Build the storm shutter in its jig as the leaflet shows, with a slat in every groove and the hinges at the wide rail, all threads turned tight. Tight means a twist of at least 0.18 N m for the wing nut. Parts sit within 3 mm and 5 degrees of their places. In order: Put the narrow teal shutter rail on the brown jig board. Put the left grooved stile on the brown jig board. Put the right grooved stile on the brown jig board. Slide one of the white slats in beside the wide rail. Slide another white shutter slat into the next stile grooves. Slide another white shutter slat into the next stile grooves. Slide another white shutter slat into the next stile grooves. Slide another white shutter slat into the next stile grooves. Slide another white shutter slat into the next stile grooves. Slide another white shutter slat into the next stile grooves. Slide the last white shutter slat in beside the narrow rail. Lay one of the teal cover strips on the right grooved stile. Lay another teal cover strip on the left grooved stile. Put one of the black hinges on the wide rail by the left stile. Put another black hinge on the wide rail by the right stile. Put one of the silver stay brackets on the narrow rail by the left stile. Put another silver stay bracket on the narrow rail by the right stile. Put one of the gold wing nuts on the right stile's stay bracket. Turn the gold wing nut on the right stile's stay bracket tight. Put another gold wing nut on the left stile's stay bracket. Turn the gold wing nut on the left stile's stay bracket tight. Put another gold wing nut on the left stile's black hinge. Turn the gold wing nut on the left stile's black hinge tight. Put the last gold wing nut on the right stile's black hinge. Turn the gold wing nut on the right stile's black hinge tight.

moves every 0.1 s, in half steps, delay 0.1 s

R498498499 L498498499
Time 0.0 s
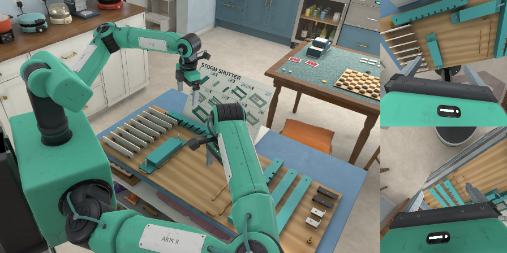C538 R524671410499600500452500588110e528629317 L499669513500600501549501413110e418626557

B500500504
B500502514
B500504528
B500505541
B501506553
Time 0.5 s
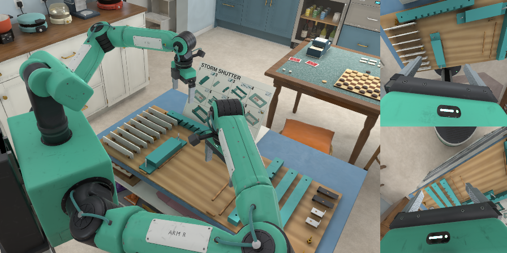C538 R524672417499600500447499585110e531629324 L493668519499600501554501416110e412626558

B501508562
B500509569
B500509572
L494498498 B500508573
R497498498 B500508572
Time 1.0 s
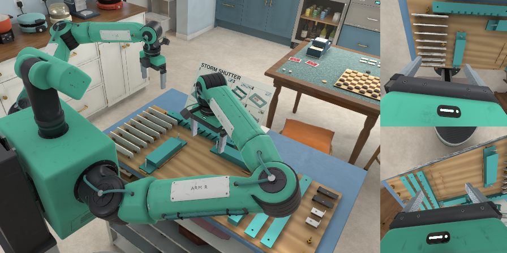C538 R515671452499600500427500569110e545629361 L459669544499600500573501432110e374626560

B500508566
B501508559
B501506548
B500504535
B500502521
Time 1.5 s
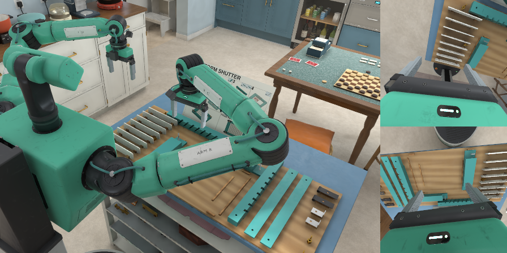C538 R500671480499600499414500551110e550629400 L426669557500600500586500449110e336626554

hold
hold
hold
hold
hold
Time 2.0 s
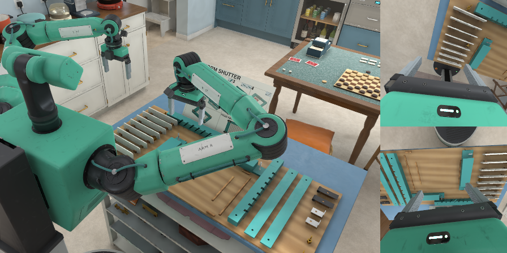C538 R498672482499600499413500549110e550629406 L423669558499600500587501451110e331626552

hold
hold
R504494501500504500500
R512492503500512500460
R536500512500532500460
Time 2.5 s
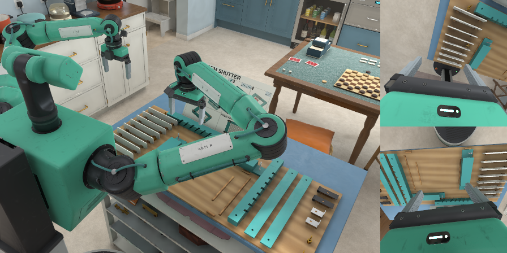C538 R499671483499600499414500551110e550629406 L423669558499600500587501451110e331626552

R559512523500552500460
R581532530500570500479e507516490
R590546534501580498500e507518490
R593552533501582498500e507522497
R595556534501582498500e506522502
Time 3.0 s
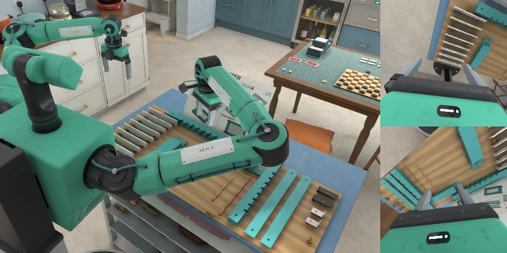C538 R519679490499600499457500590068e551632403 L423669558499600500587501451110e331626552

R595556534501582498500e505520511
R594556536501582498500e505522518
R595558537503582499500e503518524
R590560534501580498500
R577558529501568498500
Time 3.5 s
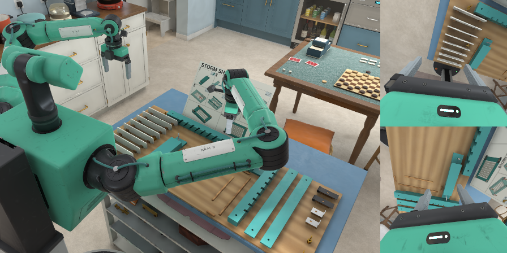C538 R545695499499600500532501595068e553638406 L423669558499600500587501451110e331626552

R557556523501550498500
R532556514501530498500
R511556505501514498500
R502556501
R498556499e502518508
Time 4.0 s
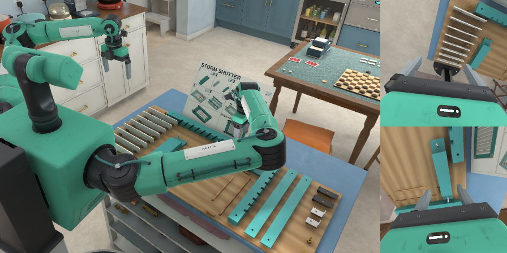C538 R556711503499600499562501578068e553644411 L423669558499600500587501451110e331626552

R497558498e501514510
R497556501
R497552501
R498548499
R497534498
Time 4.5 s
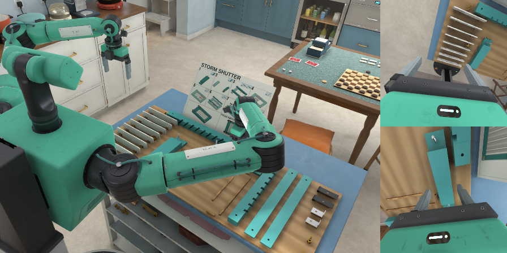C538 R556727503500600499562501579068e554649413 L423669558499600500587501451110e331626552

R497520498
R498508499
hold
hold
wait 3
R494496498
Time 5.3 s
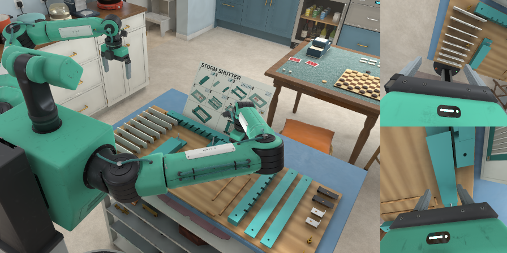C538 R556731503500600500562500579068e554651413 L423669558499600500587501451110e331626552

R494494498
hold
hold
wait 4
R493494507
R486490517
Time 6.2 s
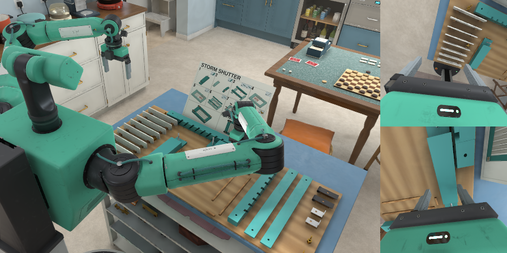C538 R556731503500600500562500579068e554651413 L423669558499600500587501451110e331626552

R482496527500498500500
R482506527
R489506517
hold
R498498499
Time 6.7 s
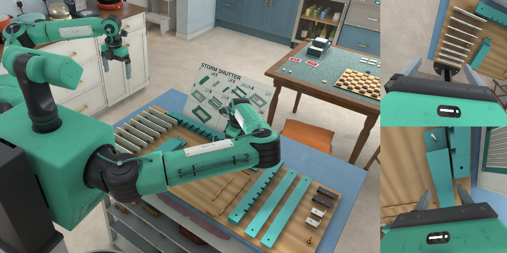C538 R553731509500600499561501579068e553651419 L423669558499600500587501451110e331626552

hold
hold
hold
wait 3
R497506498
R498514499
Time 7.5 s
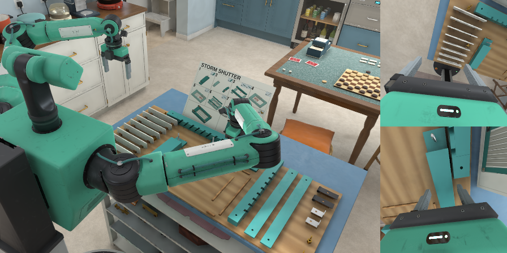C538 R553732509500600500561500579068e553651419 L423669558499600500587501451110e331626552

R498528499
R498536499
R497534501
R497524501
R498512499
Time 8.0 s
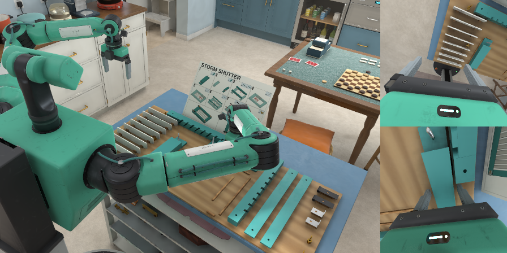C538 R553740510499600500561501579068e553654421 L423669558499600500587501451110e331626552

R498502499501500498500
R498498499
hold
hold
R498498499500500500460
R498498499500500500460
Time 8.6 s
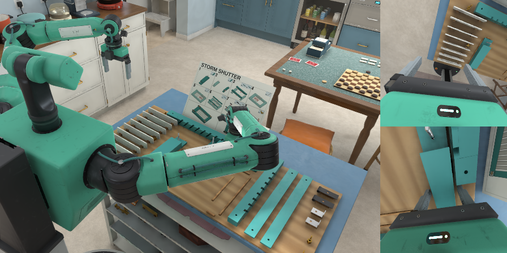C538 R553741510500600500561500579068e553655421 L423669558499600500587501451110e331626552

R498498499500500500460
R498498499500500500490
R498498499500500500490
R498498499500500500490
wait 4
R498484499e497488508
R498470496500498500500
R496450488500490500500
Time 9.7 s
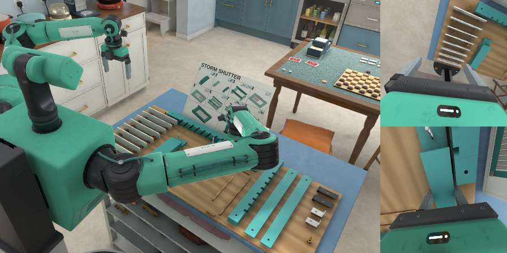C538 R553740509500600500561500579050e553654421 L423669558499600500587501451110e331626552

R493440474500480500500
R489450455500462500500
R487472436500448500500
R487490426500440500500
R486496423500436500500
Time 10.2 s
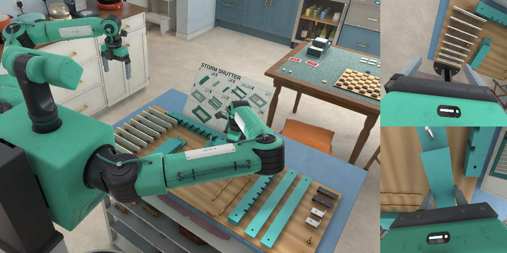C538 R551729501500600500538500593050e554650410 L423669558499600500587501451110e331626552

R485498425498436499500e503502435
R485496425498436499500
R483496424497436501500
R483498424499436502500
R485498425500436500500
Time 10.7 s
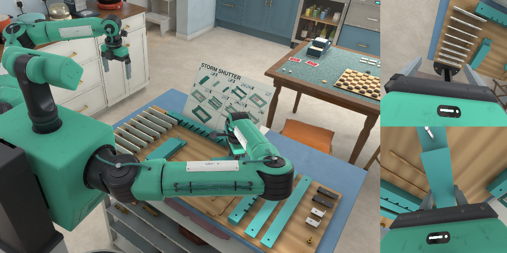C538 R547729480500600500477500597050e555653389 L423669558499600500587501451110e331626552

R486500423498436499500
R484512430498440499500
R487524436500446500500
R489528455499462502500
R493526471497476501500
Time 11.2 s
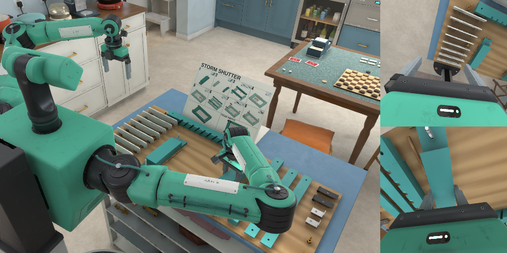C538 R544732461500600500428500570050e551658370 L423669558499600500587501451110e331626552

R493514488498488499500
R496504495
hold
R498496499
hold
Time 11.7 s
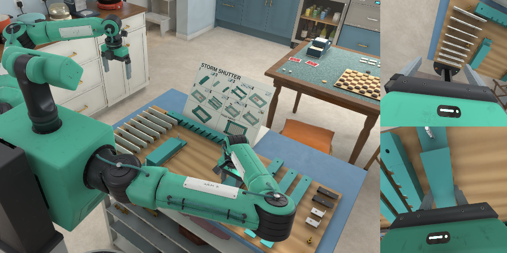C538 R543736457500600499421500561050e551660367 L423669558499600500587501451110e331626552

hold
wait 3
R497504501
R497510501502500501500
R498510499e501496506
R498506499e502492508
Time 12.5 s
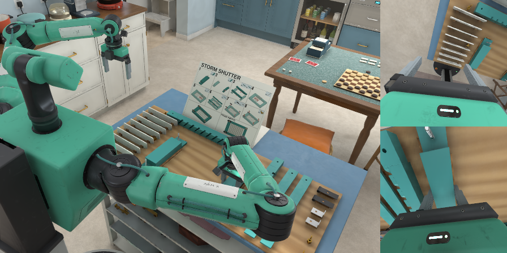C538 R543738457499600500421500561050e551660367 L423669558499600500587501451110e331626552

R497502501
R496502499
hold
R497498498
hold
R499500497
hold
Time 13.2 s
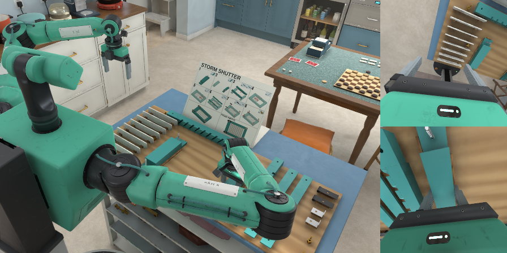C538 R543740457499600500421499561050e551659368 L423669558499600500587501451110e331626552

R497500501
hold
R497498501
R497500501
R496502499500500500500
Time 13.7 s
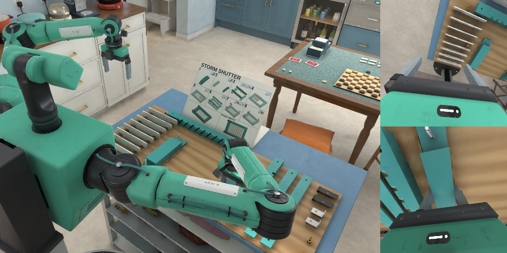C538 R543740457499600500421500561050e551659368 L423669558499600500587501451110e331626552

hold
hold
R497498498500500500514
hold
hold
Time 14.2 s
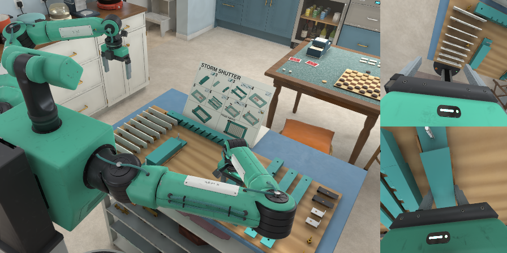C538 R543741457500600500421500561062e551659368 L423669558499600500587501451110e331626552

hold
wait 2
R498486499
R498470499
R498452499500504500500
R500442500500512500493
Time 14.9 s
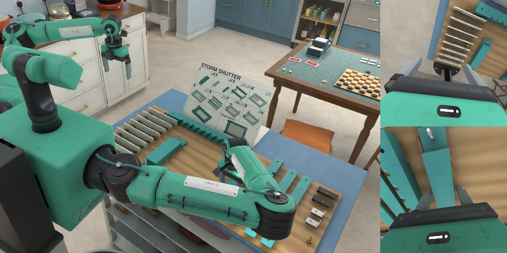C538 R543738457499600500421500561064e551659368 L423669558499600500587501451110e331626552

R509454501500532500500
R516476501500552500500
R522490503500568500500
R525496502500578500500
R525498502500582500500
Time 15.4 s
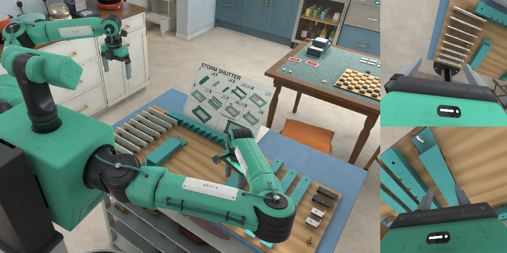C538 R547729458499600500448500586057e550659366 L423669558499600500587501451110e331626552

R525496502500582500500
R527496503500582500500e502494508
R527498503500584500500e502490511
R527498503501584498500
R525498502501582498500
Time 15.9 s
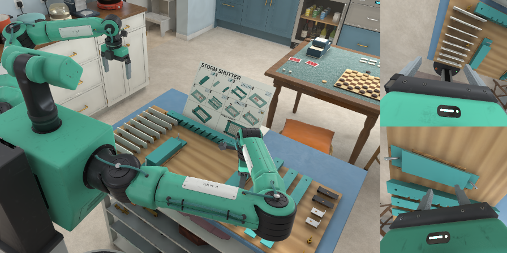C538 R554729459499600500524500597057e550658367 L423669558499600500587501451110e331626552

R525498502500582500500
R525498502500582500500
R527496503500584500500
R527496503500584500500
R525498502500582500500e503492514
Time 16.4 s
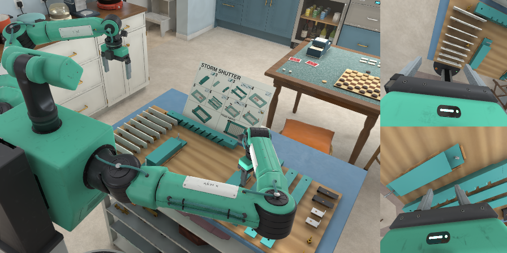C538 R562729459500600500586500552057e551658368 L423669558499600500587501451110e331626552

R525498502500582500500e504492512
R527496503501584498500e503492514
R525498502500582500500
R524498504500578500500
R519502503500570500500
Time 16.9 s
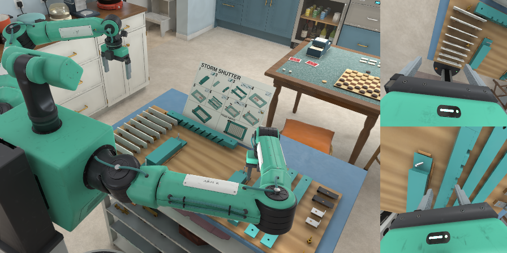C538 R570729460500600500597501476057e551657370 L423669558499600500587501451110e331626552

R513508502500550500500
R507514500500532500500
R501512498
R498504499499504497500
hold
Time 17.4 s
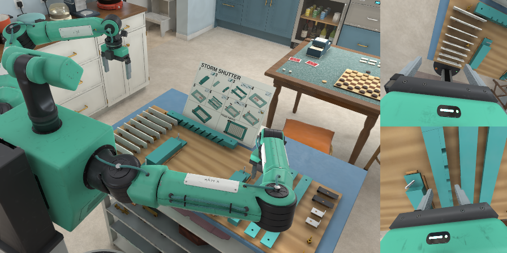C538 R574732461499600500579501439057e552657372 L423669558499600500587501451110e331626552

R498496499500500500500
R498496499
hold
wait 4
R497504501
R497514501
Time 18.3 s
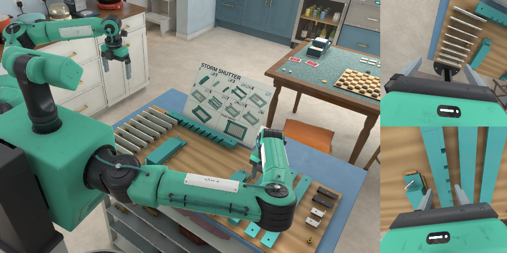C538 R574732461500600500579500439057e552657372 L423669558499600500587501451110e331626552

R497528498
R497536498
R497530501
R497520501
hold
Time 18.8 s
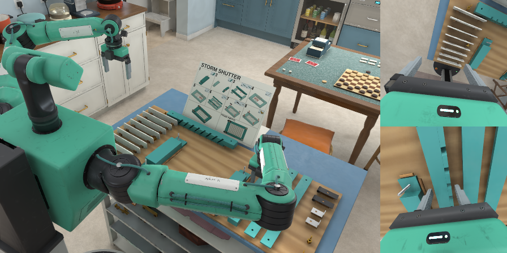C538 R574740461500600499579500439057e552659374 L423669558499600500587501451110e331626552

R497500498
R497498498500500500460
R498498499500500500460
R498496499500500500460
R498496499500500500490
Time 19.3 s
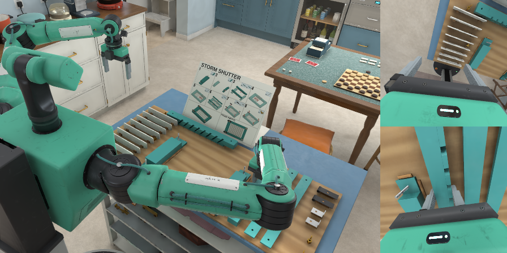C538 R574741461500600500579500439040e553659374 L423669558499600500587501451110e331626552

R498496499500500500490
R497496501501500498490
hold
hold
R498496499500500500500
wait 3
R496486499
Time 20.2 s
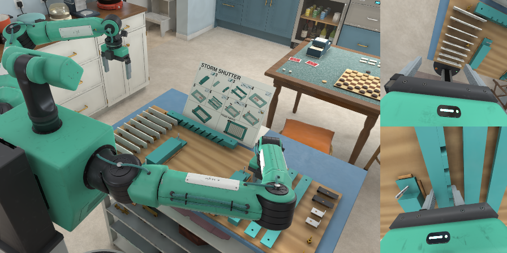C538 R574741461500600500579500439040e553659374 L423669558499600500587501451110e331626552

R494470498
R487442498501494498500
R471418500501486498500
R437418501500468500500e496486488
R407434503499452502500e497484493
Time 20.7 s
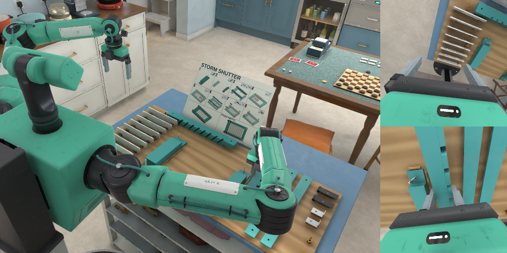C538 R569728461500600500584500446040e552658371 L423669558499600500587501451110e331626552

R388460502498442499500
R381484502498438499500
R375494503499436502500
R375496503499436502500
R374498502499436502500e508484542
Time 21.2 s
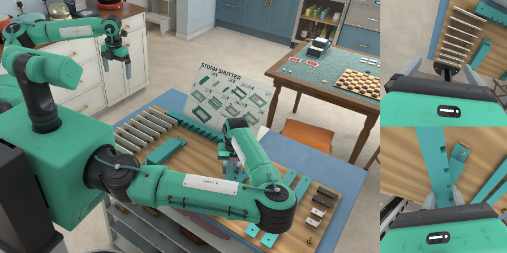C538 R539721463501600500600499499040e551656370 L423669558499600500587501451110e331626552

R374498502499436502500e510476550
R375496503499436502500
R376498502499436502500
R378504503499436502500
R388510502499442502500
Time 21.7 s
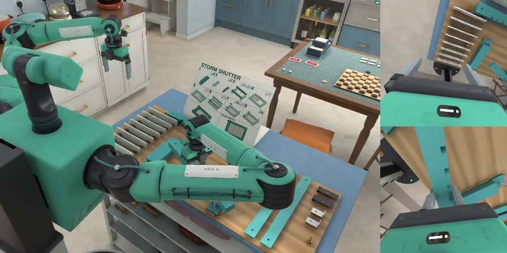C538 R506721464501600500582500557040e554651384 L423669558499600500587501451110e331626552

R411520501499456502500
R437526501500470500500e501496570
R465520498500484500500e500498543
R488508499502494501500e496500517
hold
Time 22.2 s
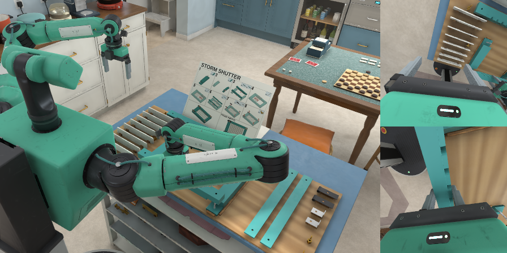C538 R489727465500600499561500579040e555649404 L423669558499600500587501451110e331625552

R498498499500500500500
hold
R498498499
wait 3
R499498497
hold
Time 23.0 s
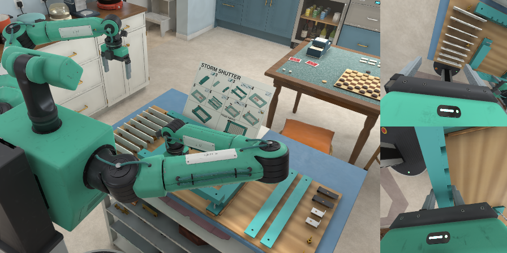C538 R489727465500600500561500579040e555649404 L423669558499600500587501451110e331626552

hold
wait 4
R497502501
R498508503
hold
hold
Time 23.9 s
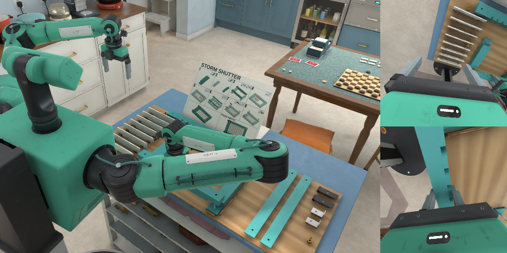C538 R489729465500600500561500579040e555650404 L423669558499600500587501451110e331626552

R497498498
R498500499
R498502499
R498502499
hold
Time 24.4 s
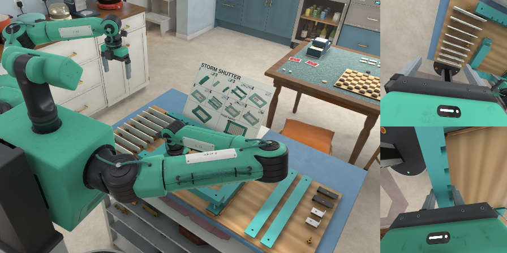C538 R489729465500600499561500579040e555650405 L423669558499600500587501451110e331626552

R497500498
R497500498
R495500497
R496500495498502499500
R498502496
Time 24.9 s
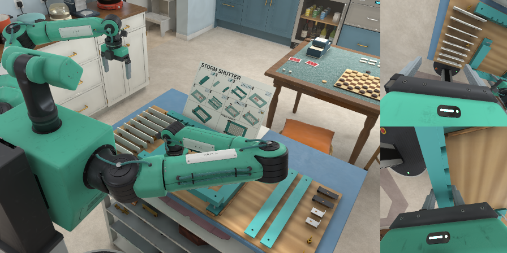C538 R488730465500600500561500579040e555651405 L423669558499600500587501451110e331626552

hold
R499500497
R499502497502500501500
R498506499
hold
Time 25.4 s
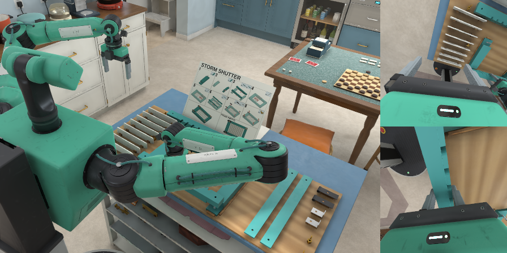C538 R489732465500600500561500579040e555651405 L423669558499600500587501451110e331626552

hold
hold
R498504499
R498514499
R498524499
R498528499
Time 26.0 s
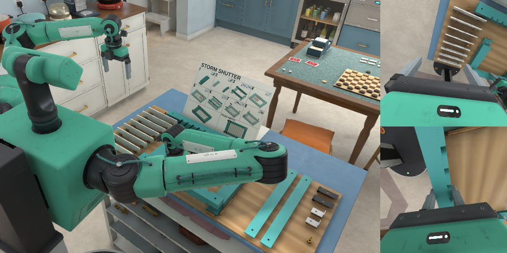C538 R489734465500600500561500579040e555653406 L423669558499600500587501451110e331626552

R498528499
R498524499e499510512
R498512499e499504509
R498504499e499502504
Re501498503
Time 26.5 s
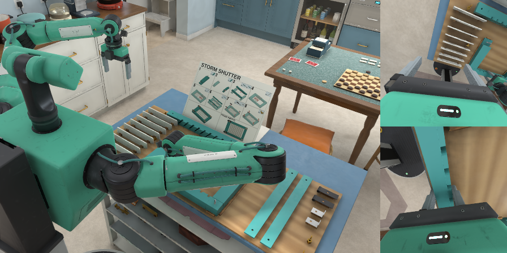C538 R489741465500600500561500579040e555656408 L423669558499600500587501451110e331626552

hold
hold
hold
R498502499500500500514
hold
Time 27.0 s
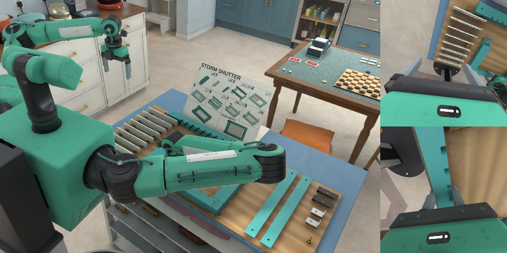C538 R489741465500600500561500579040e555655408 L423669558499600500587501451110e331626552

hold
hold
hold
hold
R499486497
R500472500
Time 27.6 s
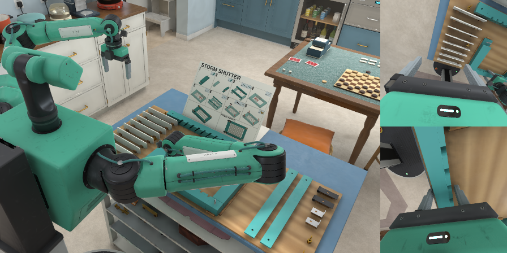C538 R489741465500600499561500579054e555656408 L423669558499600500587501451110e331626552

R502446508
R505424525
R514422558e492456523
R523432592500500500503e488458550
R531454616e484472571
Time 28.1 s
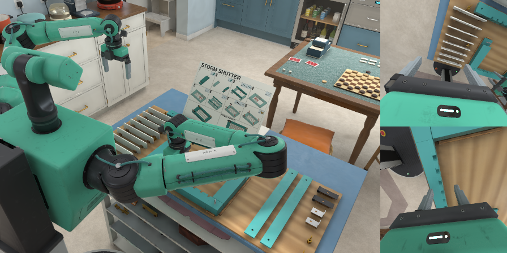C538 R491725474500600500561500579056e554648408 L423668558499600500587501451110e331626552

R532476625e482486582
R534492626e477492585
R534496626
R534498626
R535500629
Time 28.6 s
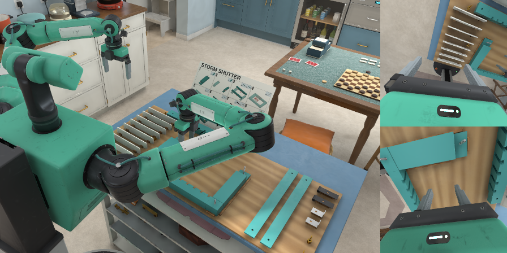C538 R501720508499600499561501579057e549644429 L423669558499600500587501451110e331626552

R535506629
R536512627501498498500e453518596
R534528626e447524594
R532542618
R526548594
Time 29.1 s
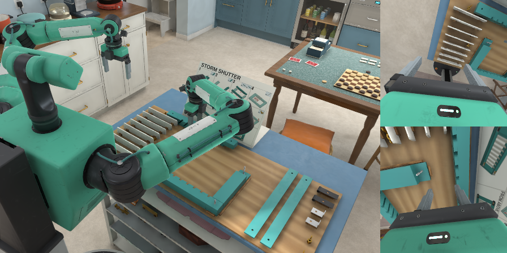C538 R510724543499600499561502580057e538648453 L423669558499600500587501451110e331626552

R521544567
R513530535
R505516511
hold
hold
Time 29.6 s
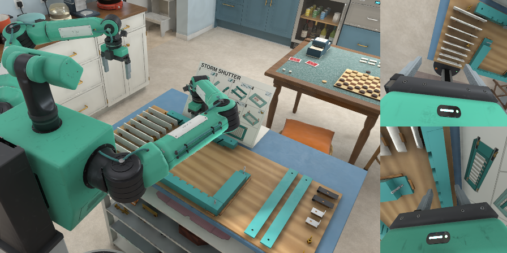C538 R514732556500600499561501580057e530656466 L423669558499600500587501451110e331626552

hold
hold
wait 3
R501506498
R501514498
R499528497500502500500
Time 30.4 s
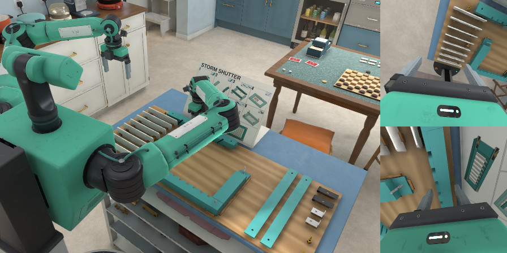C538 R514733555500600500561500580057e530656466 L423669558499600500587501451110e331626552

R499536497
R499532497
R499520497
R499510497
hold
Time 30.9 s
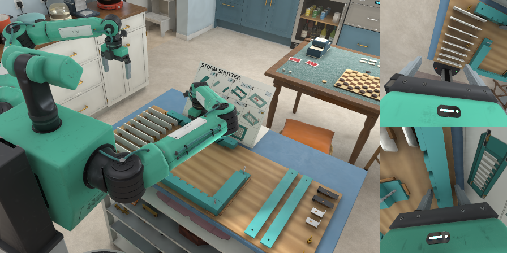C538 R514741555500600499561501579057e529660467 L423669558499600500587501451110e331626552

hold
R499498497500500500460
R499498497500500500460
R499498497500500500460
R499498497500500500490
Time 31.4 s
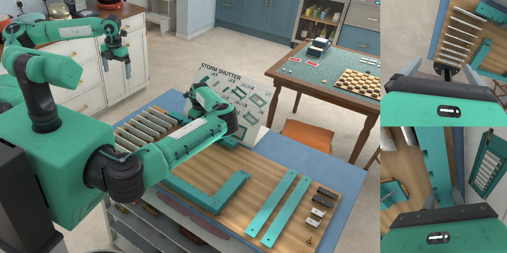C538 R514741555500600499561501579040e529661467 L423669558499600500587501451110e331626552

R499498497500500500490
R499498497500500500490
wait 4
R499486497
R501470496
R503442485
R506422466
R510424430
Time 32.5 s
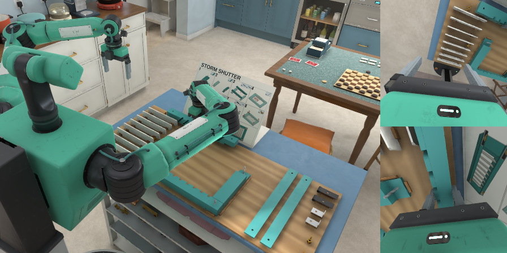C538 R515736554500600499561501579040e531658465 L423669558499600500587501451110e331626552

R518444397e558458413
R524466377e563468395
R524488370e556484393
R523500371
R519504385
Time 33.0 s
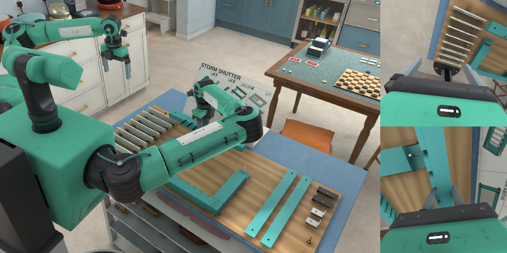C538 R519724528500600500561500579040e545648440 L423669558499600500587501451110e331626552

R513512415
R509518446
R504514476
R500506493
R497500498
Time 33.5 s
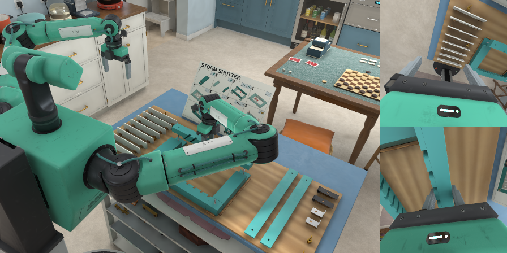C538 R523727508500600499561501579040e552649423 L423669558499600500587501451110e331626552

hold
hold
hold
hold
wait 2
R498500499499500497500
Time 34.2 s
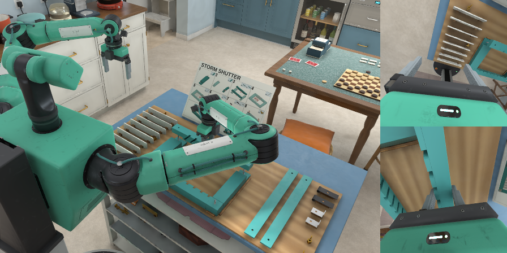C538 R523728508500600499561501579040e552650423 L423669558499600500587501451110e331626552

R497504501499498497500
R498506499
R499504497
R499502497
R498500499
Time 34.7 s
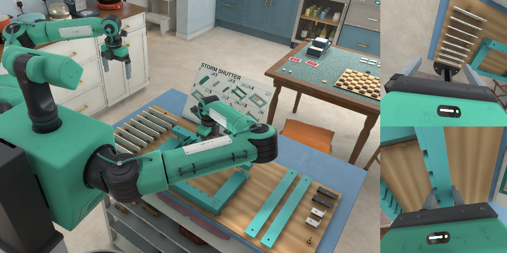C538 R523729508501600499561500580040e552650424 L423669558499600500587501451110e331626552

R498500499
R496500499
R495500497500502500500
R496502495
R498502496502502501500
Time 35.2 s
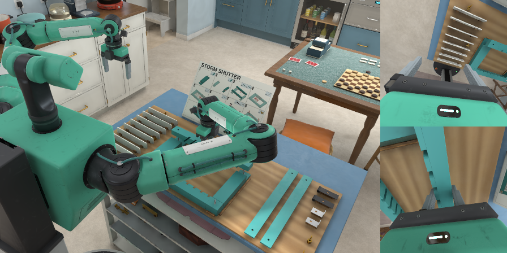C538 R522730508502600498561500579040e552650424 L423669558499600500587501451110e331626552

R498500496
R498498496
R499500497
R499504497
R498504499500500500500
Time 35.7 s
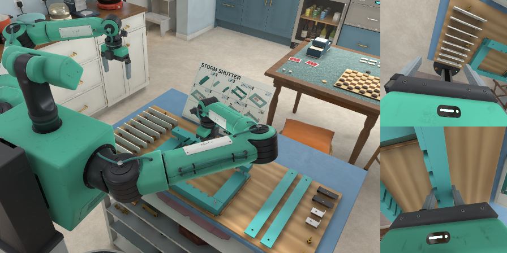C538 R522731508501600499561500579040e552651424 L423669558499600500587501451110e331626552

R498502499
hold
hold
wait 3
R498494499
hold
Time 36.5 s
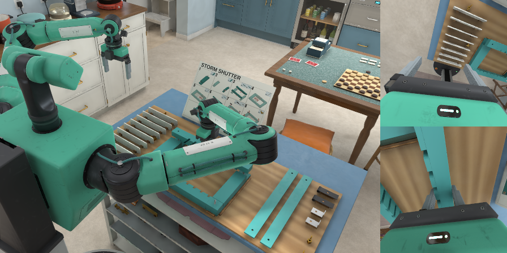C538 R522732508501600499561500579040e552651424 L423669558499600500587501451110e331626552

hold
hold
R498504499
R498514499
R498524499e498506511
R498528499
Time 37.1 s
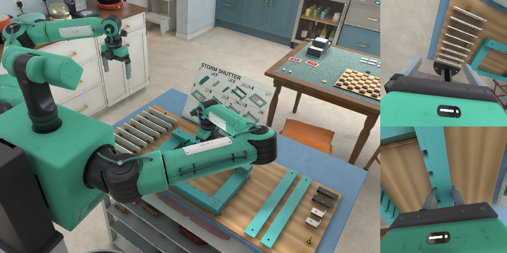C538 R522735508501600499561500579040e552652424 L423669558499600500587501451110e331626552

R498526499
R498524496
R499514497
hold
R498498499
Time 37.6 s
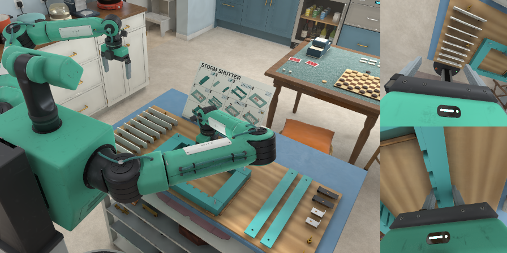C538 R522741508500600499561500579040e552655426 L423669558499600500587501451110e331626552

hold
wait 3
R498498499500500500514
hold
hold
R499500497
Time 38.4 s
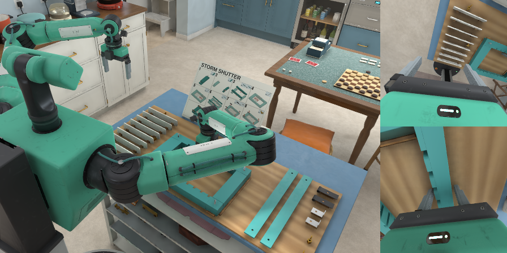C538 R522741508500600499561500579054e552655426 L423669558499600500587501451110e331626552

hold
hold
hold
R498486499 L493486500
R498470499 L484476506
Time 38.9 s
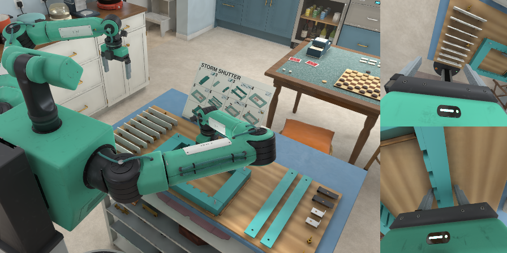C538 R522741508500600499561500579054e552655426 L423668558499600500587501451110e331626552

R497446498 L457476522
R487428498 L426482539
R458432501e492468512 L400490553e422518487
R429450506498500499468e486470532 L385496561e417520481
R399474507e480478552 L381498563
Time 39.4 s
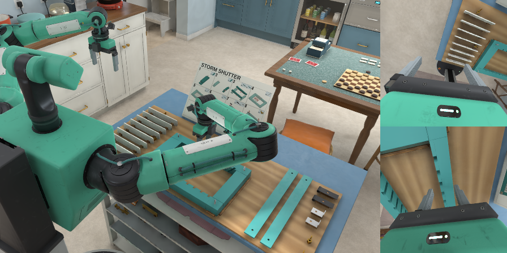C538 R517727509500600500561500579052e551649425 L405664568499600500587501451110e319628550

R378492510500500500500 L383500564
R368498511 L389502563
R366498510 L397506557e442526478
R367498508 L423516540e459516482
R370500507 L450520524502500501500e473518489
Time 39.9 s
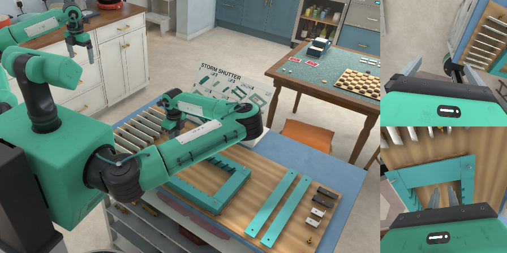C538 R483724512501600499561500579022e544645443 L376665585500600499587500451110e298636544

R370500507 L476514511e489514498
R369500509 L493506503e500502500
R369500509 Le503500502
R372500508
R372504508
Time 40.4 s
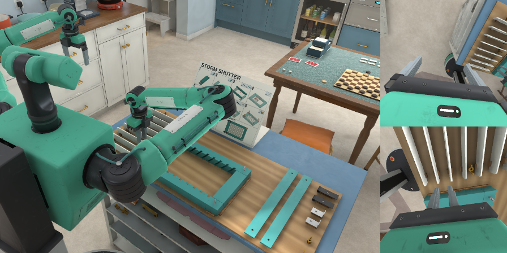C538 R447725516501600499561500579022e525644468 L371669587499600500587501451110e294638542

R382514508
R410524505
R443528503
R474520499502500504500
R492508497
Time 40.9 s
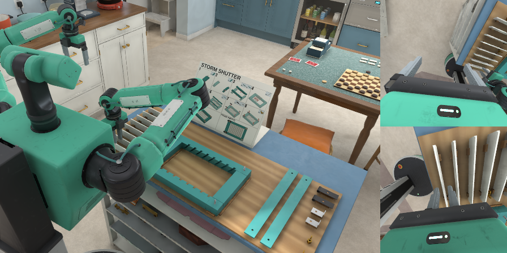C538 R422730518501600499561500579022e505648484 L370669587499600500587501451110e294638542

hold
hold
hold
hold
hold
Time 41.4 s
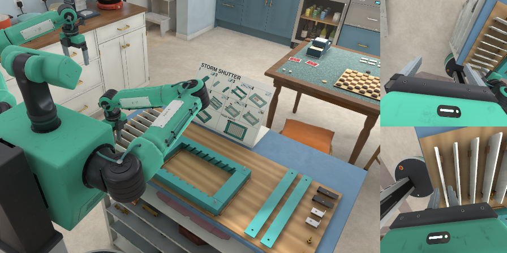C538 R422731518500600500561500579022e505649485 L371669587499600500587501451110e294638542

R502500497 L502496494
hold
L502496494
R502498497
hold
hold
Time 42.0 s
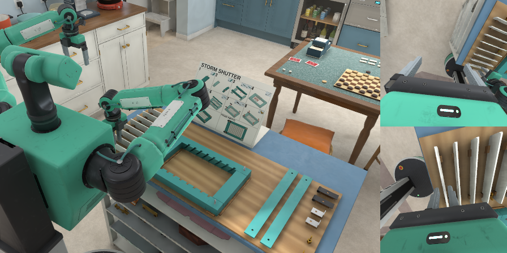C538 R422731518500600500561500579022e505649485 L371668587499600500587501451110e294638542

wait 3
R499506497
R499514497
R499526497501498498500e491510506
R499534497e487514508
R499528497
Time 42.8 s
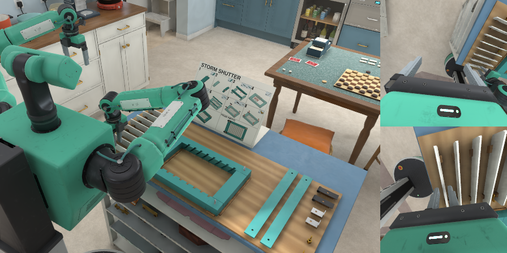C538 R422734518500600500561500579022e504650485 L371668587499600500587501451110e294638542

R499516497
R502506497
hold
hold
R499498497500500500478
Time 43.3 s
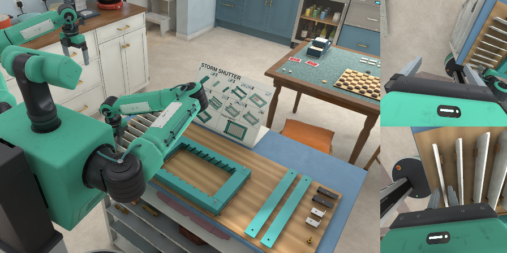C538 R422739518500600500561500580022e503652486 L371668587499600500587501451110e294638542

hold
hold
hold
hold
hold
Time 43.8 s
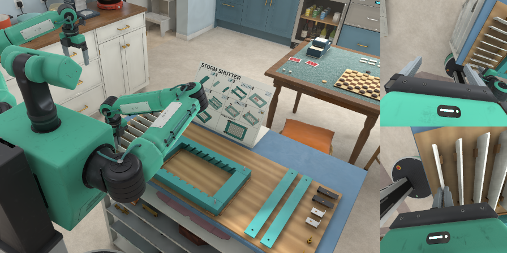C538 R422739518501600500561500579005e503652486 L371668587499600500587501451110e294638542

R501488498
R502472497
R513446494503494499500
R529424488505484496500
R563422482513464492500
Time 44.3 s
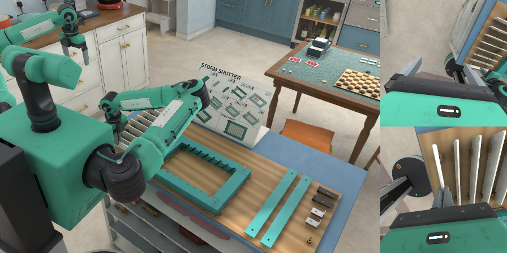C538 R424731518501600501558498582005e505648485 L371668587499600500587501451110e294638542

R594436474522444488500
R615460468528432490500e603460407
R624480465532426492500e620480381
R621492465533426498500e627506356
R617496465533426501500e622520331
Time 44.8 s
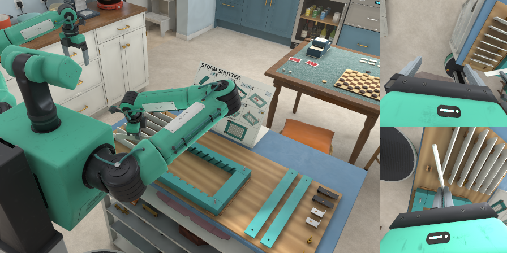C538 R451719510501596527504473596005e528637463 L371668587499600500587501451110e294638542

R604498466528432504500e599520326
R593500468526438508500e577530326
R583506473522444510500e554538344
R573518474518450509500e534542369
R567524475515454510500e522544392
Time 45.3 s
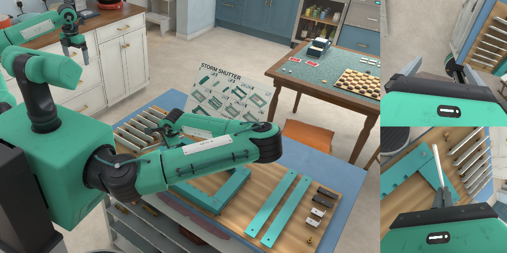C538 R477720502473586543455449573005e552644417 L371668587499600500587501451110e294638542

R563526477515458510500e514556406
R558528478514462512500e508552426
R547530481512468511500
R527520489507480504500
R509512494502492501500
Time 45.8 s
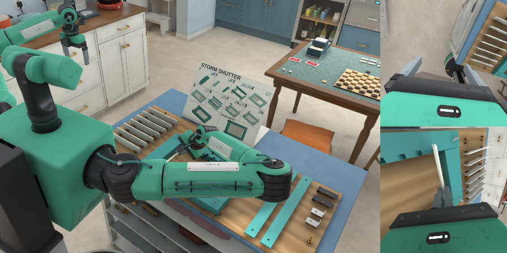C538 R493728496450577540440436548005e555656393 L371668587499600500587501451110e294638542

hold
hold
hold
hold
R498498499500498500500
hold
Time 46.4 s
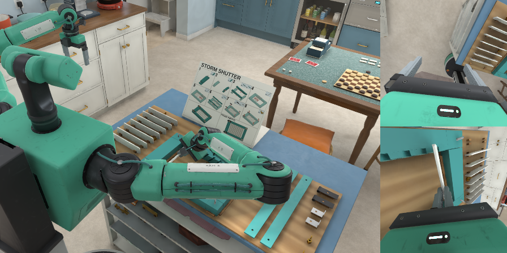C538 R493729496450577539439436547005e555658393 L371668587499600500587501451110e294638542

hold
hold
hold
hold
hold
hold
R498500499
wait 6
R498500499502502501500
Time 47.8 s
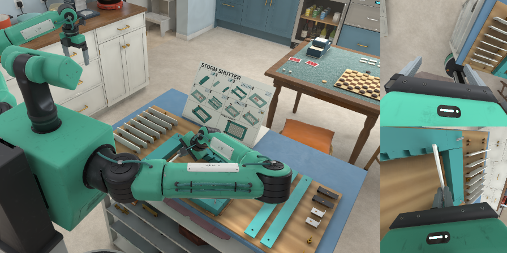C538 R493729496449577539439436547005e555658393 L371668587499600500587501451110e294638542

R497506501503502502500
R492514504503502502500
R484520509
R479524513
R481526514
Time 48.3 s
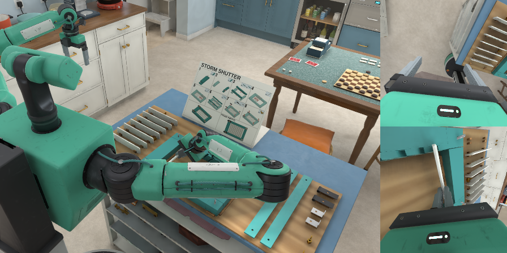C538 R491733498449576541440435546005e556659395 L371668587499600500587501451110e294638542

R482524512
R483522511
R488514507
R493506503
hold
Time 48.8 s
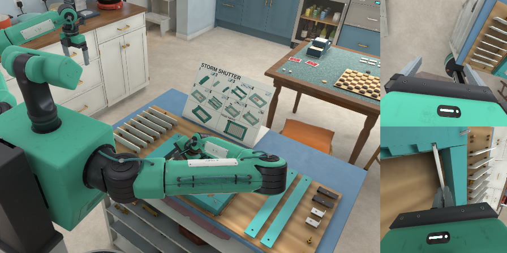C538 R487738501449576541440435547005e556661403 L371668587499600500587501451110e294638542

hold
hold
R499498497500500500511
hold
hold
hold
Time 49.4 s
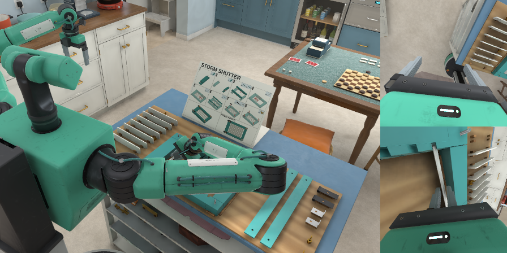C538 R487739501449576541440435547016e556661403 L371668587499600500587501451110e294638542

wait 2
R504490493
R511480488e500488486
R514460483499506497500
R512446482496516495500
R493454496489528491500
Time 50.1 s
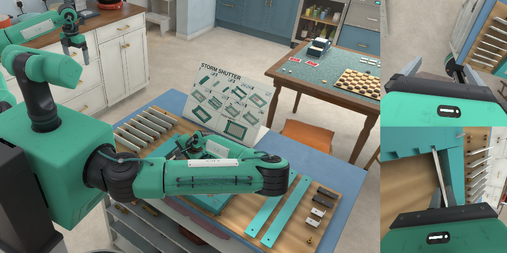C538 R489733499451577542441436549016e556658399 L371668587499600500587501451110e294638542

R469468511486538488500
R454478522484542487506e493484575
R442486529482548488500e490512602
R429494534479554488500e477532639
R417498541478560490500e460518668
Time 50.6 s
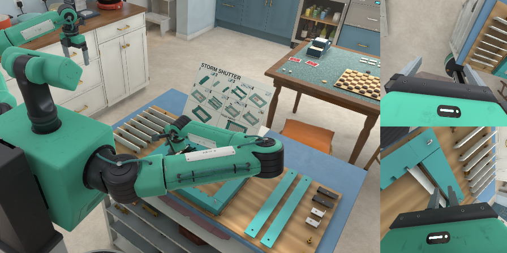C538 R479726504477587543459451577022e554653412 L371668587499600500587501451110e294639542

R405502545474568492500
R396500548470572494500
R388502546467574499500e384496678
R385502546466576504500e378502652
R386502545468572508500e381514621
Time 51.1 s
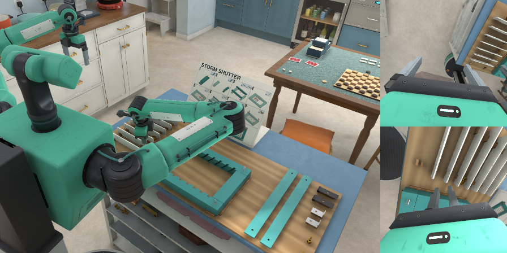C538 R451727517504598522516478596022e534655460 L371669587499600500587501451110e294638542

R395508538473566511500
R418518529481552511500
R446524519489534509500
R474516509496516507500
R492508502
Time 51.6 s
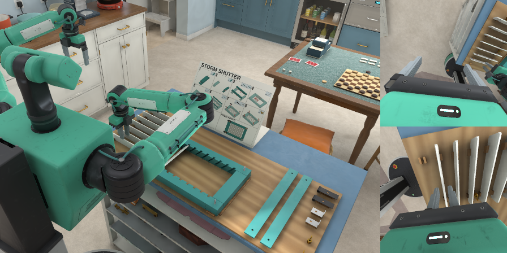C538 R429731527501600500560499580022e510661483 L371668587499600500587501451110e294638542

hold
R499500497500500500500
hold
R502498497
hold
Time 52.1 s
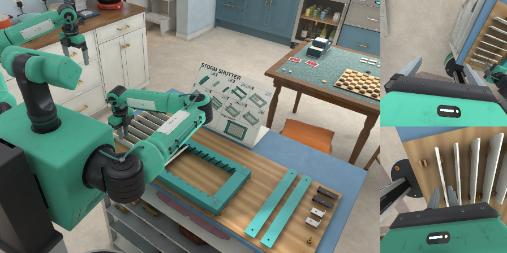C538 R428732527500600500561500579022e509662483 L371668587499600500587501451110e294638542

hold
hold
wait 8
R502506497
R502514497
R502526497
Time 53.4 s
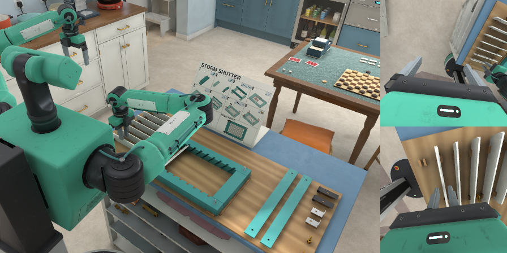C538 R429733527500600500561500579022e510662483 L371668587499600500587501451110e294638542

R502534497
R502526497502500501500
R499512497
R499504497
hold
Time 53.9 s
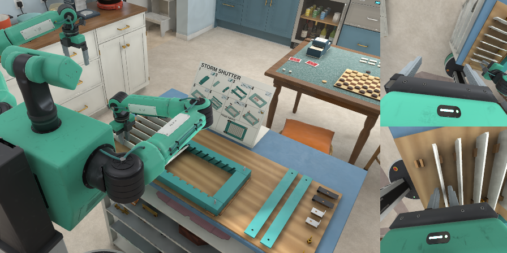C538 R429739527500600500561500579022e510666483 L371668587499600500587501451110e294638542

hold
R501498498500502500478
hold
R502498497500500500500
hold
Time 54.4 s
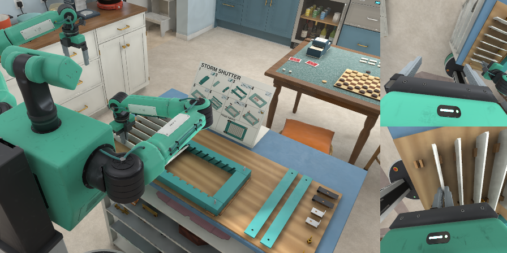C538 R429739527500600500561500579005e509666483 L371668587499600500587501451110e294638542

hold
R499498497
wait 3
R501486498
R503470495500498500500
R517450489504490498500
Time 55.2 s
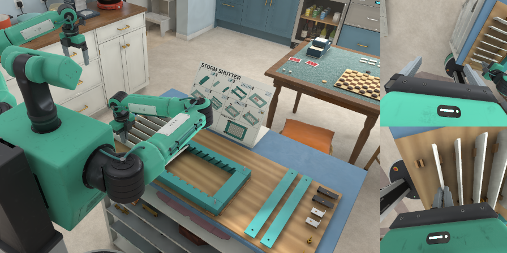C538 R429737527500600500561500579005e510666483 L371668587499600500587501451110e294638542

R537436481508480496500
R569446469516462491500
R596466456522444488500
R613482450528434490500e605472399
R618492446531430494500e614484372
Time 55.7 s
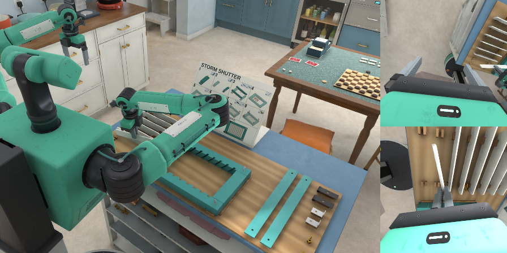C538 R446725519504599515530484594005e523656473 L371668587499600500587501451110e294638542

R613496446530430498500
R611496444531430501500
R603496446528434504500
R594496449526438508500e560504309
R583498454522444510500e535502329
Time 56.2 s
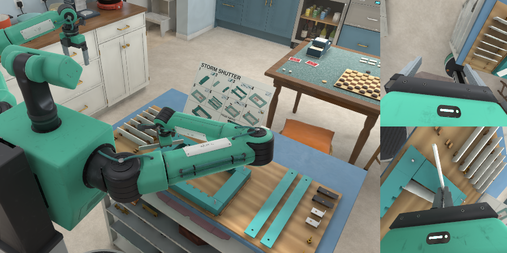C538 R475724505485590540471457585005e551657428 L371668587499600500587501451110e294638542

R575498459519448511500e518514351
R570500460517452511500e505518376
R566508462517456511500
R562522464514458512500
R545524472509468508500
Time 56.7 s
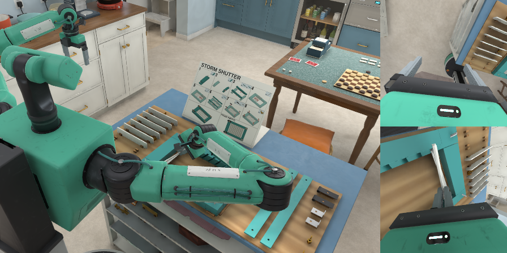C538 R495726494456579542444439556005e555660389 L371668587499600500587501451110e294638542

R522516486505482503500
R503506495502494501500
hold
R499498497
hold
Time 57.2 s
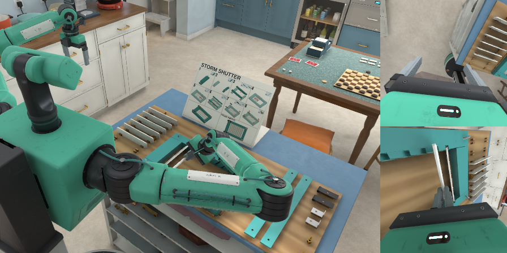C538 R500729491449577539440436548005e554663383 L371668587499600500587501451110e294638542

hold
R498500499
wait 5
R498498499
hold
R498498499
hold
hold
hold
hold
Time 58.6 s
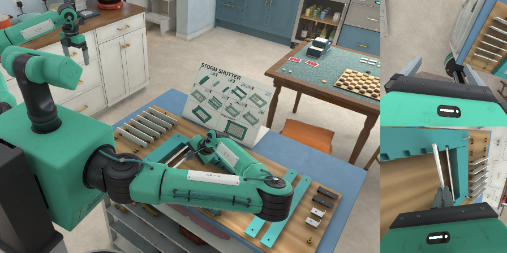C538 R500729491449577539440436548005e554663383 L371668587499600500587501451110e294638542

hold
R498502499502498501500
R496506502503498502500
R491512506
R484518509
R481524511
R479526513
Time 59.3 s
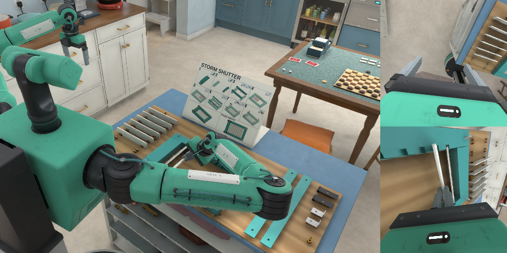C538 R498732493448576540440435546005e555664386 L371668587499600500587501451110e294638542

R479526513
R482522512
R487516508e503500521
R493508503e501500513
Re501498506
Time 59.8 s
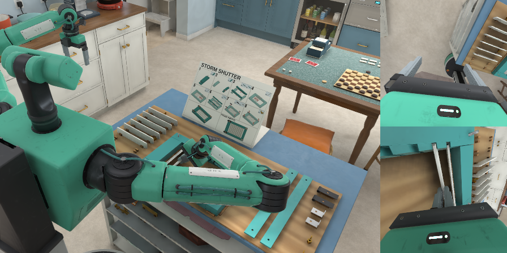C538 R494739496448576540440435546005e555666393 L371668587499600500587501451110e294638542

hold
hold
hold
R498498499502500501511
hold
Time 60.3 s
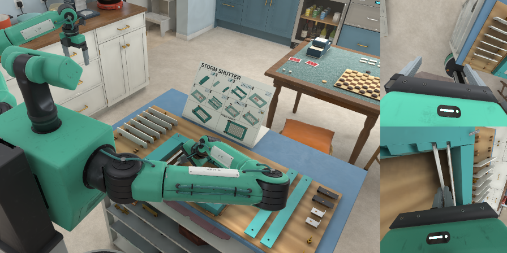C538 R493739496448576540440434546005e555666393 L371668587499600500587501451110e294638542

hold
hold
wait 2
R506490494
R512478489
R517460485498506496500
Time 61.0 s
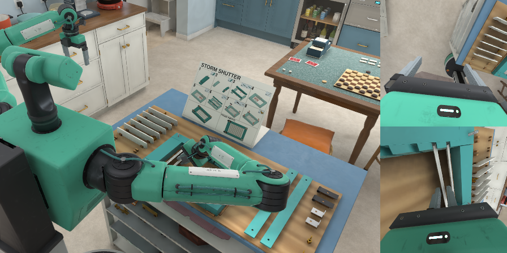C538 R494738496448575540441434546016e555666392 L371668587499600500587501451110e294638542

R517446485494516494500
R493450503489528491500
R468462522487540487500
R450474536483546486506
R438486546482550488500e498488619
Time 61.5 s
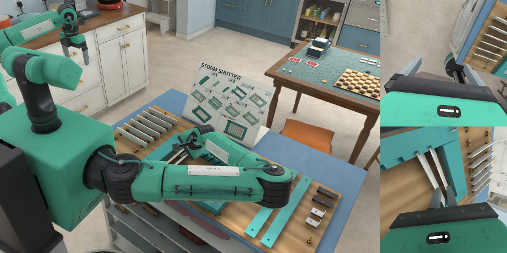C538 R492726497465582544449443564016e555660392 L371668586499600500587501451110e294638542

R433496549482550488500e490514642 Le502500501
R422500556478556490500e474518670
R409500562474564492500e444500700
R396504566470570494500e418494707
R395502564469570499500e398492686
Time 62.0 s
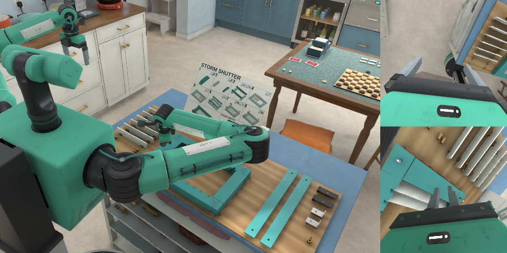C538 R471726513495594535486465593022e549660434 L371669587499600500587501451110e294638542

R392496565470570502500
R394500562469568506500
R399508555474564509500
R408516552478558512500
R434522538484542509500
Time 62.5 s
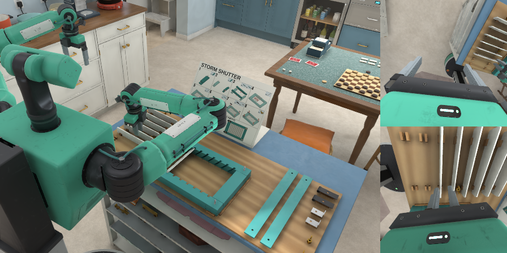C538 R443727531504600506547493588022e521661475 L371668587499600500587501451110e294638542

R465522520493522507500
R486514507499510504500
hold
hold
hold
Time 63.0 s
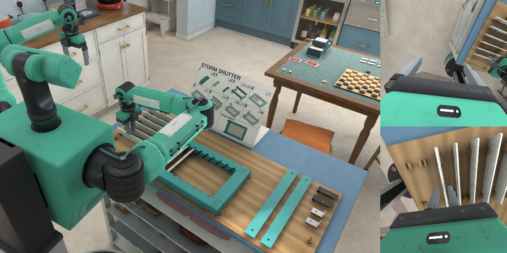C538 R435732536500600500561500579022e511666482 L371668587499600500587501451110e294638542

hold
hold
R502498497
R503498495
hold
hold
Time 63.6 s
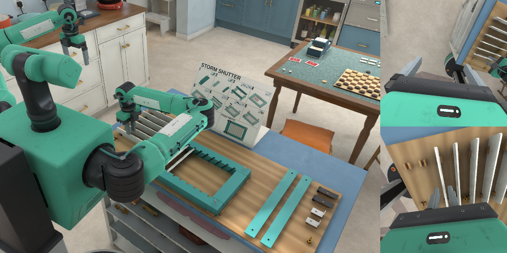C538 R436732536500600500561500579022e511666482 L371668587499600500587501451110e294638542

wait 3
R501506498
R501516498
R499526497497500501500
R499532497
R501526496
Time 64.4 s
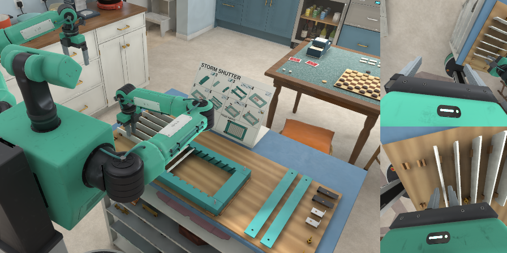C538 R436735536500600500561500579022e511668482 L371668587499600500587501451110e294638542

R502514497
R502504497
hold
R499498497500500500478
hold
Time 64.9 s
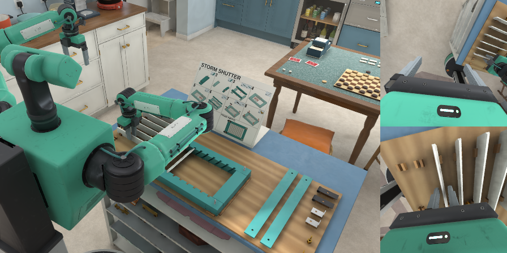C538 R436739535500600499561501579022e511670482 L371668587499600500587501451110e294638542

hold
hold
hold
hold
R502486497
R503472495
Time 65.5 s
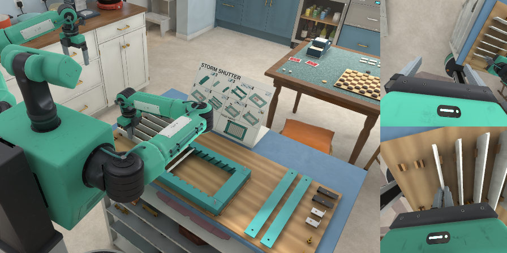C538 R436739535500600499561501579005e510670482 L371668587499600500587501451110e294638542

R515450488504492498500
R533434479508482496500
R563442460514464493500
R589462442521448490500
R605480433526440491500
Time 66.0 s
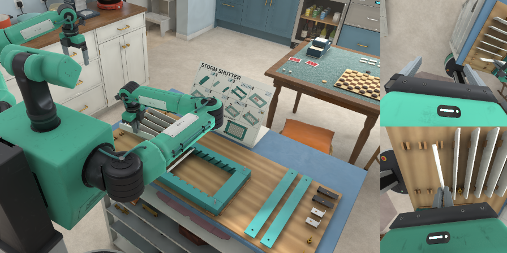C538 R445726530503600508544491590005e519662476 L371668587499600500587501451110e294638542

R610492429527436492500e608486377
R607496429528434494500e607494353
R605496428527434499500e601504327
R601494428528434504500
R598496428526436508500
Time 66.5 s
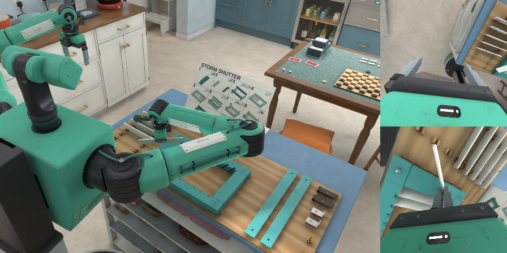C538 R474724511494594535485465592005e547659439 L371668587499600500587501451110e294638542

R590498433523442508500
R579498439519446511500
R574502443518448512500
R573510445517450514500
R568516449516456513500
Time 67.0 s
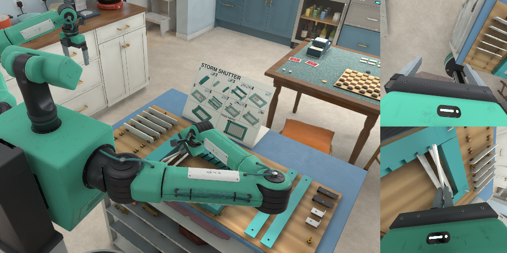C538 R497724493464583543448444565005e555663390 L371668587499600500587501451110e294638542

R550520461512466511500
R529522474508478506500
R511514488502490501500
hold
hold
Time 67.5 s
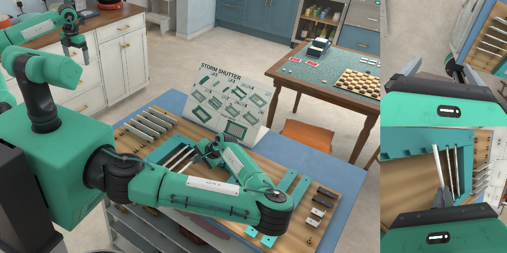C538 R507729486450577539440436548005e553666375 L371668587499600500587501451110e294638542

hold
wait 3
R497500498
hold
R498498499
R498498499
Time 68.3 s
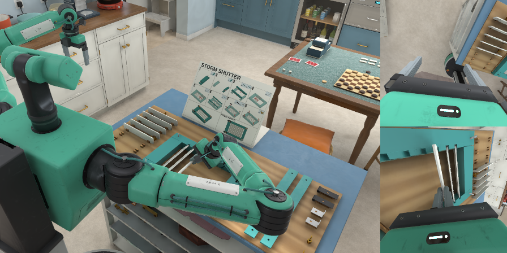C538 R506729486450577539440436548005e553666375 L371668587499600500587501451110e294638542

hold
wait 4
R500502500503500502500
R499506502505500503500
R492512504
R484518509
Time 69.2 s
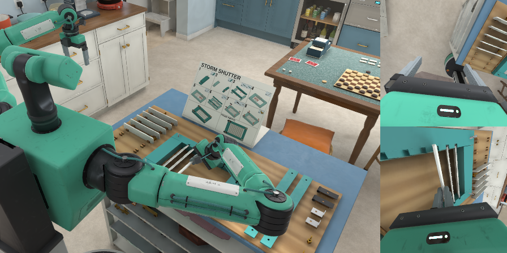C538 R506730486449576541440434546005e553667375 L371668587499600500587501451110e294638542

R481524514e507500529
R478526514
R481526514
R483524511502500501500
R488514507
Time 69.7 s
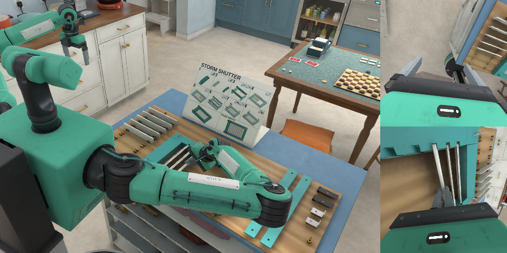C538 R501737490448575540440434546005e554668382 L371668587499600500587501451110e294638542

R494506501
hold
R498500499
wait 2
R499498497500500500511
hold
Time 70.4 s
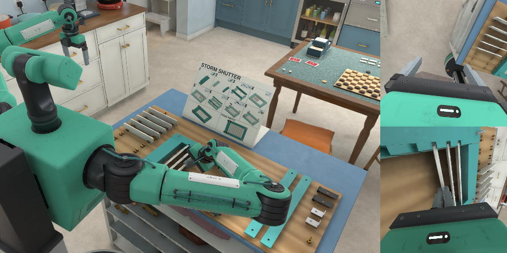C538 R500739491448575541441434546005e554669384 L371668587499600500587501451110e294638542

hold
hold
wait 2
R504490493
R512478489
R519458486499504497500
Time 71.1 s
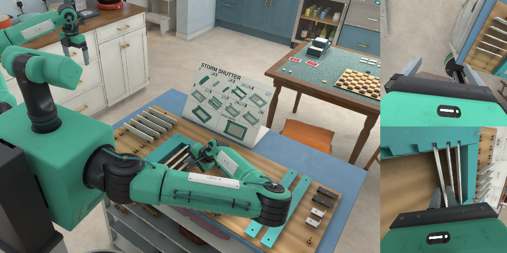C538 R501738490448575541441434546016e554669383 L371668587499600500587501451110e294638542

R518444488496512495500
R495446511489528491500
R468458537486544486506
R447474554481548485500
R437488562482548488500
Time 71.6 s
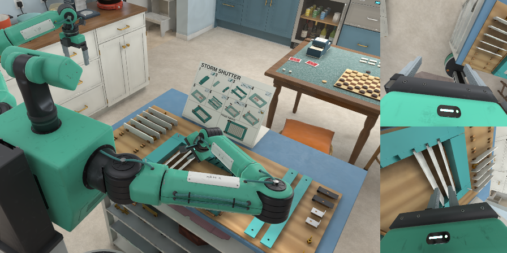C538 R499726494466583545449444565022e554664383 L371668586499600500587501451110e294638542

R431498567481552489500
R421500572478558490500e480504686 Le505500503
R412500578475562491500e458502705
R406500579474562495500
R404500580472562498500
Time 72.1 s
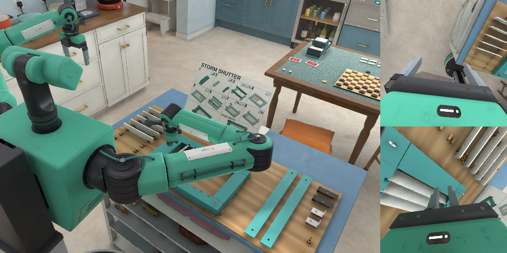C538 R479726515495594535486465593022e551663428 L371668587499600500587501451110e294639542

R403500577472564503500
R402500574472562506500
R402502574476560508500
R409510569479556510500e398512596
R425520556483546511500e412520571
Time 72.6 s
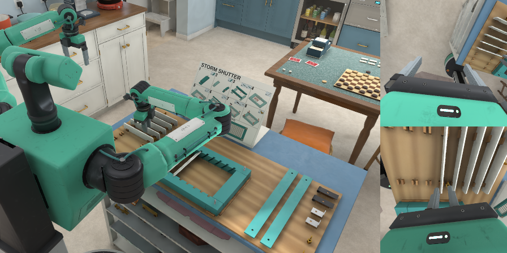C538 R452727537504600508543491590022e525664471 L371668587499600500587501451110e294639542

R450526539490532508500
R476522518497516505500
R494512506499506502500
hold
R499500497502500501500
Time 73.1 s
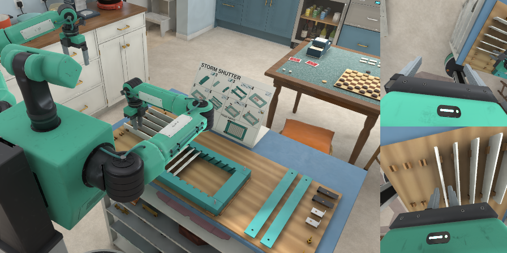C538 R442732544501600499561500580022e511668482 L371668587499600500587501451110e294638542

hold
hold
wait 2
R503496495
hold
R502498497
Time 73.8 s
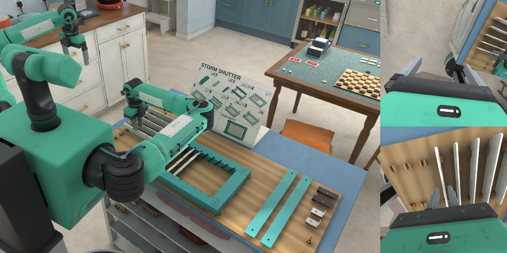C538 R442732544500600500561500580022e511668482 L371668587499600500587501451110e294638542

hold
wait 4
R501506498
R501514498
R499526497
R499532497499502502500
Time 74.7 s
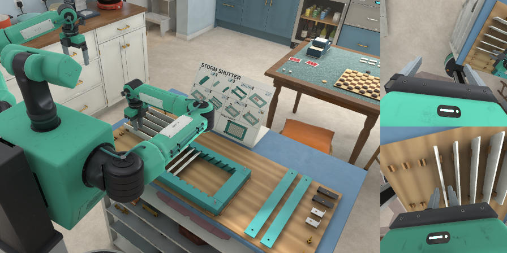C538 R443733544500600500561500580022e511669482 L371668587499600500587501451110e294638542

R501526496
R501514496500500500500
hold
hold
R501498498500500500478
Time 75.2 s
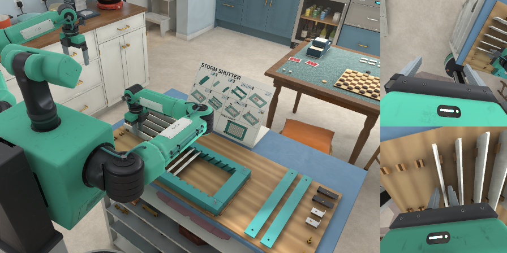C538 R442739544500600499561501579022e511672482 L371668587499600500587501451110e294638542

hold
hold
hold
hold
hold
R501486498
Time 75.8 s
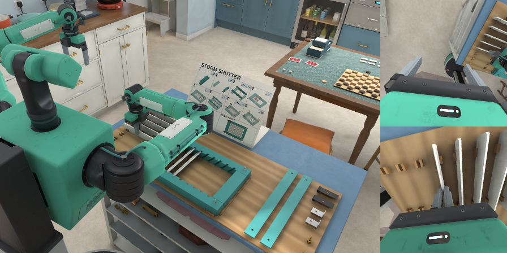C538 R442739544500600499561501579005e511672482 L371668587499600500587501451110e294638542

R503470495
R513448487504492498500
R529434474506482494500
R558442452512468493500
R583460433518454491500
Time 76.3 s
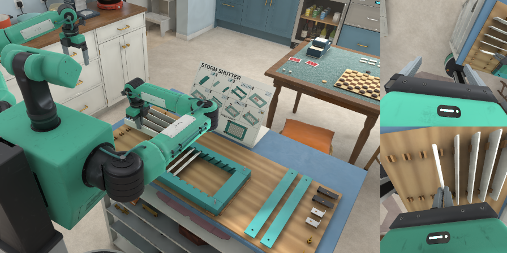C538 R447728541502600503553496585005e515666479 L371668587499600500587501451110e294638542

R596480420523444491500
R599492417524440492500
R598498418525442495500
R596498417526442498500
R594498416525440502500
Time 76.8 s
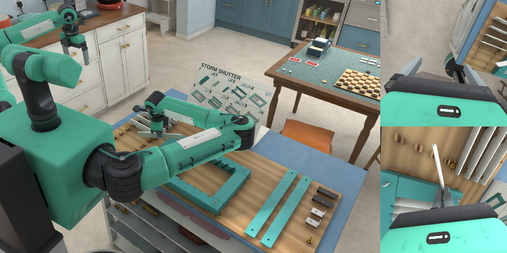C538 R473724520501596528503472596005e541662450 L371668587499600500587501451110e294638542

R593496415526440505500
R590496416524442507500
R589496417523442508500
R580498423521446512500
R574500429518450512500
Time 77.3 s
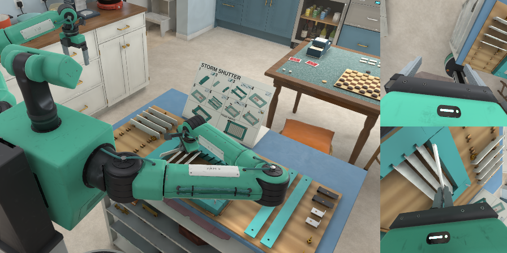C538 R497723497475587543457450575005e556665397 L371668587499600500587501451110e293638542

R568506434516454513500
R563520438514458512500
R547526452511466509500
R526522472506480506500
R508512488502490501500
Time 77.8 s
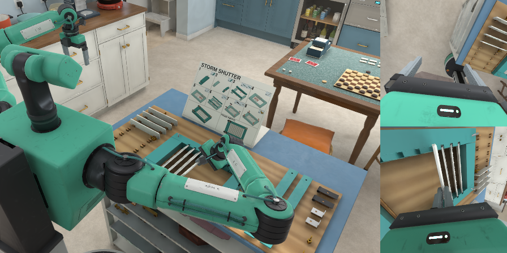C538 R513728481450577540441436549005e551666369 L371668587499600500587501451110e294638542

R501504496
hold
hold
hold
hold
R497498501
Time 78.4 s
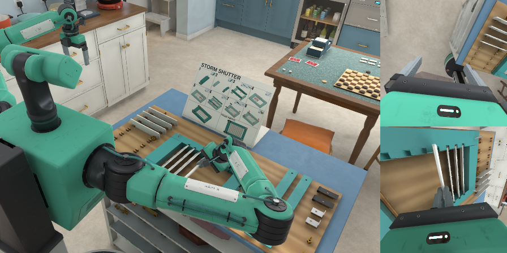C538 R513729480449577539439436547005e551666368 L371668587499600500587501451110e294638542

R496498502
hold
hold
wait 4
R498502499501500503500
R498508499502500504500
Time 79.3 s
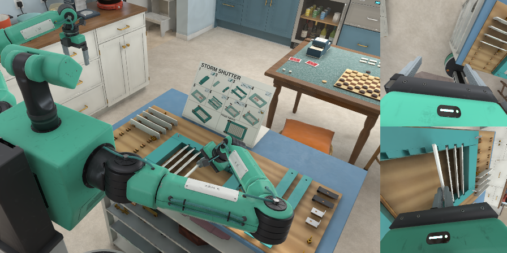C538 R513729481449577539439436547005e551666369 L371668587499600500587501451110e294638542

R492514504
R486520510
R482524512
R479526513
R479528513
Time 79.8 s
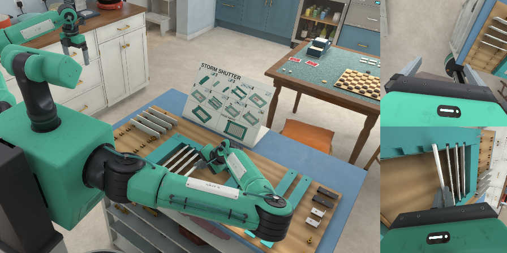C538 R510734483448575540440434546005e552668372 L371668587499600500587501451110e294638542

R481524511
R487516506
R493508503e504498512
hold
hold
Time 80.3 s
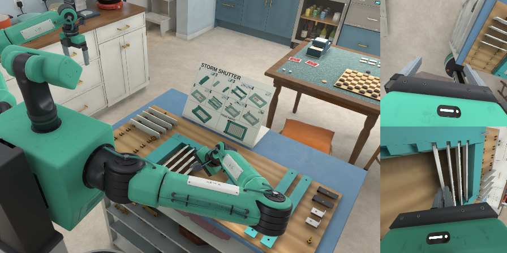C538 R507739486448575540440434546005e553669377 L371668587499600500587501451110e294638542

hold
hold
R499498497499500502511
hold
R500498500500500500500
hold
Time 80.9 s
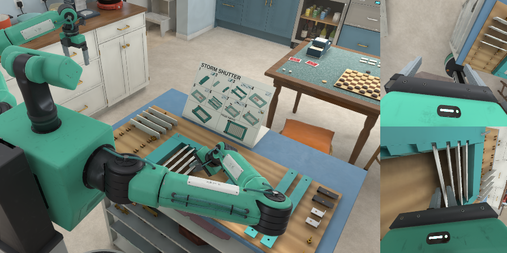C538 R507739486447575540441434547016e553669377 L371668587499600500587501451110e294638542

R498498499
hold
hold
R504490493
R512478489
R520460484499506497500
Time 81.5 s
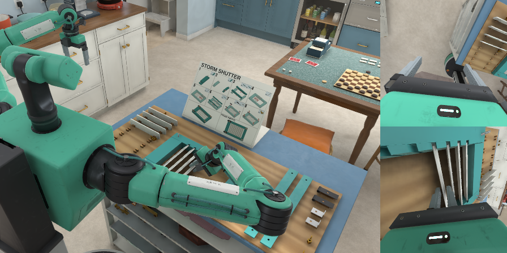C538 R507738486448575540441434547016e553669376 L371668587499600500587501451110e294639542

R521444490496512495500
R500444514491526492500
R475454546487540487506
R450472568484546484500
R436488578483550486500e519490630
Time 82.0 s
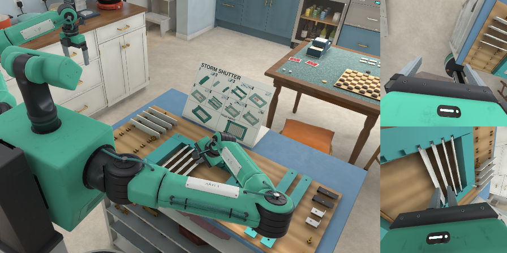C538 R508726488461581544447441561022e553666376 L371668586499600500587501451110e294638542

R427496584481554489500e509484667
R421498587478556490500
R416500591477558492500
R413500591476558493500
R412500588475558498500
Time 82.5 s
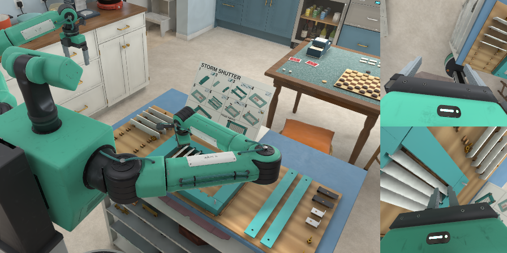C538 R489725512491592538480461590022e553662420 L371668587499600500587501451110e294639542

R412500588474558499500e413492675
R412500586474556502500e403492654
R409498586477556506500
R411506583477554509500
R416514579479552510500
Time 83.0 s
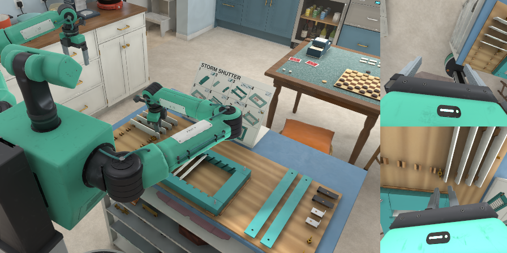C538 R465726537505599514531485594022e530661466 L371668587499600500587501451110e294638542

R434522564484542509500
R454526544491528506500
R476522522497516505500
R494512506
hold
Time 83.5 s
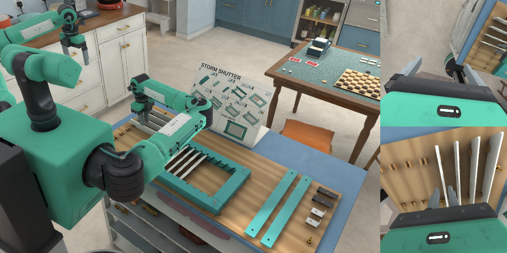C538 R449731553500600499561501579022e510667483 L371668587499600500587501451110e294638542

hold
hold
R499498497500500500500
hold
R501498498
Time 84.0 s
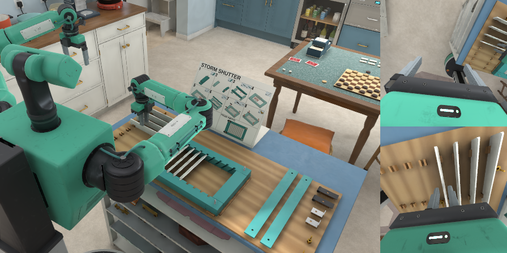C538 R449732553500600499561501579022e510667483 L371668587499600500587501451110e294638542

hold
hold
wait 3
R501498496
R502498494
hold
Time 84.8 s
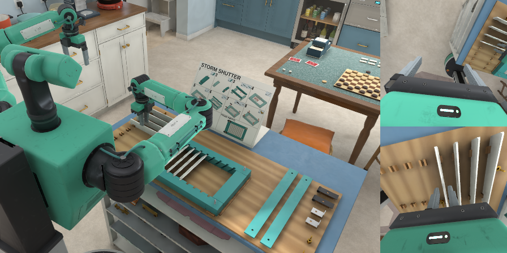C538 R449732553500600499561501579022e510667483 L371668587499600500587501451110e294638542

hold
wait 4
R501506498
R501514498
R501526498
R501532498
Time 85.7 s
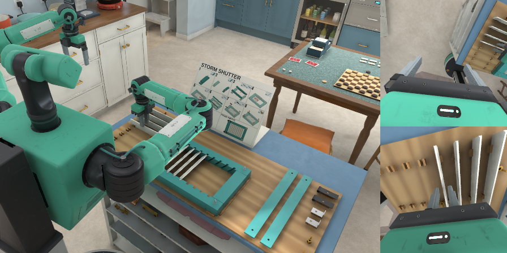C538 R449734553500600499561501579022e510668483 L371668587499600500587501451110e294638542

R499526497
R499512497
hold
hold
R502498497500500500478
hold
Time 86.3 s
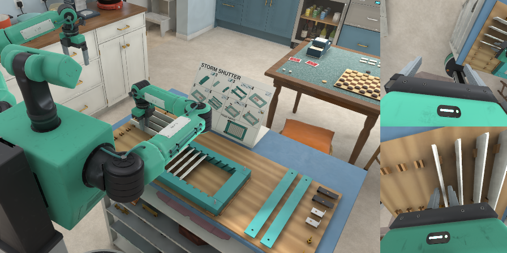C538 R449739553500600499561501579022e509671483 L371668587499600500587501451110e294638542

hold
hold
hold
hold
R499488497
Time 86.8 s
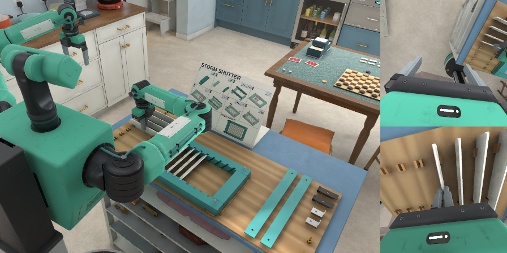C538 R449739553500600499561501579005e509671483 L371668587499600500587501451110e294638542

R502472497503498499500
R512448486504494498500
R529430471505486496500
R553440446512470493500
R574460424517456492500
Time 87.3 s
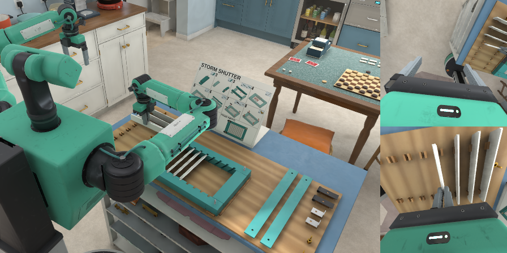C538 R453728549502600503554496584005e514665480 L371668587499600500587501451110e294638542

R588480412520450492500
R591492409522446493500
R591498407523446494500
R589498406522446496500e589500355
R588498407523444498500e582506336 L499498497
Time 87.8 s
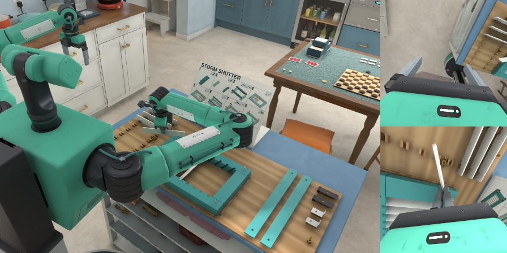C538 R477724525502597525509474596005e540661452 L371668587499600500587501451110e294638542

R586496406522444503500e569512317
R585496405523446506500e549510307
R585498405523446508500
R580496409521448509500
R576496411519450511500
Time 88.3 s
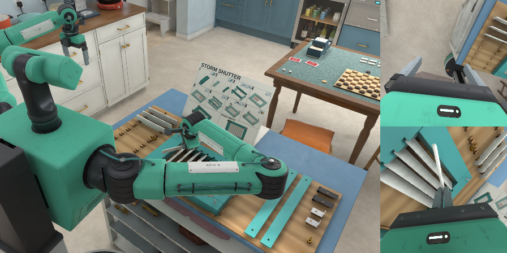C538 R500723500480589542463453581005e556663401 L371668587499600500587501451110e294639542

R574502414518450512500
R574508414517450514500
R560518427514458512500
R544526445509468508500
R523522469504480505500
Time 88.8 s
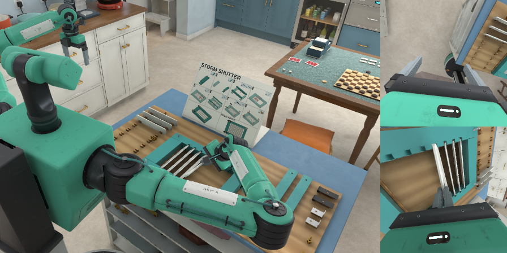C538 R518726478453578542442437552005e550665365 L371668587499600500587501451110e294639542

R509512487
hold
hold
hold
hold
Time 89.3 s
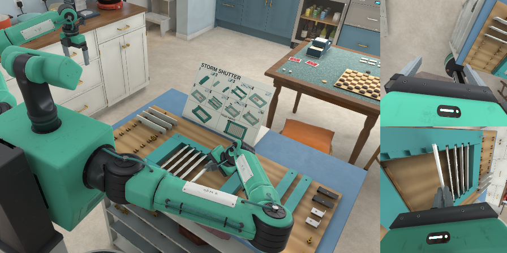C538 R520729475449577540440436547005e549665363 L371668587499600500587501451110e294639542

R497500501
hold
R497498501
hold
hold
hold
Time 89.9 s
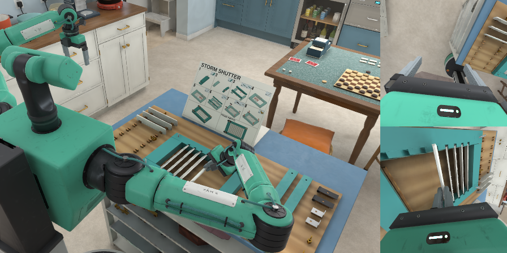C538 R520729476449577539440436547005e549665363 L371668587499600500587501451110e294639542

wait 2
R499502497503500502500
R498508499
R491514503503498502500
R484520509502498501500
R481526514
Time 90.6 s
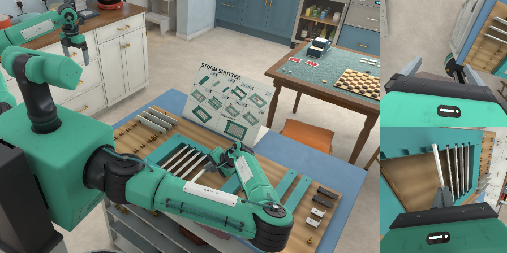C538 R519731476448575541440434545005e549666364 L371668587499600500587501451110e294639542

R478528514
R479528513
R483524511
R488516507
R493508503
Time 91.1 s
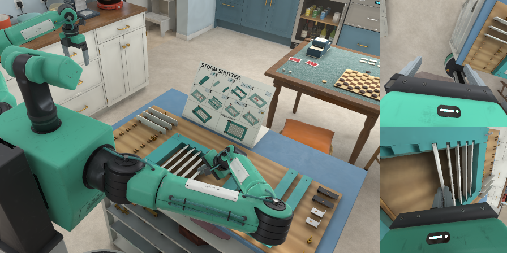C538 R514738480448575540441434546005e551668369 L371668587499600500587501451110e294639542

hold
hold
hold
R498500499500500500511
hold
R498500499
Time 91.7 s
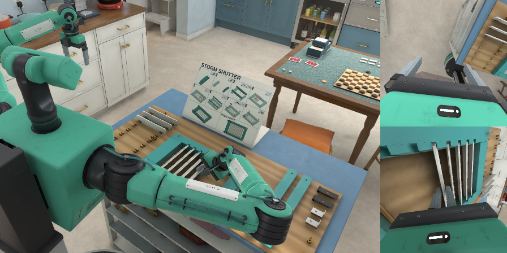C538 R514739481448575541441434546016e551668370 L371668587499600500587501451110e294639542

hold
hold
hold
R504490493
R512478489
R521458487498504499500
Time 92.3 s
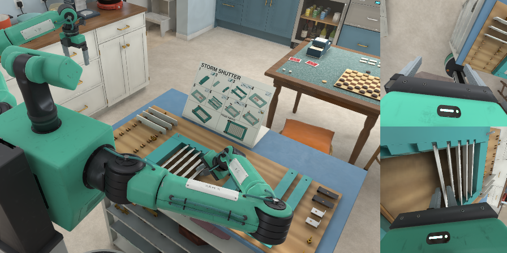C538 R514738480448575541441434546016e551668370 L371668587499600500587501451110e294639542

R523442491496510495500
R503444517491524492500
R478454551489538488506e514488543
R453472577484544487500e525488589
R437486590483548486500
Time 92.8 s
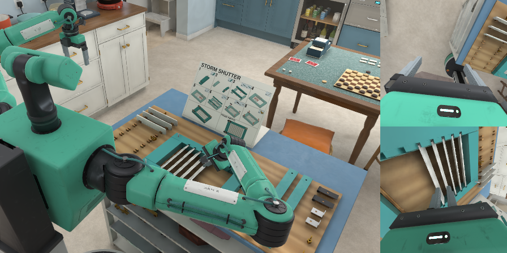C538 R516726484460580544446440559019e551665369 L371668586499600500587501451110e294639542

R430498595482550488500
R426498597481552489500
R425500599478552493500e491488694
R423500598479552496500e469484695
R421500597478552497500e450486688
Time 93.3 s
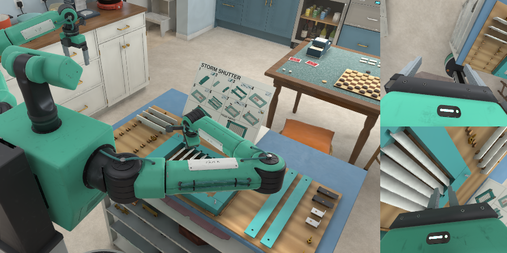C538 R498725510489591539475459588022e555663412 L371668587499600500587501451110e294639542

R421498597478552497500e431488680 Le503496499
R420500596477552499500e416496665
R418500594477552502500e406500649
R418498594478552507500e398502632
R419502593480552508500
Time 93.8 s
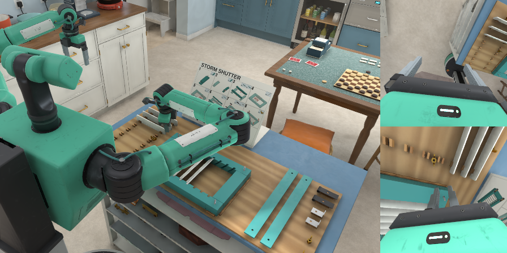C538 R476725538505598519521481596022e536660459 L371668587499600500587501451110e294637541

R422510588482548509500
R430522576484542509500
R452526554490530508500
R473526530495516504500
R493514510501506503500
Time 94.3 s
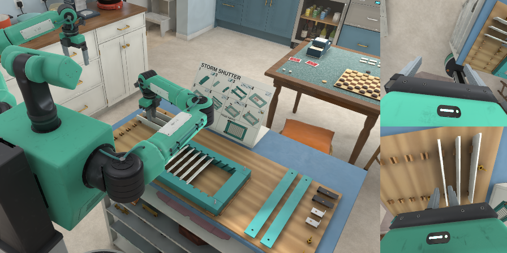C538 R457730560501600500558499581022e509664483 L371669587499600500587501451110e294638541

R500506500502502501500
hold
hold
hold
hold
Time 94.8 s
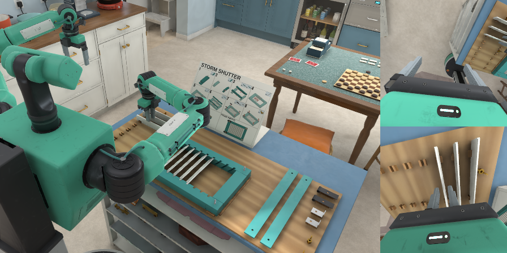C538 R456732562500600500561500579022e507666484 L371668587499600500587501451110e294638541

hold
R503498495
R503498495
hold
hold
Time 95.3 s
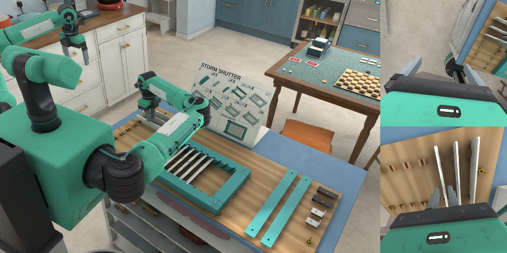C538 R456732561500600500561500580022e508666484 L371668587499600500587501451110e294638541

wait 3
R502504497
R501514496
R499526497
R499532497499502502500
R499524497
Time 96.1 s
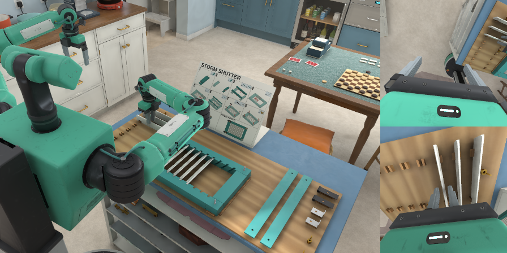C538 R456736561500600500561500579022e507668484 L371668587499600500587501451110e294638541

R499512497
hold
hold
R502498497500500500478
hold
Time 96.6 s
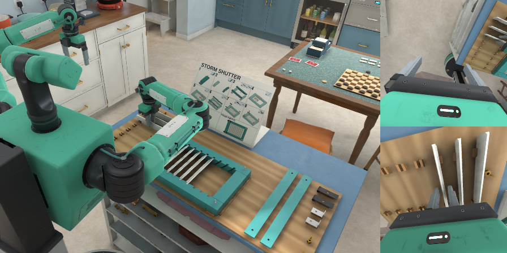C538 R456739561500600499561501579021e507670484 L371668587499600500587501451110e294638541

hold
R499498497
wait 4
R499498497
hold
hold
R499486497
R501470496502498501500
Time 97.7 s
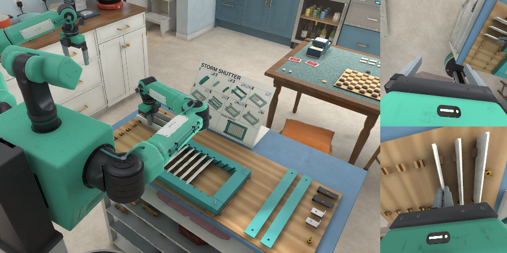C538 R456739561500600499561501579005e507670484 L371668587499600500587501451110e294638541

R508444488503496499500
R521424476505490496500
R542420451509476494500
R564432425513464492500
R578454408517456492500
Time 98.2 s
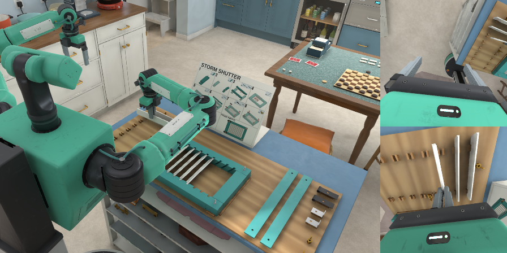C538 R460724556502600504553496585005e515661479 L371668587499600500587501451110e294638541

R584476400519452493500
R584492400519450493500
R584498400521450494500
R581500400520450499500e584508352
R582498398521450502500e575514334
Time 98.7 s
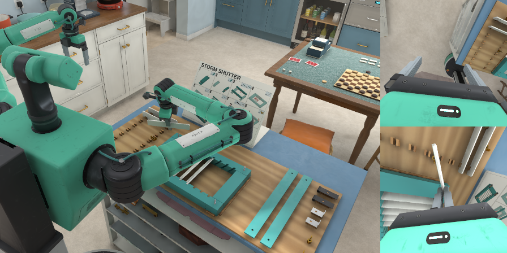C538 R482718531503597524511476596005e542657448 L371668587499600500587501451110e294638541

R579496399521450502500e556520329
R578498398521450504500e541520316 Le505502503
R578500398522450507500e520518307
R578498398521450509500
R576502397519450511500
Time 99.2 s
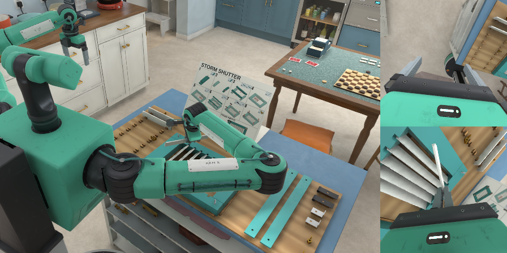C538 R503718503485590541469457585005e556662399 L371668587499600500587501451110e294638541

R573514397518450512500
R573530402516450513500
R566542407514454512500
R549542429511466509500
R530534455507478507500
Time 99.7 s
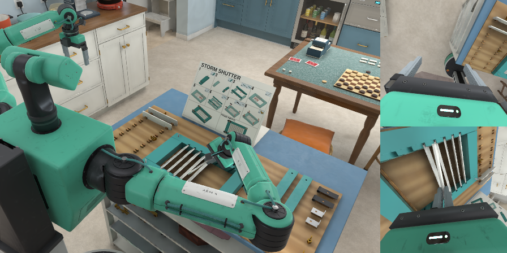C538 R523723476456579542443439555005e548664361 L371668587499600500587501451110e294638542

R513522477503488502500
hold
R498500499
hold
hold
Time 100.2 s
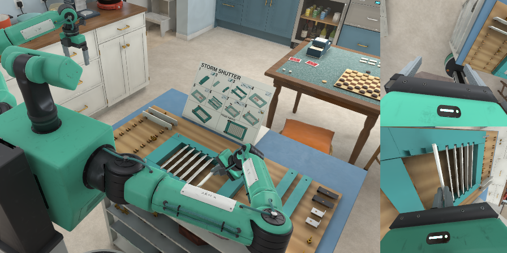C538 R527728470449577540440436547005e547664358 L371668587499600500587501451110e294638542

hold
hold
hold
R497500501
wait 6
R500500500501498503500
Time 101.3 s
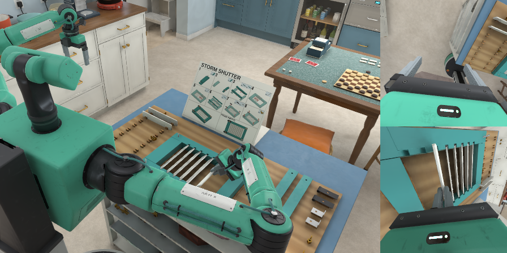C538 R527729470450577540440436547005e547664358 L371668587499600500587501451110e294638542

R499506502502498504500
R491514506
R484520509
R481524511
R477526513
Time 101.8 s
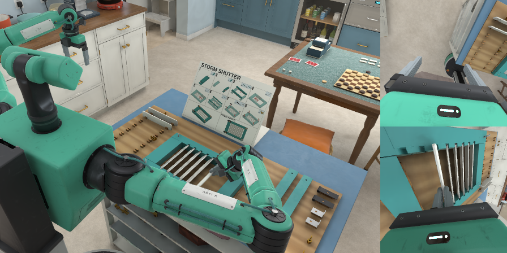C538 R525732472448575540440434546005e548665360 L371668587499600500587501451110e294638542

R479526513
R482522512
R486514507
R492508502
hold
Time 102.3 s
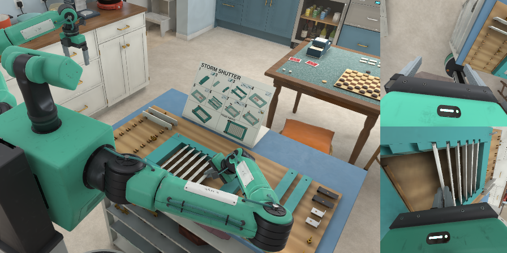C538 R521738475448576540440434546005e550667365 L371668587499600500587501451110e294638542

R498498499
hold
hold
R498498499500500500511
hold
hold
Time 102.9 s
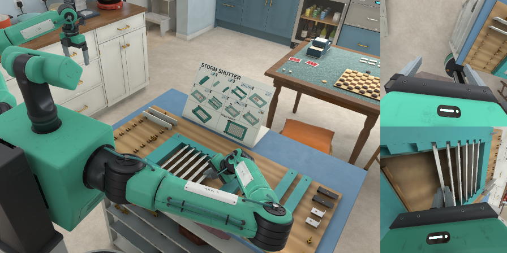C538 R520739476448576540440434546016e550667365 L371668587499600500587501451110e294638542

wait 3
R506490494
R512478489
R522458486500502500500
R527442489498508496500
R514438512493520493500
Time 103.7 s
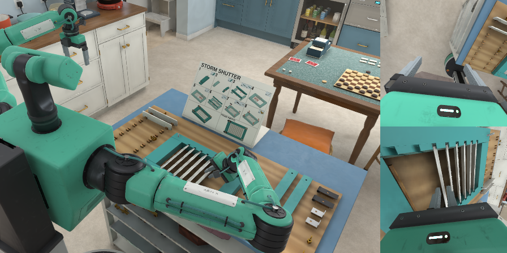C538 R523734474448575540441434547016e549666362 L371668587499600500587501451110e294638542

R493440543491532489500
R468458573487540487500e524494562
R451476592484544487506e532492600
R439488603483546489500
R430498605482546491500
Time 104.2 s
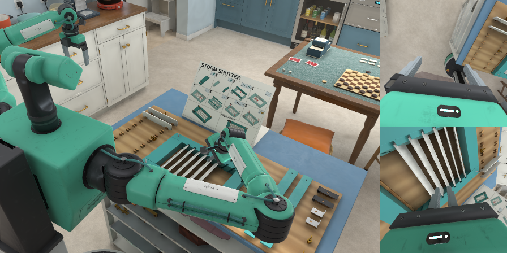C538 R520722488469584544452446569022e552664372 L371668587499600500587501451110e294638542

R429500604482546491500
R429500604481548492500e498488684
R428500601482548495500e475482685
R427500603481548497500e460480680
R427500603479546498500e440486676
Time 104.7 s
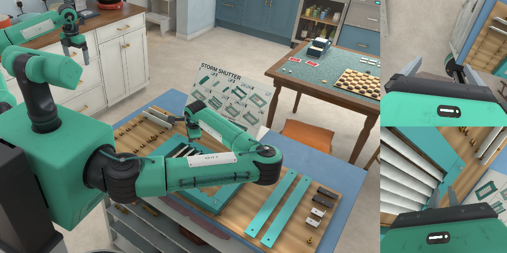C538 R501722517493593536484464592022e554661418 L371668587499600500587501451110e294638542

R426498600478546500500
R425498599480546501500
R426500597482546502500
R424504600481546507500
R425510599481546507500
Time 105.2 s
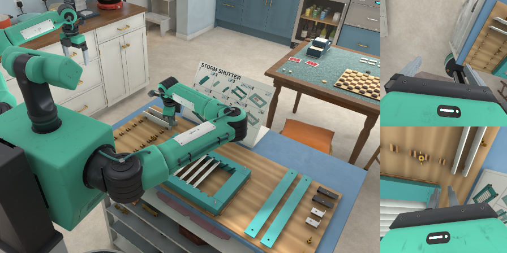C538 R481722545505599516526483595022e534659461 L371668587499600500587501451110e294638541

R429524592483542508500
R438536579487536508500
R458536556493526507500
R477530531497516505500
R493516510
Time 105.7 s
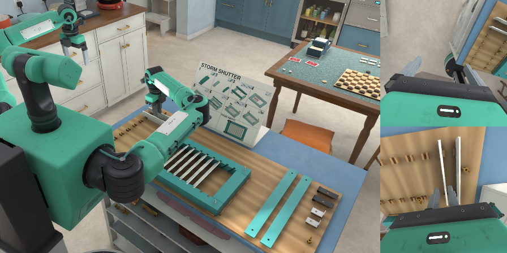C538 R463729569501600499558500581022e505665485 L371669587499600500587501451110e294638541

R500506500
hold
hold
hold
hold
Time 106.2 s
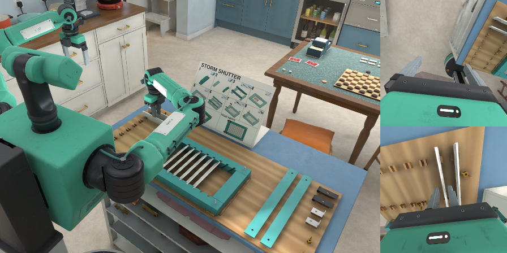C538 R462732570500600499560501580022e503667487 L371668587499600500587501451110e294638541

R503498495
hold
hold
hold
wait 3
R501504496
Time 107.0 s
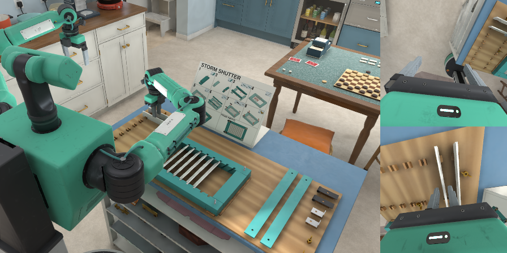C538 R463732570500600499560501580022e503667487 L371668587499600500587501451110e294638541

R501514496
R501526496500502500500
R499534497
R499526497
R502514497
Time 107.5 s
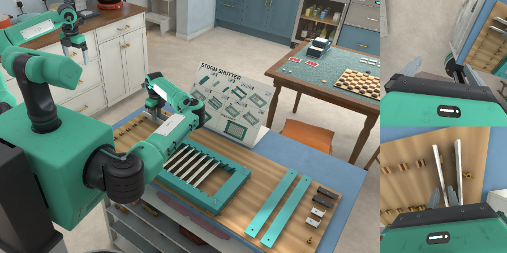C538 R463738570500600499561501579022e503669487 L371668587499600500587501451110e294638541

R502502497
hold
R499498497500500500478
hold
hold
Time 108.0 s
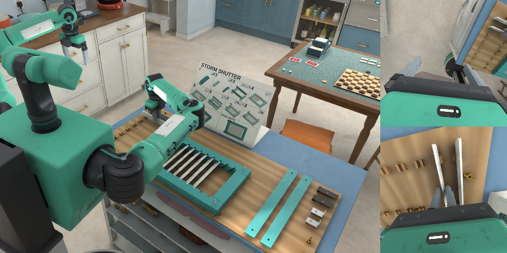C538 R463739570500600499561501579006e503671487 L371668587499600500587501451110e294638541

hold
R502498497
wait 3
R499486497
R501470496
R508444488503496499500
R518424473504490498500
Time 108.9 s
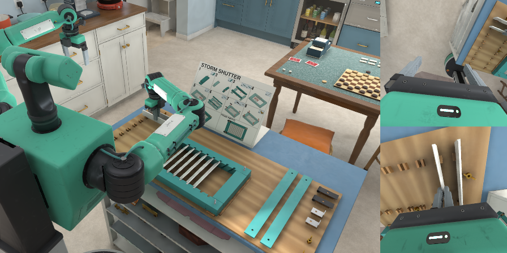C538 R463736570500600499561501579005e503669487 L371668587499600500587501451110e294638541

R538418446508478496500
R558430421512468493500
R573454405514460493500
R577478395517456492500
R578494393519454493500
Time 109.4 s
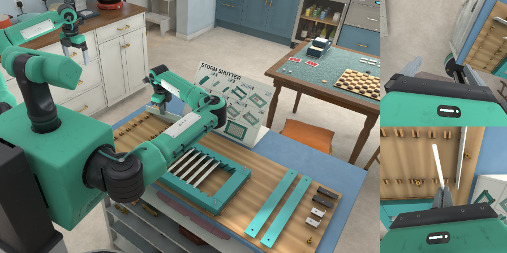C538 R474719555504599509541490591005e524658472 L371668587499600500587501451110e294638542

R578498391519454496500e595496371
R576498392518454498500
R574498393518454498500
R574498393519454501500
R574500393519454503500
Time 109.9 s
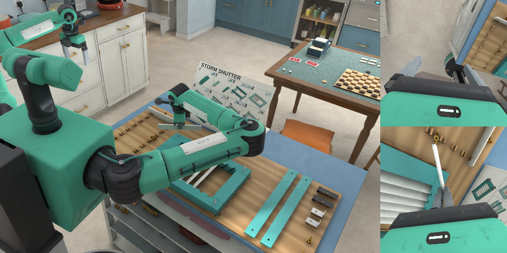C538 R494718526500596529499471596005e549658435 L371668587499600500587501451110e294639541

R572498392518454505500e532520322
R572498392518454505500e513514321
R569498392519454508500e495508326
R568502391518454509500
R566510393517454511500
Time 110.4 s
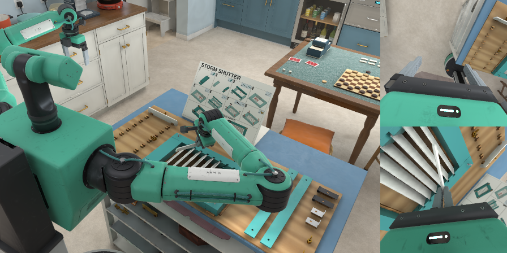C538 R514717497480588543462453580005e555662385 L371668587499600500587501451110e294638542

R569522392516454513500
R563534402514458512500
R553544413511462509500
R537540438507472507500
R520528466504484505500
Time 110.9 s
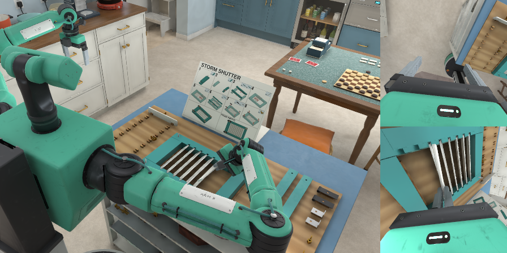C538 R531725469454578542442438552005e546663356 L371668587499600500587501451110e294638542

R507516486
hold
hold
hold
hold
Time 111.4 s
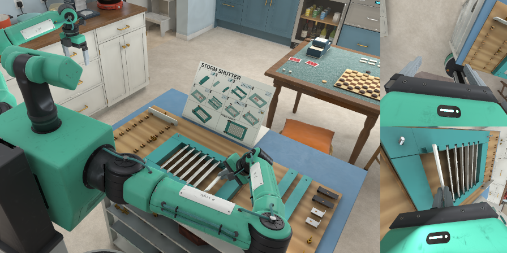C538 R534729465449577540440436547005e545663354 L371668587499600500587501451110e294638542

hold
hold
R497498501
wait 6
R497502501502500501500
R494506501502498504500
R491514503
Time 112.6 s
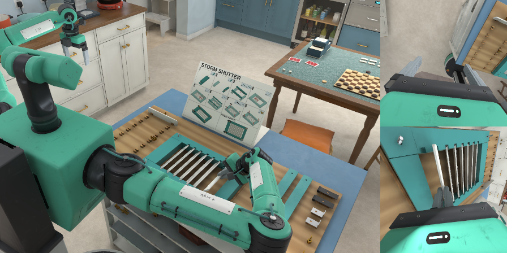C538 R533729465449576540440435547005e545664354 L371668587499600500587501451110e294638542

R486520510
R481524514
R479526513
R479526513
R481522511
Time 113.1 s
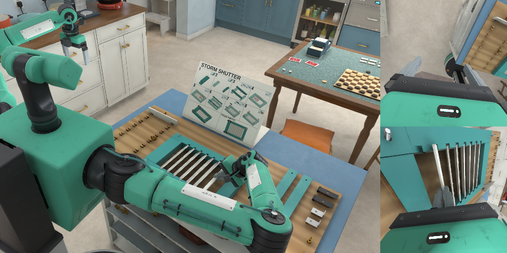C538 R530735468448575540441434546005e547665358 L371668587499600500587501451110e294638542

R486516507
R491508503
hold
R498498499
hold
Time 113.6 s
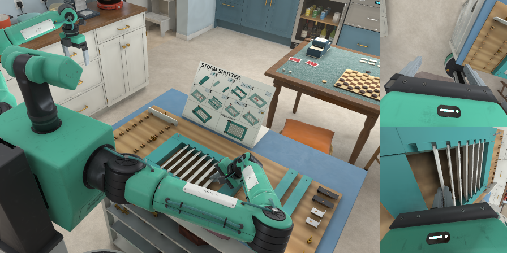C538 R527739470448575540440434546005e548666361 L371668587499600500587501451110e294638542

hold
R498498499500500500511
hold
hold
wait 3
R506490494
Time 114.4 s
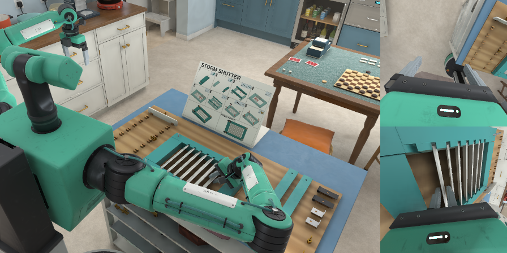C538 R527739470448575540440434546016e548666361 L371668587499600500587501451110e294638542

R512478489
R523458484499504497500
R529442486498506496500
R519434511496516495500
R501438542491528492500
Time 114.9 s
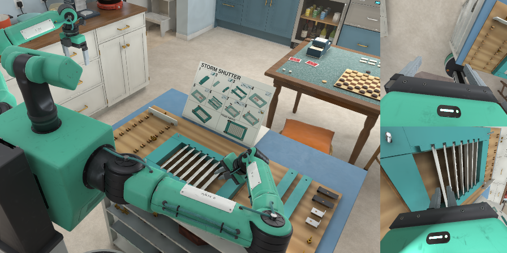C538 R532729468451577541441436549016e546664356 L371668587499600500587501451110e294638542

R477454571489536488500
R461468592487540487506e532500579
R447482604486542488500e537498611
R438494608485542490500e535496636
R434500607484542492500e526496652
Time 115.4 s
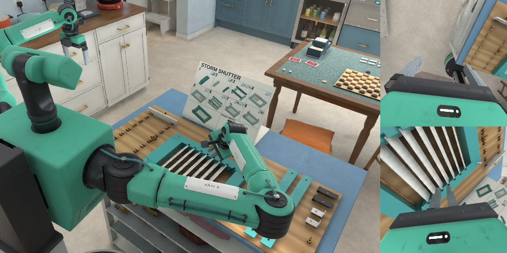C538 R524720491475586544457449575016e552664372 L371668587499600500587501451110e294638542

R434500607483542493500e514490668
R435500605483544493500e498490676
R432498609482544495500e481486680
R434500607482542498500e466488674
R433500604482542498500e450486666 Le503502502
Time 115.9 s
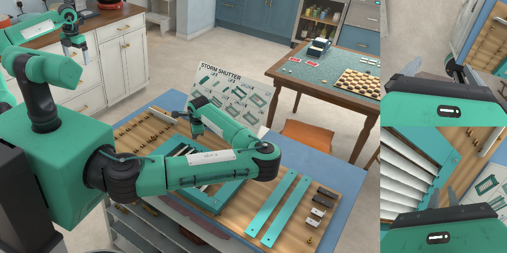C538 R506721521495594534488466593022e554661416 L371668587499600500587501451110e294638542

R432500602481542499500e435488659
R431500603483542501500e420494649 Le505506503
R431498603483542503500
R431504603482542505500
R432502606484542506500
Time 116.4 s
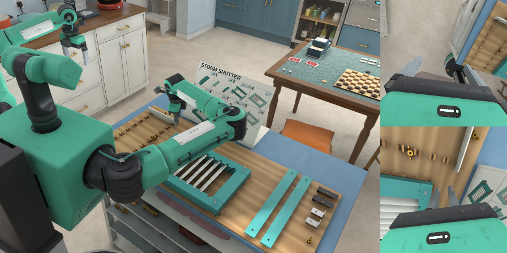C538 R488721551504599516526484595022e536658459 L371669587499600500587501451110e293638542

R429512604484542506500
R434526595486538507500
R446538582490532508500
R463536555494522506500
R482526527498512503500
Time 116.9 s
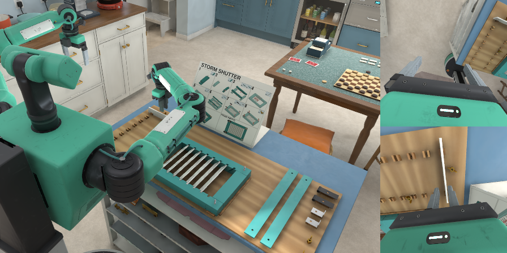C538 R470728577501600500558500582022e503663487 L371669587499600500587501451110e294638542

R497514508
hold
hold
hold
hold
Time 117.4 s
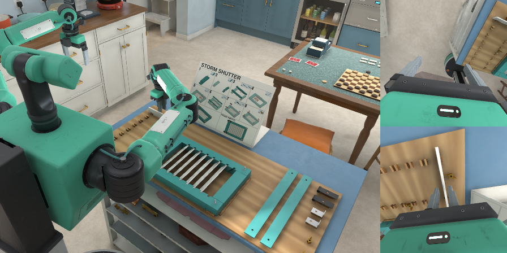C538 R469730579500600499560500580022e496666490 L371668587499600500587501451110e294638542

hold
hold
R503498495
R503498495
hold
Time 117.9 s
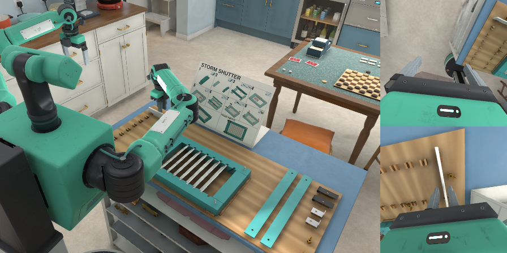C538 R469730579500600500560500580022e497666490 L371668587499600500587501451110e294638542

R501498496
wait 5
R501504496
R501514496500502500500
R499526497
R499532497
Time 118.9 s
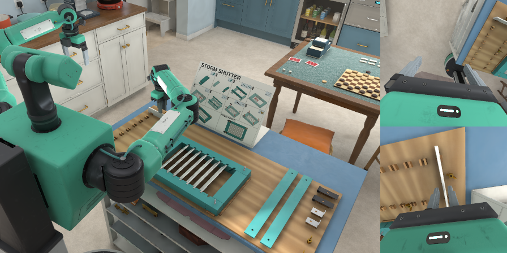C538 R470732579500600500561500579022e497667490 L371668587499600500587501451110e294638542

R501526496
R501512496
hold
hold
R502498497499500502478
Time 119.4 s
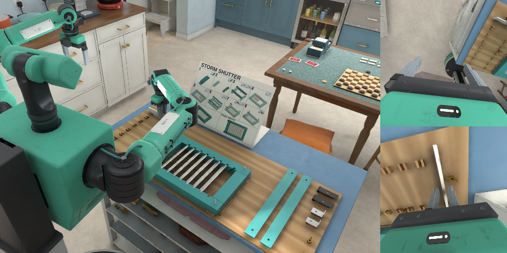C538 R469738579500600499561500579022e496670490 L371668587499600500587501451110e294638542

hold
hold
R499498497
hold
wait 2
R501486496
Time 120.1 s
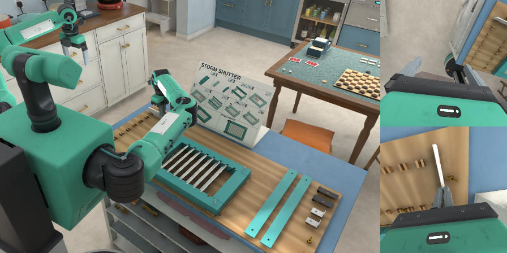C538 R469738579499600499561501579005e496670490 L371668587499600500587501451110e294638542

R502472494500502500500
R506444487500504500500
R514424471498508503500
R532418442494520506500
R551430412489530509500
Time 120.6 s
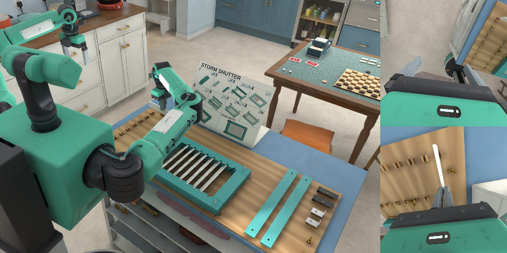C538 R471725575498600498565503576005e501664488 L371668587499600500587501451110e294638542

R562456392488538514500
R568480384487542516500
R568492380487542516500
R566496383489542517500
R566498383489542519500e588510390
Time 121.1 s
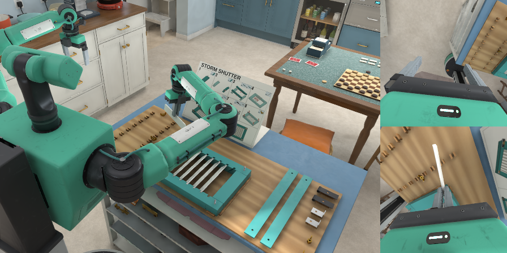C538 R488717546484598492586518547005e529661467 L371668587499600500587501451110e294638542

R566498383489542519500
R566498383492542519500
R568500384495542518500
R566498386497542519500
R566498386497542519500
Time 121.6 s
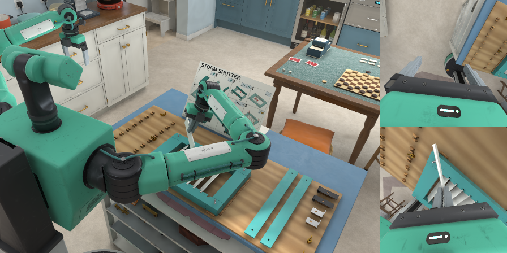C538 R505716515466594497593534510005e550664432 L371668587499600500587501451110e293638542

R568498387498542521500
R566500390501542520500
R569498390504542519500
R568500391504540519500
R566512393505540518500
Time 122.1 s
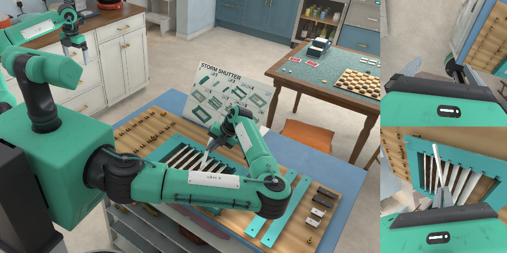C538 R524716485451586515582551475005e555667388 L371668587499600500587501451110e294638542

R566526397506540516500
R560538406506536516500
R551544423506530513500
R534538448504520508500
R518526473502510501500
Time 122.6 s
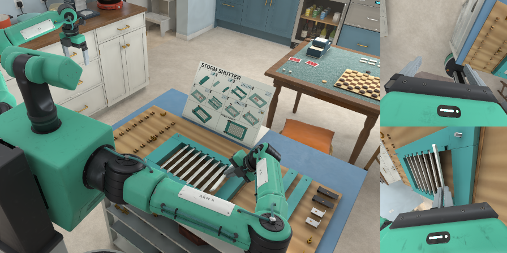C538 R540725461448577537562564454005e545663354 L371668586499600500587501451110e294638542

R505512489500504500500
R499502497500502500500
R498498499
hold
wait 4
R494498501
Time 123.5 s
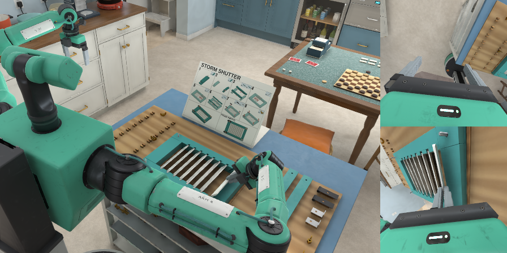C538 R541727459449577539560564452005e543662351 L371668587499600500587501451110e294638542

hold
R497498501
hold
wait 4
R497500501
R494504501501498498500
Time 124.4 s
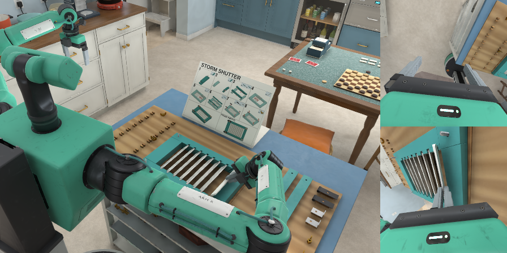C538 R541727459449577539560564453005e544662351 L371668587499600500587501451110e294638542

R489512505
R484518509
R486518507
R489514505
R493508503
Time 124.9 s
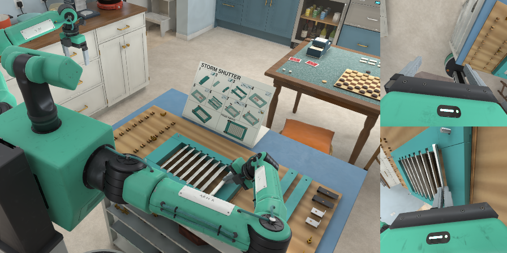C538 R538732461449577539561564453005e544663353 L371668587499600500587501451110e294638542

hold
hold
hold
R498498499500500500510
R498498499500500500505
hold
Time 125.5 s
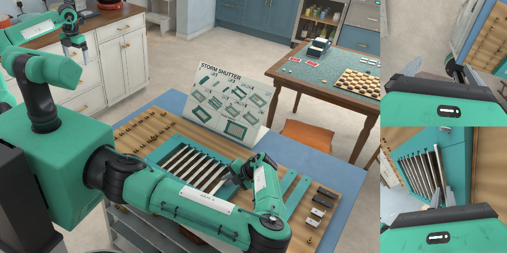C538 R538732462449577538561564453012e545663353 L371668587499600500587501451110e294638542

hold
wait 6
R504488493
R516478487499500497500
R542462480496500492500
R573452477490500486500
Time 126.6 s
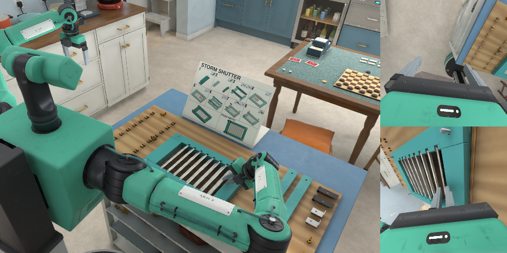C538 R539730460450577538562563453010e544663352 L371668587499600500587501451110e294638542

R605462483481500475500
R628480492471500464540
R643500499467500456500
R641518505466502453500e531508576 Le505500503
R629534504469502456500
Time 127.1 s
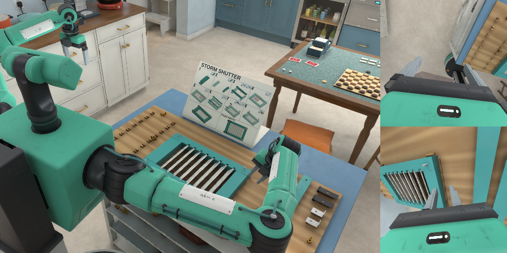C538 R568723456471593521574535443042e548664359 L371668587499600500587501451110e294638542

R610538504473500461500
R575538499480500472500
R540526501489500483500
R514514500
R503504499
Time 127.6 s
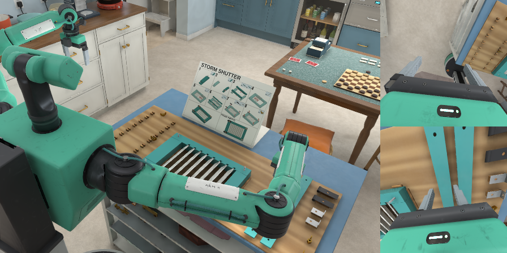C538 R593732457499600500579501439050e552666374 L371668587499600500587501451110e294638542

hold
hold
hold
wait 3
R498504499
R497514498
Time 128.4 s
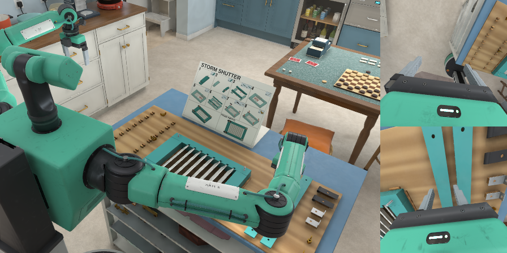C538 R594733457500600500579500439050e553666374 L371668587499600500587501451110e294638542

R496528499497500501500
R496534499
R497528501
R498516499
hold
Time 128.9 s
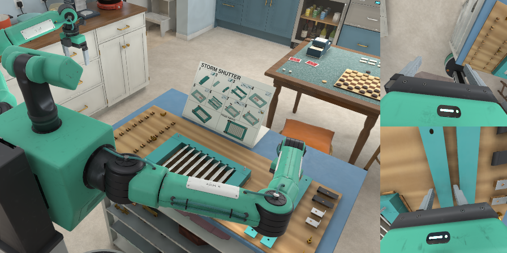C538 R594741457500600499579500439050e553668376 L371668587499600500587501451110e294638542

hold
R498498499500500500460
R498498499500500500460
R498498499500500500460
hold
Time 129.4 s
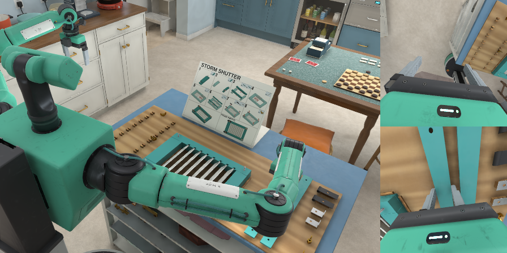C538 R594741457500600499579500439039e553668376 L371668587499600500587501451110e294638542

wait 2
R497486501
R491470503500504500500
R476444515500518500500
R457424529500534500500
R438424543500548500500
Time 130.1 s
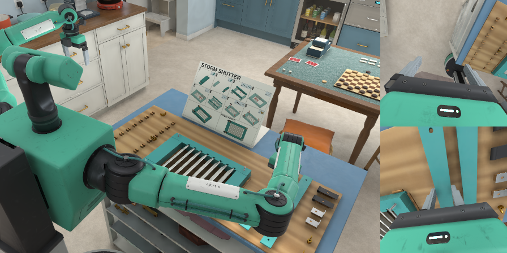C538 R590733460500600499573500432039e553667375 L371668587499600500587501451110e294638542

R424438553500558500500
R419466557500562500500e507494536
R418484558500564500500e508494542
R420494555500564500500
R417496556502566501500
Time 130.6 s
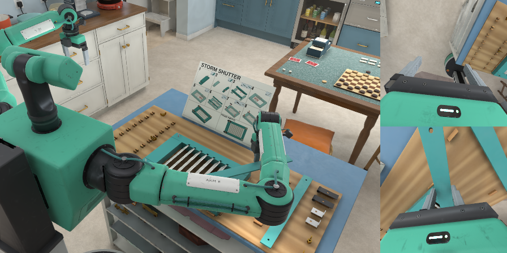C538 R570723475500600499526499403039e554665382 L371669587499600500587501451110e294638542

R417498556501566503500
R417500556499566502500
R419498557500564500500
R422500556500562500500
R430510547502556501500
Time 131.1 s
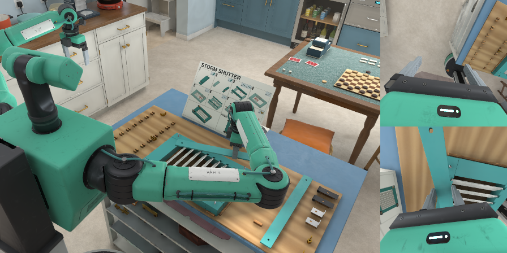C538 R549722491500600499466499406039e556666396 L371668587499600500587501451110e294639542

R443520539502546501500
R465522524502528501500
R483516511500514500500
R494508501
hold
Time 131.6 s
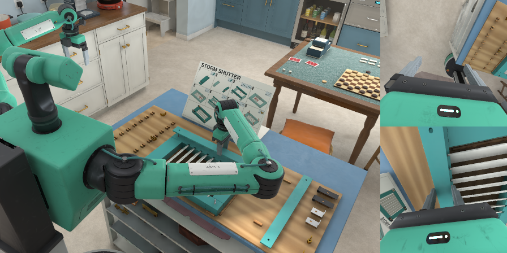C538 R538727499500600499439499421039e555669407 L371668587499600500587501451110e294639542

R499498497
hold
hold
hold
hold
hold
R501498496
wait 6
R496502495501500503500
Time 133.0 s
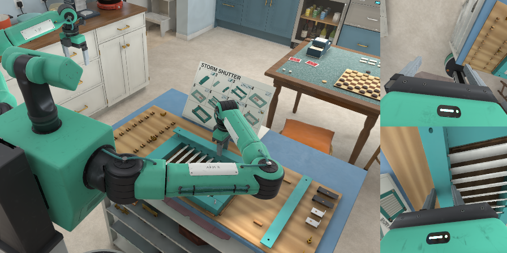C538 R538727498500600499439499421039e555669407 L371668587499600500587501451110e294639542

R491504492e501498496
R491504492502500501500e501496496
R493502493
R496502495
R499502497
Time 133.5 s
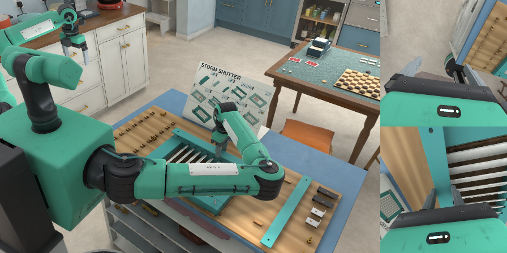C538 R537729497499600500439499421039e555669406 L371668587499600500587501451110e294638542

R501504498
R499504497
R498502499
R500500500
R500502500
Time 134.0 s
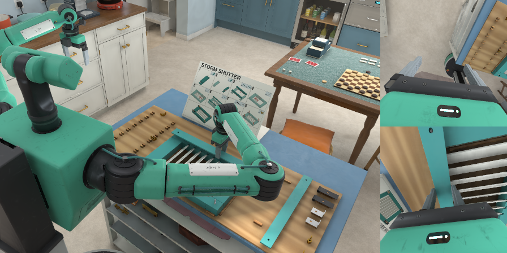C538 R537730497498600500439499421039e555669406 L371668587499600500587501451110e294638542

R498502499
R498502499
R498502499500502500500
R499502497
hold
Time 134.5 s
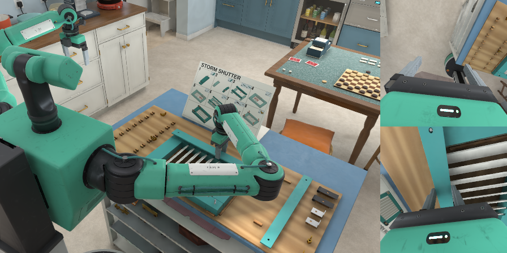C538 R537731497499600500439499421039e555670406 L371668587499600500587501451110e294638542

R501502498
R501502498
R501504498
R498504499
hold
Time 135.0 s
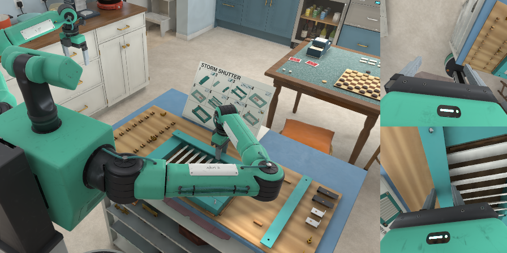C538 R537732497498600500439499421039e555670406 L371668587499600500587501451110e294638542

R499500497
R499500497
hold
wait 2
R499504497
R499510497
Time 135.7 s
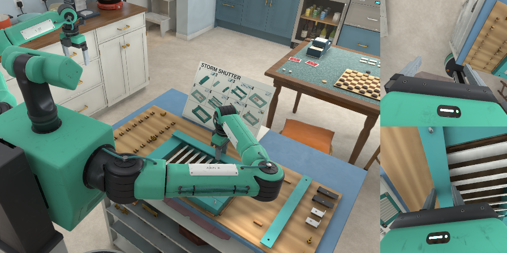C538 R537733497499600500439499421039e555671406 L371668587499600500587501451110e294638542

R499512497
R498508499
R498504499
hold
hold
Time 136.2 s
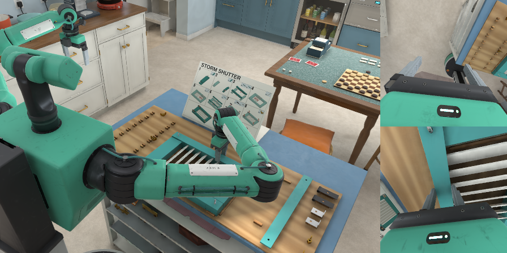C538 R537735497499600500438499421039e555671406 L371668587499600500587501451110e294638542

R498502499500500500513
hold
hold
hold
hold
hold
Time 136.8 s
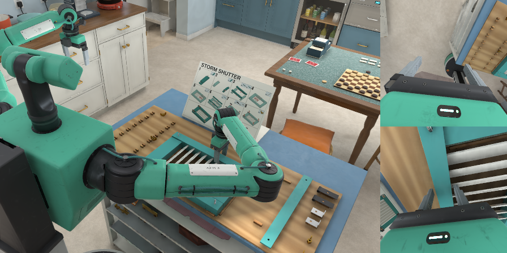C538 R537735497499600499439499421052e555672406 L371668587499600500587501451110e294638542

hold
R505486496500496500500
R512472489500492500500
R536462471500476500500
R563464453500458500503
R588476436501444498500
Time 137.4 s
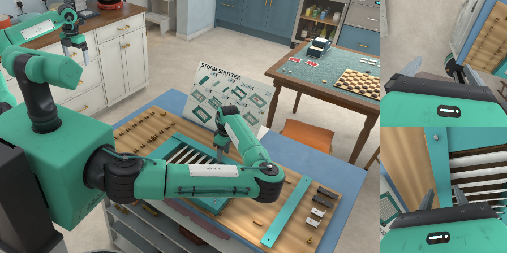C538 R540731495499600499446499416052e555670403 L371668587499600500587501451110e294638542

R602490426501434498500
R609498423500430500500
R610498422500428500500e493490438
R609498423501428498500e493486445
R607498422501430498500
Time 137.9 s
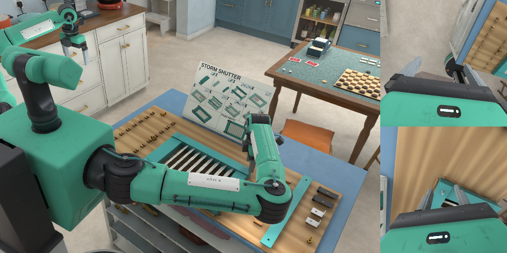C538 R567728475499600500503500400055e554667383 L371668587499600500587501451110e294638542

R608498421499428497500
R606500424499430497500
R601510428500434500500
R590518437500440500500
R564522454501456498500
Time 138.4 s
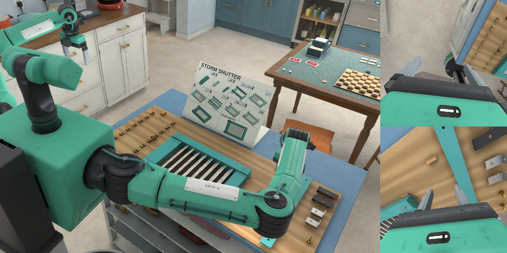C538 R596729455499600500563501422055e552666373 L371668587499600500587501451110e294638542

R538522472499474497500
R515514488499488497500
hold
hold
R497498498500500500500
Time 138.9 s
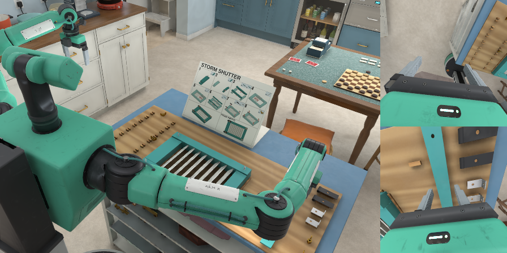C538 R606733447499600500579500439055e552667373 L371668587499600500587501451110e294638542

R498498499
hold
hold
hold
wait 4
R496496499
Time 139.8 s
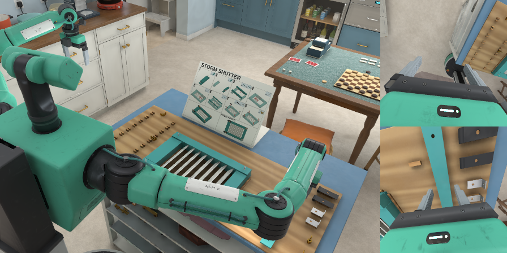C538 R606733448499600500579500439055e552667373 L371668587499600500587501451110e294638542

hold
hold
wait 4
R497506501
R497514501
R498526499
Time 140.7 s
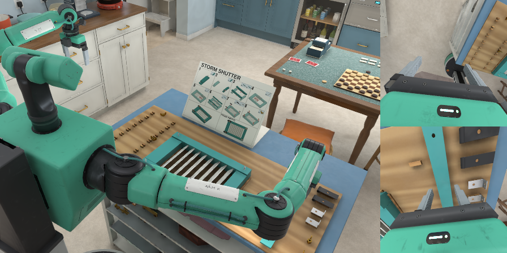C538 R606734448499600500579500439055e552667373 L371668587499600500587501451110e294638542

R498534499
R498528499
R497518498
hold
hold
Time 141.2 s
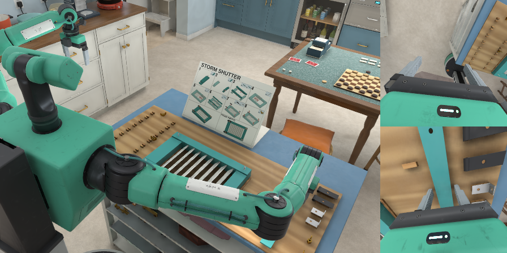C538 R606742448499600499579500439055e552668374 L371668587499600500587501451110e294638542

R498496499500500500460
R498498499500500500460
R497498501501500498460
R498498499501500498490
R498498499500500500490
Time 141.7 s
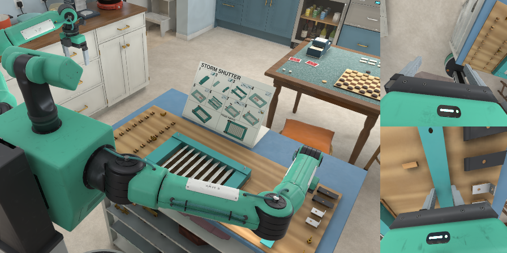C538 R606741448500600500579500439039e552668374 L371668587499600500587501451110e294638542

R498498499500500500490
hold
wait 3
R496486499500498500500
R488470499500496500500
R462444503500488500500
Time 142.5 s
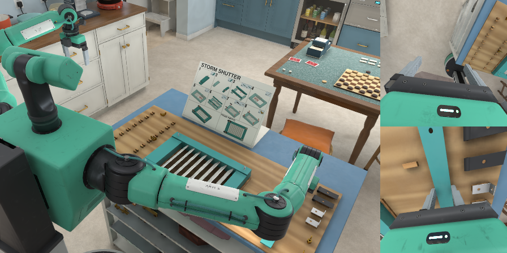C538 R606741448500600500579500439039e552668373 L371668587499600500587501451110e294638542

R431422510500476500500
R402420514500466500500
R384434516500460500500
R371458520499456502500
R366478521499454502500
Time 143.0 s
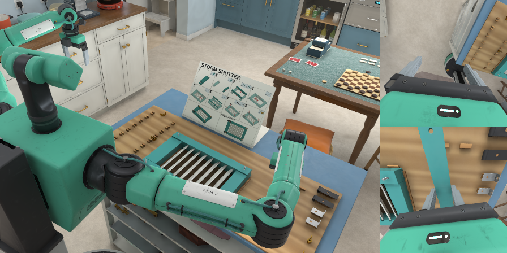C538 R586724451501600500592499460039e550665365 L371668587499600500587501451110e294638542

R367492520499452502500e501494498
R367496520499452502500e504496508
R366498521501454503500e508500517
R364500520501454503500e510502528
R366498521499452502500
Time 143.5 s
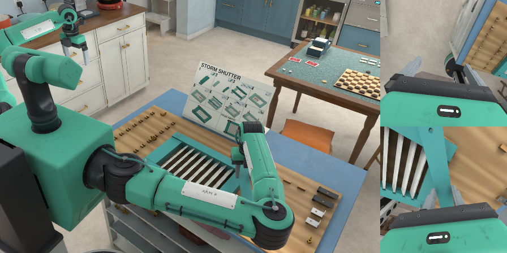C538 R551721457500600500600500503039e550664364 L371668587499600500587501451110e294638542

R364500520499452502500
R366500521501454503500
R364500520502452501500
R367498520500452500500e516506602
R367500520499454502500
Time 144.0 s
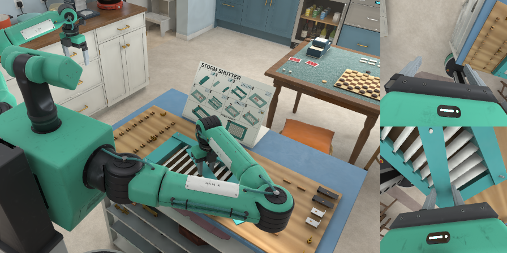C538 R515721464500600500589500545039e554666379 L371668587499600500587501451110e294638542

R372506518499456502500
R380514518499458502500
R407524513500466500500
R437528508502478501500
R469520503502490501500
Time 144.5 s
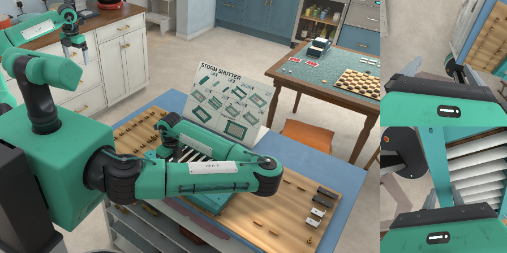C538 R483724470500600499565500576039e555670411 L371668587499600500587501451110e294639542

R489510498
hold
R499498497
hold
hold
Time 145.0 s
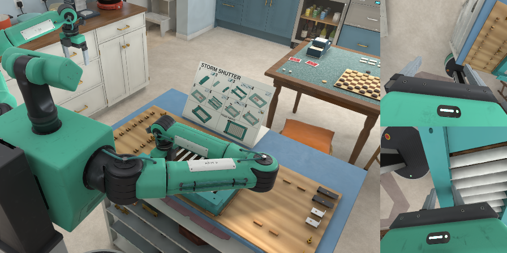C538 R479727470500600500561500579039e554672416 L371668587499600500587501451110e294639542

hold
hold
R502500497
hold
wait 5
R503502502500498500500
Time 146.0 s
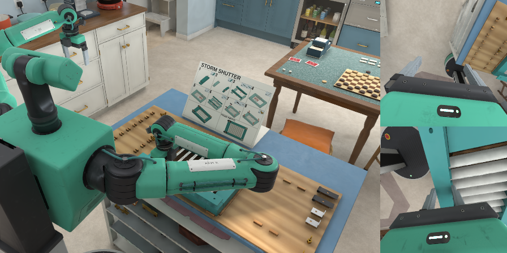C538 R479728470500600500561500579039e554672415 L371668587499600500587501451110e294639542

R507504507
R507504507
R505502503498500499500
R503502499
R499502497
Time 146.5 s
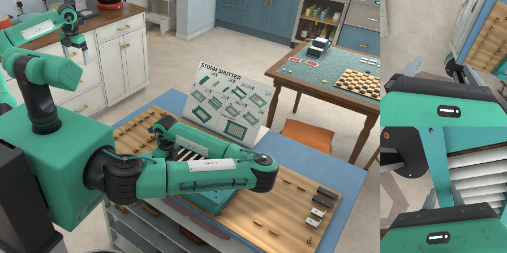C538 R480729472500600499561501580039e554672416 L371668587499600500587501451110e294639542

R498504499
R498504499
R499504497
hold
R501502496
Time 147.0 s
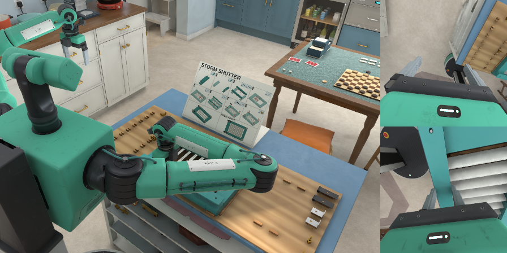C538 R480730472500600499561501580039e554673416 L371668587499600500587501451110e294639542

R501502496
R499502497
R499502497502502501500
R499504497
R498504499
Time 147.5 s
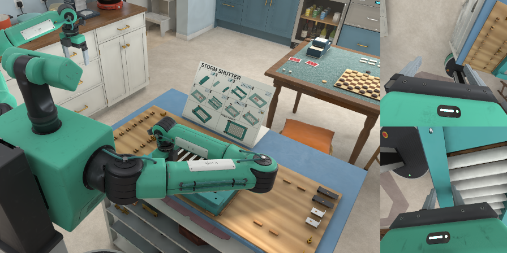C538 R480731472501600499561500579039e554673416 L371668587499600500587501451110e294639542

R498502499
R499502497
R499504497
R501504498
R501502498
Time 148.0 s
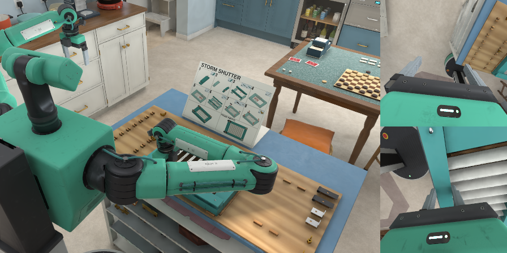C538 R480732472500600499561500579039e554674415 L371668587499600500587501451110e294639542

hold
hold
R499506497501498503500
R499512497
R501512498
R501508498
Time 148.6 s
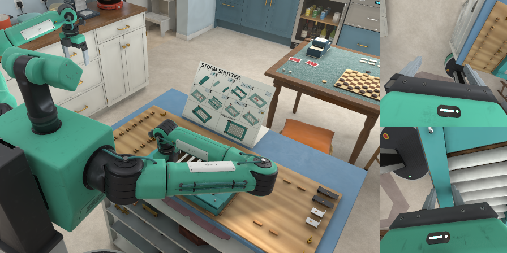C538 R480734471499600499561501579039e554675415 L371668587499600500587501451110e294639542

R500504500
hold
hold
R499502497500500500513
hold
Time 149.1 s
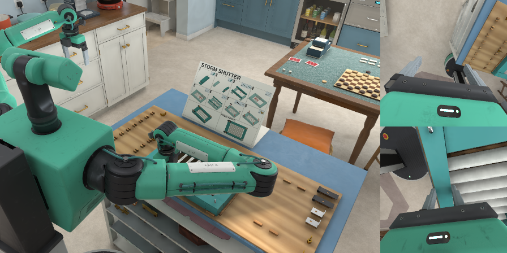C538 R480735472499600500561501579039e554676414 L371668587499600500587501451110e294639542

hold
hold
hold
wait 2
R501486498e503484499
R506472499e502480497
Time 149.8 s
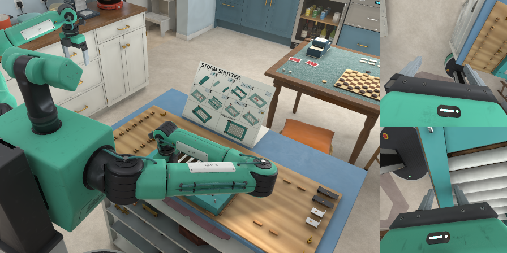C538 R480735471499600500561501579052e554676414 L371668587499600500587501451110e294639542

R525466495e506480473
R551466488500500500488e510478442
R589476482e511472404
R614490477
R626498476
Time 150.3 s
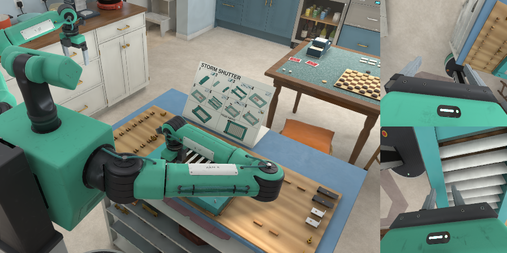C538 R491728470499600500561501579040e555669402 L371669587499600500587501451110e294639542

R629500475
R629500475
R631500477
R633498478e486486438
R632498475e487486455
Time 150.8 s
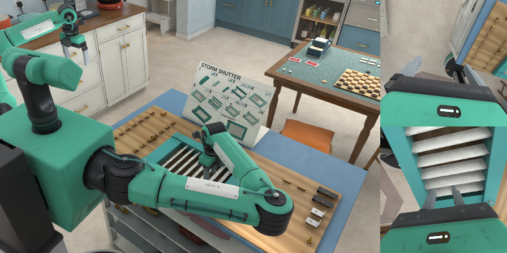C538 R526728463498600500561501579040e552666374 L371668587499600500587501451110e294639542

R631498477499498497500
R628500477
R628500477
R630498478
R631498477
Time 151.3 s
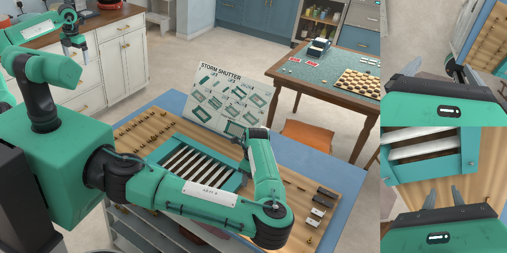C538 R562728456498600500560501580040e550664364 L371668587499600500587501451110e294638542

R631498477
R630498478
R630498481
R629498480e516500552
R627500479
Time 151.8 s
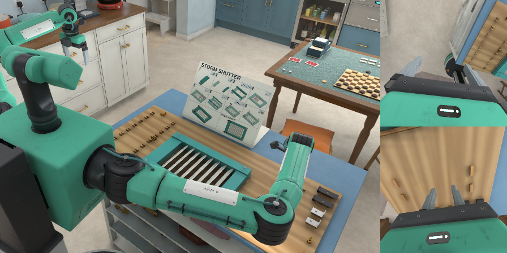C538 R598728449498600500560501580040e551665369 L371668587499600500587501451110e294638542

R623504481
R615516483
R584526489
R552528494
R524518499
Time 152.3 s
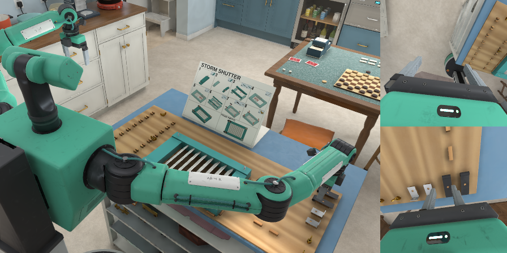C538 R629731443498600500560501580040e555668388 L371668587499600500587501451110e294638542

R505506503
hold
hold
R497498501
hold
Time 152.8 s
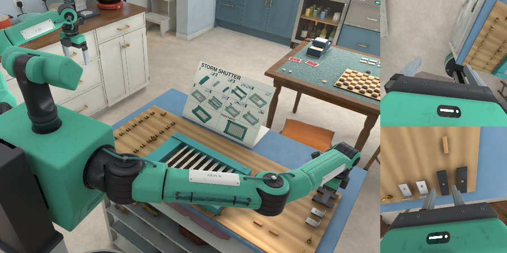C538 R633734443499600500560501580040e555669392 L371668587499600500587501451110e294638542

hold
hold
R494496501
hold
R494496501
R496496499
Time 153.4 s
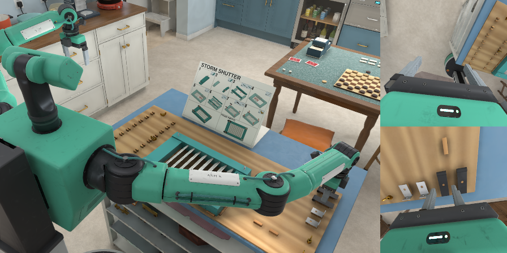C538 R632734443499600500560501580040e555669392 L371668587499600500587501451110e294638542

hold
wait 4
R498504499
R498514499
R496526499498502499500
R496532499
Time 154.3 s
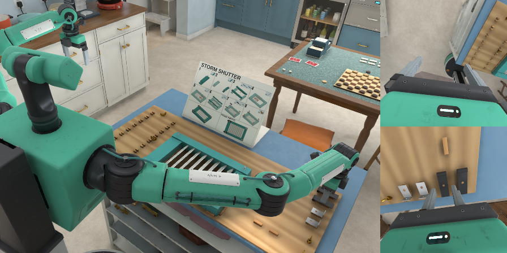C538 R632736443499600500560501580040e555669392 L371668587499600500587501451110e294638542

R497526501
R498512499
R498502499
hold
hold
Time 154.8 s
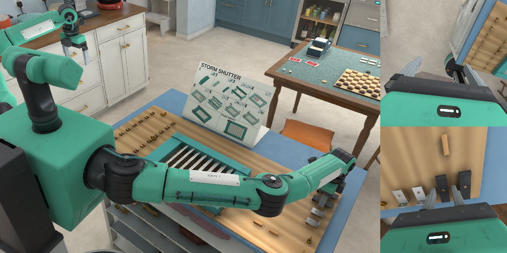C538 R632742444500600499561501579040e555672393 L371668587499600500587501451110e294638542

R497498498500500500460
hold
hold
R498496499
hold
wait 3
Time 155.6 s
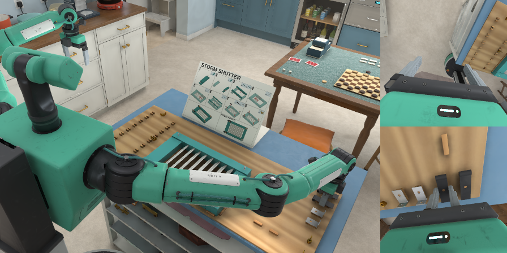C538 R632742443499600499561501579026e555672393 L371668587499600500587501451110e294638542

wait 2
R496486499
R487470501
R464442507
R438420514
R411414518
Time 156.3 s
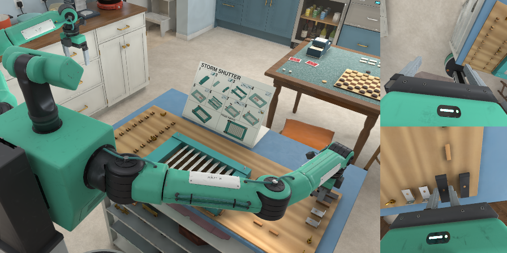C538 R627733445500600499561501579026e555669389 L371668587499600500587501451110e294638542

R392418525
R380432528
R374450531
R368472532
R367488530e496494478
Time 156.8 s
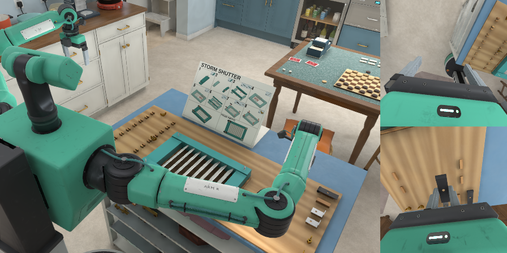C538 R598716453501600499561500579026e552664372 L371668587499600500587501451110e294638542

R365496530502500501500e497494486
R366498531e500498500
R367498534e504500512
R367500534
R366500531
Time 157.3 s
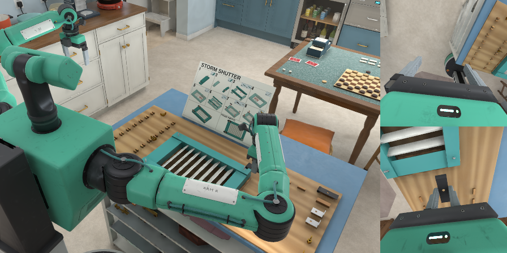C538 R562715462501600500561500579026e551663369 L371668587499600500587501451110e294638542

R367500530
R369498531
R368498532e514500569
R368500532e512498583
R368498532e510500593
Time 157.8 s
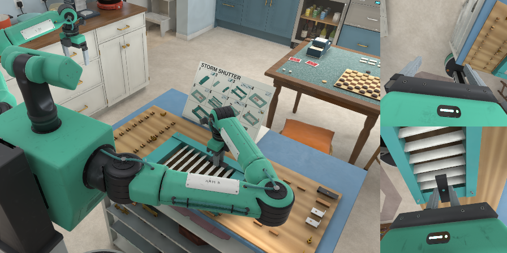C538 R527715471501600499561500579026e554664380 L371668587499600500587501451110e294638542

R369498531e506504603
R369498531e500504615
R370500529e493504623
R369500531e482504635
R369510531e472506640
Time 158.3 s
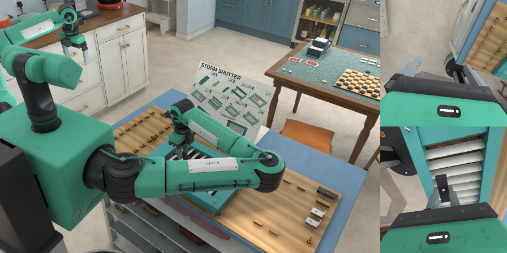C538 R492716480501600499561500579026e555664409 L371668587499600500587501451110e294638542

R373522528
R379536527
R394546526
R424542517
R457532507
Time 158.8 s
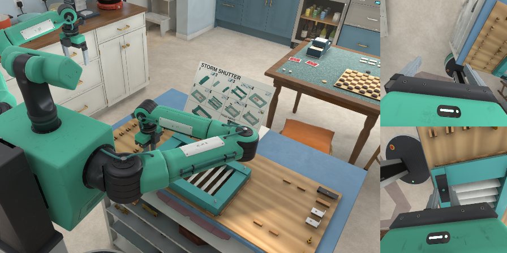C538 R460724489501600499561501579026e544669445 L371668587499600500587501451110e294638542

R484516502
R497506498
R501500498
hold
hold
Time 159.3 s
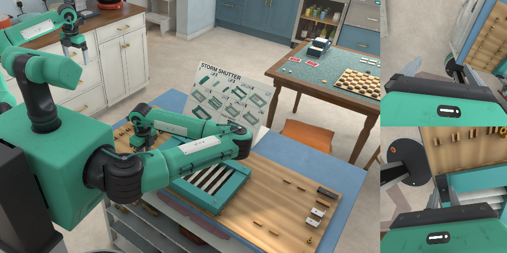C538 R457728489500600499561500579026e541672451 L371668587499600500587501451110e294638542

hold
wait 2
R502500497
R503500495
R503500495
hold
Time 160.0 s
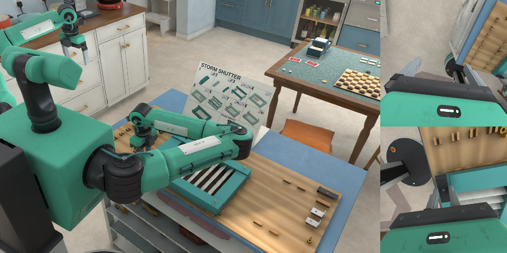C538 R457728489500600499561500579026e541672450 L371668587499600500587501451110e294638542

hold
hold
hold
hold
R501498496
hold
hold
R501498498
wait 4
R498506499
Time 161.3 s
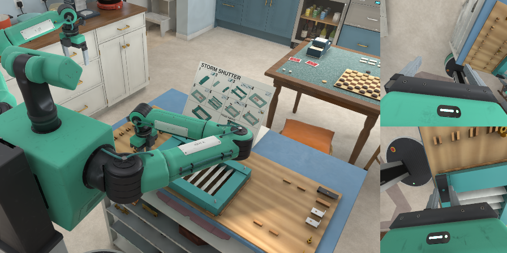C538 R457728489500600499561500579026e541672450 L371668587499600500587501451110e294638542

R498510499
R500508500
R501504498502500501500
hold
R502500497
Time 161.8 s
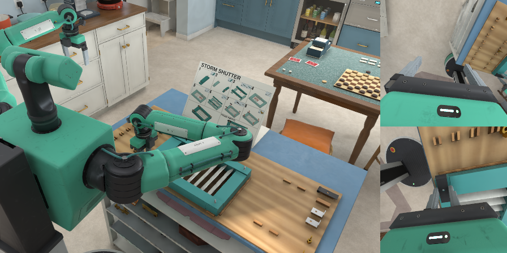C538 R457730489500600500561500579026e541674450 L371668587499600500587501451110e294638542

R501500498
R500502500
hold
R498500499
R499500497
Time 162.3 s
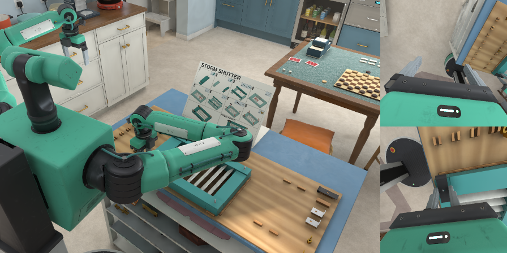C538 R457731490500600500561500579026e541674450 L371668587499600500587501451110e294638542

R499502497
R501502496
R501502496
R501504496
R501508498
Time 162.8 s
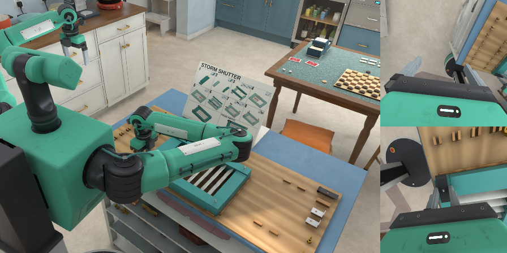C538 R457732489500600500561500579026e541675450 L371668587499600500587501451110e294638542

R501510498
R501510498
R501506498
hold
hold
R499502497500502500511
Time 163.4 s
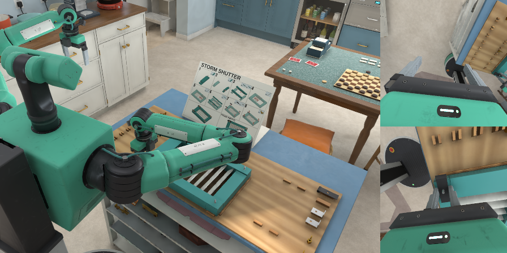C538 R457734490500600500561500579026e541676450 L371668587499600500587501451110e294638542

hold
hold
hold
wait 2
R505488496
R515474496502506501500
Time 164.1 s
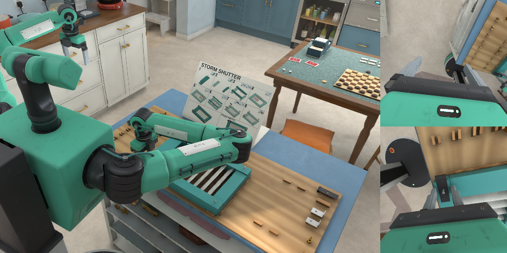C538 R457734490500600499562500579036e541676450 L371668587499600500587501451110e294638542

R544458491503522502500
R575452488502540504504
R605466483504554505500e552474386
R623484481507564504500e549482365
R629494480508568503500e537492361
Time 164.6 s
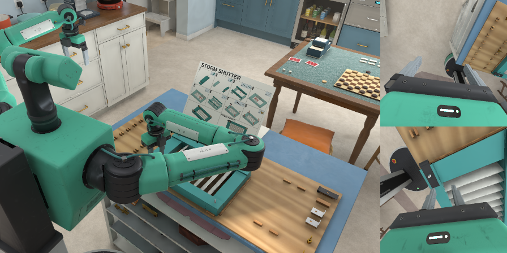C538 R472725488498600502581501559041e549670432 L371668587499600500587501451110e294638542

R632498482508570503500e525496365
R631500484507568500500e515492380
R634500483507568500500e507490389
R632496482508568498500
R633498480508568498500
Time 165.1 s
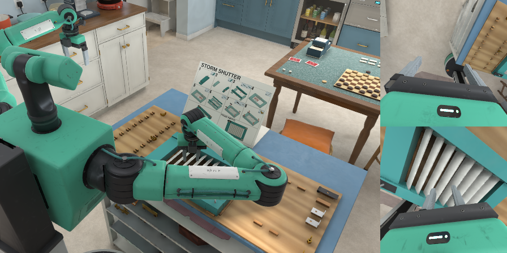C538 R508724483500600510600501499041e556668397 L371668587499600500587501451110e294638542

R633498480508568496500
R635498482508570496500
R633498480506568494500
R636498480506568494500
R636498480504570493500
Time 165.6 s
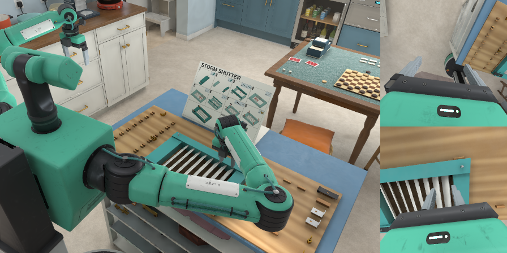C538 R545724477510599513579500438041e553667378 L371668587499600500587501451110e294638542

R634498479506570492500e499494497
R634496479504568491500e502496508
R634496479503568492500e505496518
R633498478501568491500e506502531
R633498478499568490500
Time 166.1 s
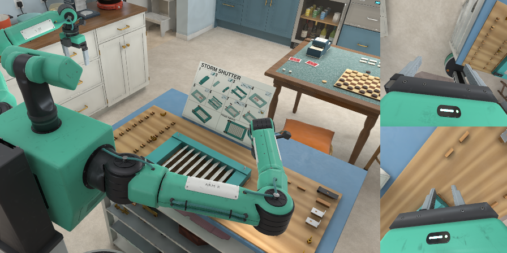C538 R582724471523597506525500403041e553666376 L371668587499600500587501451110e294638542

R631504479499568490500
R629512480498568492500
R627528479498568492500
R616542481497562491500
R585544487496546492500
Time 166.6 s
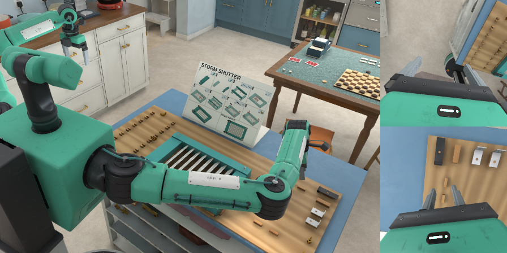C538 R618727464528595487461499408041e555668390 L371668587499600500587501451110e294638542

R556536492498530496500
R527520496499514497500
R506508502499504497500
hold
hold
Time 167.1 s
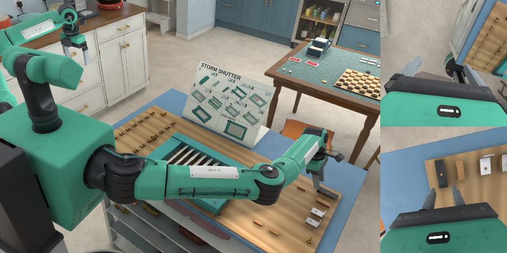C538 R632736461526594478439499421041e555672404 L371668587499600500587501451110e294638542

hold
hold
hold
hold
R496496499
R494496501
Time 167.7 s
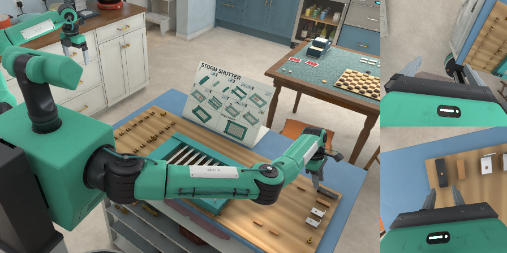C538 R632736461526594478439499421041e555672405 L371668587499600500587501451110e294638542

R494496501
hold
hold
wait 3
R499504497
R503514495
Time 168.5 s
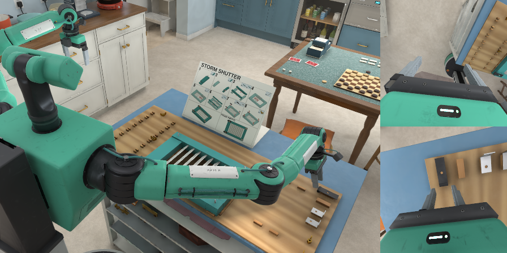C538 R632736462526594478439499421041e555672404 L371668587499600500587501451110e294638542

R506526492
R507532490
R506524492
R503512495
R499502497
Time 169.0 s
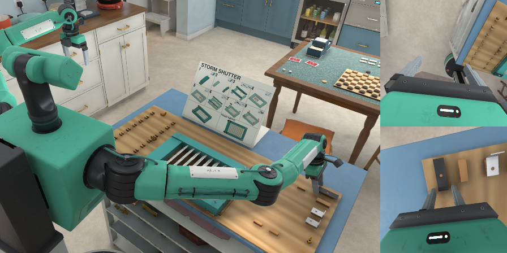C538 R633742460526594478439499421041e555675406 L371668587499600500587501451110e294638542

hold
R497498498500500500460
hold
hold
hold
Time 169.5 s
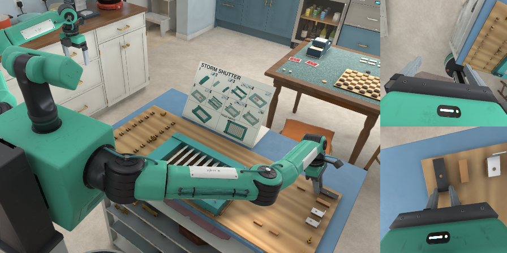C538 R634743460526594478439499421026e555675406 L371668587499600500587501451110e294638542

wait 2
R496486499
R492470502
R470442513
R441420528e505464482
R417414538
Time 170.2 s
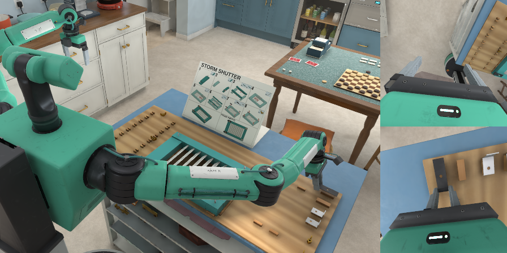C538 R631737461526594478439499421026e555673403 L371668587499600500587501451110e294638542

R402420546500500500500
R391436552
R382450558
R379472559
R378488561
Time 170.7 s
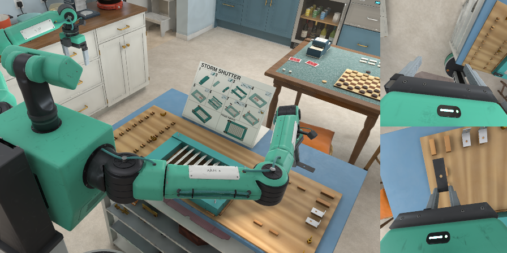C538 R605719475527594479439500421026e556666399 L371668587499600500587501451110e294638542

R379496559e498500547
R379498559
R376500559
R376500559
R379500559e487506573
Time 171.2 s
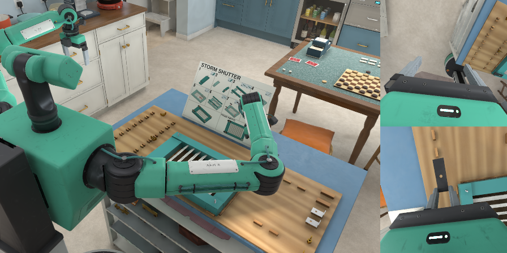C538 R573717492527594478439499421026e555667410 L371668587499600500587501451110e294638542

R379500559e485484577
R380498557e481464583
R379496559e475466589
R382498558e468466592 Le503498502
R380500557e461470592
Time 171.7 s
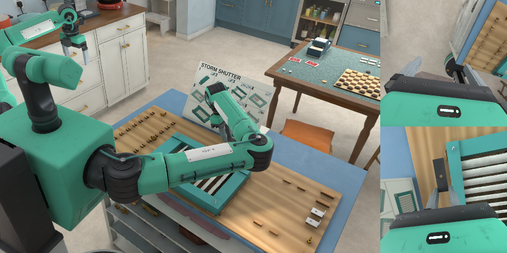C538 R540717508527594478439499421026e551662430 L371668587499600500587501451110e294638542

R379498559e451472599
R382498558e446480596
R383506557e440494594
R384518555e431490593
R389532556e427498588
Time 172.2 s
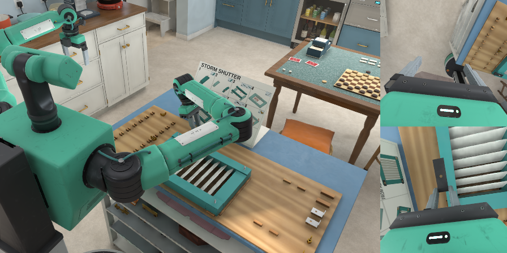C538 R508718525527594478439499421026e538656456 L371668587499600500587501451110e294638542

R396542551e428520579
R423544536e440526561
R452536521e461524537
R477522509
hold
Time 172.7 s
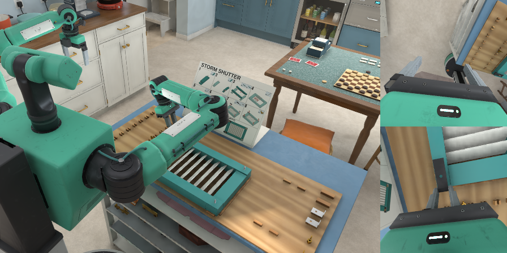C538 R484728538527594478439499421026e521659474 L371669587499600500587501451110e294638542

R501502496
hold
hold
hold
hold
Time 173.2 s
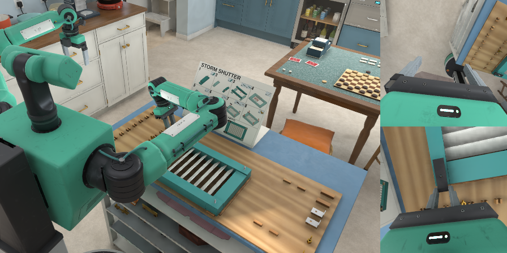C538 R483730538527594478439499421026e521660475 L371668587499600500587501451110e294638542

hold
R502498497
R503498495
R503498495
hold
hold
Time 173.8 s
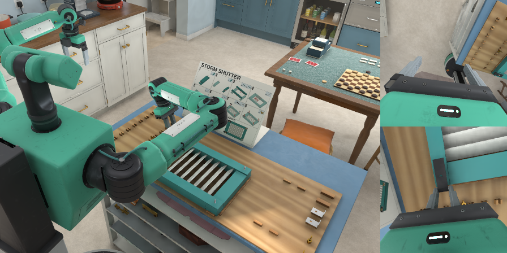C538 R484730538527594478439499421026e521660474 L371668587499600500587501451110e294638542

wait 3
R501504498
R500510500
hold
R499500497502500501500
R502498497
R502500497
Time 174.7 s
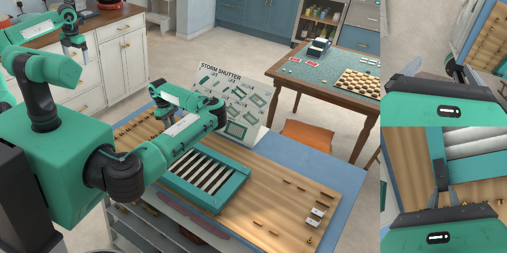C538 R484731538527594479439499421026e521660474 L371668587499600500587501451110e294638542

R501502498
hold
R500500500
R499500497
R498500496
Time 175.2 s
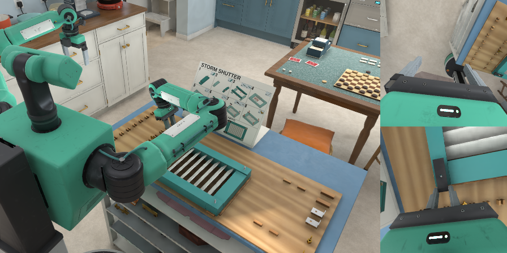C538 R484732538526594479439499421026e521661474 L371668587499600500587501451110e294638542

R499500494
R501500496
R503502495
R502506497
R501510498
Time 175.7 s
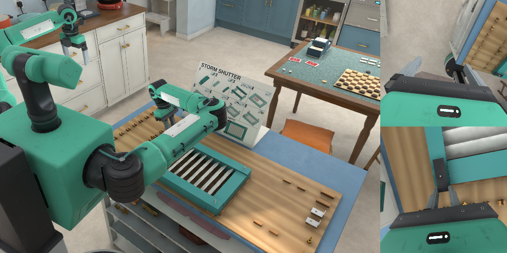C538 R484733538526594479439499421026e521661474 L371668587499600500587501451110e294638542

R501512498
R501512498
hold
hold
hold
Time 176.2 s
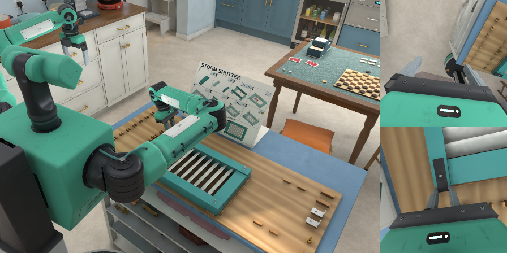C538 R484736538527594479439499421026e521663475 L371668587499600500587501451110e294638542

R501500496500500500511
hold
hold
R501498498
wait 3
R497486501
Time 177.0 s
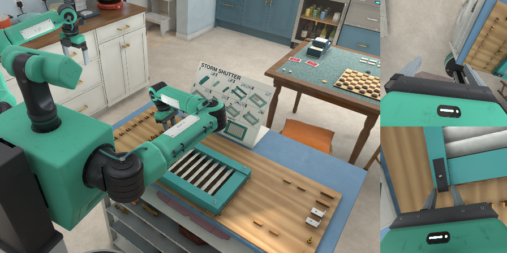C538 R484736538527594479439499421037e521663475 L371668587499600500587501451110e294638542

R496472499
R502454494502496501500
R514442486502490501500
R544450459502482504500
R573470433504476505481
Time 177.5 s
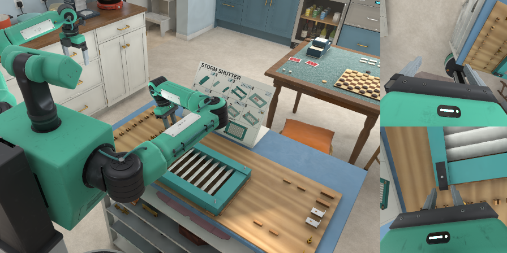C538 R484727538527594480442500419037e523658473 L371668587499600500587501451110e294638542

R592486419503470507500
R600496415503468507500
R599500412501468506500
R596500413501468506500e563498381
R599498412501468506500e556496369
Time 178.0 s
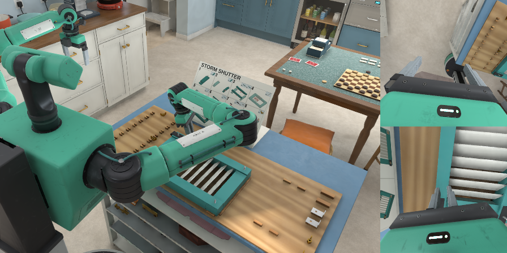C538 R508723517526596490466500406018e544655445 L371668587499600500587501451110e294638542

R599498412500470507500e544498368
R598500411500470507500
R596498413500468507500
R596500413500468507500
R598498414498468506500
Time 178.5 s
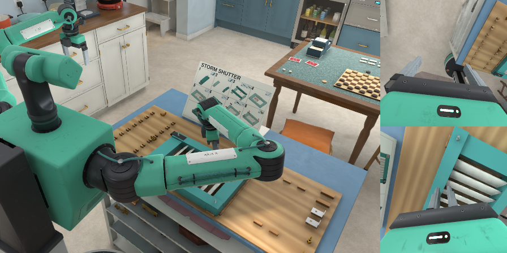C538 R534723493520598499496499400018e555656407 L371668587499600500587501451110e294638542

R599498412498468506500
R598498411498468506500
R598500411498468506500
R598498411498468506500
R596498413498468506500
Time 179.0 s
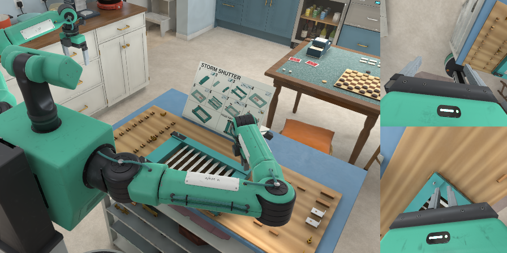C538 R561723469513599503525499403018e553660375 L371668587499600500587501451110e294638542

R595498414497468505500
R598498411497468505500
R596498410497468505500
R596498410495468504500
R598500411495468504500
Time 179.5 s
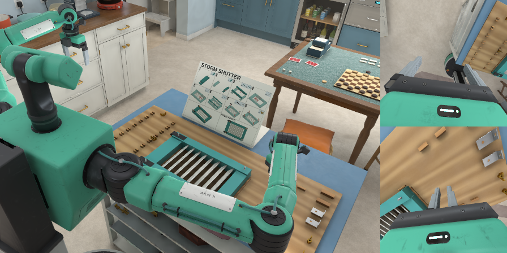C538 R587723445506600504553500415018e547662358 L371668587499600500587501451110e294638542

R596508413495468504500
R594516413495468504500
R584528421495472504500
R568536437496476502500
R542532463497484501500
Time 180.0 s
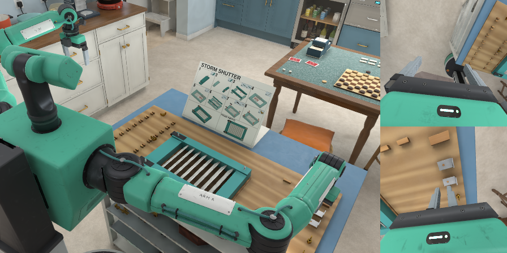C538 R613727421500600501575501434018e546662356 L371668587499600500587501451110e294638542

R518520483
R503508495499498497500
R498500499
hold
hold
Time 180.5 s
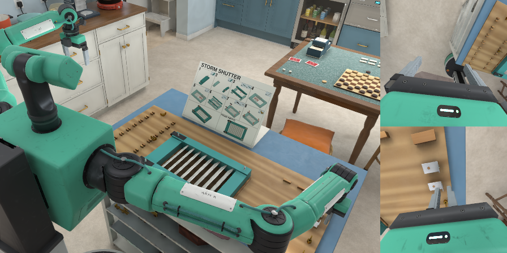C538 R619733416500600500580500439018e547663358 L371668587499600500587501451110e294638542

hold
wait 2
R496496502
R495496504
hold
hold
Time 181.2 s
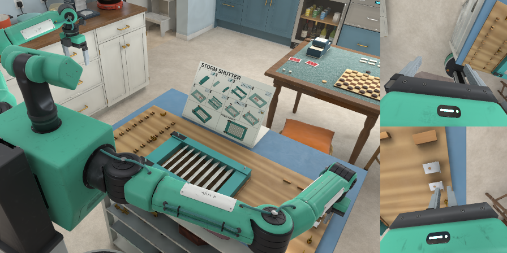C538 R619733417500600500580500439018e547663358 L371668587499600500587501451110e294638542

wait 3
R497504498
R497514498
R497526498
R497532498499500502500
R497524498
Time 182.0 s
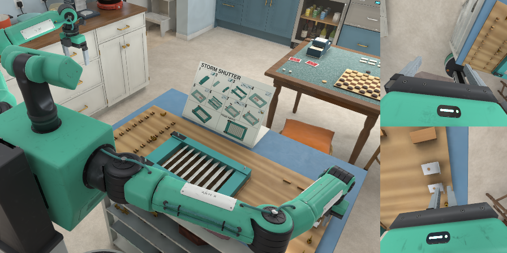C538 R618737416500600500579500439018e547663359 L371668587499600500587501451110e294638542

R498510499
R498502499
hold
hold
R497498501500500500482
hold
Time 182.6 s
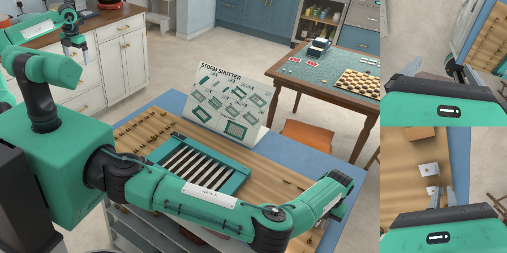C538 R618740416499600499579500439018e548664360 L371668587499600500587501451110e294638542

hold
hold
hold
hold
R496484499
R488470499
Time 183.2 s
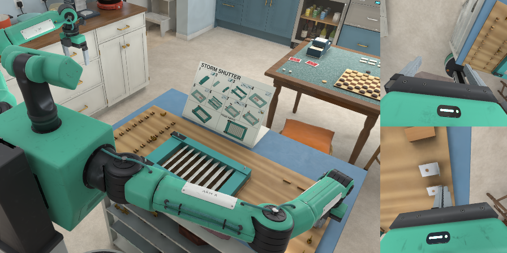C538 R618740416499600499579500439002e548664360 L371668587499600500587501451110e294638542

R463444504
R435422507
R408412511
R392420515500500500500
R380436518
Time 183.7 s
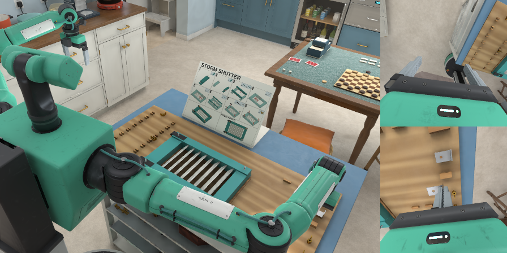C538 R606725418500600499579500439002e543662350 L371668587499600500587501451110e294638542

R371454520
R366474521e479504467
R364490520e483506475
R364498520e487504479
R364504520e493500488
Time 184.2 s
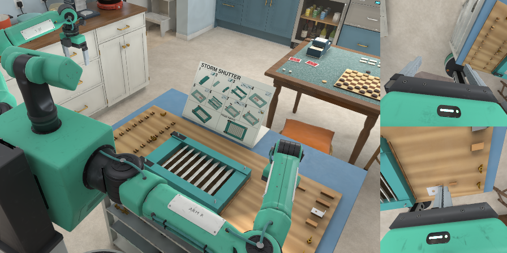C538 R572714424501600499580499439002e536662339 L371668587499600500587501451110e294639542

R367522520e499500497
R372536518e507498507
R389544515e512498515
R413544512e514498519
R448534506e512500515
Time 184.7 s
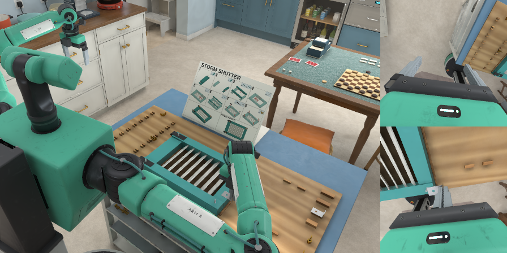C538 R539721430500600499579499439002e535662338 L371668587499600500587501451110e294638542

R477518502e508500510
R491506499e504500505
R497500498500500500500e504500505
Re502500504
hold
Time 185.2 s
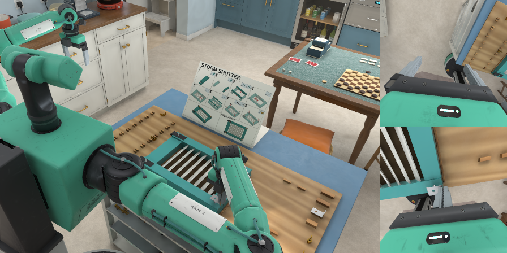C538 R532726431500600499579499439002e536662339 L371668587499600500587501451110e294638542

hold
hold
hold
R499500497
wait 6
R500506500
R501510503
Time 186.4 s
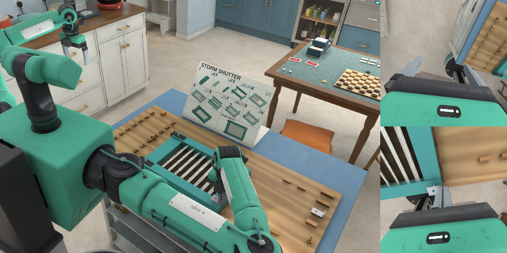C538 R532727431500600499579499439002e536662339 L371668587499600500587501451110e294638542

R501508503
R499502502502500501500
R498502499
R499502497
hold
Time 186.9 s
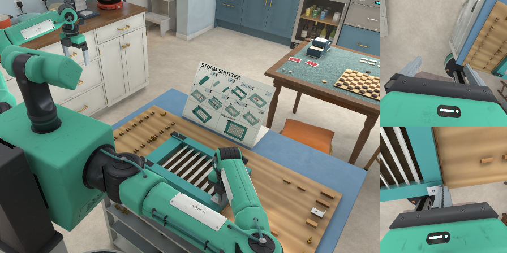C538 R532729432499600499579500439002e537662340 L371668587499600500587501451110e294638542

R500502500
R498502499
R497502501
R497504498
hold
R498506496
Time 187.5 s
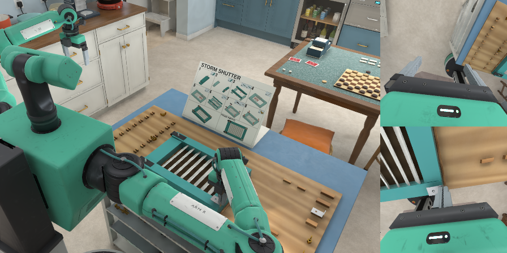C538 R532729432499600500579501439002e537662340 L371668587499600500587501451110e294638542

hold
R498512496
R498518496
R497520498
R497522498
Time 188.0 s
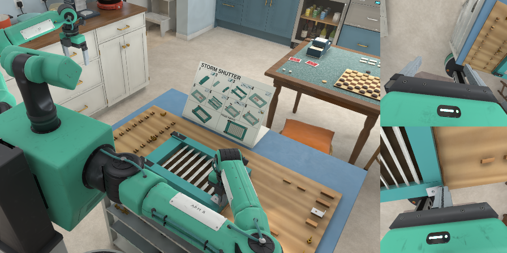C538 R532730432499600500579501439003e536661340 L371668587499600500587501451110e294638542

hold
hold
hold
R500500500500502500512
hold
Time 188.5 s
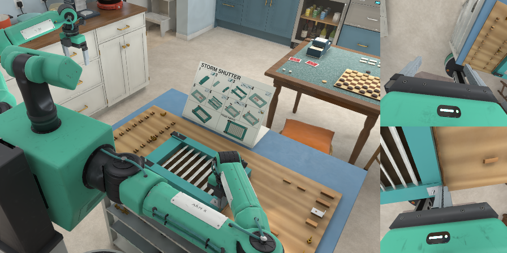C538 R532733432499600499579500439002e537662340 L371668587499600500587501451110e294638542

R499498497500500500500
hold
R498498499
hold
hold
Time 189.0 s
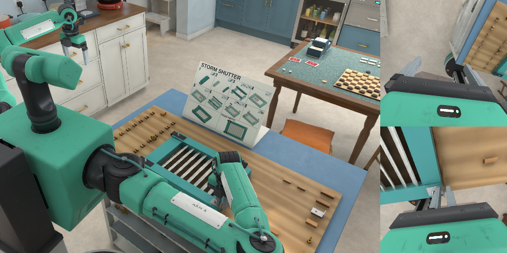C538 R532733432499600499579500439014e537662340 L371668587499600500587501451110e294638542

hold
R499486497
R501474498
R514470497
R534474496500500500504
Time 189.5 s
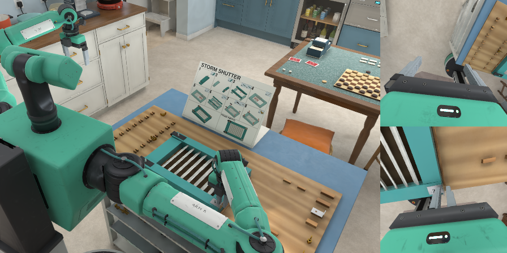C538 R532730432499600499579500439014e537661340 L371668587499600500587501451110e294638542

R570484496
R603494497e506504506
R623498495e510506514
R631498494e514504519
R631498494
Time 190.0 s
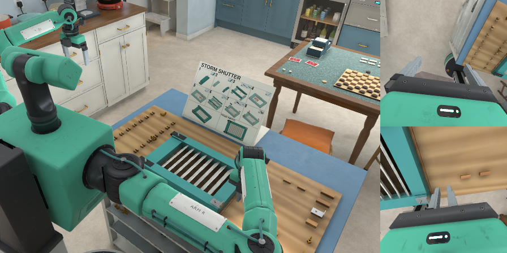C538 R554727431498600499579501439018e537662340 L371668587499600500587501451110e294638542

R633498495
R631498494
R633498495501500496500
R635498496
R633500495
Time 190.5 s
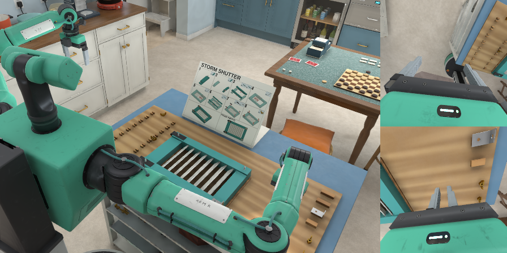C538 R590727429498600499579501439018e543662350 L371668587499600500587501451110e294638542

R628506496e536500577
R620512496e533496587 Le502496501
R595522498
R564526497
R533520498
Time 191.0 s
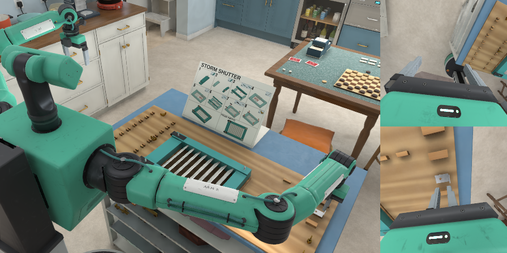C538 R622730427498600500579501439018e551663369 L371668587499600500587501451110e294638542

R510508499
hold
hold
R498498499
hold
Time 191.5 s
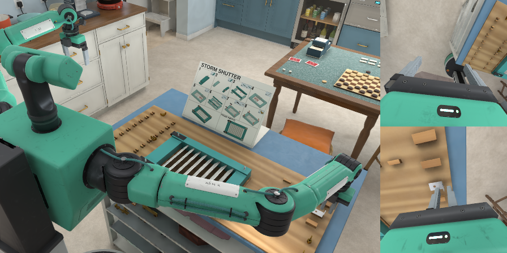C538 R627733427500600500579500439018e552664373 L371668587499600500587501451110e294638542

hold
hold
hold
hold
hold
hold
R496496499
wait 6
R498504499
R498514499
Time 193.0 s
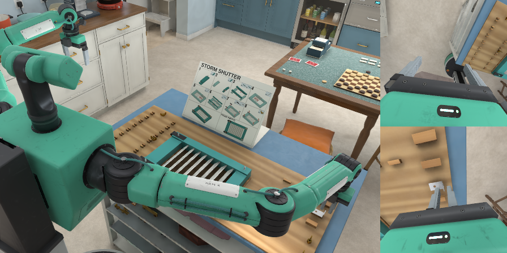C538 R627733427500600500579500439018e552664373 L371668587499600500587501451110e294638542

R496524499
R496532499499498502500
R498524499
R498510499500500500500
R496500499
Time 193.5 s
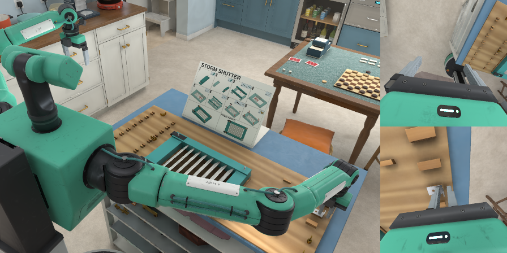C538 R627740427499600499580500439018e553665375 L371668587499600500587501451110e294638542

hold
hold
R498498499500500500482
hold
hold
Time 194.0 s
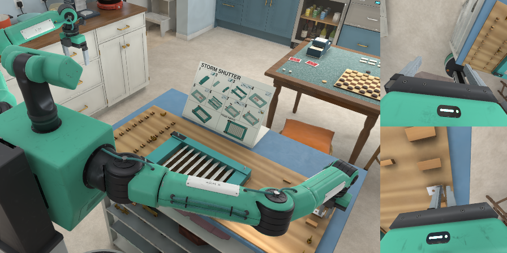C538 R627740427499600499579500439004e553665374 L371668587499600500587501451110e294638542

hold
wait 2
R497486501
R491470503
R471442519
R447420537
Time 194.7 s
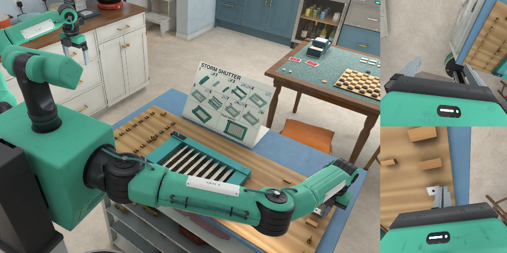C538 R626737428499600499580500439002e552665374 L371668587499600500587501451110e294638542

R424414553
R412422564
R402438572
R393454578
R392476579
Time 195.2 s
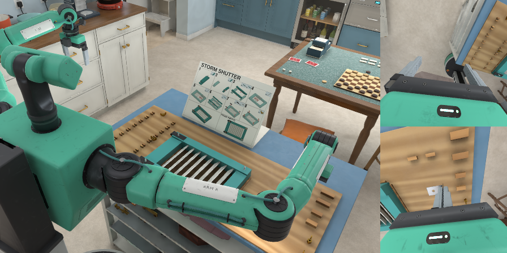C538 R607718443500600499580500439002e551661368 L371668587499600500587501451110e294638542

R391492581e508492532 Le503500502
R388510582
R392524579
R402540572
R417544560
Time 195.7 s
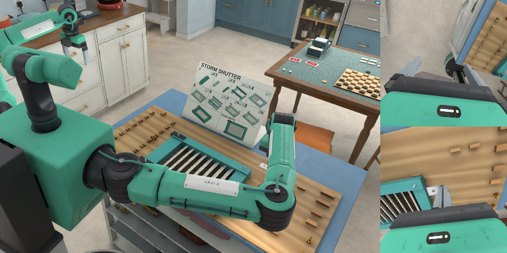C538 R578718465500600499580500439002e553661376 L371668587499600500587501451110e294638542

R443538539
R471524519
R488512504
R496502499500500500500
hold
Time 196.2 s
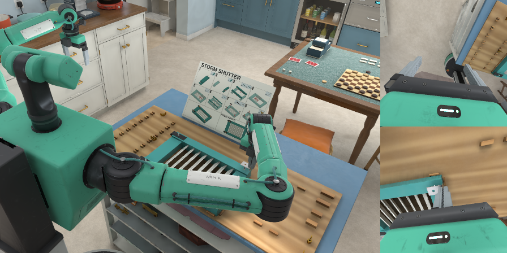C538 R565726475499600499580500439002e554663383 L371668587499600500587501451110e294638542

hold
hold
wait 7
R501506498
R501512498
R500510500500502500500
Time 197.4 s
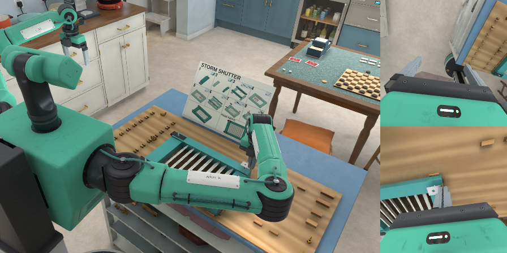C538 R565727475499600499580500439002e555663383 L371668587499600500587501451110e294638542

hold
R499500497
R499502497
hold
R497500501
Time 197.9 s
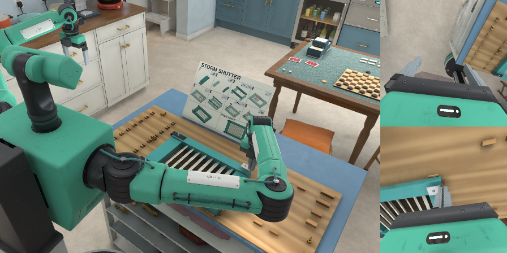C538 R566729475499600499579500439002e555663383 L371668587499600500587501451110e294638542

R497502501
R497502501
R498502499
R498502499
R499500497
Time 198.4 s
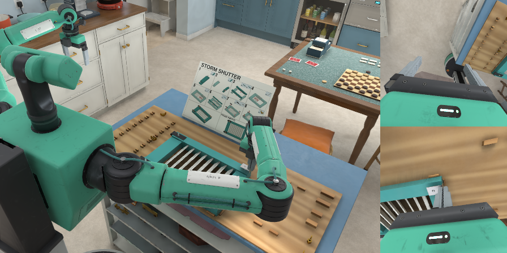C538 R565729475499600498579500439002e555663384 L371668587499600500587501451110e294638542

R501500496
R499504497
R498510499
R500512500e502498508
R498512499e502496508
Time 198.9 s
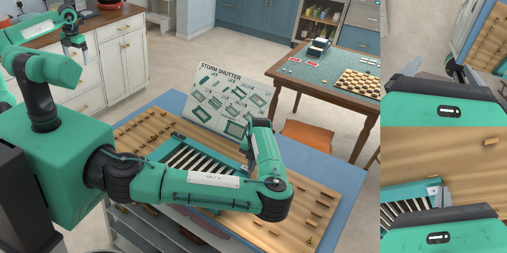C538 R566731475499600499579500439002e555664384 L371668587499600500587501451110e294638542

hold
R498500499
hold
hold
R498500499500500500512
hold
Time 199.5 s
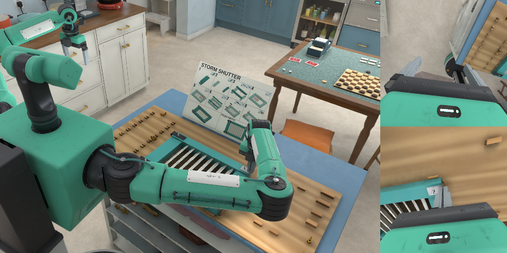C538 R566733475499600499579500439002e555663384 L371668587499600500587501451110e294638542

hold
hold
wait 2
R499486497
R501474496500500500513
R508470484
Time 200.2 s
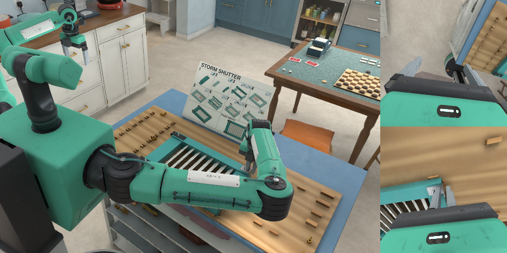C538 R566732475499600499579500439014e555663384 L371668587499600500587501451110e294638542

R518474466
R536486435
R552496407
R561498390
R565498385501500498500
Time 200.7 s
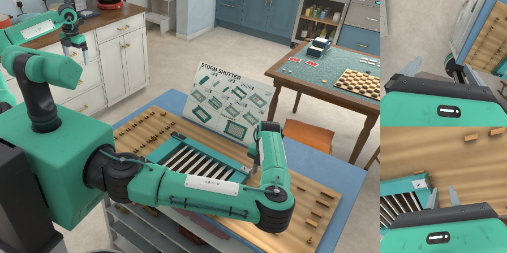C538 R573727462499600499579500439027e552662372 L371668587499600500587501451110e294638542

R565498385
R564498386
R565498385
R564500386
R565510385
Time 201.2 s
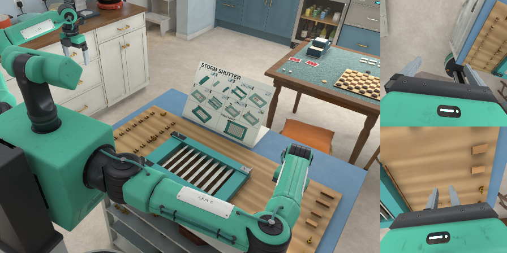C538 R591727430499600499579500439027e544662351 L371668587499600500587501451110e294638542

R561520390
R551530409
R538536432e492506487 Le503498502
R520526463501500498500
R508512484
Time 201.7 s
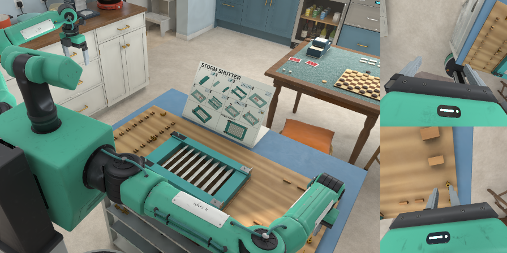C538 R606734404499600499579500439027e538662342 L371668587499600500587501451110e294638542

hold
hold
R497498501
hold
hold
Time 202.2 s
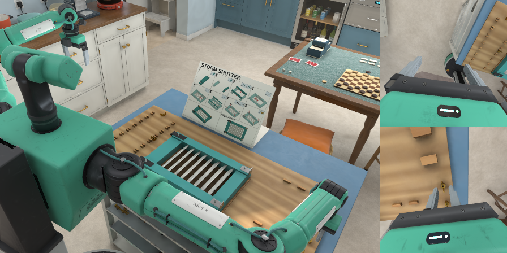C538 R607736402500600500579500439027e538662342 L371668587499600500587501451110e294638542

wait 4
R496500499
R494506498
R496520499
R497530501
R498528499
R498520499
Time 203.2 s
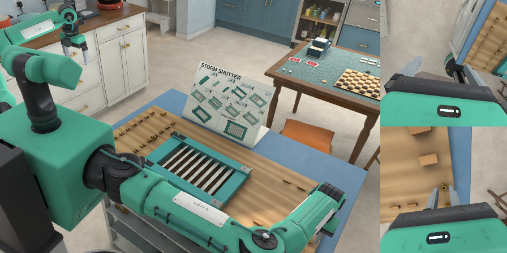C538 R606740402500600500579500439027e538662342 L371668587499600500587501451110e294638542

R498510499
hold
hold
R496496499500500500473
hold
hold
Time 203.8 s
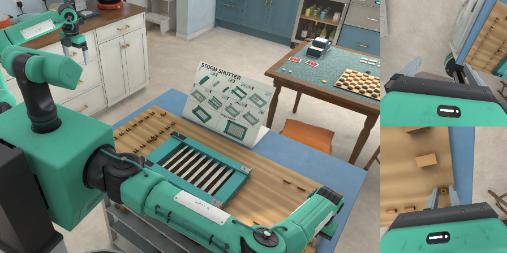C538 R606743402500600500579500439027e539662343 L371668587499600500587501451110e294638542

hold
hold
hold
R498486499
R497470501
R493444507500498500500
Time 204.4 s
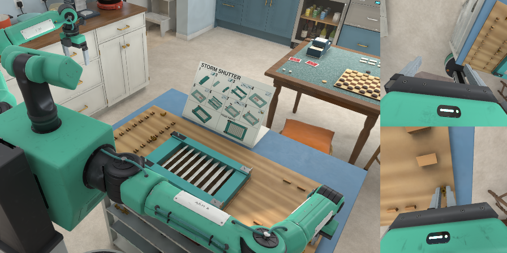C538 R606742402500600500579500439014e539662343 L371668587499600500587501451110e294638542

R484422521500494500500
R465416549500484500500
R448424578498474499500
R436448599497468501500
R430472609499466502500
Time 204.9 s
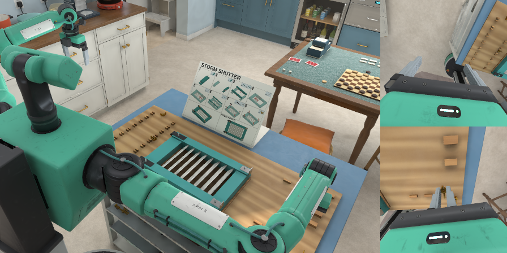C538 R598723415501600499587499451014e539662343 L371668587499600500587501451110e294638542

R427488613502466501500
R427496613502464501500
R427498613500464500500
R427498613500464500500
R430498609502466501500e531494583 Le503500502
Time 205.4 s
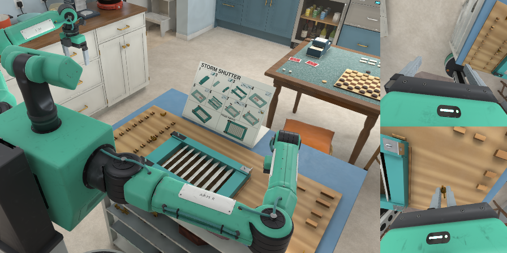C538 R580721446500600499598500482014e547662357 L371668587499600500587501451110e294638542

R429500611502466501500
R433504604500466500500
R434518595500468500500
R453522570502478501500
R471524543502486501500
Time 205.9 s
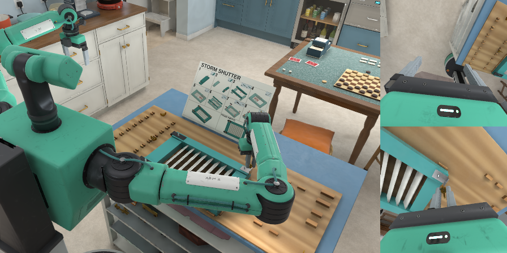C538 R562724475500600499599500513014e554662381 L371668587499600500587501451110e294638542

R488516518
R495506504
hold
hold
hold
hold
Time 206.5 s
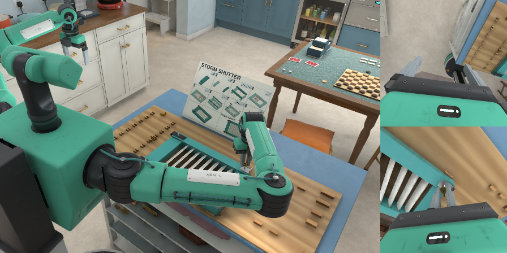C538 R560727479500600499599501517014e555663387 L371668587499600500587501451110e294638542

hold
R499500497
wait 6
R501504498
R501510498500498500500
R500508500
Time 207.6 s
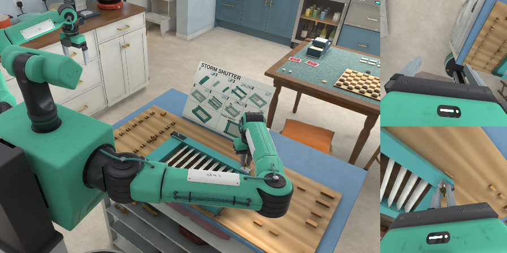C538 R560728479500600499599501517014e555663387 L371668587499600500587501451110e294638542

hold
R498500499
R498500499
R498500499
R497500498
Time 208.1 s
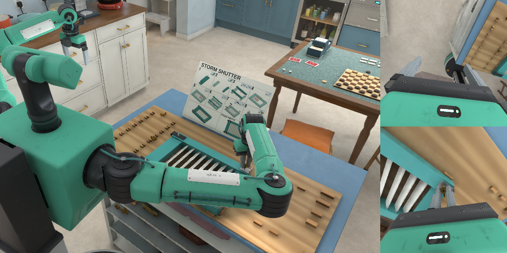C538 R560729479500600499598501517014e555664387 L371668587499600500587501451110e294638542

R498500496
R501500496
R502500497
R501500498
R500502500
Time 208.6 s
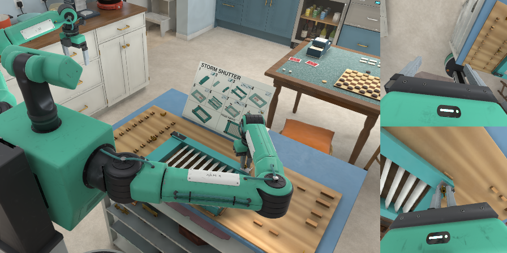C538 R560730479499600499598501518014e555664387 L371668587499600500587501451110e294638542

R500502500
R498504499
R498506499
R498508499
R498506499
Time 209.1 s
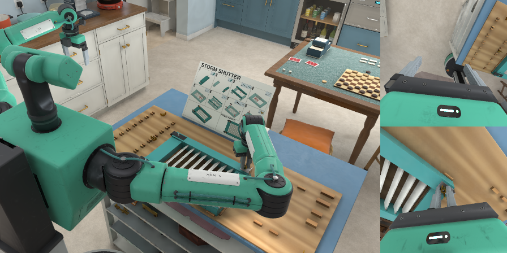C538 R560731479500600499598501517014e555664387 L371668587499600500587501451110e294638542

R499502497
hold
hold
R499502497500546500500
R499502497501592498500e501496506
R499502497501608498500
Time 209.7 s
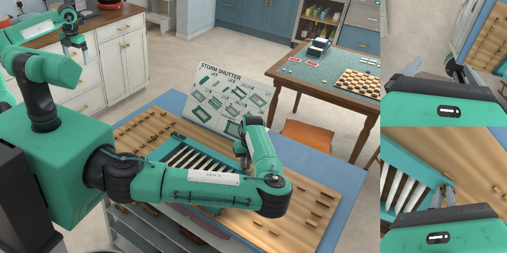C538 R560732479500600499600501505014e555664387 L371668587499600500587501451110e294638542

R499502497500602500510
R499502497500566500507
hold
R498490499
R497482501500500500513
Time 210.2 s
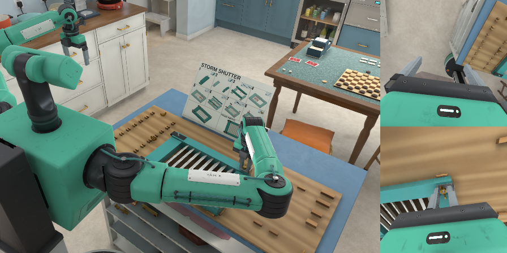C538 R560732479500600499580500440021e555664387 L371668587499600500587501451110e294638542

R494482501
R490488501
R478496490
R464500478
R460500488
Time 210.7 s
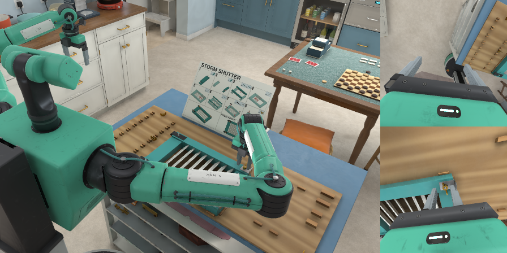C538 R558729479500600499580500440034e555664386 L371668587499600500587501451110e294638542

R463498509
R476498532
R495498544
R515498546e504494548
R531498537
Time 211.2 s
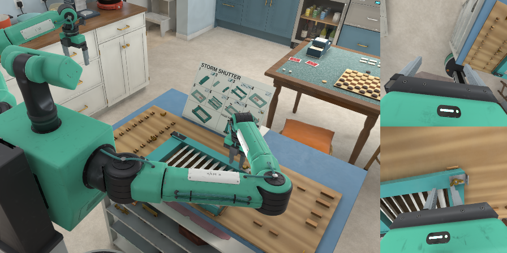C538 R551730483500600499580500440034e555664391 L371668587499600500587501451110e294638542

R541498518
R542500494
R532498473
R516498458
R494498451
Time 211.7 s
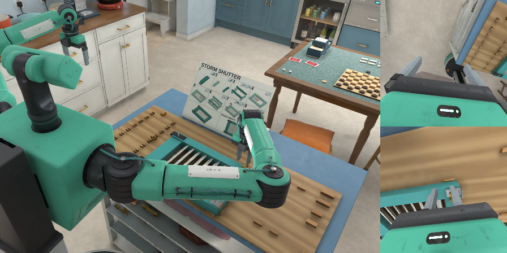C538 R560730486499600499580500440033e556663393 L371668587499600500587501451110e293638542

R473500453
R459500468
R453498488
R462498513
R475500531
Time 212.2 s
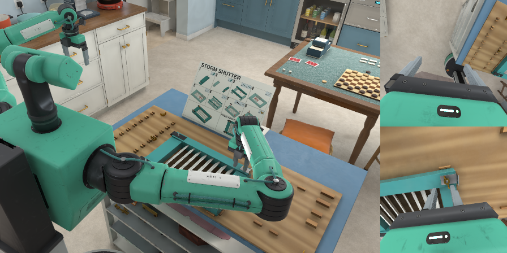C538 R554730477500600500580500440034e555664385 L371668586499600500587501451110e294638542

R496498543
R515498546
R533498537
R542498520
R539498495
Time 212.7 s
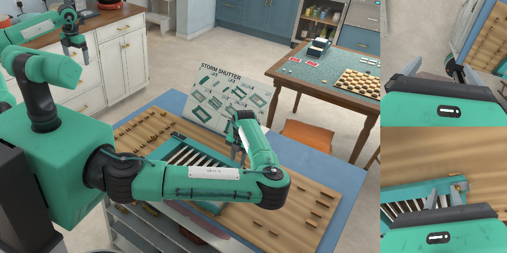C538 R554730487500600499580500440034e556664395 L371668587499600500587501451110e294638542

R532498473
R514498457e499492466
R493498450
R472498455
R460500466
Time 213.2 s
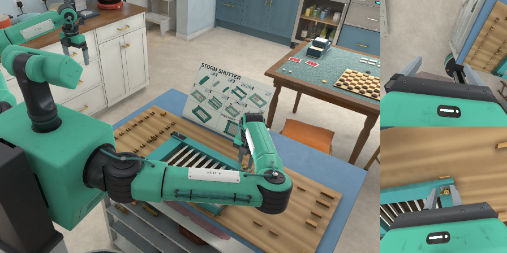C538 R560730481500600500580500440034e555663388 L371668587499600500587501451110e293638542

R456498490
R461498512
R476500532
R493498543
R515498546
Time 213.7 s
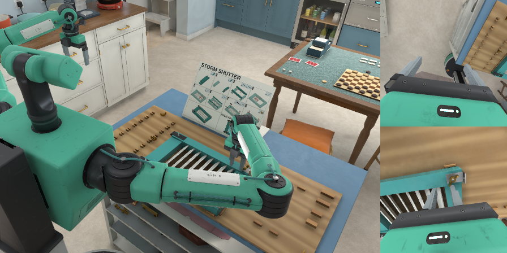C538 R551730480500600499580500440034e555664388 L371668587499600500587501451110e294638542

R532498538
R543498519
R541498496
R528498473
R514498457
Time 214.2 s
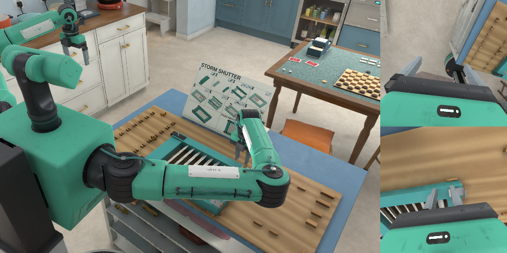C538 R559730487499600499580500440033e556664395 L371668587499600500587501451110e294638542

R494498451
R473500453
R460500466
R455498489e501492498
R461498512
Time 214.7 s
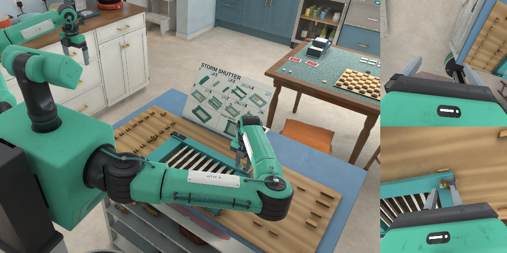C538 R556730477500600500580500440034e555664385 L371668587499600500587501451110e294638542

R473498533
R495498544
R515498546
R533498537
R542498520
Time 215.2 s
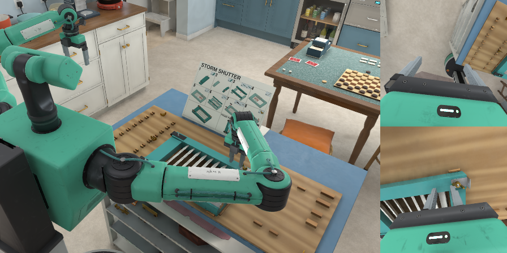C538 R552730485500600499580500440034e556664393 L371668587499600500587501451110e294638542

R536500493
R523498472
R512498474
R503498488
hold
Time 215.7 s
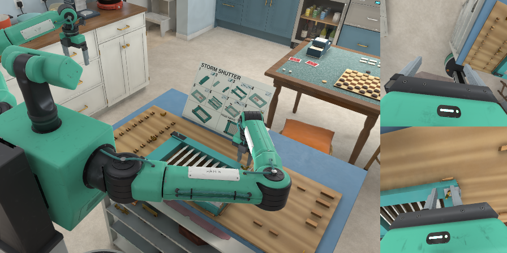C538 R560730485499600500580500440034e555664392 L371668587499600500587501451110e294638542

hold
R499492497
R499484497500498500489
R498482496500486500500
R499486494500468500500
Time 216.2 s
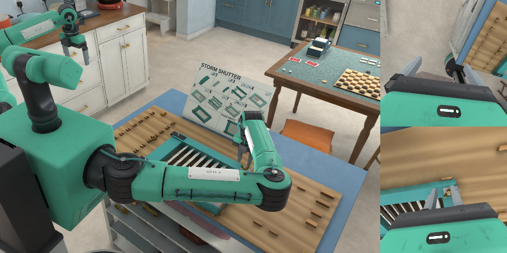C538 R560729484500600499580500440028e555663392 L371668587499600500587501451110e294638542

R500490493500438500500
R498496492500412500500
R499498490500398500500e501494496
R499498490500396500500
R499498490500396500500
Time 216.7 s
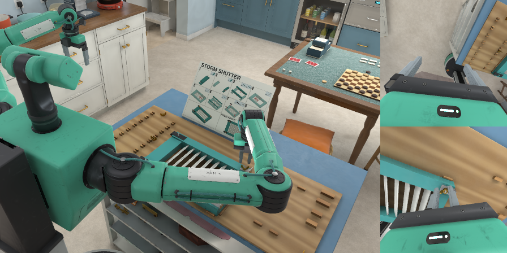C538 R560727483500600499600500499023e555663390 L371668587499600500587501451110e294638542

R499500490500396500500
R499498490500396500500
R498498489500396500500
R498498489500400500500e501494496
R499498490500410500500
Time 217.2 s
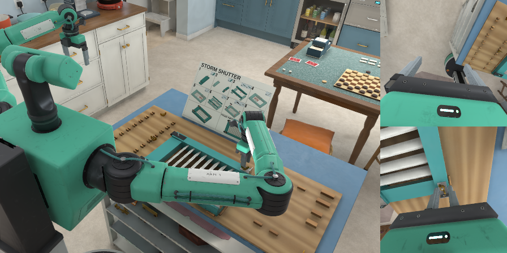C538 R560727480500600499556501583023e555663388 L371668587499600500587501451110e294638542

R500498493500438500500
R501498496500468500500
hold
R498498499500498500500
hold
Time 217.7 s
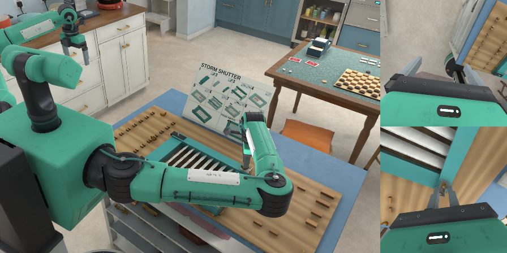C538 R560727479500600499510501599023e555663386 L371668587499600500587501451110e294638542

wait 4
R498504499
R498512499
R499520497
R499524497
R498518499
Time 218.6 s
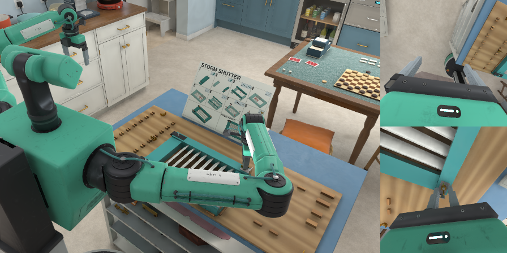C538 R560730479500600499510501599023e555663387 L371668587499600500587501451110e294638542

R498506499
hold
R499498497500500500477
hold
hold
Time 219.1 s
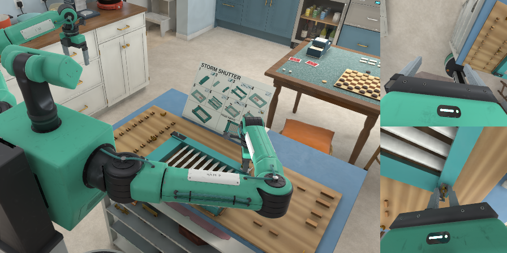C538 R560732479500600499510501599014e555664387 L371668587499600500587501451110e294638542

hold
R499498497500506500500
R499498497500542500500
R499498497500580500500
R499498497500596500500
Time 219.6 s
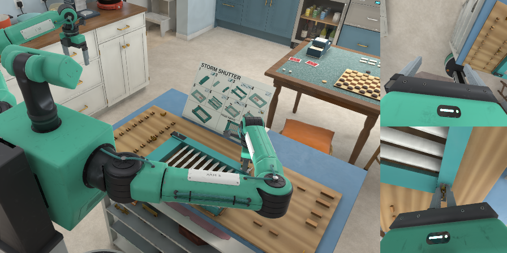C538 R560732479500600499531501595014e555664387 L371668587499600500587501451110e294638542

R499498497500598500500e501496506
R499498497500600500500
R499498497500600500500
R499498497500600500500
R499498497500600500500
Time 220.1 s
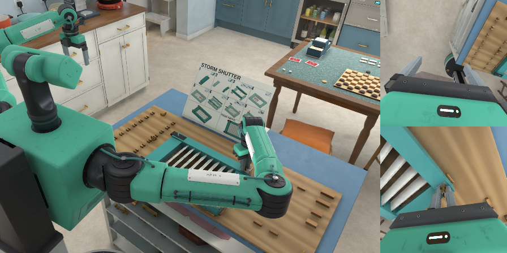C538 R560732479500600500595501532014e555664387 L371668587499600500587501451110e294638542

R499498497500598500500e501496506
R498498499500600500500
R500498500499602497500
R500498500499600497500
R499498497500598500500
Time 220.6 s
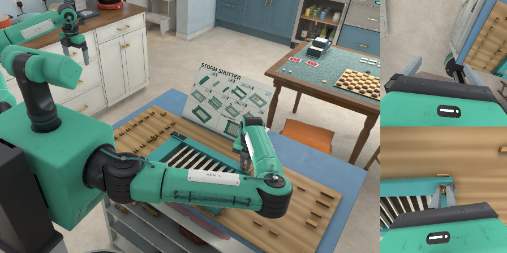C538 R560732479500600499582499443013e555664387 L371668587499600500587501451110e294638542

R499498497500594500500
R499498497500560500500
hold
hold
hold
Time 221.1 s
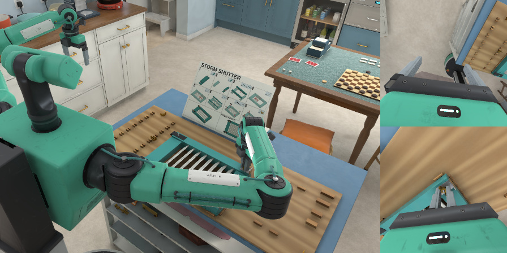C538 R560732479499600499543500410014e555665387 L371668587499600500587501451110e294638542

R499498497501504498510
R499498497501504498508
hold
hold
hold
hold
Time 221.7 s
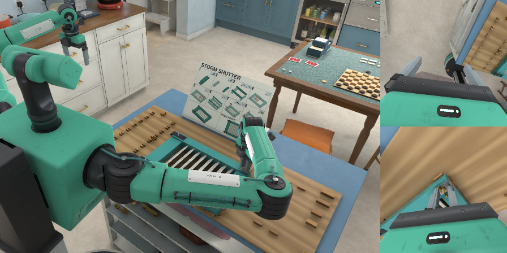C538 R560732479500600500541500409022e555665386 L371668587499600500587501451110e294638542

R498486499e501492506
R501472496e501486506
R506452480500498500500
R513442458500494500505
R528454425500492500500
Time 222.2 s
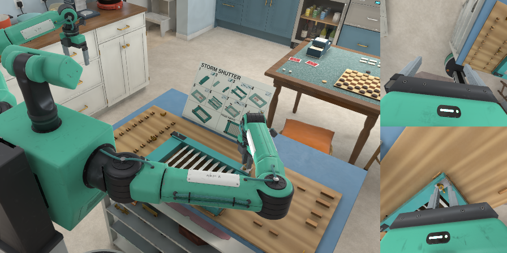C538 R561725476500600499542500409022e555663385 L371668587499600500587501451110e294638542

R540476397500488500500
R547492382500486500500
R549498376499486502500
R549498376499486502500
R549498376498486499500
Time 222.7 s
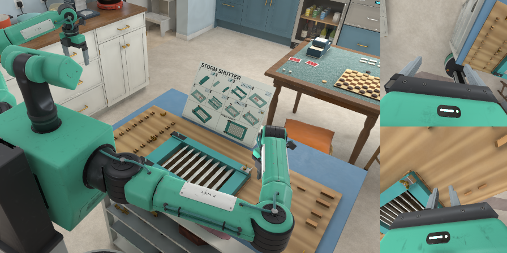C538 R573721447499600500552500415027e548662360 L371668587499600500587501451110e294638542

R549498376498486499500
R549500376500484500500
R549510376500486500500e455504434 Le505500503
R549522376500486500500e456508444
R546538380500486500500
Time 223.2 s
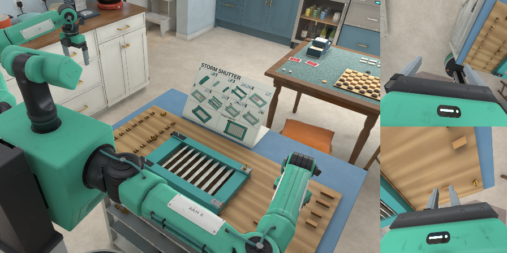C538 R586722413499600500564500423027e535662338 L371668587499600500587501451110e294638542

R544548387498486499500
R536550406498488499500
R527542431500492500500
R514528461
R506514484
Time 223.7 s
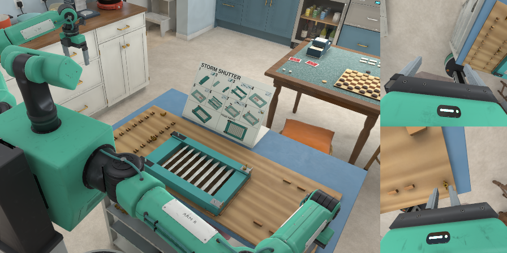C538 R596734388499600500571501430027e527661329 L371668587499600500587501451110e294638542

hold
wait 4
R497498501
hold
hold
hold
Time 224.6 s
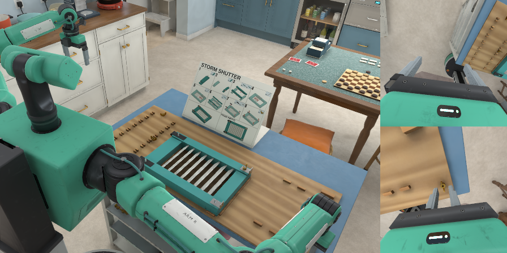C538 R596736388499600500571500430027e527661329 L371668587499600500587501451110e294638542

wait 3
R496498499501492498500e499506497
R494502501501484498500e499506497
R494516501500482500500
R497528501500486500500
R498530499500492500500
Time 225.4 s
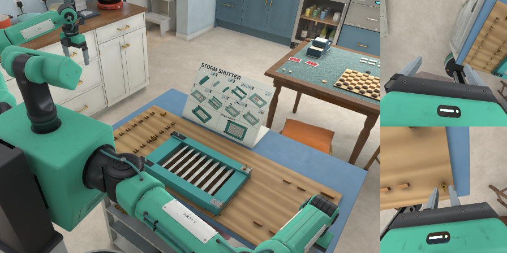C538 R595738388500600500578500438027e527662329 L371668587499600500587501451110e294638542

R498526499
R498514499
R498504499
hold
hold
R497498498501500498474
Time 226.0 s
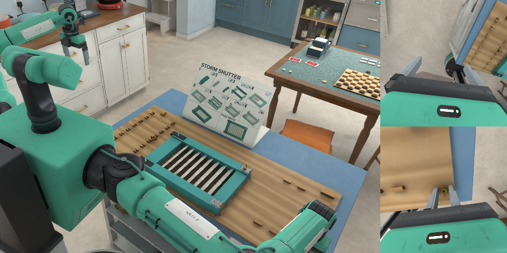C538 R596743388500600500580500439027e528662330 L371668587499600500587501451110e294638542

hold
hold
hold
hold
hold
R498486499
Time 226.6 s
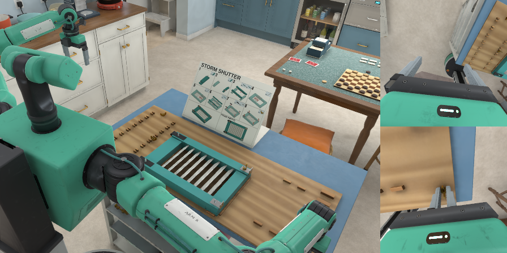C538 R595743388500600500580500439014e528661329 L371668587499600500587501451110e294638542

R497470501
R489444505500498500500e492502490
R476422515500492500500e487506487
R447418532500482500500e485504483
R418424551497474501500e487500484
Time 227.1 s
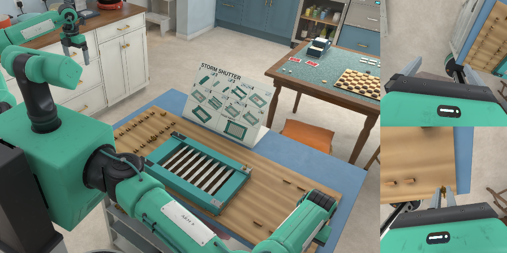C538 R592730391500600500582500443014e526662327 L371668587499600500587501451110e294638542

R399448565497468501500e494498494
R389472573499462502500e502500501
R386490573501460503500e507500507
R386498573501462503500e516500513
R385500572501462503500e523498523
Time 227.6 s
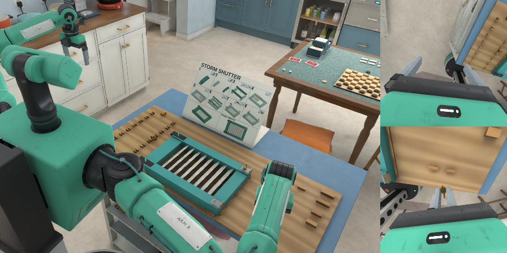C538 R565721409501600499596499472014e524662325 L371668587499600500587501451110e294638542

R384500574502460501500e533500534
R384502574500460500500e542500545
R387504572499462502500e551500558
R403516563501468503500
R418526551501474503500
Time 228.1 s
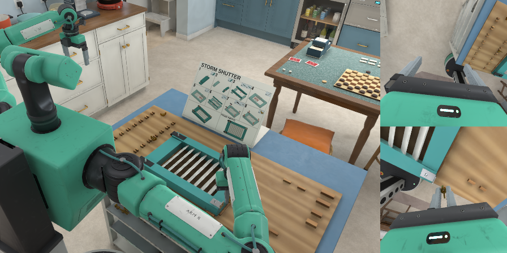C538 R536722429501600499600499507014e533662335 L371668587499600500587501451110e294638542

R447526532501482503500
R473518516
R489508502502498501500
hold
R499500497
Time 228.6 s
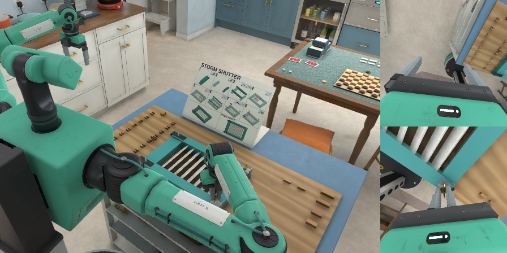C538 R526727435500600499598500518014e540662344 L371668587499600500587501451110e294638542

hold
hold
hold
R498498499
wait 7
R499500497
hold
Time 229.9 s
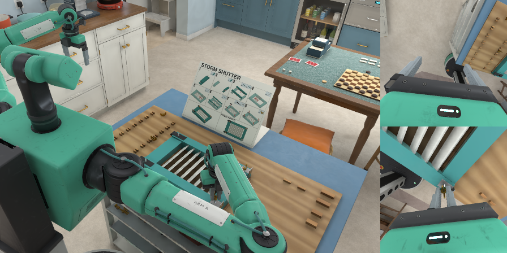C538 R526727435500600499598500518014e540662344 L371668587499600500587501451110e294638542

hold
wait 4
R503504499
R502510501
R502508501
R500502500
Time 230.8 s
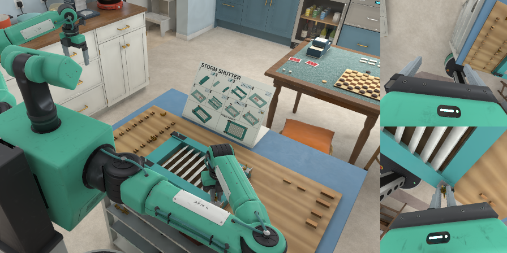C538 R527729436500600499598500518014e540662344 L371668587499600500587501451110e294638542

R498500499
R497502501
hold
R497502498
R498502496
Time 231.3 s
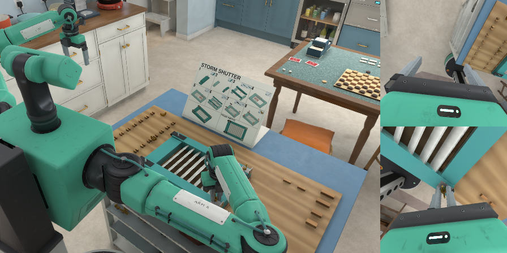C538 R527729436500600499598500518014e540662345 L371668587499600500587501451110e294638542

hold
R502502497
hold
R501500498
R500502500
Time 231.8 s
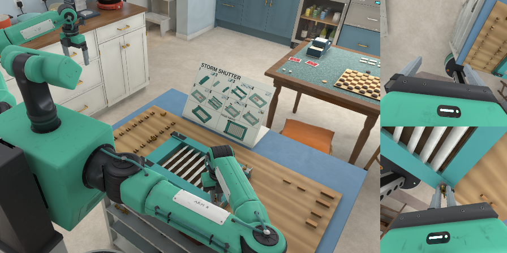C538 R527730436500600500598500518014e540662344 L371668587499600500587501451110e294638542

R500506500
R500508500
R498508499
R500506500
hold
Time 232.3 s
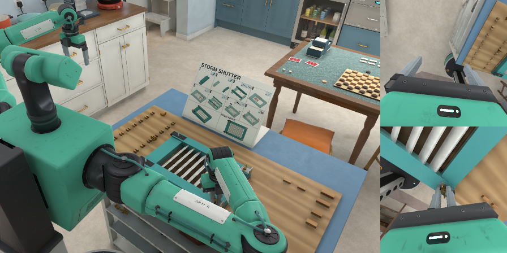C538 R527732436500600499598500518014e540662345 L371668587499600500587501451110e294638542

R501504498
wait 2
R500504500500546500500
R500504500500592500500
R500504500500608500500
R501504498501602498510
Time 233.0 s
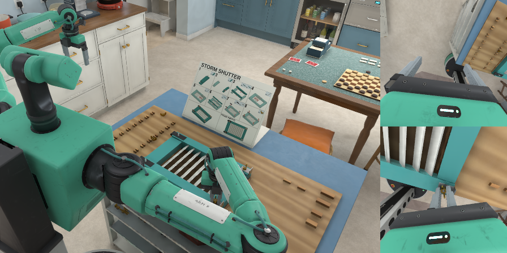C538 R526732436500600499597500475014e540662345 L371668587499600500587501451110e294638542

R501504498501564498507
R498500499500524500500
R497490498500504500500
R496482499500500500513
R494482501
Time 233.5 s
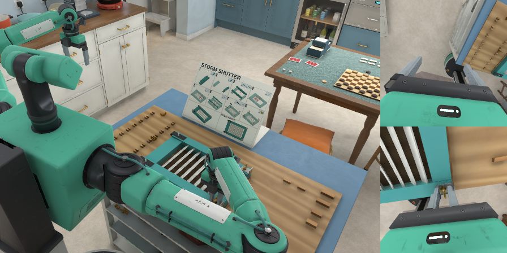C538 R527731436500600499580499440023e540661345 L371668587499600500587501451110e294638542

R492488502
R478496490
R464500478
R458500487
R463500509
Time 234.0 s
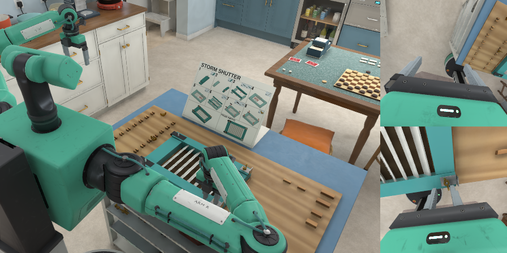C538 R521729434500600499580499440034e539661344 L371668587499600500587501451110e294638542

R477500531
R495500544
R515498546
R532498538
R543498519
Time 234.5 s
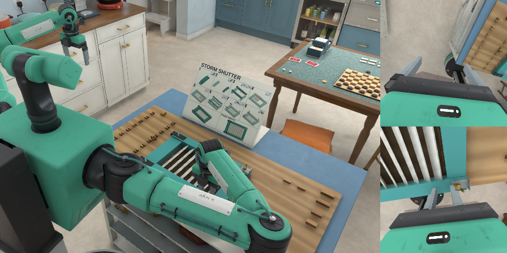C538 R520730443500600499580499440034e545663354 L371668587499600500587501451110e294638542

R543498497
R529498474
R513500458
R494500451e473500451 Le503498502
R473498453
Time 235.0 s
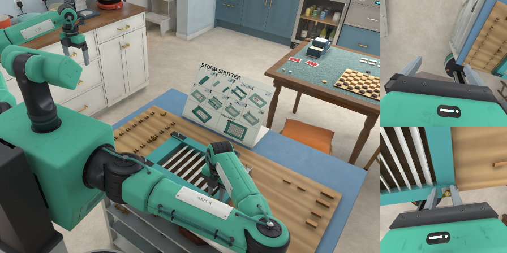C538 R527730439500600499580500440034e543662349 L371668587499600500587501451110e294638542

R461498469
R456500487
R462500513
R473500533
R495498544
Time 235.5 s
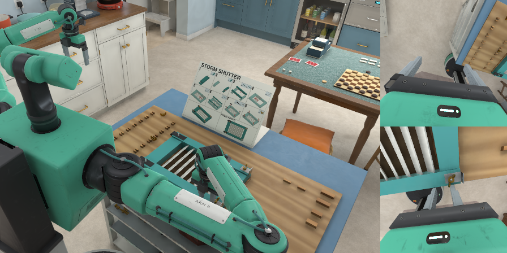C538 R518730436500600499580499440035e541662346 L371668587499600500587501451110e294638542

R515498546
R533498537
R543498519
R539498495
R531498475
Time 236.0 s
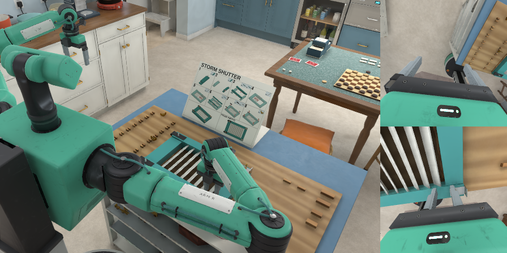C538 R524730444500600499580499440034e546663355 L371668587499600500587501451110e294638542

R513500458
R494500451
R472500455
R458500465
R456498487
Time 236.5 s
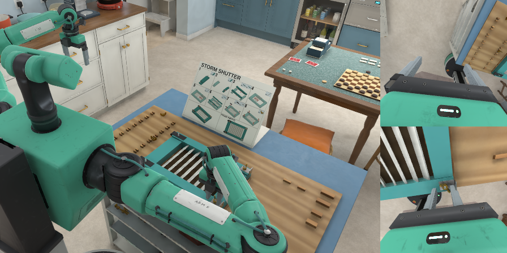C538 R523730434500600499580500440034e540662345 L371668587499600500587501451110e294638542

R462498511
R476500532
R495500544
R515498546
R532498538
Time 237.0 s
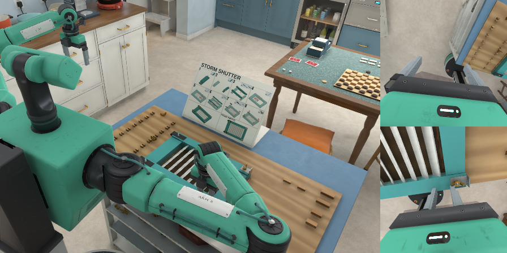C538 R518730440500600499580499440034e544662352 L371668587499600500587501451110e294638542

R543498519
R541498496
R529498474
R515498459
R493500452
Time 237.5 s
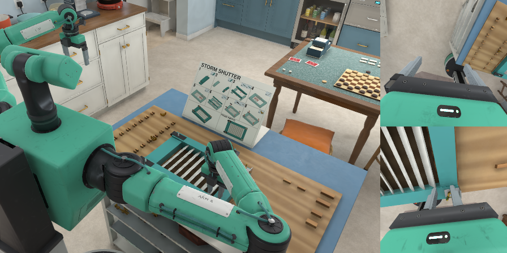C538 R527730441500600499580500440034e544662352 L371668587499600500587501451110e294638542

R473500453
R459500468
R454498486
R462498513
R476498532
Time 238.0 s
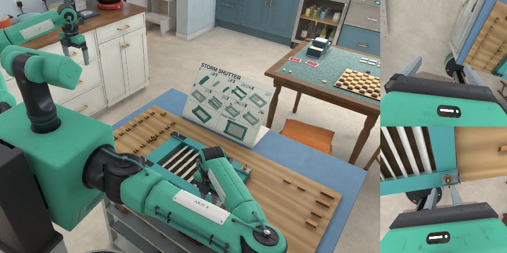C538 R519730434500600499580499440034e540661344 L371668587499600500587501451110e294638542

R495500544
R515498546
R532498535
R542498520
R536500493
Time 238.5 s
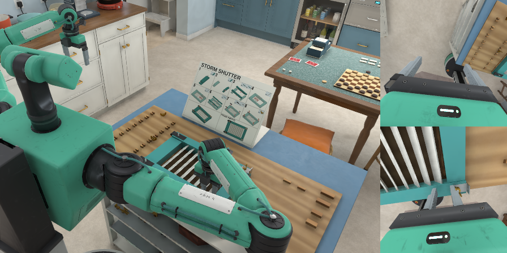C538 R522730444500600499580499440034e546663355 L371668587499600500587501451110e294638542

R524498475
R511498476
hold
hold
hold
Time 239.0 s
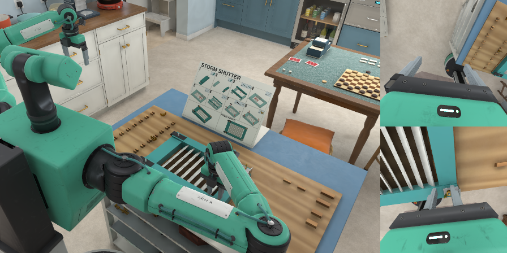C538 R526730441500600499580500440034e543662351 L371668587499600500587501451110e294638542

R499492497
R499484497500498500489
R498482496500486500500
R498486496500468500500
R499492494500438500500
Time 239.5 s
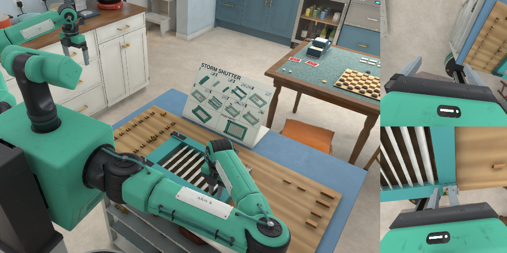C538 R526727441500600499585500447023e543662350 L371668587499600500587501451110e294638542

R499496490500412500500
R499498490500400500500
R499500490500398500500e497504493
R499500490500396500500e497504493
R499498490500396500500e496504492
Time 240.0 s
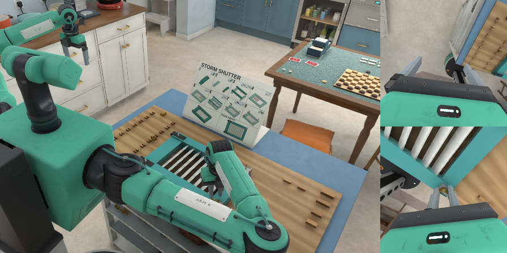C538 R526727439500600499596500528023e542662348 L371668587499600500587501451110e294638542

R499498490500396500500e496502492 Le502500504
R499498487500396500500
R499498490500398500500
R498500489498408499500
R499498494500438500500
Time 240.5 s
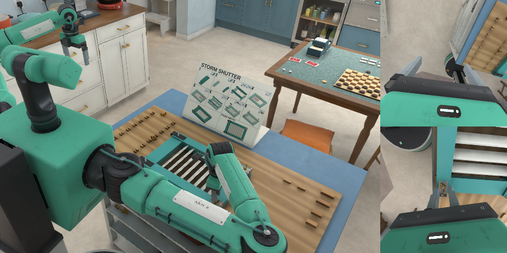C538 R527727436500600499532501595023e540662345 L371668587499600500587501451110e294638542

R501498496500468500500
R499500497500488500500
hold
hold
hold
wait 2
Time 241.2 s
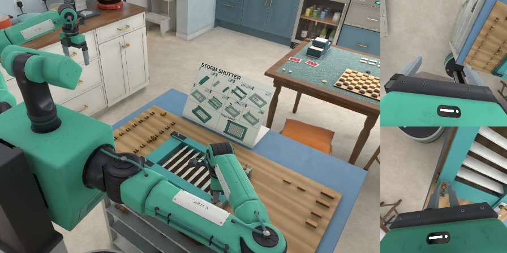C538 R527727436500600499510500600023e540662344 L371668587499600500587501451110e294638542

hold
R499504497
R499510497
R498520499
R497524501
R498518499
hold
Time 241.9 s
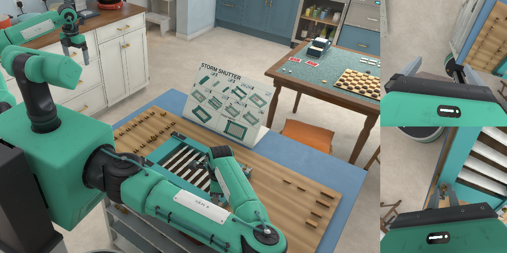C538 R526731436500600499510501599023e540662345 L371668587499600500587501451110e294638542

R498500499
R498500499500500500477
hold
hold
hold
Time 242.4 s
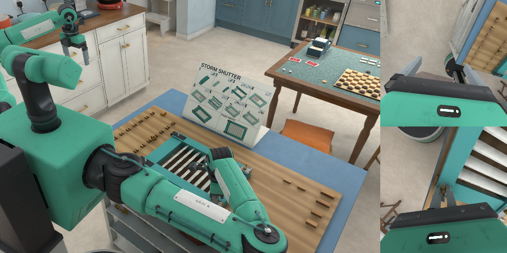C538 R527732436500600499510501599014e540662345 L371668587499600500587501451110e294638542

R499498497500506500500
R499498497500542500500
R499498497500580500500
R498498499500596500500
R498498499500600500500
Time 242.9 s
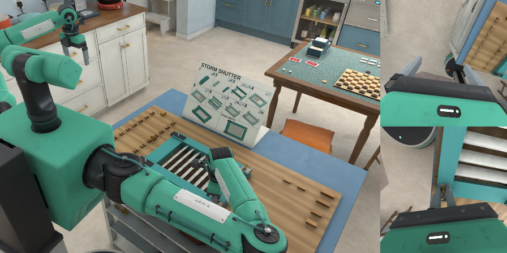C538 R527732436500600499539501592014e540662345 L371668587499600500587501451110e294638542

R498498499500600500500
R498498499500600500500
R498498499500600500500e502506501
R499498497501600498500 Le503494499
R501498498501600498500
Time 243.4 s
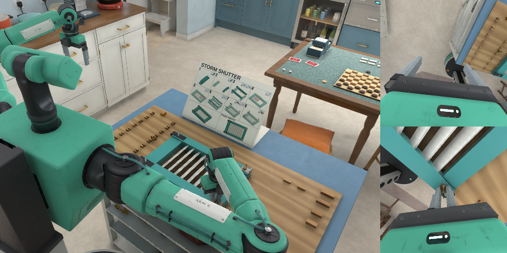C538 R526732436500600499597501523014e540662345 L371668587499600500587501451110e294639542

R500498500501602498500
R500498500500602500500
R501498498500600500500e500508500 Le503498502
R499498497501600498500
R499498497501594498500
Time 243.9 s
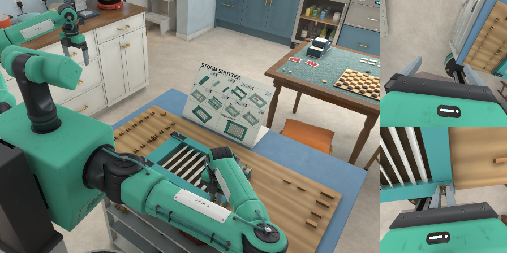C538 R526732436499600499576500434013e540662345 L371668587499600500587501451110e294638542

R499498497500560500500
R499498497500524500500
hold
hold
hold
R499498497500504500510
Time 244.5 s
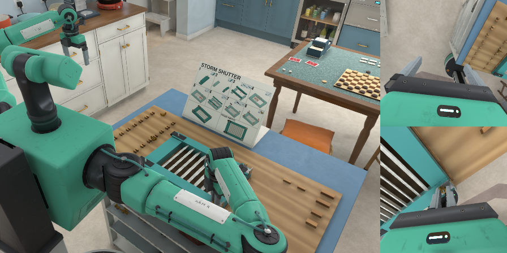C538 R526732436500600499541499409014e540662345 L371668587499600500587501451110e294638542

R499498497500504500507
hold
hold
hold
hold
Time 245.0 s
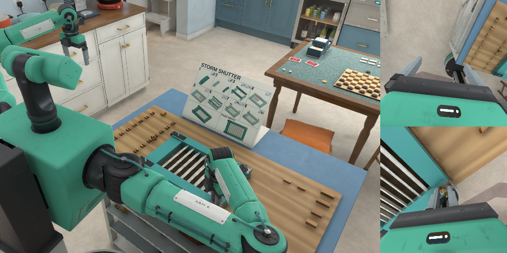C538 R527732435500600499539499408021e540662345 L371668587499600500587501451110e294638542

R498490499 L503494495
R498474499 L515492488500500500460
R500448500 L545500472500500500460
R499424497 L575512456500500500460
R499424497 L596530446500498500461
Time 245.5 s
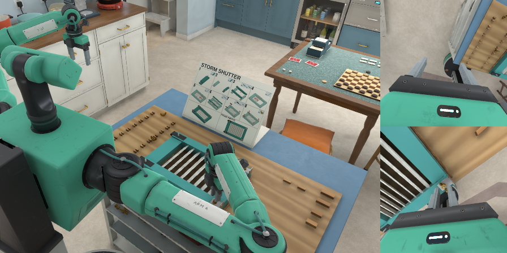C538 R526724436500600499539499408021e540662344 L378668583499600500587501451074e296637543

R499438497 L606544441
R501462498 L608552439e571490530
R498484499 L609554438500498500500
R498496499 L607554437
L609554438
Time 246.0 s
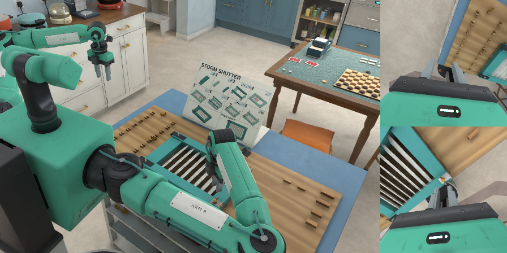C538 R526713436500600499539500408021e539662344 L407681567498600501588502453046e314634551

L609554438499498497500e599502525
L608554439e605502519
L608556439e613508515
L610556439501498498500
L609556441
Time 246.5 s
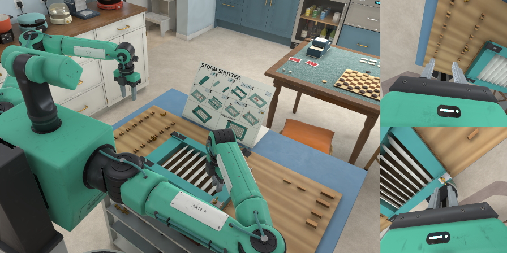C538 R527713436500600499539499408021e539662344 L437697551499600501589501454046e341635557

L604556442
L584556453
L562558464499498497500e575526492
L534558482
L512558493
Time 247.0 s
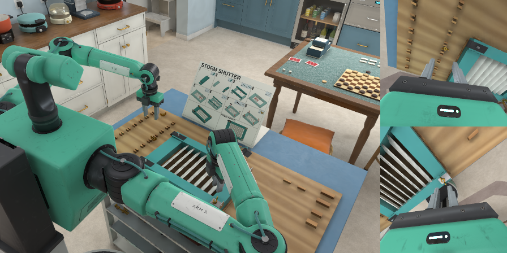C538 R527713436500600499539500408021e539662344 L460713538499600501589501455046e369642556

L500558500
L497558501500500500500
L497556501
L497554501
L497544501
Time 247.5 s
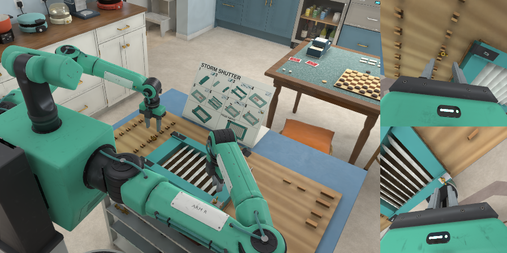C538 R527713436500600499539500408021e539662344 L461729537499600501589501455046e373650556

L498532499
L497518501
hold
L497500498
L497498498
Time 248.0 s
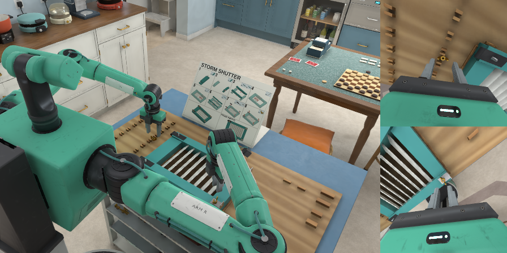C538 R527713436500600499539500408021e539662344 L461735537499600501589501455046e373655556

hold
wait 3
R496498499 L496498502
L493498503
hold
hold
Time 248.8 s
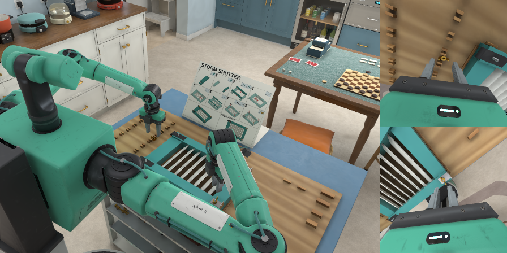C538 R527713436500600499539500408021e539662344 L460735538499600501589501455046e373655557

hold
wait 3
L498506499
L498516499
L498528499
L500532500501498498500
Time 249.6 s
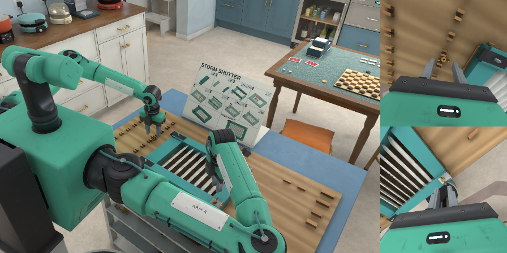C538 R527713436500600499539500408021e539662344 L460738538499600501589501455046e373656557

L498526499
L498514499
L497504501500500500500
hold
hold
L498498499500500500460
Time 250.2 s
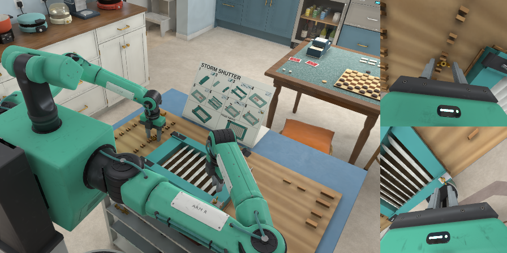C538 R527713436500600499539500408021e539662344 L460743538499600501590501456046e374659557

L498498499500500500460
L498498499500500500465
hold
hold
hold
L497488498500498500500e500490500
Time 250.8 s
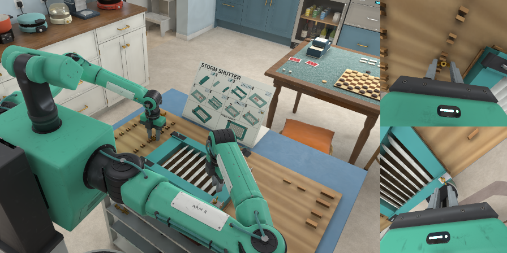C538 R527713436500600499539500408021e539662344 L460743538499600501590501456033e374659557

Re504504505 L496472492500494500500e500480500
L495444475501478498500e496466499
L494424455500458500500e501456496
L493418438500438500500
L490434421497426501500
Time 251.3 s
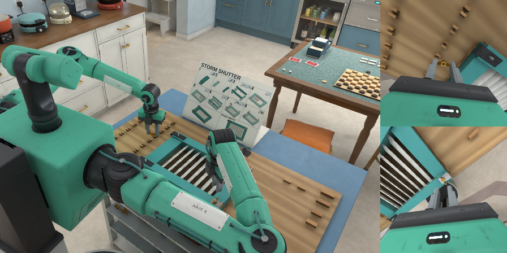C538 R526713436500600499539500408021e539662344 L460730531500600501597501478033e374652556

R497496501 L492458415497420501500
L492480415500416500500
L490494417500416500500
L490498417498416499500e537484484
L490498417498416499500e538480482
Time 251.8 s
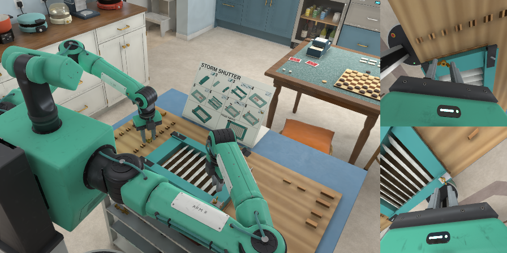C538 R526713436500600499539500408021e540663344 L458722509500600501586500551033e379643553

L492500418500420500500
L492510430500432500500
R498498499 L493518450500450500500
L496516471498470499500
L496512488498486499500
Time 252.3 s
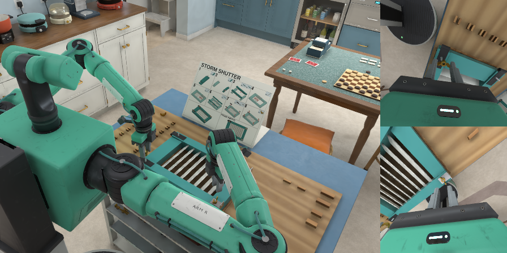C538 R527713436500600499539500408021e540662344 L457725491500600501541499591033e389640548

hold
L497500498
hold
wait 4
L497506501502502501500
L496512499502504501500
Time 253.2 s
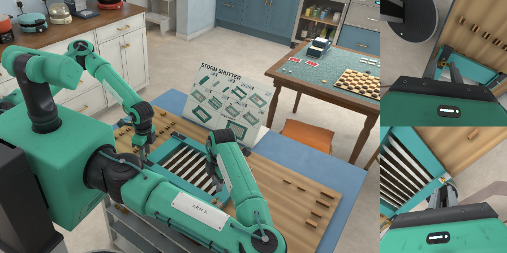C538 R526713436500600499539500408021e540662344 L457726490500600500538500592033e390641548

L497510498500504500500
hold
L497500501
L499500502
L497502501
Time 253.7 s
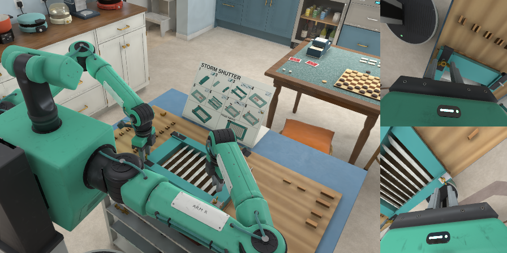C538 R526713436500600499539500408021e540662344 L456728490500600501540500592033e391642548

hold
L496500499
L497500498
L498502496
L499502497
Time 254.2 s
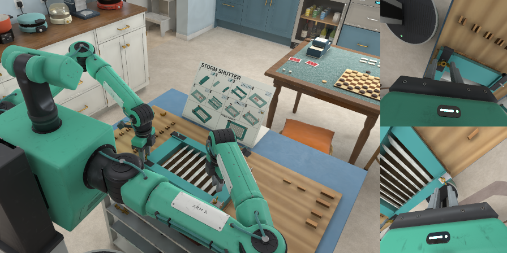C538 R527713436500600499539500408021e540662344 L456729490500600501540500592033e391643548

L500500500
L499500502
L497504501
L497506501
L497508501
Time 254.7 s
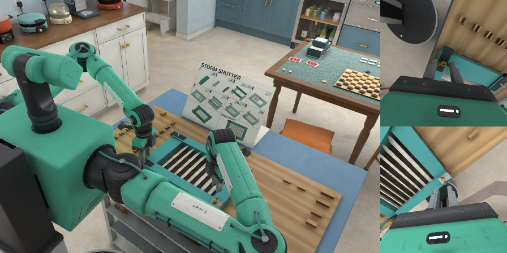C538 R526713436500600499539500408021e540662344 L457730490500600501540500592033e391643548

L497508501
hold
hold
L497504501500532500500
L497504501500564500500
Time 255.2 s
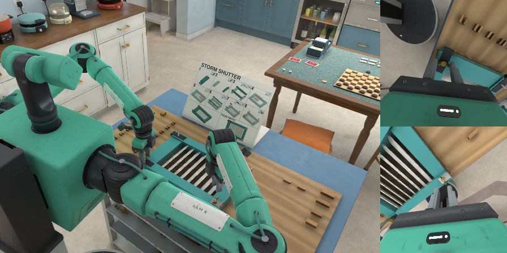C538 R526713436500600499539500408021e540662344 L456731490500600500543500590033e391644548

L497504501501576498500e504502498
L497504501501580498500
L497504501502580501500
L497504501502574501511
L498504499500544500500
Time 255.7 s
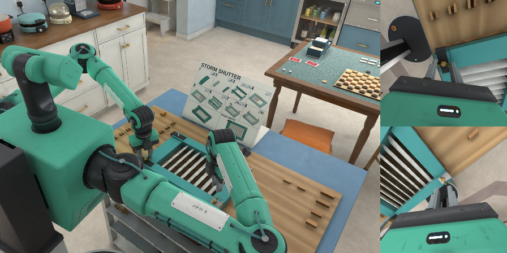C538 R526713436500600499539500408021e540662344 L457731490499600501591500540033e391644548

L498504499500516500500
hold
L497494498
L497482498
L498474499500506500500
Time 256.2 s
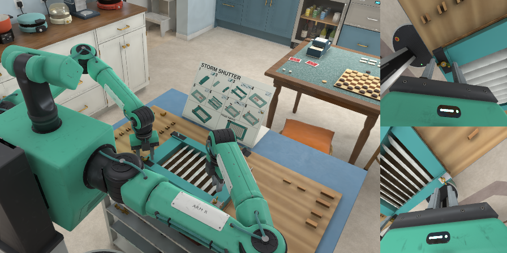C538 R526713436500600499539500408021e540662344 L457731490499600501596500528044e392645548

L498480499500536500500
L496492499500568500500e496500502
L496500499500582500500e499504502
L498500499500584500500
L498498499500584500500
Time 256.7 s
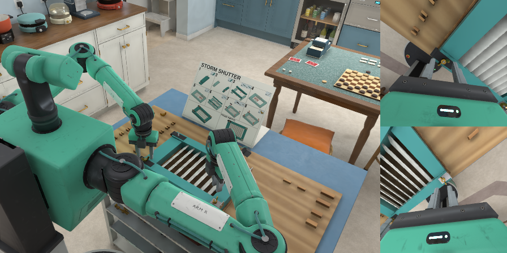C538 R526713436500600499539500408021e540662344 L457728490500600501598501479044e391644548

L498498499500580500500
L497498498500550500500
hold
L497498501500502500500
hold
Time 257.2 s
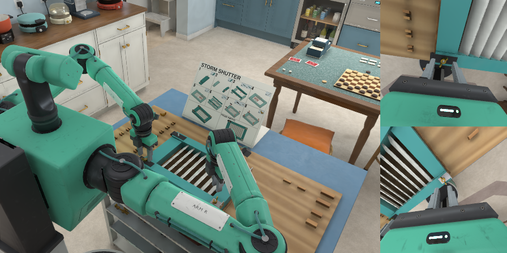C538 R526713436500600499539500408021e540662344 L457728490500600501578501437044e391646549

hold
L511502505500500500490
L525506509
L536508507
L540508498e533506483
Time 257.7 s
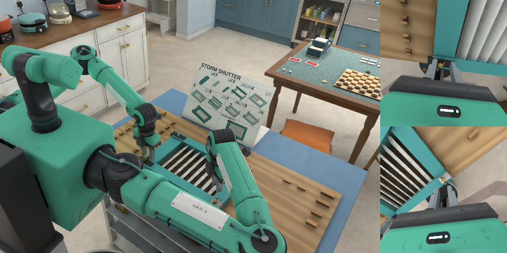C538 R526713436500600499539500408021e540662344 L461729492500600501578501437034e392646548

L529504478
L510500459
L487498451
L466498453
L454498472
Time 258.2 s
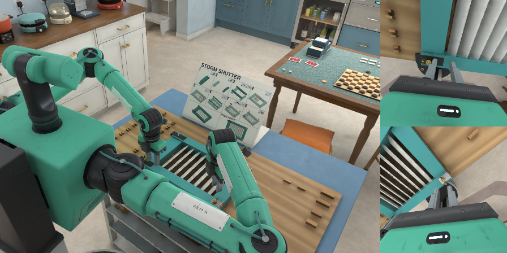C538 R527713436500600499539500408021e540662344 L464730484500600502578501437034e400647544

L450498496
L463498523
L482500541
L507500550
L528498545
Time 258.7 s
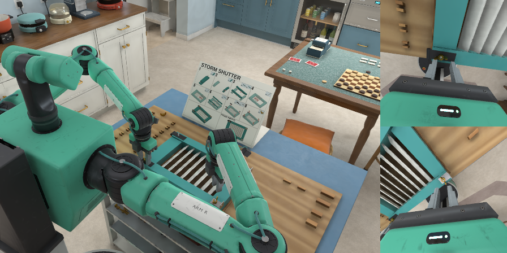C538 R526713436500600499539500408021e540662344 L456730487500600501578501437033e393646548

L543498526
L543500500
L531498475
L513498456e536496478
L487498451
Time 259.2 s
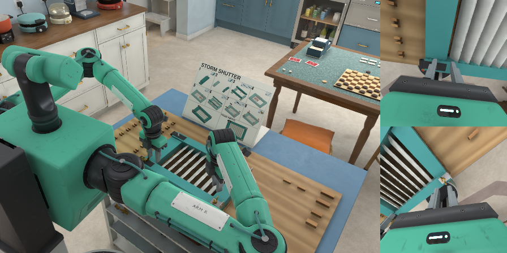C538 R527713436500600499539500408021e540662344 L466730489499600501578501437034e397648546

L465498455
L452498471
L452498497
L465500524
L482500541
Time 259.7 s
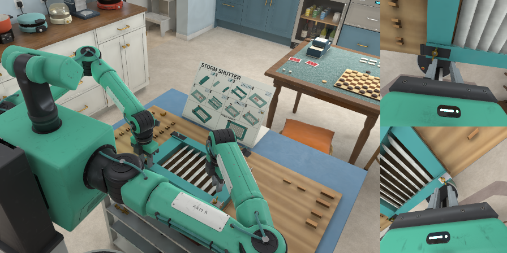C538 R526713436500600499539500408021e540662344 L457730483500600501578501437033e397646545

L507500548
L528498545
L542498528
L545498501
L529498474
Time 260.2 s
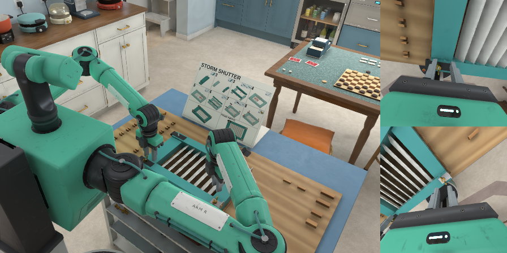C538 R526713436500600499539500408021e540662344 L463730492499600501578501437034e393647548

L513498456
L487498451e525494483
L465498455e506488494
L453498473
L452500497
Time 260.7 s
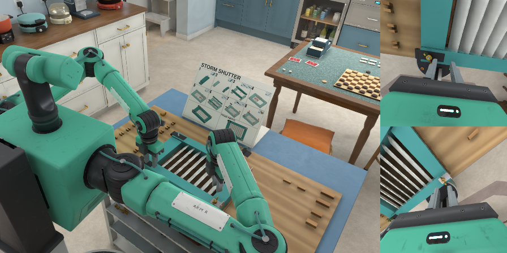C538 R527713436499600499539500408021e540662344 L462730482500600501578501437034e400646544

L465500524
L481500543
L507498548
L528498545
L542498528
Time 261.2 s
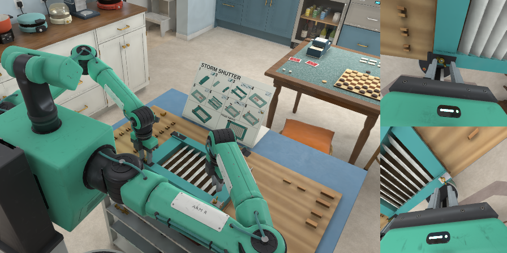C538 R526713436500600499539500408021e540662344 L458730490500600501578501437034e392646548

L543500500
L530500472
L513498456
L487498451
L465498455
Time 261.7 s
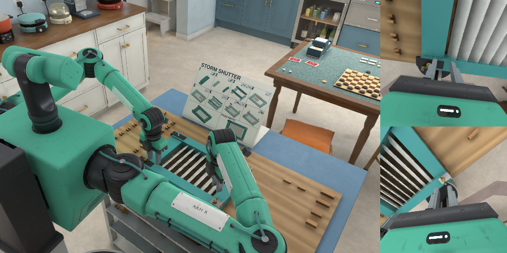C538 R527713436499600499539500408021e540662344 L466730486499600501578501437034e399648544

L453498473
L451498498e474490514
L467500524
L487500537
L499498531
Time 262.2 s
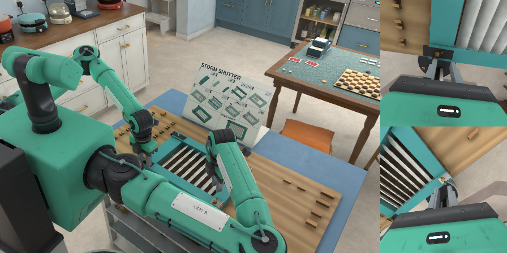C538 R526713436500600499539500408021e540662344 L457730484500600501578501437033e395646546

hold
hold
hold
L500492500
L500484500500498500489
L499482502501486498500
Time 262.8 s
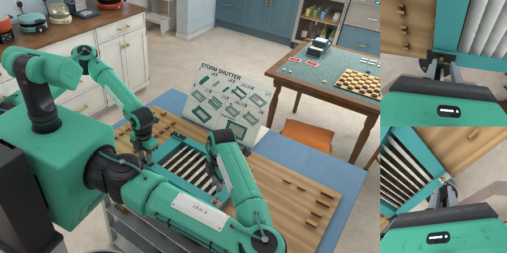C538 R526713436500600499539500408021e540662344 L457730487499600501578501437034e393646548

L499486502501468498500
L496490502500438500500
L497496505500410500500
L497498505501400498500e498488499
L497498505501398498500
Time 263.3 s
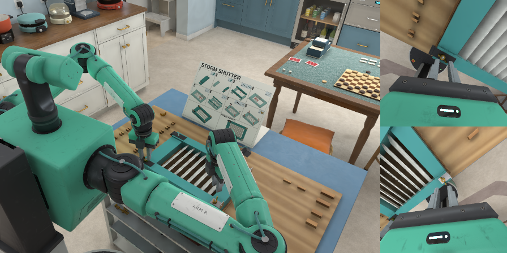C538 R526713436500600499539500408021e540662344 L457727488499600501597501477023e392644548

L497498505500396500500
L496500507500398500500
L497500505501412498500
L496498502501430498500e498488499
L497498501500460500500
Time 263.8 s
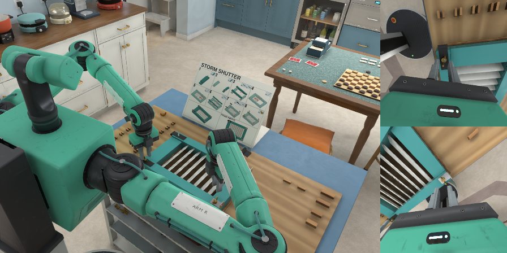C538 R526713436500600499539500408021e540662344 L457727490500600501577499564023e391641547

L497498501500486500500
hold
hold
L497498498
hold
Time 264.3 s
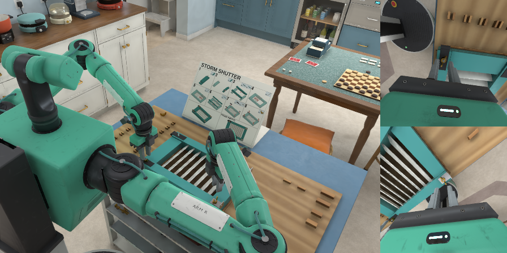C538 R526713436500600499539500408021e540662344 L457727490500600501564499577023e391640547

hold
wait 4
L497498501498518499500
L497500501498536499500
L497506501498534499500
L498514499500524500500
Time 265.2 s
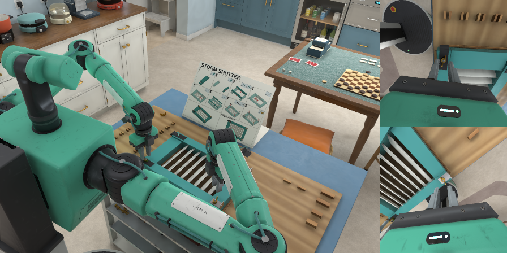C538 R526713436500600499539500408021e540662344 L457727490500600501573500568023e391641548

L498520499500512500500
L498522499
L497516501
L496508499
hold
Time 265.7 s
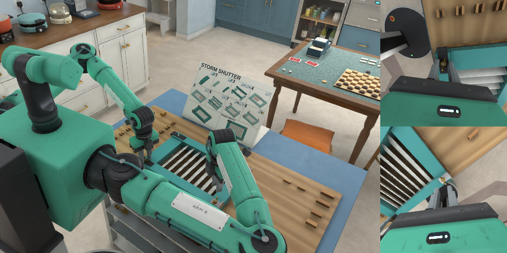C538 R527713436500600499539500408021e540662344 L457732490500600500581500559023e392644548

L498498499500500500477
L498498499
hold
hold
L498498499501508498500
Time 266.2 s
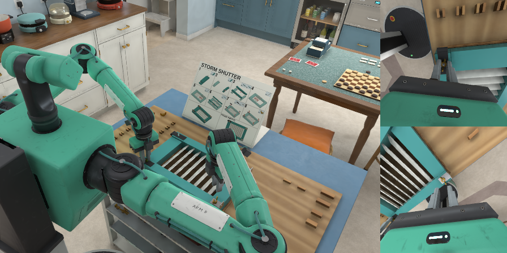C538 R526713436500600499539500408021e540662344 L457732490500600500581500559014e392645548

L498498499501544498500
L498498499500582500500e499500502
L498498499500602500500
L498498499501604498500
L498498499498604499500e499506502
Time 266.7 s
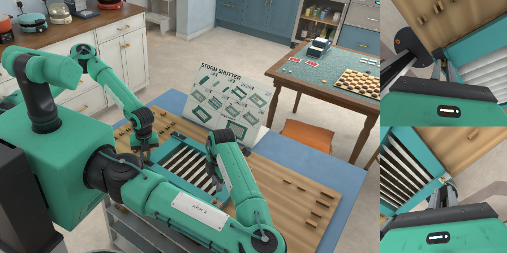C538 R526713436500600499539500408021e540662344 L457732490500600501599500512014e392645548

L498498499500604500500
L498498499501606498500
L498498499501606498500
L498498499500604500500e499502502
L498498499500604500500
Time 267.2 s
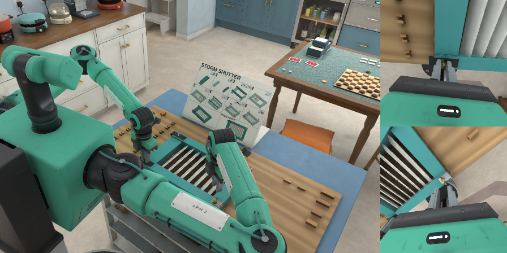C538 R526713436500600499539500408021e540662344 L457732490500600501565500424014e391647549

L498498499500606500500
L498498499500598500500
L498498499500564500500e499498502
hold
hold
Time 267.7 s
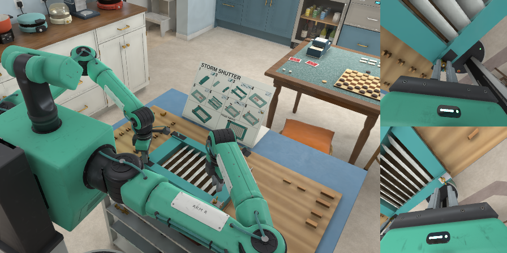C538 R526713436500600499539500408021e540662344 L457732490500600500488500401014e391647549

L498498499501504498500
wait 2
L498498499500504500510
L498498499500502500508
hold
L496500499501502498500
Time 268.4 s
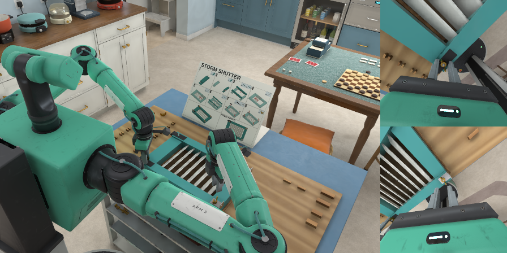C538 R526713436500600499539500408021e540662344 L457732490499600500485500401022e391647549

hold
hold
L498498499
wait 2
L497486501
L497470501498498499500
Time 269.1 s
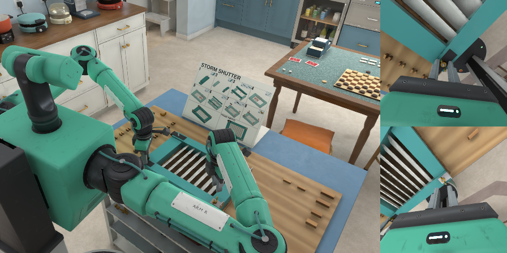C538 R527713436500600499539500408021e540662344 L457732490500600501484501401022e391647549

L498452511498488499500
L498444528500474500505
L504456551500450500500
L507478569500432500500
L508490582500422500500e466490511
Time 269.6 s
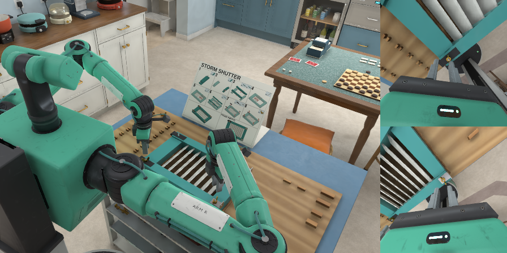C538 R526713436500600499539500408021e540662344 L457722496500600500505500400027e386641550

L507496584500420500500e470492509
L506498585500418500500e473496508
L506498585500416500500
L507498587500416500500
L507498587500418500500
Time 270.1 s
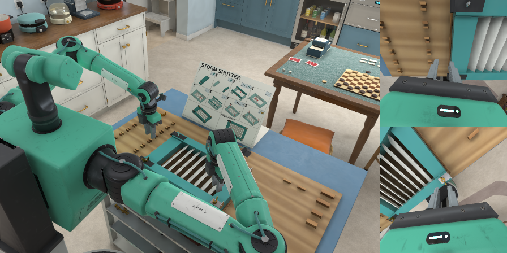C538 R527713436500600499539500408021e540662344 L460721519500600500573500432027e377640553

L507498584500418500500
L508498585502418501500e497498501
L507498584502418501500e501494498
L508498585501416498500
L507498587501418498500
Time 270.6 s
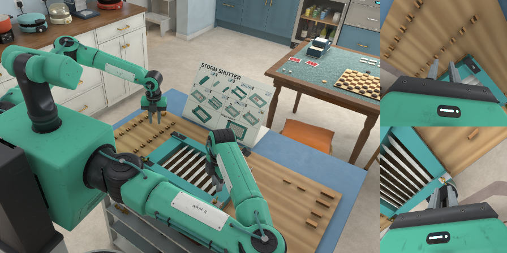C538 R526713436500600499539500408021e539662344 L463721543499600500600501503027e374640554

L507498587500418500500
L507500584500418500500
L507504584500418500500
L508518585502418501500
L507534584503418499500e535528494
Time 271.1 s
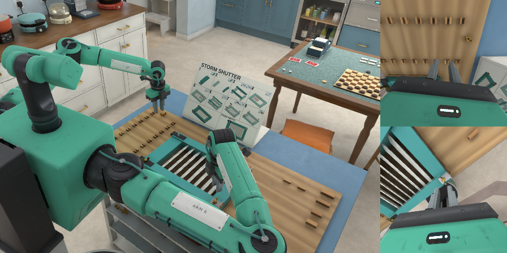C538 R526713436500600499539500408021e539662344 L465721566499600500568501573027e376642554

L507548579501422498500e540536493
L506552571501430498500e540546493
L503546550500450500500
L502534530503470499500
L498520513503486499500
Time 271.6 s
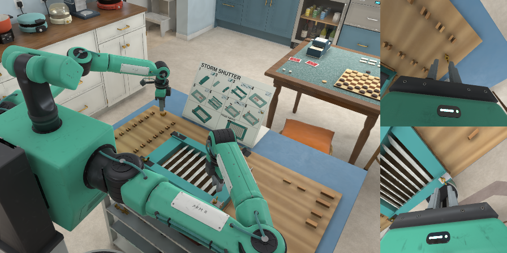C538 R527713436500600499539500408021e539662344 L468733586499600499509501600027e385652552

L499506502
L498500499
hold
hold
hold
hold
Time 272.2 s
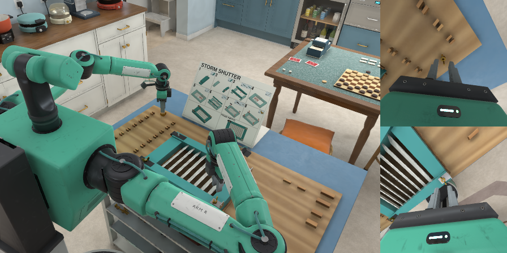C538 R526713436500600499539500408021e539662344 L468736588499600500503500600027e386654552

hold
L497506498
L497514498500498500500
L497528498500494500500
L498534499500494500500
L498526499500496500500
L498514499501496498500
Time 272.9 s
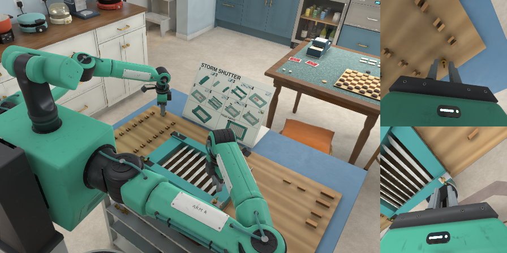C538 R526713436500600499539500408021e539662344 L468741588499600500500500600027e387657552

hold
L497500498
hold
L497498498500500500473
hold
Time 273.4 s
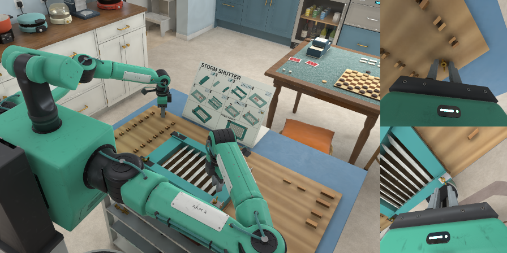C538 R526713436500600499539500408021e539662344 L468744588499600501498499600027e387658552

hold
hold
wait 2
L498486499
L500470493500494500500
L506444477500478500500
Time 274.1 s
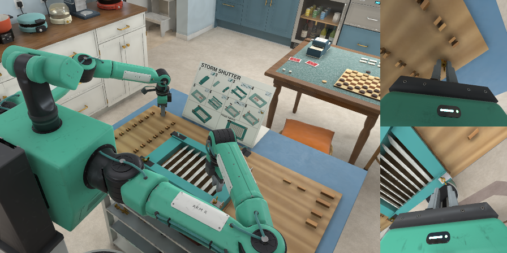C538 R527713436500600499539500408021e539662344 L468742588499600501497499600013e387658552

L512424460498458499500
L519418443498438499500
L525430430499426502500
L529454423499420502500e523452479
L528478422498418499500e530460479
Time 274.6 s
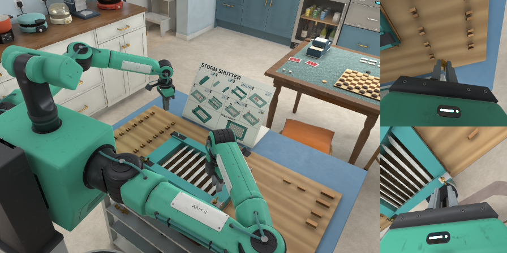C538 R526713436500600499539500408021e539662344 L474724574499600501448499586013e387644550

L527492424498416499500
L527496424500416500500
L528498422499416502500
L527498424499416502500
L527498424500416500500
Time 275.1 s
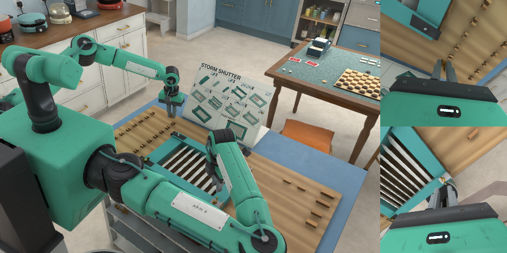C538 R526713436500600499539500408021e539662344 L482723553499600500403499524013e394634544

L527500424500418500500
L524506432500426500500
L519514443500438500500
L513518463500456500500
L505516482498478499500
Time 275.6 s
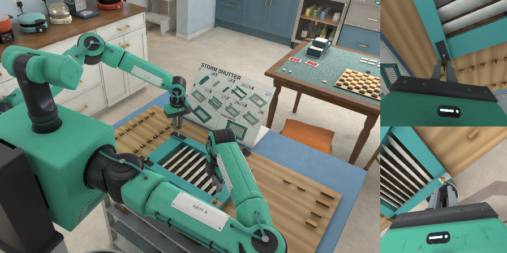C538 R527713436500600499539500408021e540662344 L489725535499600501409500458013e404629535

L500510493498492499500
L497502498
hold
hold
hold
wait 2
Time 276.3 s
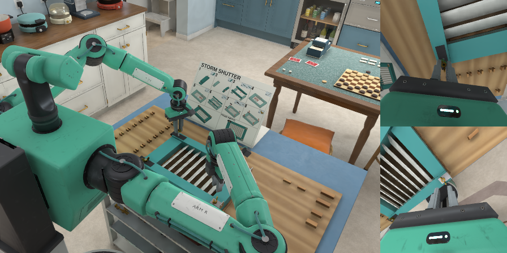C538 R527713436500600499539500408021e540662344 L489727534499600500412500453013e406629534

L498498499500502500500
L498498499500508500500
L498498499501520498500
L497498501501530498500
L496498499502534501500
L497498501502532501500
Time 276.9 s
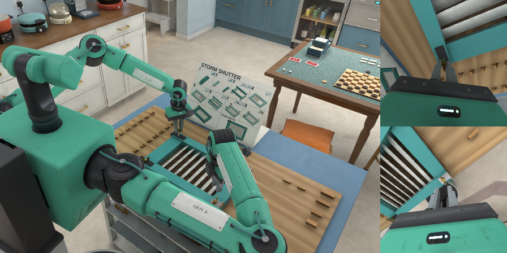C538 R527713436500600499539500408021e540662344 L490727534500600501406500465013e406630535

L498498499500524500500
L498498499500514500500
L498496499500508500500
hold
hold
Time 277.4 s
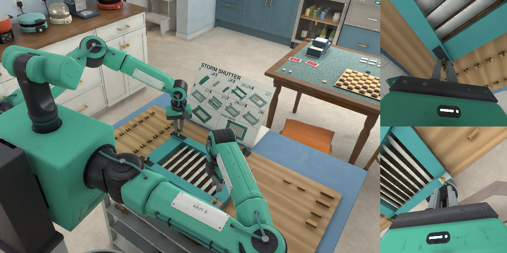C538 R526713436500600499539500408021e540662344 L490727534499600501401499484013e406632535

hold
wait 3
L496506499
L496512499501498498500
L496510499
L496504499
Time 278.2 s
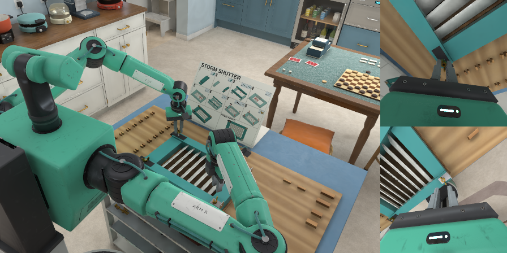C538 R527713436500600499539500408021e540662344 L490729534500600501401500483013e406632536

hold
L497500501
L496502499
L497502498
hold
L498504496
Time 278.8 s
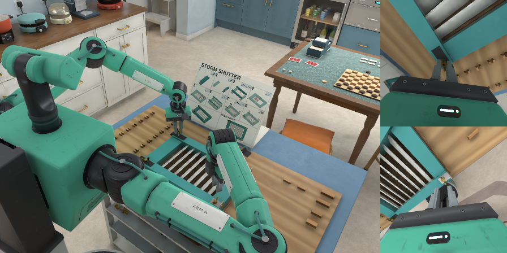C538 R526713436500600499539500408021e540662344 L489729534500600502401500483013e406633536

hold
L498504499
hold
L497500501
L497502501
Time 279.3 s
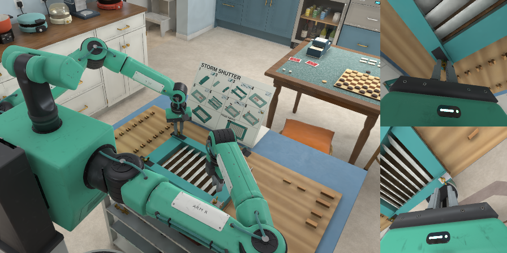C538 R527713436500600499539500408021e540662344 L490730534500600501401500483013e406633536

L496506499
L497506498
L496506499
hold
L496504499
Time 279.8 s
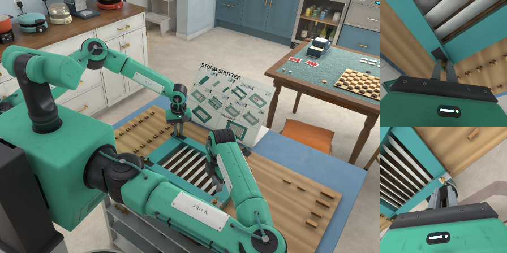C538 R526713436500600499539500408021e540662344 L490732534500600501401500483013e406634536

hold
hold
L496504499500544500500e502514504
L496504499500590500500
L496504499500608500500
L496504499500610500500
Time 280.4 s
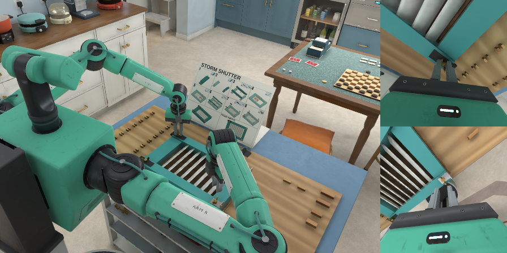C538 R527713436500600499539500408021e540662344 L490732534500600501403500525013e405636537

L496504499500610500500
L496504499500602500510e500522507
L496502499500564500508
L498502499500524500500
L498498499
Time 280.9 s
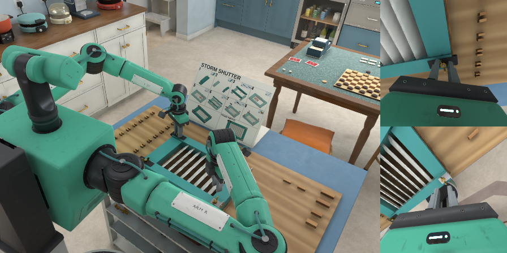C538 R527713436500600499539500408021e540662344 L489732534500600501450500586021e403641540

L497496498
L498488499
L499482497500500500513
L501484496
L505488496
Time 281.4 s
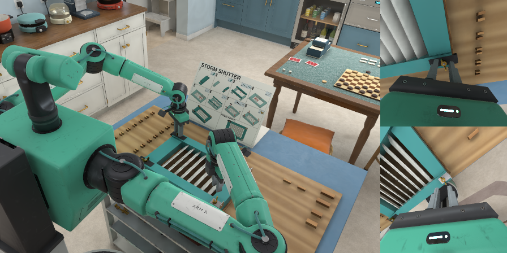C538 R526713436500600499539500408021e540662344 L490730534500600501451499587034e403640540

L519494511
L533498519
L537500506
L534500484
L518498466
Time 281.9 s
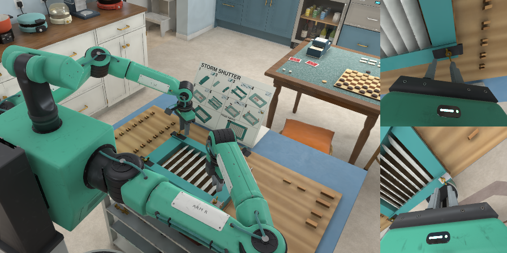C538 R527713436500600499539500408021e540662344 L497730535500600500450500587034e408643537

L497498455
L474498456
L459498463
L452498485
L458498506
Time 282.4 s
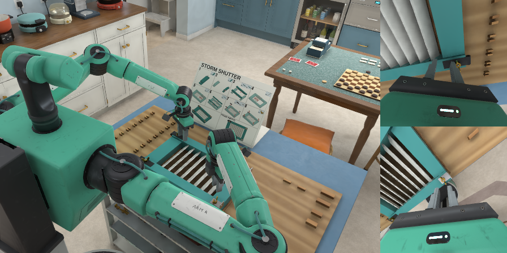C538 R526713436500600499539500408021e540662344 L493730525500600501451499587034e408640536

L471498529
L488498543
L509498552
L526500551
L538500544
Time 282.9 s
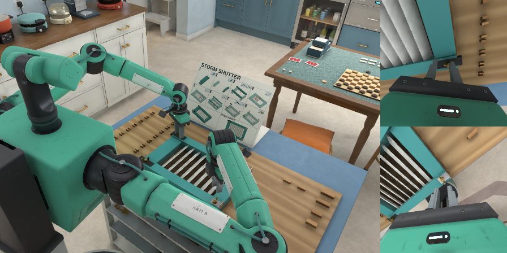C538 R526713435500600500539500408021e540662344 L491730531499600499451501587031e404641540

L543504529
L535506502
L518504473
L492498451
L468494450
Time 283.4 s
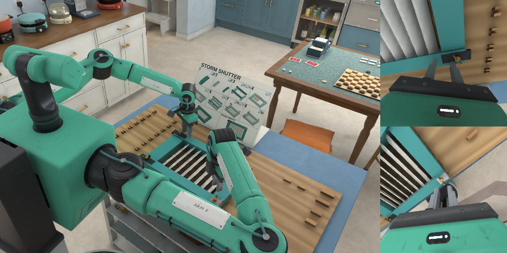C538 R527713437499600499539499408021e540662345 L499730531499600500450500587034e411644535

L456496468
L455498492
L465500517
L477500535
L497498544
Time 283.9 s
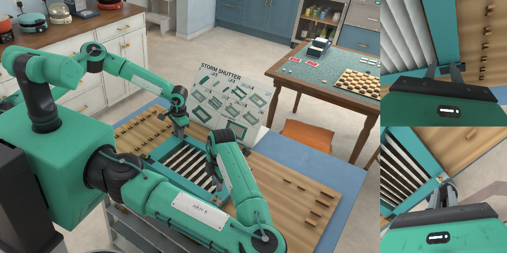C538 R526713436500600499539500408021e540662344 L489730528500600501450499587034e404639539

L517496543
L534498532
L542500516
L539498492e540512472
L525498469
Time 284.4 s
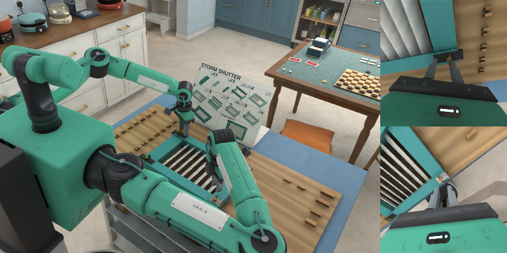C538 R527713436500600499539500408021e539662344 L497730536499600500450499587035e408644538

L507498454
L486498450
L464496460
L453498473
L455498499
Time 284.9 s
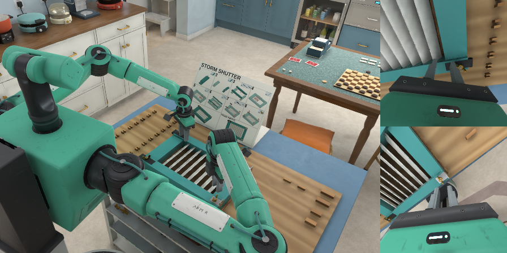C538 R527713436500600499539500408021e540662344 L495730526500600501451499587034e409641536

L464498522
L482498538
L503498545
L524500540
L537498527
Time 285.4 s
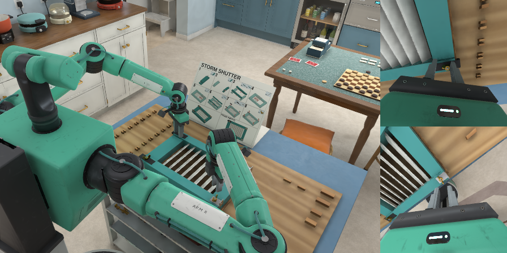C538 R526713436500600499539500408021e540662344 L490730534500600500450500587034e403640540

L545498508
L538500487
L518498466
L499496451
L477496451
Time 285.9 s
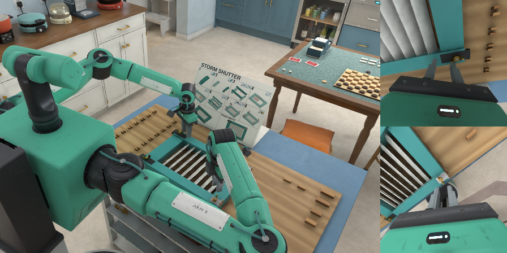C538 R527713436500600499539500408021e540662344 L499730532499600501450499587035e411644535

L462498460
L457498486
L465498510
L478498514
hold
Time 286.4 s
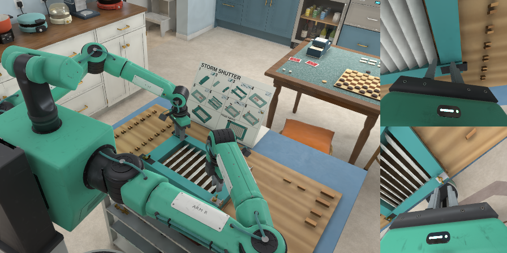C538 R526713436500600499539500408021e540662344 L491730527500600501450499587034e406640538

L497498498
hold
hold
L497490501
L497484501500502500489
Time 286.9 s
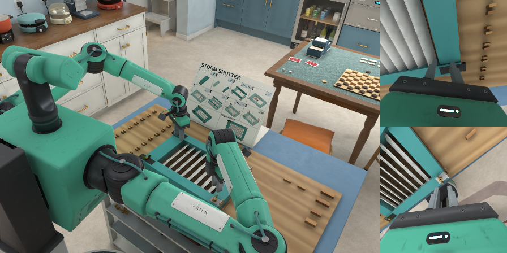C538 R527713436500600499539500408021e540662344 L490730527500600501451499587034e405640539

L497482505500514500500
L495486511500532500500e499500502
L494492523500562500500
L493496529501582498500
L493498524501568498500
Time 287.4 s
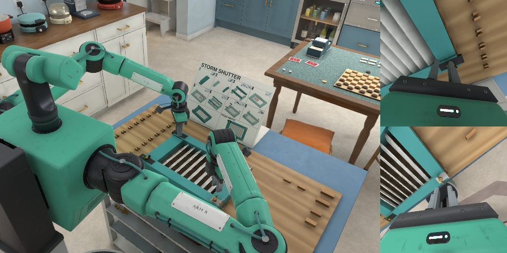C538 R527713436500600499539500408021e540662344 L490727531500600501483499598023e403639540

L495498518500544500500
L497498505500520500500
hold
hold
hold
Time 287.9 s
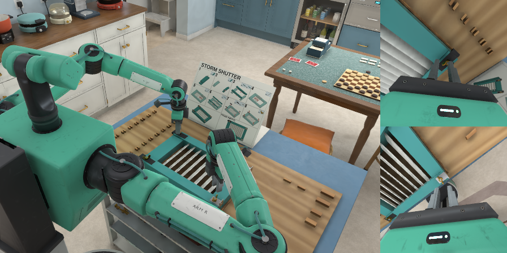C538 R527713436500600499539500408021e539662344 L490727534500600501511499599023e401642542

L497498501
hold
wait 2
L498498499500516500500
L497498501500534500500
L498498503500558500500
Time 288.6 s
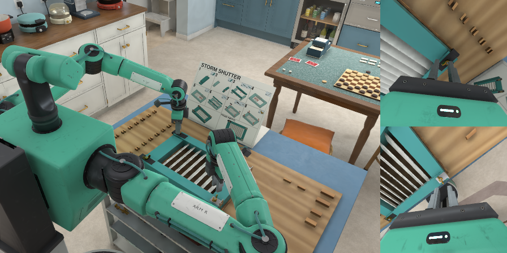C538 R526713436500600499539500408021e540662344 L490727534500600501515499599023e401642542

L499498504500580500500
L499498504500590500500e504514501
L499498504500592500500
L499498504501592498500
L498498503501592498500
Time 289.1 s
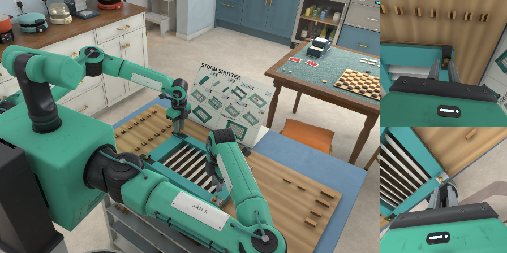C538 R527713436500600499539500408021e540662344 L490727535499600500576500564023e401646543

L498498503500592500500
L499498504500592500500
L501498503500594500500
L499498504502590501500e504510498
L499498502500582500500
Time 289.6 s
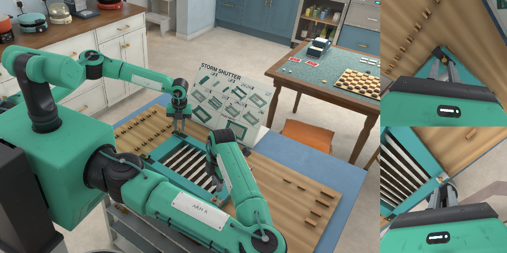C538 R526713436500600499539500408021e540662344 L491727537500600501599500483023e400650544

L499498502500568500500
L499498502500540500500
L497498501
hold
hold
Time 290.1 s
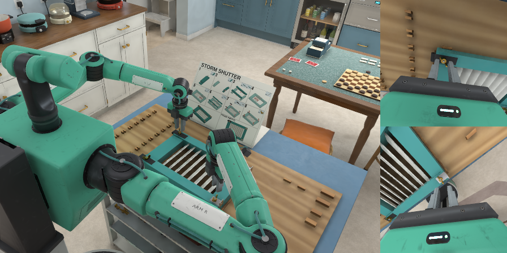C538 R526713436500600499539500408021e540662344 L491727537499600501578501438023e400652544

hold
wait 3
L494498479501502498511
L493500464
L494506472
L498512492
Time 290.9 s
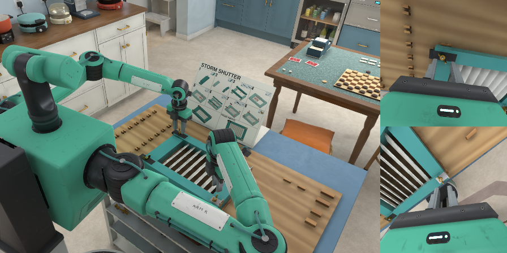C538 R526713436500600499539500408021e540662344 L490727533500600501578501438034e400651544

L504512519
L513506538
L527502535
L537500520
L538498497
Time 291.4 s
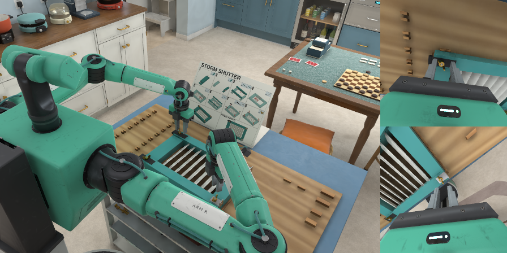C538 R526713436500600499539499408021e540662344 L494730538500600501578501438034e403654543

L530498477
L512498460
L492498451500500500500
L471498457e488482507
L457498467e475482517
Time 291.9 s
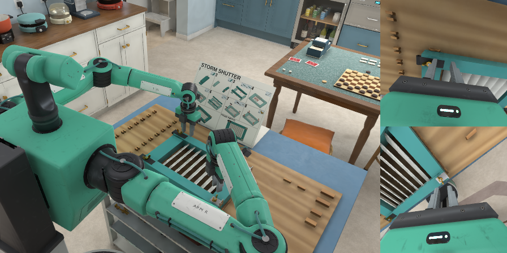C538 R527713436499600499539500408021e539662344 L500730532499600501578501438035e409655539

L453496488
L458498513
L473500533
L492498545
L516498544
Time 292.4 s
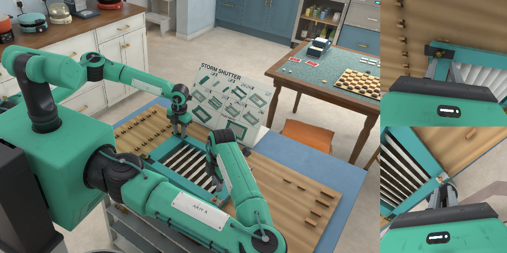C538 R526713436500600499539500408021e540662344 L490730531500600501578501438034e401652544

L532498538
L540498519
L539498495
L528498473
L512498457
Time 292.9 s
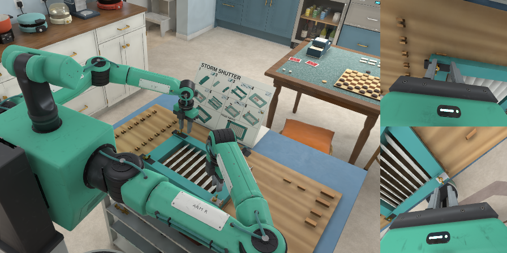C538 R527713436500600499539500408021e540662344 L498730538499600500578501438035e408655539

L489498452
L469498456
L455498470
L452498490
L467498517
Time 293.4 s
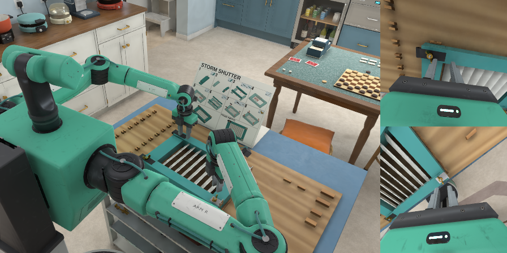C538 R527713436499600499539500408021e540662344 L495730528500600501578501437034e405653541

L483498532
L494498527
hold
hold
hold
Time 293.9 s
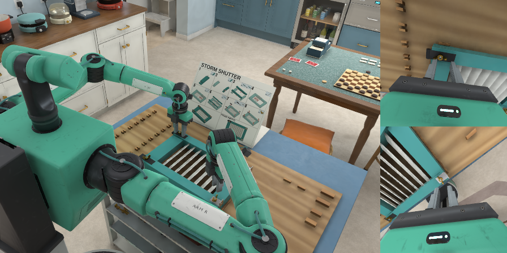C538 R527713436500600499539500408021e540662344 L491730533499600501578501438034e401653544

L496490499
L497484501500502500489
L497482501500516500500
L499486502501534498500
L497492505501564498500e500500500
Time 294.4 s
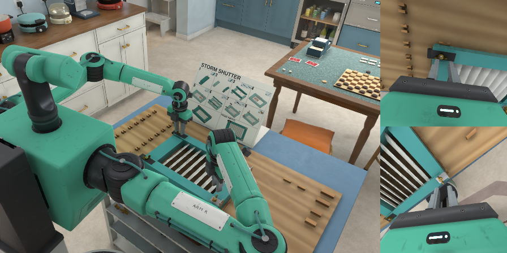C538 R526713436500600499539500408021e540662344 L491728533499600501575501434023e401652544

L496496509500590500500e503506499
L498496511500600500500e503508499
L497498508500596500500e501526503
L497498505502564501500e497544505
Re502502504
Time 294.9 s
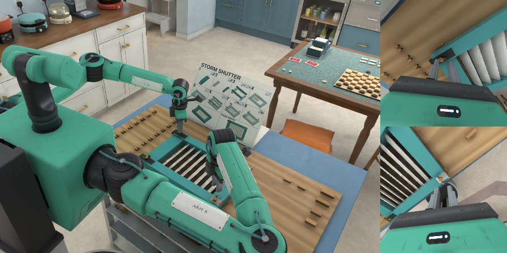C538 R527713436500600499539500408021e540662344 L491727535500600501507501400023e400654545

hold
hold
hold
hold
L497498501498498499500
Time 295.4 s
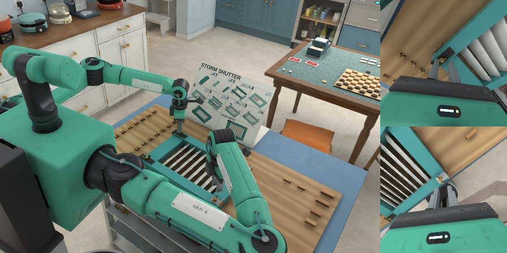C538 R527713436500600499539500408021e540662344 L491727536499600501497501400023e400658545

L497498501498484499500
L496498499500464500500
L497498498500436500500
L498498499499410502500
L497498501499398502500e509490494
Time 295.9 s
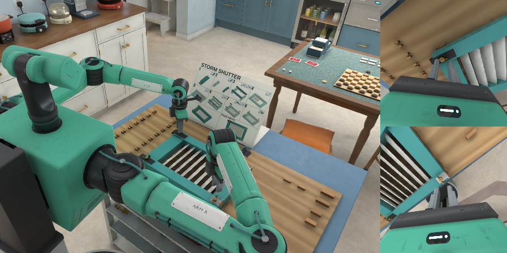C538 R526713436500600499539500408021e540662344 L491727536499600501533501405023e399658545

L497498501500396500500
L498498499500398500500
L498498499499396502500
L498498499497396501500
L497498501498396499500
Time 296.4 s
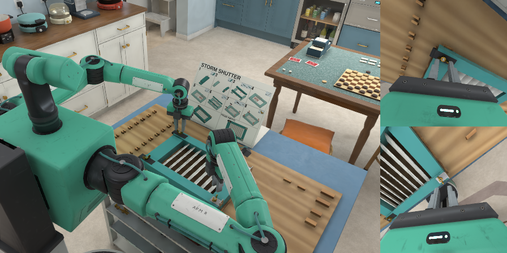C538 R526713436500600499539500408021e540663344 L491727536498600499597501474023e400656545

L497498501500396500500
L496498499499396502500
L498498499499396502500
L498498499500396500500
L498498499500396500500
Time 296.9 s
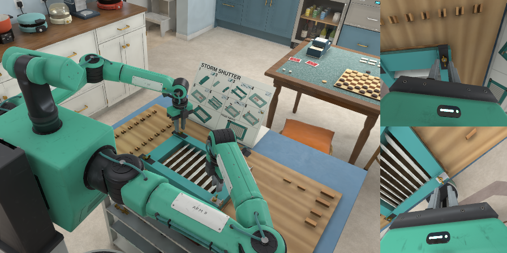C538 R526713436500600499539500408021e540663344 L491727536500600498575501566023e400654545

L497498501499396502500
L497498501499396502500
L497498501500398500500
L497496501500398500500
L497496501499396502500e509484494
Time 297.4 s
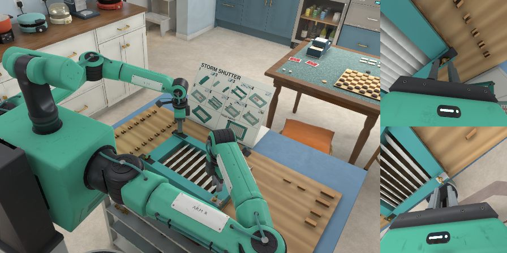C538 R527713436500600499539500408021e540663344 L491727536501600499488501599023e400652544

L498498499499396502500
L498498499500396500500
L497500501499396502500
L498496503499396502500
L497498501499398502500
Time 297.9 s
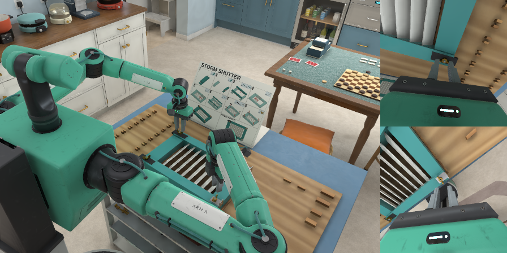C538 R526713436500600499539500408021e540662344 L492727537501600500411501545023e401647543

L497498498499398502500
L497498501499396502500
L497498501499396502500e511480488
L498498499500396500500
L498498499500402500500
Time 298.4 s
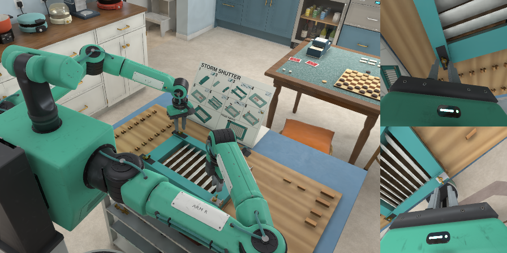C538 R526713436500600499539500408021e540662344 L492727537501600500413501452023e402643541

L496498499499428502500
L497498501499456502500
L497498501500480500500
hold
L497496498500500500500
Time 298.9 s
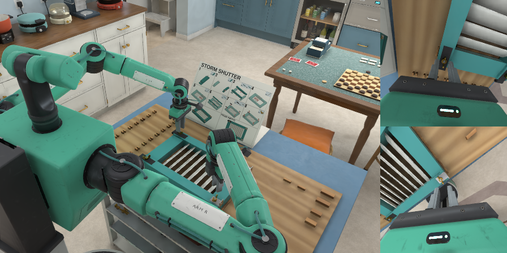C538 R527713436500600499539500408021e540662344 L492727537500600500445500416023e404640540

hold
hold
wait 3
L496504499
L496512499
L496520499
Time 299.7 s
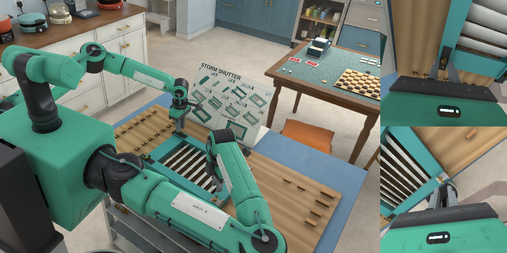C538 R526713436500600499539500408021e540662344 L491728537500600500445500417023e404640540

L496524499
L496518499
L497508498
L497502498
hold
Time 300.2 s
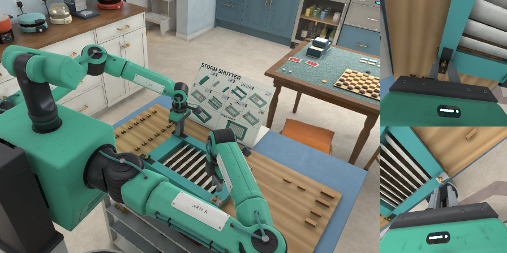C538 R527713436500600499539500408021e540662344 L491732537500600500445500417023e404643540

L497498501
L497498501500500500477
hold
hold
hold
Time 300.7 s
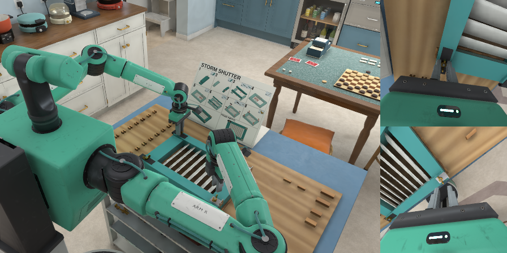C538 R526713436500600499539500408021e540662344 L491733537500600500445500417014e404643540

L498498499501506498500
L498498499501544498500
L498496499500588500500
L498496499500606500500
L498496499501608498500
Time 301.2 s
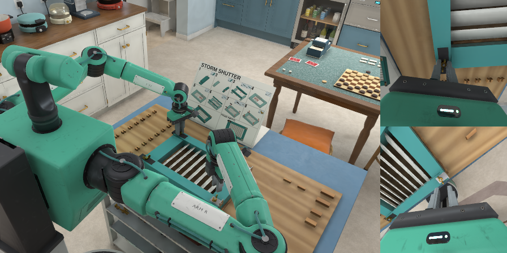C538 R526713436500600499539500408021e540662344 L491733537499600500415500448014e404645541

L498496499501608498500
L497496501501610498500
L497496501499610497500
L497496501501610498500
L498496499501610498500
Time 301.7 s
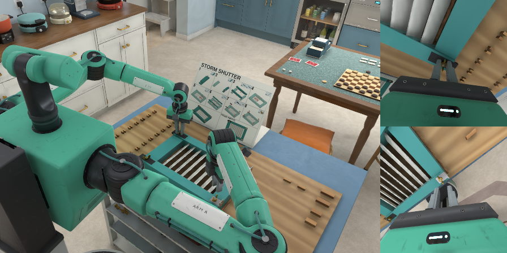C538 R527713436500600499539500408021e539662344 L491733537500600500411500545014e402650543

L498496499501610498500
L498496499501608498500e503508499
L497496501501610498500
L497496501501610498500
L497496501500610500500
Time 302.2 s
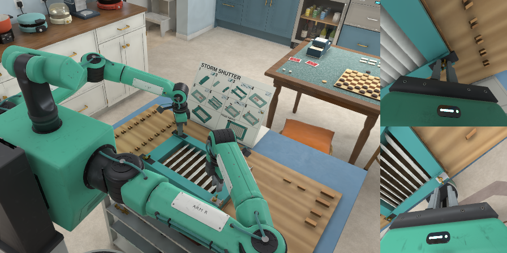C538 R527713436500600499539500408021e539662344 L491733537500600501493499600014e401653544

L497496501500608500500
L497496501501608498500
L497496501501610498500
L497496501501610498500
L497496501500610500500e504506498
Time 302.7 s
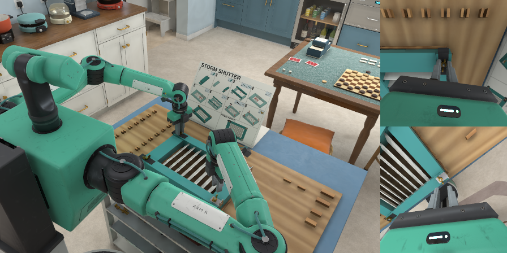C538 R527713436500600499539500408021e540662344 L491733537500600501581500558014e400656545

L497496501500610500500
L498496499501608498500
L498496499501610498500
L498496499501612498500
L497496498500602500500
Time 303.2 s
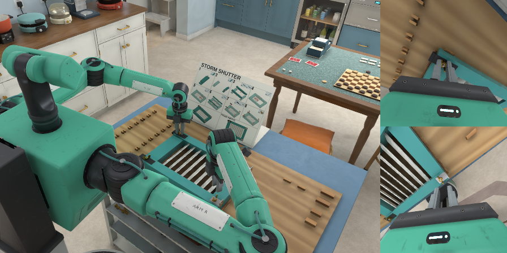C538 R527713436500600499539500408021e539662344 L491733537500600500592500461014e400658545

L497496498500566500500
L497496498500526500500
hold
hold
hold
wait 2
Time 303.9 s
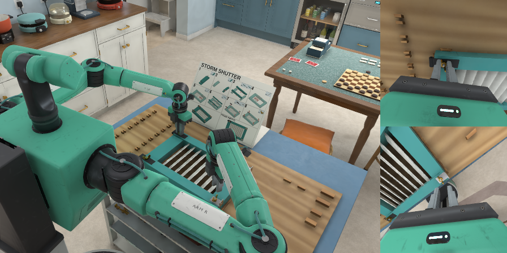C538 R527713436500600499539500408021e539662344 L491733537500600500570500429014e400659545

L497494498
hold
hold
L497494498500502500510
L497494498500502500507
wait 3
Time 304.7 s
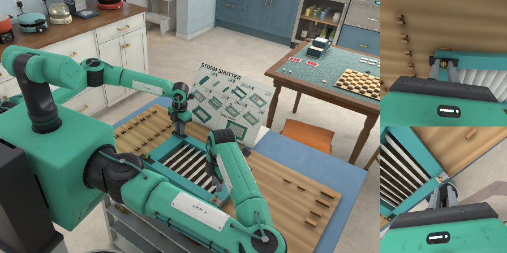C538 R526713436500600499539500408021e539662344 L491732537500600500570500428021e400659545

hold
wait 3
L497500501
hold
hold
hold
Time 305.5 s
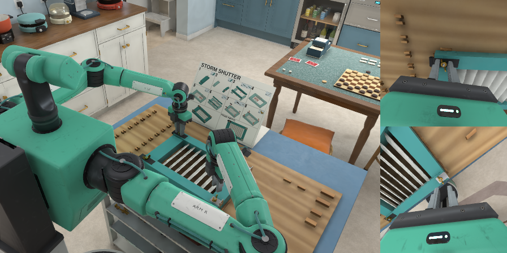C538 R526713436500600499539500408021e540662344 L491733537500600500570500428021e400659545

R497486498 L497488498
R498472499500500500539 L497474498501500498539
R498464499 L496446499
R496464499 L496420499
R496474499 L497404501e502444494
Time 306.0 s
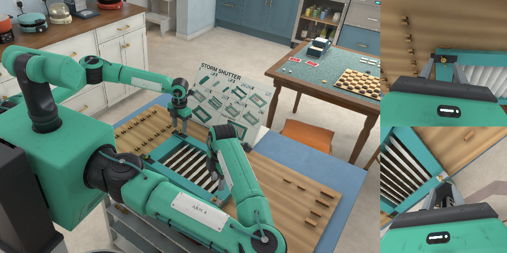C538 R527707436499600499539500408052e540662344 L491724537501600500570500428059e399656546

L497406501e503446492
L498426499
L496448499
L496474499
hold
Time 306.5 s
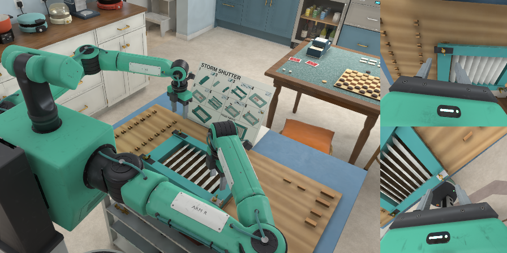C538 R526705436499600499539500408060e540662345 L491705537501600500570500428060e398644545

hold
hold
hold
hold
hold
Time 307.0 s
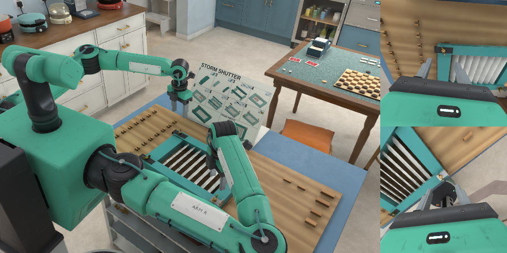C538 R526705436499600499539500408060e540662345 L491705537500600500570500428060e398644545

hold
hold
hold
hold
hold
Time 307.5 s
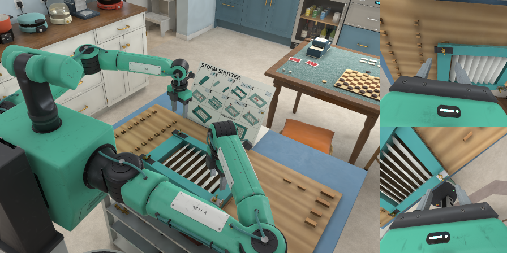C538 R526705436499600499539500408060e540662345 L491705537500600500570500428060e398644545

done
